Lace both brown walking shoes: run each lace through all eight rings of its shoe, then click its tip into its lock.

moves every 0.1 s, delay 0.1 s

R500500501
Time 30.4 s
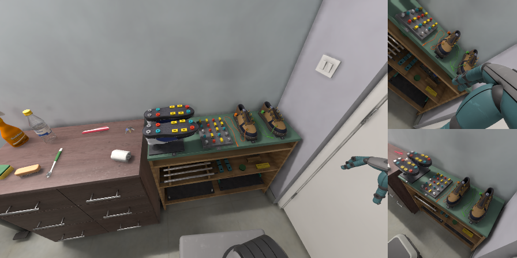C542 R613599302500600500493500600081t513490603i518589604m503590605e555559231

hold
hold
Re496496506
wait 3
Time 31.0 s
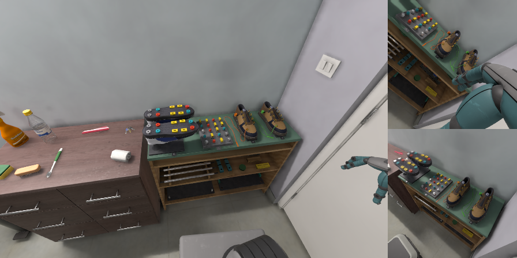C542 R616598307500600500491500600081t513490603i518589604m503590605e558557236

hold
hold
B504500500
B513500500
B524500500
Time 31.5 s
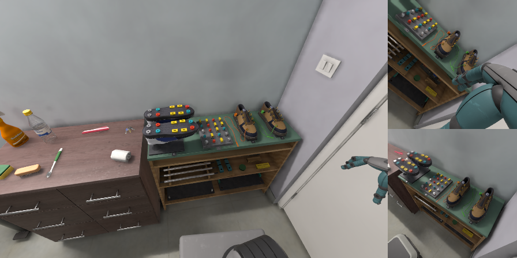C542 R616598308500600500491500600081t513490603i518589604m503590605e558556238

B535499500
B545499499
B554499499
B560499499
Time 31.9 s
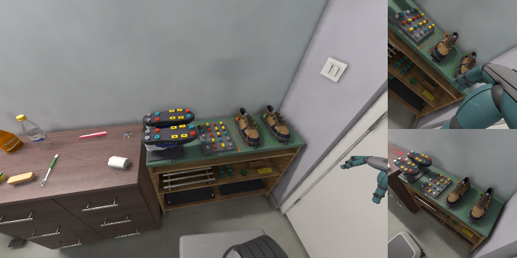C543 R607597309500600500493500600081t513490603i518589604m503590605e548555243

B565499500
B568499500
B569499499
B568498499
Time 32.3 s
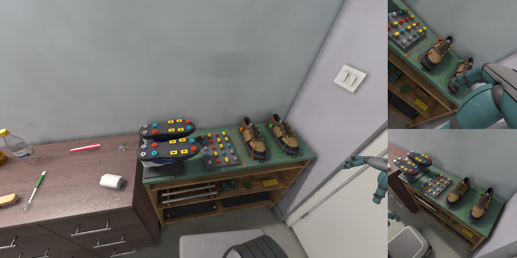C542 R613596312500600500492500600081t513490603i518589604m503590605e555555241

B565499499
B561499500
B555499500
B547499500
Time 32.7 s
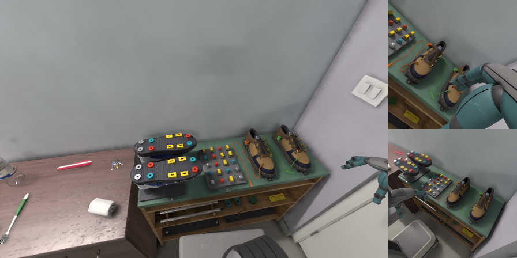C542 R612599310500600500492500600081t513490603i518589604m503590605e553557243

B538499499
B528500499
B517500500
hold
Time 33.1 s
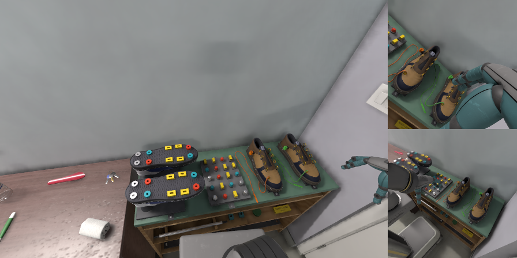C543 R613600306500600500492500600081t513490603i518589604m503590605e554558235

hold
hold
hold
hold
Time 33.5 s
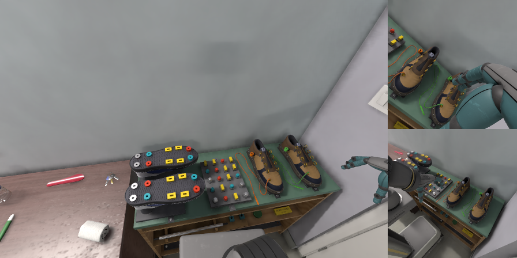C542 R613599307500600500493500600081t513490603i518589604m503590605e554557237

hold
Ri499500500m500492500
Ri497500500m500471494
Ri496500500m501454476
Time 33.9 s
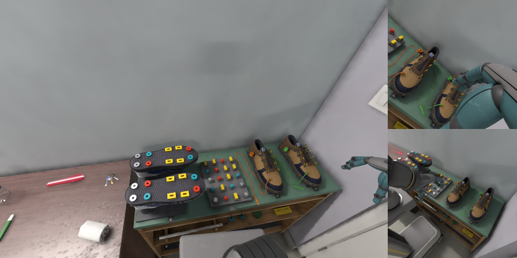C542 R613599307500600500493500600081t513490603i517589604m503578605e554557236

Ri496500500m502459464
Rm503477468
hold
Rm500498493
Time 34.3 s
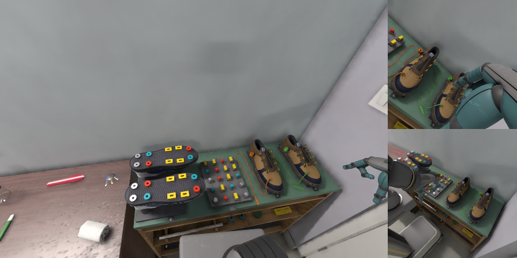C542 R613599307500600500493500600060t513489603i513588604m505537568e554557236

Rm500499495
Rm500500496
R498498503500499499500
R493495507499496496500e492495506
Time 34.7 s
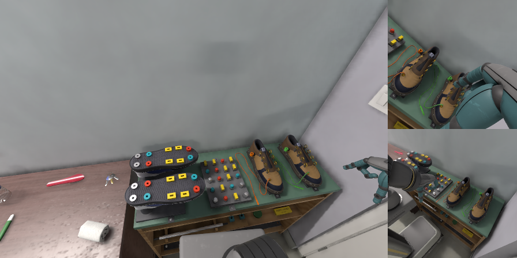C542 R613599307500600500492500600060t513489603i513588604m505537563e554557236

R485492513498492493500e484490513
R477493521496487490500e477485522
R470498529494483488500e473483531
R465509537491479489500e472482541
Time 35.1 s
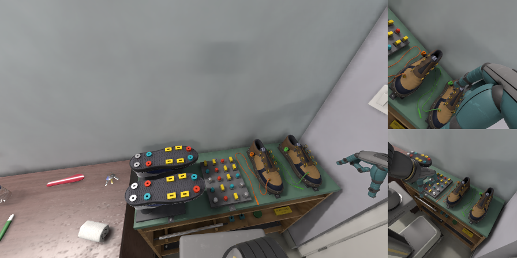C542 R607596312510599497481504598060t513489603i513588604m505537562e548553242

R462525542489475492500e476484551
R461544543487473497500e483487558
R461562541487472503500e493492562
R461575536489473509500
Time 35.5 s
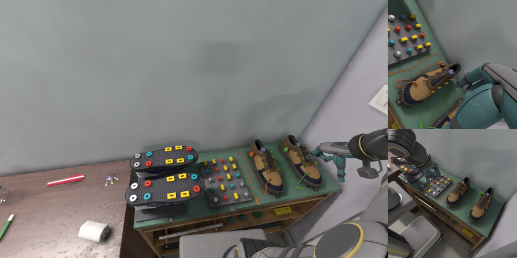C542 R597604323519598490459517590060t513489603i513588604m505537562e542549254

R461581528492475515500e515503559
R460580520495478519500e522508551
R462572513498482521500e528511542
R464560509501486520500e529512531
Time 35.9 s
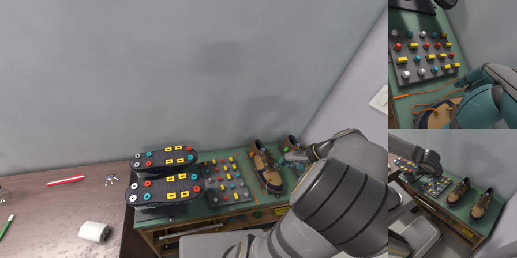C542 R583632332505599484432515571060t513489603i513588604m505537562e547550276

R469546506503490518500e526511522
R477531504503494513500e520508514
R486517502502496508500
hold
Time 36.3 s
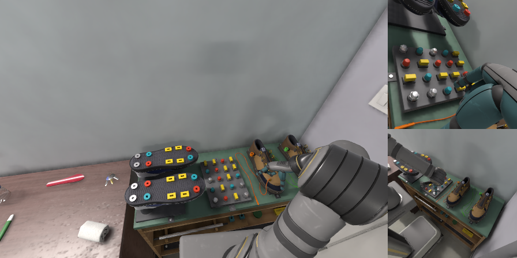C542 R574645333490599486424501565060t513489603i513588604m505537562e554553282

hold
hold
hold
R501508502t500502501i500497501
R503516504t500508501i500492499
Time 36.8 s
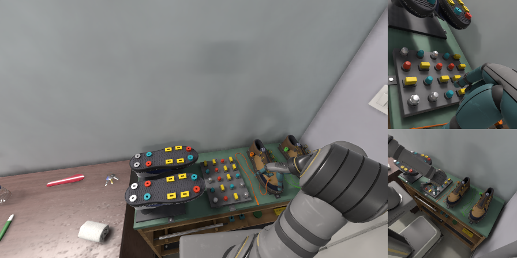C542 R573645334489598487423500564060t513489603i513587604m505537562e555554283

R504522506t500510498i500488493
R505524506500501500500t500512494i500488489
R505524506i500491488
R505524506i500497494
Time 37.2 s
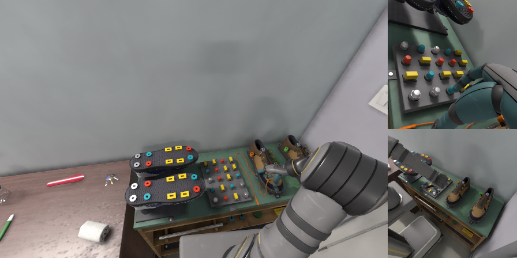C542 R575652335489598486424500564038t514504603i513572597m505537562e559556287

R504523506t497497492i500498496
R504522505
R503516504t499498490
R502509502501500500500t499502493
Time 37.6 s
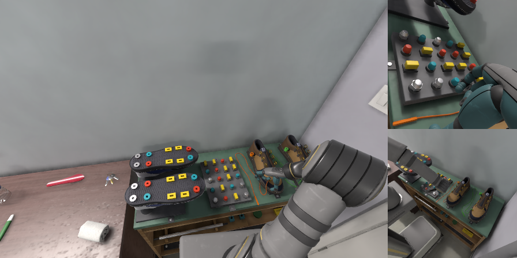C542 R576659337488598486424500565034t514506597i513569591m505537562e563560291

Rt499502498i500499500
Rt500506500i501494499m500500498
Rt500502498i500501500m499500500
Rm500500501
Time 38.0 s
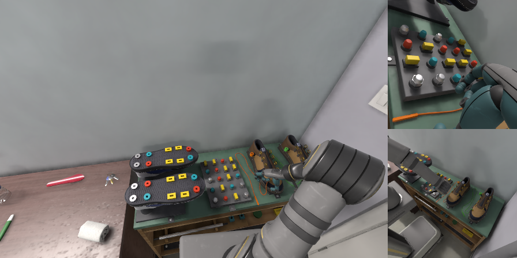C542 R576661337488599487424499565028t513510594i513566591m505537561e563560291

R499503500t500501497i500496501m500500501
R497509499500498500500t500507499i501488501
R494517498500497500500t501510499
R492524496500496500500t502511500i501495500
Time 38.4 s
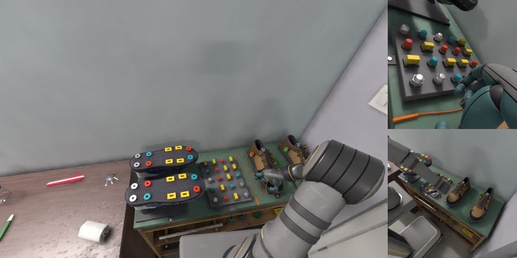C542 R576662337489599487423499564022t513514591i514560592m505537562e564561292

R492528496500496500500t501508500i500496500
R493529496t500502500i500498499
R495527496t500501498i502490496m500500498
R496524496t500498500i500499500m500500501
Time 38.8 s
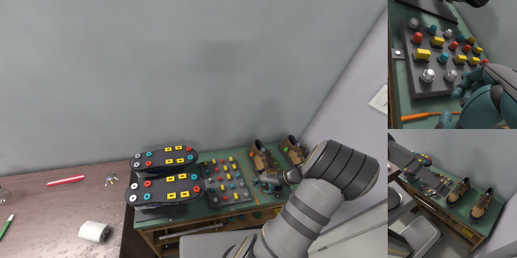C542 R574670336489599487421499561011t514523591i514556592m505537562e566563294

R498518497t500501499i500498500m500500501
Rt501509497i501495498m500500499
Rt500502500i499502500m500501500
R500501500i499504501m500500501
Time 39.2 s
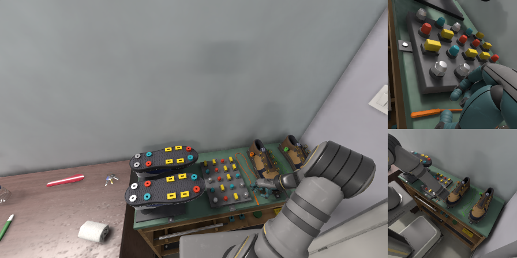C542 R573677335489599487421499561004t515527589i516549590m505537562e569567296

Ri499505502m500500501
hold
hold
R499502500
R499504500
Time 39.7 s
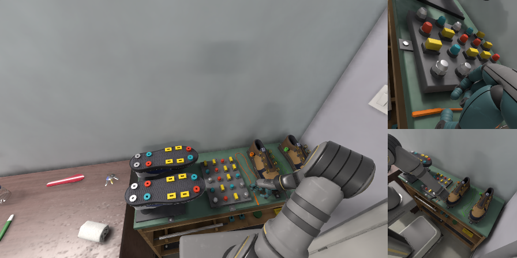C542 R573677334489599487421499561009t514524590i515554592m505537563e569567296

R499506500
R499507500
R499507500
R499507500
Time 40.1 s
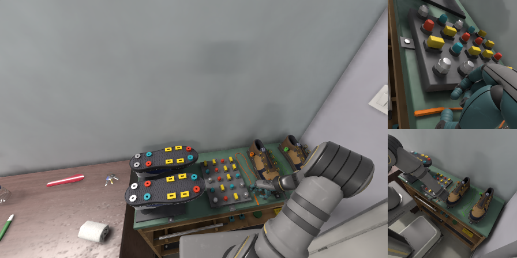C542 R572679334489599487421499561009t514524590i515554592m505537563e570568297

R499507499
R499507499
R499507499
R499507499
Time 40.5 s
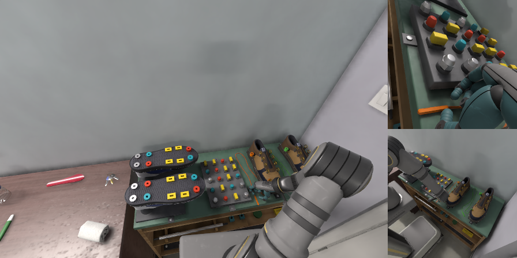C542 R572681334489599487421499561009t514524590i515554592m505537563e571569297

R499507500
R499507500
R499507499
R500507499
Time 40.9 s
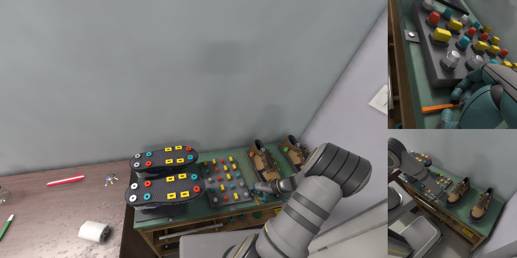C542 R572684334489599487421499561009t514524590i515554592m505537563e572570298

R500507499
R499507499
R500499500
hold
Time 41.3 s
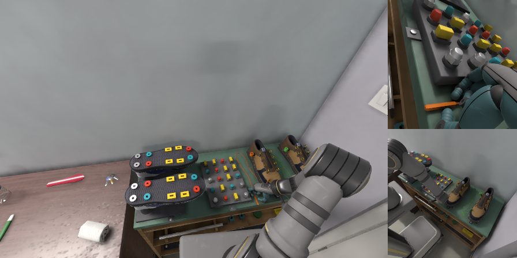C543 R569688331489599487421499561008t514525589i515554591m505537563e570575296

Rt500499502
hold
hold
hold
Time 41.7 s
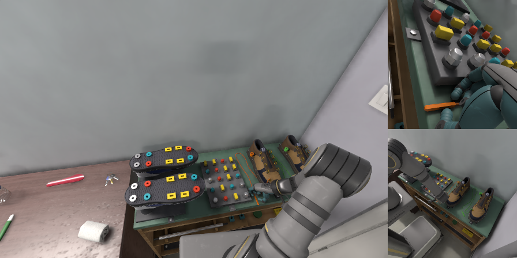C542 R572684334489599487421499561008t514524591i515555592m505537563e573571298

R499500501t500503500i500496500
Rt500504500i500495500
Rt500504500
Ri500495500
R500500500i500495500
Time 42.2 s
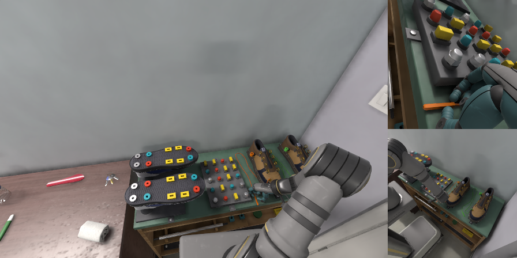C542 R572684334489599487421499561002t514528591i515550592m505537562e573571298

Rt500501500i500495500
R500501500t500503500i501495500
Rt500504500
Rt500500499i500499499
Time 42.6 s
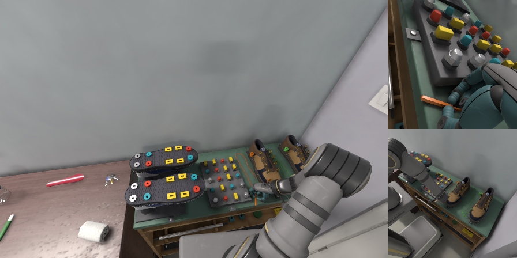C542 R572684334489599487421499561000t514530591i516545593m505537562e573571298

Rt501502498i501497497m500500499
R499500500t501503498i501496497m500500497
Rt501504498
R500500500i500496498m500500497
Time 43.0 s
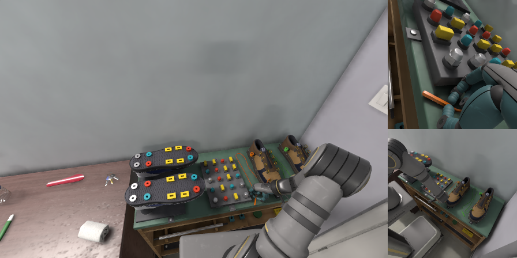C542 R572684334489599487421499561000t515530590i516544591m505537561e573571298

Rt500505498i500496498m500500497
Rt500506498i501495498
R500501500m500500497
Ri501494497
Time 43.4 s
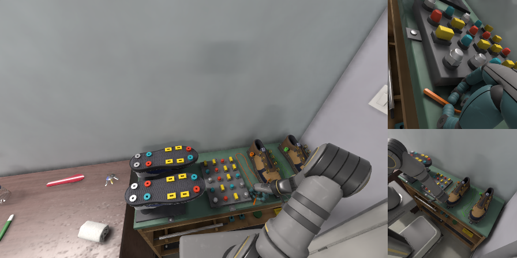C542 R572684333489599487421499561000t515531590i516544591m505537557e573571298

hold
Rm500500498
hold
hold
R500496501m500501498
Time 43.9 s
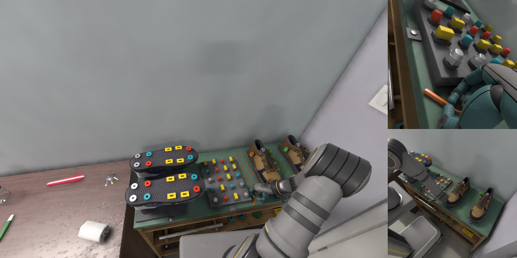C542 R572684333489599487421499561000t515531590i516544592m505537554e573571299

R501489502
R501480502
R501472501
R500464501
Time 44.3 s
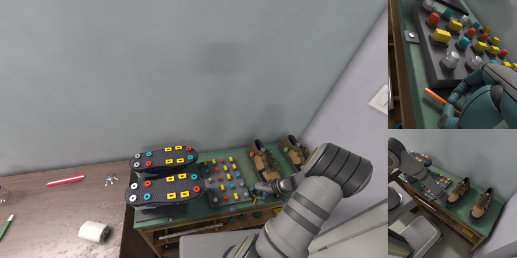C542 R572681334489599487421499561000t515531590i516544592m505538553e570568297

R500459501499502501500
R501461503495511504500
R502466506490522509500
R504477509484534514500
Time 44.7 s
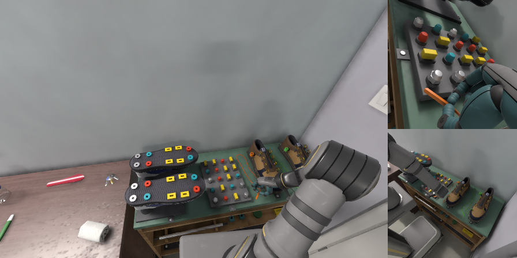C542 R572670334488598486423500563000t515531590i516544592m505538553e566563293

R505486512480543517500
R505493512478549520500
R506497512478552520500
R505498511479554520500
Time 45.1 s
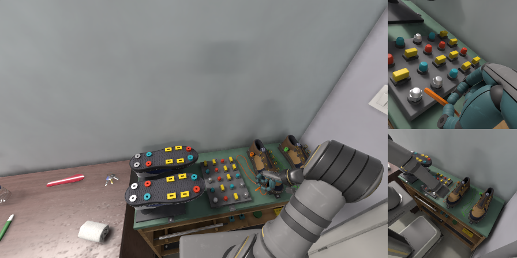C542 R572663337460589478461506592000t515531590i516544592m505538553e565562292

R505498511479555520500
R504498510479555519500
R504498510479554518500
R503498508480549516500
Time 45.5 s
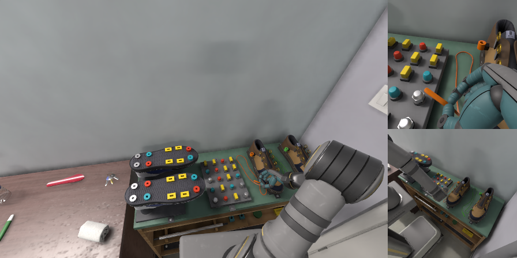C542 R573662341432573492516526595000t515531590i516544592m505538553e564561291

R503498507483542513500
R502498504488529509500
hold
hold
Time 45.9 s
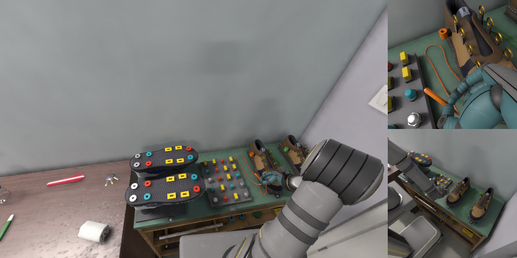C542 R574661344423563512549546574000t515531590i516544592m505538553e561558290

R500500501
hold
hold
hold
hold
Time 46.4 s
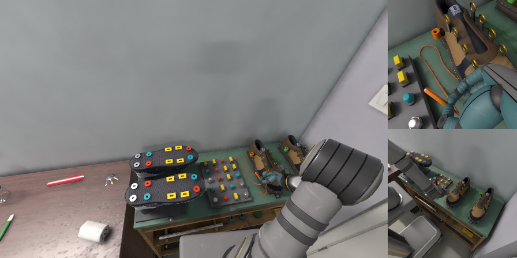C542 R574661344423562513551547572000t515531590i516544592m505538553e560558290

R500500502495511502500
R500499504489524505500
R500499507482537507500
R500498508478544508500
R500498509476548507500
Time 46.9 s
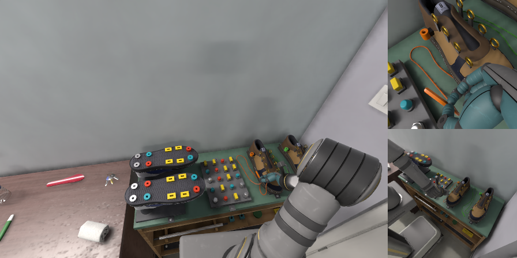C542 R574661345425561525564558551000t515531590i516544592m505538553e555556288

R501497509476550506500
R501496509475550504500
R501495510475550502500e465499510
R500495510474551501500e463503518
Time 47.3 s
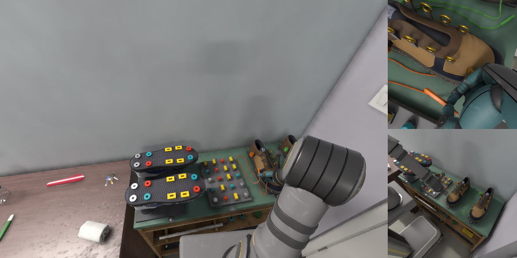C542 R574661348436564543572569503000t515531590i516544592m505538553e549554288

R500495510473551499500
R500495509476546497500
R501496508479538496500
R500497507483532496500
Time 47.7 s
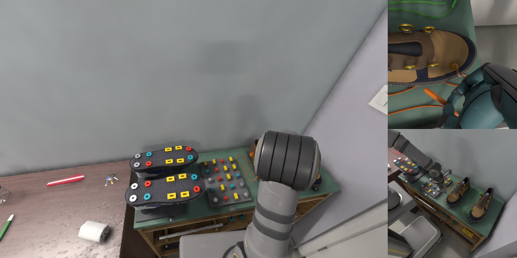C543 R572664349464579550556561443000t515531590i516544592m505538553e533561294

R500498506485528497500
R500500506486525497500
R500502505487522497500
R501504505488521497500
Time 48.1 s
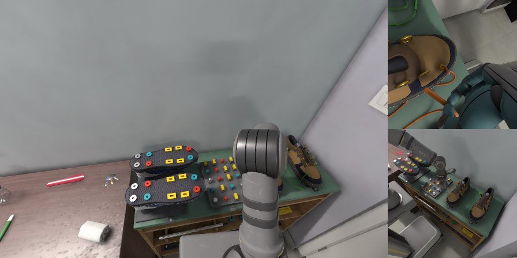C543 R573663351482588544536547420000t515531590i516544592m505538553e528566301

R501505505489520497500
R501509504491516498500
R501513503494511499500
R502512502
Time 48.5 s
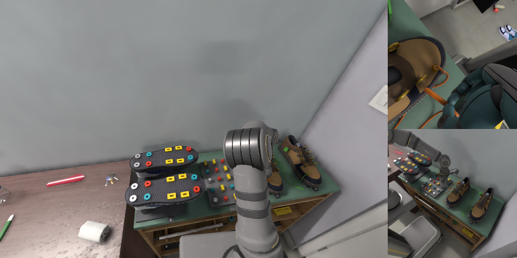C543 R573665352493593536520536409000t515531590i516544592m505538552e526572307

R501508501498503500500
hold
hold
hold
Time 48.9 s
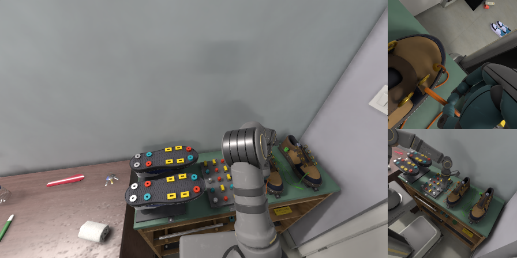C543 R574668352494594534516534408000t515531590i516544592m505538552e527574309

R501500500
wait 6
R500499500
R500497499500498499500
R501495498501497499500
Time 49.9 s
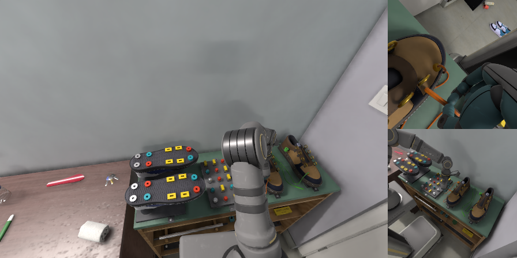C543 R574668352494594534517534408000t515531590i516544592m505538552e527574309

R501494497501496499500
R502494497500496499500
R503495498500496499500
R504496499500497499500t499503499
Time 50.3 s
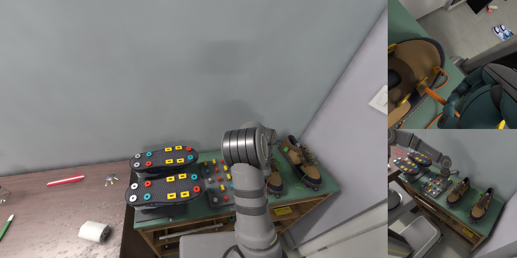C543 R574666351494594534521534409000t515531590i516544592m505538552e526572308

R505497500t499501500i501496498m500500501
R506498501i501497498m500500502
R507500501500500499500
R508501501m500499502
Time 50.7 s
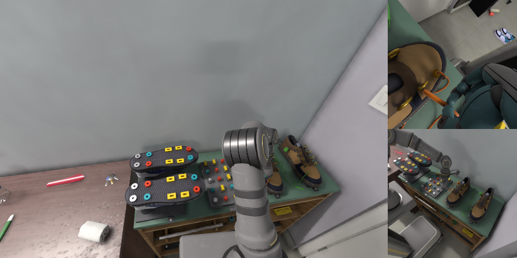C543 R576666351494594534523534409000t514530591i516544592m505538554e527572308

R507502502501501497500t500502499
R507502502501501496500
R500500500500500500500t501503498
Rt502504498i500496497
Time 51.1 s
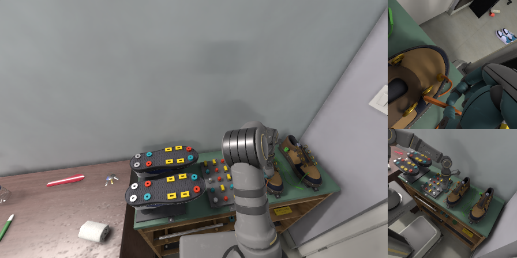C543 R578666351497594535523534409000t513530591i517543592m505537555e526573308

Rm500501499
hold
hold
hold
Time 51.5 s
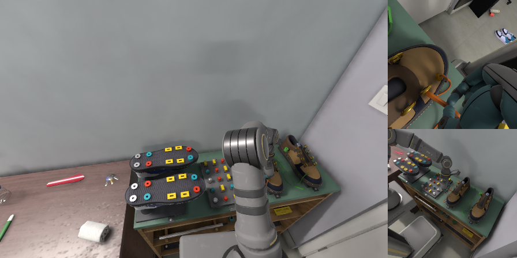C543 R577666351495594534523534409000t514530590i516543592m505538554e527572308

Rt501503499i501497498
Rt501502499i501498498m500500501
hold
Rm500499501
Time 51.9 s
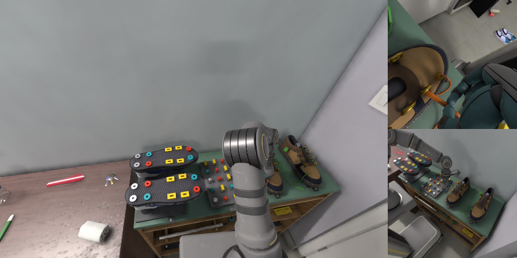C543 R577666351495594534523534409000t514530590i517544591m505538555e527572308

hold
hold
hold
hold
R497499500
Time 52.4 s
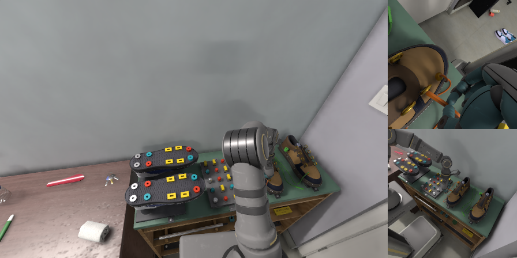C543 R577666351495594534523534409000t514530590i517544591m505537555e527572308

R493499499
hold
R496500499
hold
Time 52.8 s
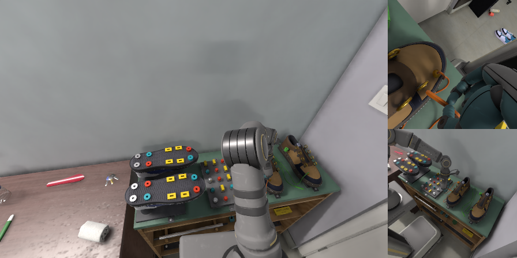C543 R575666351495594534523534409000t514530590i517544591m505537555e526572307

hold
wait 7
R501498500
R501496500500499501500
R503495500
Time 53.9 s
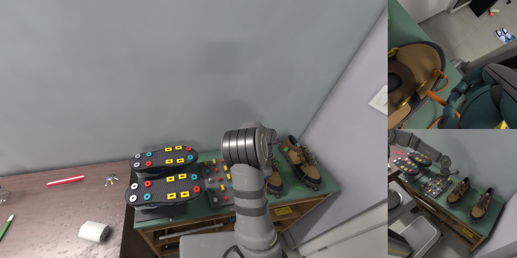C543 R575666351495594534523534409000t514530590i517544591m505537555e526571307

R504495501499499501500
R506497501
R507498501
R507499502t502503499i500498499m500500501
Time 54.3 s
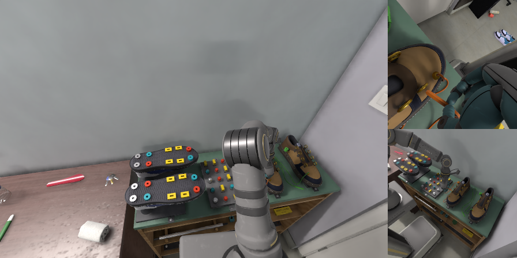C543 R576664351494594533524534409000t514530590i517544591m505537555e526571307

R507500502501500499500
R507502502501501497500
R506504502501501496500
R505504502501502494500
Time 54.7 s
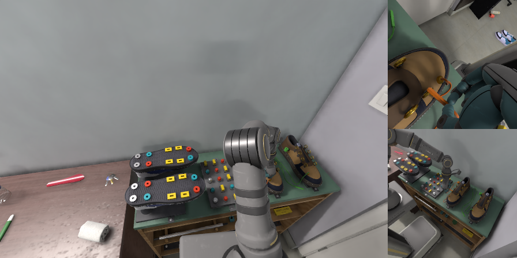C543 R579665352496594534524534409000t515530590i516544591m505537556e527572308

R505504502502502494500
R505504502502502494500
R505505502502502494500
R505505502502502494500
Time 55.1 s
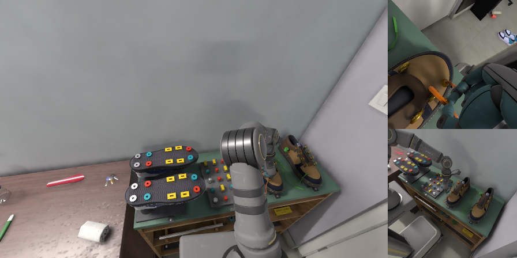C543 R580666352502593536524534409000t515530590i516544591m505537556e526573308

R505505502502503493500
R506505502502503493500
R506505502501503494500
R505504502501502495500
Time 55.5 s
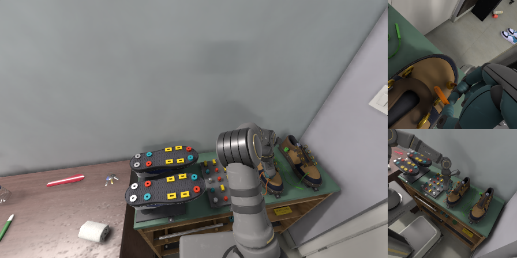C543 R582668353511592538524534409000t515530590i516544591m505537556e523575310

Ri500497499
R500499500500500501500t501505498m500500499
Ri500496498m500501498
hold
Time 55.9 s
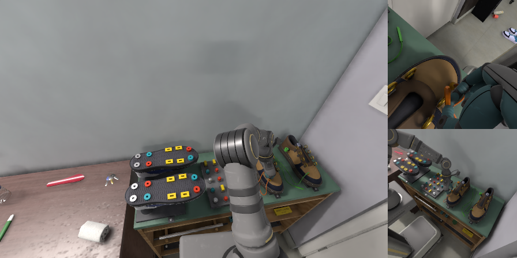C543 R582668353512592538524534409000t515530590i516544592m505537555e523575310

Rm500501498
hold
hold
R496501499499499501500t501503499i501498499
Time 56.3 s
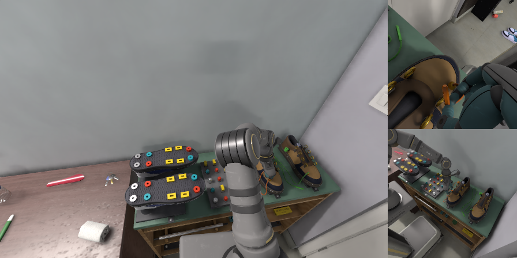C543 R582668353512592538524534409000t515530590i516544592m505538554e523575310

R492501498m500499501
R489501498i500498499m500499502
R488500498500500500500i500497499
R491499499
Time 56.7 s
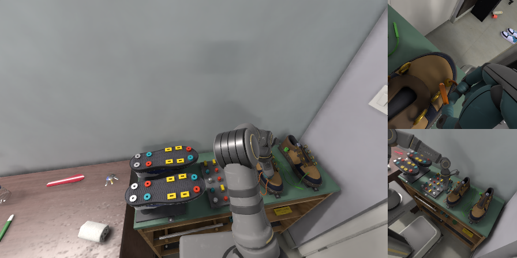C543 R580668352511592537524534409000t516530591i516544592m505537555e522574309

hold
Rt499503499i500497499m500500501
Rt499503499i501497498
Rt500504499i501497498m500500499
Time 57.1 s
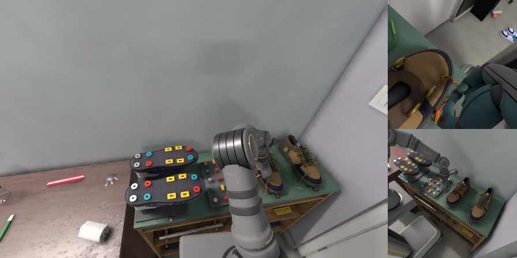C543 R578668352511592537524534409000t515532590i516542591m505537556e521574308

Rt500504498i501496497
Rt500505498i500495497m500501498
Rm500501498
Rt500506497i501495497
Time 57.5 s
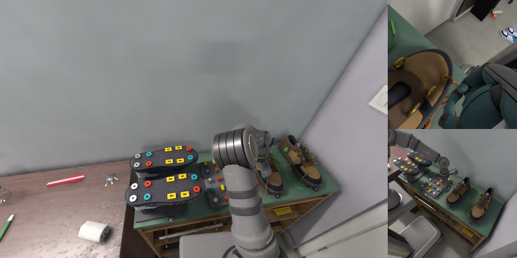C543 R578668352511592537524534409000t515533590i516541591m505537554e521574308

Rt500502499i500499499
Rt500501499m500499501
Rm500499502
Rm500499503
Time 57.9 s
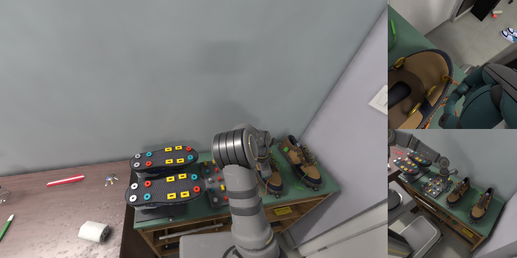C543 R578668352511592537524534409000t515533590i516542591m506537554e521574308

hold
Rm500500502
hold
hold
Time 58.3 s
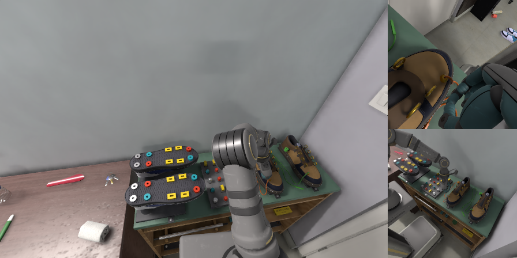C543 R578668352511592537524534409000t515533590i516542591m506537557e521574308

hold
hold
hold
hold
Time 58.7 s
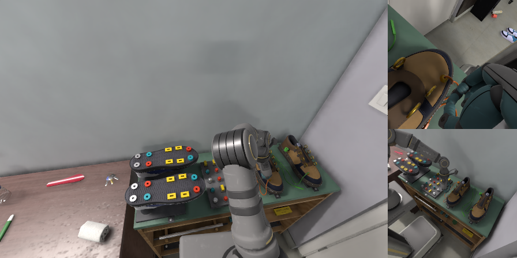C543 R578668352511592537524534409000t515533590i516542591m506537557e521574308

hold
hold
R498504495493499502500
R496509491487498504500t500499500i500502500m500500502
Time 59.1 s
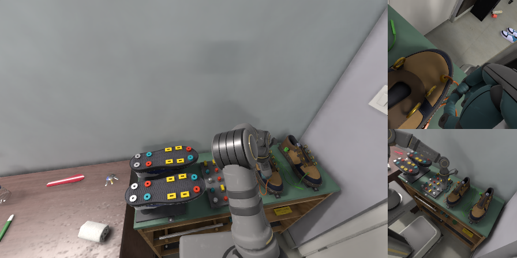C543 R578668352511593536524533409000t515533590i516542591m506537557e521574308

R494512488482497505500t500495501i499507501m500500504
R494513488481496505500t500493501i499511501m500500504
R493512488481496505500m500500504
R494513488481497505500i499506500m500500502
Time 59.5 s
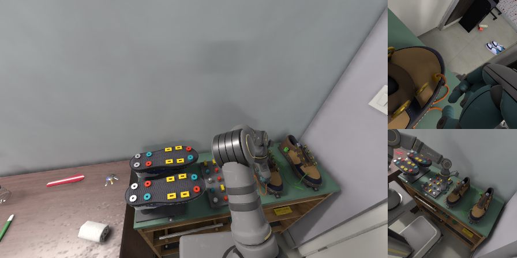C543 R575672347505598517526516405005t515527590i515552592m506537561e522580313

R495515489483497505500
R496518491486498504500i499500500
R497520494491499503500i500499500
R498521497
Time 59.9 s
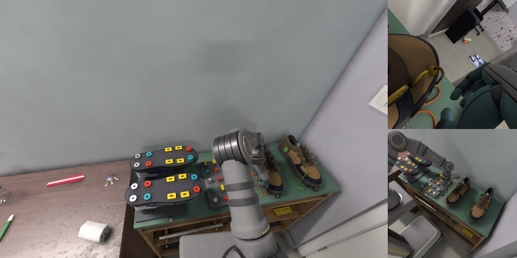C543 R574678344500600501528501404007t515525591i515554592m506537562e523586318

R500516499
hold
hold
R500501500
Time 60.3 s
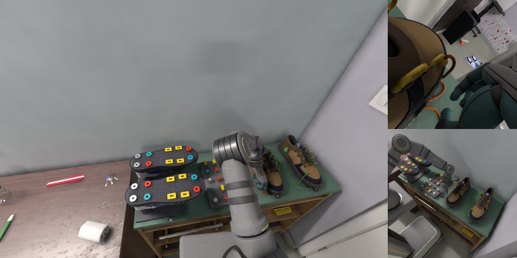C543 R574682343499600499528500404007t515525591i515553592m506537562e524589319

hold
hold
R500501500501495498500
R500503500502490496500
R500505499503486494500
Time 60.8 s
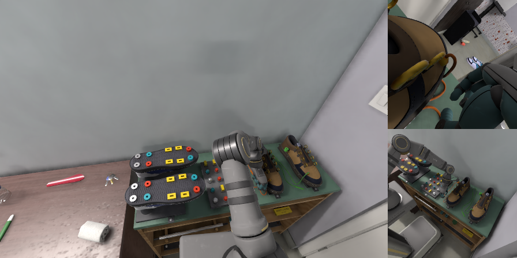C543 R574682343501600500532500405007t515525591i515553592m506537562e522589319

R500507499503484493500
R500509500503486493500
R500511500502490495500
R501512500
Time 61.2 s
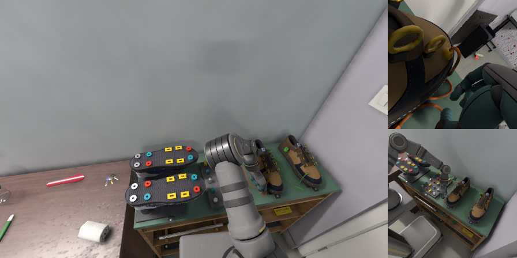C543 R574684343507600504545500411007t515525591i515553592m506537562e518588317

R501512500
hold
R500505500
hold
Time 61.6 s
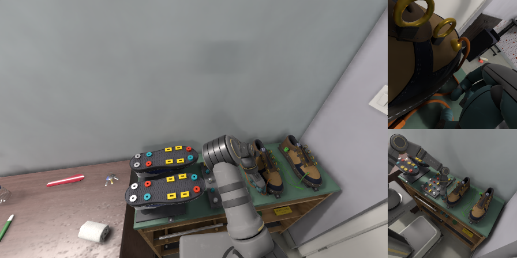C543 R574688343508600504548500412007t515525591i515553592m506537562e517590318

hold
hold
Rt500502500i500497500
Rt500504500i501495500
Rt500504500i501495500
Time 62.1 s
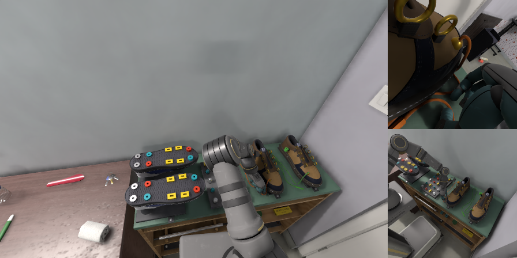C543 R574688343508600504548500412005t515526591i515552592m506537562e517590318

Rt500503500i501495500
Rt500503500i500495500
Ri500495500
Rt500503500i501495500
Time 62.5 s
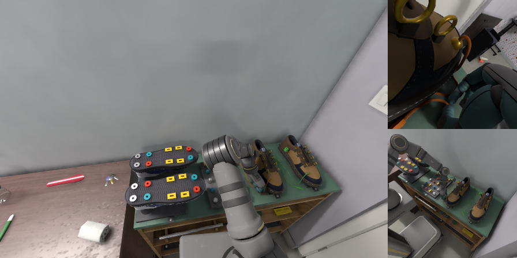C543 R574688343508600504548500412000t515531591i516545592m506537562e517590318

Rt500504500i501495499
Ri501495498
R501501500t500505499
Rt500501499i500498499
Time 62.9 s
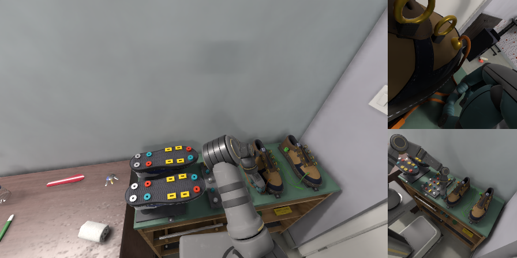C543 R574688343508600504548500412000t515532591i516543593m506537562e517590318

Rt500504498i500496497m500500499
Rt500506496i501493495m500500497
R500501500t501507496
Rm500500497
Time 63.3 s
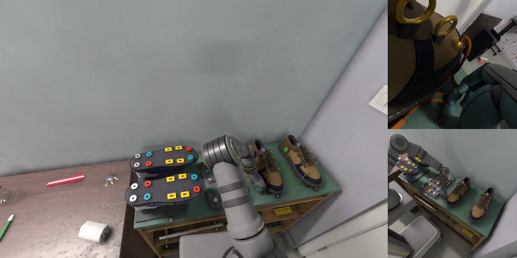C543 R574688343508600504548500412000t515532591i517543592m506537560e517590318

Rm500500497
hold
Rm500500497
hold
Rm500500498
Rm500500498
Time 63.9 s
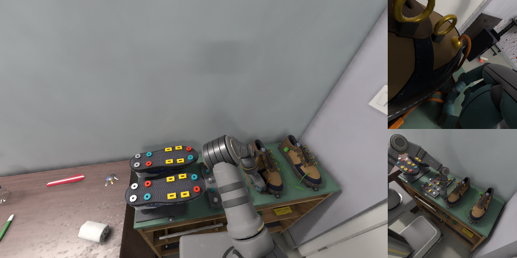C543 R574688343508600504548500412000t516532591i518543592m506537555e517590318

R500498499
R497494497500500499500m500501498
R495492492
R492492486
R491494479
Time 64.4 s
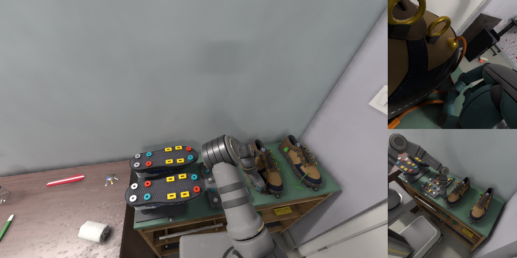C543 R573687342509599505548500412000t516532591i518543592m506538553e515588316

R490495475
R490496472
R491497470
R493498469
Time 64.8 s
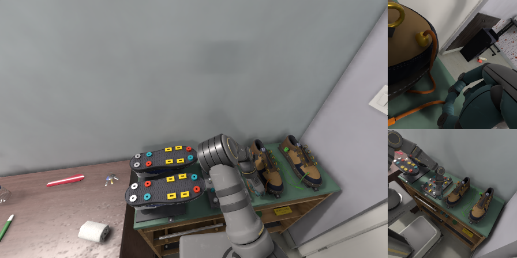C543 R570685334509599505548500412000t516532591i518543592m506538553e512583312

R496499468
R497499469
R498499472
R498499478
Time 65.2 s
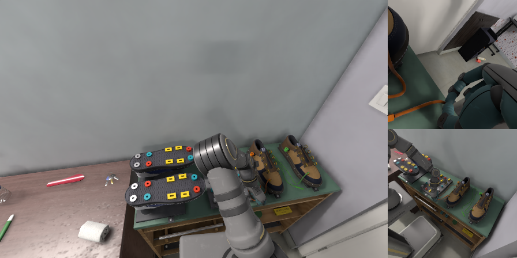C543 R568685324509599505548500412000t516532591i518543592m506538553e510579308

hold
hold
R501500498
hold
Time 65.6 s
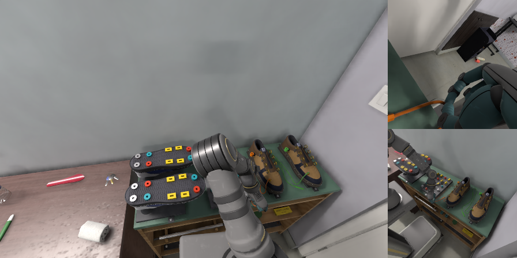C543 R567684320509599505548500412000t516532591i518543592m506538553e510578307

hold
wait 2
Rt499504497i499496496m500500502
Rt499498499i498503499m500500505
Rt499495500i498509500m500499509
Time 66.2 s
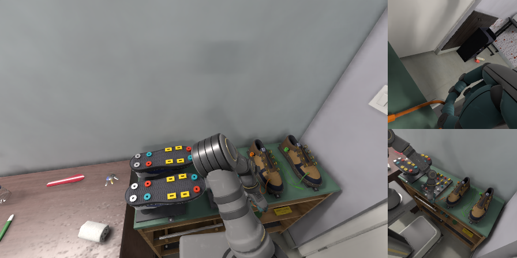C543 R568685320509599504548499412000t515532590i517543591m506538555e510578307

Rt499494500i498510500m500499507
hold
Rt499495501i499503500m499500502
hold
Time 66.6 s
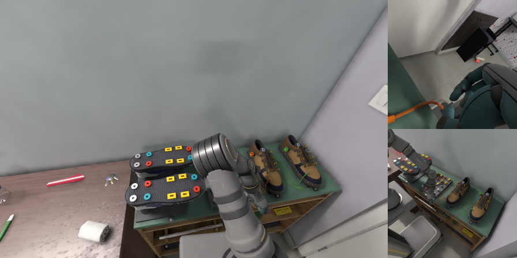C543 R568684320509599505548500412004t515528590i515553592m505536562e510578307

Rt500495501m500500501
Rt499495501
R499500502
R499495502t499496502
R500490502500497500500
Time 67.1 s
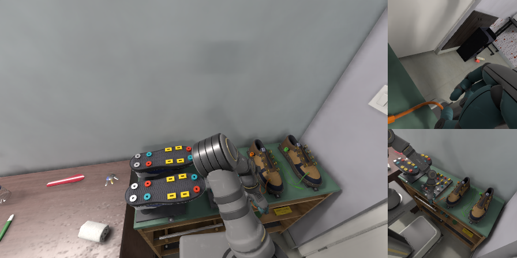C543 R568684320509599505548500412006t515526590i515553592m505536563e510578307

R502489507499490501500t499498501
R505491513498480502500t500502500
R507495520497469502500t500503499
R508497525496462503500
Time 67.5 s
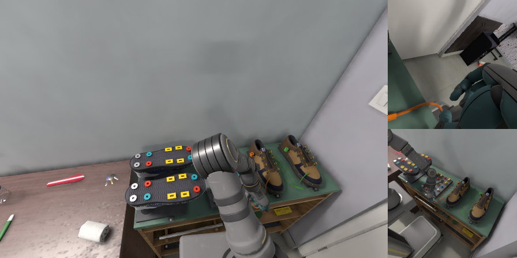C543 R568681322507600504558499419008t515524591i515553592m505536563e509576305

R509499527496458503500
R509500528496457504500
R508500525496462503500
R506500520497469502500
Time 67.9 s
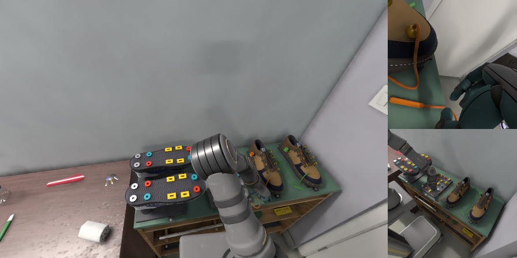C543 R571681330502600502588499452006t515526591i515553592m505536563e509575304

R504500512498480501500
hold
hold
hold
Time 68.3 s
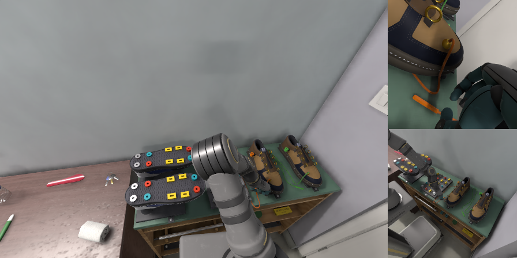C543 R572681334500600500596500473006t515526591i515553592m505536563e509574303

hold
R500505500
R500510500
R500515500
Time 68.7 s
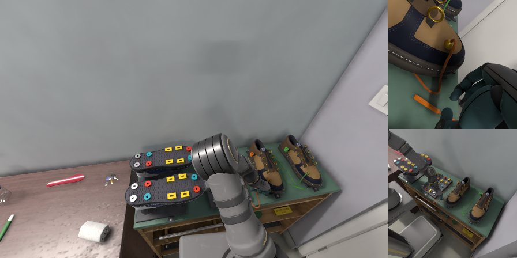C543 R572682334500600500596500473006t515526591i515553592m505536563e509574304

R501516500
R501515500
R501513500
hold
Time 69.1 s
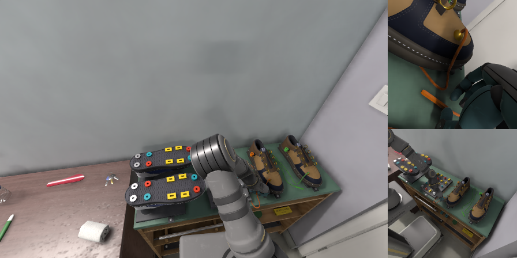C543 R572687334500600500596500473006t515526591i515553592m505536563e509579307

hold
R500501500
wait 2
Rt500503500i501495500
hold
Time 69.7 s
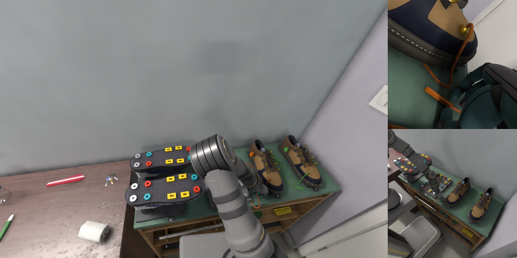C543 R572688334500600500596500473006t515526591i515553592m505536563e508580308

Rt500503500i501495500
Rt500503500i500495500
Rt500503500i500495500
Rt500503500i500495500
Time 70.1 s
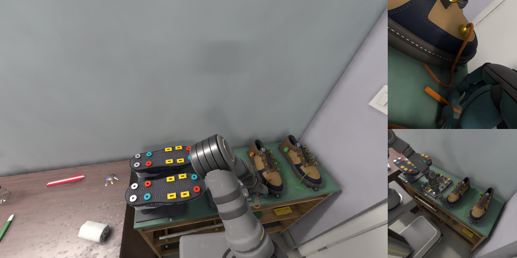C543 R572688334500600500596500473000t515530591i516546592m506536563e508580308

Rt500499500i500499500
Rt500502498i500498498m500500499
R500501500t501503497i501497497m500500497
Ri501497498
Rt501504498i501496498m500500497
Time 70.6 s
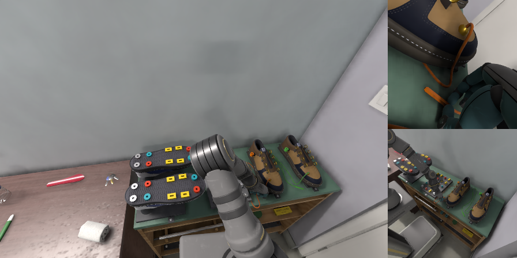C543 R572688334500600500596500473000t515530590i516544591m506537561e508580308

R501501500t500505499i501495498m500500497
hold
Rt500506498i501494497m500500497
hold
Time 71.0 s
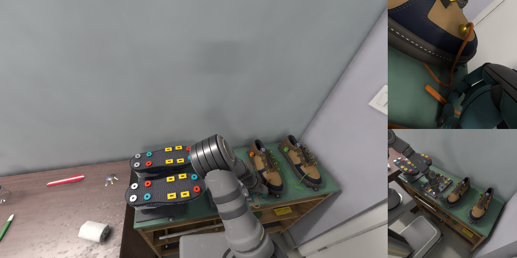C543 R572688334500600500596500473000t515531590i517544591m506537558e508580308

Rm500500497
R501500501
hold
Rm500501498
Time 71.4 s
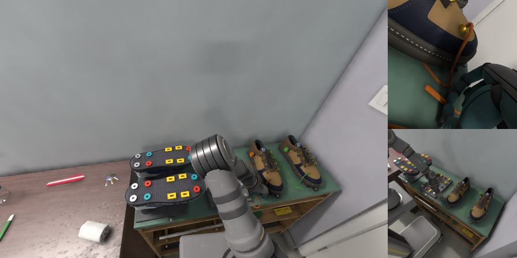C543 R572688334500600500596500473000t515531590i517544592m506537554e509580308

R500501500
R500501500
hold
hold
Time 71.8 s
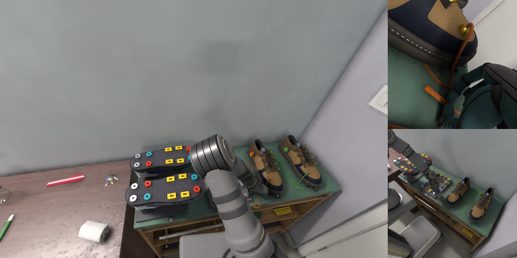C543 R572688334500600500596500473000t515531590i517544592m506538553e509580308

hold
R500495500
R500489500
R501479500
R501471500
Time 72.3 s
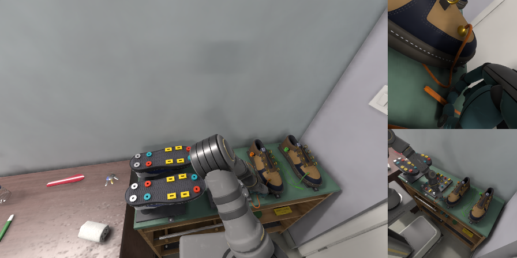C543 R572686334500600500596500473000t515531590i517544592m506538553e509577306

R501463500
R500459501500501500500
R500461502501504501500
R501468505502510503500
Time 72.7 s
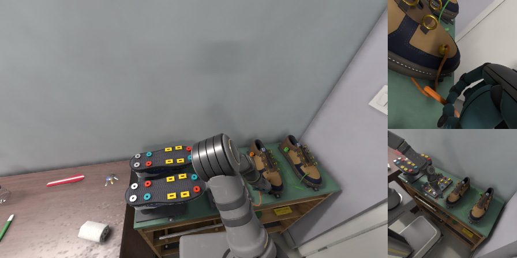C543 R572675334500600500596500473000t515531590i517544592m506538553e510569298

R502477512505524506500
R503483519509538509500
R502487526512548511500
R502489529513554512500
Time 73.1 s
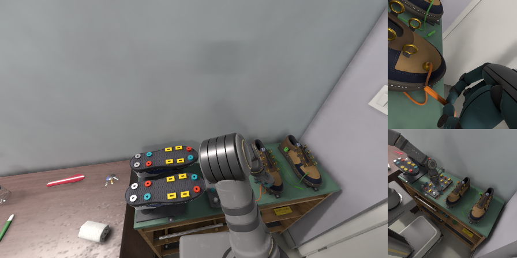C543 R572668337496600506589506454000t515531590i517544592m506538553e514567298

R501489530513555513500t502505498i500494496
R501491528513553513500
R502496524511544511500
R502502518509533508500
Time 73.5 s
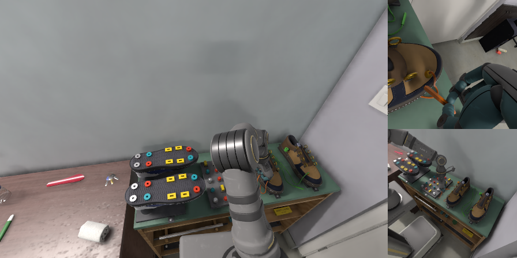C543 R572664348492596526540527412000t516531590i517544592m506538553e522571306

R503510511505520505500
R502514506
R502512502
hold
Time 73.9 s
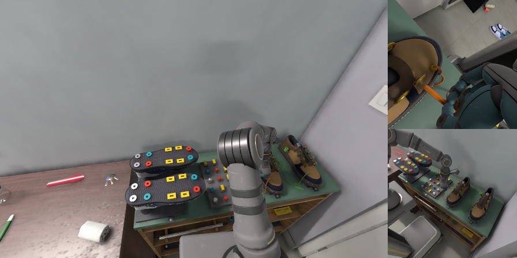C543 R573667352494594533517534408000t516531590i517544592m506538553e524574309

hold
hold
hold
hold
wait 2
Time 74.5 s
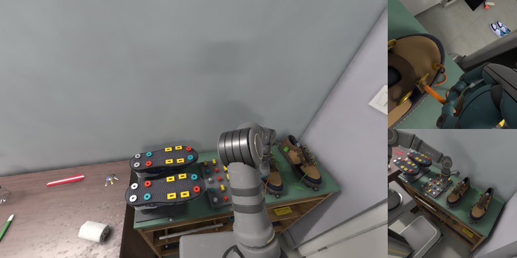C543 R573668352493594534517534408000t516531590i517544592m506538553e525574310

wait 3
R501500500500502501500
R502500499500506502500
R503501499500507502500
R505501500
R506500501500503501500
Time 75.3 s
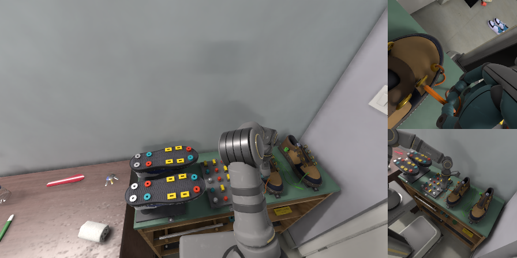C543 R574668352494594534513534407000t516531590i517544592m506538553e525575310

R507500501
R507500501
R507500501
R508500502500500499500
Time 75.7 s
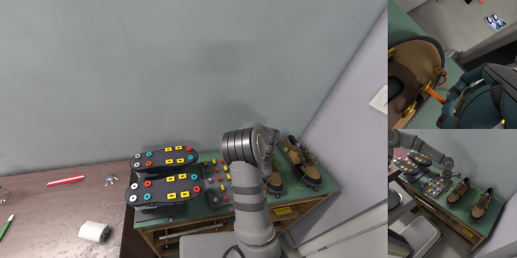C543 R576668352494594534510534407000t516531590i517544592m506538553e527576311

R508500502
R508500502
R507500501500500499500
R507501501
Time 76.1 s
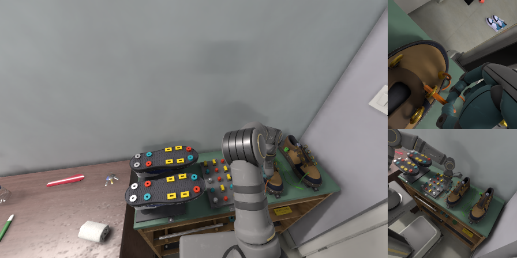C543 R578668352495594534510534407000t516531590i517544592m506538553e528577312

R507501501
R507501502500501499500
R507500502
R507500502
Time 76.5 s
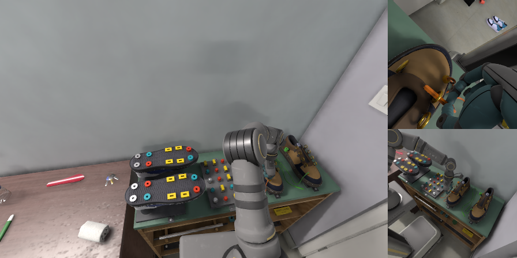C543 R580669353495594534510534407000t516531590i517544592m506538553e529577313

R507500502500500499500
R506500501
hold
hold
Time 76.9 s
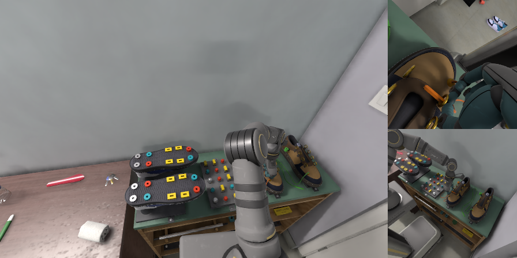C543 R582669353496594534510534407000t516531590i517544592m506538553e530578313

hold
hold
R501500500500500502500t501503498i500496497
R502500500500499504500t500501500i500499500
R502500500500498505500t500499500i500501500
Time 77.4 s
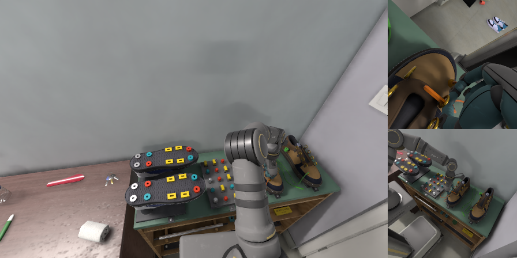C543 R583669353496594534510534407000t516531590i517544592m506538553e530578313

R502499500500498505500t500498500i500502500
R502494498500499504500t501497500i500503500
R503490497500499503500t501497500i500503500
R507489497499497504500t501494501i500508500m500499503
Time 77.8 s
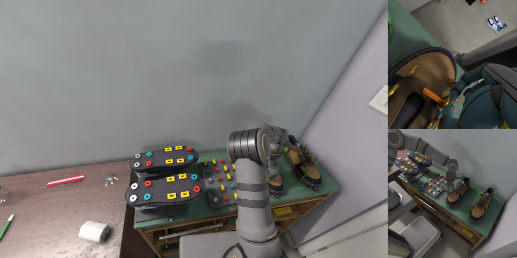C543 R583668353491594534510535407001t515529590i517546592m506538553e532578313

R511492498499494506500t500494501i499508500m500500505
R513496501499493507500t499496500i498505500m500500506
R511500502499493506500t499501499i498501500m500500505
R509501502499494505500t499503499m500500504
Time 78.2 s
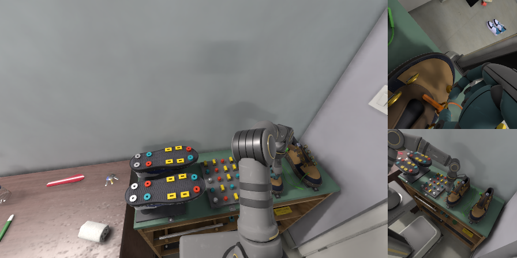C543 R585666352484593532513534407010t515523591i517554592m506537557e535578313

R507503502499495505500i499499500m500500503
R505506503t500502500
R501510504
R499509503m500500501
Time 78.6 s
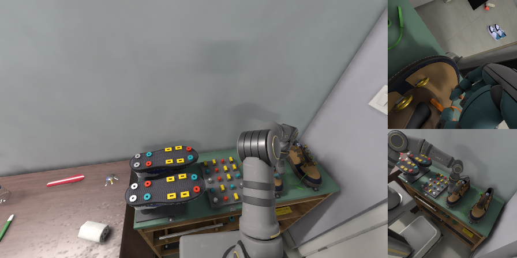C543 R587667353477593530516534407006t514526590i515553592m506537561e539581315

hold
hold
hold
hold
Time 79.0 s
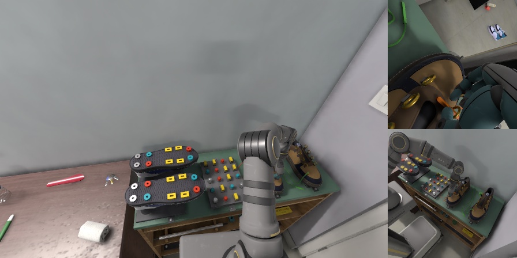C543 R587669354477592530517534408006t515527590i515553592m506537562e539581316

R500500501t500499500i500499500
R500501502t500504500i501495500
R499503503
Ri501495500
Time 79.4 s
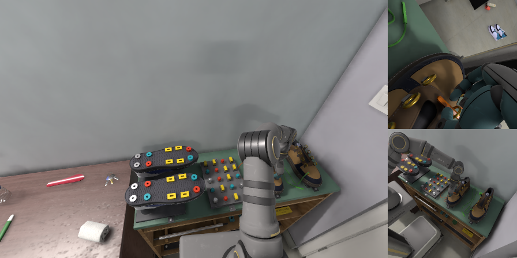C543 R587669354477592530517534408005t515527591i515551592m506537562e539582316

Rt500503500i500495500
Rt500498500i500495500
Rt500499500i499500500
Rt500502499i500499499m500500499
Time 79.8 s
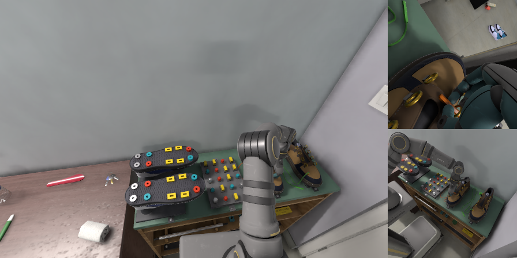C543 R587669354477593530516534407000t515529591i516545592m506537562e539582316

R500501501500500499500t501505497i501497498m500500497
R500500500501502495500t501506497i501496498
R501498500502504490500m500500497
R502497500503505487500t501505498i501495498m500500497
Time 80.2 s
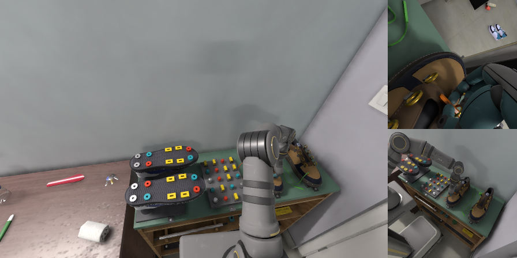C543 R587669355478593530516534407000t515531590i516545591m506537560e538582316

R504497500502504487500t500504499i500496499
R509497501502503491500t500502499i500498499m500500497
R512498502t500502499
R511499501
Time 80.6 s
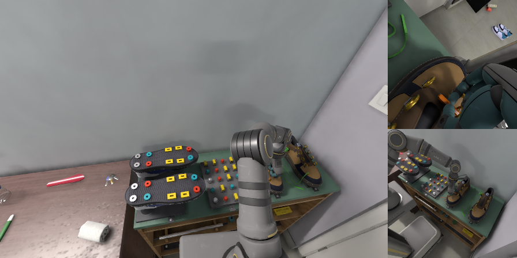C543 R588669355492594534517535408000t515531590i516545591m506537557e534580315

Ri500498499
hold
hold
hold
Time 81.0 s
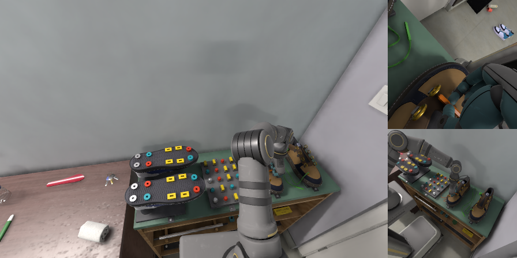C543 R591669355494594534517535408000t515531590i516545591m506537555e535581315

R501500501499502500500
R501501501499505501500
R503501501499506502500
R504501501
R506501501
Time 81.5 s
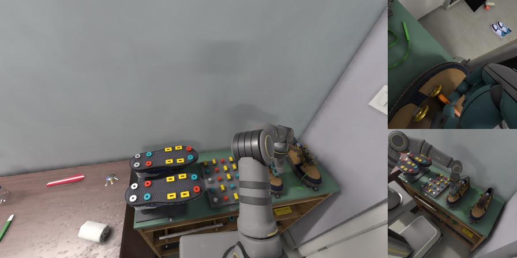C543 R592669355494594534512534407000t515531590i516545591m506537555e536582316

R506500501
R506500501
R506500501
R507500501
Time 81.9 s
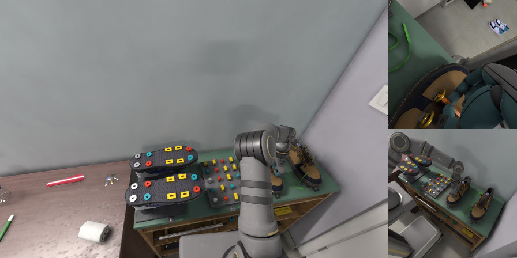C543 R593669355494594534511534407000t515531590i516545591m506537555e537583317

R507501501
R506501501
hold
hold
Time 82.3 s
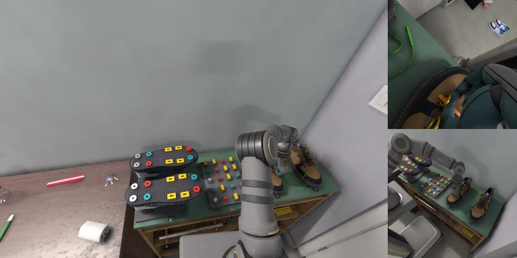C543 R595669356494594534511534407000t515531590i516545591m506537555e539584317

hold
hold
hold
R501499500500500502500t500501500
R501499500500499504500t501500500i500499500
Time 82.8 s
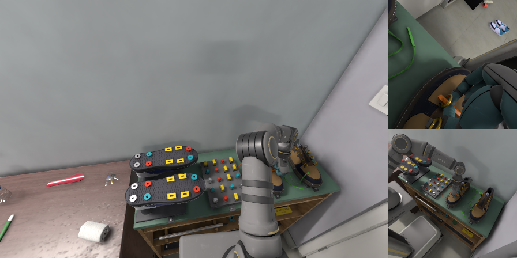C543 R596669356494594534511534407000t514531590i516545591m506537555e539584317

R501499500500498506500t500499500i500501500
R500500500500498506500t500498500i500502500
R498500500500498503500t500497500i499503500
R496499499500498500500t500497500i499503500
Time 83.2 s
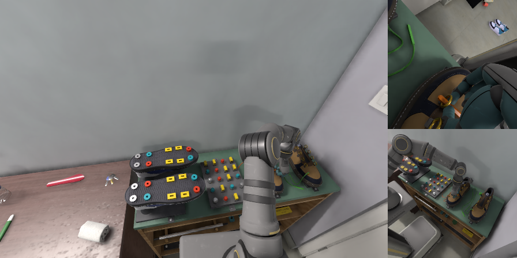C543 R595669356489594533511535407000t514529590i516546592m506537555e541584317

R494499499500498497500t501496500i500503500
R492499499500498496500t501498500i500504500m500500502
R490499498501498495500t501500500m500499504
R489499498501498494500t500501500m500500505
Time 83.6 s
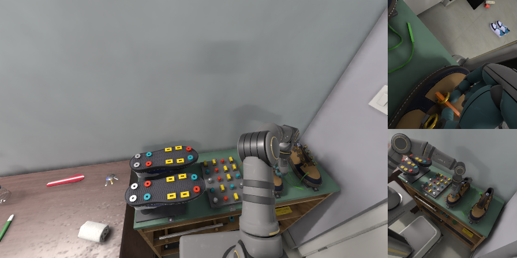C543 R593669355490594533514535407005t515526590i515551592m506537556e538583317

R491499498m500500504
Rm499500503
hold
Rm500500501
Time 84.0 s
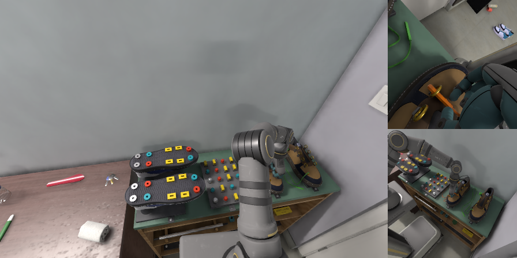C543 R591669355494594534516535408005t515527590i515552592m505536561e535581316

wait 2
R500501501t500504500i500495500
R501502501
R501503501i500495500
Rt500503501i501495500
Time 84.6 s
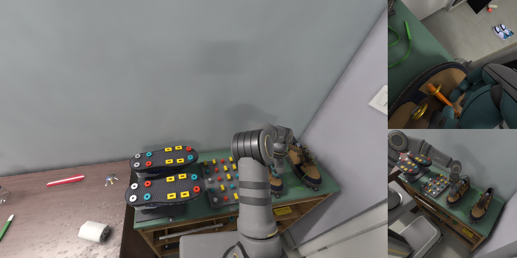C543 R591669355494594534516535408000t515530590i515548592m506536562e535581316

Ri501495500
Rt500499500i500499500
Rt500501498i500498498m500500499
Rt501504497i501497497m500500497
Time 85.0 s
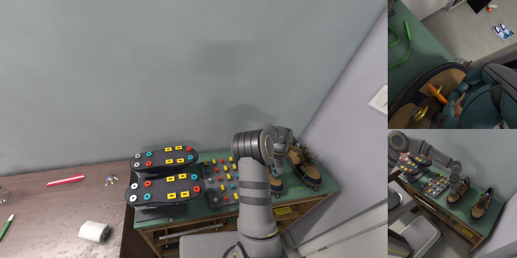C543 R591669355494594534516535408000t515530591i516545592m506536562e535581316

R501500501t501505497i501496497
R502498501t501506498i501495498m500500497
R503497500m500500497
R505497500
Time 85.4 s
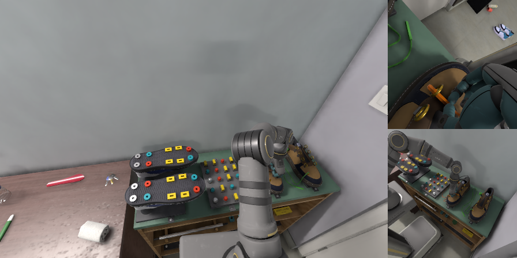C543 R591669355494594534516535408000t515531590i516545591m506537558e535581316

R506498501m500500497
R507500501
R507500501
R507500501m500500498
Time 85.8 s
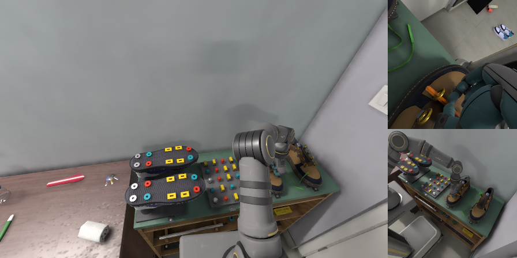C543 R593669355494594534516535408000t515532590i516545592m506537555e537582316

R505500501
hold
Rt501505497m500501499
hold
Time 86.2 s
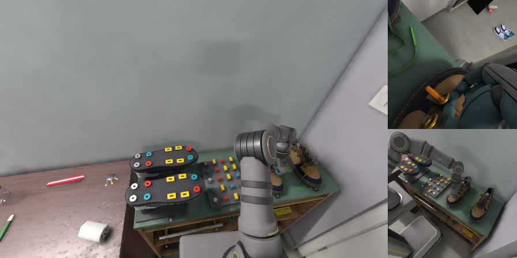C543 R595669356494594534516535408000t515532590i516545592m506537554e537583317

hold
R501500500500499502500t500503499i500497499
R501500500499499503500t500500501i500499500m500499500
R501500500499498505500t500499500i500501500
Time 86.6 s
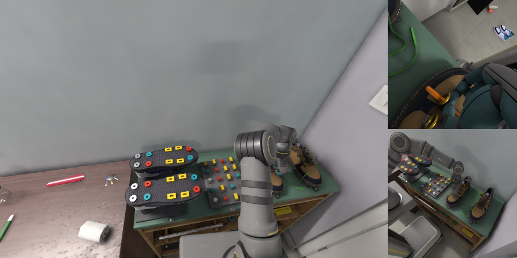C543 R595669356493594534517535408000t514531590i516545592m506538553e538583317

R501499500499498505500t500498500i500502500
R501495499499498504500t500497499i500503499
R502490497t500497500i500503500
R503488496500499502500t500497500i499505500m500500504
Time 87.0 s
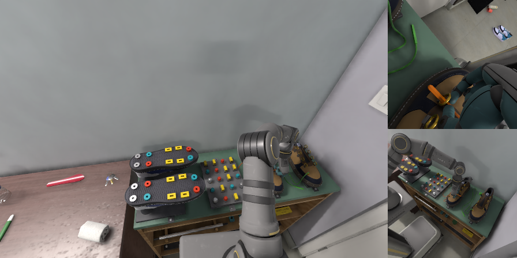C543 R595668355488594533517534408000t514529590i516547591m506537553e540583317

R505489497500499502500m500500505
R507493498499499503500i499503500m500499506
R509497500499499504500m500500505
R510500501499499505500m500500504
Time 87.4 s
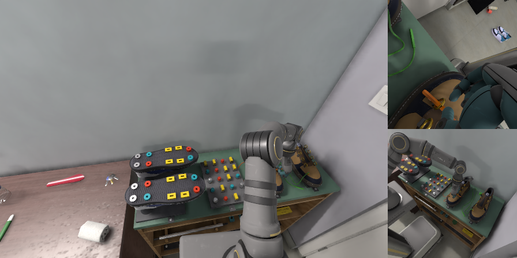C543 R596665355485593532517535408004t514527590i515551592m506536558e541582316

R510501502499498505500
R510503502499498505500
R508505503499498505500
R505508504
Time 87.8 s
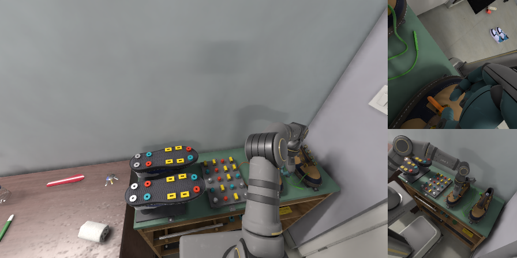C543 R599666355480593531517534408005t514526590i515552592m506536562e545584317

R501510504
R499508503
hold
hold
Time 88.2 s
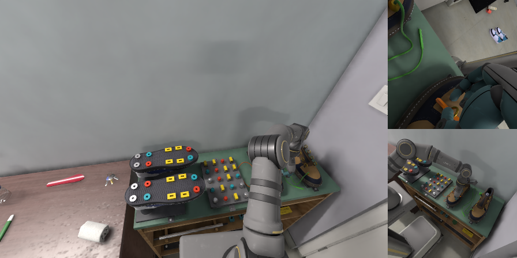C543 R600668356477593530517534407005t514526590i515552592m506536562e548587318

hold
hold
R500504502t500505500i500495500
R499507503
Ri500495500
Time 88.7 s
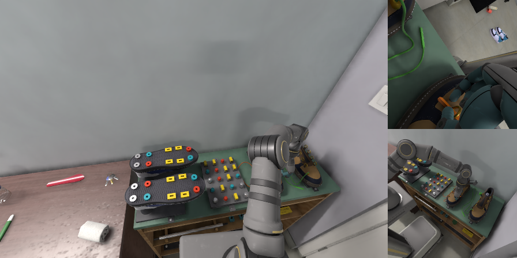C543 R600669356477592530517534408002t514529590i515550592m506536562e548588318

Rt501503501i501495500
R499502502t500502500i501495499
Rt500499499i500499499
Rt500501498i500498498m500500501
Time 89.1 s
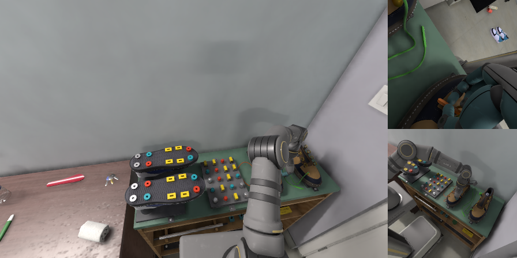C543 R600670357477592530517534408000t515531591i516545592m506536560e548589319

Rt500502498m500500499
Rt501504498i501497498m500500498
Rm500500498
Ri501496498m500500498
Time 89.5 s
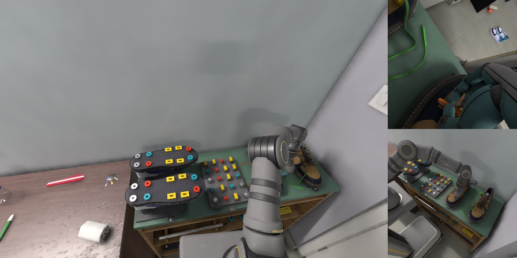C543 R600670357477592530517534408000t515531590i516545591m506537558e548589319

Rt501505498m500500498
Ri501495498m500500498
Rm500500498
R503499500501502496500i500495498m500500498
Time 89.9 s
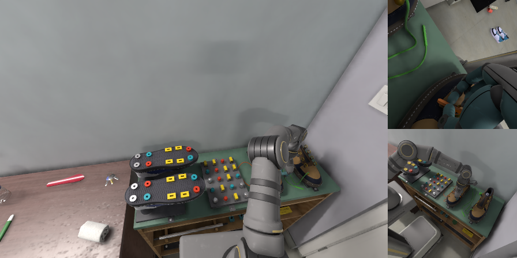C543 R599670357477592530517534408000t515531590i517545591m506537556e548589319

R508496501502504488500t501504498i500496498m500500498
R513493501504507480500i500497498
R516489503505509475500t500502499i500498499
R517483503505510474500t500502499m500500501
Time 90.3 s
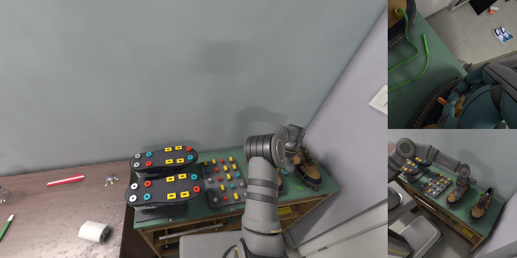C543 R603669357494594534517535408000t515531590i516545591m506537554e543586318

R516475505504509475500
R515467507504509477500t501503499
R515461508504508478500
R513461508504505481500t500502499
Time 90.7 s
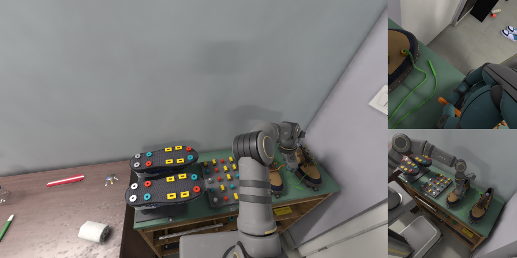C543 R608661359519591538517535408000t515531590i516545592m506537555e537585318

R511464507503499483500m500500501
R506472505502486488500
R499482503500468492500
R493492500497453496500
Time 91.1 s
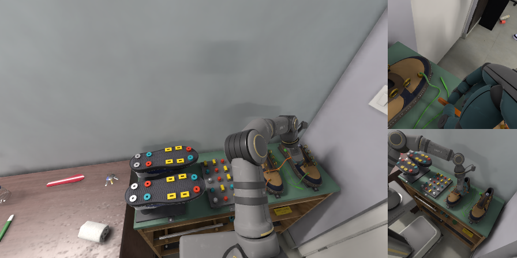C543 R612650361533585542527534410000t515531590i516545592m506537556e531582316

R490497499493444499500
R488500499490440499500
R488501500488440499500t501503499i501497499
R487502501487440497500t501504498i501496498m500500499
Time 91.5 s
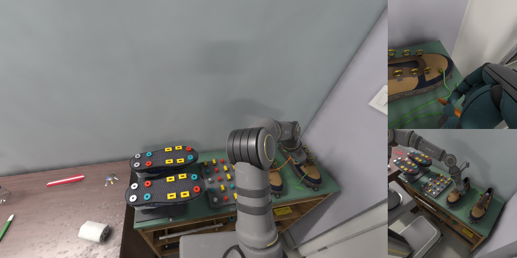C543 R608649361503588547579527445000t515531590i516545592m506537556e531569305

R487501501486440496500t501505498
R487501502486440494500t500503499i500498499
R487501502488439492500
R486501502490439490500m500500501
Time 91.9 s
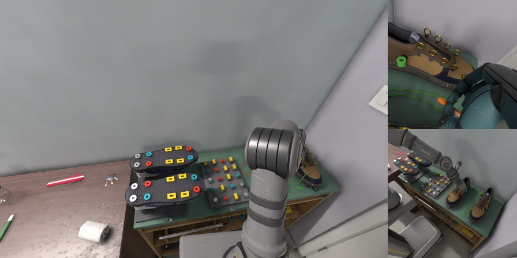C543 R603651361483595527598518502000t515531590i516545592m506537555e538563297

R485501502494439488500
R486500501498445487500
R488499501502454487500t501504498i501497498
R490499501504463488500i501496498m500501499
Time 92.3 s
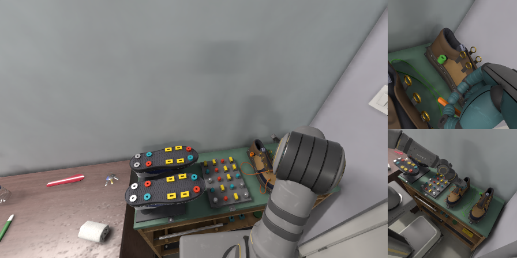C543 R598651361483598512581507559000t515531590i516545592m506537556e547559287

R491500501505468489500t501505498m500501498
R492501501506471489500t501505497i501495497
R492501500508474489500t501505498m500500498
R492500500510476489500t501505497
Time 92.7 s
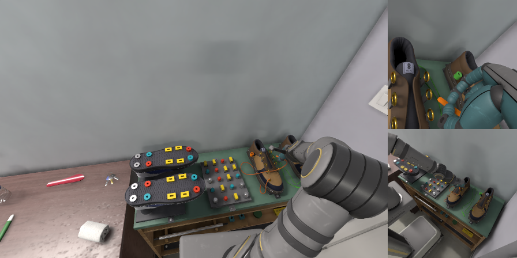C543 R596652361491599513557494582000t515532590i517545592m506538554e557559279

R492498500511477489500t501506497i500494497
R493496501512477489500
R494497502511481490500
R496498502510486492500
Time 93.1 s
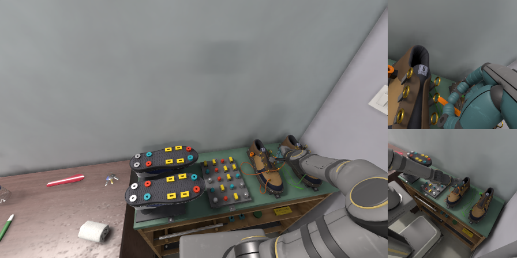C543 R593652361499597523534479592000t515531590i516544592m506538553e572564266

R496501501509489494500i501495497
R496503500508491495500t501504498i501497498
R495504500507491495500t500502499i500498499m500500501
R496504500507491495500m500500502
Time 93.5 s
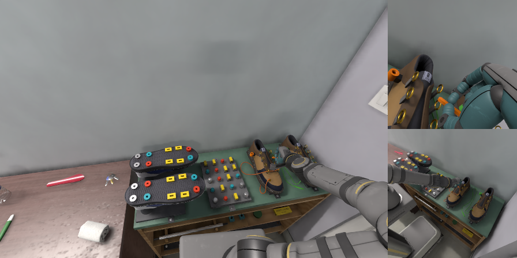C543 R592653362502595532522468592000t515531590i516545592m506538553e580570259

R495504501507491495500
R495506500506492496500m500500502
R494512500505494497500
R494518500503496498500
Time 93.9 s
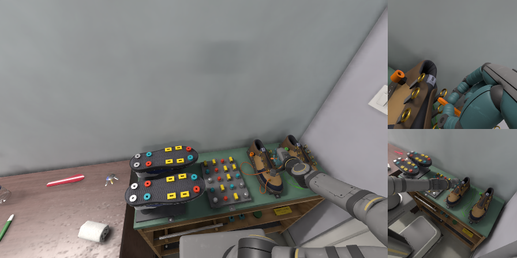C543 R591654362504592538513462592000t515531590i516545592m506537555e585576255

R494522499
R494521500501499499500
hold
R497508500
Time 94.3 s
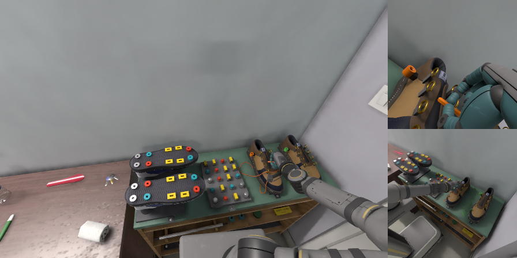C543 R589661362504591540509459591000t515531590i516545592m506537555e590583255

hold
R500501500
hold
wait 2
R501501501500499502500
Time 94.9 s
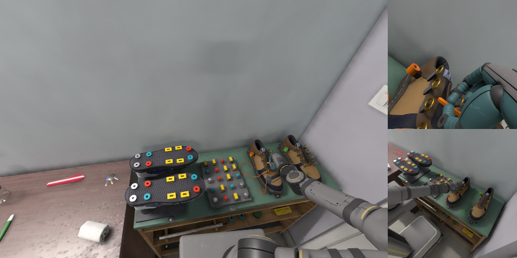C543 R589661361504591540509459591000t515531590i516545592m506537555e590583255

R501502501500498504500
R502503501500497506500
R502503501501497507500
R502504501501497507500
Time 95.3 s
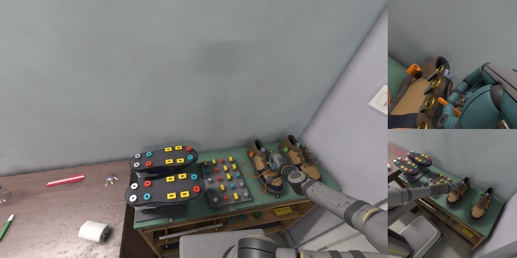C543 R589662362500591541509460591000t515531590i516545592m506537555e592587253

R502504501501497507500
R502504501501497507500
R501504501501497507500
R501506501500497506500
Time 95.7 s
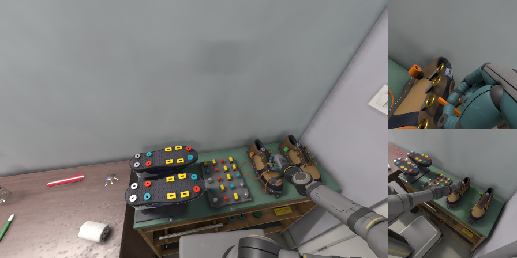C543 R589663362491591541509459591000t515531590i516545592m506537555e594594250

R500508501500497504500
R498507501500494502500
R497505501500491500500
R496502501500489500500
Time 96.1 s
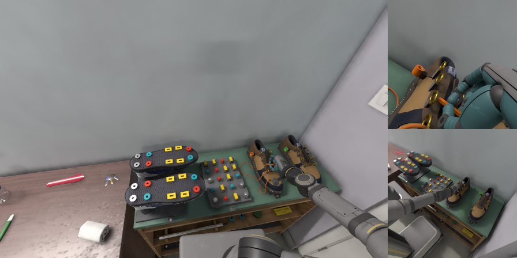C543 R589665362485590541507459591000t515531590i516545592m506537555e596599249

R496501502500489500500
R495500502500489500500
R495500502500489500500
R495501502500488500500
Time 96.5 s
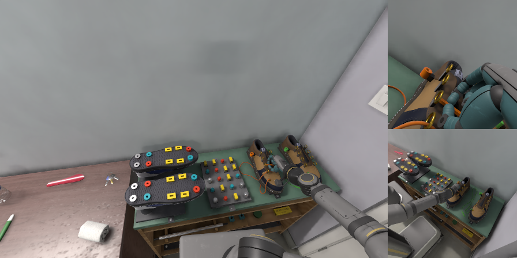C543 R588666362480590539496459591000t515531590i516545592m506537555e597604249

R495501502500488500500
R496501502500491500500
hold
hold
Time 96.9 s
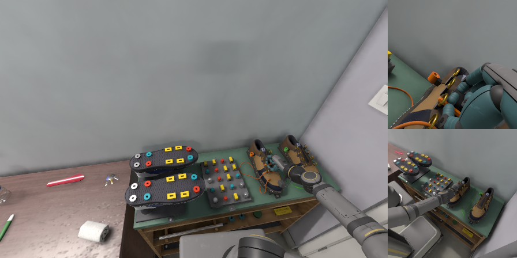C543 R586666362476590537485459590000t515531590i516545592m506537555e598607250

hold
R500500500
hold
hold
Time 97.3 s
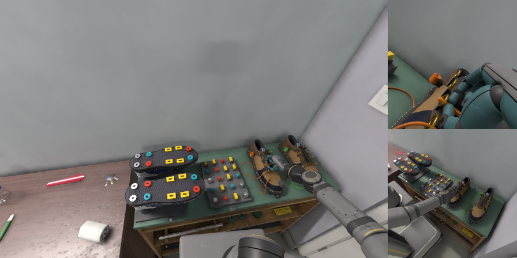C543 R586666362476590536484459590000t515531590i516545592m506537555e598608250

R500500501500500499500t500501499i500499499
R499500501500501497500t500499500i500501500
R499500501500502495500
R499500500501502495500t500498500i500502500
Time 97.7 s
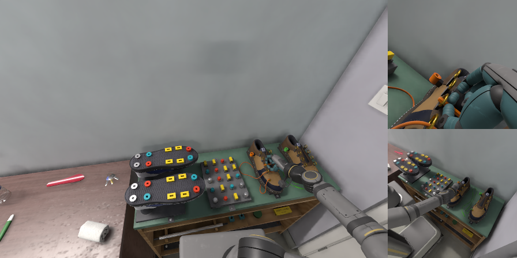C543 R586666362477590537484460590000t515531590i516545592m506537556e598606250

R501500501501503493500t500497500i500503500
R504499501502503492500t500496500i499504500
R508499502502505490500i499506500m500499503
R511499502502506488500m500499504
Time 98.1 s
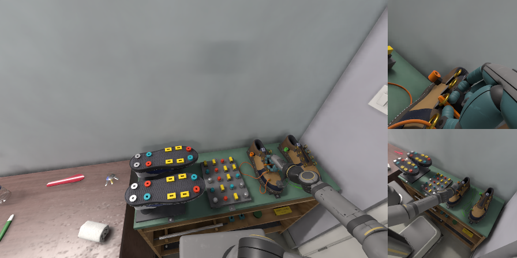C543 R587666363484591538484460590002t515528590i515548592m506538556e598604250

R511500502502506487500m499500505
R510500502502505488500m499500504
R507499502502504491500
hold
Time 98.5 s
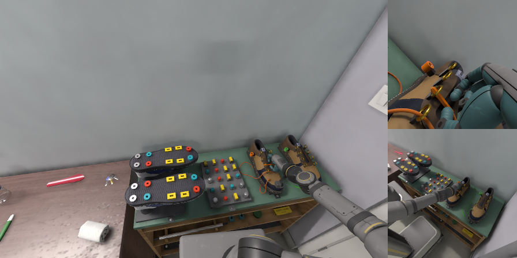C543 R590666363498591541484459590006t515526590i515553592m505537561e596599251

hold
hold
hold
R500503499t500503500i501496499m500500501
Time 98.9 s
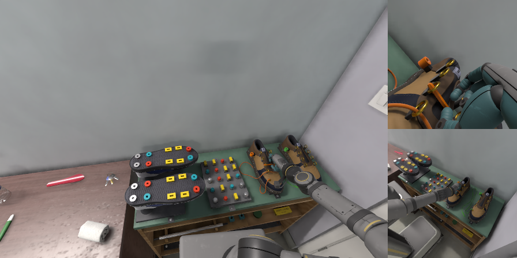C543 R592666363503591542484459590006t515526590i515553592m505536562e596597252

R499506498t500505500i501494500
R499506498
R499504499i500495500
Rt500502500i500495499
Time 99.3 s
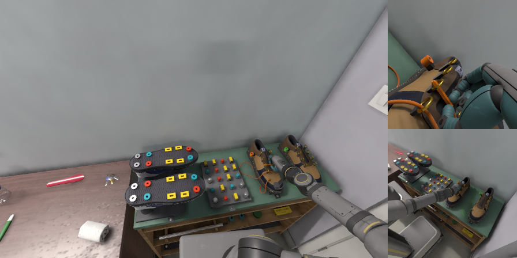C543 R592667363503591542484459590000t515531590i516547592m505536562e596598251

Rt500499500i500499499
Ri500498498m500500499
Rt501501499i501496498m500500498
Rm500500497
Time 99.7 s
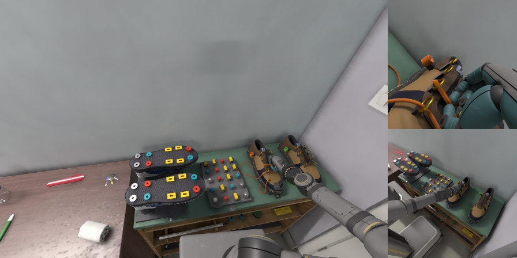C543 R592667363503591542484459590000t514531589i516546591m505536562e596598251

Rt501502499m500500497
Rm500500497
Rt500503499
Rm500500498
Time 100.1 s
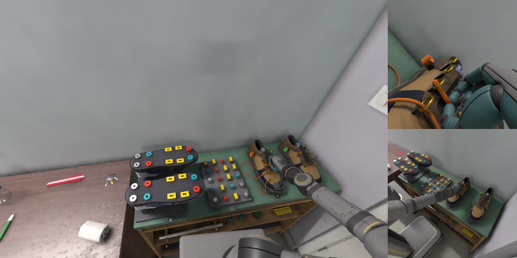C543 R592667363503591542484459590000t515531589i516546592m505536558e596598251

hold
R500500501
R501499500499502499500
R502498500499504499500
R502499499500507499500
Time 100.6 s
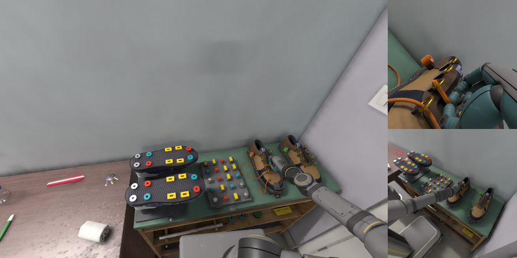C543 R592667362504591541485460590000t515531589i516546592m505536557e596597251

R502499498500509498500
R501499498500510498500t501503499i501496498m500501499
R501499498500511498500
R501500498500511498500t501504498i501495497m500501498
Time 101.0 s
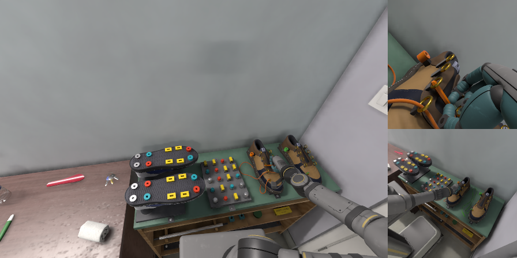C543 R593667362510591541494460591000t515531590i517545591m505537556e594590254

R502499497500511498500t500505498i500494497
R501500497500511498500m500500498
R503499497500511498500
R504499498500509498500t501506497i501494497e494490508
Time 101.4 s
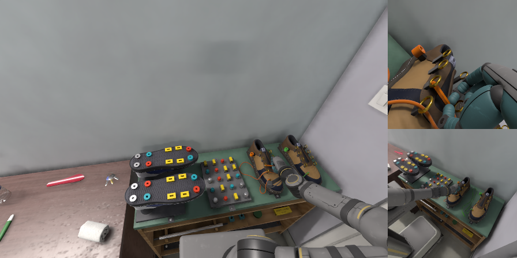C543 R593667361517590539505460591000t515531590i516545591m505537554e591584258

R506498498500507499500m500500499
R506497499
R505495500
R504492501
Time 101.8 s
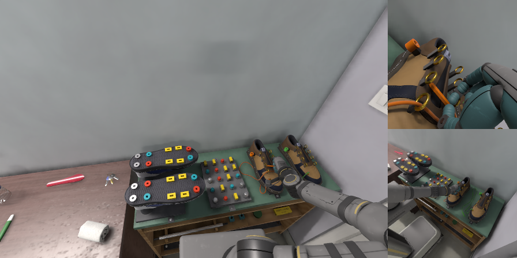C543 R595666360520590538510460591000t515531590i516544592m505537553e590582259

R503488501t501505498i501495497
R502484501
R503484502500498500500t501504498i501496498
R505488503500496501500m500500501
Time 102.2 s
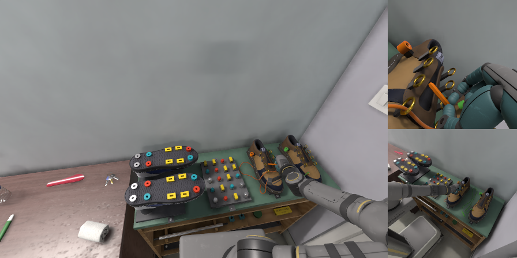C543 R596662360520590538510459591000t515531590i516544592m505537553e587579258

R508492504500494502500
R510496505500493503500
R510497505500493504500
R510499505500492504500
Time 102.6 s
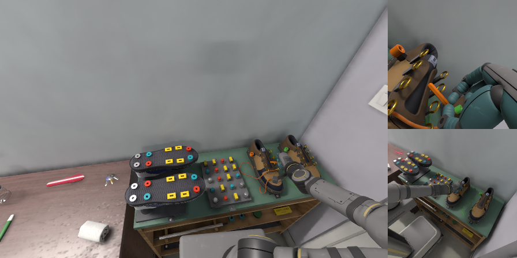C543 R599660361514591539504460591000t515531590i516544592m505537554e589582255

R510499505500492503500
R510500505500492503500
R511500505500493503500
R510500505500493503500
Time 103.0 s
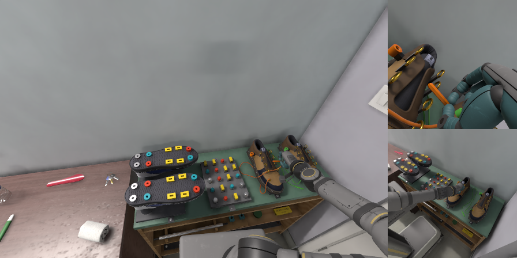C543 R601659363508591540499460592000t515531590i516544592m505537554e592588253

R510500505500493503500
R509500505500493503500
R509500505500493503500
R509500505500494503500
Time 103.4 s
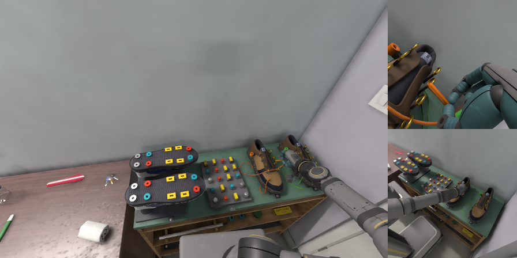C543 R605659364502591541492460591000t515531590i516544592m505537554e596596251

R509500505500494502500
R509500505500494502500
R508502504500494502500
R507507504499494502500
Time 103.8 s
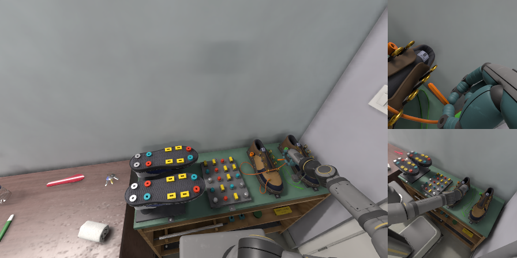C543 R607660366496591541487459590000t515531590i516544592m505537554e597602252

R505512503499495502500
R502516502
R500515501500499501500
hold
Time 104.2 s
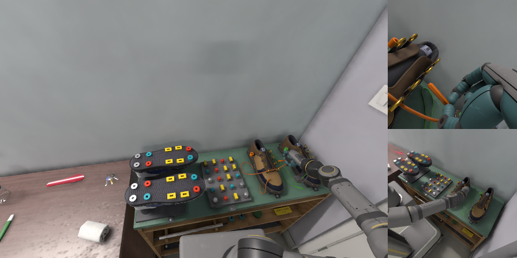C543 R613661367493592540484460590000t515531590i516544592m505537554e603604254

hold
hold
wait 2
R499501501500499499500
R498503501500498499500
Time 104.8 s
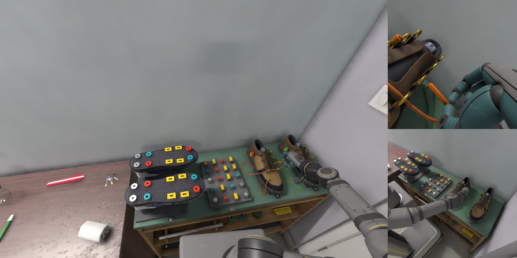C543 R608665366493591540484460590000t515531590i516544592m505537554e599608253

R497504501500497499500
R495503500
R494501500
R493500499
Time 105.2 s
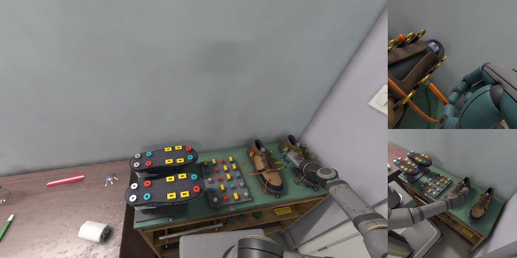C543 R607666366493591540481460590000t515531590i516544592m505537554e599609253

R493500499
R493500499
R493500499
R492500499
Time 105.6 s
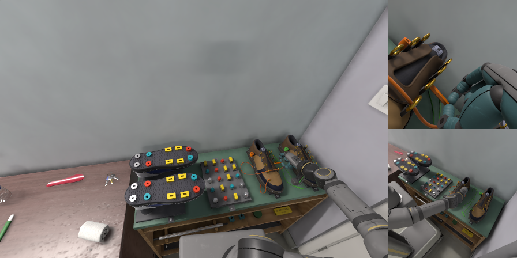C543 R605666366493591540481460590000t515531590i516544592m505537554e599608253

R492500499
R493500499
R493500500
R492500500
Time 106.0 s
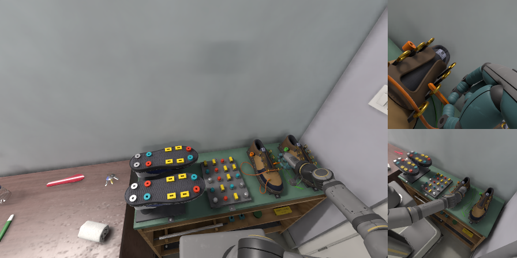C543 R603666365493591540481460590000t515531590i516544592m505537554e599607252

R492500499
R493499499
R493499499
R493500499
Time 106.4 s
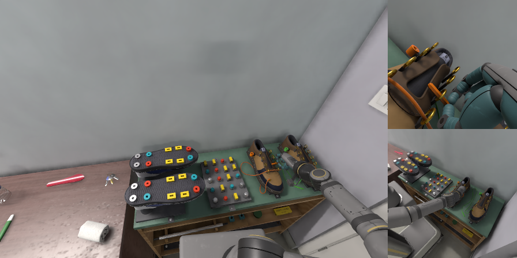C543 R601666365493591540481460590000t515531590i516544592m505537554e598606252

R494500499
hold
hold
hold
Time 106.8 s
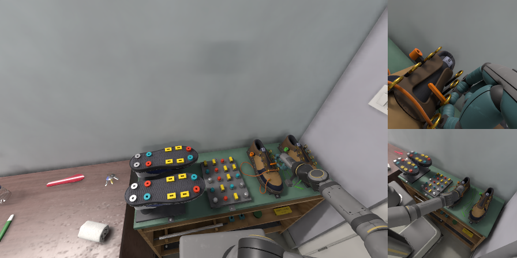C543 R599666365493591540481460590000t515531590i516544592m505537554e598605251

R499500501
hold
R498500501
R498500502
hold
Rt501505498i501495497m500500499
Rt501506498
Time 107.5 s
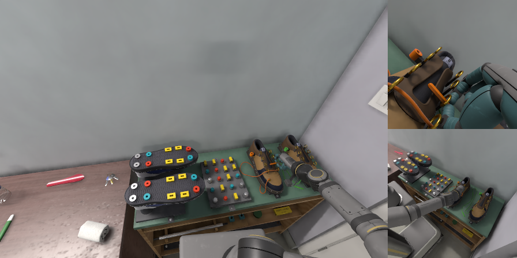C543 R603663366493591540481459590000t515531590i516544592m505537554e602603253

R499500501t501506497i501494496
hold
hold
hold
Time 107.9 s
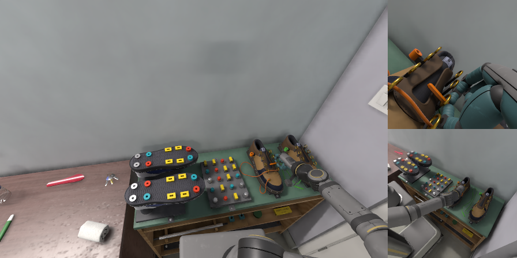C543 R603663366493591540481459590000t515531590i516544592m505537553e603603253

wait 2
R499500501500500497500i501495497
R498500501501501496500t500502499i500498499
R498500501501502494500t500499500i500501500
R497499501501502494500
R498495499t500498500i500502500
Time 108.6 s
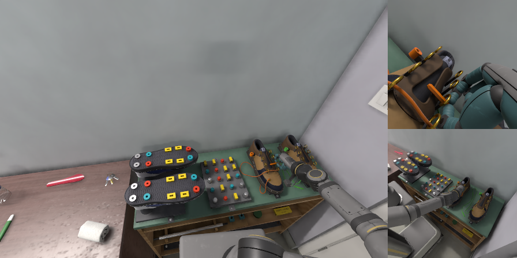C543 R603663366497591541481459589000t515530590i516544592m505537553e602601252

R498492497t500497500i500503500
R497489496500501498500t500495500i499507500
R496490495500501498500t500497500i499509500m500499504
R494493496500502497500t500499500i498508500m500499506
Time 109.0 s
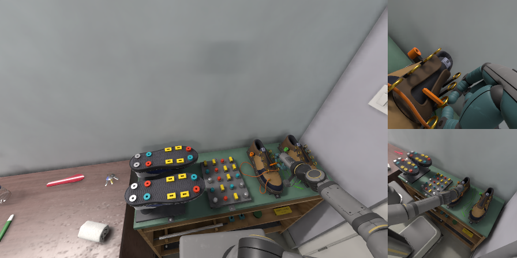C543 R603661365500591541481460589003t515527590i516547592m505537553e601599251

R492497497501503497500t500501500i499503500m500499506
R491499498501503496500i500499500m500500505
R490501499501504495500i500498500m500500504
R490503499501503495500
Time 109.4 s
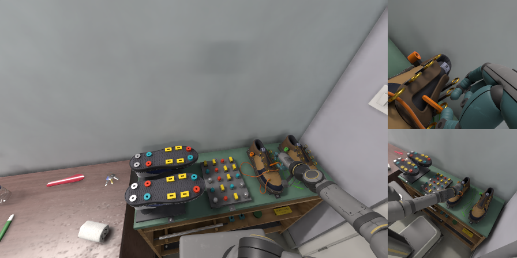C543 R597662363504591542482459590006t515526590i515554591m505536560e596597250

R491505501501503496500
R494508503
R497510504
R499509504
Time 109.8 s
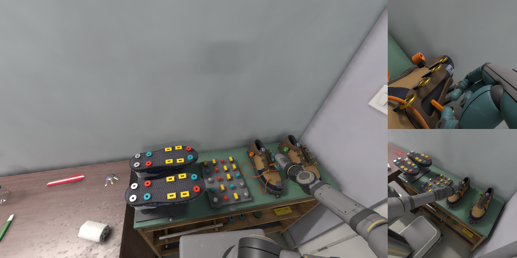C543 R594664363510590543483459590005t515526590i515553592m505536562e595594252

hold
hold
hold
hold
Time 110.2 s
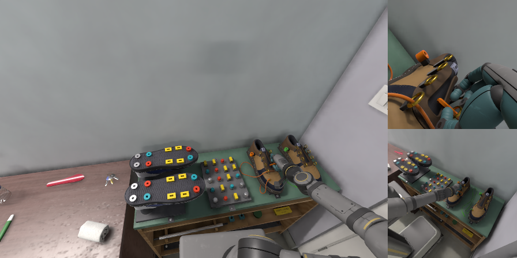C543 R594666364510590543483459590005t515526590i515553592m505536562e595595252

hold
hold
R501499500
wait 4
R500502501t500501500i500497500
R500504502t500503500i501495500
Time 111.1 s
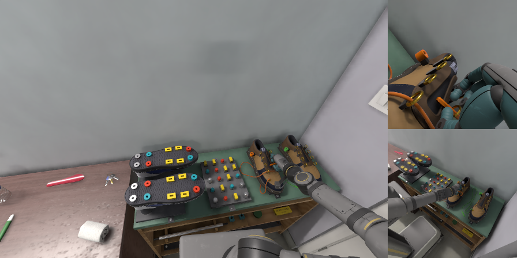C543 R594666363510590543483459590005t515527590i515552592m505536562e595595252

hold
Rt500503500i501495500
R500501501t500503500i500495500
Ri500495500
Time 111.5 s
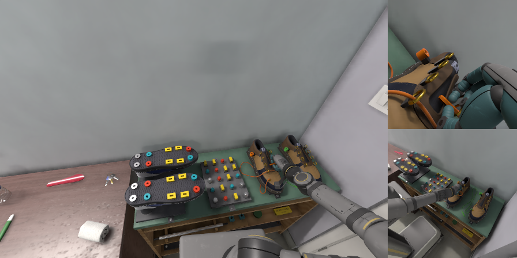C543 R595666364510590543483459590000t515530590i516546592m505536562e596596253

Rt500499500i500499500
Rt500502499i500497499
R500501501499499502500t501505497i501495497m500500498
R499500501499498505500t501507497i501494496m500500497
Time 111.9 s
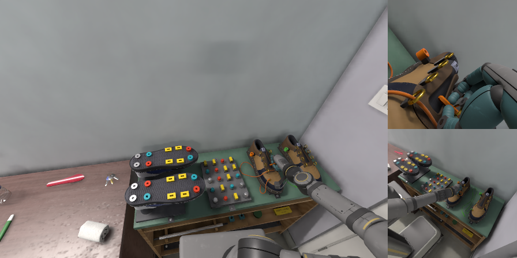C543 R595666364510590543483459590000t515530590i516545592m505536562e596596253

R499499501498497507500i501494497
R499498501498496508500t501504499i501496498m500500497
R498497501498496509500t500502500i500497499
R496496500499496510500m500500497
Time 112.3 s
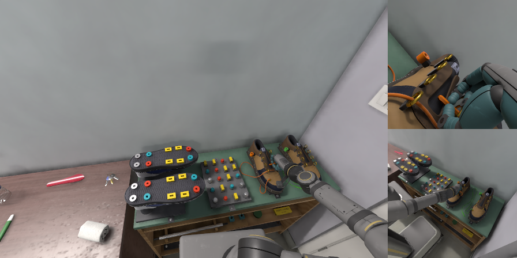C542 R597662366501591541484460590000t515531590i516544592m505536558e599596254

R491497499499497508500
R487497498m500501499
R488499498
hold
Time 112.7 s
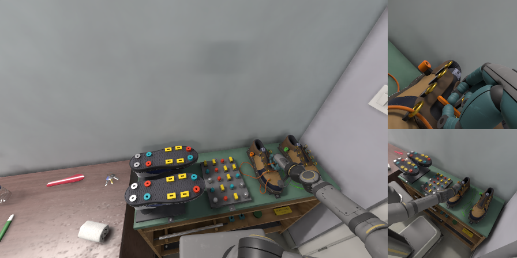C543 R595663364493591540484459590000t515530591i516544592m505537556e601598251

R497500500
hold
hold
hold
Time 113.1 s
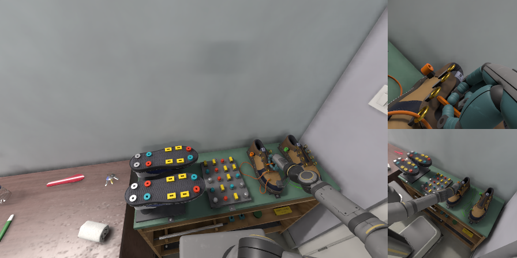C543 R590665363493591540484459590000t515530591i516544592m505537556e597601250

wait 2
R498499500500501500500
R496499500
R494499499500502501500
R493499499
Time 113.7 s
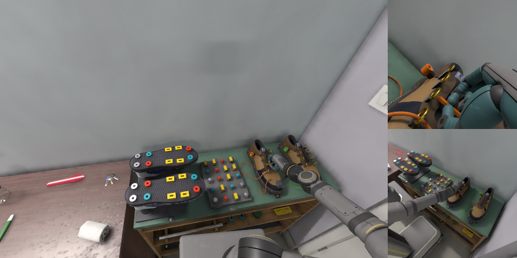C543 R590665363493591540484459590000t515530591i516544592m505537556e597600250

R493500499
R494501500
R494502500
R493502500
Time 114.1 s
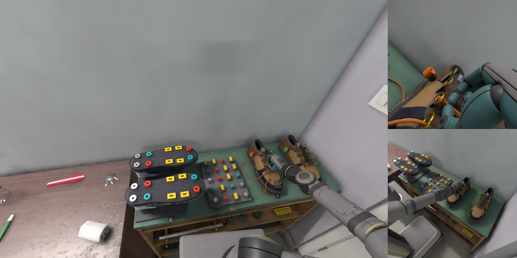C543 R587665362493591540486459590000t515530591i516544592m505537556e596599250

hold
hold
hold
hold
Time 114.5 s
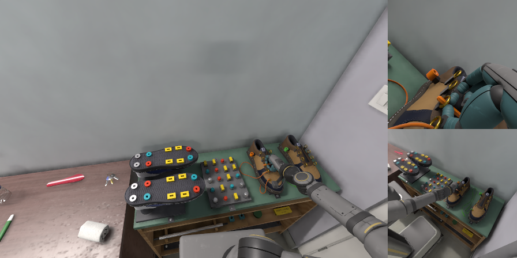C543 R586666362493591540486459590000t515530591i516544592m505537556e596598250

hold
R499500501500500498500t500501499i500498499
R499500501500501496500t501500500i500499500
R499500501500502495500t500499500i500501500
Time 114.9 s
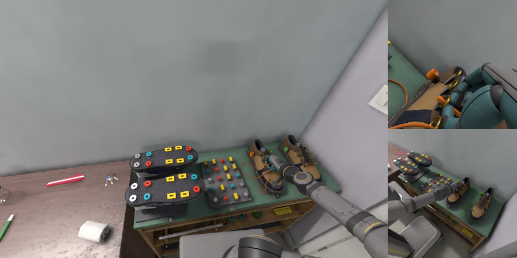C543 R586666362495591540485459590000t515530591i516544592m505537556e596598251

R500500500501502495500t500498500i500502500
R504500501500501498500t500497500i500503500
R509500502500499501500t500497500i499504500
R513500503499497503500t500496500i499507500m500500502
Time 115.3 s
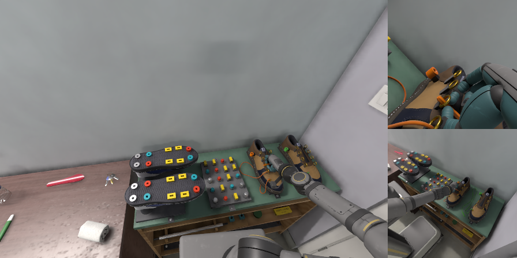C543 R587666363498591541485459590002t515527591i516547592m505537556e596596251

R515500503499496504500t500499500
R511500502
Ri500501500m500500502
Rm500500504
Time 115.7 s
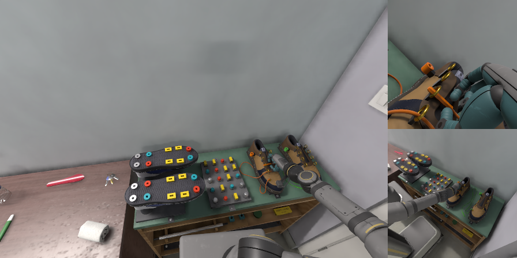C543 R591666363493591540483460590006t515526591i515553592m505537558e597601250

R501500501
Rm500500502
Rm500500501
R499501501t500505500i500495500
R499503502
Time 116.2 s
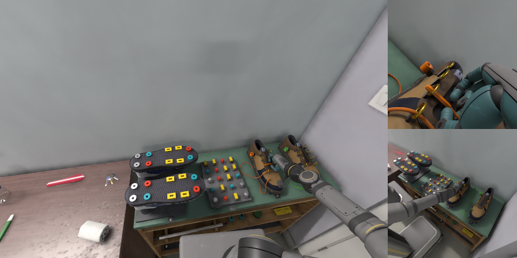C543 R591666363493591540483460590006t515526591i515552592m505537562e597601250

R498503503i501494500
R499502502t500503500i501494500
Ri501494499
Rt500499499i500499499
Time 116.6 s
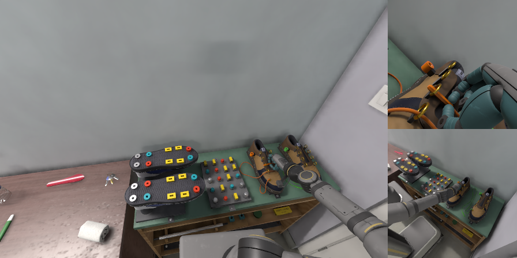C543 R591666364493591540483460590000t514531591i516546593m505537562e597601251

Rt500501497i500498497m500500499
Rt501503497i501497497m500500497
Rt501504498
R498498499i501496499m500500497
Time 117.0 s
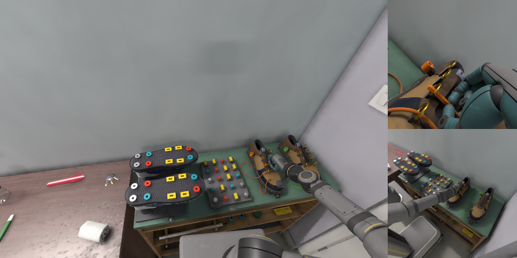C543 R591666364493591540483460590000t515530590i516545591m505537561e597601251

R497497498t500505499m500500497
R495497498t500505498i500495498
R494498499t501506498i501494497m500500497
R493499499
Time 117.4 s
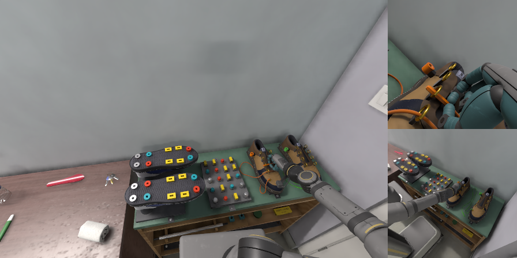C543 R590666363493591540483460590000t515531590i516545592m506537557e597600250

R493500499m500500498
R492501499m500500498
R494501500
hold
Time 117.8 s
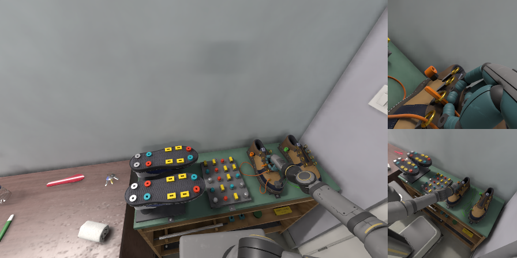C543 R588666363493591540483460590000t515532590i517545592m506537555e597600250

R498500501i500494496m500501499
hold
hold
hold
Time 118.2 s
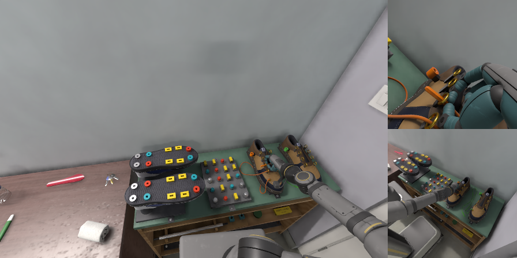C543 R587666363493591540483460590000t515532590i518544592m506538553e596599251

R498500500500501498500t500504498i499495497
R498500500501501496500t500501499i500498499
R499500500501502495500t500499500i500501500
R500499500501502495500
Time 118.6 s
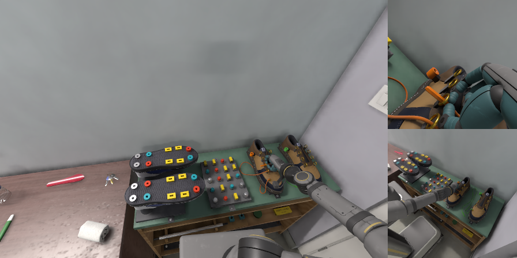C543 R591663364495591540483460590000t515531590i517545592m506538553e601596252

R499495498t500498500i500502500
R499491497500501497500t500497500i500503500
R498489495500501498500t500495500i500508500m500500501
R497490496500501498500t500497500i499507500m500499504
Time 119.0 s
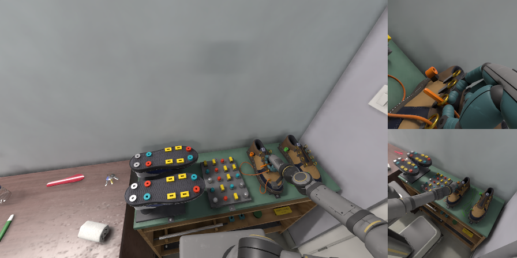C543 R591662363500591541483460590001t515529590i517547592m506538553e599592252

R494494496501502497500t500499500m500498506
R492497497501502496500i498501499m500499506
R490499498501502495500m500500505
R490501499501502495500i499499500
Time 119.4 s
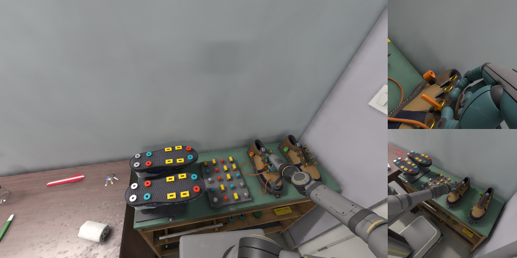C543 R585662360503591542484459590005t515527590i516553592m506536559e593591250

R490503500501502495500m500500502
R491505501500502496500
R494508503500501497500
R497510504
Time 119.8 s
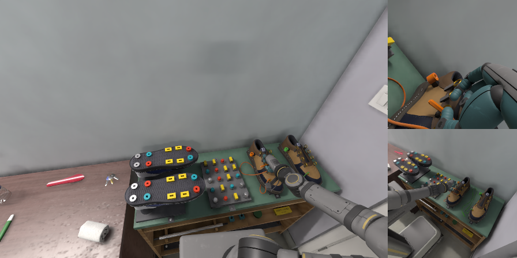C543 R583663360509590542483459590005t515527590i515552592m506536562e592587252

R499508504
R500505503
hold
hold
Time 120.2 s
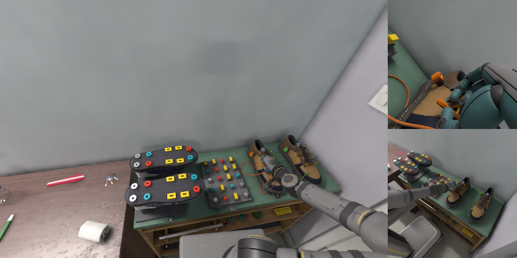C543 R582665361510590542483460590005t515527590i515552592m506536562e593588255

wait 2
R500503501t500502500i500496500
R500506502t500504500i501495500
R500506502i501495500
R500504501t500503501i501495500
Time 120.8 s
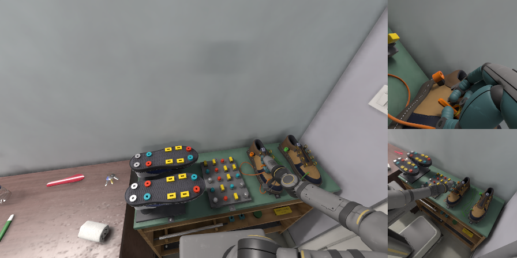C543 R582667361510590542483460590001t515529590i515549592m506536562e593589256

Rt500503500i500495499
Rt500503500i501495499
Rt500501499i500498499
Rt501504497i501495497m500500499
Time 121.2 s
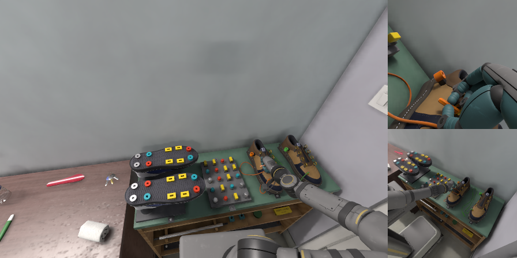C543 R582667362510590543483460590000t515531591i516545592m506536561e593589256

Rt501505497i501495497m500500497
Rt501506497i501494497
Rm500500497
Ri501493496m500500497
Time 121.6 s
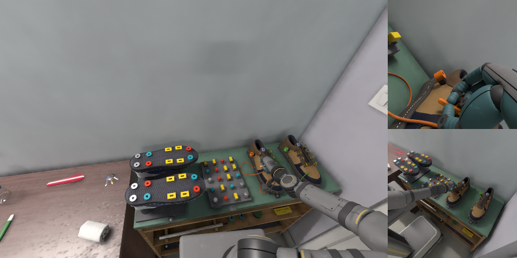C542 R585663364511590542483460590000t515531590i516544592m506537559e596585258

hold
Rt501506497m500500497
hold
R499500501500499502500
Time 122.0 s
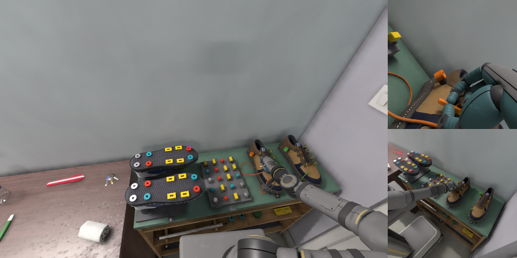C542 R585663364511590542483460590000t515531590i517544592m506537556e595585258

R497499501499498506500m500501498
R494497500498496509500
R493496500498495511500
R491495499498494512500
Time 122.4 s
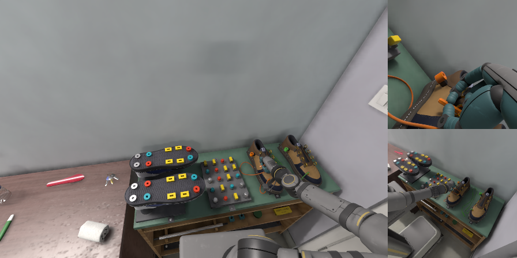C542 R583663364504591541484460590000t515531590i517544592m506538553e596588256

R491495499498494513500
R491494499497494514500
R491494499497494515500
R489488500496493516500
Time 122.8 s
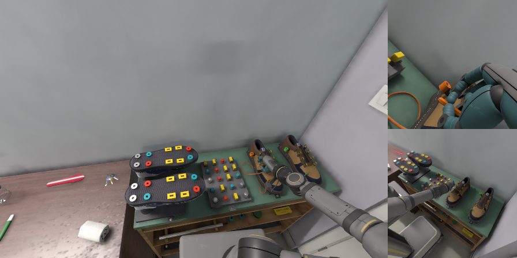C542 R580661363488591539484460590000t515531590i517544592m506538553e598594253

R487480501495493517500
R486469503494492518500
R484462504493492518500
R485461504492494519500
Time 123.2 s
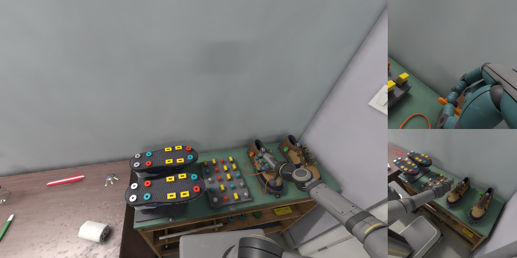C543 R573658361468589532483462591000t515531590i517544592m506538553e596599250

R487464504491497519500
R493473504488507521500
R501483505482521523500
R509492505476534525500
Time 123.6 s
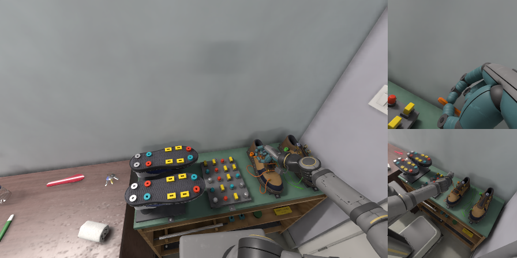C543 R568648361452584523488467594000t515531590i517544592m506538553e596596252

R513498505472542524500
R515501505471546522500
R515503504471548520500
R514502504474545516500
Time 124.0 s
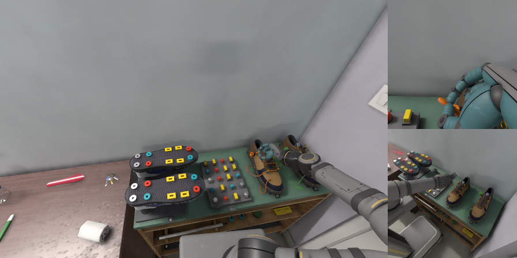C543 R572646363438575524538502593000t515531590i517544592m506538553e584574259

R512501503479539512500
R510500503483532508500
R509500503485528506500
R509500503483530506500
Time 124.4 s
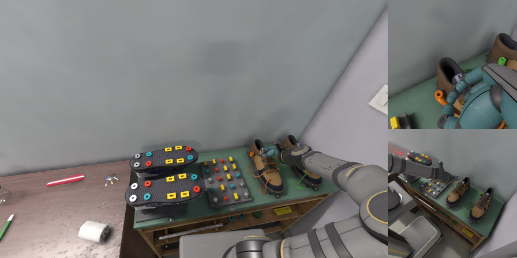C542 R578644367440573532570529565000t515531590i517544592m506538553e570558272

R510499504480536507500e453485532
R511498504477543508500
R512497505475548507500
R514498505473552506500
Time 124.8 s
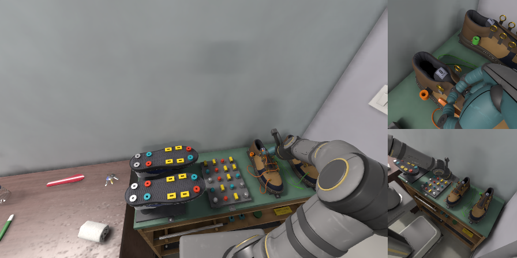C542 R581644368446576538584547526000t515531590i517544592m506538553e557554282

R515499505472554504500
R515501505472555502500
R514502505473555501500
R512503505475550500500
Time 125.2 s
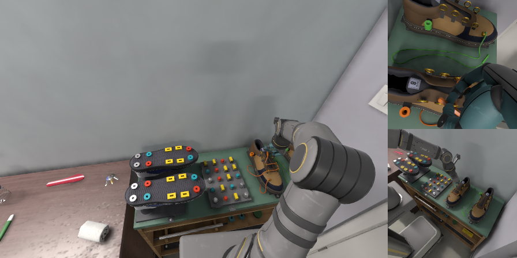C542 R586643369462583540581551471000t515531590i517544592m506538553e554557291

R510505504481540499500
R508506503486529499500
R507508502489523499500
R506511502491518500500
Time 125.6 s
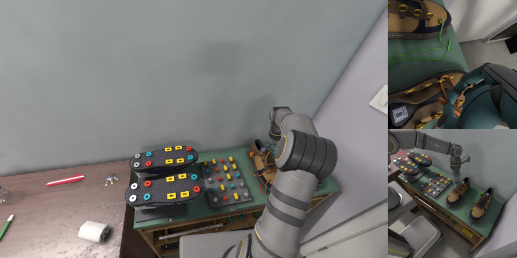C542 R590645370480592534555539426000t515531590i517544592m506538553e556565303

R507516502494512500500
R506520502497507500500
R506522502
R505519501
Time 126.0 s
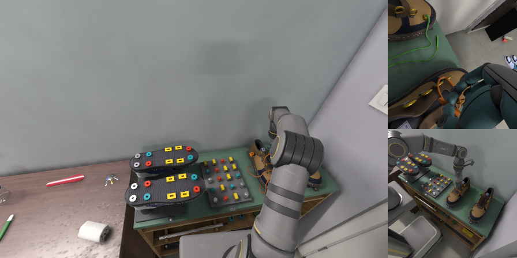C542 R592650371485594529542533415000t515531590i517544592m506538553e558572310

hold
R502506500
hold
hold
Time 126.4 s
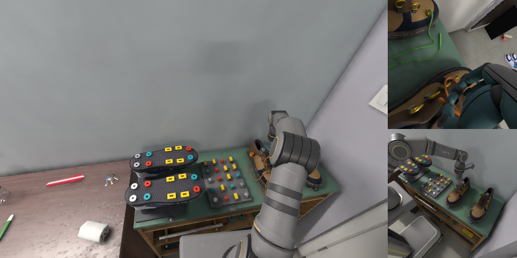C542 R593654371486594529541533415000t515531590i517544592m506538553e558573311

hold
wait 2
R500500500500500499500
R499501500502501495500
R498504499505503491500
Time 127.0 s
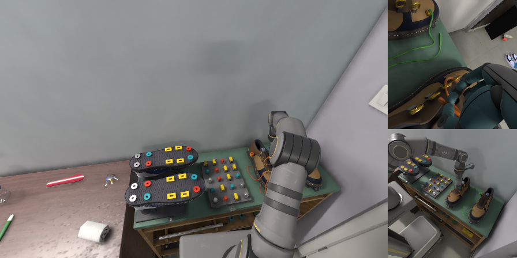C542 R594655371487595530542532415000t515531590i517544592m506538553e558573311

R497506499507505486500
R497507498508506484500
R497509499507506486500
R499509500505505490500
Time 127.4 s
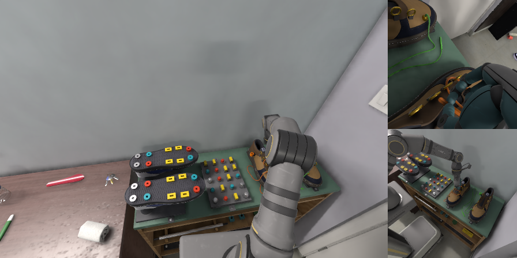C542 R593657371503593537542533415000t515531590i517544592m506538553e553569310

R501509500503506494500
R502507501501508497500
R504504503500513499500
R505502504500517500500
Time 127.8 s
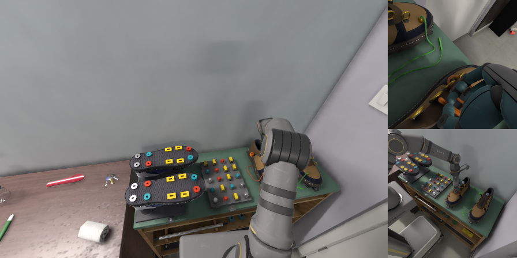C542 R594659371511591539536533413000t515531590i517544592m506538553e552571311

R505501504500519500500
R505501504500518500500
hold
R502500502500507500500
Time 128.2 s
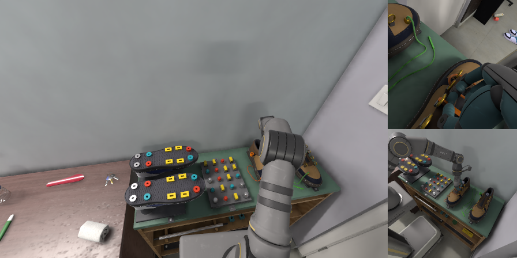C542 R596660372518591536519533407000t515531590i517544592m506538553e553575314

hold
hold
hold
hold
R500500500500499502500t500504498i500495497
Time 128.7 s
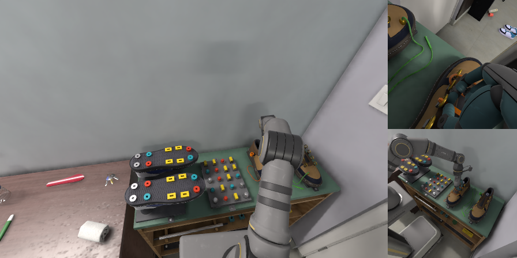C542 R596660372519592535517533407000t515531590i517544592m506538553e553575315

R501500500499498504500t500501499i500499499
R501500500499498505500t500499500i500501500
R500500500499498506500t500499500i500502500
R497499500499497509500t500498500i500502500
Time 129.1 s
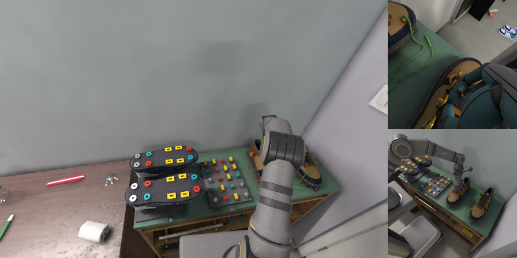C542 R596660372515592535517532407000t515530590i517545592m506538553e554576315

R495499499498496512500t500497500i500503500
R491498499497495515500t500495500i500507500m500499502e515504497
R489498499497494518500t500497500i499506500m500500505
R489498499497494518500t500499501m500499506
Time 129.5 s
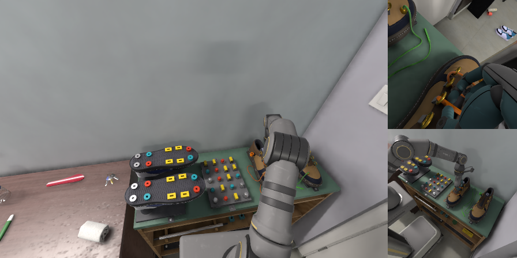C542 R593659372502594533517532407004t515527590i517550592m506537554e558577314

R491498499497495516500i499501500m500499506
R494499499498496510500i499500500m500500505
hold
R498500500500499502500
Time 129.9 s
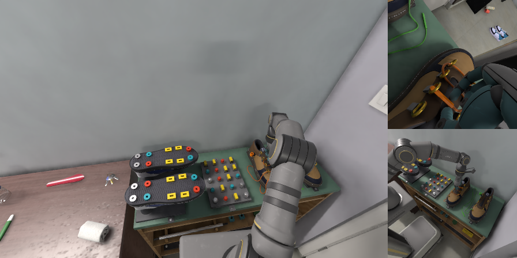C542 R590659372485594530517533407005t515526591i515552592m506536561e561579314

hold
hold
hold
R500503499t500505500i500495500
R500506497
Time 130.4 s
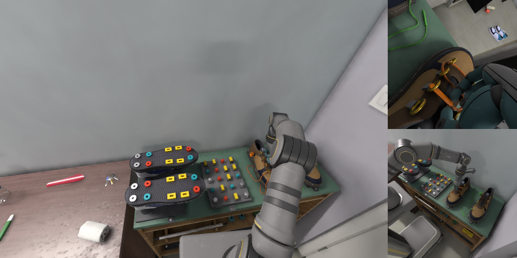C542 R590659372484594530517533407006t515526591i515552592m506537562e561579314

Ri501495500
Rt500503500i501495500
Ri501495500
Rt500499499i500499499
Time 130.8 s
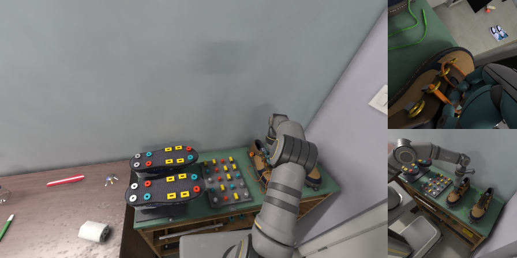C543 R587664368484594530517533407000t515531591i516547592m506537562e559582311

Rt500501498i500498497m500500499
R500502501m500500497
Rt501504499i501496499
Ri501496499m500500497
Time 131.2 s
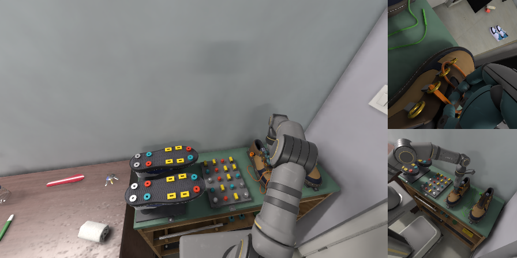C542 R590661371484594530517533407000t514531589i516545591m506537560e561579314

Rt501504499m500500497
Rt501503499
Rm500500498
hold
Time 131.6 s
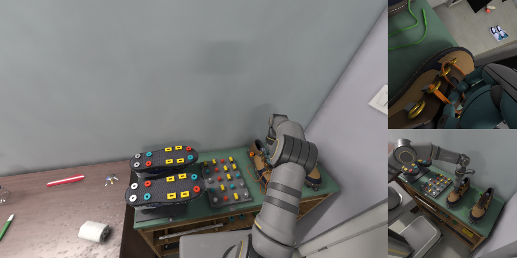C542 R590661371484594530517533407000t515531590i516545591m506537556e561579314

R500500500
R499498500500499500500
R499497499499494501500
R500497497499488502500
R501497495499483503500t500505499i500496498
R502497493499481504500t501505498i501495497m500500499
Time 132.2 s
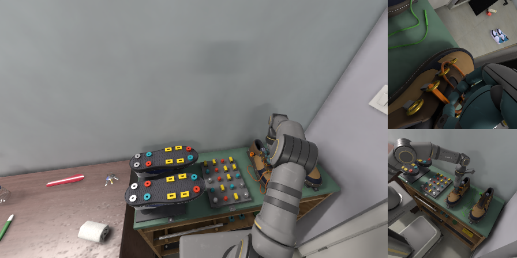C542 R589660371482594529521533408000t515531590i516545592m506537556e561578314

R500497493499483504500t501506498i501494497m500500498
R497497494t501506497
R495497495500494501500m500501498
R494496497
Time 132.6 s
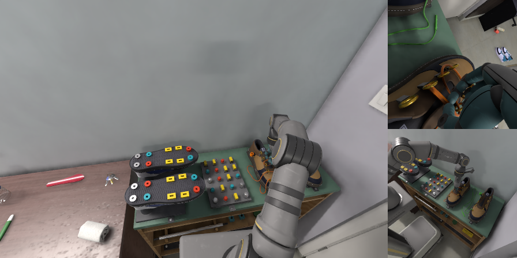C542 R589659368473593524536533413000t515532590i517545592m506537555e561576312

R496492498
R497487499
R497484500500501499500
R493484500500503498500
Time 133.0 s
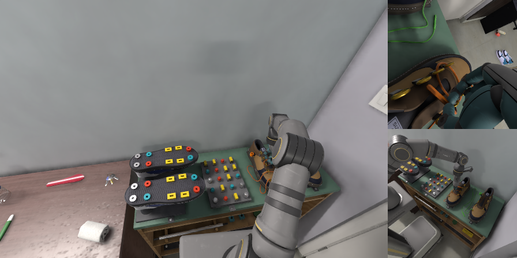C542 R588657367472593524538533414000t515532590i517545592m506538553e560574311

R486487501501508496500
R477493501501513494500
R470496502502517492500
R466499503503519491500
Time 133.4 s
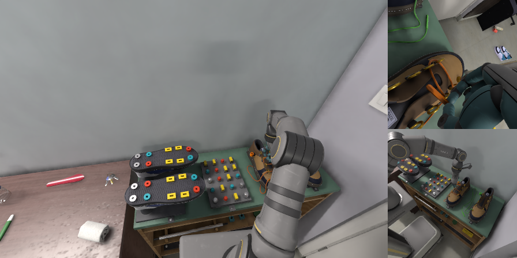C542 R584653368478594526534533412000t515532590i517545592m506538553e558571310

R469502503503517492500
R477506502502513494500
R487511501
R495516501500504498500
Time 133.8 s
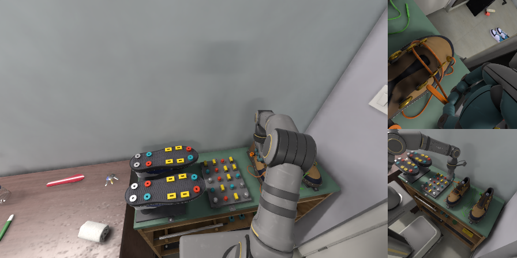C542 R574654369492594532519533407000t515532590i517545592m506538553e551568309

R500515501
R501511500
hold
hold
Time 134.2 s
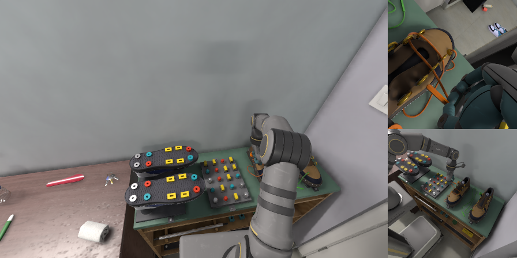C542 R574658369494595532517532407000t515532590i517545592m506538553e551570311

R500500500
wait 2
R501501500500503501500
R501503501500506502500
R503503501500506503500
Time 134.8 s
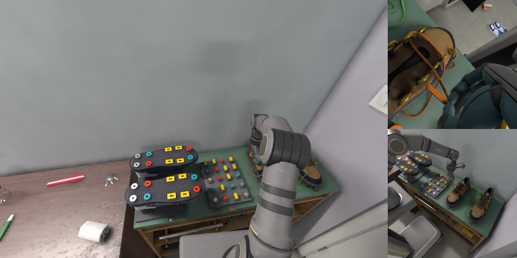C542 R574659369494595532514532407000t515532590i517545592m506538553e552570311

R505503501500505502500
R507501501
R507500501
R507500501
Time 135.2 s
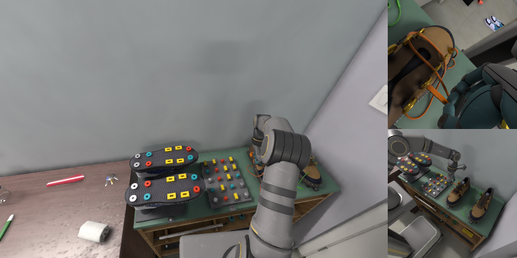C542 R575659369494594532510533406000t515532590i517545592m506538553e553571312

R507500502e506503500
R507500501
R507500501
R507499501
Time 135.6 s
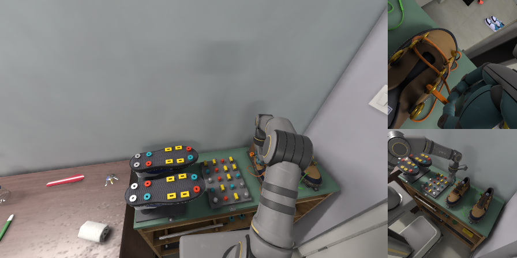C542 R578659370494594532510533406000t515532590i517545592m506538553e554572312

R507499502
R507499502
R507500501
R507500501t501505498i501493496m500500499
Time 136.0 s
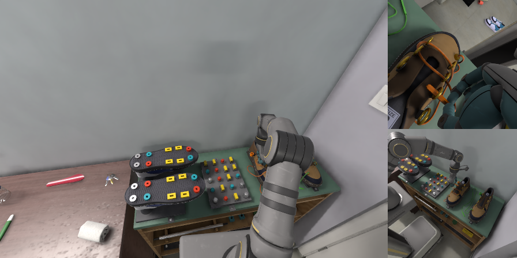C542 R580659370494594532510533406000t515532590i517545592m506538553e555573312

R507500501
R507500501
R507500501
hold
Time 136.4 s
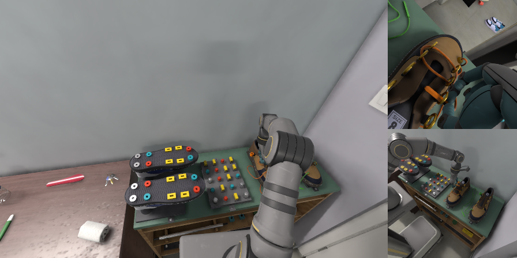C542 R582659370494594532510533406000t515531590i518544592m506538552e556574313

R500500500
hold
hold
hold
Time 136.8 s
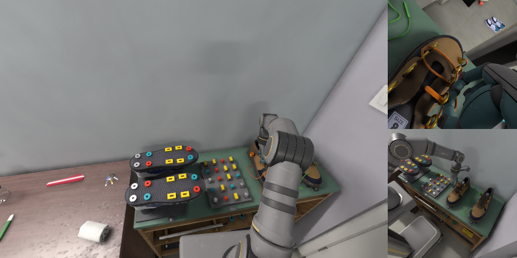C542 R582659370494595532510533406000t515531590i518544592m506538552e556574313

hold
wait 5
Rt502506497i499494495
hold
hold
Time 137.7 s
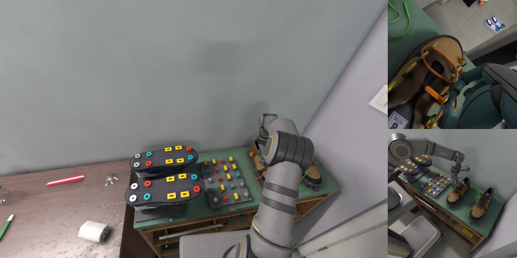C542 R582659370494594532510533406000t516531590i517544592m506538552e556574313

hold
R496499499
R492499499
R489500498
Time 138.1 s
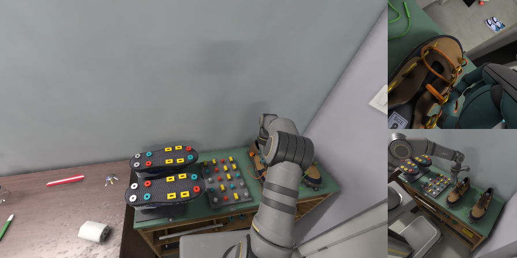C542 R581659370494594532510533406000t516531590i517544591m506538552e556573312

R488500498t499506497i500494497
R487500498
R487500498
R487500498
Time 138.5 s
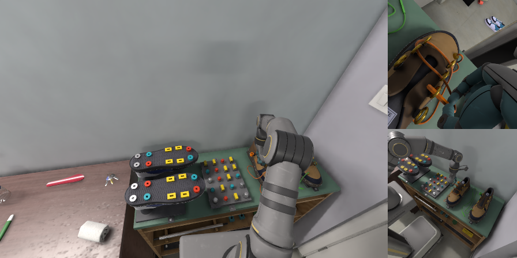C542 R578659370494594532510533406000t515531590i516544592m506538552e554572312

R489500498
R492500499
hold
hold
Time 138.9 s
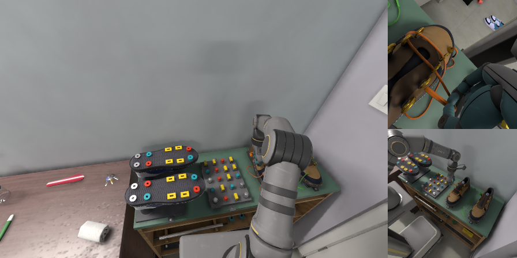C542 R574659369494594532510533406000t515531590i516545592m506538552e553571311

hold
hold
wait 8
R500498499
R501496499
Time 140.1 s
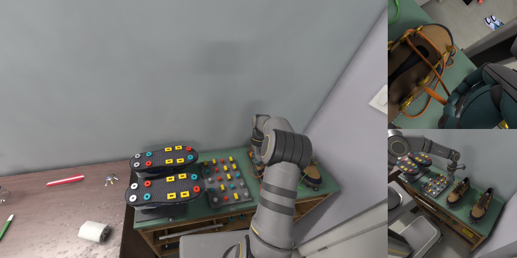C542 R574659369494594532510533406000t515531590i516545592m506538552e553571311

R501494499
R502493499
R503494500
R504496500
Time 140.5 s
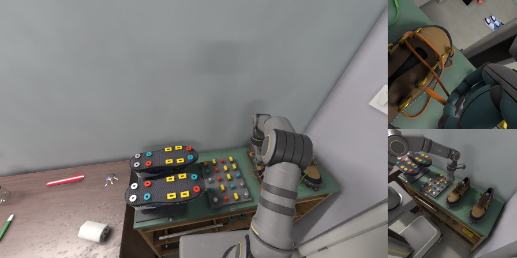C542 R574658369494594532510533406000t515531590i516545592m506538552e553570310

R505497501
R506499501
R507500501
R508501501500501500500
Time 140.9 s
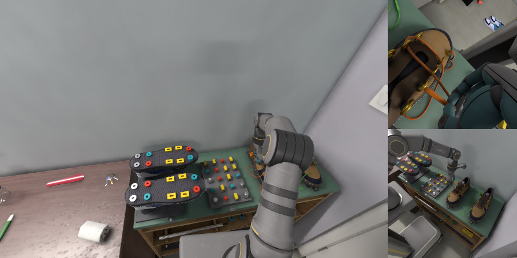C542 R576657369494594532510533406000t515531590i516545592m506538552e553570311

R508501501
R507501501
R507502501
R507502501
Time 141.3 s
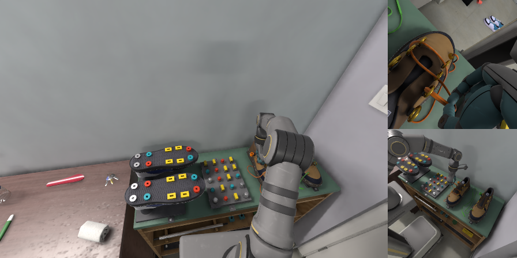C542 R578657369494594532509533406000t515531590i516545592m506538552e554571311

R507503502
R507502502
R506502502
R506502501
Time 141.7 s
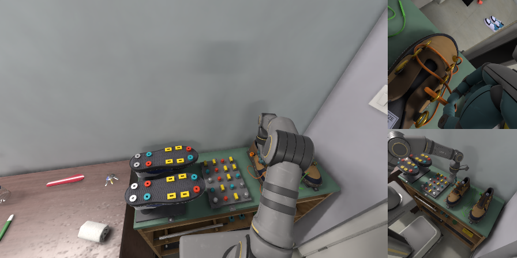C542 R580658370494594532509533406000t515531590i516545592m506538552e555573312

R506502501
R507502502
R506502502
R504501501
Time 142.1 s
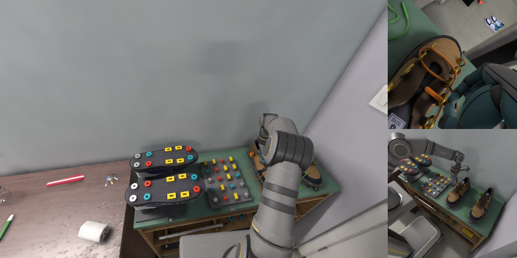C542 R582659370494594532509533406000t515531590i516545592m506538552e556573312

hold
hold
hold
hold
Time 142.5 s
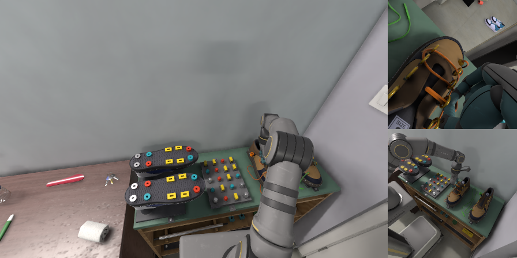C542 R583659370494594532509533406000t514532590i516545592m506538552e556574313

hold
R501500500500499502500t501503499i501497498
R501500500499498504500t500499500i500501500
R501500500499498505500
R501499500499498505500t500498500i499502500
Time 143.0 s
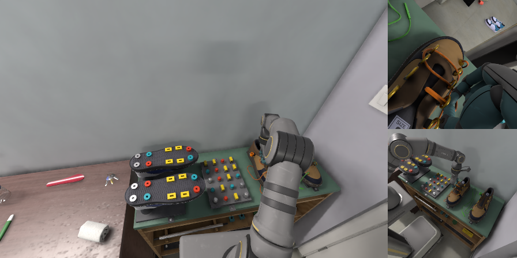C542 R583659370493594532509533406000t514531590i516545592m506538552e557574313

R501494498500499504500t500497500i499503500
R502489497500499503500t500496500i499504500
R506488497500497503500t500494500i499507499m500499504
R510491498499495504500t501495500i500505499m500499505
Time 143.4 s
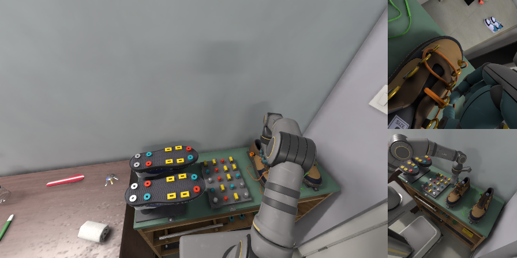C542 R583658370488594532509533406002t514529590i515548592m506538552e558574312

R514496501499493506500t501499500m500500505
R514501503499492507500i500501500m499500505
R510508504t500502500i500499500m499500505
R504511504500496503500i500499500m500499504
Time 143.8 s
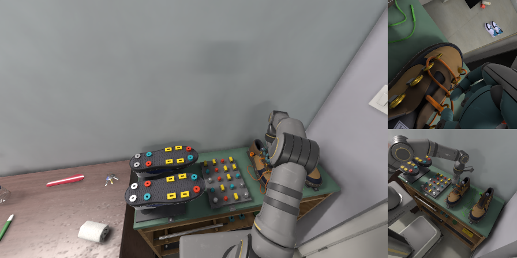C542 R586656370481594530514532406007t515525590i515553591m506537558e560576312

R500510503m500500502
Rm500500501
hold
hold
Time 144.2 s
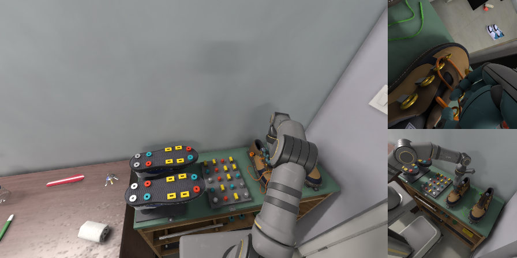C542 R587659371477593529516533407005t515527590i515552591m505537562e562579314

hold
R500501502t500504500i500495500
R499503503
Ri500495500
Rt500503500i501495500
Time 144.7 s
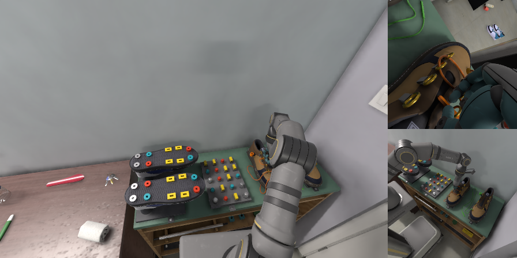C542 R587660371477593529516533407000t515530590i515548592m505537562e562580314

Ri501495500
Rt500498500i500499499
R500501500t500500499i500498498
R500501500500500499500t500502498i500497497m500500498
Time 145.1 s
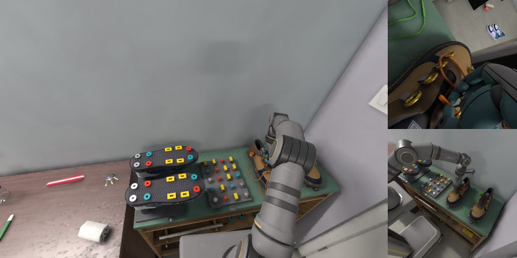C542 R587660371477593529516533407000t515530590i516546591m505537562e562580315

R500499500501502495500i501498499m500500497
R501497500502504490500t501503499i501497499
R502496500502505487500m500500497
R505496500502504487500i500497499
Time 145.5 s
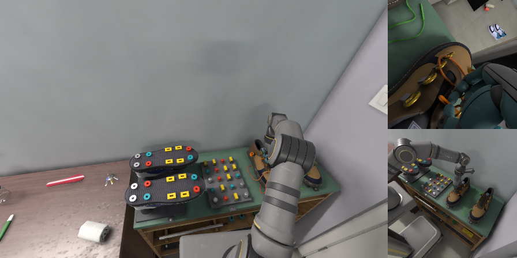C542 R587660371484594530516533407000t515531589i516545591m505537559e560578314

R509497501501503491500t500503499m500500498
R513498501
R511499502m500500499
R507500501500500499500
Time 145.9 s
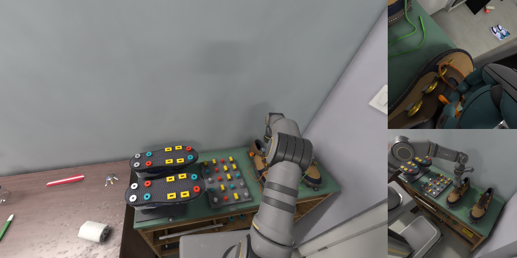C542 R591659372494595532516533407000t515531590i516545591m505537557e558576314

hold
R501499500
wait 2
R501500500500501500500
R502501500500502501500
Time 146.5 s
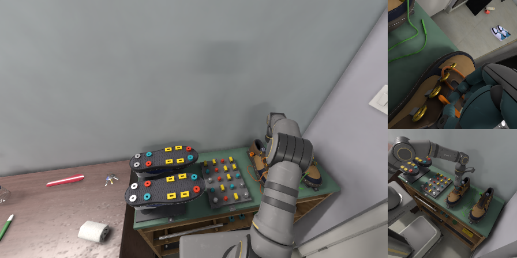C542 R592659372494595532516532407000t515531590i516545591m505537557e558577314

R504501501500503501500
R506501501
R507501501
R507501501
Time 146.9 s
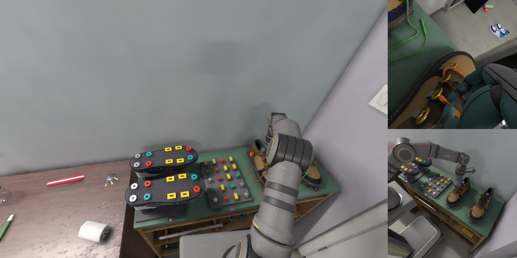C542 R593659372494595532514533406000t515531590i516545591m505537557e559578314

R507500501
R507500501
R506500501
hold
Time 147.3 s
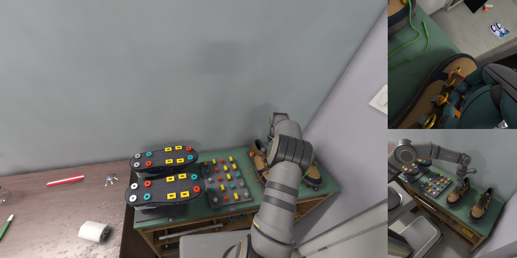C542 R595659372494595532513533406000t515531590i516545591m505537557e560580315

hold
R501500500
Rt501503499
Rm500500499
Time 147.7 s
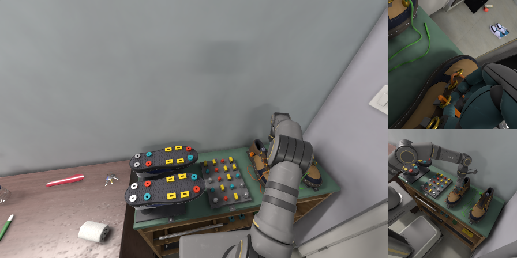C542 R596659372494595532513533406000t514531590i516545591m505537557e560580315

Rt500502500i500498499
R500500500500500502500t500501500i500499500m500501500
R501500500500499504500t500499500i500501500m500500501
R501500500499498505500t500498500
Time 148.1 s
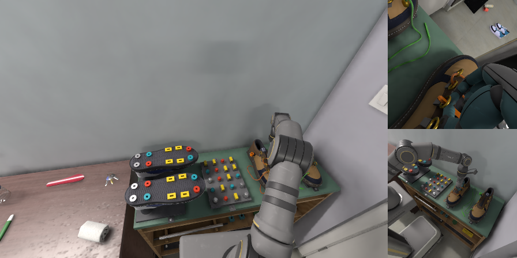C542 R596659372493594532513533406000t514530590i516545592m505537556e561580315

R500499500499498505500t500498500i500502500
R496499499499498502500t500497500i499503500e503499498
R491499499500499498500t500496500i499505500
R487499498501499495500i499505500
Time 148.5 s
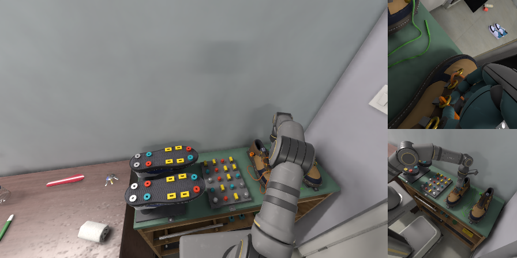C542 R595659372489594531514532406002t514528590i515548592m505537557e562581315

R485499498501500494500t501499500m500500502
R489499498501500496500m500500504
Rm500500504
hold
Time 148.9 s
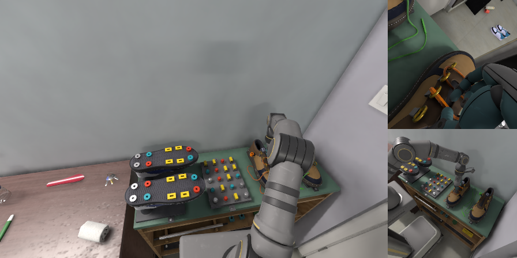C543 R588663369494594532516533407005t515526590i515552592m505537560e556581311

Rm500500502
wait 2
R499501501t500504501i501495500
R499503502
R498504503i501495500
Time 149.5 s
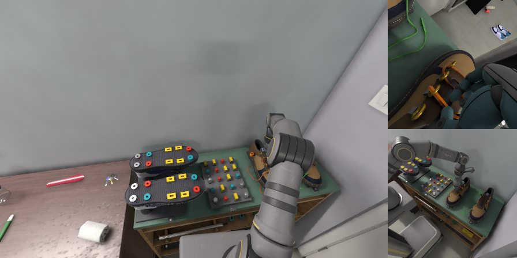C543 R588663369494594532516533407001t515529591i515549592m505536562e556581311

Rt500503500i501495500
Rt499498500i500495500
Rt500499499i500499499
Rt500502498i500497497m500500499
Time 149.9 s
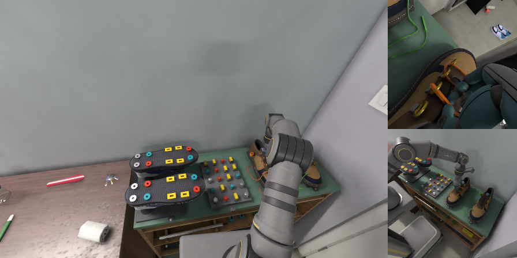C543 R588664370494594532516533407000t515530591i516545593m505536562e556581312

Rt500506497i501496496m500500497
hold
R501498499t500504499i501497499m500500497
R502496498t500501500i500499500m500500497
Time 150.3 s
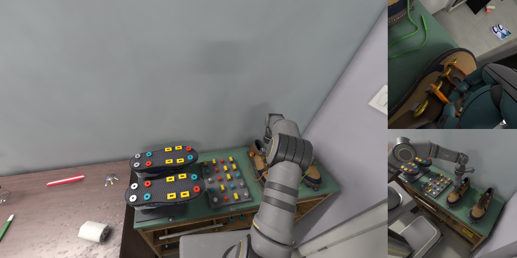C543 R588664370494594532516533407000t515531589i516545591m505537559e556581312

R504496498
R506497499m500500498
R507498500t500502500i500498499
R507499501
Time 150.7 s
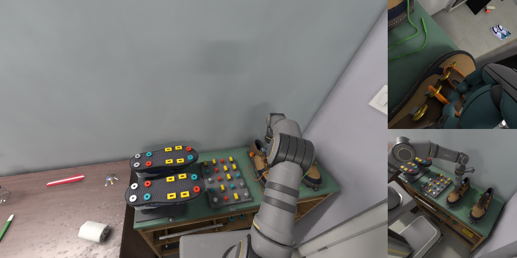C543 R589663369494594532516533407000t515531590i516545591m505537557e556581311

R507500501
R507501501i500497499
R507501502
R506500502
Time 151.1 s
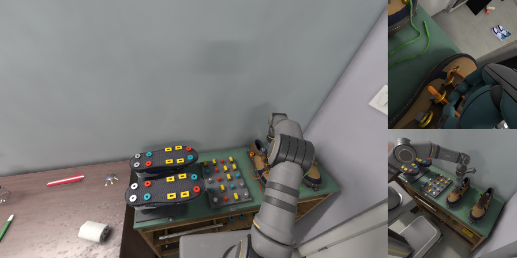C543 R591663370494594532516533407000t515531590i516545592m505537556e557582311

R504500501
Rt501503499
hold
hold
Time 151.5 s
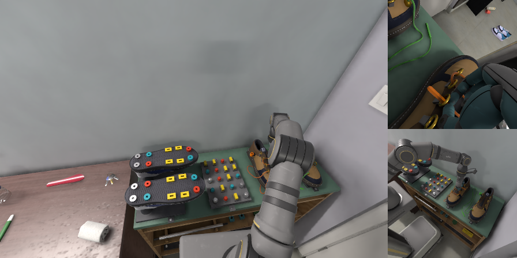C543 R592663370494594532516533407000t515531590i516545592m505537556e558583312

R500499500500499502500t500502499i500498499
R500499500499498503500t500501500i500499500
R501499500499498505500t500499500i500501500
R501499500499498505500t500498500i500502500
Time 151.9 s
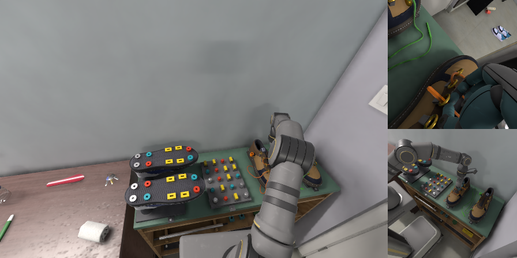C543 R592663370491594532517533407000t515531591i516545592m505537556e559584312

R501495498t500497500i500502500
R501491497t500497500i500503500
R503489497500499502500t500496500i499506500m500500503
R505490497499499503500t500498500m500500504
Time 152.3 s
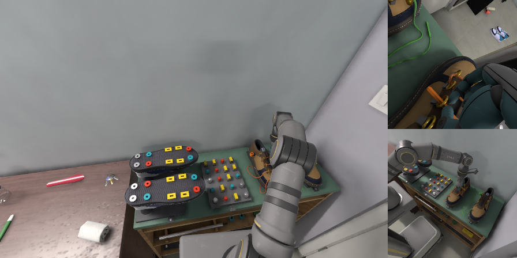C543 R593661369488594531517533407003t515527591i515549592m505537557e560583311

R507493499499499504500m500500505
R509497500499499504500
R510499501499499505500
R510500501499498505500m500500501
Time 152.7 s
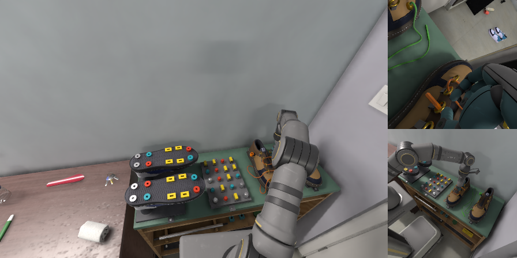C543 R595659369483594530516533407005t515526591i515553592m505536561e562586312

R509503502499498505500
R508505503500498504500
R504508504500499503500
R501510504
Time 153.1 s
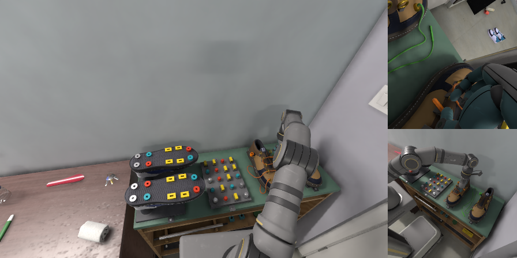C543 R597660369478593529517533407005t515526591i515553592m505536562e564589313

R499508503
hold
hold
hold
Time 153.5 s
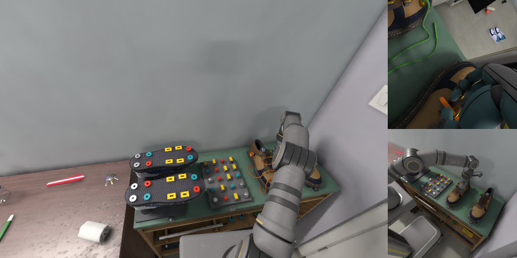C543 R597663370477593529517533407005t515526591i515553592m505536562e565592314

hold
R500500500i500499500
R500503501t500505500i501494500
R499505502
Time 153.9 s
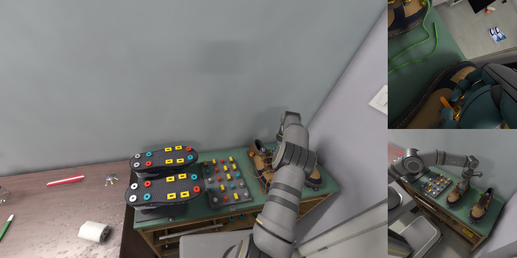C543 R597663370477593529517533407005t515526591i515552592m505536562e565592314

R499505502i501494500
Rt500503500i501494499
Rt500498500i500497499
Rt500500498i500498498
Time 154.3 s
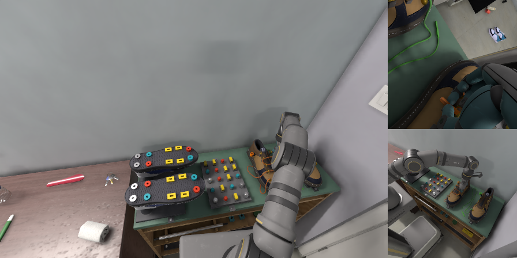C543 R597664371477593529517533407000t515530591i516545592m505536562e565593314

Rt500503497i500498497m500500498
Ri501498499m500500497
Rt501504498i501497499
Rt501504499m500500497
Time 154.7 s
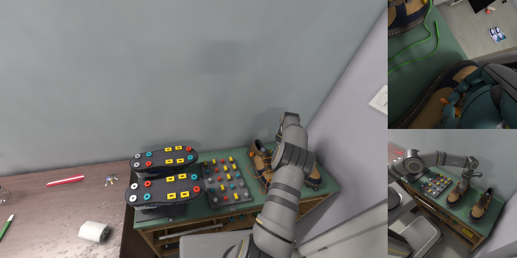C543 R597664371477593529517533407000t514530589i516545591m506536560e565593314

Ri500497499
hold
Rm500500499
hold
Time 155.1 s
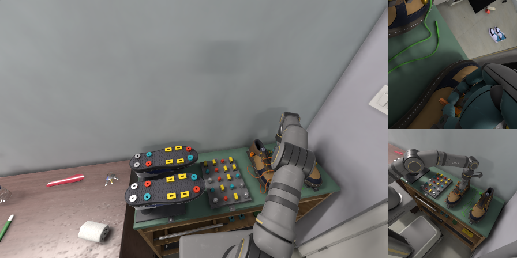C543 R597664371477593529517533407000t515531590i516544592m506536557e565593314

R503499501501502496500
R508497501502504488500
R513493502503507479500
R516490503504509474500
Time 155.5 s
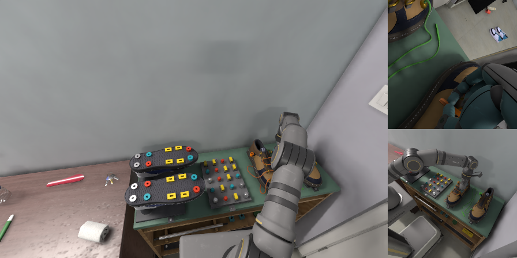C543 R598664371484594530516533407000t515531590i516545592m506536557e564592314

R517483504505510473500
R517474505505509475500
R516465507505508477500t501504499i501496498m500500499
R515460508505507478500
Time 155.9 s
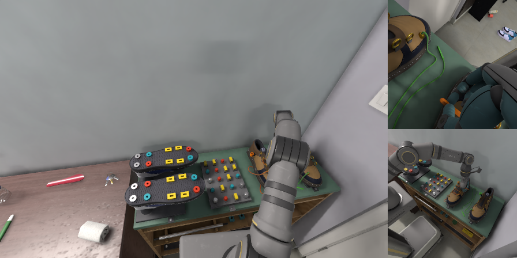C543 R606657373517592536516533407000t515531590i516545592m506537557e556584313

R513460508506503482500t501505498i501494497m500501498e488485494
R510465506507496486500t501506497i501493496e491480488
R505473504510483494500m500500498
R499484501512466503500m500500498
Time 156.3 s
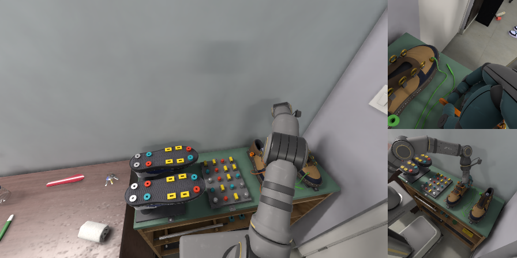C542 R613641378531585543524537410000t515531590i516544592m506537555e555574313

R493493500512452509500
R490498499511443511500
R488501499510440508500
R488501499509438505500
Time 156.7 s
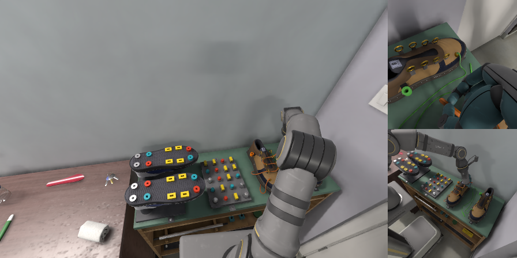C542 R609640379498580559557549435000t515531590i516544592m506537553e557565303

R488502500508438501500
R488501501508438496500
R488502502507438491500e529502477
R487501502507439486500
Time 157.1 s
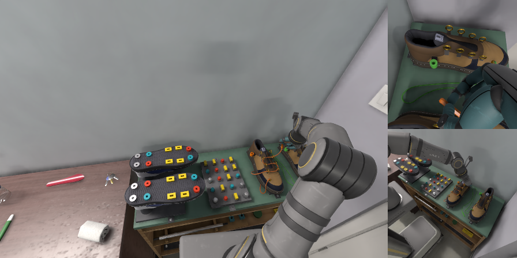C542 R604640378459575551584553489000t515531590i516544592m506537553e563561293

R486501502507440481500
R485500502508442477500
R485501502509444472500
R484501502510446468500
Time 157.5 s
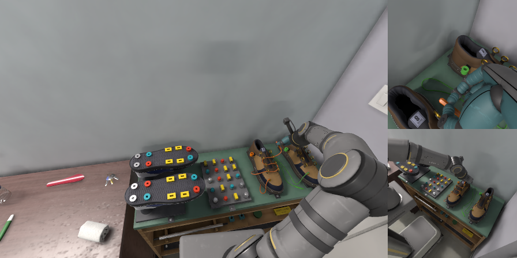C543 R596645376450582526581534548000t515531590i516544592m506537553e568566285

R484501502512449464500
R483501501514453461500
R482503501516457460500
R482507500517461460500
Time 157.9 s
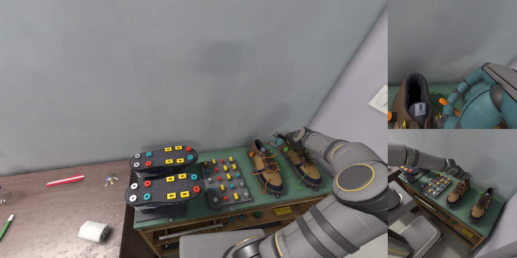C543 R591646376479596516543494590000t515531590i516544592m506537553e573567277

R483512500514469467500
R486518499510480478500
R489522499506489488500
R492524499
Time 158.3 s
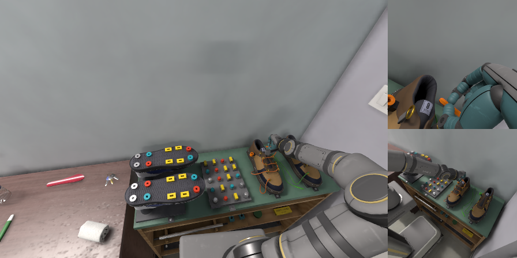C543 R588651376502596527512473596000t515531590i516544592m506537553e575568275

R494520500
hold
hold
R499502500
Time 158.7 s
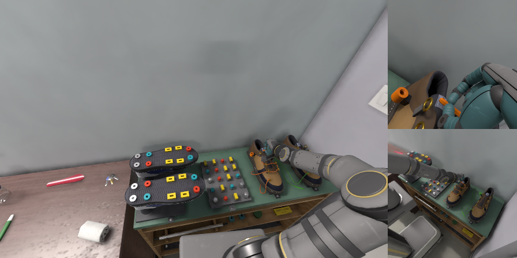C542 R589652378503596528510472595000t515531590i516544592m506537553e578565280

hold
hold
R501501500500500502500
R501502500500499504500
R501503501500499505500
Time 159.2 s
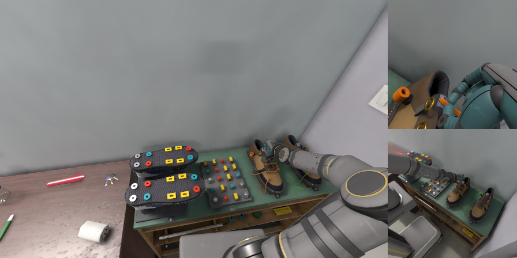C542 R589653378502596528511472595000t515531590i516544592m506537553e580566279

R501503501500498506500
R501503501500498506500
R502503501501498506500
R501504501501498505500
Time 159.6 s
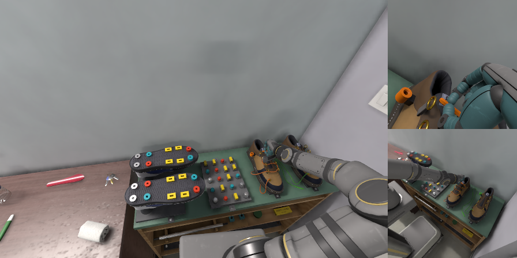C542 R589654378496596528510473596000t515531590i516544592m506537553e585571276

R501505501501499505500
R501506500501499504500
R501505500501499504500
R499506501500497503500
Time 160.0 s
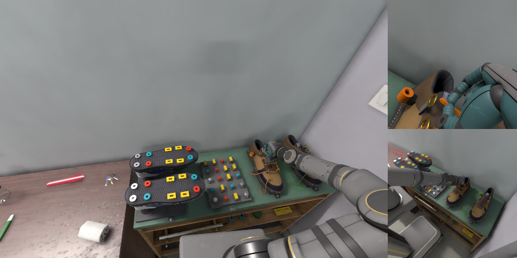C543 R586659376490595529510472596000t515531590i516544592m506537553e587579272

R498506501500494502500
R497505501500492501500
R497502501500492500500
R497501501500492500500
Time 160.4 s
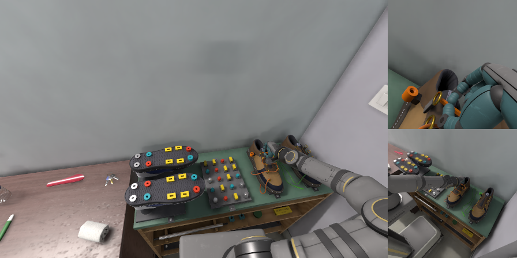C543 R586661376487595528506472596000t515531590i516544592m506537553e590584270

R497500501500492500500
R497500501500492500500
R498500501500492500500
R497500502500492500500e510522495
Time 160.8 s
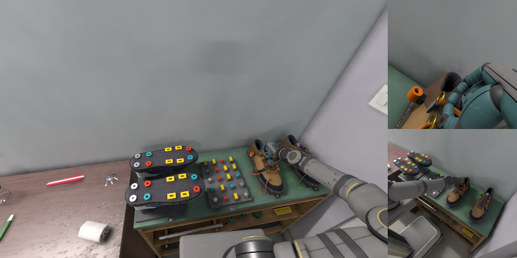C543 R585661376485595527497472596000t515531590i516544592m506537553e593589268

R498500502500491500500
R498501501500491500500
R499501501500492500500
R498500501500494500500
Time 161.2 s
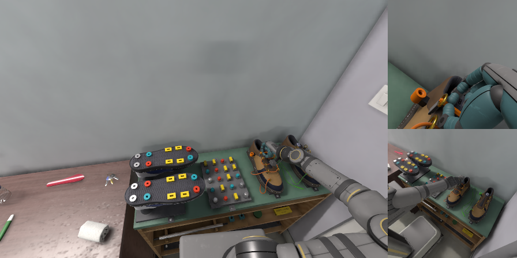C543 R584661376482595525487472595000t515531590i516544592m506537553e597598267

hold
hold
hold
hold
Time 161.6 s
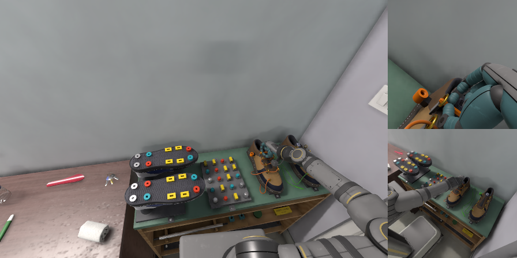C543 R584661376481595524483472595000t515531590i516544592m506537553e597600267

R500500500
hold
Rt500504498i501495497
R499500501500500498500t500501499i500499499
R499500501501501496500t500499500i500501500
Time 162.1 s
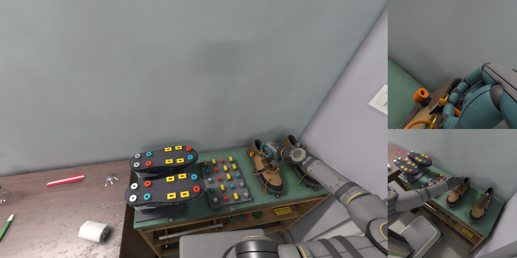C543 R584661376481595524483472595000t515531590i516544592m506537553e597600266

R499500501501501495500t500499500i500502500
R500500500501502494500t500498500i500502500
R504500501501502493500t500497500i499503500
R506499501501503492500t500495500i499507500m500500502
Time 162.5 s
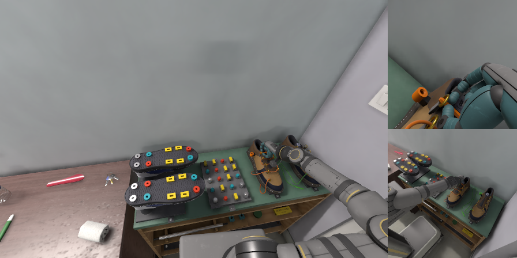C543 R584661376487596526483472595001t515529590i516547592m506537553e596595267

R508499502501503492500t500497500m500500505
R508499501501502492500t500499500m500499506
R507499502501502493500m500499506
R507499501501502493500
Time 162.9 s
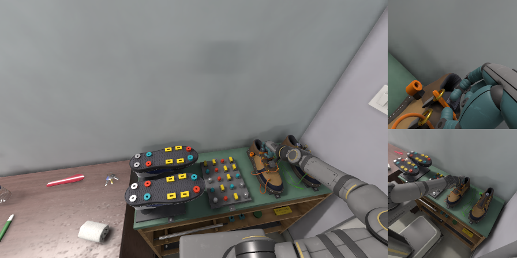C543 R587661377496596527483473595006t515526590i515553592m506536559e594590269

R507499502501502493500m500500503
R508499502501502492500
Ri500499499
R504500501
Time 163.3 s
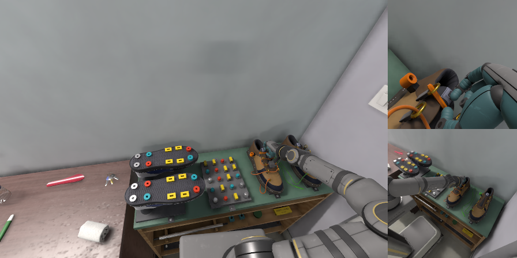C543 R589661377504596528483473595005t515526590i515553592m506536562e591586271

hold
hold
hold
R499500500
R498503498t500504500i501496500
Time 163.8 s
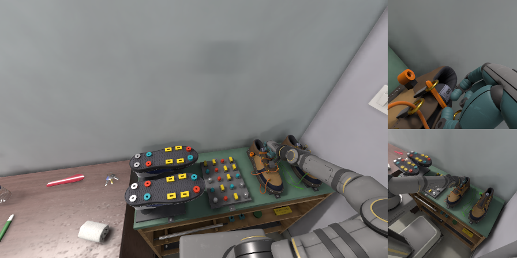C543 R590661377505596528483473595005t515526590i515552591m506536562e590585271

R496506496
Ri500495500
R497503498t500503500i500495500
hold
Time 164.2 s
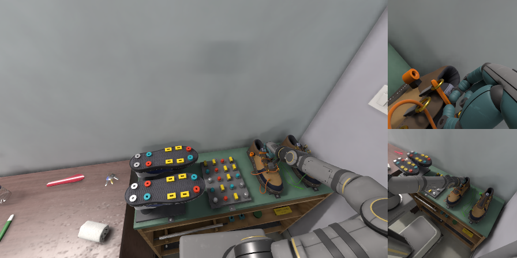C543 R589662376506596528483473595000t514531590i515547592m506536562e590584271

Rt500502501i500499500
Rt501499500i501499499
Rt501501499i501496498m500500498
Rt501502498i501495497m500500497
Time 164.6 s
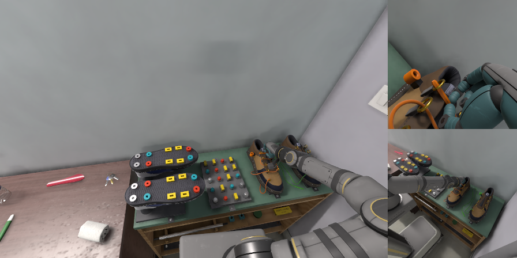C543 R589662376505596528483473595000t514532590i516547592m506536562e590584271

Rt501503499
Rt501504499i501495498m500500497
Rt501505498i501494497m500500497
hold
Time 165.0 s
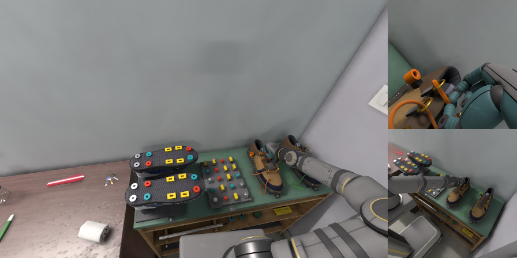C543 R589662376505596528483473595000t514531589i516546591m506536558e590584271

Rm500500497
hold
R501499500500501500500
R501498500m500500498
R502498500500503499500
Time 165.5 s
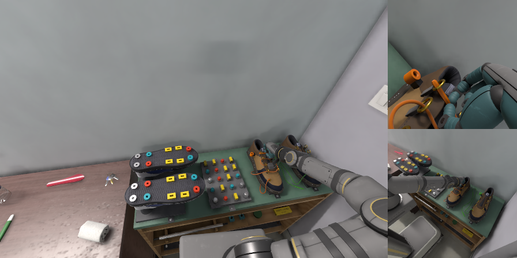C543 R589662376505596528483473595000t514531589i516546591m506536555e590584271

R501498499500504499500
R501499499500504499500m500501499
R501499499500505499500
R501499499500505499500
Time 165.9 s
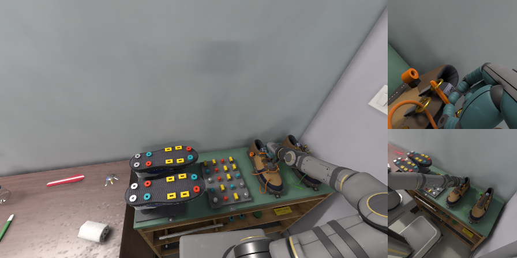C543 R589661376507596528486473595000t515531590i516545591m506537553e588581273

R501499499500505499500
R501499499500504499500
R501500499500504499500
R501500499500505499500
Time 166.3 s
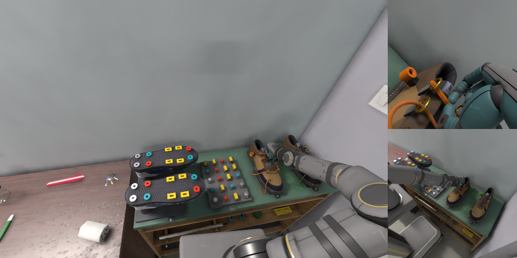C543 R590661375510596528492473596000t515531590i516545591m506537553e583576276

R501500499500506499500
R501499499500506499500
R501499499500506499500
R501499499500506499500
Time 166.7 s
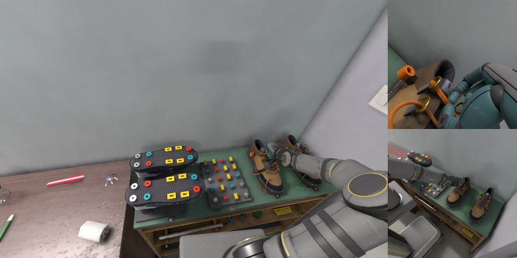C543 R590661375512595527497473596000t515531590i516545591m506537553e578572279

R501500499500506499500
R501499499500506498500
R502499499500506498500
R503499498500507498500
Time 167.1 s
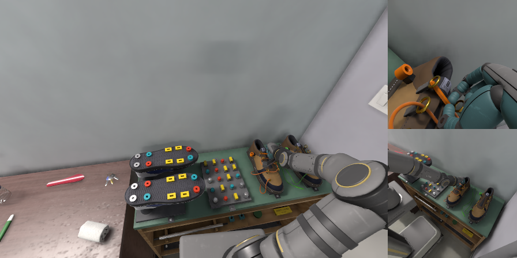C543 R591661374515595526503473596000t515531590i516545591m506537553e573568282

R506498498500507499500
R507497499
R507496499t501506497i500495498
R505494500
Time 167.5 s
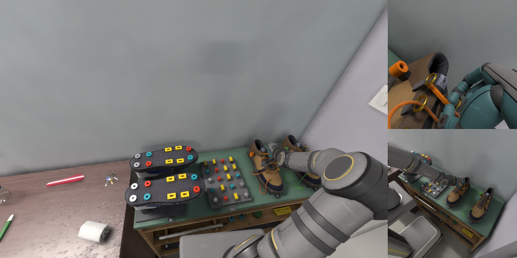C543 R592661374518595525509473596000t515531590i516545591m506537553e570567284

R504490500
R503485501
R502484501500499500500
R503488502500498501500
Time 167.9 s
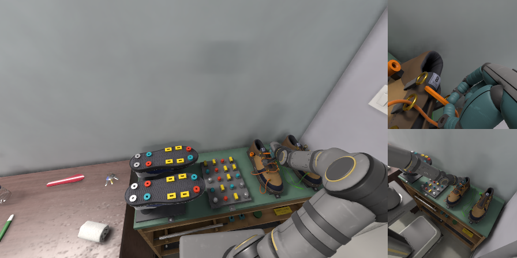C543 R594658374518595525510473596000t515531590i516545592m506537553e569566282

R505493503500497501500
R506497503500496502500
R506498503500496502500
R506498503500495502500
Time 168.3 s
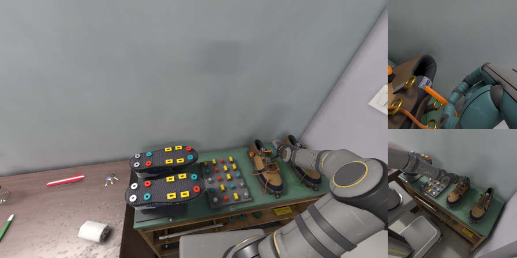C543 R595655375516595526507473596000t515531590i516545592m506537553e573568278

R507498504500495502500
R508498504500495502500
R508499504500495503500
R508499504500495503500
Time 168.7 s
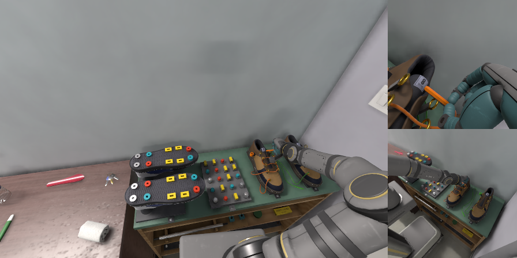C543 R597654376513596526503473596000t515531590i516545592m506537553e578571276

R508500504500495503500
R508500504500495503500
R508500504500495502500
R508499504500495502500
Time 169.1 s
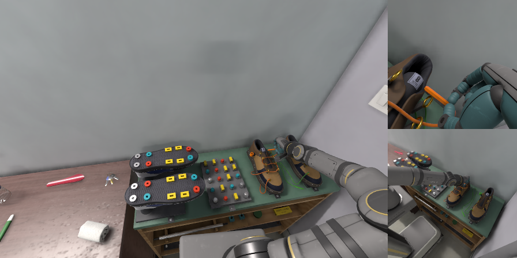C543 R599654377508596527498473596000t515531590i516545592m506537553e587580271

R508499504501495502500
R508499504501495503500
R507500504500495503500
R507500504500495502500
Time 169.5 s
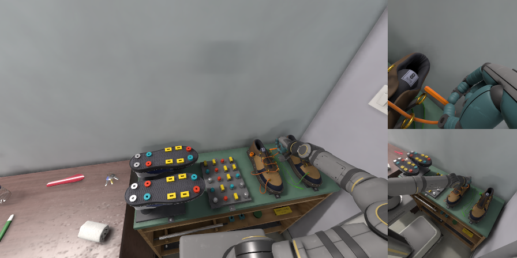C543 R602654378504596528493473596000t515531590i516545592m506537553e592588269

R506500504500495502500
R507500504500495502500
R507500503500496502500
R507500503500496502500
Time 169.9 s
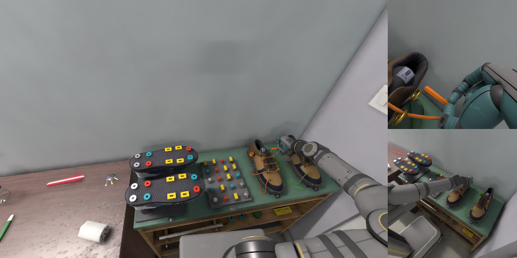C543 R604654379500596527488473596000t515531590i516545592m506537553e595594268

R506502503500496502500
R505506504500495502500
R504512503500496502500
R501516502
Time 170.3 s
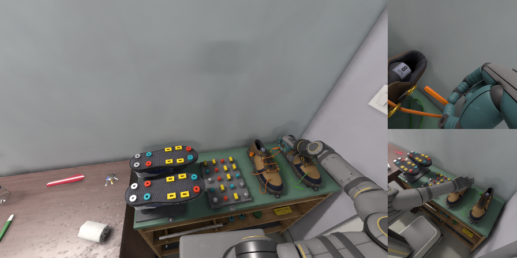C543 R606655380497596527484473595000t515531590i516545592m506537553e597600269

R500515501
R499510500
hold
hold
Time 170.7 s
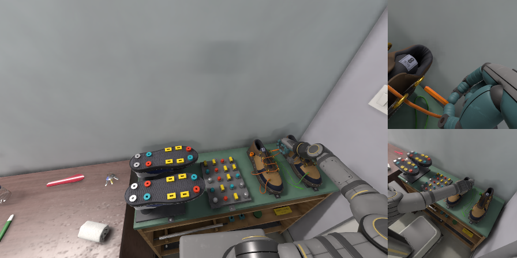C543 R610657381495596527483472595000t515531590i516545592m506537553e602600270

hold
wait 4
R499498500
R498497499
R496496498
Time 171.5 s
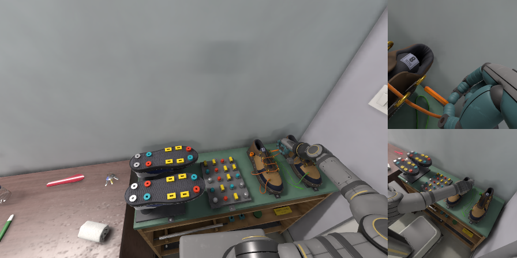C543 R606660380495596527483472595000t515531590i516545592m506537553e598602269

R495497498
R493498498
R493500499
R492501499
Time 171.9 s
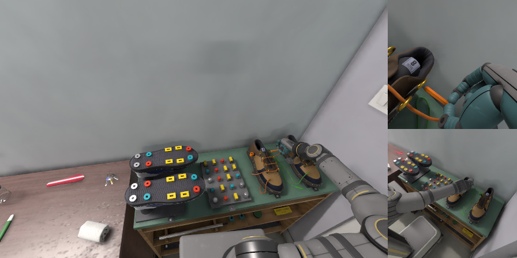C543 R604659379495596527484472595000t515531590i516545592m506537553e597601268

R492501500
R492501500
R492502500
R492503499
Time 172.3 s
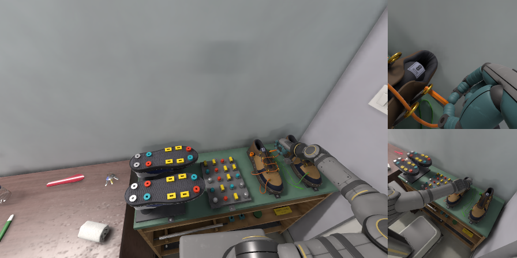C543 R602659379495596527483472595000t515531590i516545592m506537553e597600268

R493503499
R493502500
R493502500
R492502500
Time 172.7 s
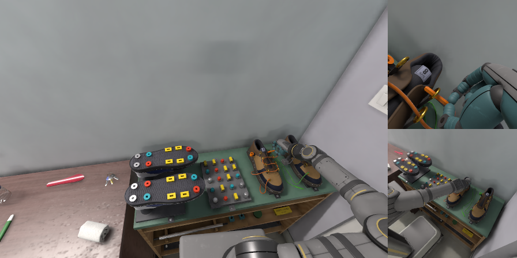C543 R600660379495596527483472595000t515532590i516545592m506537553e597599268

R493502500
R492502500
R493503500
R495502500
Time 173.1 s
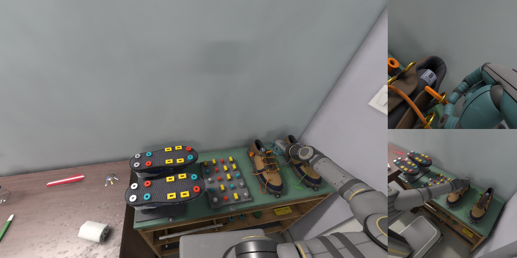C543 R597661379495596527483472595000t515532590i516545592m506537553e596597268

hold
hold
R499500500
hold
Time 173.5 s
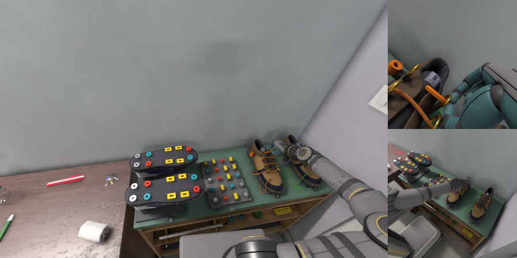C543 R596661379495596527483472595000t515532590i516545592m506537553e596597268

hold
R499500500500500498500t501504498
R499500500500501496500t500502499i500498499
R499500500501501495500t500499500i500501500
R499498500501501494500
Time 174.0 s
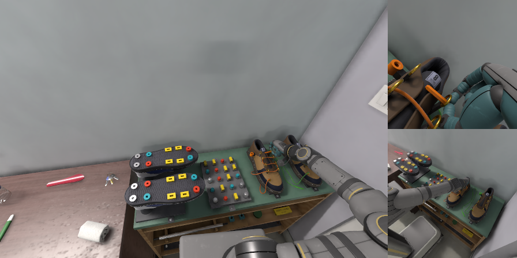C543 R601658380498596527483473595000t515531590i516545592m506537553e600592270

R500494499t500498500i500502500
R499489497500501497500t500497500i499503500
R498488497500501498500t500495501i499504500
R496491497501501498500t500496500i499504500
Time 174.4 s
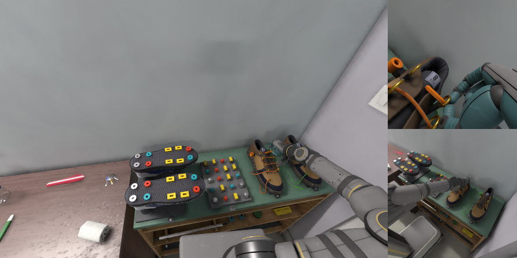C543 R601657379502596528483473595000t514529590i515547592m506537553e599589270

R494495498501501497500t500499500i499504500m500499503
R494497498501501496500m500500505
R493498499500501496500m500500505
R494500499500501496500i500500499m500500505
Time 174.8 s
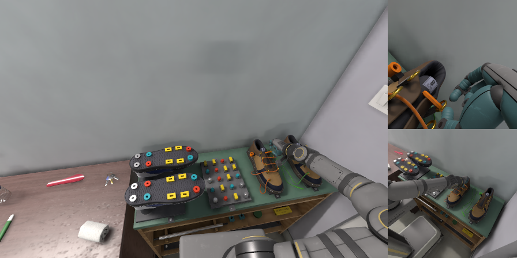C543 R595657377505596529483472595005t514527590i515552592m506537556e592587268

R494501500500501497500t500500501m499500505
R494502500501501497500
R493502500501501497500
R494502500501501497500m500500501
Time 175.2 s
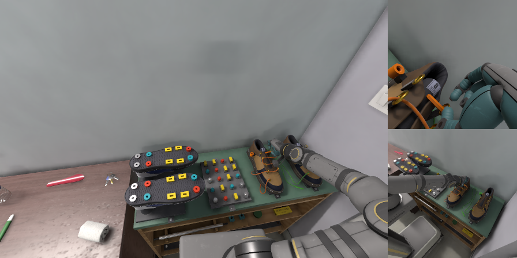C543 R593658377510595529483472595005t514527591i515552591m505537562e589582271

R496506501500501497500
R499510502
R500510503
hold
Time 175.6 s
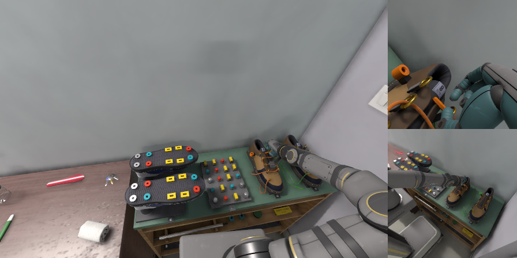C543 R592660377513595530483473595005t514527591i515552591m505537562e587580273

hold
hold
hold
R500501501t500502500i500498501
R500503501t500505500i500495501
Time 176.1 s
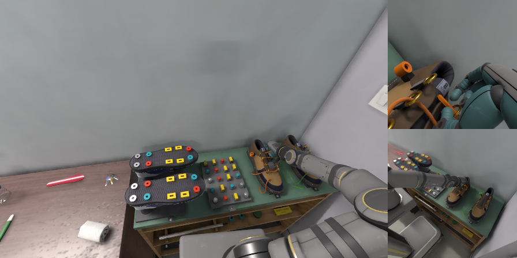C543 R592661377513595529483473595004t514527591i515552592m505537562e587580274

hold
R500502501t500504500i501494500
Rt500503500i501494499
Rt500498499i500498499
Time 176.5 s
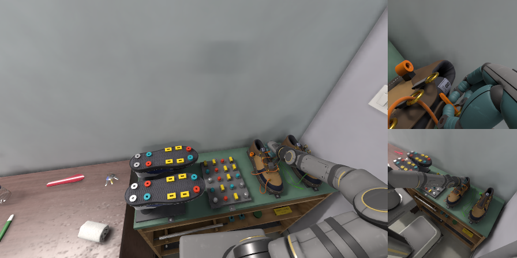C543 R592662378513595529483473595000t515531591i516547593m505537562e587581274

Rt501502498i501496498
Rt501505497i501494496m500500498
R500500500500500502500t501507497i502493496m500500497
R500499500500499504500t500504499i500496498
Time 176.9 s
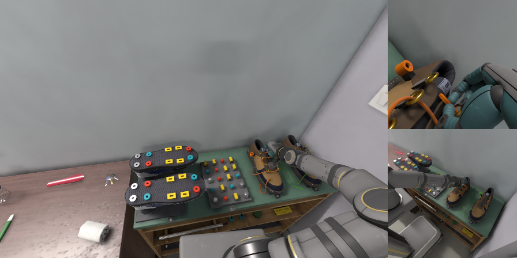C543 R592662378512595529483473595000t515531590i516545592m505537561e587581274

R500499500499498505500i500496498m500500497
R500499500499498506500t500502499i500497498
R500499501499498506500m500500497
R499498501499499506500
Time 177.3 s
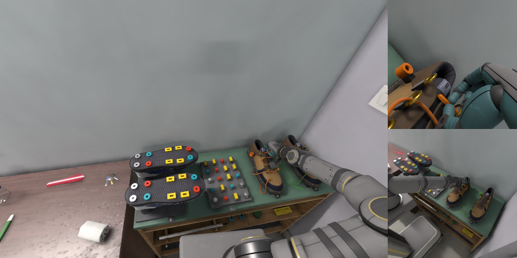C543 R592661378507595529483473595000t515531590i516545592m505537558e590584272

R499498501499498506500i500497499
R499498500499498506500
R498498500499498506500e509518492
R497498500499498506500
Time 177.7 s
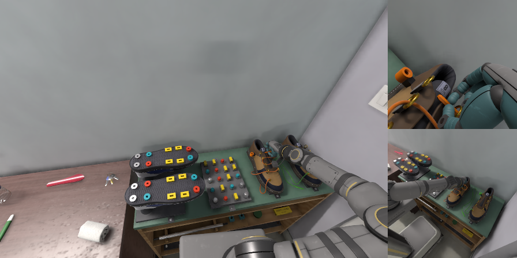C543 R591661378499596528483473595000t515531590i516545592m505537556e594591269

R493498499
R489498499
R489499499
hold
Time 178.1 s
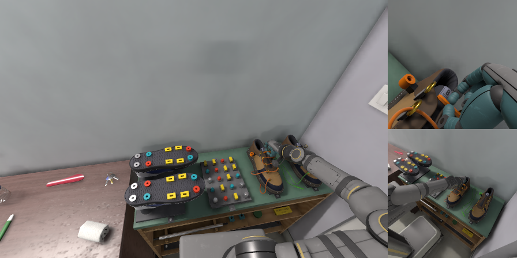C542 R595655380496596527485473595000t515531590i516545592m505537556e599586271

hold
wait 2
R499500500
R498500500500501500500
R496501500500502501500
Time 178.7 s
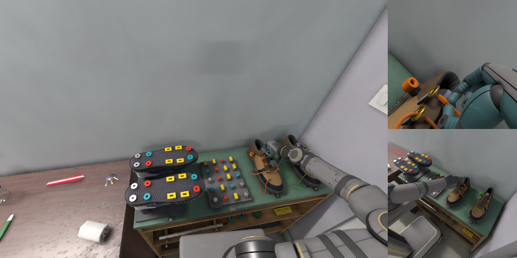C542 R591656380496596527483473595000t515531590i516545592m505537556e597588271

R494501499
R493500499
R492500499
R492500499
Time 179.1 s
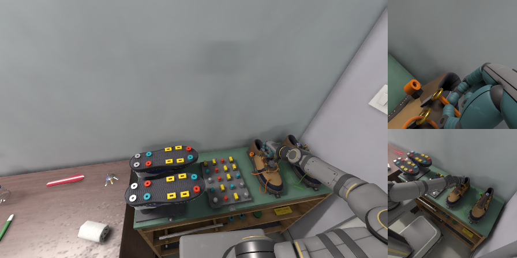C542 R589657379495596527485472595000t515531590i516545592m505537556e595585271

R493501500
R493502499
hold
hold
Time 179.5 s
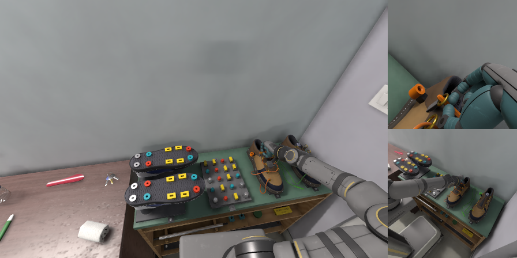C542 R587657379495596527485472595000t515531590i516545592m505537556e595584272

hold
hold
R499500501500500498500t500502499i500499499
R499499501500501496500t501500500i500499500
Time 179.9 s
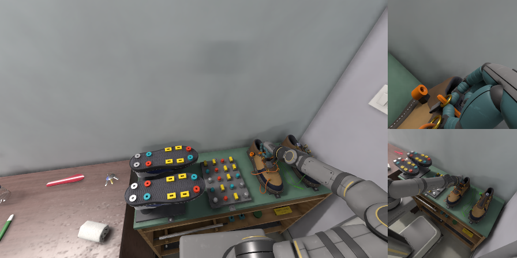C542 R586657379496596527485472595000t514531590i516545592m505537556e594583272

R499500501501501494500t500499500i500501500
R499499500501502494500t500498500i500502500
R502500500500501497500t500497500i500503500
R504499501500500500500t500497500i499503500
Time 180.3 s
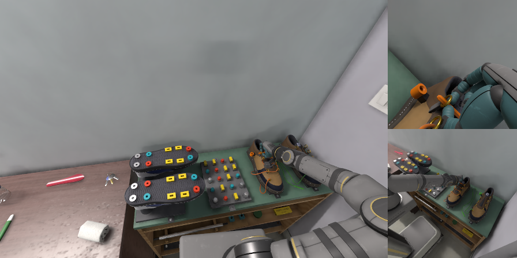C542 R586657379502596528485473595000t514529590i516547592m505537556e591578274

R506499502500499502500t500495500i499507500m500500502
R508499502500499502500t500497500i499505499
R508500502499498502500t500499500
R508499501499498503500t500501500m500500504
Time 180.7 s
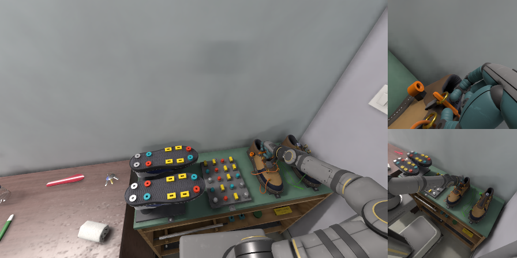C542 R588657379500596528485472595007t514525590i515552592m505536558e593581273

R508499501m500500504
R507499501500499503500
Rm500500502
hold
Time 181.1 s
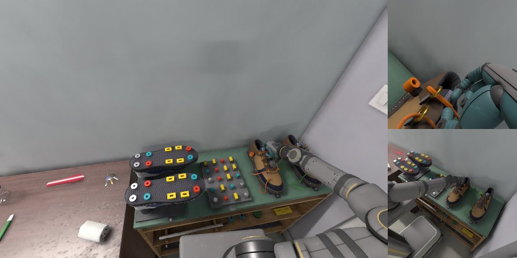C542 R591657379496596527484473595006t514526590i515553591m505536562e596587271

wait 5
R499500501
hold
hold
hold
Rt500502500i500498500
R499502501t500504500i500495500
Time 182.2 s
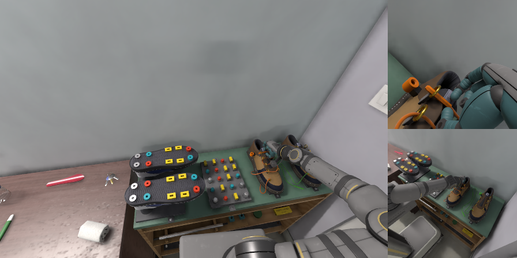C542 R591657380496596527484472595006t514526590i515553591m505536562e596588271

R498503501
Rt500503500i500495500
Rt500502500i500495500
R499501501t500502500i500495500
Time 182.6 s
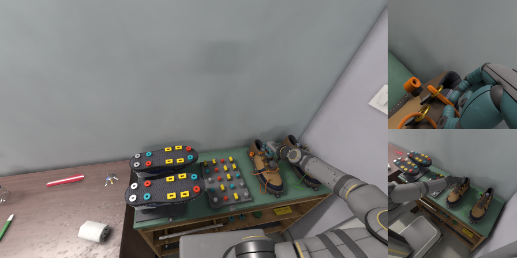C542 R590657380496596527484472595000t514530590i515547592m505536562e596588271

Rt501503500i501495499
Rt501500500i500499499
Rt501502498i501497497m500500499
R499499500t501503498i501496497m500500497
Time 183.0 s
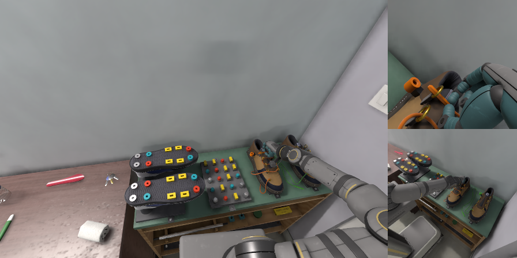C542 R590657380496596527484472595000t515531590i516545592m505536562e596588272

R498498499t501505498i501494497
R496497499m500500497
R495498499t500506498m500500497
R494499499i501494497
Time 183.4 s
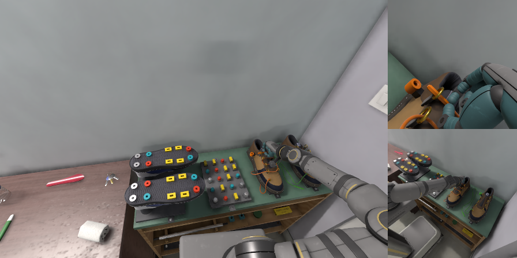C542 R590657380496596527484472595000t515531590i516545592m505536559e596587271

R494500499m500500497
R494500499
R495500500
R496500500m500500498
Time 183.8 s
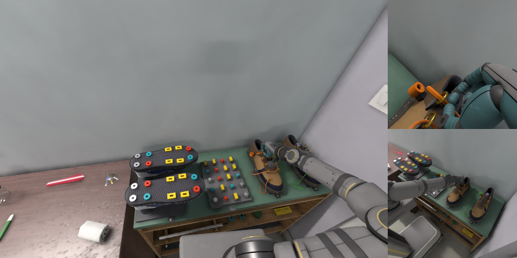C542 R588657379496596527484472595000t514532590i516545592m505536555e595585272

hold
hold
Rm500501499
hold
hold
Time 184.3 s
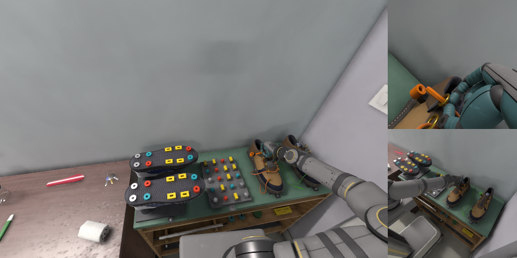C542 R587657379496596527484472595000t514532590i516545592m505537553e595585272

hold
R499501500500500498500t501503499i501497498
R499500500500501496500t500499500i500499500
R499500500501501495500i500501500
R499499501501502494500t500498500i500502500
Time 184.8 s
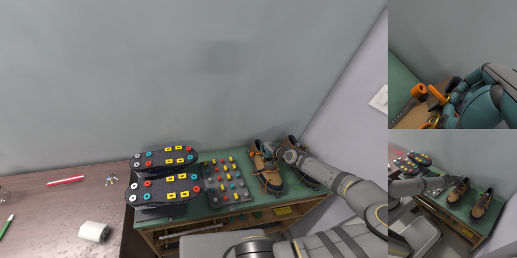C542 R587657379499596527484473595000t514531590i516545593m505537553e593582273

R500495499t500498500i500503500
R500490498t500497500i499503500
R499488497500500498500t500496500i499506500m500499504
R497489496500500498500t500498500i499505499m500500505
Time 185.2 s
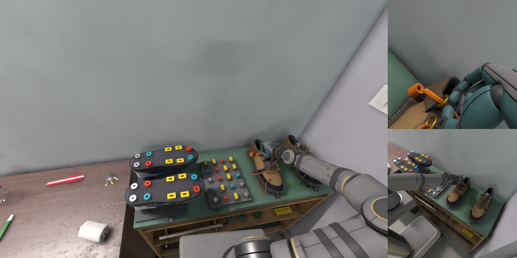C542 R587655378503596528484473595003t514528590i515549592m505537554e591577273

R494493497501501497500m500500505
R493497498501501497500m500500505
R493499499501501497500m500500504
R493501499500501497500m500500502
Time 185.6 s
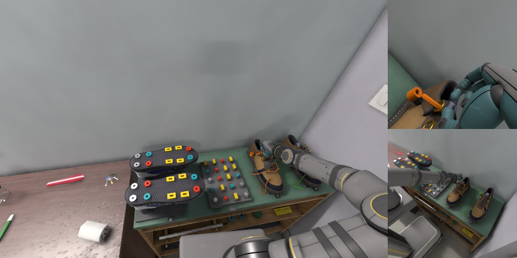C542 R585653378505596529484472595005t514527590i515553592m506537560e588574273

R493500499500501496500m500500502
R493501499500501496500
R493501500
R495502500501501497500
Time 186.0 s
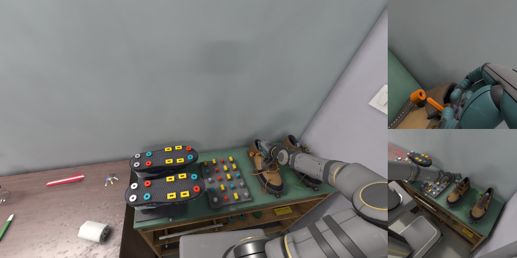C542 R583653377510595529484473595005t514527590i515553592m506536562e582568277

R496503500
R496504501501501498500
R498507502
R499509503500500499500
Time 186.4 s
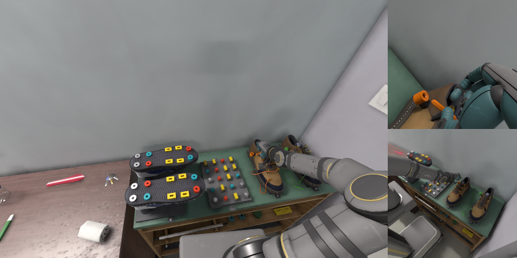C542 R582654377512595530484472595005t514527590i515553592m506536562e580567279

R500508503
hold
hold
hold
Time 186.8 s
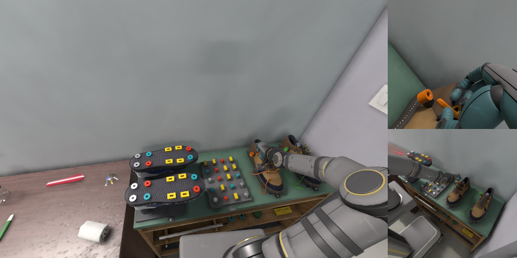C542 R582657378513595530484472595005t514527590i515553592m506536562e580567281

hold
hold
hold
R501499500
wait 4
R500503501t500503500i500497500
R500506502t500504500i500495500
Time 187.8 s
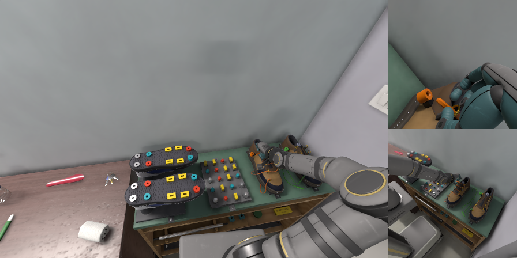C542 R582657378513595530484472595005t514527590i515553592m506536562e580567281

R500507502
Rt500503500i501495500
Ri501495500
Rt500503500i501495500
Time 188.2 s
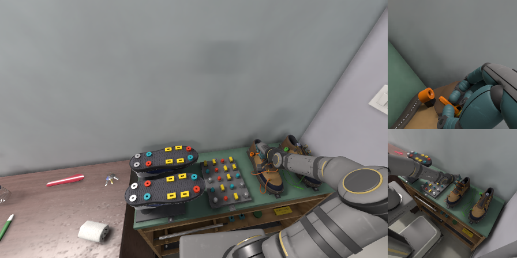C542 R582658378513595530484472595000t515531590i516547592m506536562e580568282

Rt500499500i500499500
Rt500501498i500499498
Rt500503497i500497497m500500498
Rt500503498
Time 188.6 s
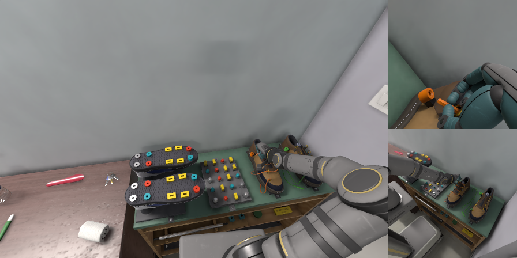C542 R582658378513595530484472595000t515531590i516545591m506537561e580568282

Rt501504499i501496499m500500497
Ri501496498m500500497
Rt501505498i501495497
Ri501494497m500500497
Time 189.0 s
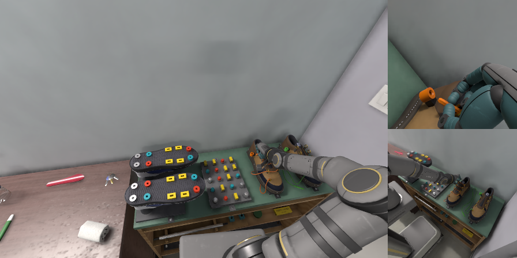C542 R582658378513595530484472595000t515531590i516545592m506537558e580568282

R499500501499500499500t500503499i500497498
R498500500499501498500t500502500i500497499
R497500500499501497500
R496500500499501496500
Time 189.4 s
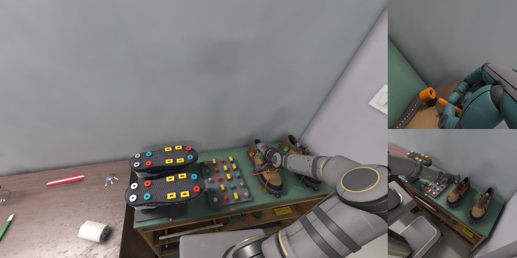C542 R582658378514595529484473595000t514531590i516545592m506537555e578567284

R495500500499501496500m500500501
R495499500499501496500
R494500499498501496500
R494500499498501495500
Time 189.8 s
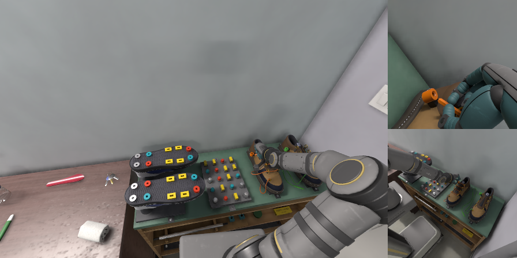C542 R581658378518594528484475595000t514531591i516545592m506537556e573564286

R494501499498501494500
R494501499498501494500
R494501499498501494500
R494501499498501494500
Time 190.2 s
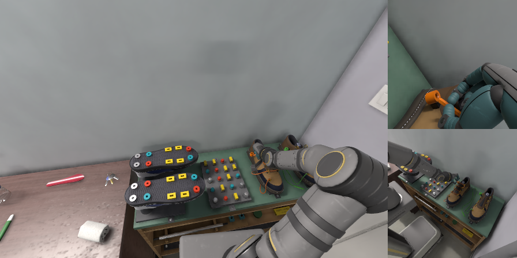C542 R579659377524594526483478596000t514531591i516545592m506537556e567561289

R494503500497501494500
R494505500496501494500
R495508500496501494500
R495509500495501493500
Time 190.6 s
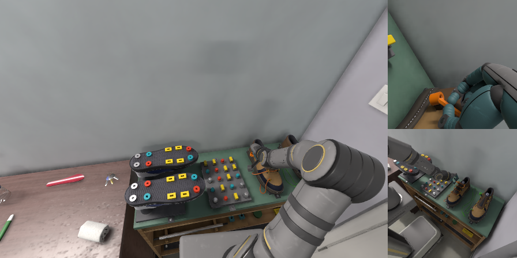C542 R577660377530593522483482597000t514531591i516545592m506537556e561560293

R496509500496501494500
R496507500496501494500
R497507500497501495500
R497506500497501495500
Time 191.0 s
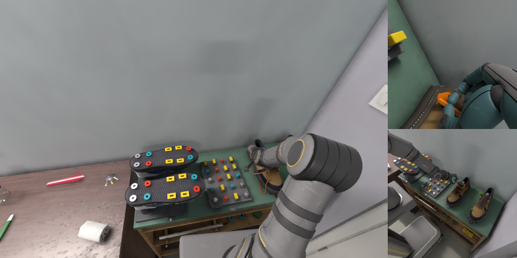C542 R576662377536592518483487598000t514531591i516545592m506537556e557560296

R498505500497501496500
R498503500
hold
hold
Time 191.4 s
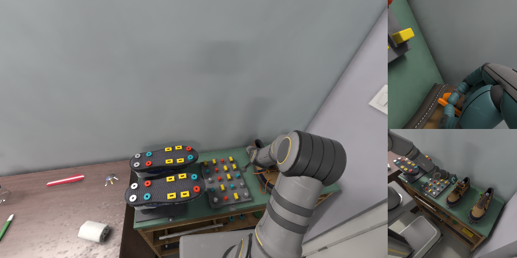C542 R576664377540590515483491598000t514531591i516545592m506537556e553560298

hold
hold
hold
Rt500501499i500499499
Rt499500500i500499500
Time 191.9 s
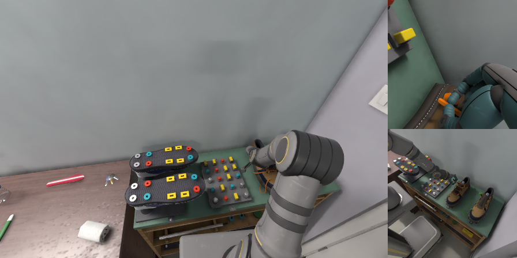C542 R575664377541590515483491598000t514531591i516545592m506537556e553560299

Rt500499500i500501500
Rt500498500i500502500
Rt501497500i500503500
Rt500495500i499506500m500500501
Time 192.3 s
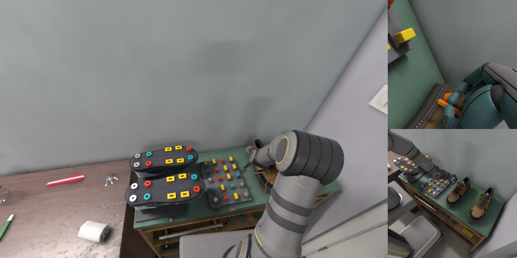C542 R575664377541590515483491598000t514530591i516546592m506537556e553560299

Rt500496500i499506500m500500504
Rt500498500m500500505
hold
Rm500500503
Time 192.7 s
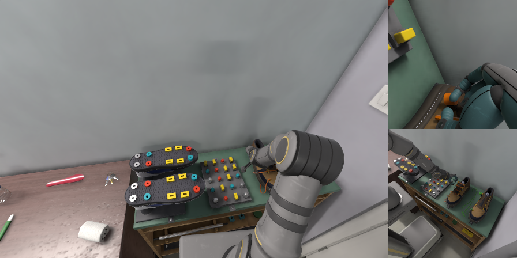C542 R575664377541590515483491598006t514526591i515552592m506537560e553560299

Ri500500499
hold
R502498500
R505494501
R507491501
R509488502
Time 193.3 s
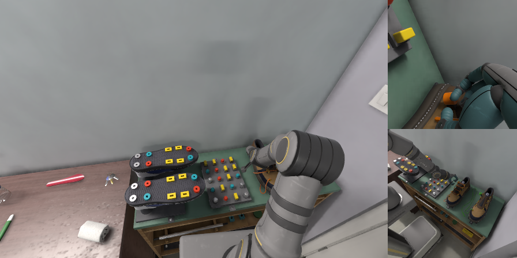C542 R576663377541590515483492598006t514526591i515553591m506537562e553560298

R509487502
R509487502
R508490501
hold
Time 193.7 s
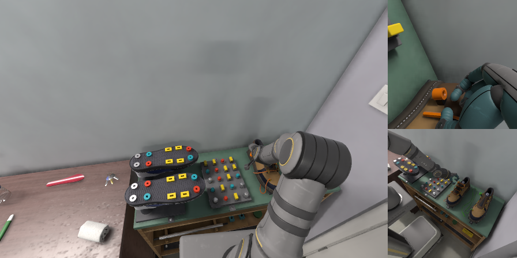C542 R579659377541590515483491598006t515526591i515553591m506537562e554559295

hold
hold
hold
R503501501501500496500
R506502502502501491500
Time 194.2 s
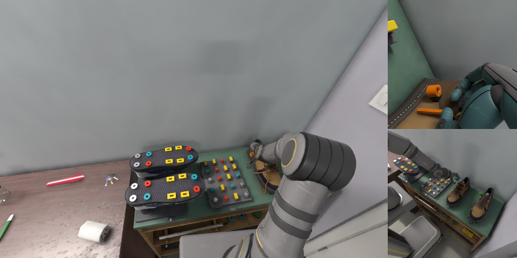C542 R580658377541590515483491598006t515526591i515553591m506537562e554559295

R509504502502501488500
R509504502502501487500
R507503501501501490500
R504501501
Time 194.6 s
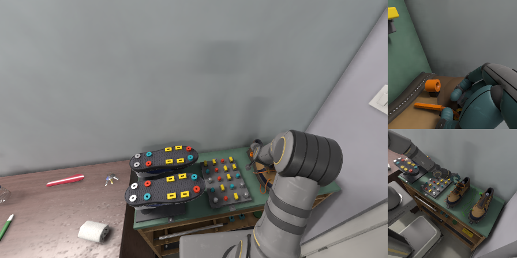C542 R583659378551584516483491598006t515526591i515553591m506537562e550560299

hold
hold
hold
Rt500502500i500498500
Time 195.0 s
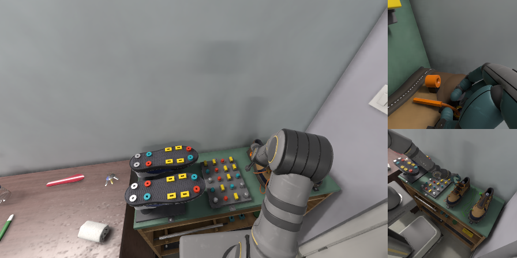C542 R583659378554582516483492598006t515526591i515553591m506537562e549560299

Rt500505500i500495500
hold
Ri501495500
Rt500503500i501495500
Ri501495500
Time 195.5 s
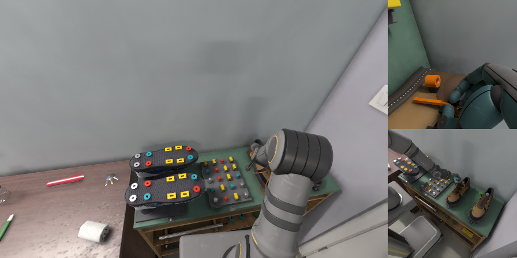C542 R583659378554582516483492598000t515531591i516547592m506537562e549560299

Rt500503500i500495500
Rt500504500i500495499
Rt500505499i501495498
Rt500502498i500498498
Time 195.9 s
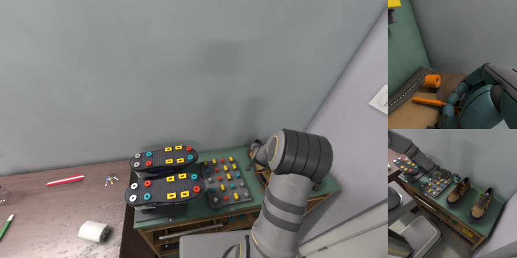C542 R583659378554582516483492598000t515532592i516544593m506537562e549560299

Rt500505497i501495497m500500499
Rt501507495i502492495m500500497
Rt501508495
Rm500500497
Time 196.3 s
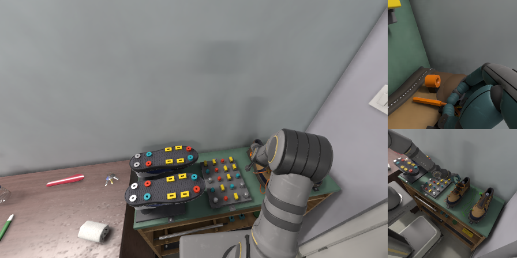C542 R583659378554582516483492598000t515532591i516543592m506537560e549560299

Rt501508496m500500497
hold
Rm500500497
hold
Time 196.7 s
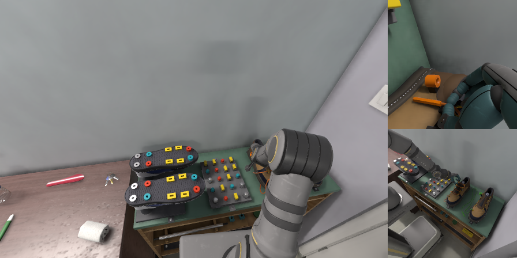C542 R583659378554582516483492598000t515532591i516543592m506537558e549560299

R500499500m500500497
R498494500
R495488500500500501500m500500498
R494483500499500503500m500501498
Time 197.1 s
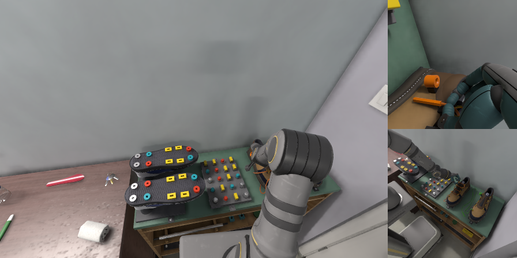C542 R583658378554583516483492598000t515532591i516543592m506537554e548559298

R494481500498499506500
R496483501497499508500
R498487501496499510500
R499490502496499511500
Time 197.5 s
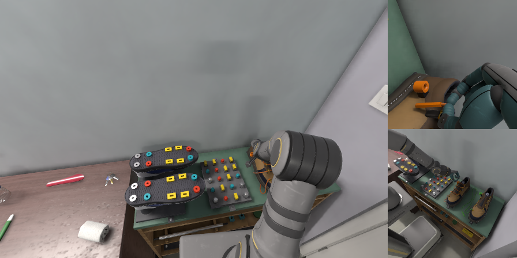C542 R581653378548587514483493598000t515532591i516543592m506538552e549557294

R500491502496500511500
R500492502496500511500
R500492502496500511500
R500492502496500511500
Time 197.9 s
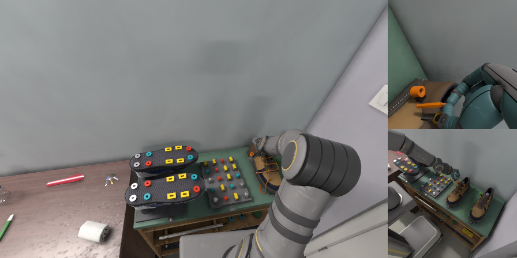C542 R580651378537592510484495599000t515532591i516543592m506538552e553556291

R501492503496499511500
R501492503496499511500
R501492503496499512500
R500492503496499512500
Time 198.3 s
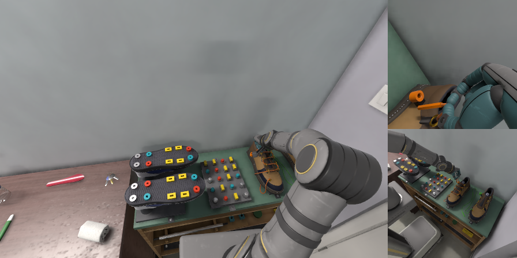C542 R580649379527596507483498599000t515532591i516543592m506538552e558557289

R500492504496500511500
R500495506496500511500
R500496510497500510500
R501499512498500510500
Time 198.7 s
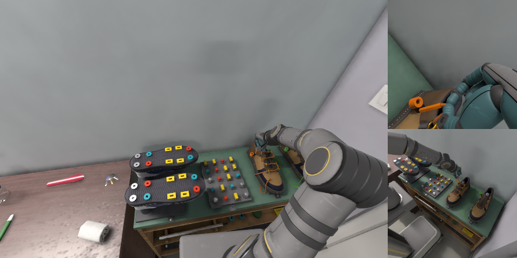C542 R580646380515599503483500599000t515532591i516543592m506538552e562559289

R500499514498500509500
R500500513499500508500
R500501513499500506500
R500501512499500505500
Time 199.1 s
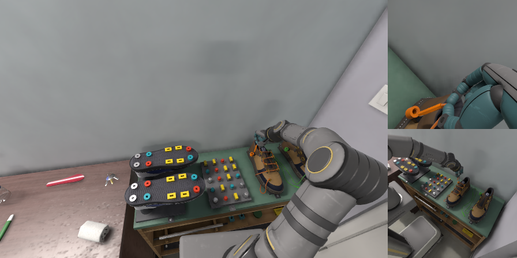C542 R580646385504600501483500599000t515532591i516543592m506538552e567563292

R500502511499500504500
R500504509
R500507506500500502500
hold
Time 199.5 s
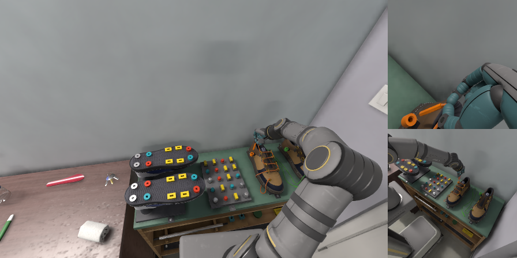C542 R579647387501600500483500599000t515532591i516543592m506538552e568565294

R500504502
hold
hold
hold
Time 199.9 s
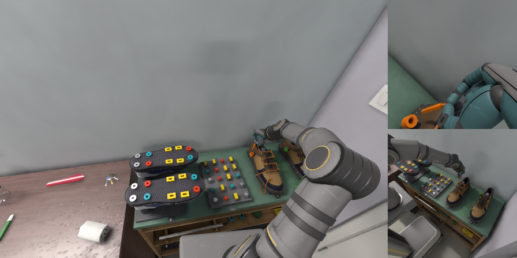C542 R579649388500600500483500599000t515532591i516543592m506538552e569566295

R500500499
R500501498
R500503497
R500504496
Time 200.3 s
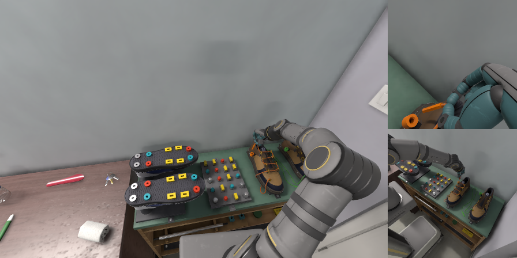C542 R579649388500600500483500599000t515532591i516543592m506538552e569566295

R500505496
R500505495
R500505495
R500505495
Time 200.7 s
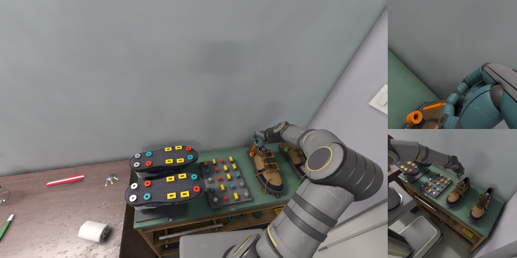C542 R579651386500600500483500599000t515532591i516543592m506538552e570566294

R501505496
R501506498
R501506500
R501506502
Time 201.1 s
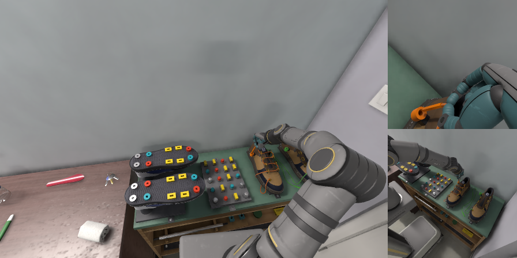C542 R580652385500600500483500599000t515532591i516543592m506538552e571566294

R501506503
R502506503
R502506503
R500505501
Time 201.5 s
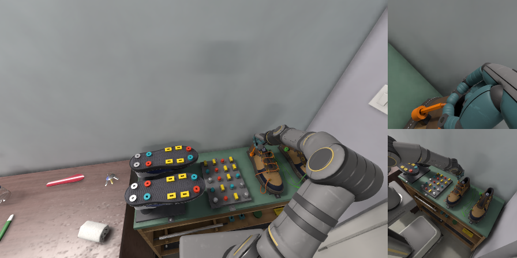C542 R580654386500600500483500599000t515532591i516543592m506538552e572568295

R497504499
R495503498
R494502497
R494502497
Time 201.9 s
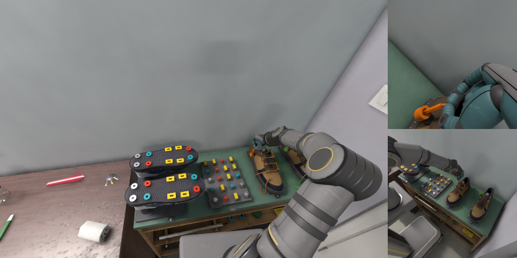C542 R579656385500600500483500599000t515532591i516543592m506538552e571568295

R495501497
hold
R498500499
hold
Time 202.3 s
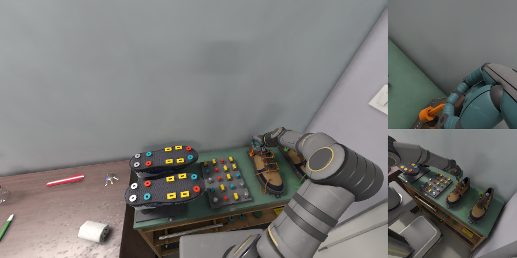C542 R578656385500600500483500599000t515532591i516543592m506538552e571567295

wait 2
R500504499
R501507499
R501510500
R501510500
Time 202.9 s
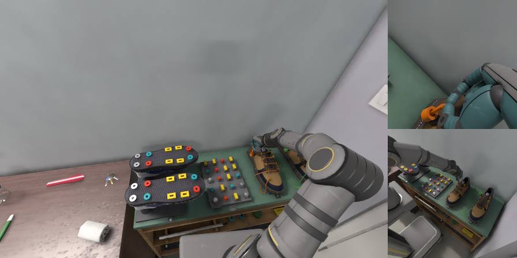C542 R578657385500600500483500599000t515532591i516543592m506538552e572568295

R501511500
R500511500
R500511500
hold
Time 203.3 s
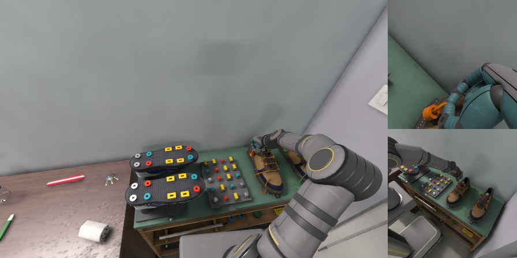C542 R578658385500600501483499599000t515532589i516543590m506538552e572568296

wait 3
R501511499
R502514499
R503516499
R503517498
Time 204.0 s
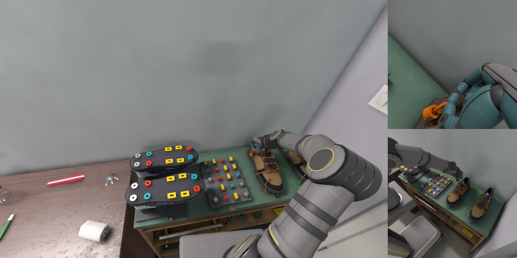C542 R578659385500600501483499599000t515532588i516543589m506538552e573569296

hold
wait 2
R501511498t500505500i500495500m500500501
R501506499t500500502i500501502m499499504
R501500499t500495503i499508503m499499505
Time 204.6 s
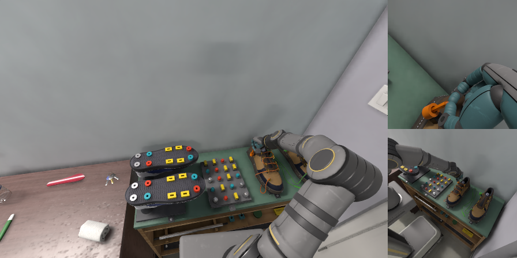C542 R579659385500600501484499599000t515533588i516543588m506538553e573569296

R500494500t499493503i498510503m500499505
R500488501t499492503i498511504m500500503
R500480502m500500502
R500471501t500498500i500502500m500500504
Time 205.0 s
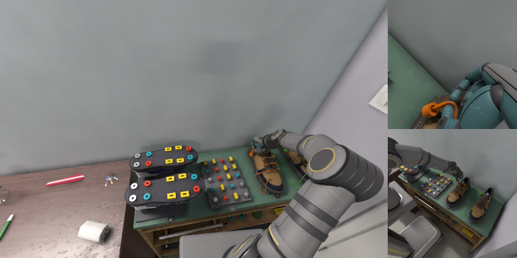C542 R579657385500600500483500599006t514526591i515553592m505537558e572567295

R500464500i500499500
R500464500
R500468500i500499500
R500479501
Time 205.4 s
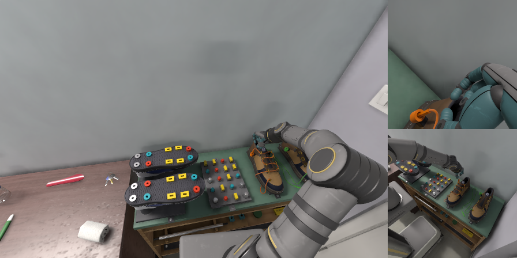C542 R579646384500600500483500599007t515525590i515554592m505536562e568563292

hold
hold
R500499500
hold
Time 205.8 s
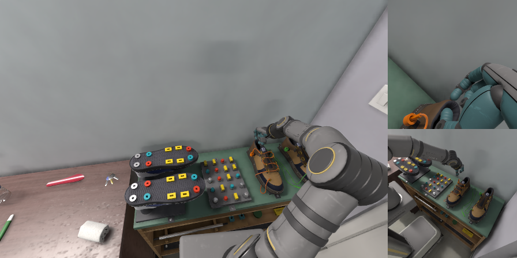C542 R579642385500600500483500599007t515525590i515554592m505536562e567562291

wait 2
B500499500
B501493500
B502480500
B504465499
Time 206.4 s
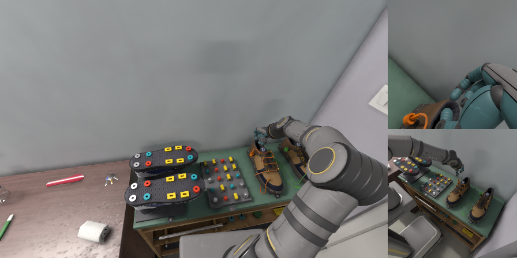C542 R579642385500600500483500599007t515525590i515554592m505536562e568562291

B506453499
B507444499
B507439499
B507439499
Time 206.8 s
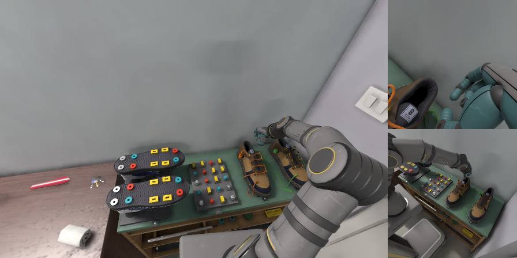C542 R586642387500600500483500598007t515525590i515554592m505536562e579562294

B507442499
B507449500
B505459500
B503472500
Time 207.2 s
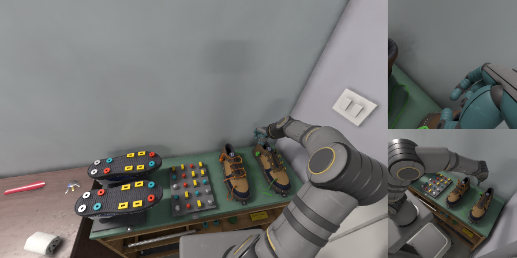C542 R585641385500600500483500598007t515525590i515554592m505536562e575560292

B501486499
hold
hold
hold
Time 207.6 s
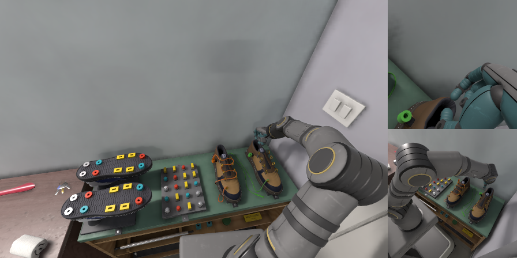C543 R584643381500600500482500598007t515525590i515554592m505536562e574562288

hold
R501502495498509507500t500501500i500499500
R500504489495519515500i500498499
R500507481493531524500t501504499i501495498m500500498
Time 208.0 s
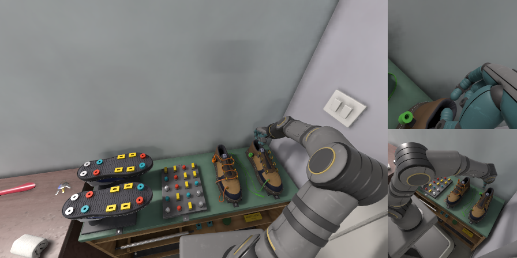C543 R585643381497600499486501599007t515525590i515553592m505536562e574562287

R500509476491540529500t500501500i500499500m500500501
R500510473490547530500i500501500m500500501
R499511471490551529500
R499511471490554526500i500501500
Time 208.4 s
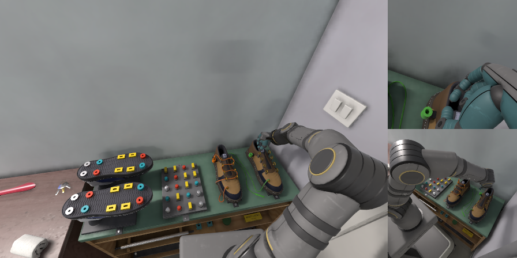C543 R584646373466594498527512596005t515527590i515552591m505536562e571559285

R498510470489556523500
R498510471488557519500
R497509471488558516500
R497509472487558513500
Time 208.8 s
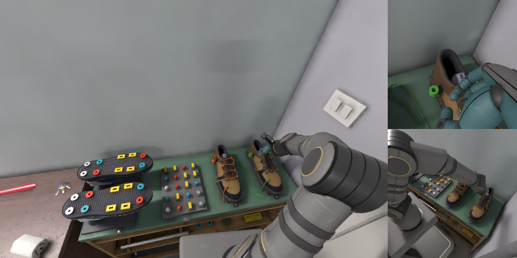C543 R582649364447583514571535562005t515527590i515552591m505536562e562555282

R497509472485558510500
R497508473484559507500
R497508473482559505500
R497508474480559503500
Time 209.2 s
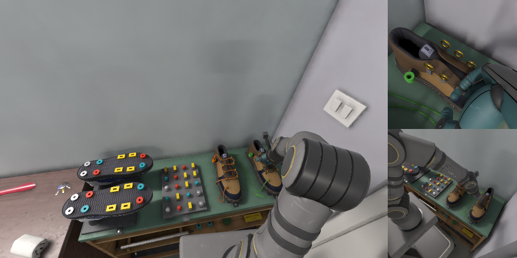C543 R581652356452581534587550502005t515527590i515552591m505536562e552553282

R497508474478558501500
R496508475476557499500
R496507476475557499500
R496507477474556498500e499516533
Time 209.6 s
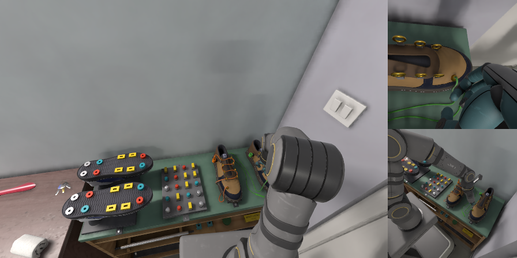C543 R581655348474589538567545440005t515527590i515552591m505536562e549555288

R496508477473556498500
R496510477472555498500
R496512479473552498500
R496514484478541499500
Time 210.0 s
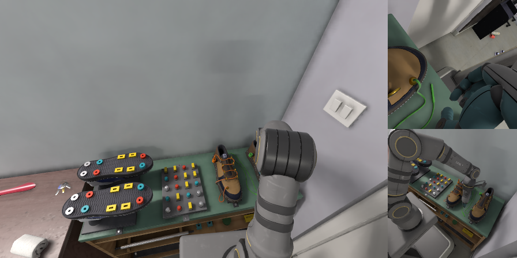C543 R581658340495598520517520404005t515527590i515552591m505536562e549562300

R498517489485528499500
R499519493490518499500
R500521495493512500500
R500527497496508500500
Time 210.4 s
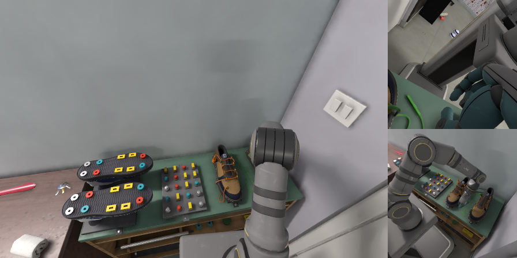C543 R580663335500600503485503401005t515527590i515552591m505536562e551568307

R500533498
R500534499
R500530500
R500520500500500500500
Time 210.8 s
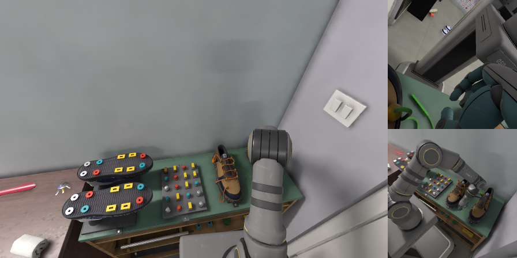C543 R580673334500600500480500402005t515527590i515552591m505536562e552574312

hold
hold
hold
hold
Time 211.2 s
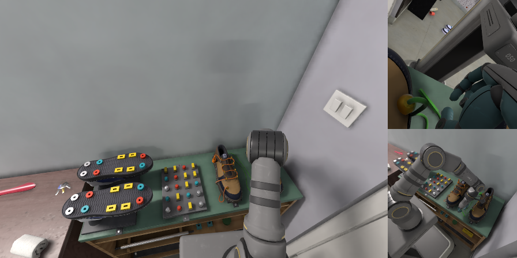C543 R580677334500600500480500402005t515527590i515552591m505536562e552576313

R500505500
R501510500500499500500
R501515500
R501516499
R500515499
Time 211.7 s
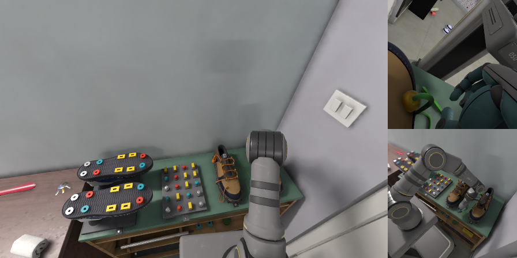C543 R580680334500600500481500402005t515527590i515552591m505536562e553578315

R500513499
hold
hold
hold
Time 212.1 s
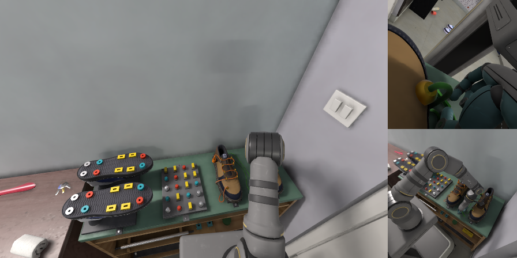C543 R580684334500600500481500402005t515527590i515552591m505536562e553580316

hold
Rt500503500i500498500
Rt500505500i500496500
Ri500496500
Ri501495500
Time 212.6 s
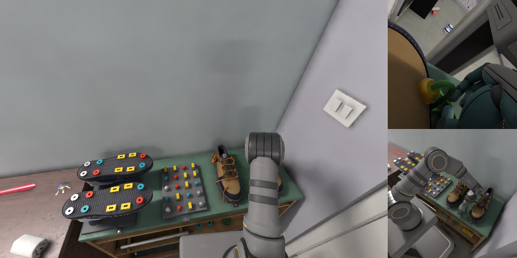C543 R580684334500600500481500402000t515530590i515549591m505536562e553580316

Rt500502500i501495500
Rt500502500i501495500
Rt500499500i500499500
R500501500t500502499i500498499m500500499
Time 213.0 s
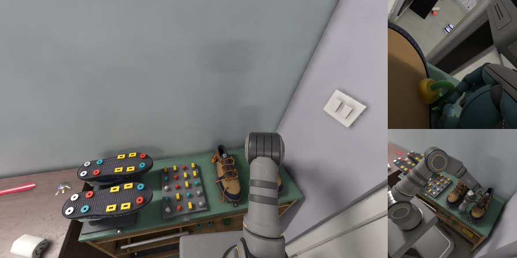C543 R580684334500600500481500402000t515531591i516545592m505536562e553580316

Rt500504498i500496498m500500497
hold
Rt501505498i501496498m500500497
Rt501506497i501495497m500500497
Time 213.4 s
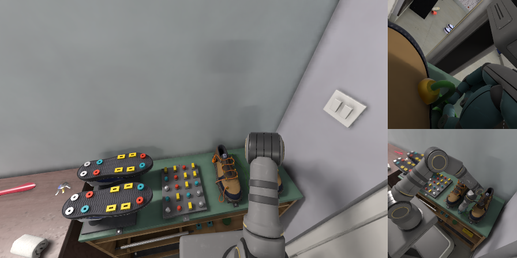C543 R580684334500600500481500402000t514531590i516545592m506537559e553580316

R500501500
Ri501494497m500500497
hold
hold
Rm500500498
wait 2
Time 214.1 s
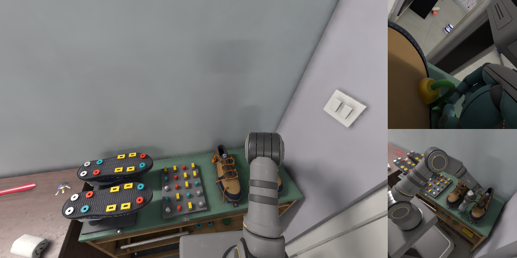C543 R580684334500600500481500402000t515531590i516545592m506537554e553580316

Rt501507497m500501498
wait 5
R501496500
R501490500
R501482500
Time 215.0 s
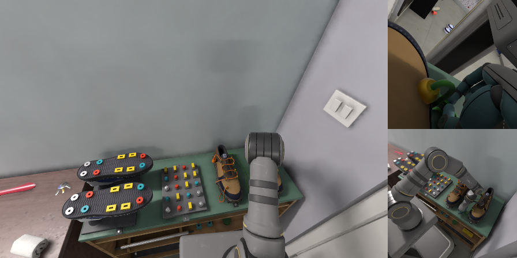C543 R580684334500600500481500402000t515532590i516545592m506538553e553579316

R500474500
R500466501
R500460501
R500461501
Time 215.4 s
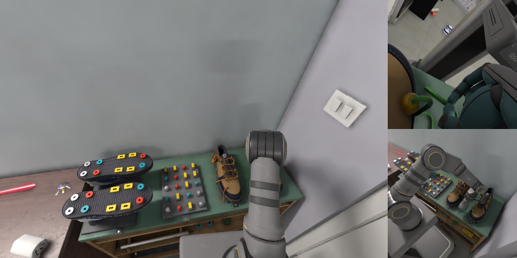C543 R580676334500600500481500402000t515532590i516545592m506538553e552574312

R500466502501498500500
R500475508505494500500
R501481515510489500500
R502485525517482500500
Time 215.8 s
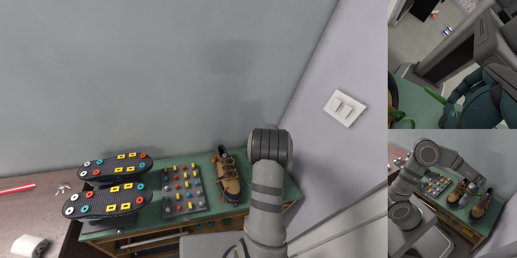C543 R580665336500600503484503401000t515532590i516545592m506538553e550568307

R502485532521477500500
R502486532522477499500
R502489528519480499500
R503496520514485499500
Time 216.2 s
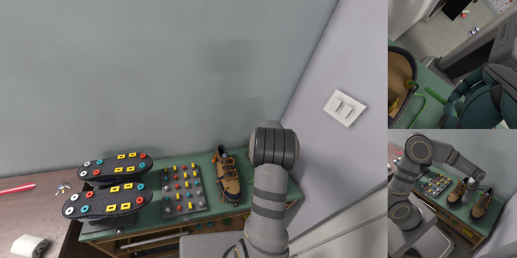C543 R580661346497597524507524403000t515532590i516545592m506538553e549563302

R503504513509490500500
R503511508
R502515504
R501512502
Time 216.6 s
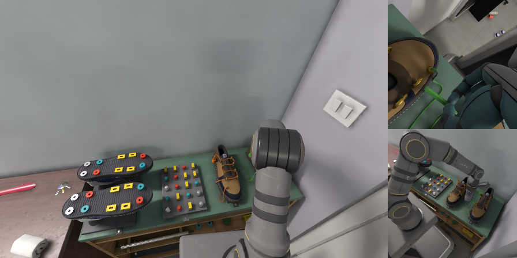C543 R581662350494594533517534407000t515532590i516545592m506538553e549563302

hold
hold
hold
hold
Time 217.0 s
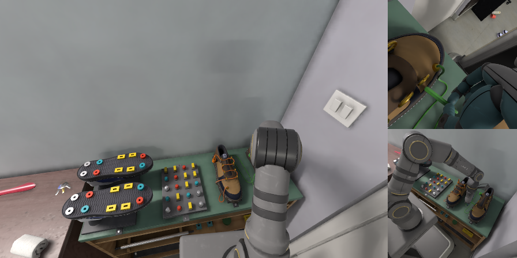C543 R581664350494594534517534408000t515532590i516545592m506538553e549564302

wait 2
R502498499500502501500
R503497498500503501500
R505497498
R506497499
R507498501
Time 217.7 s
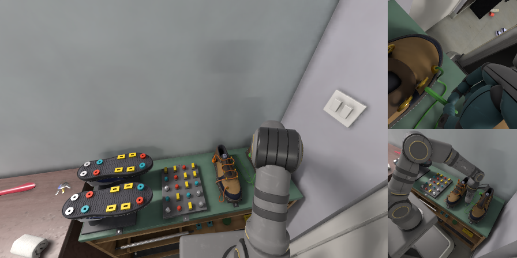C543 R582663350494594534515534407000t515532590i516545592m506538553e550564302

R507499501
R507501502500501499500
R507501502500501498500
R507502502500502496500
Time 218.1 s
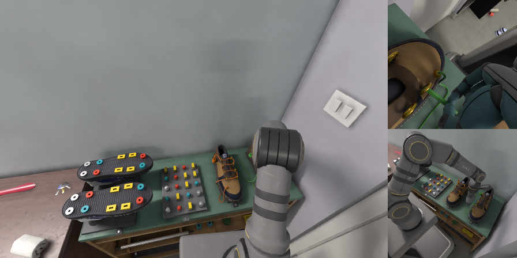C543 R584663350494594534514534407000t515532590i516545592m506538553e551564303

R506502502501502496500
R506502502501502495500
R506501501501501495500
R506501501500501495500
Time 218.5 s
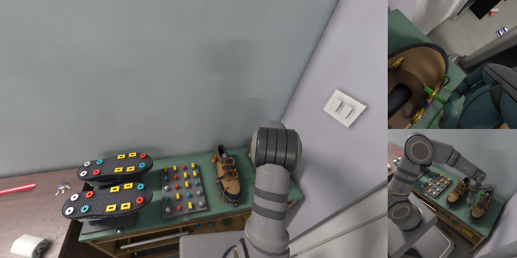C543 R586664351499594535514534407000t515532590i516545592m506538553e550565303

R506501502500501496500
R507502502501502496500
R507502502501502496500
R507502502501502495500
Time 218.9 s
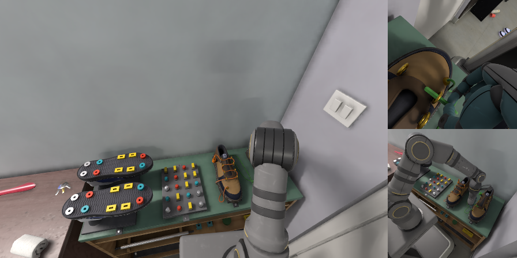C543 R589664351504594535514534407000t515532590i516545592m506538553e549565304

R506502502
R504501501500501497500
hold
hold
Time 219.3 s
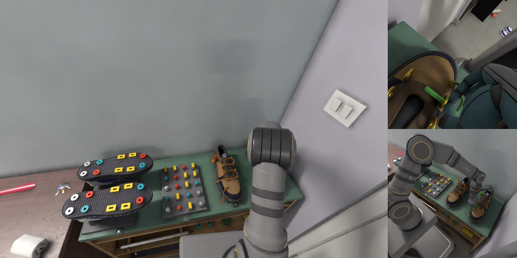C543 R590665352509593535514534407000t515532590i516545592m506538553e549566305

hold
hold
R501500501500499502500t501504498i501495498
R501500501500499503500t500501499i500499499
R501500500500498505500t500499500i500501500
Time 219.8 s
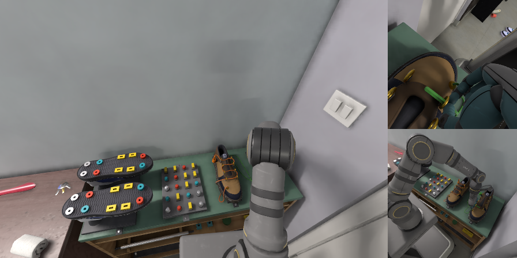C543 R590665352508593535514534407000t515532590i516545592m506538553e549566305

R501499500499498505500t500498500i500502500
R501494498t500498500i500502500
R500490497499499503500t500497500i499503500
R503490497499498505500t500495500i499507500m500499502
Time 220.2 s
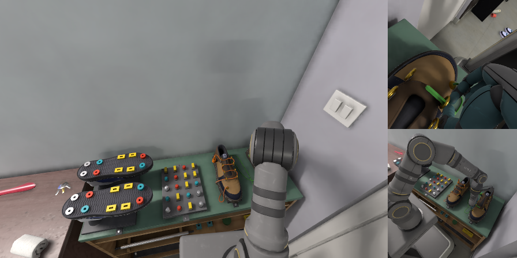C543 R590664352503594535515534407000t514530590i516547592m506538553e550566304

R506492498499496508500i499505500m500500505
R509495499499495510500t500498500m500500505
R510497501499495510500m500500505
R509499501499495510500m500500505
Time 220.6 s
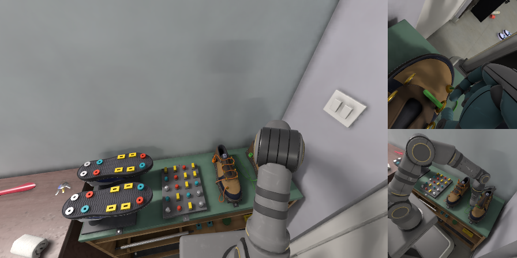C543 R592662351496594534515534407006t514526590i515552592m506537557e553565304

R509500501498495510500m500499504
R509502502498495510500m500500502
R508504502498495510500m500500501
R505507504499496507500
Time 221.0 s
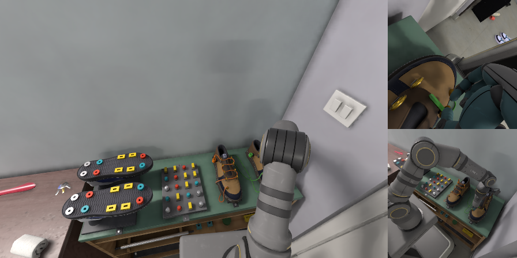C543 R594662351482593531517534407006t514526590i515552592m506537562e558569306

R501510504
R499508503
R499506502
hold
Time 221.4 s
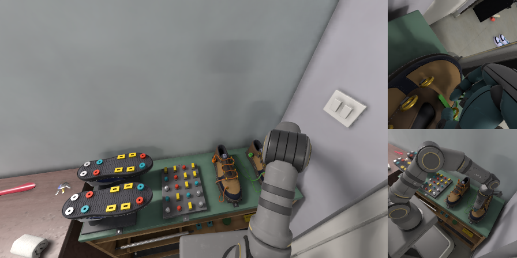C543 R595664352477593530518534408006t514526590i515552592m506537562e560571307

hold
hold
hold
R499500500t501505500i501494499
R499501500
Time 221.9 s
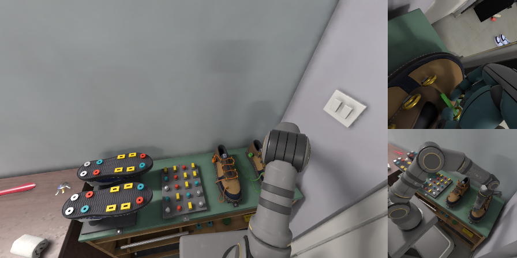C543 R595665352477593530518534408004t514527590i515551592m506537562e560571308

Rt500504500i501495500
R499500500500500501500t500502500i501495500
Rt500502500
Rt500499499i500499499
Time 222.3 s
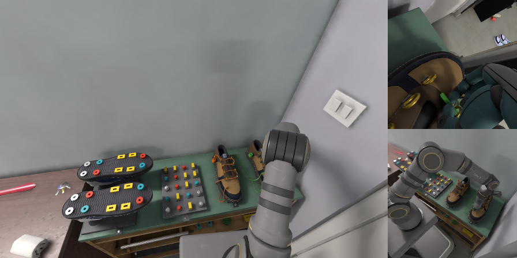C543 R594665352477593530518534408000t515530591i516545592m506537562e560571308

Rt500502498i500498498m500500499
R500500501500500499500t500505497i500496497m500500497
R500499501501502495500
R501498501502504490500t501506498i501495498m500500497
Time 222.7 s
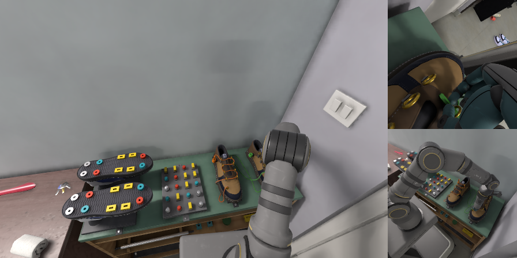C543 R594665353478593530518534408000t515531590i516545591m506537560e559571308

R502497501502505487500m500500497
R504497501502505487500i501494497e490493496
R508498502501503491500m500500497
R511498502501502495500
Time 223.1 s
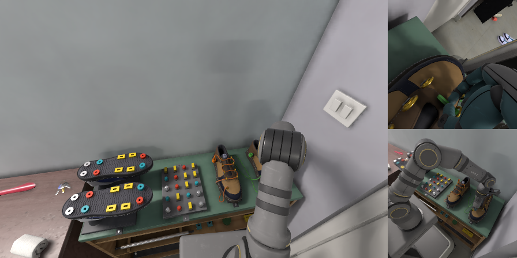C543 R596664353491594533517534408000t515532590i516545592m506537556e556569307

R510499502
Rm500500498
hold
hold
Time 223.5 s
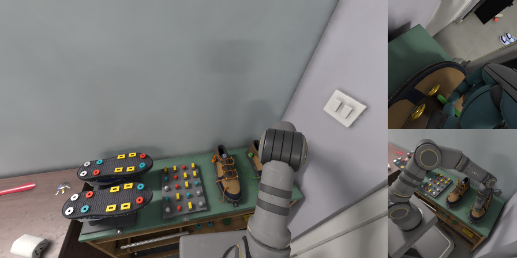C543 R598664353493594534517534408000t515532590i516545592m506537554e557569307

Rm500501499
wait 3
R501500500500503501500
R502500500499506502500
R504500501
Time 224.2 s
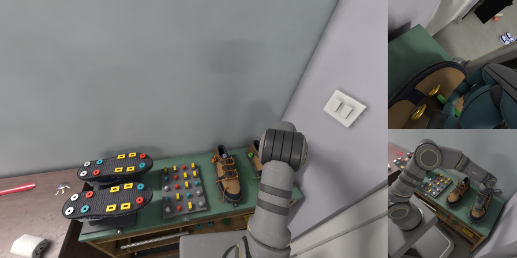C543 R598664354493594534515534407000t515532590i516545592m506538553e557570307

R506500501
R507500501
R507500501
R507500501
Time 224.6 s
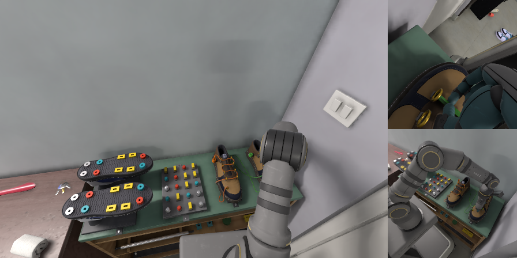C543 R600664354493594533512534407000t515532590i516545592m506538553e559571308

R507501501
R507501501
R506501501
hold
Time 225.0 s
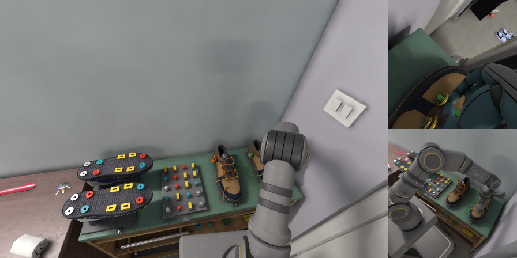C543 R602665354493594533512534407000t515532590i516545592m506538553e560572309

R502500501
hold
hold
R501500500500500502500t500503498i501495497
R501500500500499504500t500501499i500499499
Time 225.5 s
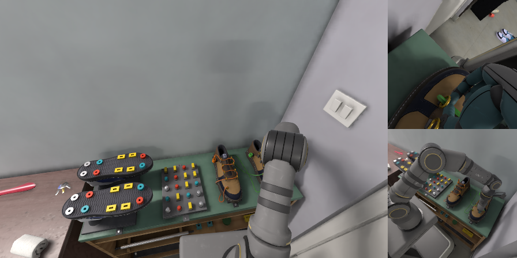C543 R603665354493594533512534407000t515532590i516545592m506538553e560572309

R501500500500498505500t500499500i500501500
R500500500500498505500t501498500i500502500
R496499500500498502500t501498500i500502500
R491499499500497498500t501497500i500503500
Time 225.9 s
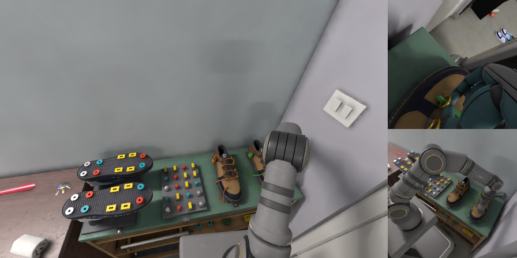C543 R603665354488594533512534407000t515531590i516546592m506538553e562573309

R487499498501497494500t500495501i499504500
R486499498501497493500t500497501i499505500m500499503
R489499498m500500505
hold
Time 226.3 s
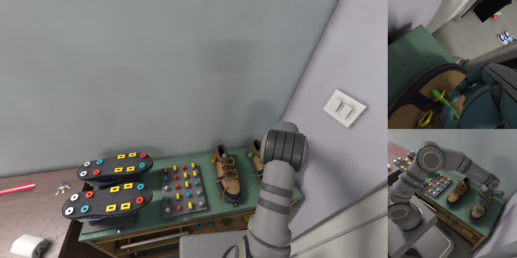C543 R599665354492594533516534408005t515527590i515551592m506537555e557570307

Rm499500505
Rm499499504
Rm500499504
Rm500500502
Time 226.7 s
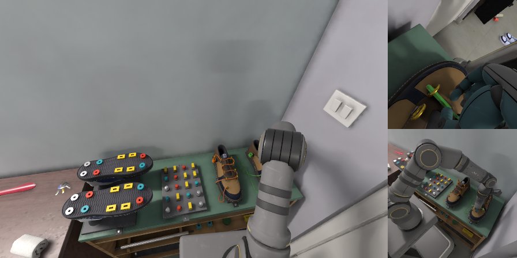C543 R598665353493594534517534408006t515526591i515553592m505537560e557569307

R500501501t500505500i501495500
R500503502m500500501
R500504502i501495500
Rt499503500i500495500
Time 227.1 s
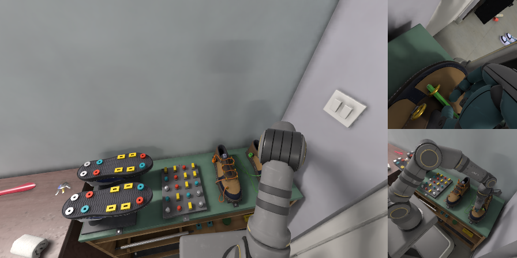C543 R598665354493594534517534408000t515530591i516549592m505537562e557570307

Ri500495500
Rt500498500i500499500
Rt501501498i501498498m500500499
Rt501503498i501498498m500500498
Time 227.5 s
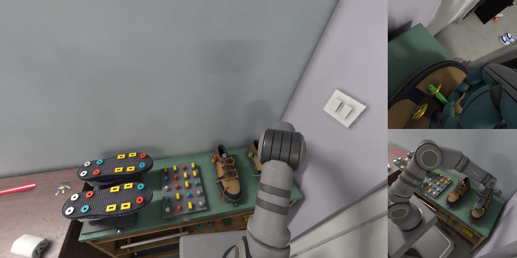C543 R598665354493594534517534408000t515530591i516546592m505536562e557570308

R500500501m500500497
R502497500i500497499m500500497
R504497500m500500497
R506497500
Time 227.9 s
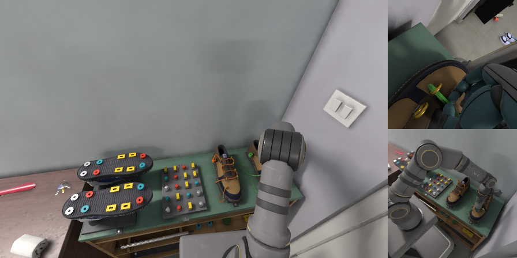C543 R598665354493594534517534408000t515531590i516545591m505537560e557570308

R507499500t500504498i500496498m500500498
R507500500t500505498i501495498m500500498
R508500501m500500498
R508500501t501506497i501494497m500500498
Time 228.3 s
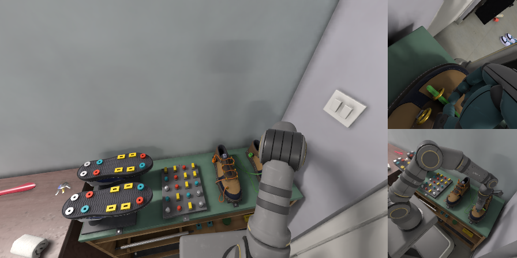C543 R600665354493594533517534408000t515531590i516545592m506537557e558570308

R507500501m500500498
Rm500500498
R502500501
hold
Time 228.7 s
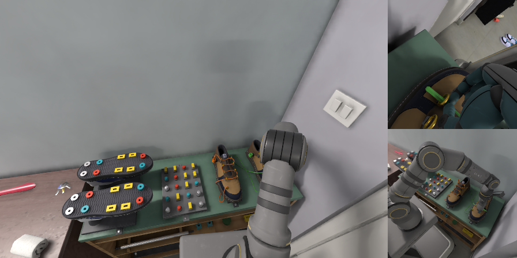C543 R602665354493594534517534408000t515532590i516545592m506537554e559571308

Rm500501499
hold
hold
R500499500500499501500t501504498i501495497
R500499500499499503500t500502499i500498499
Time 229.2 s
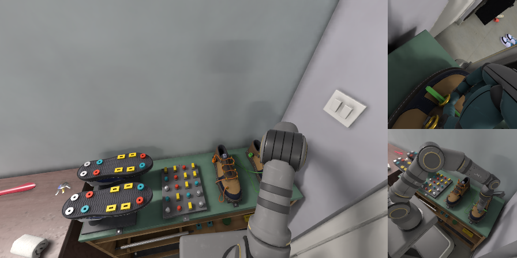C543 R602665354493594534517534408000t515532590i516545592m506538553e559571308

R501499500499498505500t500499500i500501500
R501499500499498505500t500498500i500502500
R501495498499498504500t500498500i500502500
R502489497t500497500i500503500
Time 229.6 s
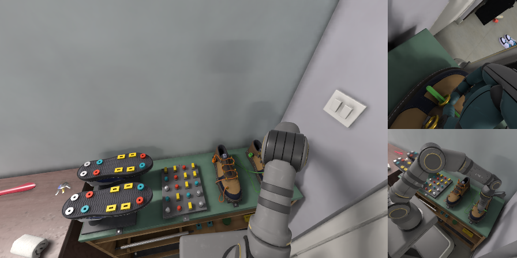C543 R602665354488594532518534408000t515530590i516546592m506538553e560572308

R505488497t500496500i499506500m500499504
R509491498t500498500m500500505
R513497500m500500505
R514502502m500500505
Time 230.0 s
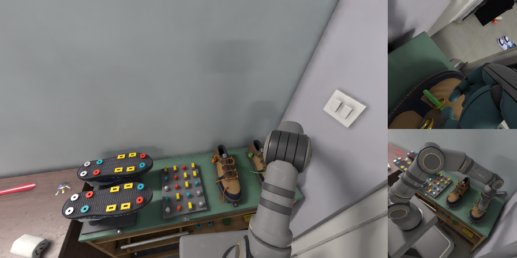C543 R604662354487594532518534408005t515527590i515552592m506537557e561571308

R511507503m500499504
R505510505
R501509504t500499500m500500502
R500506503
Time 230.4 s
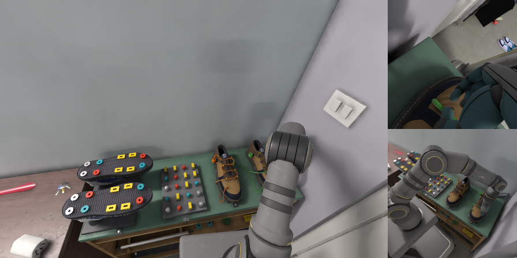C543 R607664354487594532518534408005t515527590i515553592m506536561e563574309

hold
hold
Rt500500501
hold
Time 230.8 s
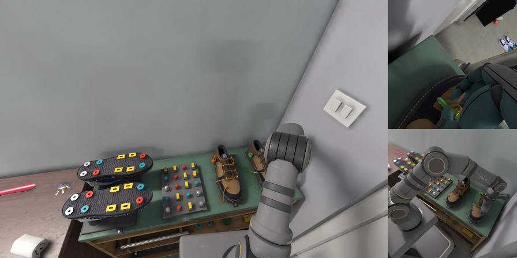C543 R607665355487594532518534408006t515526591i515553592m506537562e563575310

R500502501t500504501i501495500
R499505502t500505500
R499506503i501494500
Rt499503499i500494499
Rt499503499i500495499
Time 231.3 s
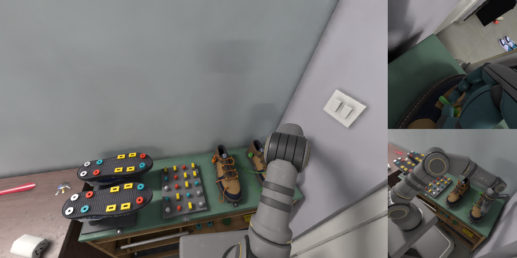C543 R607666355487594532518534408000t515531591i516546592m506537561e563575310

Rt499499499i500499499
Rt500501498i500498498m499500500
Rt500502498i500497498m500500498
Rt500504499m500500498
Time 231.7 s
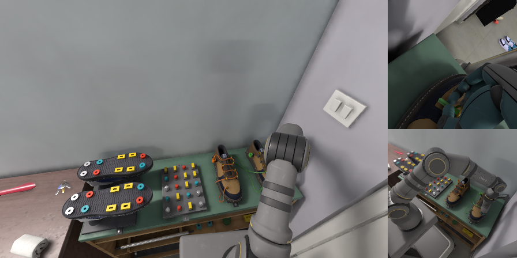C543 R607666355487594532518534408000t515531590i516545591m505537560e563576310

Rt500503499m500500498
Rm500500498
Rt501504498i501496498m500500498
Rm500500498
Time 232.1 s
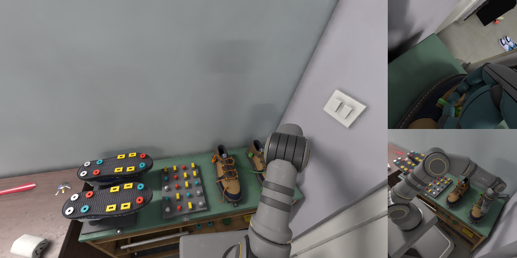C543 R607666356487594532518534408000t515531590i516545591m505537557e563576310

Rt500505498i501495498m500500498
R501500501500501499500
R506498501501502494500i501494497m500500498
R511495502502504488500
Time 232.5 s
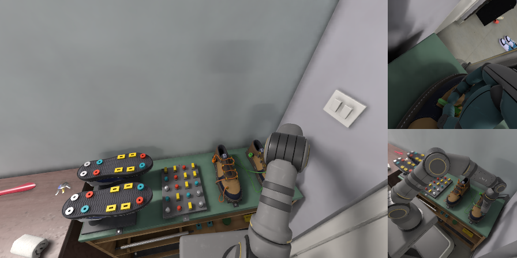C543 R607666356488594532517534408000t515531590i516544592m505537555e563576310

R516490502503506483500t501506497m500500498
R518486503504508481500
R518477504504508480500
R517469506504508480500t501505498i501495498m500500499
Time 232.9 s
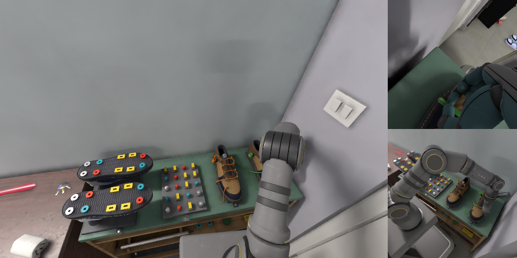C543 R613663357506593535517534408000t515531590i516544592m506537554e560574310

R515462508504507480500t500503499i500497499
R514460508504506480500i500498499m500500501
R511463507505499484500m500500502
R507469505506489490500i500497498
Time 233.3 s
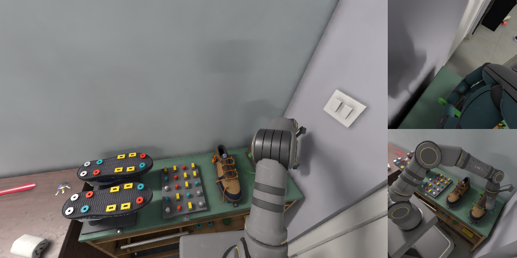C543 R618652359528588539518535408000t515531590i516544592m506537554e554571309

R501480503508473499500t501503499
R496490501510458506500
R492497499510447509500
R490500499509441508500t501504498
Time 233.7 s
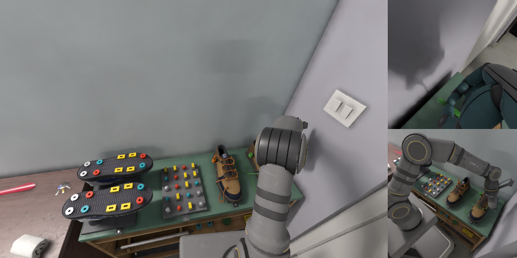C543 R618646360510583555549544425000t515531591i516544592m506537555e554561298

R488500499507439505500i501496498
R488500500506438500500t501505497i501495497m500500499
R488500501506438495500t501506497
R488501501506438491500i501494497m500500498
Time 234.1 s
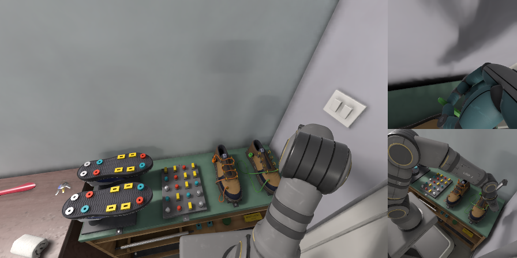C543 R613646361473579555580551467000t515531590i516544592m506537554e559557290

R487501501506439486500
R487501502507440481500e524499475
R486501502508442476500
R485500502509445471500i501495497
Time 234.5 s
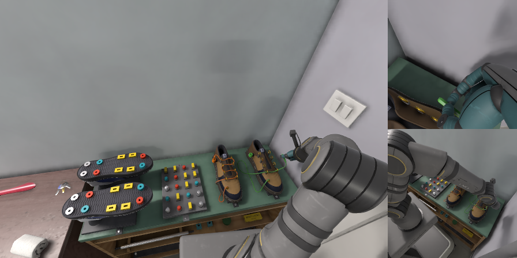C543 R608646360454581536588537528000t515531590i516544592m506537553e566556283

R484501501511448467500i501495496
R483502501513450464500
R484502500515453461500
R485499501517457460500
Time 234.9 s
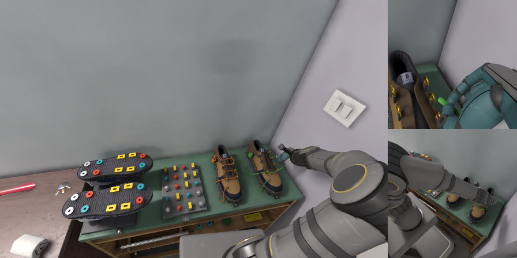C543 R603649360472593523559499580000t515531590i516544592m506537553e578558270

R488496501516467466500
R491495502514477475500
R493498502510485483500
R494502501508488486500t500504498i501496498
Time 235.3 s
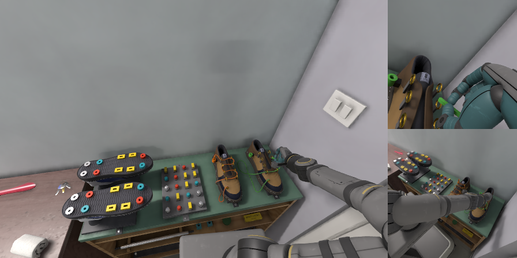C543 R600648360494594532527471592000t515531590i516544591m506537553e591568256

R494504501507489488500t500503499i500498499m500500501
R494506500507490488500m500500502
R493512500505492491500
R493518500504494493500m500500502e514521497
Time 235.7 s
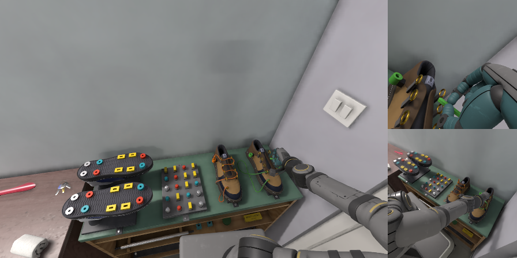C543 R598650360502592539512461591000t515531591i516544592m506537554e597575252

R493522500e513519502
R493522500
R495516500
hold
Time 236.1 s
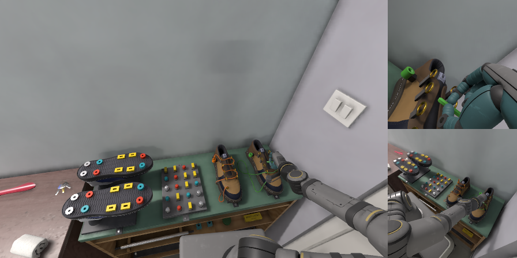C543 R596656360504591541508459591000t515531591i516544592m506537555e601581252

R499504500
hold
hold
hold
hold
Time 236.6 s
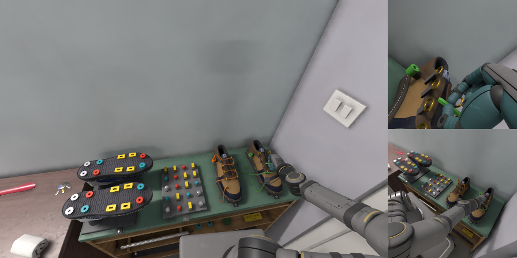C543 R596657360504591541508459591000t515531591i516544592m506537555e601581252

hold
R501501501500499502500
R501503501500498505500
R502505501500497507500
R502505501501497507500
R502507501501497507500
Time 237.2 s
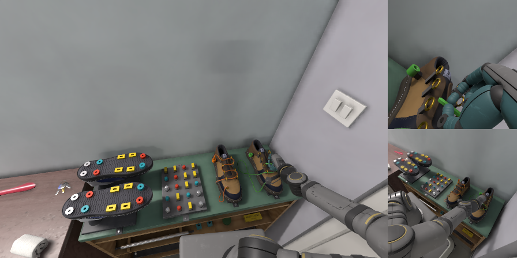C543 R596658360498591541509459591000t515531591i516545592m506537555e603585251

R501509501501497506500
R500509501500495504500
R498507501500492502500
R496504502500487501500
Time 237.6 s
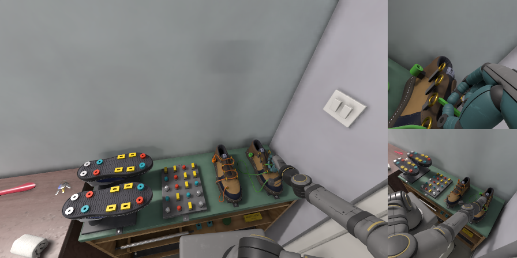C543 R596661360491591541507459591000t515531591i516545592m506537555e605591249

R494502502500482501500
R493502502500481500500
R494501502500482500500
R495501502500487500500
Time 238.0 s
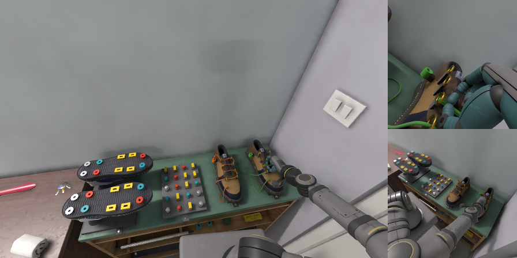C543 R594662361483590539491459591000t515531591i516545592m506537555e607597249

hold
hold
hold
hold
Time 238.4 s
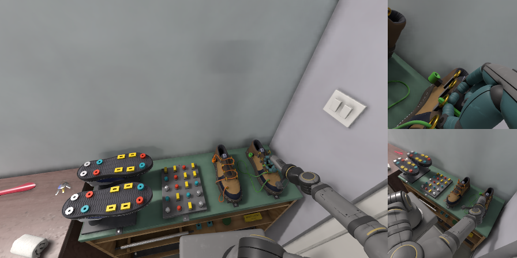C543 R593662361480590538483459590000t515531591i516545592m506537555e608599249

hold
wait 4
R499500501500501498500t500501499i500498499
R499500501500502496500t500499500i500499500
R499500501501502495500i500501500
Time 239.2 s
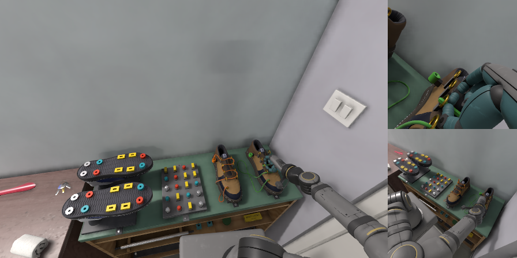C543 R593662361482591538483459590000t515531591i516544592m506537555e607599249

R500500501501502494500t500498500i500502500
R503500501501503494500t500498500i500503500
R506500501501504493500t500496500i499505500m500500501
R509500502502504491500i499506500m500499503
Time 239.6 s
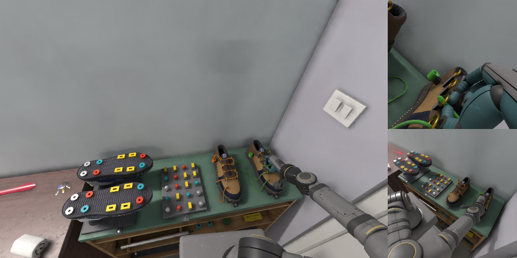C543 R594662361489591539483459590002t515528591i516548592m506537556e607596249

R510499502502504490500t500498500m500500505
R511499502502504490500m500500505
R510499502501504492500
R507500502501503494500
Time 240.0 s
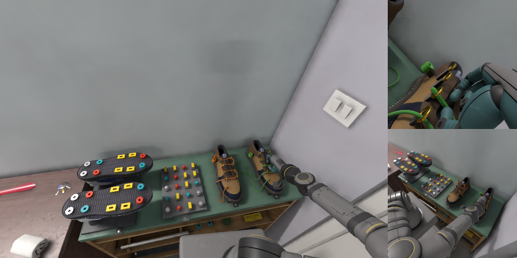C543 R598662362500591542483459590006t515526591i515552592m506537561e606593250

Rm500500501
R501500501
hold
hold
R498503500t500503500i501497500
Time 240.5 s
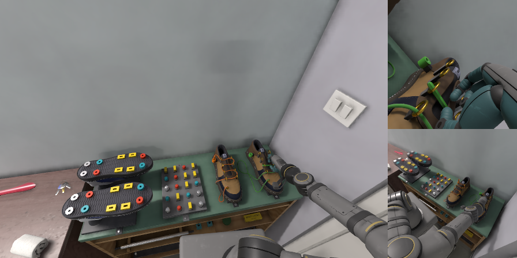C543 R599662362503591542483459590006t515526591i515552592m506537562e606592250

R497506499t500505500i501495500
R497506499i501495500
R498504499i500495500
Rt500502500i500495499
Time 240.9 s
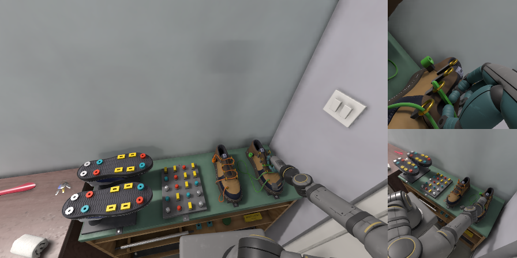C543 R598663361503591542483459590000t515531590i516547592m506537562e606593250

Rt500498500i500499499
Rt501500499i501497498
Rt501503498i501495497m500500497
Rt501504498i501494497
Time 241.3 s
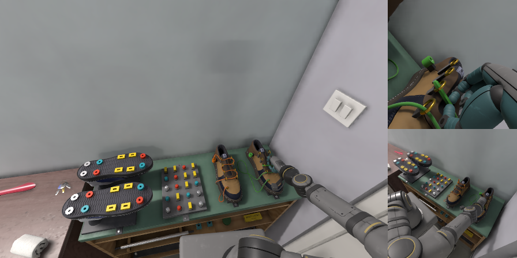C543 R598663361503591542483459590000t514531589i516546591m506537561e606593250

Rt501505498i501494497
Rm500500497
hold
Ri501494497m500500497
hold
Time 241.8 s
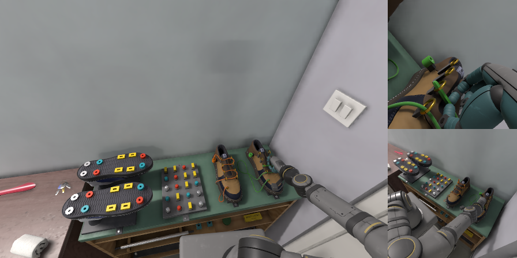C543 R598663361503591542483459590000t514531589i516545591m506537557e606593250

R500500501500501500500m500500498
R501499500500503500500
R501498499500505500500m500500498
R502498498500508499500
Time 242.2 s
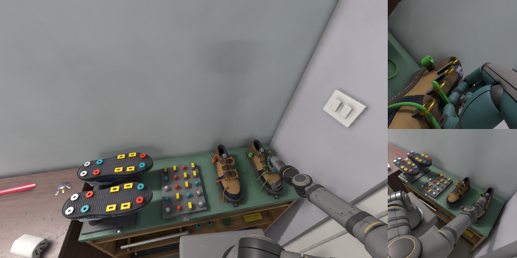C543 R599663361504591542485459590000t515531590i516545591m506537555e606593251

R502499498500509498500
R502499498500511498500m500501499
R502499498500511498500
R502499498500512498500
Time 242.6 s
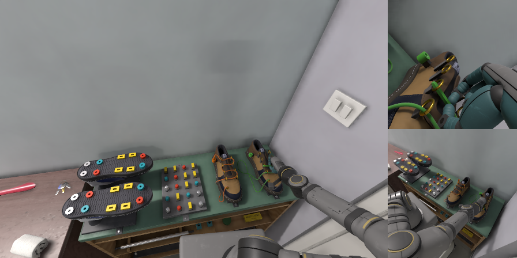C543 R600663360510590541495459591000t515531590i516544591m506538553e604587253

R502500498500511498500
R502500498500511498500
R503499498500511498500
R504499498500509499500
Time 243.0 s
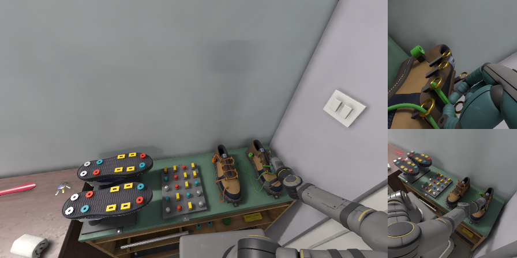C543 R601663360517590540505459591000t515531590i516544591m506538553e602582256

R506498498499507499500
R507497499
R505495500
R504492500
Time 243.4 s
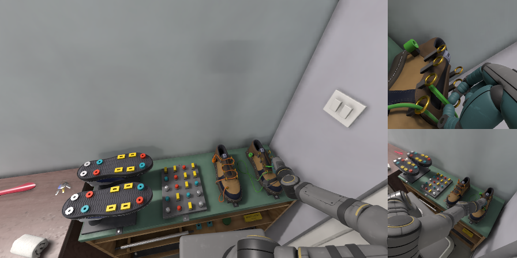C543 R602662359520590538510459591000t515531590i516544591m506538553e600579257

R503488501
R502484501500499500500
R503484502500498501500
R505488503500495502500
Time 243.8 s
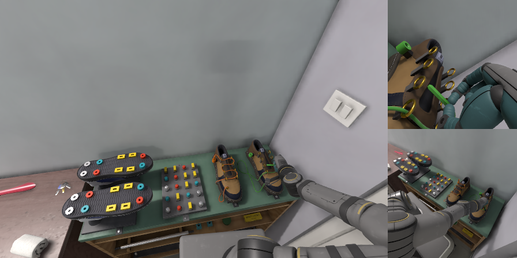C543 R603657359520590538510459591000t515531590i516544591m506538553e598576256

R508493504500493503500
R510496505500492503500
R511498505500492503500
R511499505500492503500
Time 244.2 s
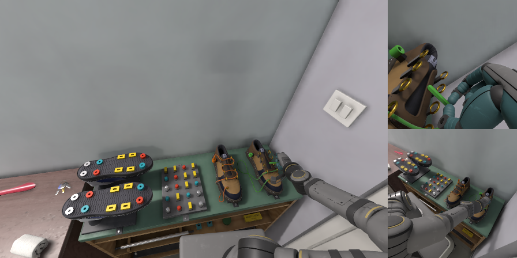C543 R605656360515591539505460591000t515531590i516545591m506538553e599578254

R510500505500493503500
R510500505500493503500
R509500505500493503500
R510500505500493503500
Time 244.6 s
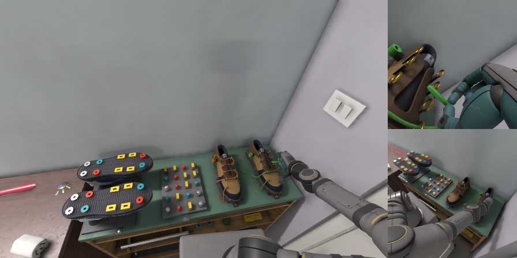C543 R608656362508591540498460592000t514531590i516545591m506538553e602583252

R510500505500492503500
R512500506500491503500
R512500506500490504500
R513500506500490504500
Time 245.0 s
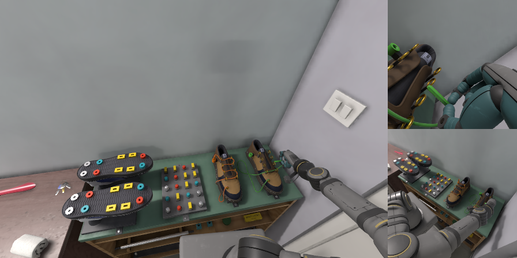C543 R612656363502591541492460591000t514531590i516545591m506538553e605589251

R512502505500491504500
R509506505500493503500
R506512504500495502500
R502516502
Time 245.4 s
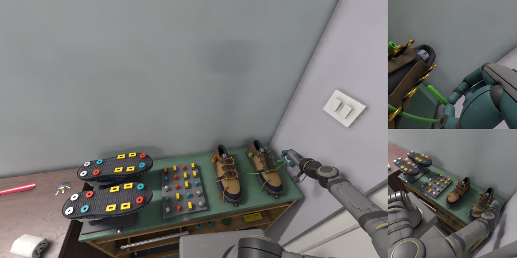C543 R615657365493591540484459590000t514531590i516545591m506538553e608598252

R500515501
R499510500
R499505501
hold
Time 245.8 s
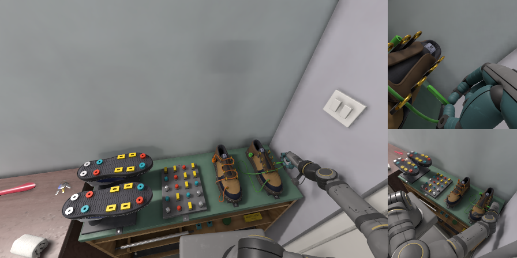C543 R615661365493591540483459590000t514531590i516545591m506538553e609602252

hold
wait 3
R499501500500501501500
R498502500500503502500
R496503500
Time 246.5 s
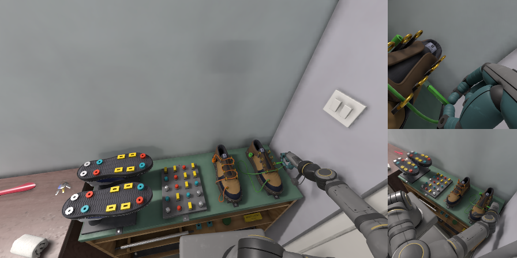C543 R615661365492591540484459590000t514531590i516545591m506538553e609602252

R494502500500503501500
R492501500
R492500500
R492500499
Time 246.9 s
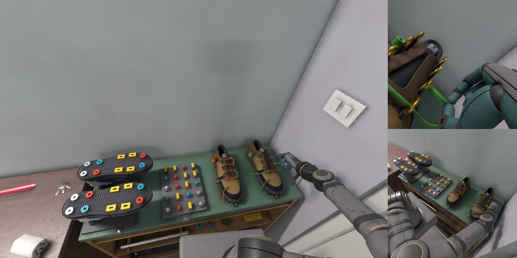C543 R613662365493591541487459590000t514531590i516545591m506538553e608601252

R492500499
R492500499
R492500499
R492500499
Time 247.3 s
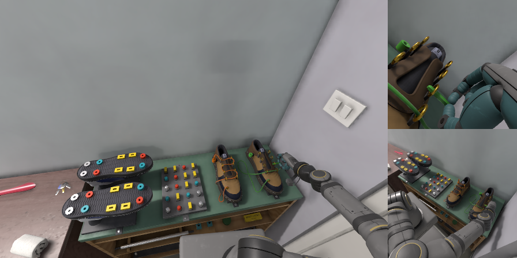C543 R610662364493591541487459590000t514531590i516545591m506538553e608600251

R493500499
R492500499
R492500499
R492500499
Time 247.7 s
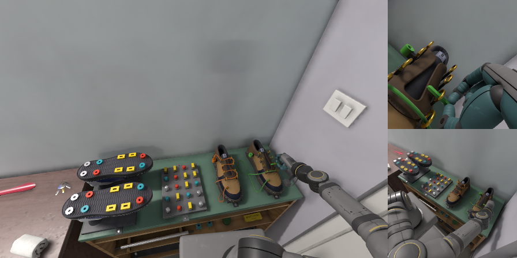C543 R608662364493591541487459590000t514531590i516545591m506538553e608599251

R492501499
hold
R496500500
hold
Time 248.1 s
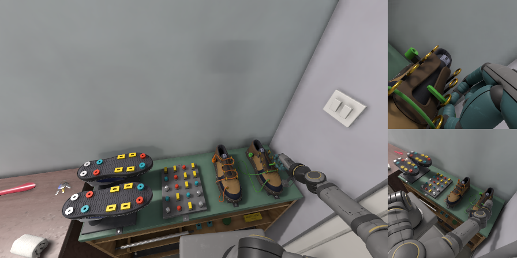C543 R606662363493591541487459590000t514531590i516545591m506538553e608599250

hold
hold
hold
hold
hold
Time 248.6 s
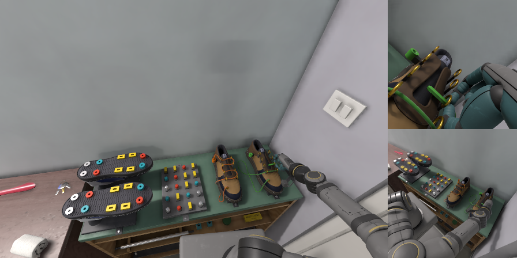C543 R606662363493591541487459590000t514531590i516545591m506538553e608598250

hold
R499500500500501498500t501504499i501496498
R498500500500501497500t500501500i500499500
R498499500500502495500t500499500i500501500
R499499500500502495500t500498500i500501500
R499494498500502496500t501497499i500502499
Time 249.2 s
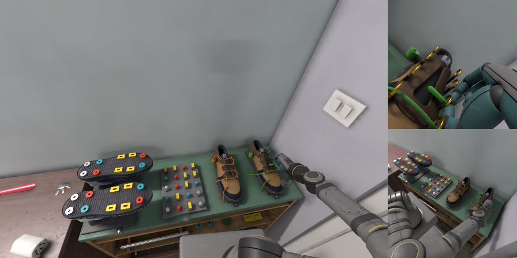C543 R606662363496591541487459590000t514530590i516545592m506538553e607596251

R499489496500501497500t501497500i500503500
R495488494501501496500t500495500i499505499
R491490494501500494500
R487496495501500492500t501496500
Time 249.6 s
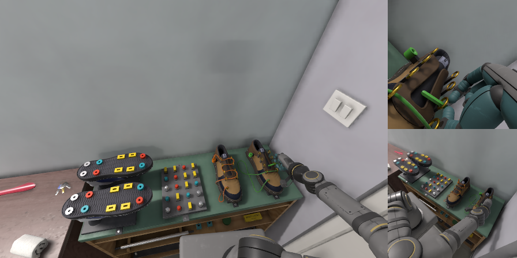C543 R605659362500591541487459590005t514526590i515549591m506538553e605593249

R486501498501501491500t501499500i500502500m500500501
R489507501501501493500t501502501i500502501m500499505
R494511504m500498506
R498510504m500499506
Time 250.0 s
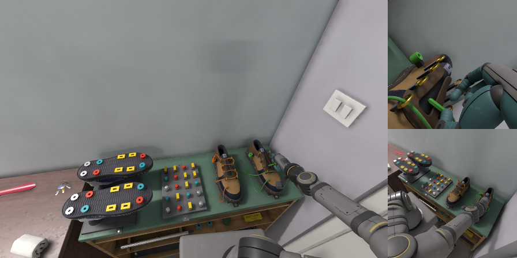C543 R602660361509590542484459590007t515525590i515552591m506537556e605590250

R500506503500500499500t500501500m499500505
hold
hold
Rm500500501
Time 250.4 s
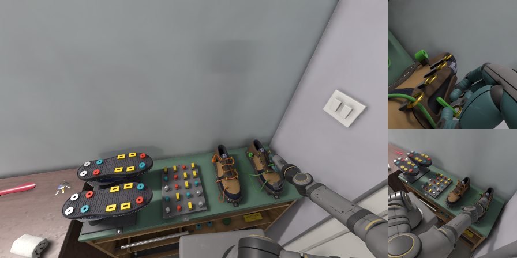C543 R602662362510590543483459590005t515526591i515553592m505536562e605591251

hold
hold
hold
hold
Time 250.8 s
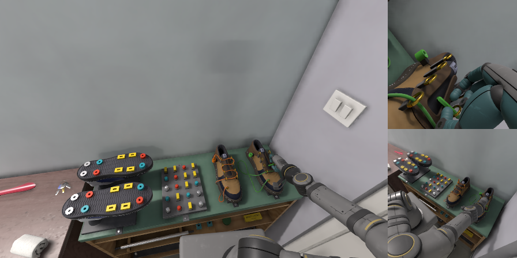C543 R602662362510590543483459590005t515527591i515553592m505536562e605591251

hold
R501502501t500504500i500495500
R501504502
Rt500504500i500495500
Rt500503500i501495500
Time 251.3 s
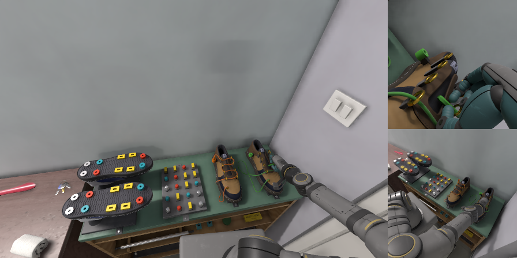C543 R602663362510590543483459590000t515530591i515548592m505536562e606591252

Ri501495500
Rt500498500i500497500
Rt500501498i500497498
R500501501500499501500t501504497i501495497m500500498
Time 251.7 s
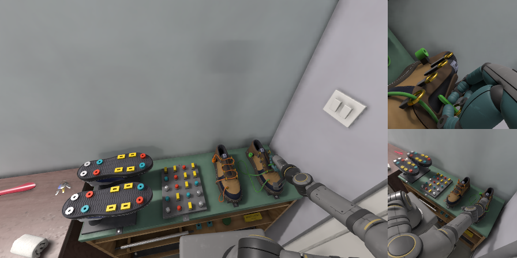C543 R602663362510590543483459590000t515530591i516545592m505536562e606591252

R500500501499497505500m500500497
R499498500498495510500
R497497500498495513500t500504499m500500497
R495496500498495512500t500503500i500497499
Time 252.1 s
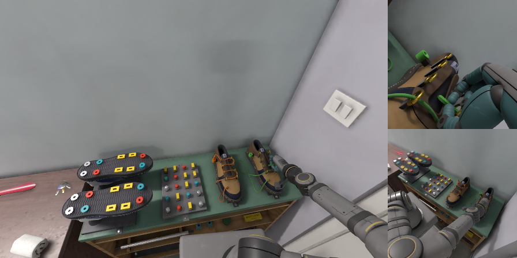C543 R602663362503591542483459590000t515531590i516545591m505536559e606593251

R491497500499496509500t500503499m500500498
R488497499m500501498
R489498499
R493499499
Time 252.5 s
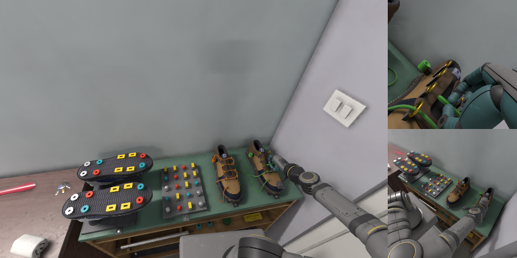C543 R599662362492591541483459590000t515531590i516545592m505537557e607597249

hold
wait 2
R499500500499501500500
R497500500
R495500500
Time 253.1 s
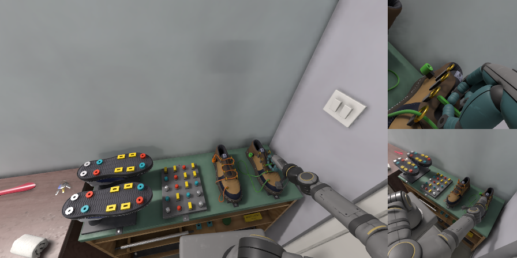C543 R598661362492591540483459590000t515531590i516545592m505537556e607596249

R493500500500501501500
R493500499
R493500499
R493501499
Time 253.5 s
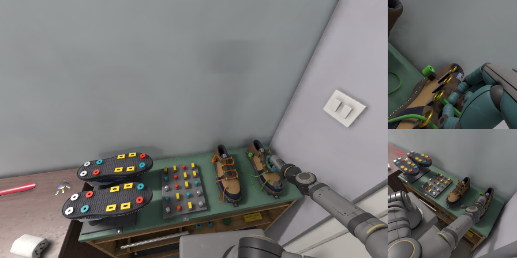C543 R596662361492591540484459590000t515531590i516545592m505537556e606595249

R493502500
R494502500
hold
hold
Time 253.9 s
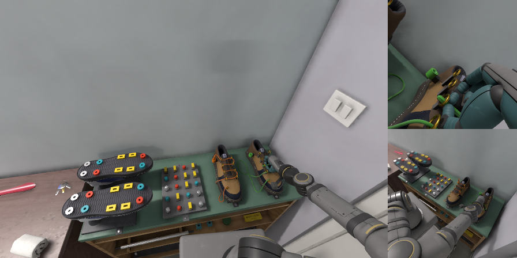C543 R594662361492591540485459590000t515531590i516545592m505537556e606594249

hold
R499500501500501498500t500502499i500498499
R499500501500502496500t500501500i500499500
R499500501501502495500t500499500i500501500
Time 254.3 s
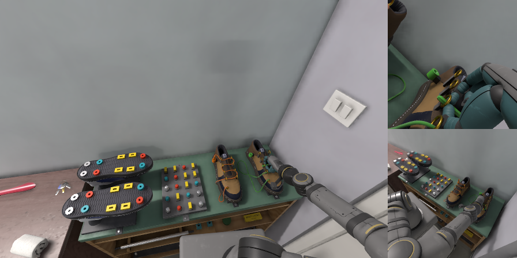C543 R593662361493591540485459590000t515531590i516545592m505537556e606593250

R500500500501502495500
R504500501500500497500t500498500i500502500
R509500502500499501500t500497500i499503500
R513499503499497503500t500495500i499506500m500500501
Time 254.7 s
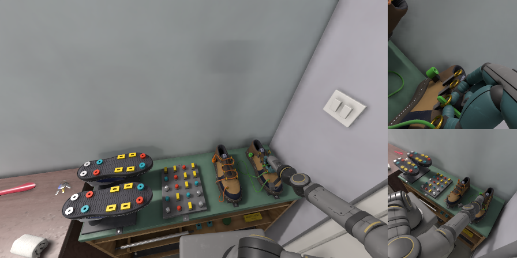C543 R594662361498591541484459590000t514529591i516546592m505537556e606592250

R514499503499497504500t500498500m500500502
R511499502
R506499502500499502500m500500502
Rm500500502
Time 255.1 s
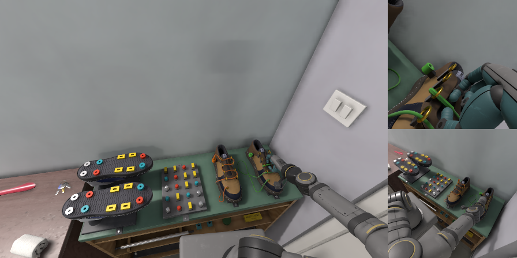C543 R598662362493591540483459590005t514526591i515552592m505537558e607596250

hold
Ri500500499m500500502
Rm500500502
R500501501t501505500i501494500m500499503
R499503502t500505500i500495500
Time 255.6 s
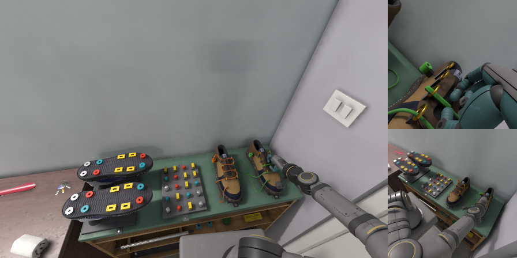C543 R598662362493591540483459590005t514527591i515552592m505537561e607596249

Rt500504500i500495500m500500501
R499503502t500503500i501495500
Rt500503500i501495500
Rt500499499i500499499
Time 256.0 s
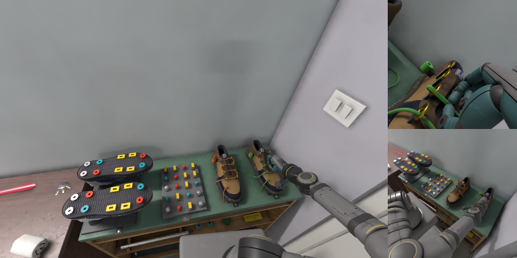C543 R598662362493591540483459590000t515531591i515547592m505536562e607597250

Rt500501498i500498497m500500499
Rt501504497i501496496m500500497
R499499500t501505497i501495497
R498497499t501505498m500500497
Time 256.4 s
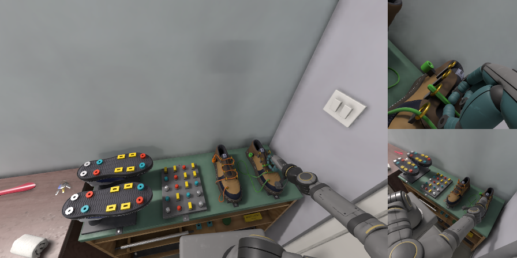C543 R598663362493591540483459590000t515531590i516546591m505537560e607597250

R497496498m500500497
R495497499i501495497
R494499499i501494497m500500497
R493500499
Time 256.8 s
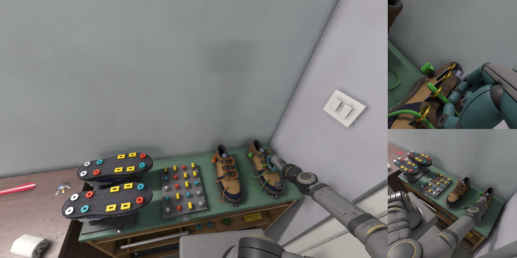C543 R597662362493591540483459590000t515531590i516546591m505537557e607596249

R493501499
R493500499t500505498m500500498
R494500500
R496500500
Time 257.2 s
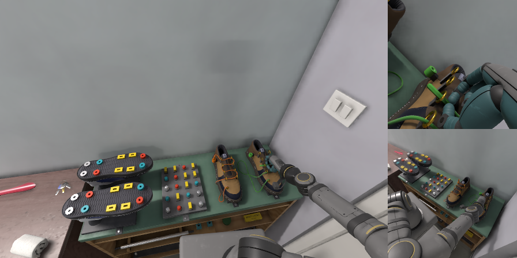C543 R595662361493591540483459590000t515531590i516545591m505537555e607595249

Rm500501498
hold
hold
R500500501500500498500t500503499i501497499
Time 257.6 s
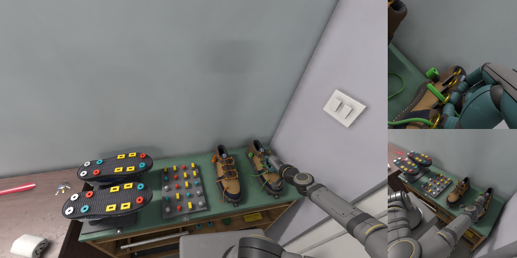C543 R594662361493591540483459590000t515531590i516545592m506538552e607595249

R500500501500501497500t500499500i500499500m500499501
R499500500501502495500i500501500
R499499500501502495500t500498500i499502500
R499495498501502496500t500497500i499503500
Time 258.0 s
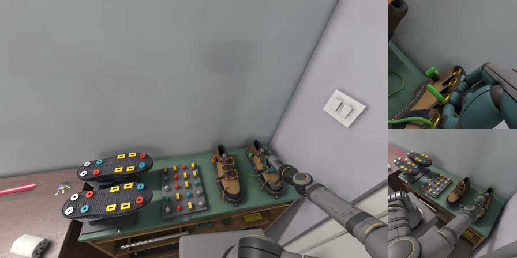C543 R594662361497591541483459590000t515530590i516546592m506537553e606593250

R500491496t500496500i499506500m500500502
R498490495500501498500t500497500m500500505
R496490495500501498500m500499506
R493494497500501497500m500500505
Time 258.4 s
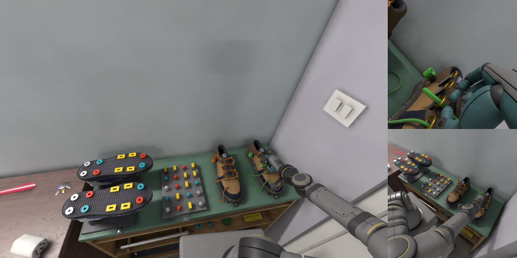C543 R594660360500591542483459590004t515527590i515551592m506537557e605590249

R492497498501502496500m500500504
R491499498501502495500m500500502
R490501498501502495500m500500502
R490503499501502495500
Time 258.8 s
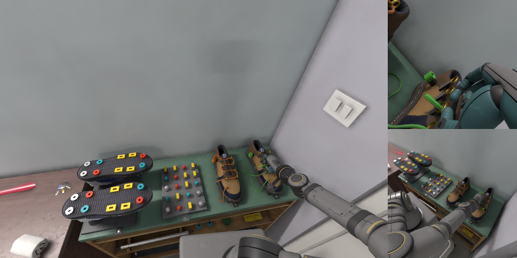C543 R591658359505590542483459590005t515526590i515552592m506536561e603586249

R491505501500502496500
R494508503500502497500
R497510505
hold
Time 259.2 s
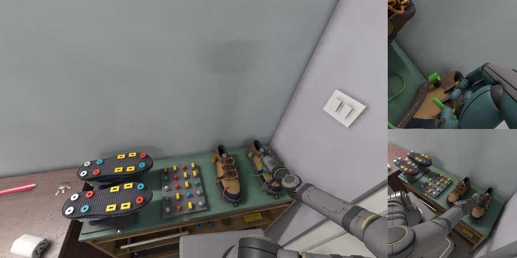C543 R589661359509590543483459590005t515526590i515552592m506536562e603584252

R500505503
hold
R500501501
hold
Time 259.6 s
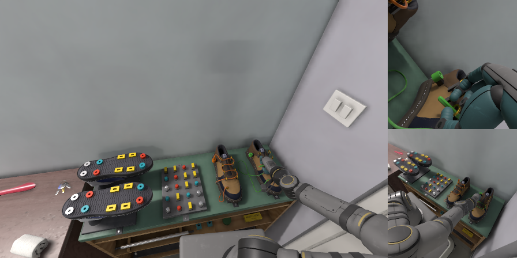C543 R589662360510590543483459590005t515526590i515552592m506536562e603585253

hold
R500502502t500505501i501495500
R500505503
R500505503t500504500i501495500
Rt500503500i501495500
Rt500503500i501495500
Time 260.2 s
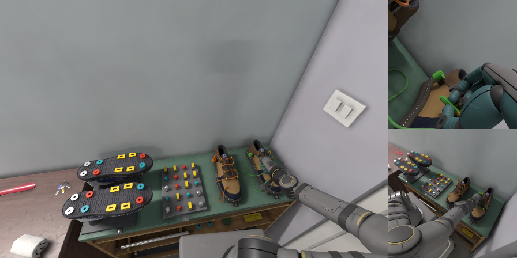C543 R589663360510590543483459590000t515531591i516547592m506536561e604586254

Rt500500499i500498499
Rt500503497i500496497m499500500
Rt500505497i500495497m500500498
Rm500500497
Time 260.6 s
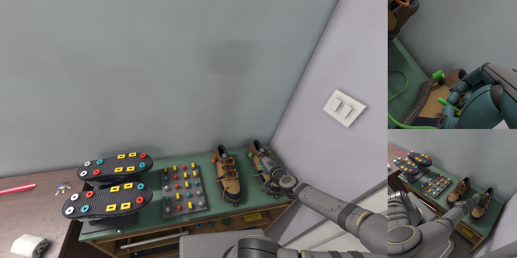C543 R589663360510590543483459590000t515531590i516545592m505536561e604586255

hold
Rt501505498i501495497m500500497
Rt501506498i501494497
Rt501507497i501493496m500500497
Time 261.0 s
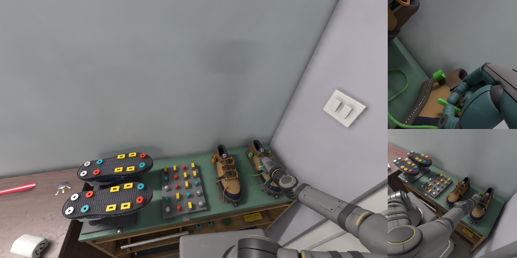C543 R589663360510590543483459590000t514531590i516545592m506537557e604586254

hold
Rt501505497i501494496m500500498
R497499500499498505500t501504498i501495497m500501498
R492497499498494512500i501496498
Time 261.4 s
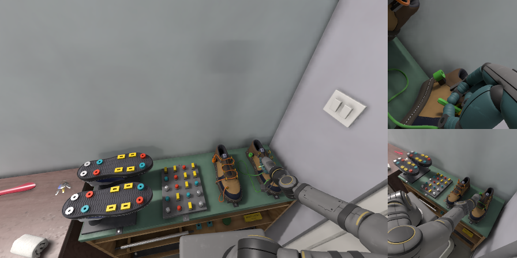C543 R589663360510590543483459590000t515532590i516545592m506537555e604586255

R488494498497491519500t500503499m500501500
R484491498496489524500m500500501
R483484498495489525500m500500502
R483476500494490524500
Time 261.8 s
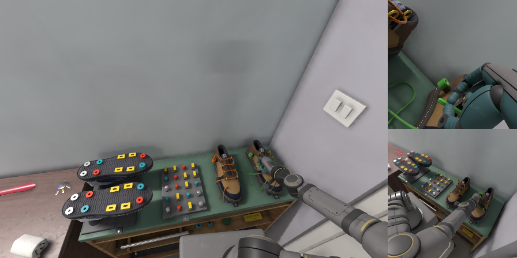C543 R585662359488591539483459590000t515531591i516545592m506537555e606593249

R484468502493491521500e499496502
R483462503492491520500
R484461504492493519500
R486464504491497519500t501504498
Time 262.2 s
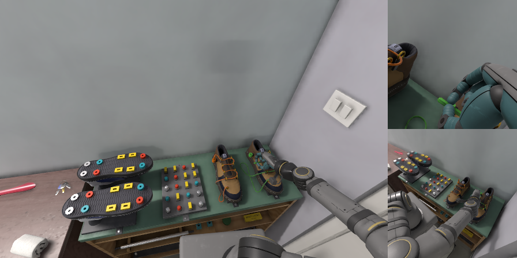C543 R579652359463588529483463591000t515531591i516545592m506538556e605591250

R494473504487508521500t501505498i501495497m500500499
R502483505481521524500m500500498
R508492505476534525500
R513498505473542524500
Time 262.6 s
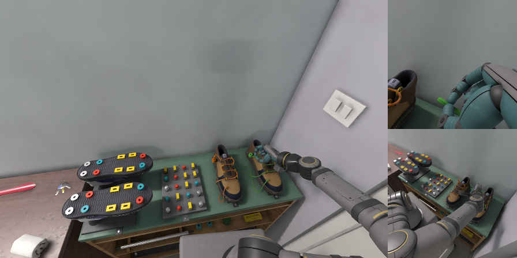C543 R576643360445581521501475597000t515531591i516545592m506538554e602582253

R515501504472546522500t500505497m500500499
R515503504471548520500i500494496
R513502504474545516500
R512501504479538512500t501506497
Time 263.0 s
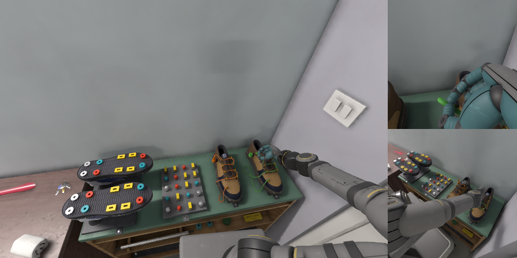C543 R580643361437574525549512586000t515531590i516545592m506538553e587564262

R510500503483532508500i502493496
R509499503485528507500
R508499503484529506500i501493496
R509499504481534507500
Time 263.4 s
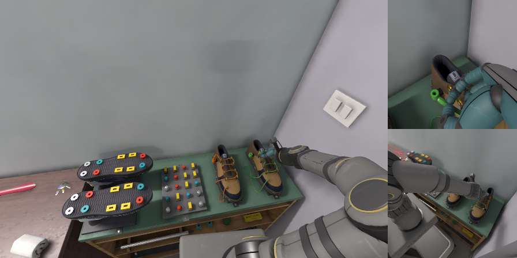C543 R583644362440573532571532563000t515531590i518544592m506538553e575556269

R510498504478540507500
R511498504476546507500
R514498504474550505500
R515500504473553504500e494511533
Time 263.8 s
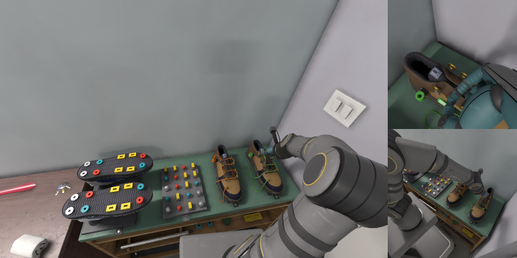C543 R586644364448577538585550515000t515531590i516544592m506538553e560554280

R516501505472554502500
R515501505472555501500
R513502505474552500500
R510504505480542499500
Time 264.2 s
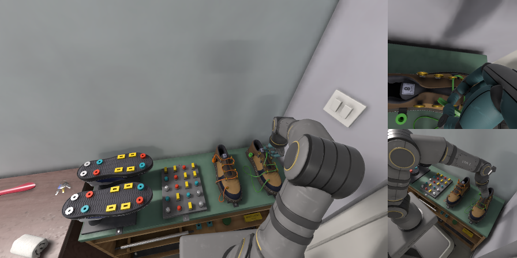C543 R592644365468587538573548451000t515531590i516544592m506538553e561560293

R508506504485531499500
R507507503489524499500
R507510502491519500500
R506515502494513500500
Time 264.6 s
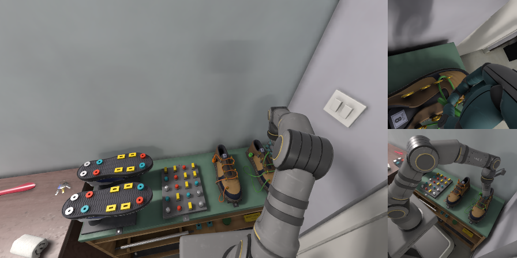C543 R595646366482593531550536421000t515531590i516544592m506538553e562567302

R507520502496508500500
R506522501
R506520501
hold
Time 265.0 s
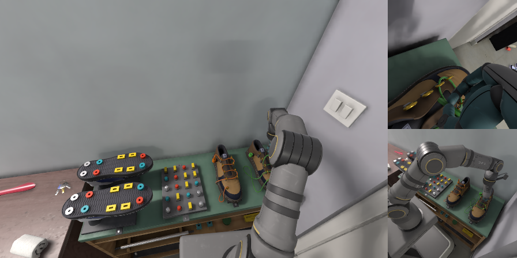C543 R597652367485595528543532415000t515531590i516544592m506538553e564571306

R502507500
hold
hold
hold
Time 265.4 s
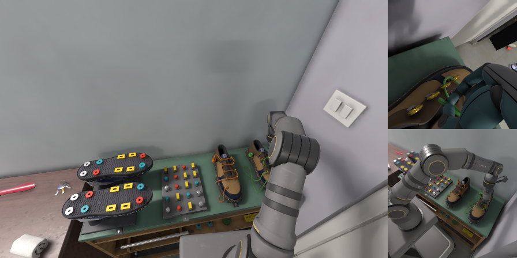C543 R598655367485595529542532415000t515531590i516544592m506538553e564572307

hold
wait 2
R500501500503502495500
R499504499505504490500
R497506499507505485500
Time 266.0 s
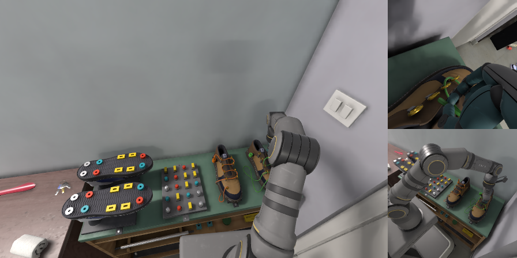C543 R598655367489595531542532415000t515531590i516544592m506538553e563571306

R496507499508506484500
R497508499507505486500
R499509499506504490500
R501509500503506494500
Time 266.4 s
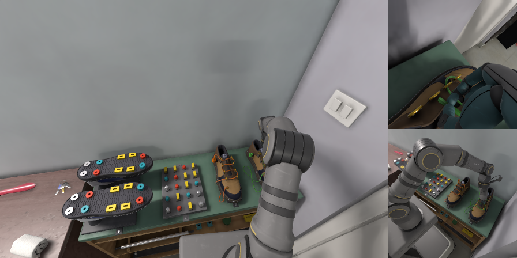C543 R598658367506592539543533416000t515531590i516544592m506538553e558568305

R502507501501508497500e502505505
R503504503500513499500
R505502504500518500500
R505501504500519500500
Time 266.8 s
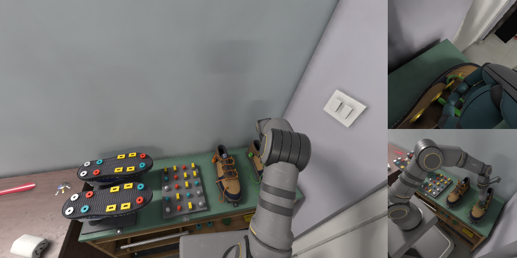C543 R599659367513591538533533411000t515531590i516544592m506538553e559571308

R505501504500518500500
R503501503500512500500
R502500502500507500500
R501500500
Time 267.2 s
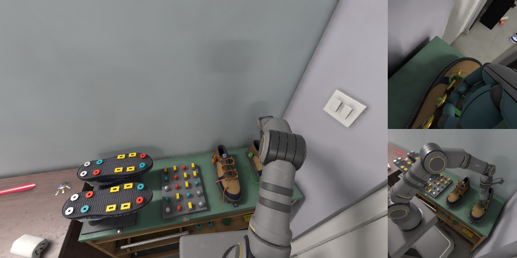C543 R600660368519591536518532407000t515531590i516544592m506538553e560574310

hold
hold
hold
R500500500500499502500t500504498i501495497
R500500500499499504500t500501499i500499499
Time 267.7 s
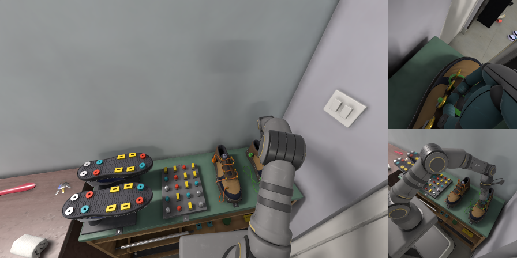C543 R600660368519592536518532407000t515531590i516544592m506538553e560574310

R501500500499498505500t500499500i500501500
R500500500499498506500t500498500i500502500
R498499500499497508500t500498500i500502500
R494499500498496512500t500497500i499503500
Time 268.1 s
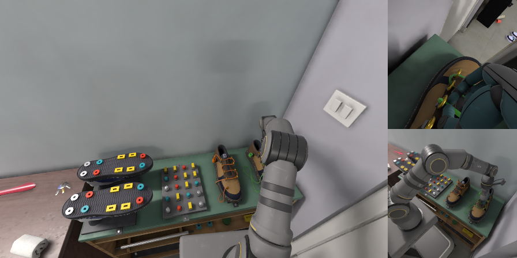C543 R600660368514593535518532407000t515530590i516546592m506538553e561574310

R491498499497495516500t500495500i499507500m500499502
R489498499497493518500t500497500m500500505
R489498499497493518500t500499500m500499506
R490499499497494516500m500500505
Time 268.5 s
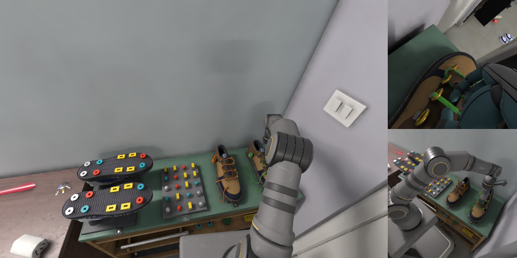C543 R596659368493595532518532407006t514526590i515552592m506537558e565576310

Ri500500499m500500504
Rm500500503
hold
R500499500500500501500
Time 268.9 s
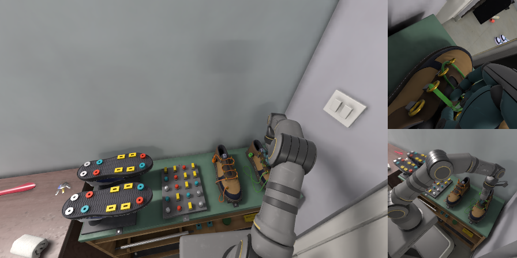C543 R594659367484594530518532407006t514526590i515552591m506536562e567577310

R500499500
hold
R500502499t500504500i500495500
R500505498
R501506497t500504500
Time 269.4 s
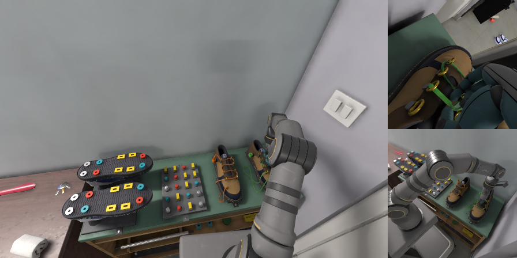C543 R594659367483594530518532407003t514528590i515550592m506536562e567577310

R501505498t500503500i500495500
hold
Rt501500501i501495500
Rt501500500i501499499
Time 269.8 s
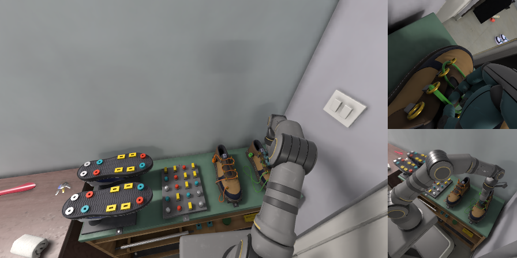C543 R594661367484594530518532407000t514531590i515546592m506536562e567577310

Rt501502498i501498497m500500498
Ri500498498m500500497
Rt501504499i500496499
Rm500500497
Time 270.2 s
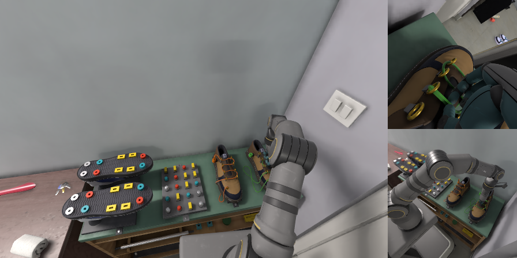C543 R594661367484594530518532407000t514531589i516545591m506536560e567577310

hold
hold
R499499500500498500500m500500499
R500498499500496501500
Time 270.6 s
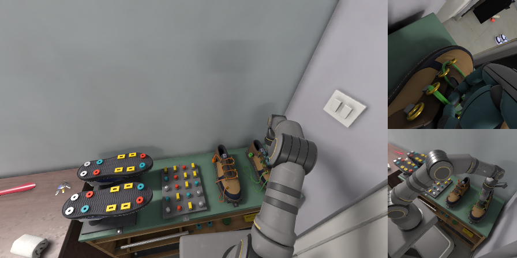C543 R594661367484594530518532407000t514531590i516545592m506537557e567577310

R500497497499490502500
R501496495499485503500
R501496494499482504500t501505498i501495497m500501498
R501496494499483503500
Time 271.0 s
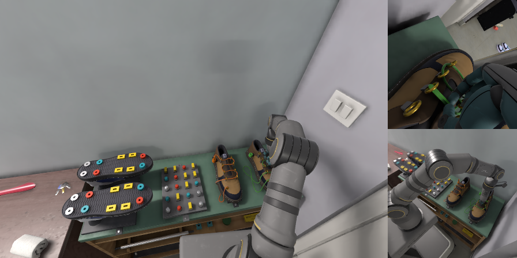C543 R594660365477594526529532410000t515531590i516545592m506537556e567576309

R498497494499488502500t501506497i502493496m500500498
R495497495i501494497m500500498
R494496497500497501500t500503499i500496498
R495494498i499497498m499500500
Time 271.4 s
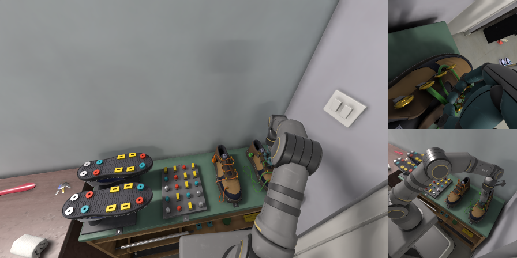C543 R593659363473593523538532413000t515531590i516545592m506537554e567574308

R497489500m500500501
R498485500500500500500m500500502
R494484500500503499500
R489487500501506497500
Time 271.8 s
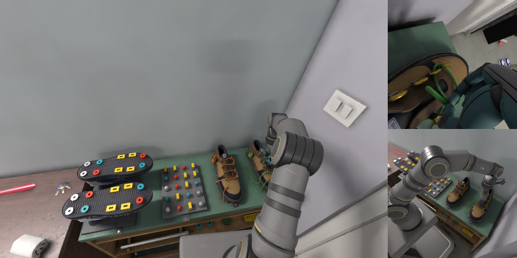C543 R592656363473593523538533414000t514531590i516545592m506537555e566573307

R479491501501511494500e490489494
R472496502502515492500
R467498503502517491500
R468500502503517491500
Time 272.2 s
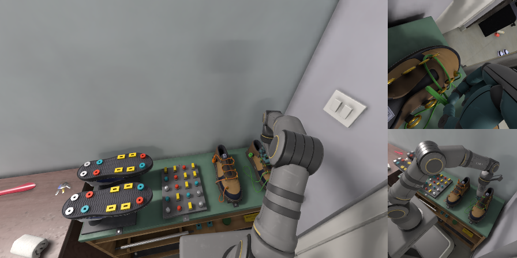C543 R585653364483595528528532409000t514531590i516545592m506537556e562569305

R475504502502514493500
R484509501501510496500
R493514501
R498516501
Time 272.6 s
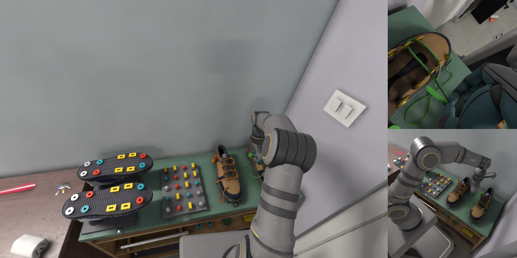C543 R579655364493595531518532407000t514531590i516545592m506537556e559568305

R501513501
hold
hold
R500500500
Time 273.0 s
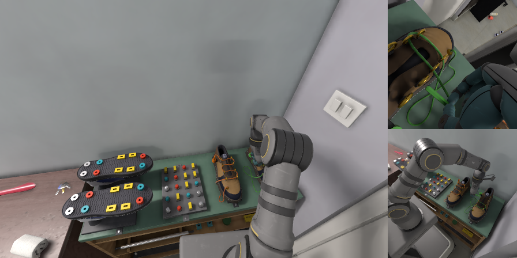C543 R579658365493595531517532407000t514531590i516545592m506537556e559569306

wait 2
R501500500500502500500
R502500499500505501500
R504501499500507502500
R505501500
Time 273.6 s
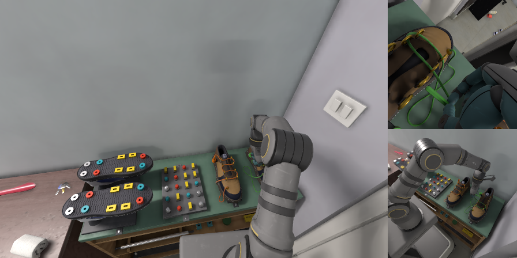C543 R579659364494595532514532406000t514531590i516545592m506537556e559570306

R507500501
R507500501
R508500501
R508501501
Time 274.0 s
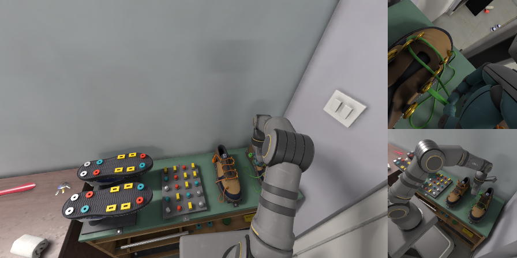C543 R581659365494595532511532406000t514531590i516545592m506537556e560570307

R508501502
R508500502
R507500502
R507500502
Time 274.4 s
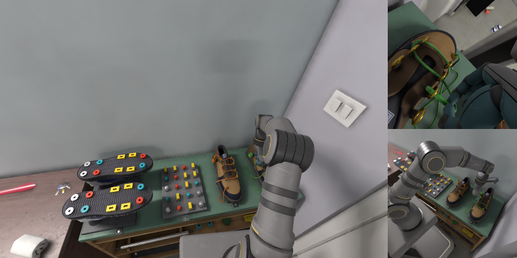C543 R584659365494595532511532406000t514531590i516545592m506537556e561571307

R507501502
R508501502
R508501501
R508500501
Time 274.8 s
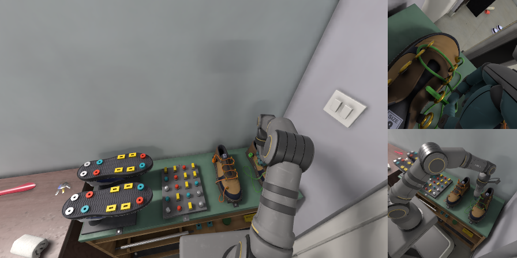C543 R586659366494595532511532406000t514531590i516545592m506537556e562572308

R506500501
hold
hold
hold
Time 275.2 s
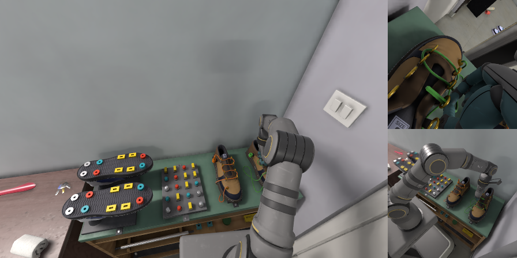C543 R587659366494595532511532406000t514531590i516545592m506537556e563573308

hold
R500500500500499502500t501501499i501498498
R501500500500499504500t500501500i500499500
R501500500500498505500t500499500i500501500
R501499500499498505500t500498500i500502500
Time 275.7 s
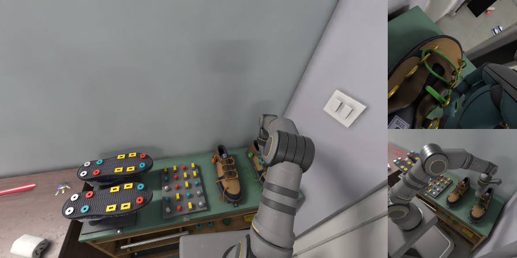C543 R587659366492595532511532406000t514531590i516545592m506537556e563573308

R501494499499499504500t500497500i500502500
R502489497499499503500t500497500i499503500
R506488497500498503500t500494500i499506500m500500502
R510491498500495504500m500499504
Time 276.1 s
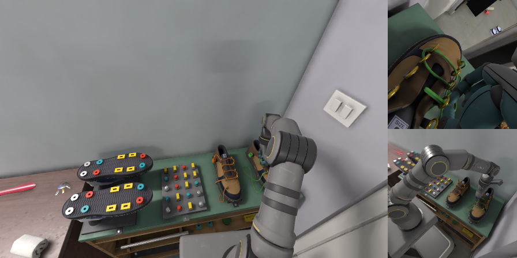C543 R588658366487594531511532406002t514528590i515548592m506537556e564573308

R514496501499493506500t501499500i500503499m500500502
R515502503499491506500m500500504
R510508504499493505500
R504511504t500501500m500500503
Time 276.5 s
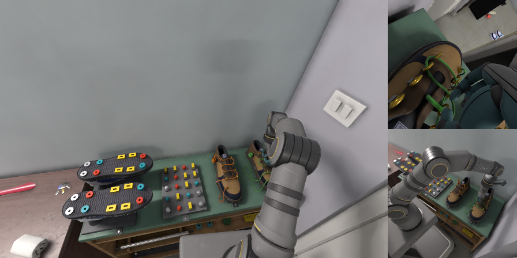C543 R591656366480594529515532407006t515526590i515552592m506537559e567575308

R500509503
hold
hold
hold
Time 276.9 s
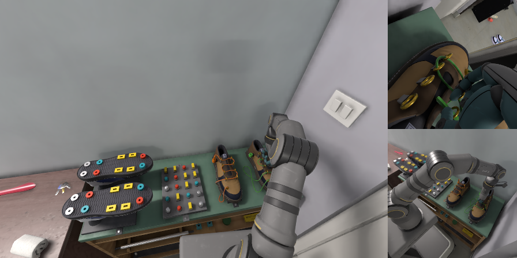C543 R592659366477593528518532407005t515526590i515552591m506537562e568578310

hold
R500502501t500504500i500495500
R499503502
R499503503
Rt500503500i501495500
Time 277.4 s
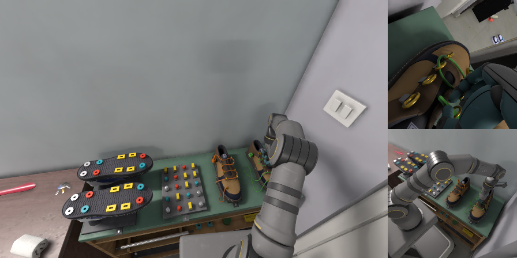C543 R591660367477593528518532407000t515530590i515548592m506537562e568578310

Ri501495500
Rt500498500i500497500
Rt500500499i500499498
R500500500500500499500t500503498i500497497m500500498
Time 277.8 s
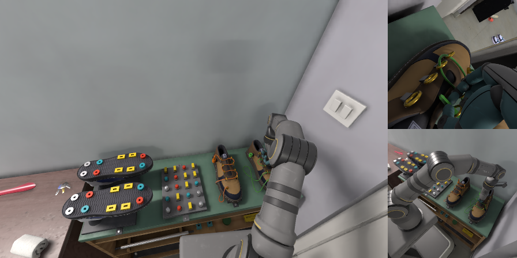C543 R591660367477593528518532407000t515530590i516545592m506537562e568578311

R500499500501502495500t501506497i501496497m500500497
R501497499502504490500
R502497500503505487500i501495498m500500497
R504496500502504487500
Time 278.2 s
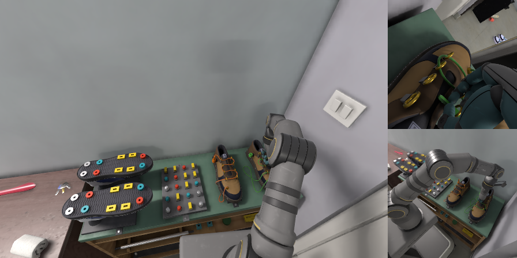C543 R592660367485594530518533407000t515531589i516545591m506537559e566576310

R509497501502503491500m500500497
R512498502t501505498
R511499501m500500497
R507500501
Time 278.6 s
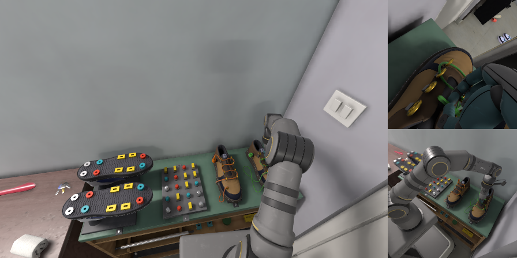C543 R595659368493594532518533407000t515531589i516545591m506537556e565575310

hold
Rt501506498i501495497m500501498
hold
hold
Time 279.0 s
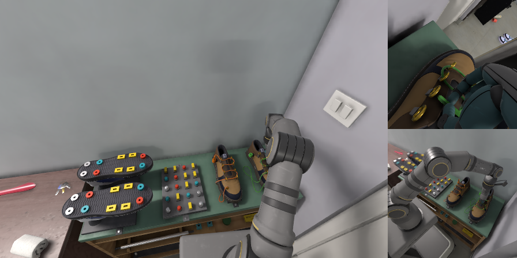C543 R596659368494594532518533407000t515531590i516545591m506538553e565576310

hold
R500499500499502500500
R501500500499505501500
R502500501499506502500
R504500501500505502500
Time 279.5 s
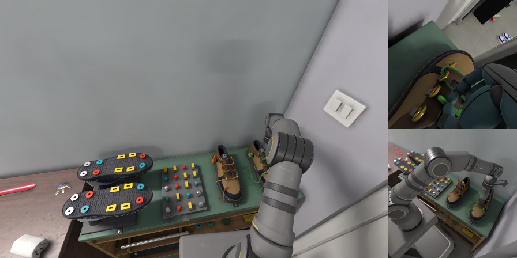C543 R596659368494595532516532407000t515532590i516545591m506538553e565576310

R505500501
R506500501500502501500
R507500501
R507500501
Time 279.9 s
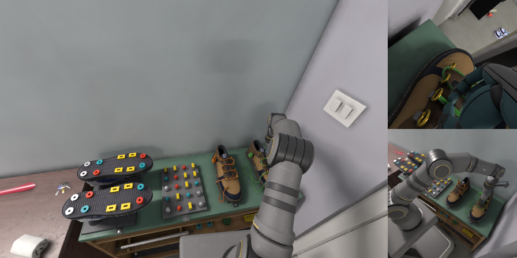C543 R597659368494595532511532406000t515532590i516545591m506538553e566578311

R507501501
R506501501
R505501501
hold
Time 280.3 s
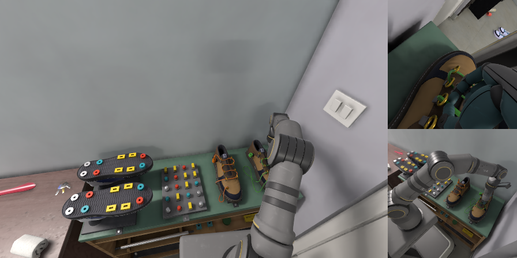C543 R600660369494595532510532406000t515532590i516545591m506538553e567579311

R502500500
hold
hold
hold
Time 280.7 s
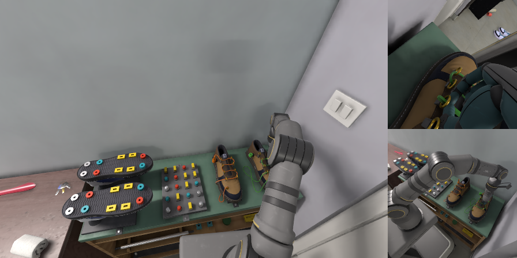C543 R600660369494595532511532406000t515532590i516545591m506538553e567579311

Rt501504498i500495498
Rt501502499i500497499
R500500500500499502500t500501500i500499500
R501500500500498504500t500499500i500501500
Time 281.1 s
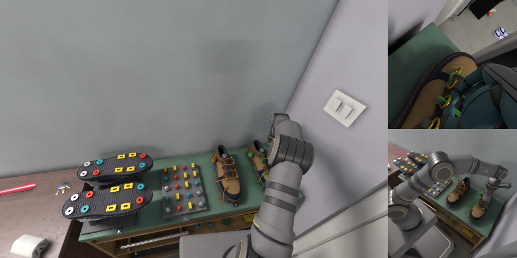C543 R600660369494595532511532406000t515531590i516545592m506538553e567579311

R501500500499498505500i500502500
R500500500499498505500t500498500i500502499
R495500500500498501500t500497500i500503499e502498498
R490499499501497497500t501495501i500504500
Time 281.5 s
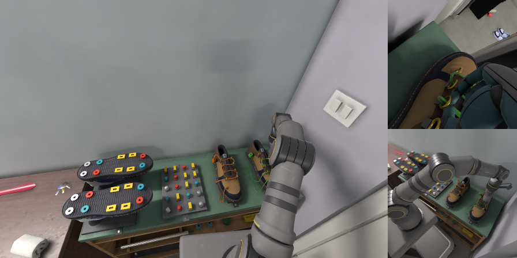C543 R600660368488594531511532406000t514530590i516547592m506538553e569580311

R486499498501496494500t501495500i500504500
R485498497501496494500t501498500i500503500m500499504
R489499498501497495500m500498506
Ri499501500m500499507
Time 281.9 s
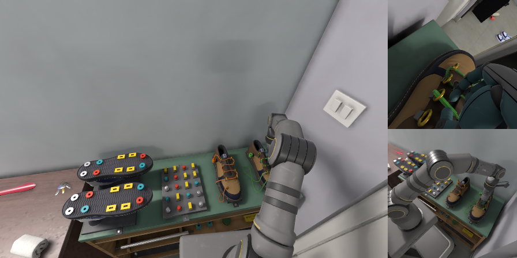C542 R589659370493594532516533407006t515526590i516551591m506537555e558575312

Rt499500500m500500505
Rm500500504
hold
hold
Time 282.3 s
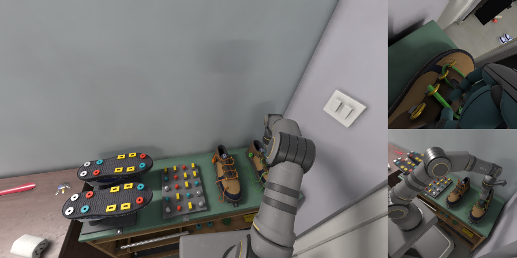C542 R588659370494594532517533407005t514526590i515552591m506536562e558575312

R500501501t500505500i500495500
R499503501
R499504502
Rt500503500i500495500
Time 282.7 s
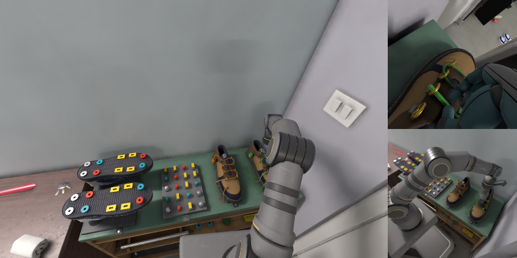C542 R588660371494594532517533407000t514530590i515548592m506536562e558575313

R499502501t500498500
Ri500499500
Rt500500499i500499498
Rt501503499i501498498m500500498
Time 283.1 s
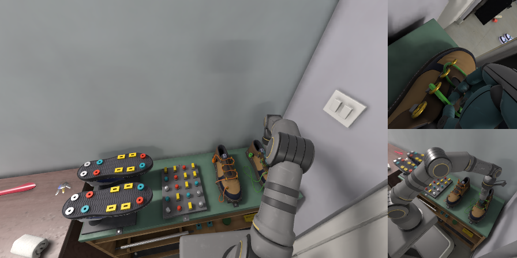C542 R588660371494594532517533407000t515530589i516546592m506536562e558575313

R500499500m500500497
R501497500i500497499
R503496499t500502500i500497499m500500497
R505496500
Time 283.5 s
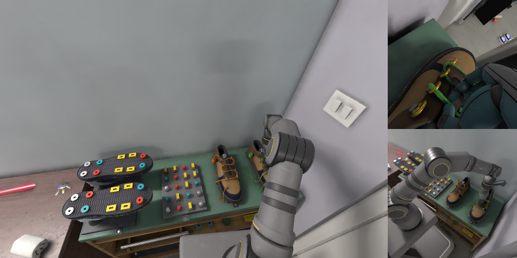C543 R595660368494594532518533407000t515531590i516545591m506536559e565576310

R506497500t500503499
R507499501m500501499
R507500501i500497499
R507500501
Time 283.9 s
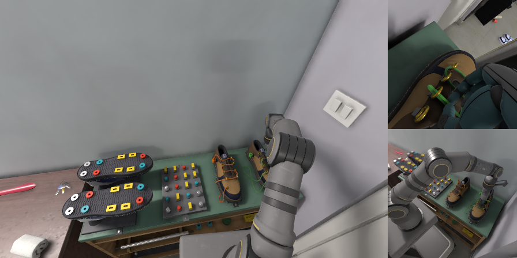C543 R597660368494594532518533407000t515531590i516545591m506537557e566576310

R507500501
R507500501
R506500501t501504499i501496498
hold
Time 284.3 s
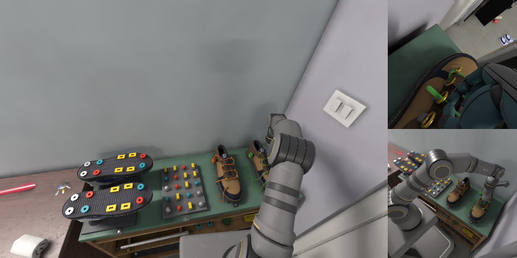C542 R592659371494594532517533407000t515531590i516545592m506537557e559577313

R502500500
Ri501495497m500500499
Rt501505498m500500498
hold
Rm500500498
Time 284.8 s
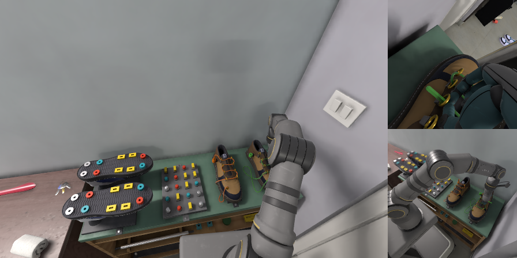C542 R593659371494594532517533407000t515532590i516545592m506537556e559577313

R500499500499500502500t500502499i500498499m500500501
R500499501499499504500t500499500i500501500
R501500501499498505500t500498500
R501500500499498505500t500498500i500502500
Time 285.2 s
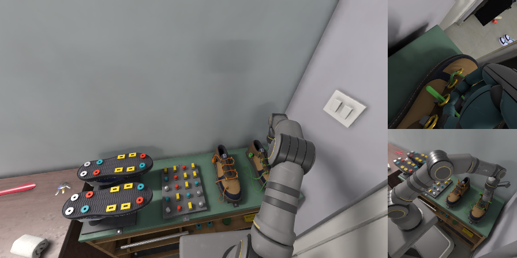C542 R593659371492595531517532407000t515531590i516546592m506537556e560578314

R501495498499499504500t500497500i500503500
R502489496t500496500i499506500m500500501
R505487497t500497500m500500503
R508490498m500499504
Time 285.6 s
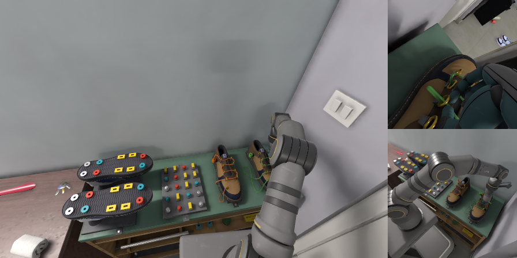C542 R593657370487594531517532407004t515527590i516550592m506537557e561578313

R512496500m499500504
R514501502
R511507503m500500502
R506511504
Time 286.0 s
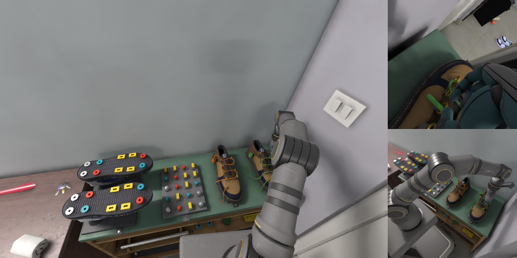C542 R597656371487594530517532407006t515526590i515552592m505537561e563580313

R502510504m500500501
hold
hold
hold
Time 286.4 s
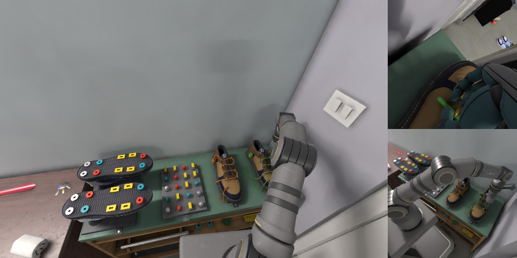C542 R598659372487594530517532407006t515526590i515552592m505537562e563582315

hold
hold
R499503501t500505501i501495500
R499506502t500505500
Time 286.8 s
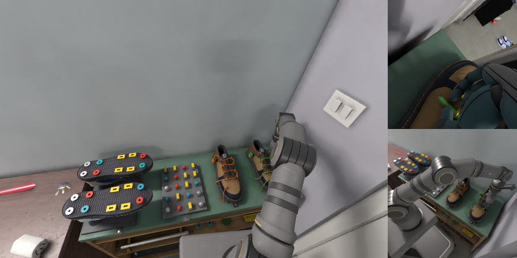C542 R597659372487594531517532407006t515526590i515552592m505537562e563582315

R499506502i500494500
Rt499503500i500495500
Ri500495499
Rt499499499i500498499
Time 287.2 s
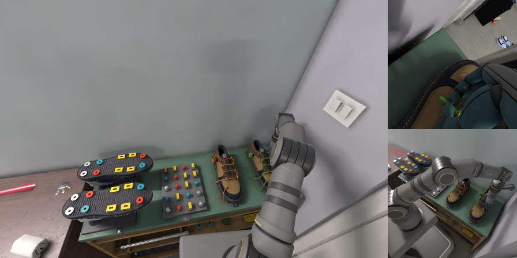C542 R597660372487594530517532407000t515530591i516546592m505537562e563583315

Rt500502498i501497498m500500499
Rt500505496i501496496m500500497
Ri501495497
Rt500505498m500500497
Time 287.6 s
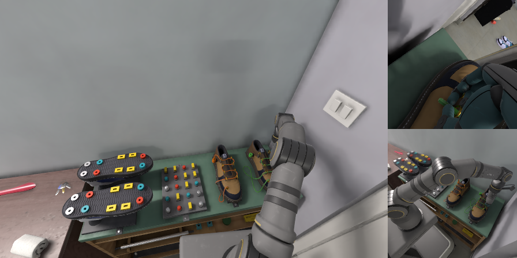C542 R597660372487594530517532407000t515530590i516544591m505537561e563583315

Rm500500497
Rt501506498i501495498
Rm500500497
hold
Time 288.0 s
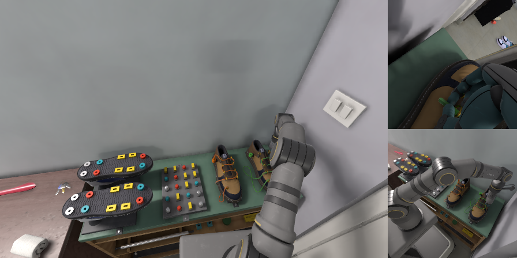C542 R597660372487594530517532407000t515531590i516544591m505537557e563583315

R503501501501501497500
R508498502502503491500m500500498
R514494503503505485500
R518489504504506481500
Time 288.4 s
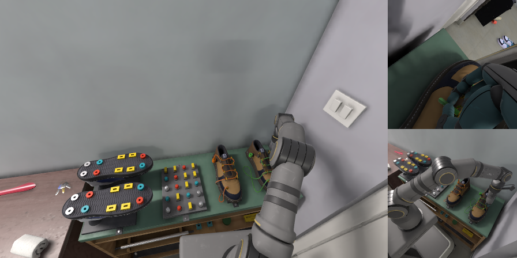C542 R599660372492595532517532407000t515531590i516544592m505537555e562582315

R518482505504507480500m500501498
R517472506504507479500
R516465507504507479500
R515460508505507480500
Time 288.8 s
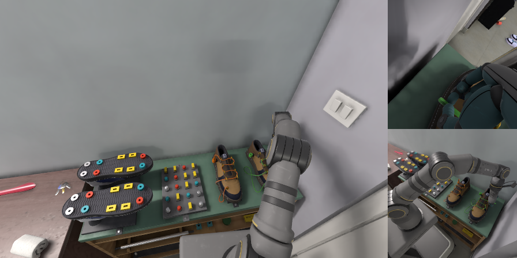C543 R612654371515592535518533407000t515531590i516544592m505538553e565579312

R513461508506503483500
R509466506508494488500e492479486
R504475504510480495500
R498485501512464503500
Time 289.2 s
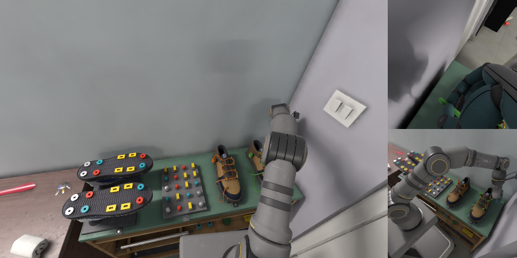C543 R616644374531586540521535409000t515531590i516544592m505538552e562575310

R493493499512452509500
R490499499511444510500
R489501499510440508500
R489502500509438505500
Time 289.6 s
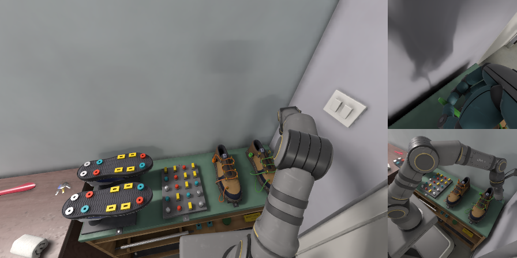C543 R613640375497580560559550437000t515531590i516544592m505538552e564562296

R488501500508438500500
R488501501507438496500
R488501501507438491500e528502478
R487501502507439486500e528505480
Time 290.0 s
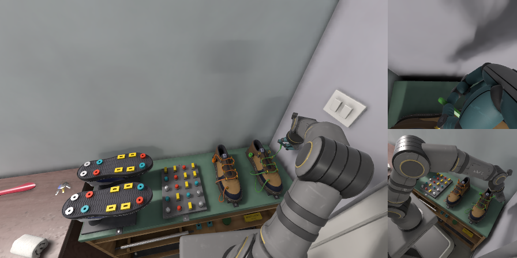C543 R608641375458576550584553492000t515531590i516544592m505538552e571561288

R487501502507440481500e525506481
R486501502508442476500e521505482
R485501502509445472500
R484501502511447468500
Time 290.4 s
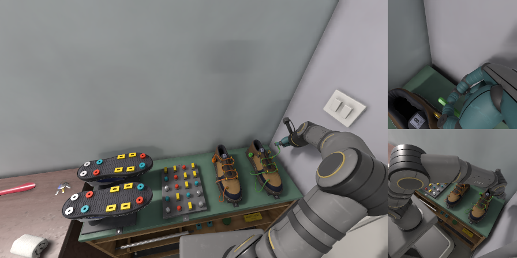C543 R603641374449583524579534550000t515531590i516544592m505538552e579562282

R483500502512450464500
R483501501514453461500
R483503501516457460500
R482507500517462461500
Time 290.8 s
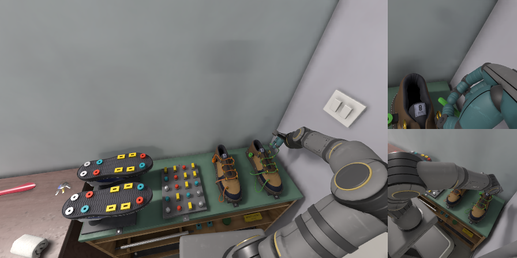C543 R599642374475596515546498589000t515531590i516544592m505538552e582562276

R483512500515470468500
R486518499510480478500
R489523499506489488500
R492524499
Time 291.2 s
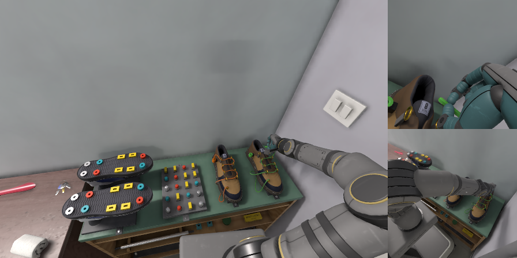C543 R595646374501596526512474596000t515531590i516544592m505538552e584563274

R494520500
R497513500
hold
hold
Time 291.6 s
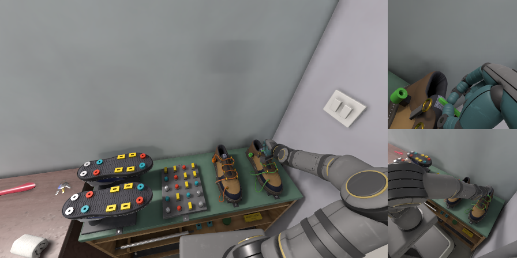C543 R593652374503596528508472596000t515531590i516544592m505538552e585565276

R500500500
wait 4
R500501501500500502500
R501503501500499503500
R501504501500499504500
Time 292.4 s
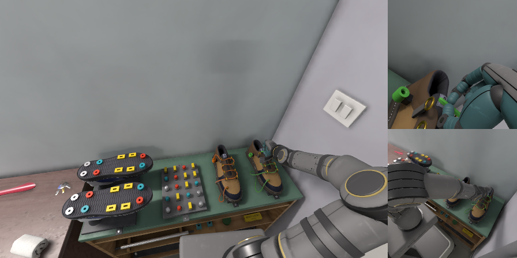C543 R593653374503596528509472596000t515531590i516544592m505538552e585565276

R502504501500499504500
R502504501500499504500t502506496
R501504501500499504500
R501507501500499503500
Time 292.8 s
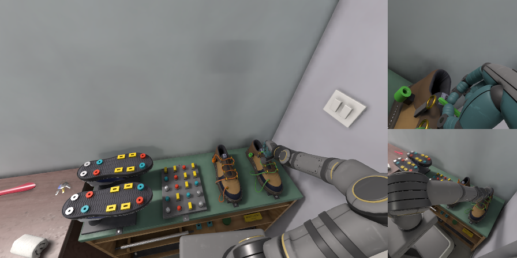C543 R594654374497596528509472596000t516531590i516544592m505538552e590569274

R500508501500499503500
R499508501500497502500
R499505501500496501500
R499503500500495500500
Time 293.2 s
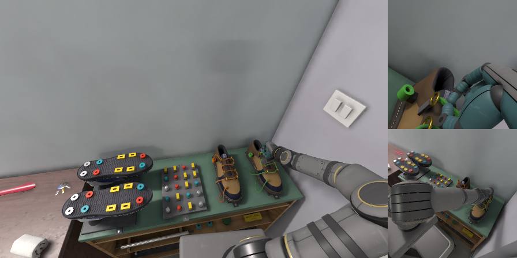C543 R594656375494596528508473596000t516531590i516544592m505538552e593571274

R498502500500494500500
R497501501500494500500
R498501501500493500500
R497500501500492500500
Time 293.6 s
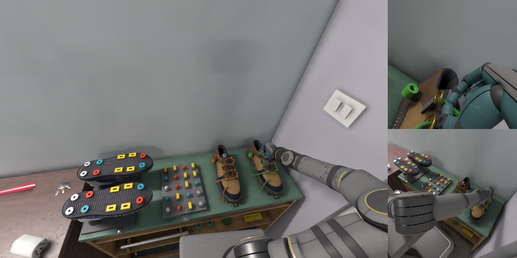C543 R593657375492596527502473596000t516531590i516544592m505538552e597576272

R498500501500492500500
R497500501501492500500
R497500501501493501500
R497500501500493501500
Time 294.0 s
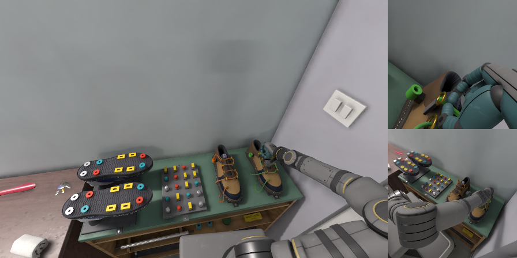C543 R592657375490596527493472596000t516531590i516544592m505538552e601582269

R498500501500492500500
R497500502500492500500
R497501502500492500500
hold
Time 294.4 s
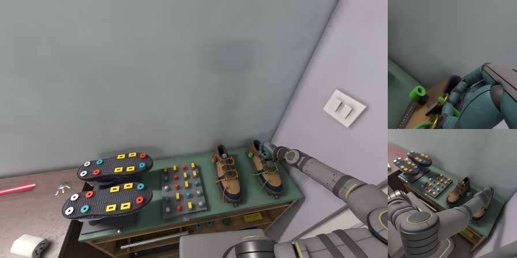C543 R591657375488596526486472595000t516531590i516544592m505538552e604586268

hold
hold
R500500500t500504498i500497499
Rt500502499i500499500m500500501
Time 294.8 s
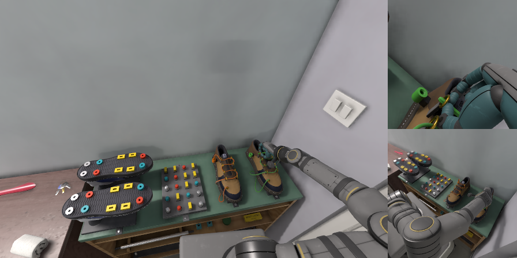C543 R591657375486596526482472594000t516531590i516544592m505538552e605590267

Rt500503499m500499502
hold
R500500501500500499500t500501499
R500500500501501497500t500499500i500500499m500501499
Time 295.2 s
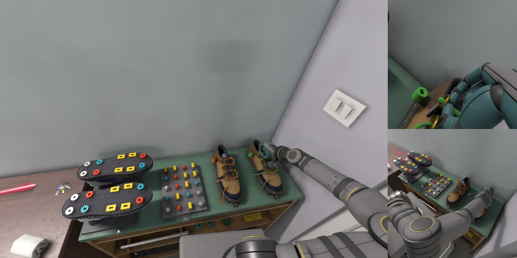C543 R591657375486596526482472594000t516531590i516545592m505537554e605589267

R499500500501501495500i500501500
R499499500501502494500t500498500i499502500
R501499501501502494500t500497500i499503500m500500499
R505500501501502494500t500496500i499504500
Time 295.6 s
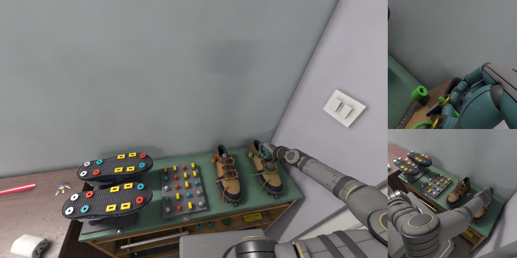C543 R591657375491596527482472594000t516529590i516546592m505538553e603585268

R508500502501502493500t500496500i500506500m500498503
R510500502501502493500t499498500m500498506
R511499502501502493500t499500501i500503500m500499507
R511499502501502493500m500500505
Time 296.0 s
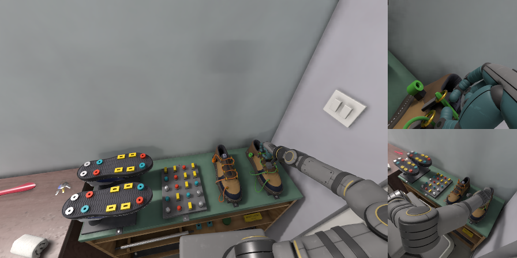C543 R593657375498596528482472594005t515526590i515551592m505536556e601582270

R508499501501502494500t500501500m500501504
R505499501
hold
hold
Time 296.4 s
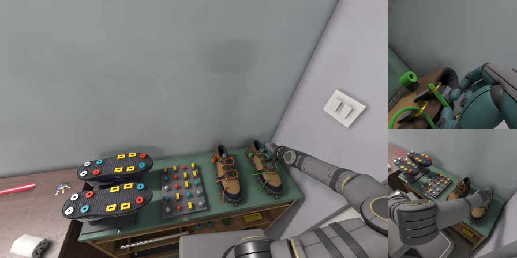C543 R596657376505596529482472594005t515526590i515552592m505537562e599578271

hold
R499503499t500503500i500496500
R499506498t500504500i500495500
R499506498i501495500
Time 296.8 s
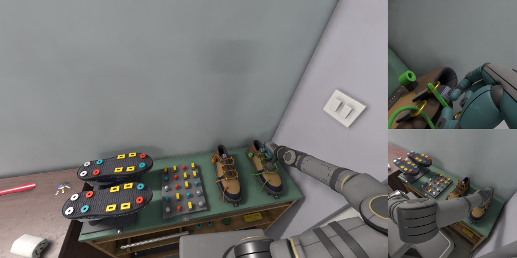C543 R596657376505595529482472594003t515528590i515551592m505537562e599578271

Rt500503500i501494500
Ri501495500
Rt500502501i500499499
Rt501500500i500497498
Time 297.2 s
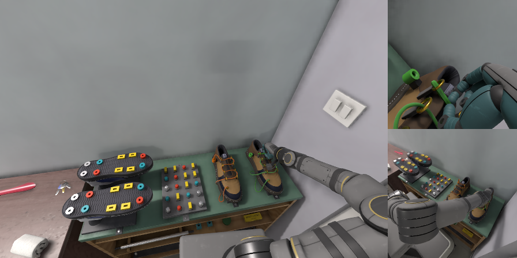C543 R596658375506595529482472594000t514531590i516546593m505537562e599578272

Rt501502499i501494497m500500498
Rt501504498i501492496m500500497
hold
Rm500500497
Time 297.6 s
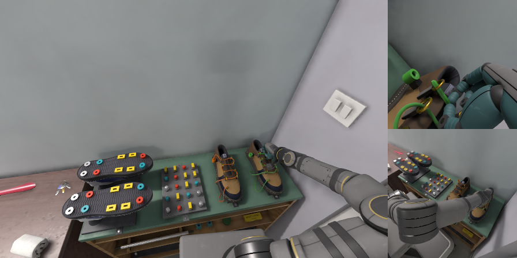C543 R596658375506595529482472594000t514531589i516545592m505537560e599578272

hold
Rm500500497
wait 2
R500500501m500500498
R501499500500501500500
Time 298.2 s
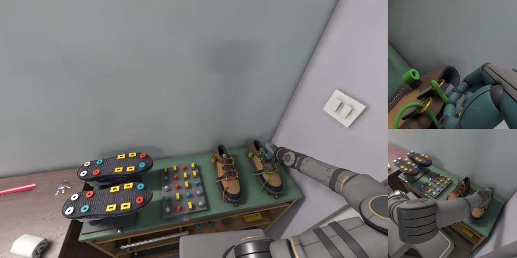C543 R596658375506595529482472594000t514531589i516545592m506537556e599578272

R501498500500503500500
R501499499500504499500m500501498
R501499499500506499500t501503499i501496498
R501499498500506499500t500502500i500497499
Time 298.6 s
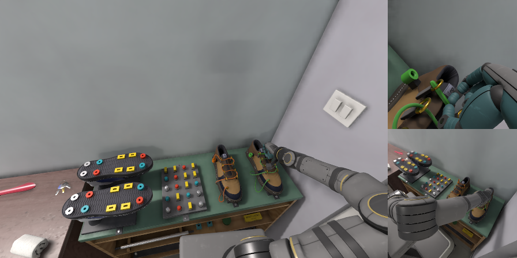C543 R597658375507596529485472595000t515530590i516544592m506538553e596575273

R501499499500506499500t500502499m500499501
R502499499500506499500m500499502
R502500499500507499500m500499503
R501500498500507499500
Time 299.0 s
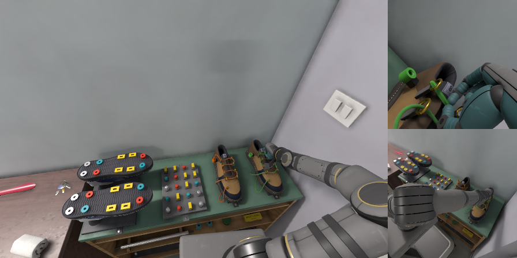C543 R597658374510595528491472596000t515530590i516544592m506537554e591570276

R501499498500508498500
R501499498500508498500
R501499498500508498500
R502499499500508498500
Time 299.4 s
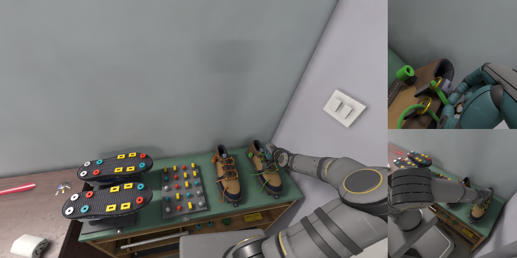C543 R597658374513595528499472596000t515530590i516544592m506537556e585566280

R503499498500508499500
R505498498500507499500
R507497498500505499500
R507496499
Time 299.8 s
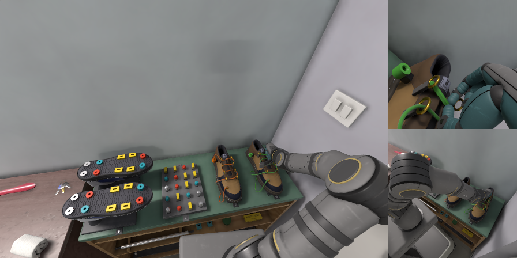C543 R599657373517595526506472596000t515530590i516544592m506537556e580563282

R506494500
R504492501
R503487501
R502485501
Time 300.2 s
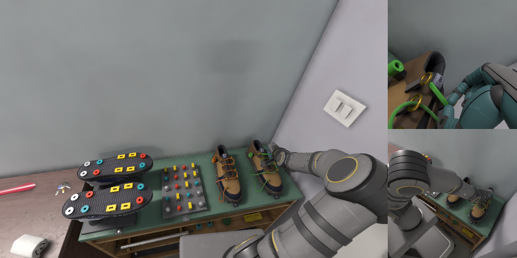C543 R601655373518595526508472596000t515530590i516544592m506537556e580562281

R502487502500498501500
R504491503500497501500
R506495503499496502500
R507497503499496502500
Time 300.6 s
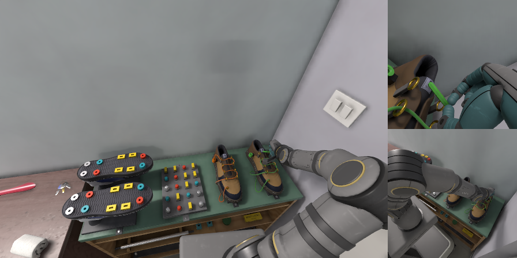C543 R601651373517595527506472596000t515530590i516544592m506537556e581562278

R507498503500496502500
R507499503500496502500
R507499503500495503500
R508499504500495503500
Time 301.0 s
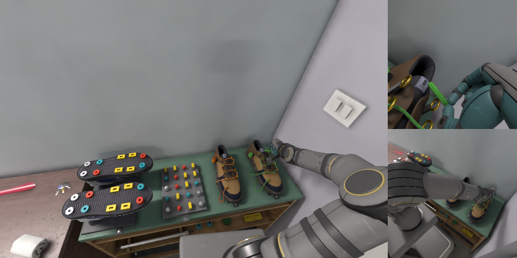C543 R603651374513595527502473596000t515530590i516544592m506537556e587566275

R508499504500495503500
R508499504500495502500
R508500504500495502500
R508500504500495502500
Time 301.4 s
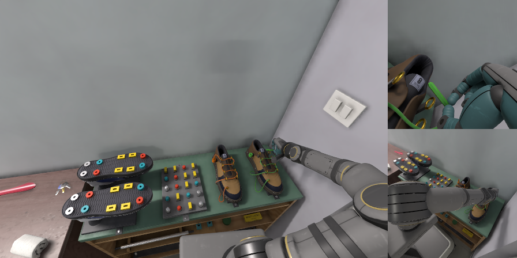C543 R605651375509596527498473596000t515530590i516544592m506537556e594572272

R508500504500494503500
R508499504500495503500e521528489
R508500503500495503500e519528490
R507500503501495502500
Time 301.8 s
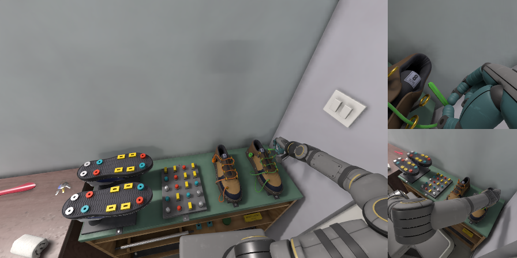C543 R608651377504596527493473596000t515530590i516544592m506537556e601581268

R507500503500496502500
R507500504500496502500
R507499504500496502500
R507500504500495502500
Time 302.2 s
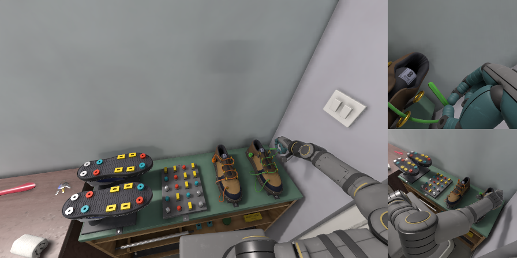C543 R610651378501596527489473596000t515530590i516544592m506537556e604586267

R507500503500495502500
R506501503500495502500
R505504503500496502500
R504509503500496502500
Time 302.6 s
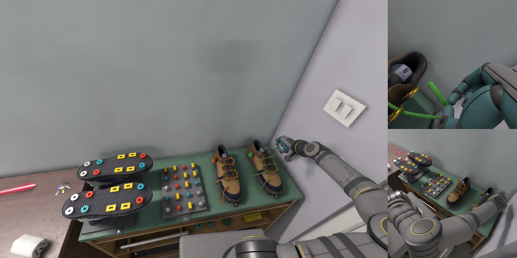C543 R612651379497596527484473595000t515530590i516544592m506537556e607593267

R502514502
R500516501
R500513501
hold
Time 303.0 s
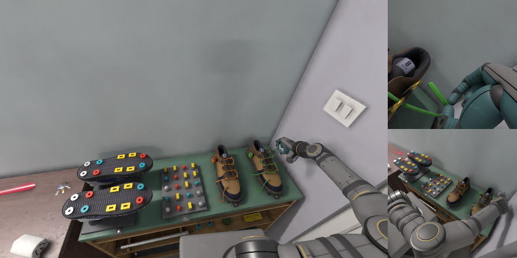C543 R613655379495596527482472594000t515530590i516544592m506537556e608598268

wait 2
R499500500
hold
R499501501500499500500
R499503501500498500500
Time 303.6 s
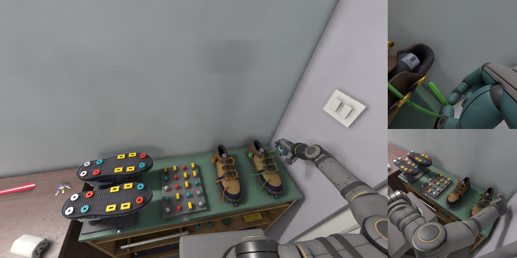C543 R613656379495596527482472594000t515530590i516544592m506537556e608598268

R498504502500497499500
R496504501500497499500
R495503501
R494502500
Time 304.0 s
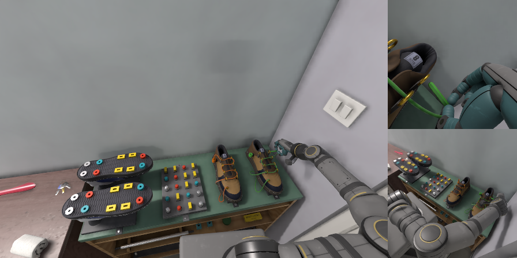C543 R612658379495596527479472594000t515530590i516544592m506537556e608600269

R493501499500499500500
R492500499
R492499499
R492499499
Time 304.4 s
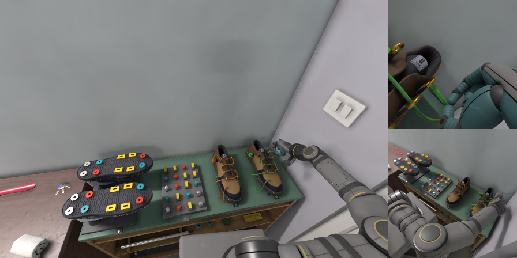C543 R610658379495596527478472594000t515530590i516544592m506537556e608599268

R492499499
R492499498
R493499498
R493499498
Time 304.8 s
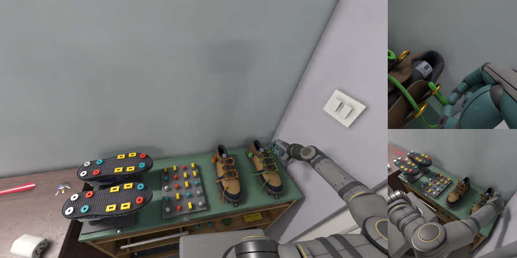C543 R607658379495596527478472594000t515530590i516544592m506537556e608597268

R493499499
R493499499
R492499499
R492499498
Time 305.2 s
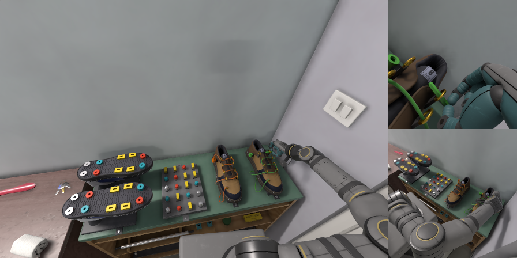C543 R605657378495596527478472594000t515530590i516544592m506537556e608596267

R493499499
hold
hold
hold
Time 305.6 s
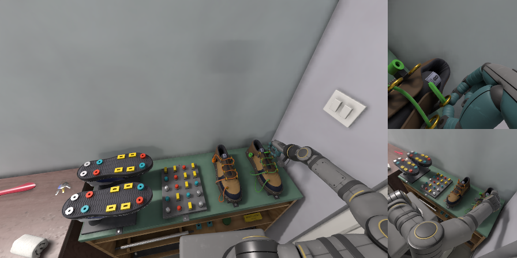C543 R603657378495596527478472594000t515530590i516544592m506537556e607595267

R499500500500501498500i500499499
R499500500501501496500t500501500
R499499500501501495500t500499500i500501500
R499498500502501494500t500498500i500501500
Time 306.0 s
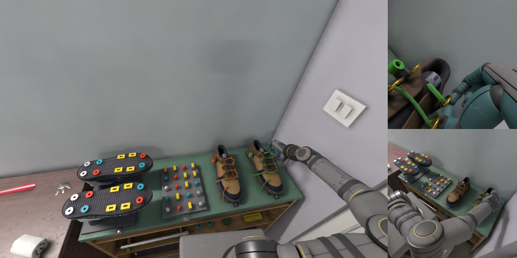C543 R603657377497596528478472594000t514530590i516544592m506537556e606592267

R499494499t500497500i500502500
R499490497t500497500i499503500
R497489497500501498500t500496500i499507500m500500501
R495492497500502498500t500498500i499508499m500499503
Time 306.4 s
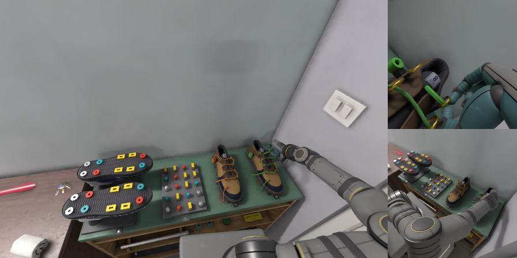C543 R603655377502596529478472593002t514527590i515547592m506537556e605589267

R494495497500503497500t501500500m500500504
R493498498501503497500t500501500i500502500m500500504
R493499498501503496500i500499500m500500503
R494501499
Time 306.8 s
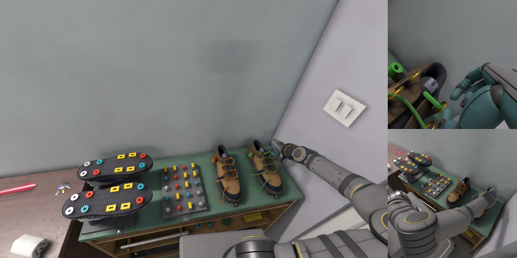C543 R602654376505595529480472594006t515526590i515554592m506536560e602582267

R494501499500502497500m500500502
R494502500500502497500
R494502500500502497500
R495502500501502497500
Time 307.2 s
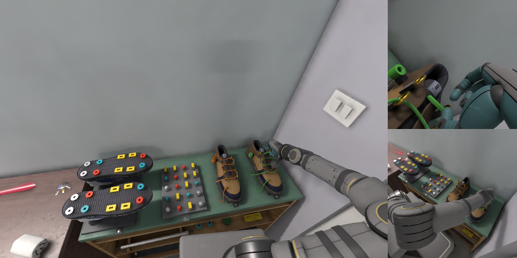C543 R600654376509595530481472594005t514526590i515552591m506536562e598577270

R497506501
R499510502
R500509503
hold
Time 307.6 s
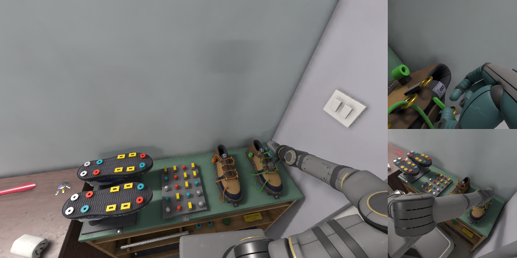C543 R599656376512595530482472594005t514526590i515552591m506536563e596575272

hold
hold
hold
R501502501t500504500i500495500
R501504501
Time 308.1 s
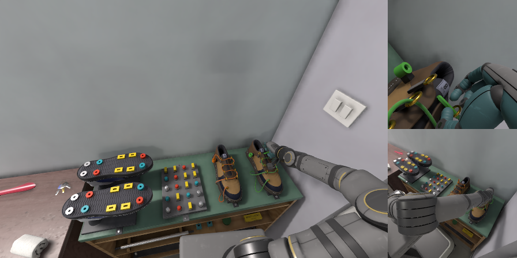C543 R599657376512595530482472594004t514527590i515551592m506536563e597576273

Ri500495500
R500502501t500503500i500495500
Rt500503500i501495500
Rt500503500i500497500
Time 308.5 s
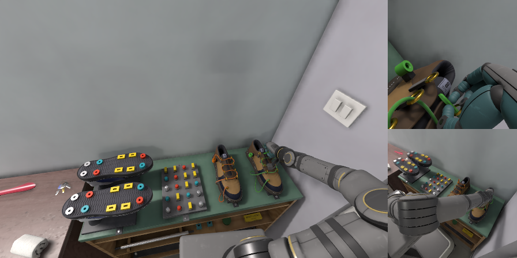C543 R599658376512595530482472594000t515530591i516546592m506536562e597576274

Rt500501499i500498499
Rt501504498i501495497m500500498
R500501501499500502500t501506497i502493496m500500497
R500500501499499503500t501506497
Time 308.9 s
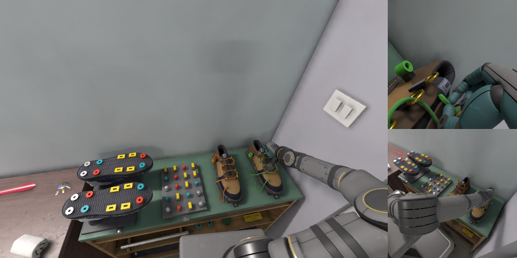C543 R599658376511595530482472594000t515531590i516545592m506536561e597576273

R500499500499499505500m500500497
R499499500499499505500t500503498i499496498m500500497
R499499501499499506500
R499499501499498506500m500500498
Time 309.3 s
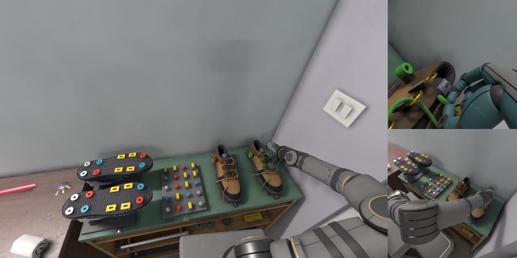C543 R599658376506595529482472594000t515531590i516544592m506536557e600580271

R499499501499498506500t501505498
R499498500499498506500i501495497m500500498
R498497500499498506500m500500498
R497498500499498506500
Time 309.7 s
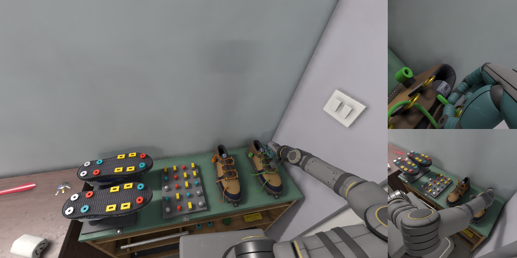C543 R598657376499596528482472594000t515531590i516544592m506536555e603586269

R493498499
R489498499m500501498
R490498499
hold
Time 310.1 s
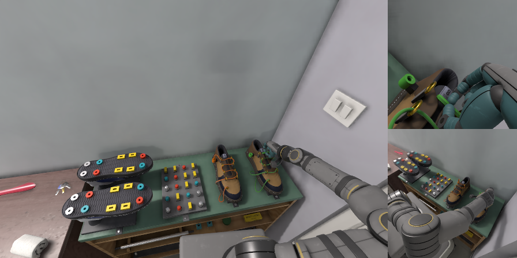C543 R596657376495596527482472594000t515531590i516544592m506537553e604586268

R497500500
hold
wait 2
R499500500
R497500500
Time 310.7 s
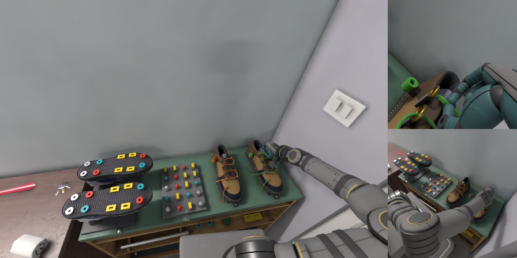C543 R595657376495596527482472594000t515531590i516544592m506537553e604586268

R494500499
R493500499
R492500499
R492501500
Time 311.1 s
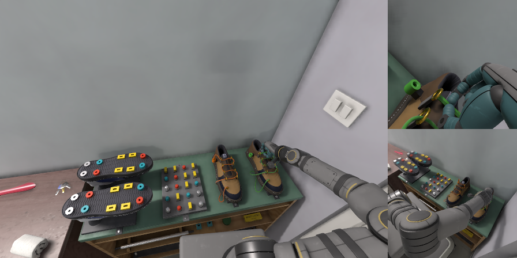C543 R593657375495596527482472594000t515531590i516544592m506537553e603584268

R493501500
R493502500
R494502499
hold
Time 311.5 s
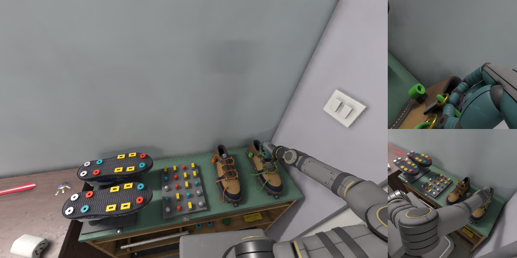C543 R591657375495596527482472594000t515531590i516544592m506537553e602583269

hold
hold
R499500501500501499500t500503499i501497498
R499499501501501497500t500501500i500499500
R499499501501502495500t500499500i500501500
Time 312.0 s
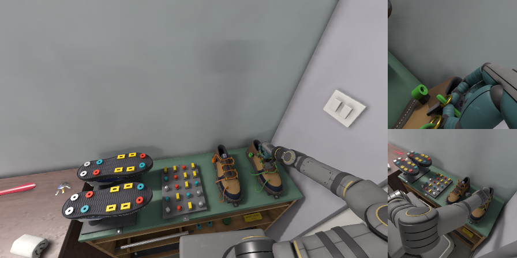C543 R591658375496596527482472594000t515531590i516544592m506537553e601582270

R499500500501501494500t500499500
R502500500500501496500t500498500i499502500
R504500501500500499500t500497500i499503500
R506499502500500502500t500495500i499507500m500500501
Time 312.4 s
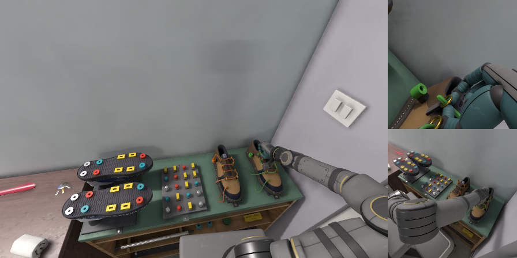C543 R591657375501596528482472594000t514529590i516546592m506537553e599578271

R508499502500499503500t500497500m500499505
R508499501499499503500t500499500m500498506
R508499501499499503500m500499506
R507499501499499503500m499500505
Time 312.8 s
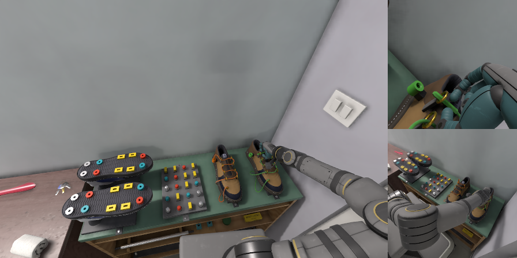C543 R593657375498596528482472594005t514526590i515552592m506536558e602583269

R507499502500499503500
hold
Rm500501501
hold
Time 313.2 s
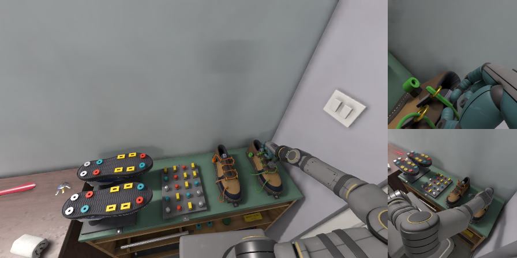C543 R595657376495596527482472594006t514526590i515553592m505536562e604586268

R500500500
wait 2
R499501501t501504500i501494500
R499502502
R498503503t500504500i501494499
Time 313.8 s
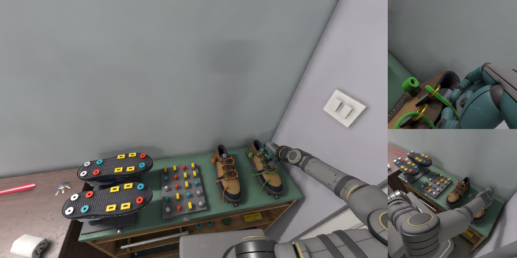C543 R595657376495596528482472594003t515528590i515550592m505537562e604587268

Rt500503500i501494499
hold
Rt500498500i500499500
Rt500501499i500498498
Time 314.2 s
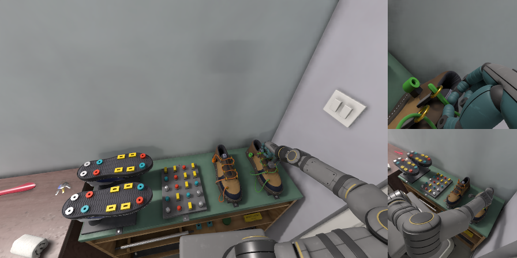C543 R595658376495596528482472594000t515530591i516545592m505537562e604587269

Rt501503498i501496497m500500497
R500499500t501505497i501495496
R499498499i501495497
R497497498t500504498i500496498m500500497
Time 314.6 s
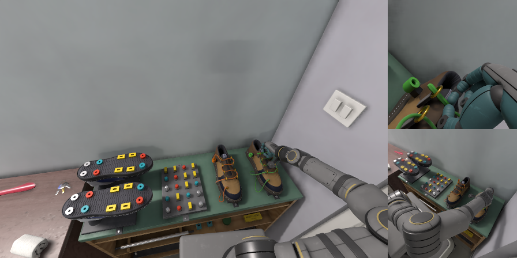C543 R595658376495596528482472594000t515530590i516545591m505537560e604587268

R496498498t500502499i500497499
R495499498m500500497
R494500499
R493500499
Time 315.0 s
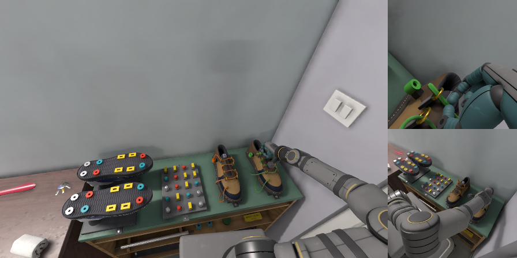C543 R594657376495596528482472594000t514530590i516545592m505537557e603586268

R493500499
R494500499
hold
hold
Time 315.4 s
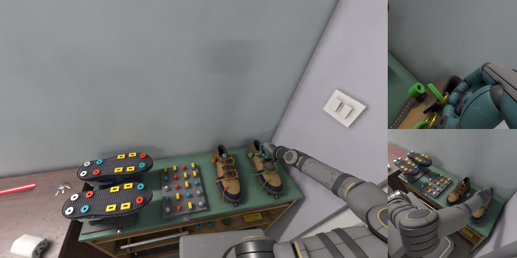C543 R592657375495596528482472594000t514530590i516545592m505537556e603584268

hold
hold
R500500500500501498500t500501499i500499499
R500500501500501496500t499500500i500499500
R499500501500502495500t500499500i500501500
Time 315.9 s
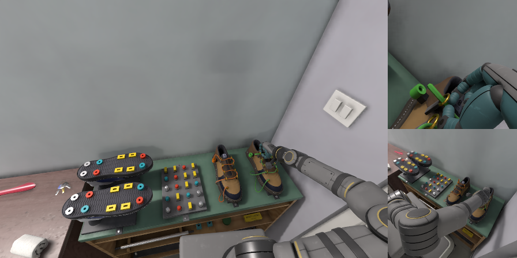C543 R591657375496596528482472594000t514530590i516545592m505537556e601582269

R499499501501502495500t500498500i500502500
R499495499501501496500t500497500i499503500
R500490497t500496500i499507500m500500502
R499488496500500498500t500498501m500499503
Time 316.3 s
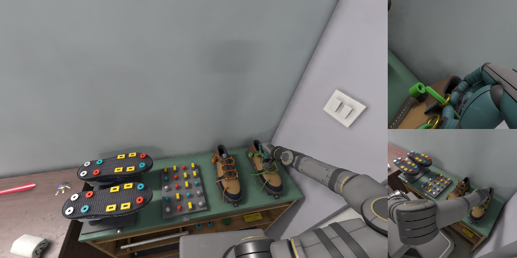C543 R591657375501596529482472594002t514527590i515547592m505537556e598577270

R497489496500501498500m500499503
R494493497500501497500m500499503
R493497499501501497500m500500502
R493499499501501496500m500500502
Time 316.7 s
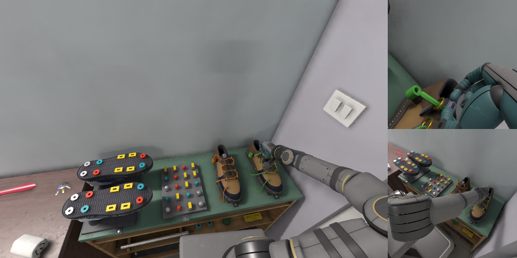C543 R590653374504596529482472594005t514526591i515552592m505535560e595573270

R493500499
R493500499500501496500
R493501499500501497500m500501501
R494501500500501497500
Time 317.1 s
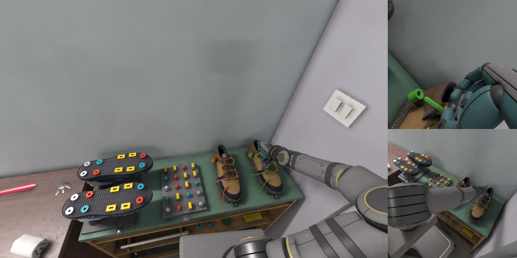C543 R588654373508595529482472594005t514526591i515552592m505535561e590568273

R495502500501501497500m500501501
R495503500e486490510
R496504501500501497500e487492510
R498507502e492496511
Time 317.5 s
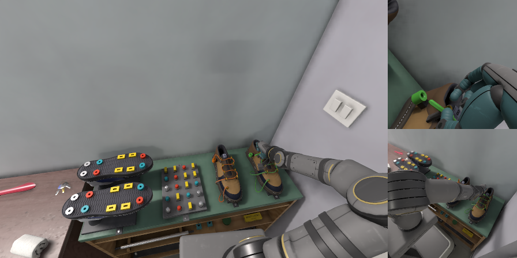C543 R587654373511595530482472594006t514526591i515552592m505536562e586566276

R500509503500500499500e497501510
R501508503e500502508
Re500502504
hold
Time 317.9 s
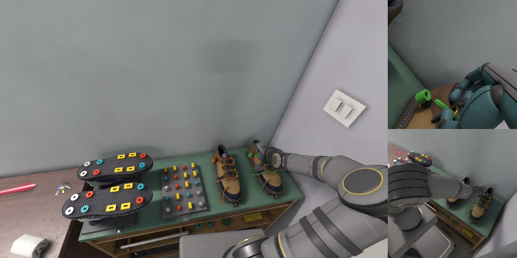C543 R587657374512595530482472594006t514526591i515552592m505536562e586566278

hold
R500500500t500501500
hold
Rt501501499
R500502501t500505500i500495500
R500505502t500504500i501495500
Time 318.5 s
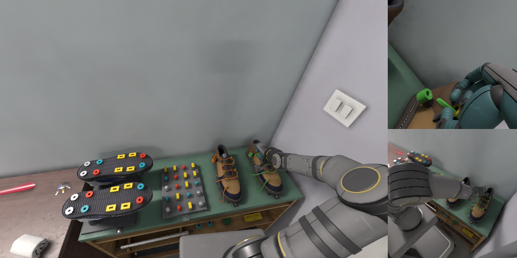C543 R587657374512595530482472594005t515527591i515552592m505536562e585566278

R500506502i501495500
R500505502t500503500i501495500
Ri500495500
Rt500503500i500495500
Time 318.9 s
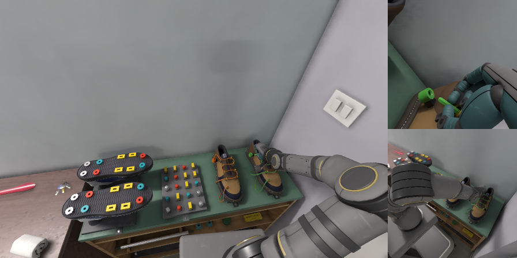C543 R587658374512595530482472594000t515531591i516547592m505537561e586566280

Rt500501499i500498499
Rt501503497i501497497m500500499
Rm500500498
Rt500505497i501495497m500500497
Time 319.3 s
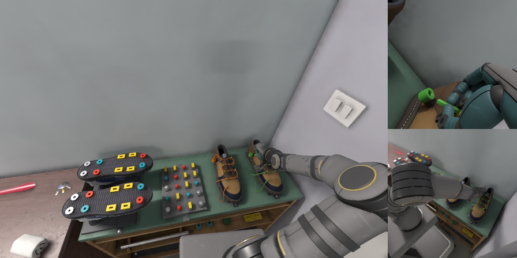C543 R587658375512595530482472594000t515531590i516545592m505537560e586566280

Rt500506498
Ri501494497m500500497
Rt500505498i501495498
Rt500503499i500496499m500500498
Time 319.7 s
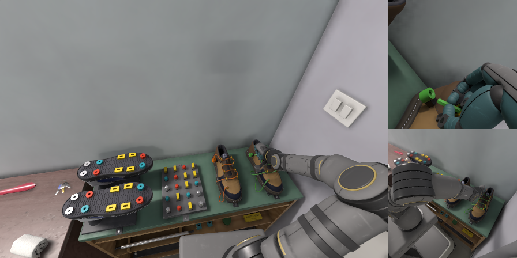C543 R587658374512595530482472594000t515531590i516545592m505537557e586566280

hold
R499501500499500499500i501496498
R498500500499501497500t501505498i501496497
R496500500499501496500i501495497
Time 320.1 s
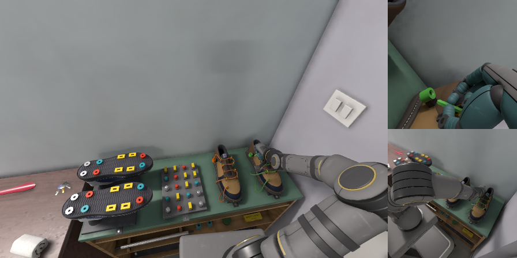C543 R587658374512595530482472594000t514531591i516544592m505537555e585566280

R495500500499501496500m500501499
R495500500499501496500
R495500499499501496500t501503498i501497498
R495500499498501495500t500503498
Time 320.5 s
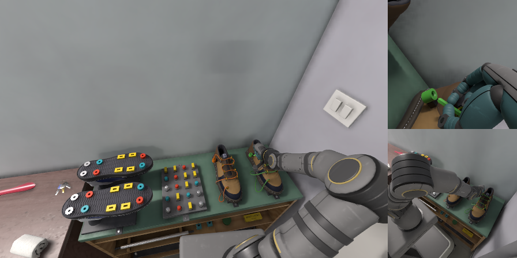C543 R585659374517594529482474595000t515531591i516544592m505538555e579563283

R494500499498501495500m500499501
R494501499498501495500
R494501499498501494500
R494502499498501494500
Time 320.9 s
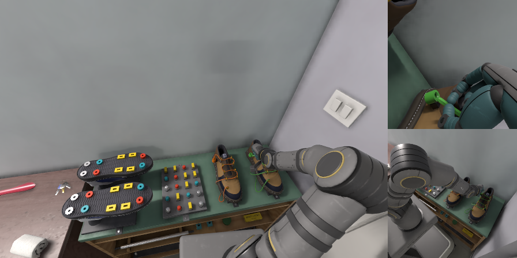C543 R584659373522594527481477596000t515531590i516545592m505537555e574561286

R494502500497501494500
R494504500497502494500
R494506500496501494500
R494508500496501493500
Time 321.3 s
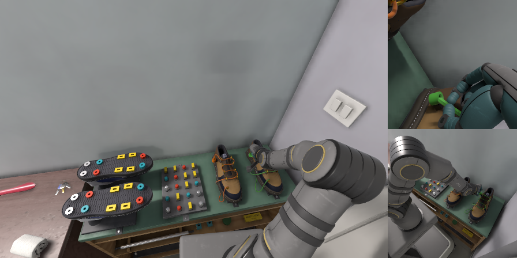C543 R582660373528593524481481596000t515531590i516545592m505537555e569560288

R495509500495501493500
R496508500496501494500
R497507500496501494500
R497506499497501495500
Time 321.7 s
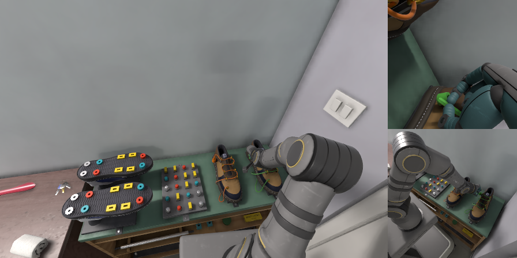C543 R580663373535591519481487597000t515531590i516545592m505537555e563560292

R497506500497501495500
hold
hold
R500501500
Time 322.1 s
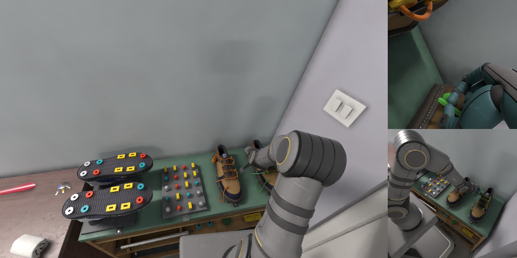C543 R580664373540590516482491598000t515531590i516545592m505537555e560560294

hold
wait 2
Rm500500501
Rt500501500i500498499
Rt500499500i500501500m500500499
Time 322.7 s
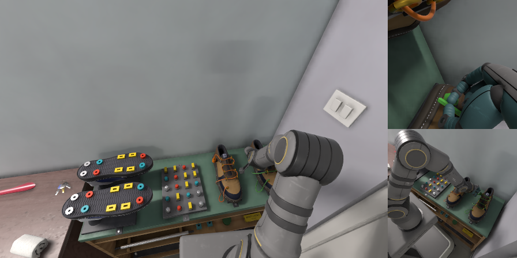C543 R580665372540590516482491598000t515531590i516545592m505537556e560560295

Rm500500499
Rt500498500i500502500
Rt500497500i500503500
Rt500495500i499506500m500500502
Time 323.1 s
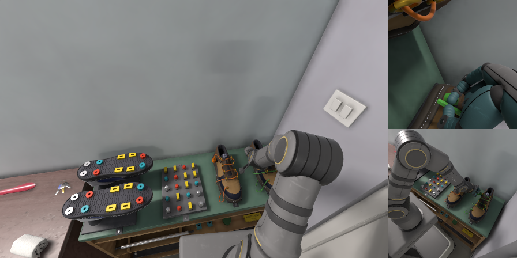C543 R580665372540590516482491598000t514530591i516546592m505537555e560560295

Ri499506500m500500504
Rt500498500m500500505
Rm500500505
hold
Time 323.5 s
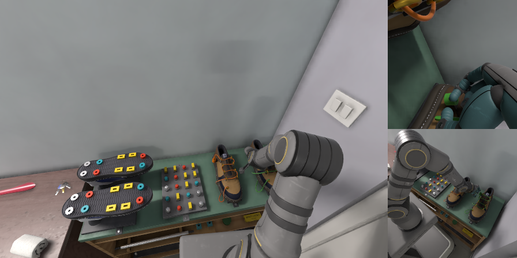C543 R580665372540590516482491598006t514526590i515552592m505537559e560560295

hold
hold
R502497501
R505494501
R507490501
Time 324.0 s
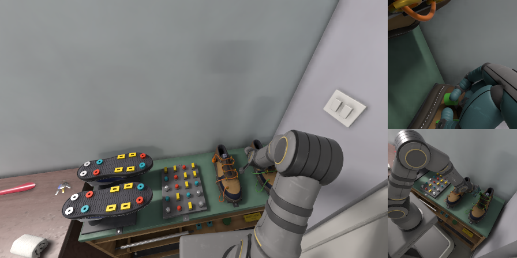C543 R580664373540590516482491598006t514526591i515553592m505537562e560560294

R509488501
R509487502
R510487502
R507490502
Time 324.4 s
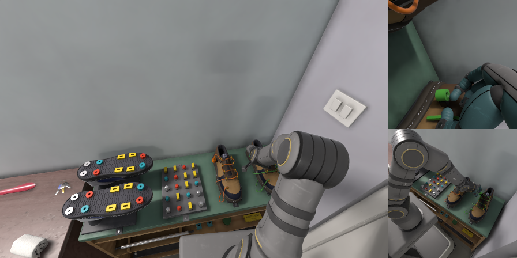C543 R583661373540590516482491598006t514526591i515553592m505537562e560559292

R505494501
hold
hold
hold
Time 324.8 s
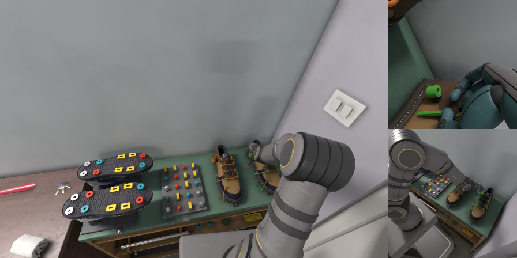C543 R584659373540590516482491598006t514526591i515553592m505537562e560558291

R503502501500500496500
R506503502501500491500
R509505502502501488500
R510505502502501487500
R508503501502501490500
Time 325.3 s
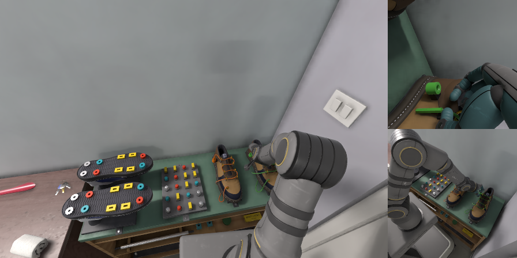C543 R586659374546587517481491598006t514526591i515553592m505537562e558559293

hold
hold
hold
hold
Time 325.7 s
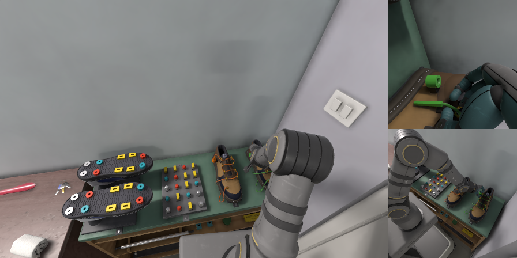C543 R588660374554582518481491598006t515526591i515553592m505537562e556560295

Rt500503500i500496499
Rt500506500i500494499
Rt500505500
Ri501495500
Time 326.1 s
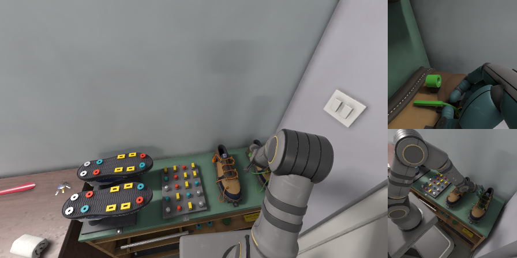C543 R588660374554582518481491598000t515530591i515549592m506537562e556560295

Rt500502500i501495500
Rt500502500i501495500
Rt500504500i500495499
Ri501495498
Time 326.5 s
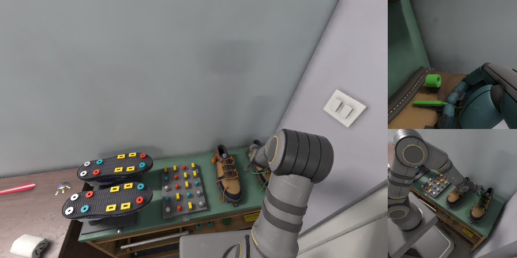C543 R588660374554582518481491598000t515532591i516544592m506537562e556560295

Rt500505499i501495498
Rt500502498i501497498
Rt500505496i500494496m500500498
Rt500505497m500500497
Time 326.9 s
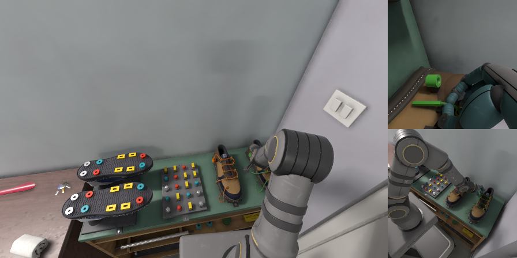C543 R588660374554582518481491598000t515532591i516543592m506537561e556560295

Ri501495497
Rm500500497
hold
Rm500500497
hold
Ri501494497m500500497
Rt500506497
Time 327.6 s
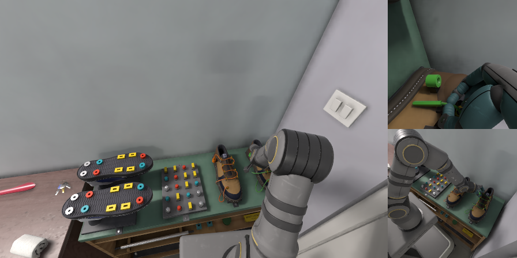C543 R588660374554582518481491598000t515532591i516543592m506537556e556560295

R497494500
R495488500500500501500i501494496m500501499
R493483500499500503500m500501499
R494481500497500506500m500501499
R496483501496500509500
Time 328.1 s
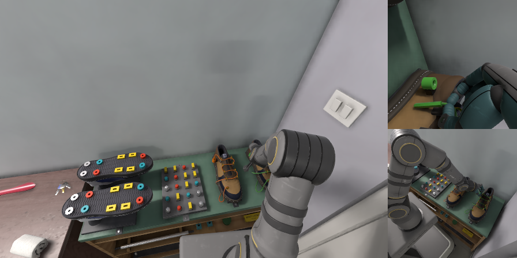C543 R586657374553583518481491598000t515532591i516543592m506538554e555557292

R498486502496500510500
R499490502496499511500t500507497
R500491502496499511500
R501492502496499511500
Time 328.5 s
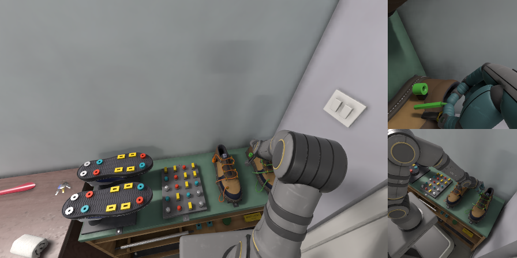C543 R585653374545588514482493598000t515532591i516543592m506538553e556556289

R501492502496500511500t501507496i502493496
R500492502496500511500
R500492503496500511500
R500492503496499511500
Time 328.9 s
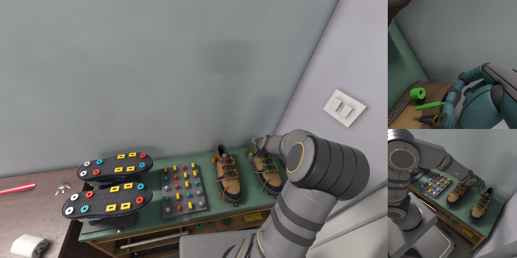C543 R585650375532594510482496598000t516532591i520543592m506538553e563556286

R501492503496499511500t499508496
R501492503496499511500
R500493503496499511500
R500494506496500511500
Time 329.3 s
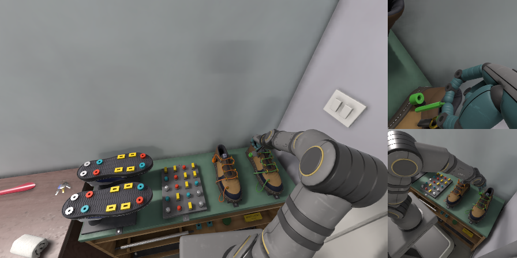C543 R584648375522597506481498598000t516532591i520542592m506538553e567557285

R500496510497500511500
R501497513498500510500
R501499514498500509500
R500499513499500508500
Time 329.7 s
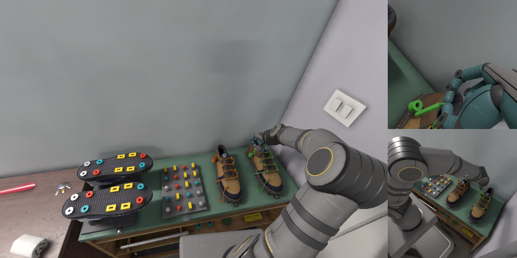C543 R584647378509600502481500598000t516532591i520542592m506538553e573561287

R499500512499500506500
R499501512499500505500
R500501512499500504500
R500504509
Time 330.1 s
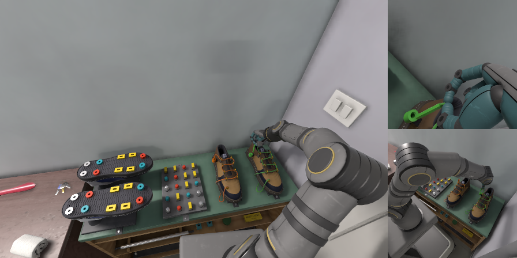C543 R584647381503600501481500598000t516532591i520542592m506538553e575563289

R500507506500500502500
R500507503
hold
hold
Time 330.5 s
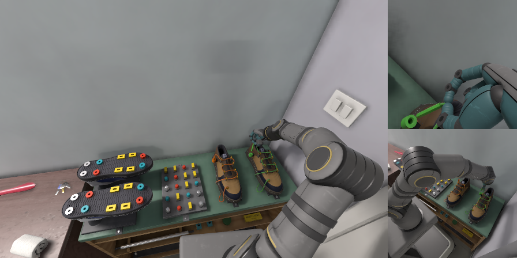C543 R583648384500600500481500598000t516532591i520542592m506538553e576565291

R500500500
hold
hold
hold
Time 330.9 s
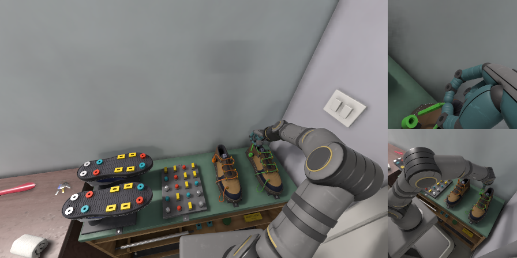C543 R583649384500600500481500598000t516532591i520542592m506538553e577565291

R500501500
R500502498
R500504497
R501505496
R501506496
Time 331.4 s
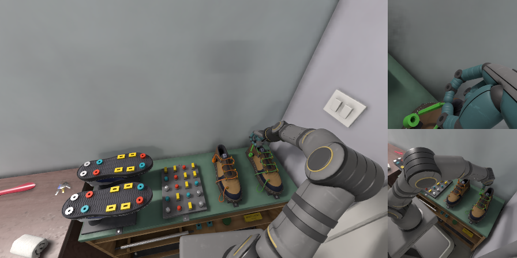C543 R584650383500600500481500598000t516532591i520542592m506538553e577565291

R501506497
R501506498
R501506500
R502506501
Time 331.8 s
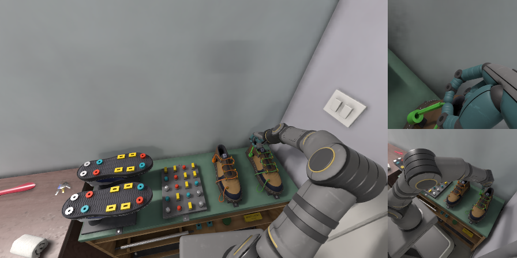C543 R584652382500600500481500598000t516532591i520542592m506538553e578566290

R502506503
R502506503
R501506504
R501506503
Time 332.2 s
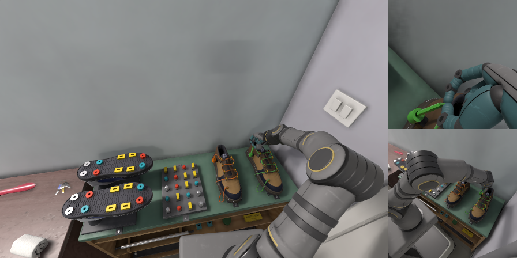C543 R584654383500600500481500598000t516532591i520542592m506538553e578567291

R501506503
R501506502
R500506500
R499505497
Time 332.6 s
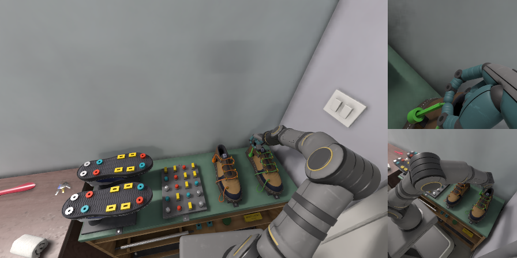C543 R585656384500600500481500598000t516532591i520542592m506538553e579568293

R498504495
R497503494
R496504494
R497504495
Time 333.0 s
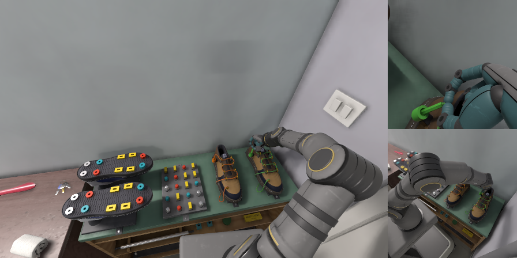C543 R584657382500600501482499598000t516532591i520542592m506538553e579568292

R500500500500500500500
R502498503
hold
hold
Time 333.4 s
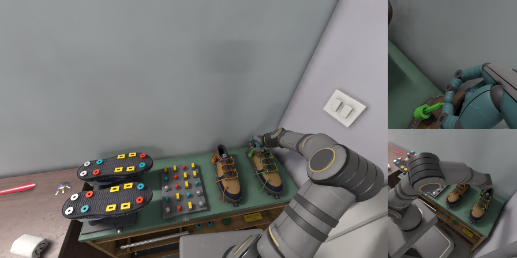C543 R584657382500600501482499598000t516532591i520542592m506538553e579568292

hold
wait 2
R500500501t499507496i497495496
Rt499501498i496501498m500499504
Rt499496499i496508499m499500506
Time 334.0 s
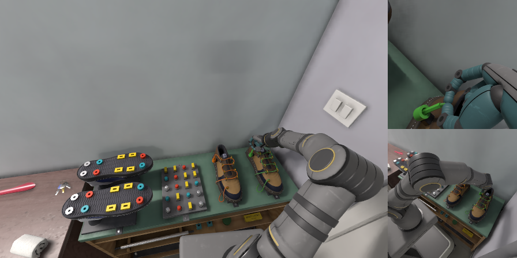C543 R584657382500600501482499598000t516532591i519542592m506538553e580568292

Rt500495500i498510500m500498507
Rt500495500i498510501m500499506
Ri499504501
Rt499499500
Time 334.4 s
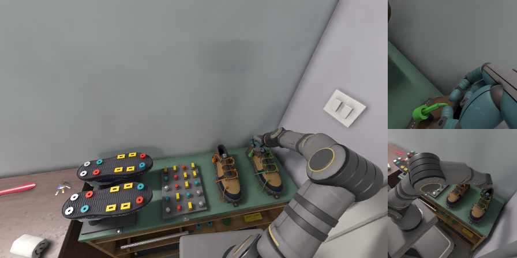C543 R584657382500600501482499598004t515527591i515552592m505536561e579568292

hold
R498497499
R496493497
R494489496
R493488495
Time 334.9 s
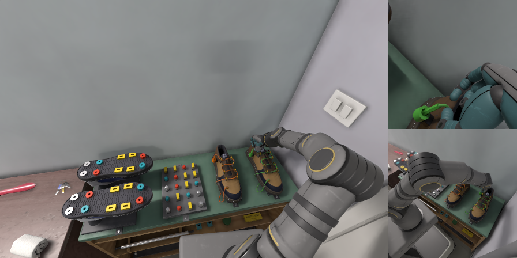C543 R583656382500600501482499598006t514526591i515553592m505536562e579567291

R494489496499500500500
hold
hold
hold
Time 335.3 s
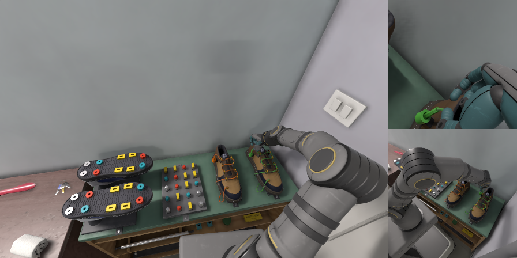C543 R582653381500600500482500598006t514526591i515553592m505536562e577565290

hold
hold
hold
R500504500
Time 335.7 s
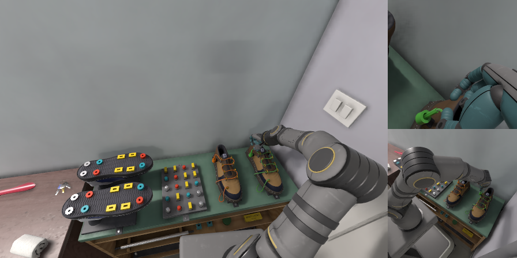C543 R582653380500600500482500598006t514526591i515553592m505536562e577565290

R500507500501500500500
R499511499
R499511499
R499508500
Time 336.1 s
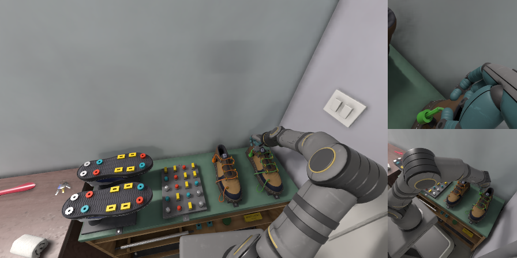C543 R582655380500600501482499598006t514526591i515553592m505536562e578566290

hold
hold
hold
hold
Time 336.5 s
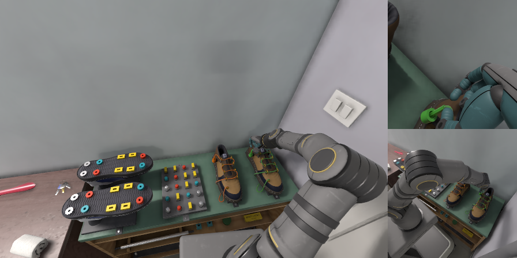C543 R581656380500600501482499598006t514526591i515553592m505536562e578566291

Rt500501500i500499500
Rt501505500i501494500
hold
R500500500t500504500i500494500
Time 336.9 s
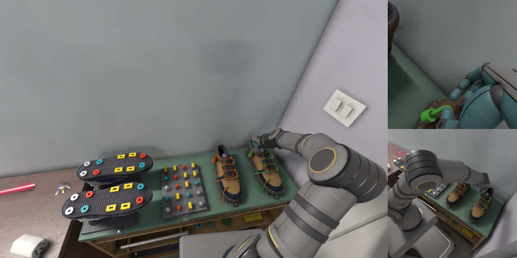C543 R581656380500600501482499598002t515528591i515550592m505536562e578566291

Ri501494499
Rt500502500i501494499
Rt500503500i501495499
Rt500504500i500496499
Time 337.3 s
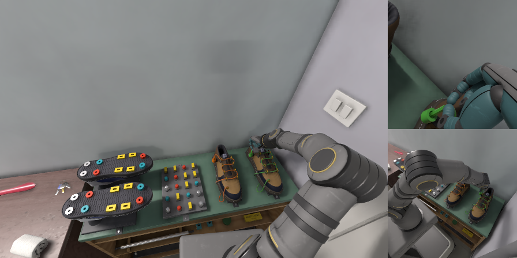C543 R581656380500600501482499598000t515531591i516544592m505536562e578566291

Rt500505499i500496498
Rt500501499i500499499
Rt501504497i501496497m500500499
Rt501506496i501493496m500500498
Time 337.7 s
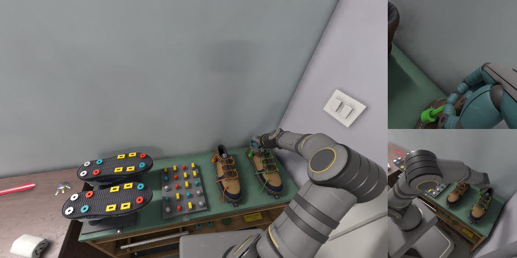C543 R581656380500600501482499598000t514532591i516543592m506536562e578566291

Rt501508496i502492495m500500497
R500502500m500500497
R501505499m500500497
R501508499m500500497
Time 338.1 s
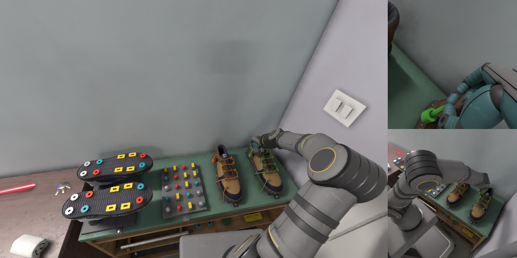C543 R581656380500600501482499598000t514532591i516543592m506536560e578566291

R501509499
R501510500m500500497
R501511501
R501511501m500500497
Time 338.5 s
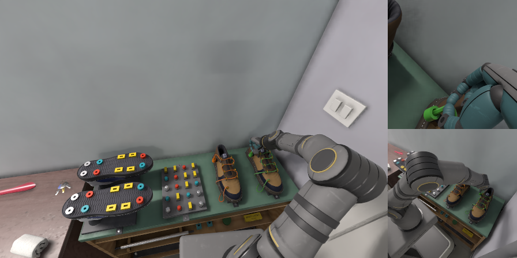C543 R582658380500600501482499598000t515532590i516543591m506536556e579567291

hold
Ri501493497m500501498
hold
R500510500
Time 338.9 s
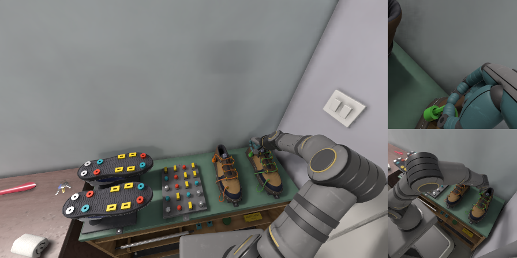C543 R582658381500600501482499598000t515531590i517543591m506537553e580568292

R499510500t500508498
hold
R499509500t500507498i499494498
R499504500t499503499i498498499m500500503
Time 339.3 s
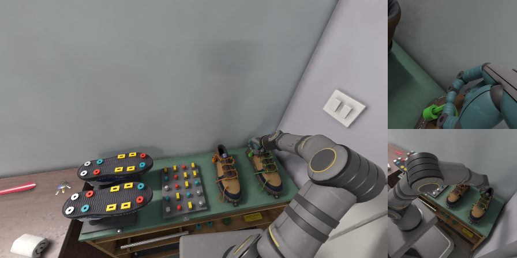C543 R582658381500600501482499598000t516532589i519542590m506537553e580568292

R500500500t499497501i497505501m500499507
R500495500t499494501i497510501m500500507
R501489501i498511502m499500505
R501482501t500495501m499500504
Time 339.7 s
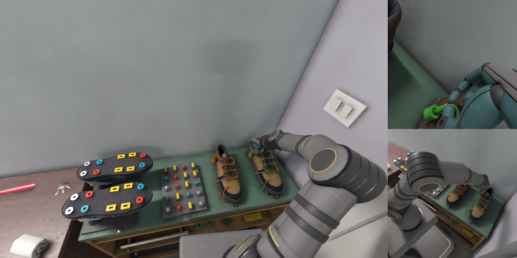C543 R582657380500600501482499598004t515527590i515551591m505537560e579567291

R501476501t500498501m500500502
R500470500i499500500
R500465500i500499500m500500501
R500467500
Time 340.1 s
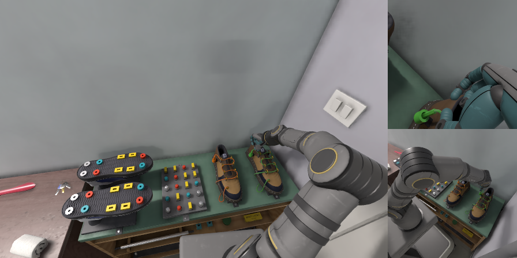C543 R582650380500600501482499598008t515525591i515554592m505537562e577564289

R500474500
R500484501
hold
hold
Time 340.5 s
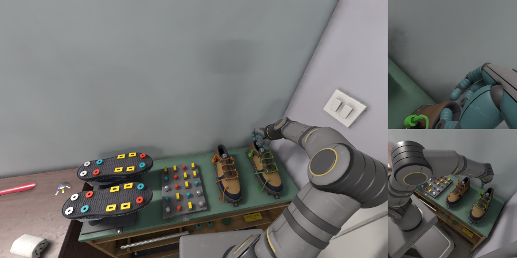C543 R582642380500600501482499598007t515525591i515553592m505537563e574561286

R500500500
hold
Rt500499500i500501500
R501496495t499494500i499507500
R502490489t499488501i498512500
R503485483t499490501
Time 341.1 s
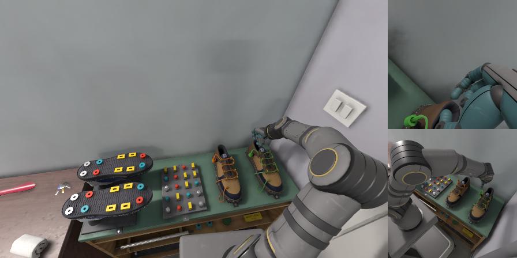C543 R582641379500600501482499598016t514519591i514560592m505537563e573560285

R504482481t499493500i499506499
R504482480t500497499
R504481480t500499499
R504482479
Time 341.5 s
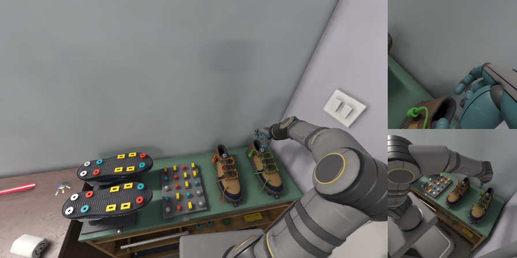C543 R584635373500600501482499598025t514513591i513565591m505537563e570557279

R503482479
R503482480
R504482480
R504482480
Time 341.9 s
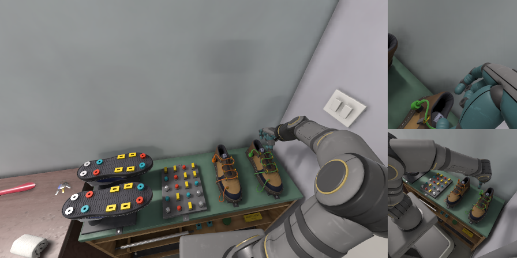C543 R585630366500600501482499598025t514513591i513566591m505537563e565553273

R504482481
R502486485
hold
hold
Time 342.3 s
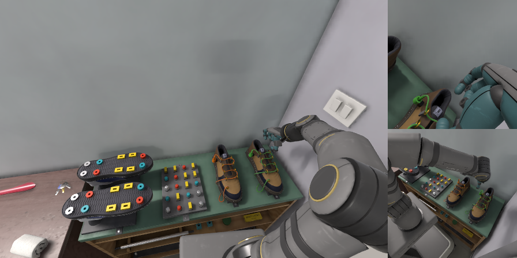C543 R586625361500600501482499598025t514513591i513566591m505537563e560551270

hold
hold
hold
hold
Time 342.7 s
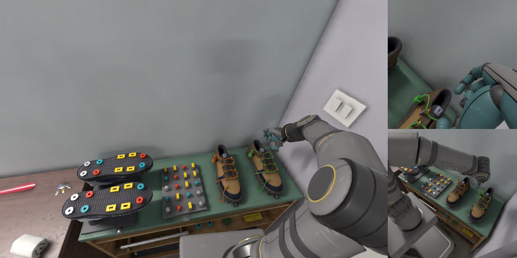C543 R586625361500600501482499598025t514513591i513566591m505537563e560551270

hold
hold
hold
hold
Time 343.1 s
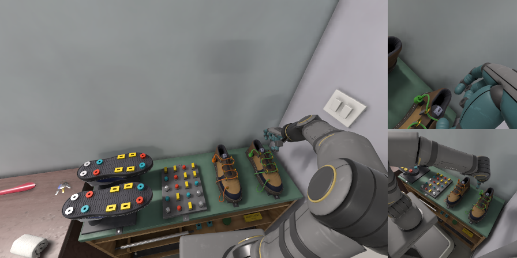C543 R586625361500600501482499598025t514513591i513566591m505537563e560551270

done
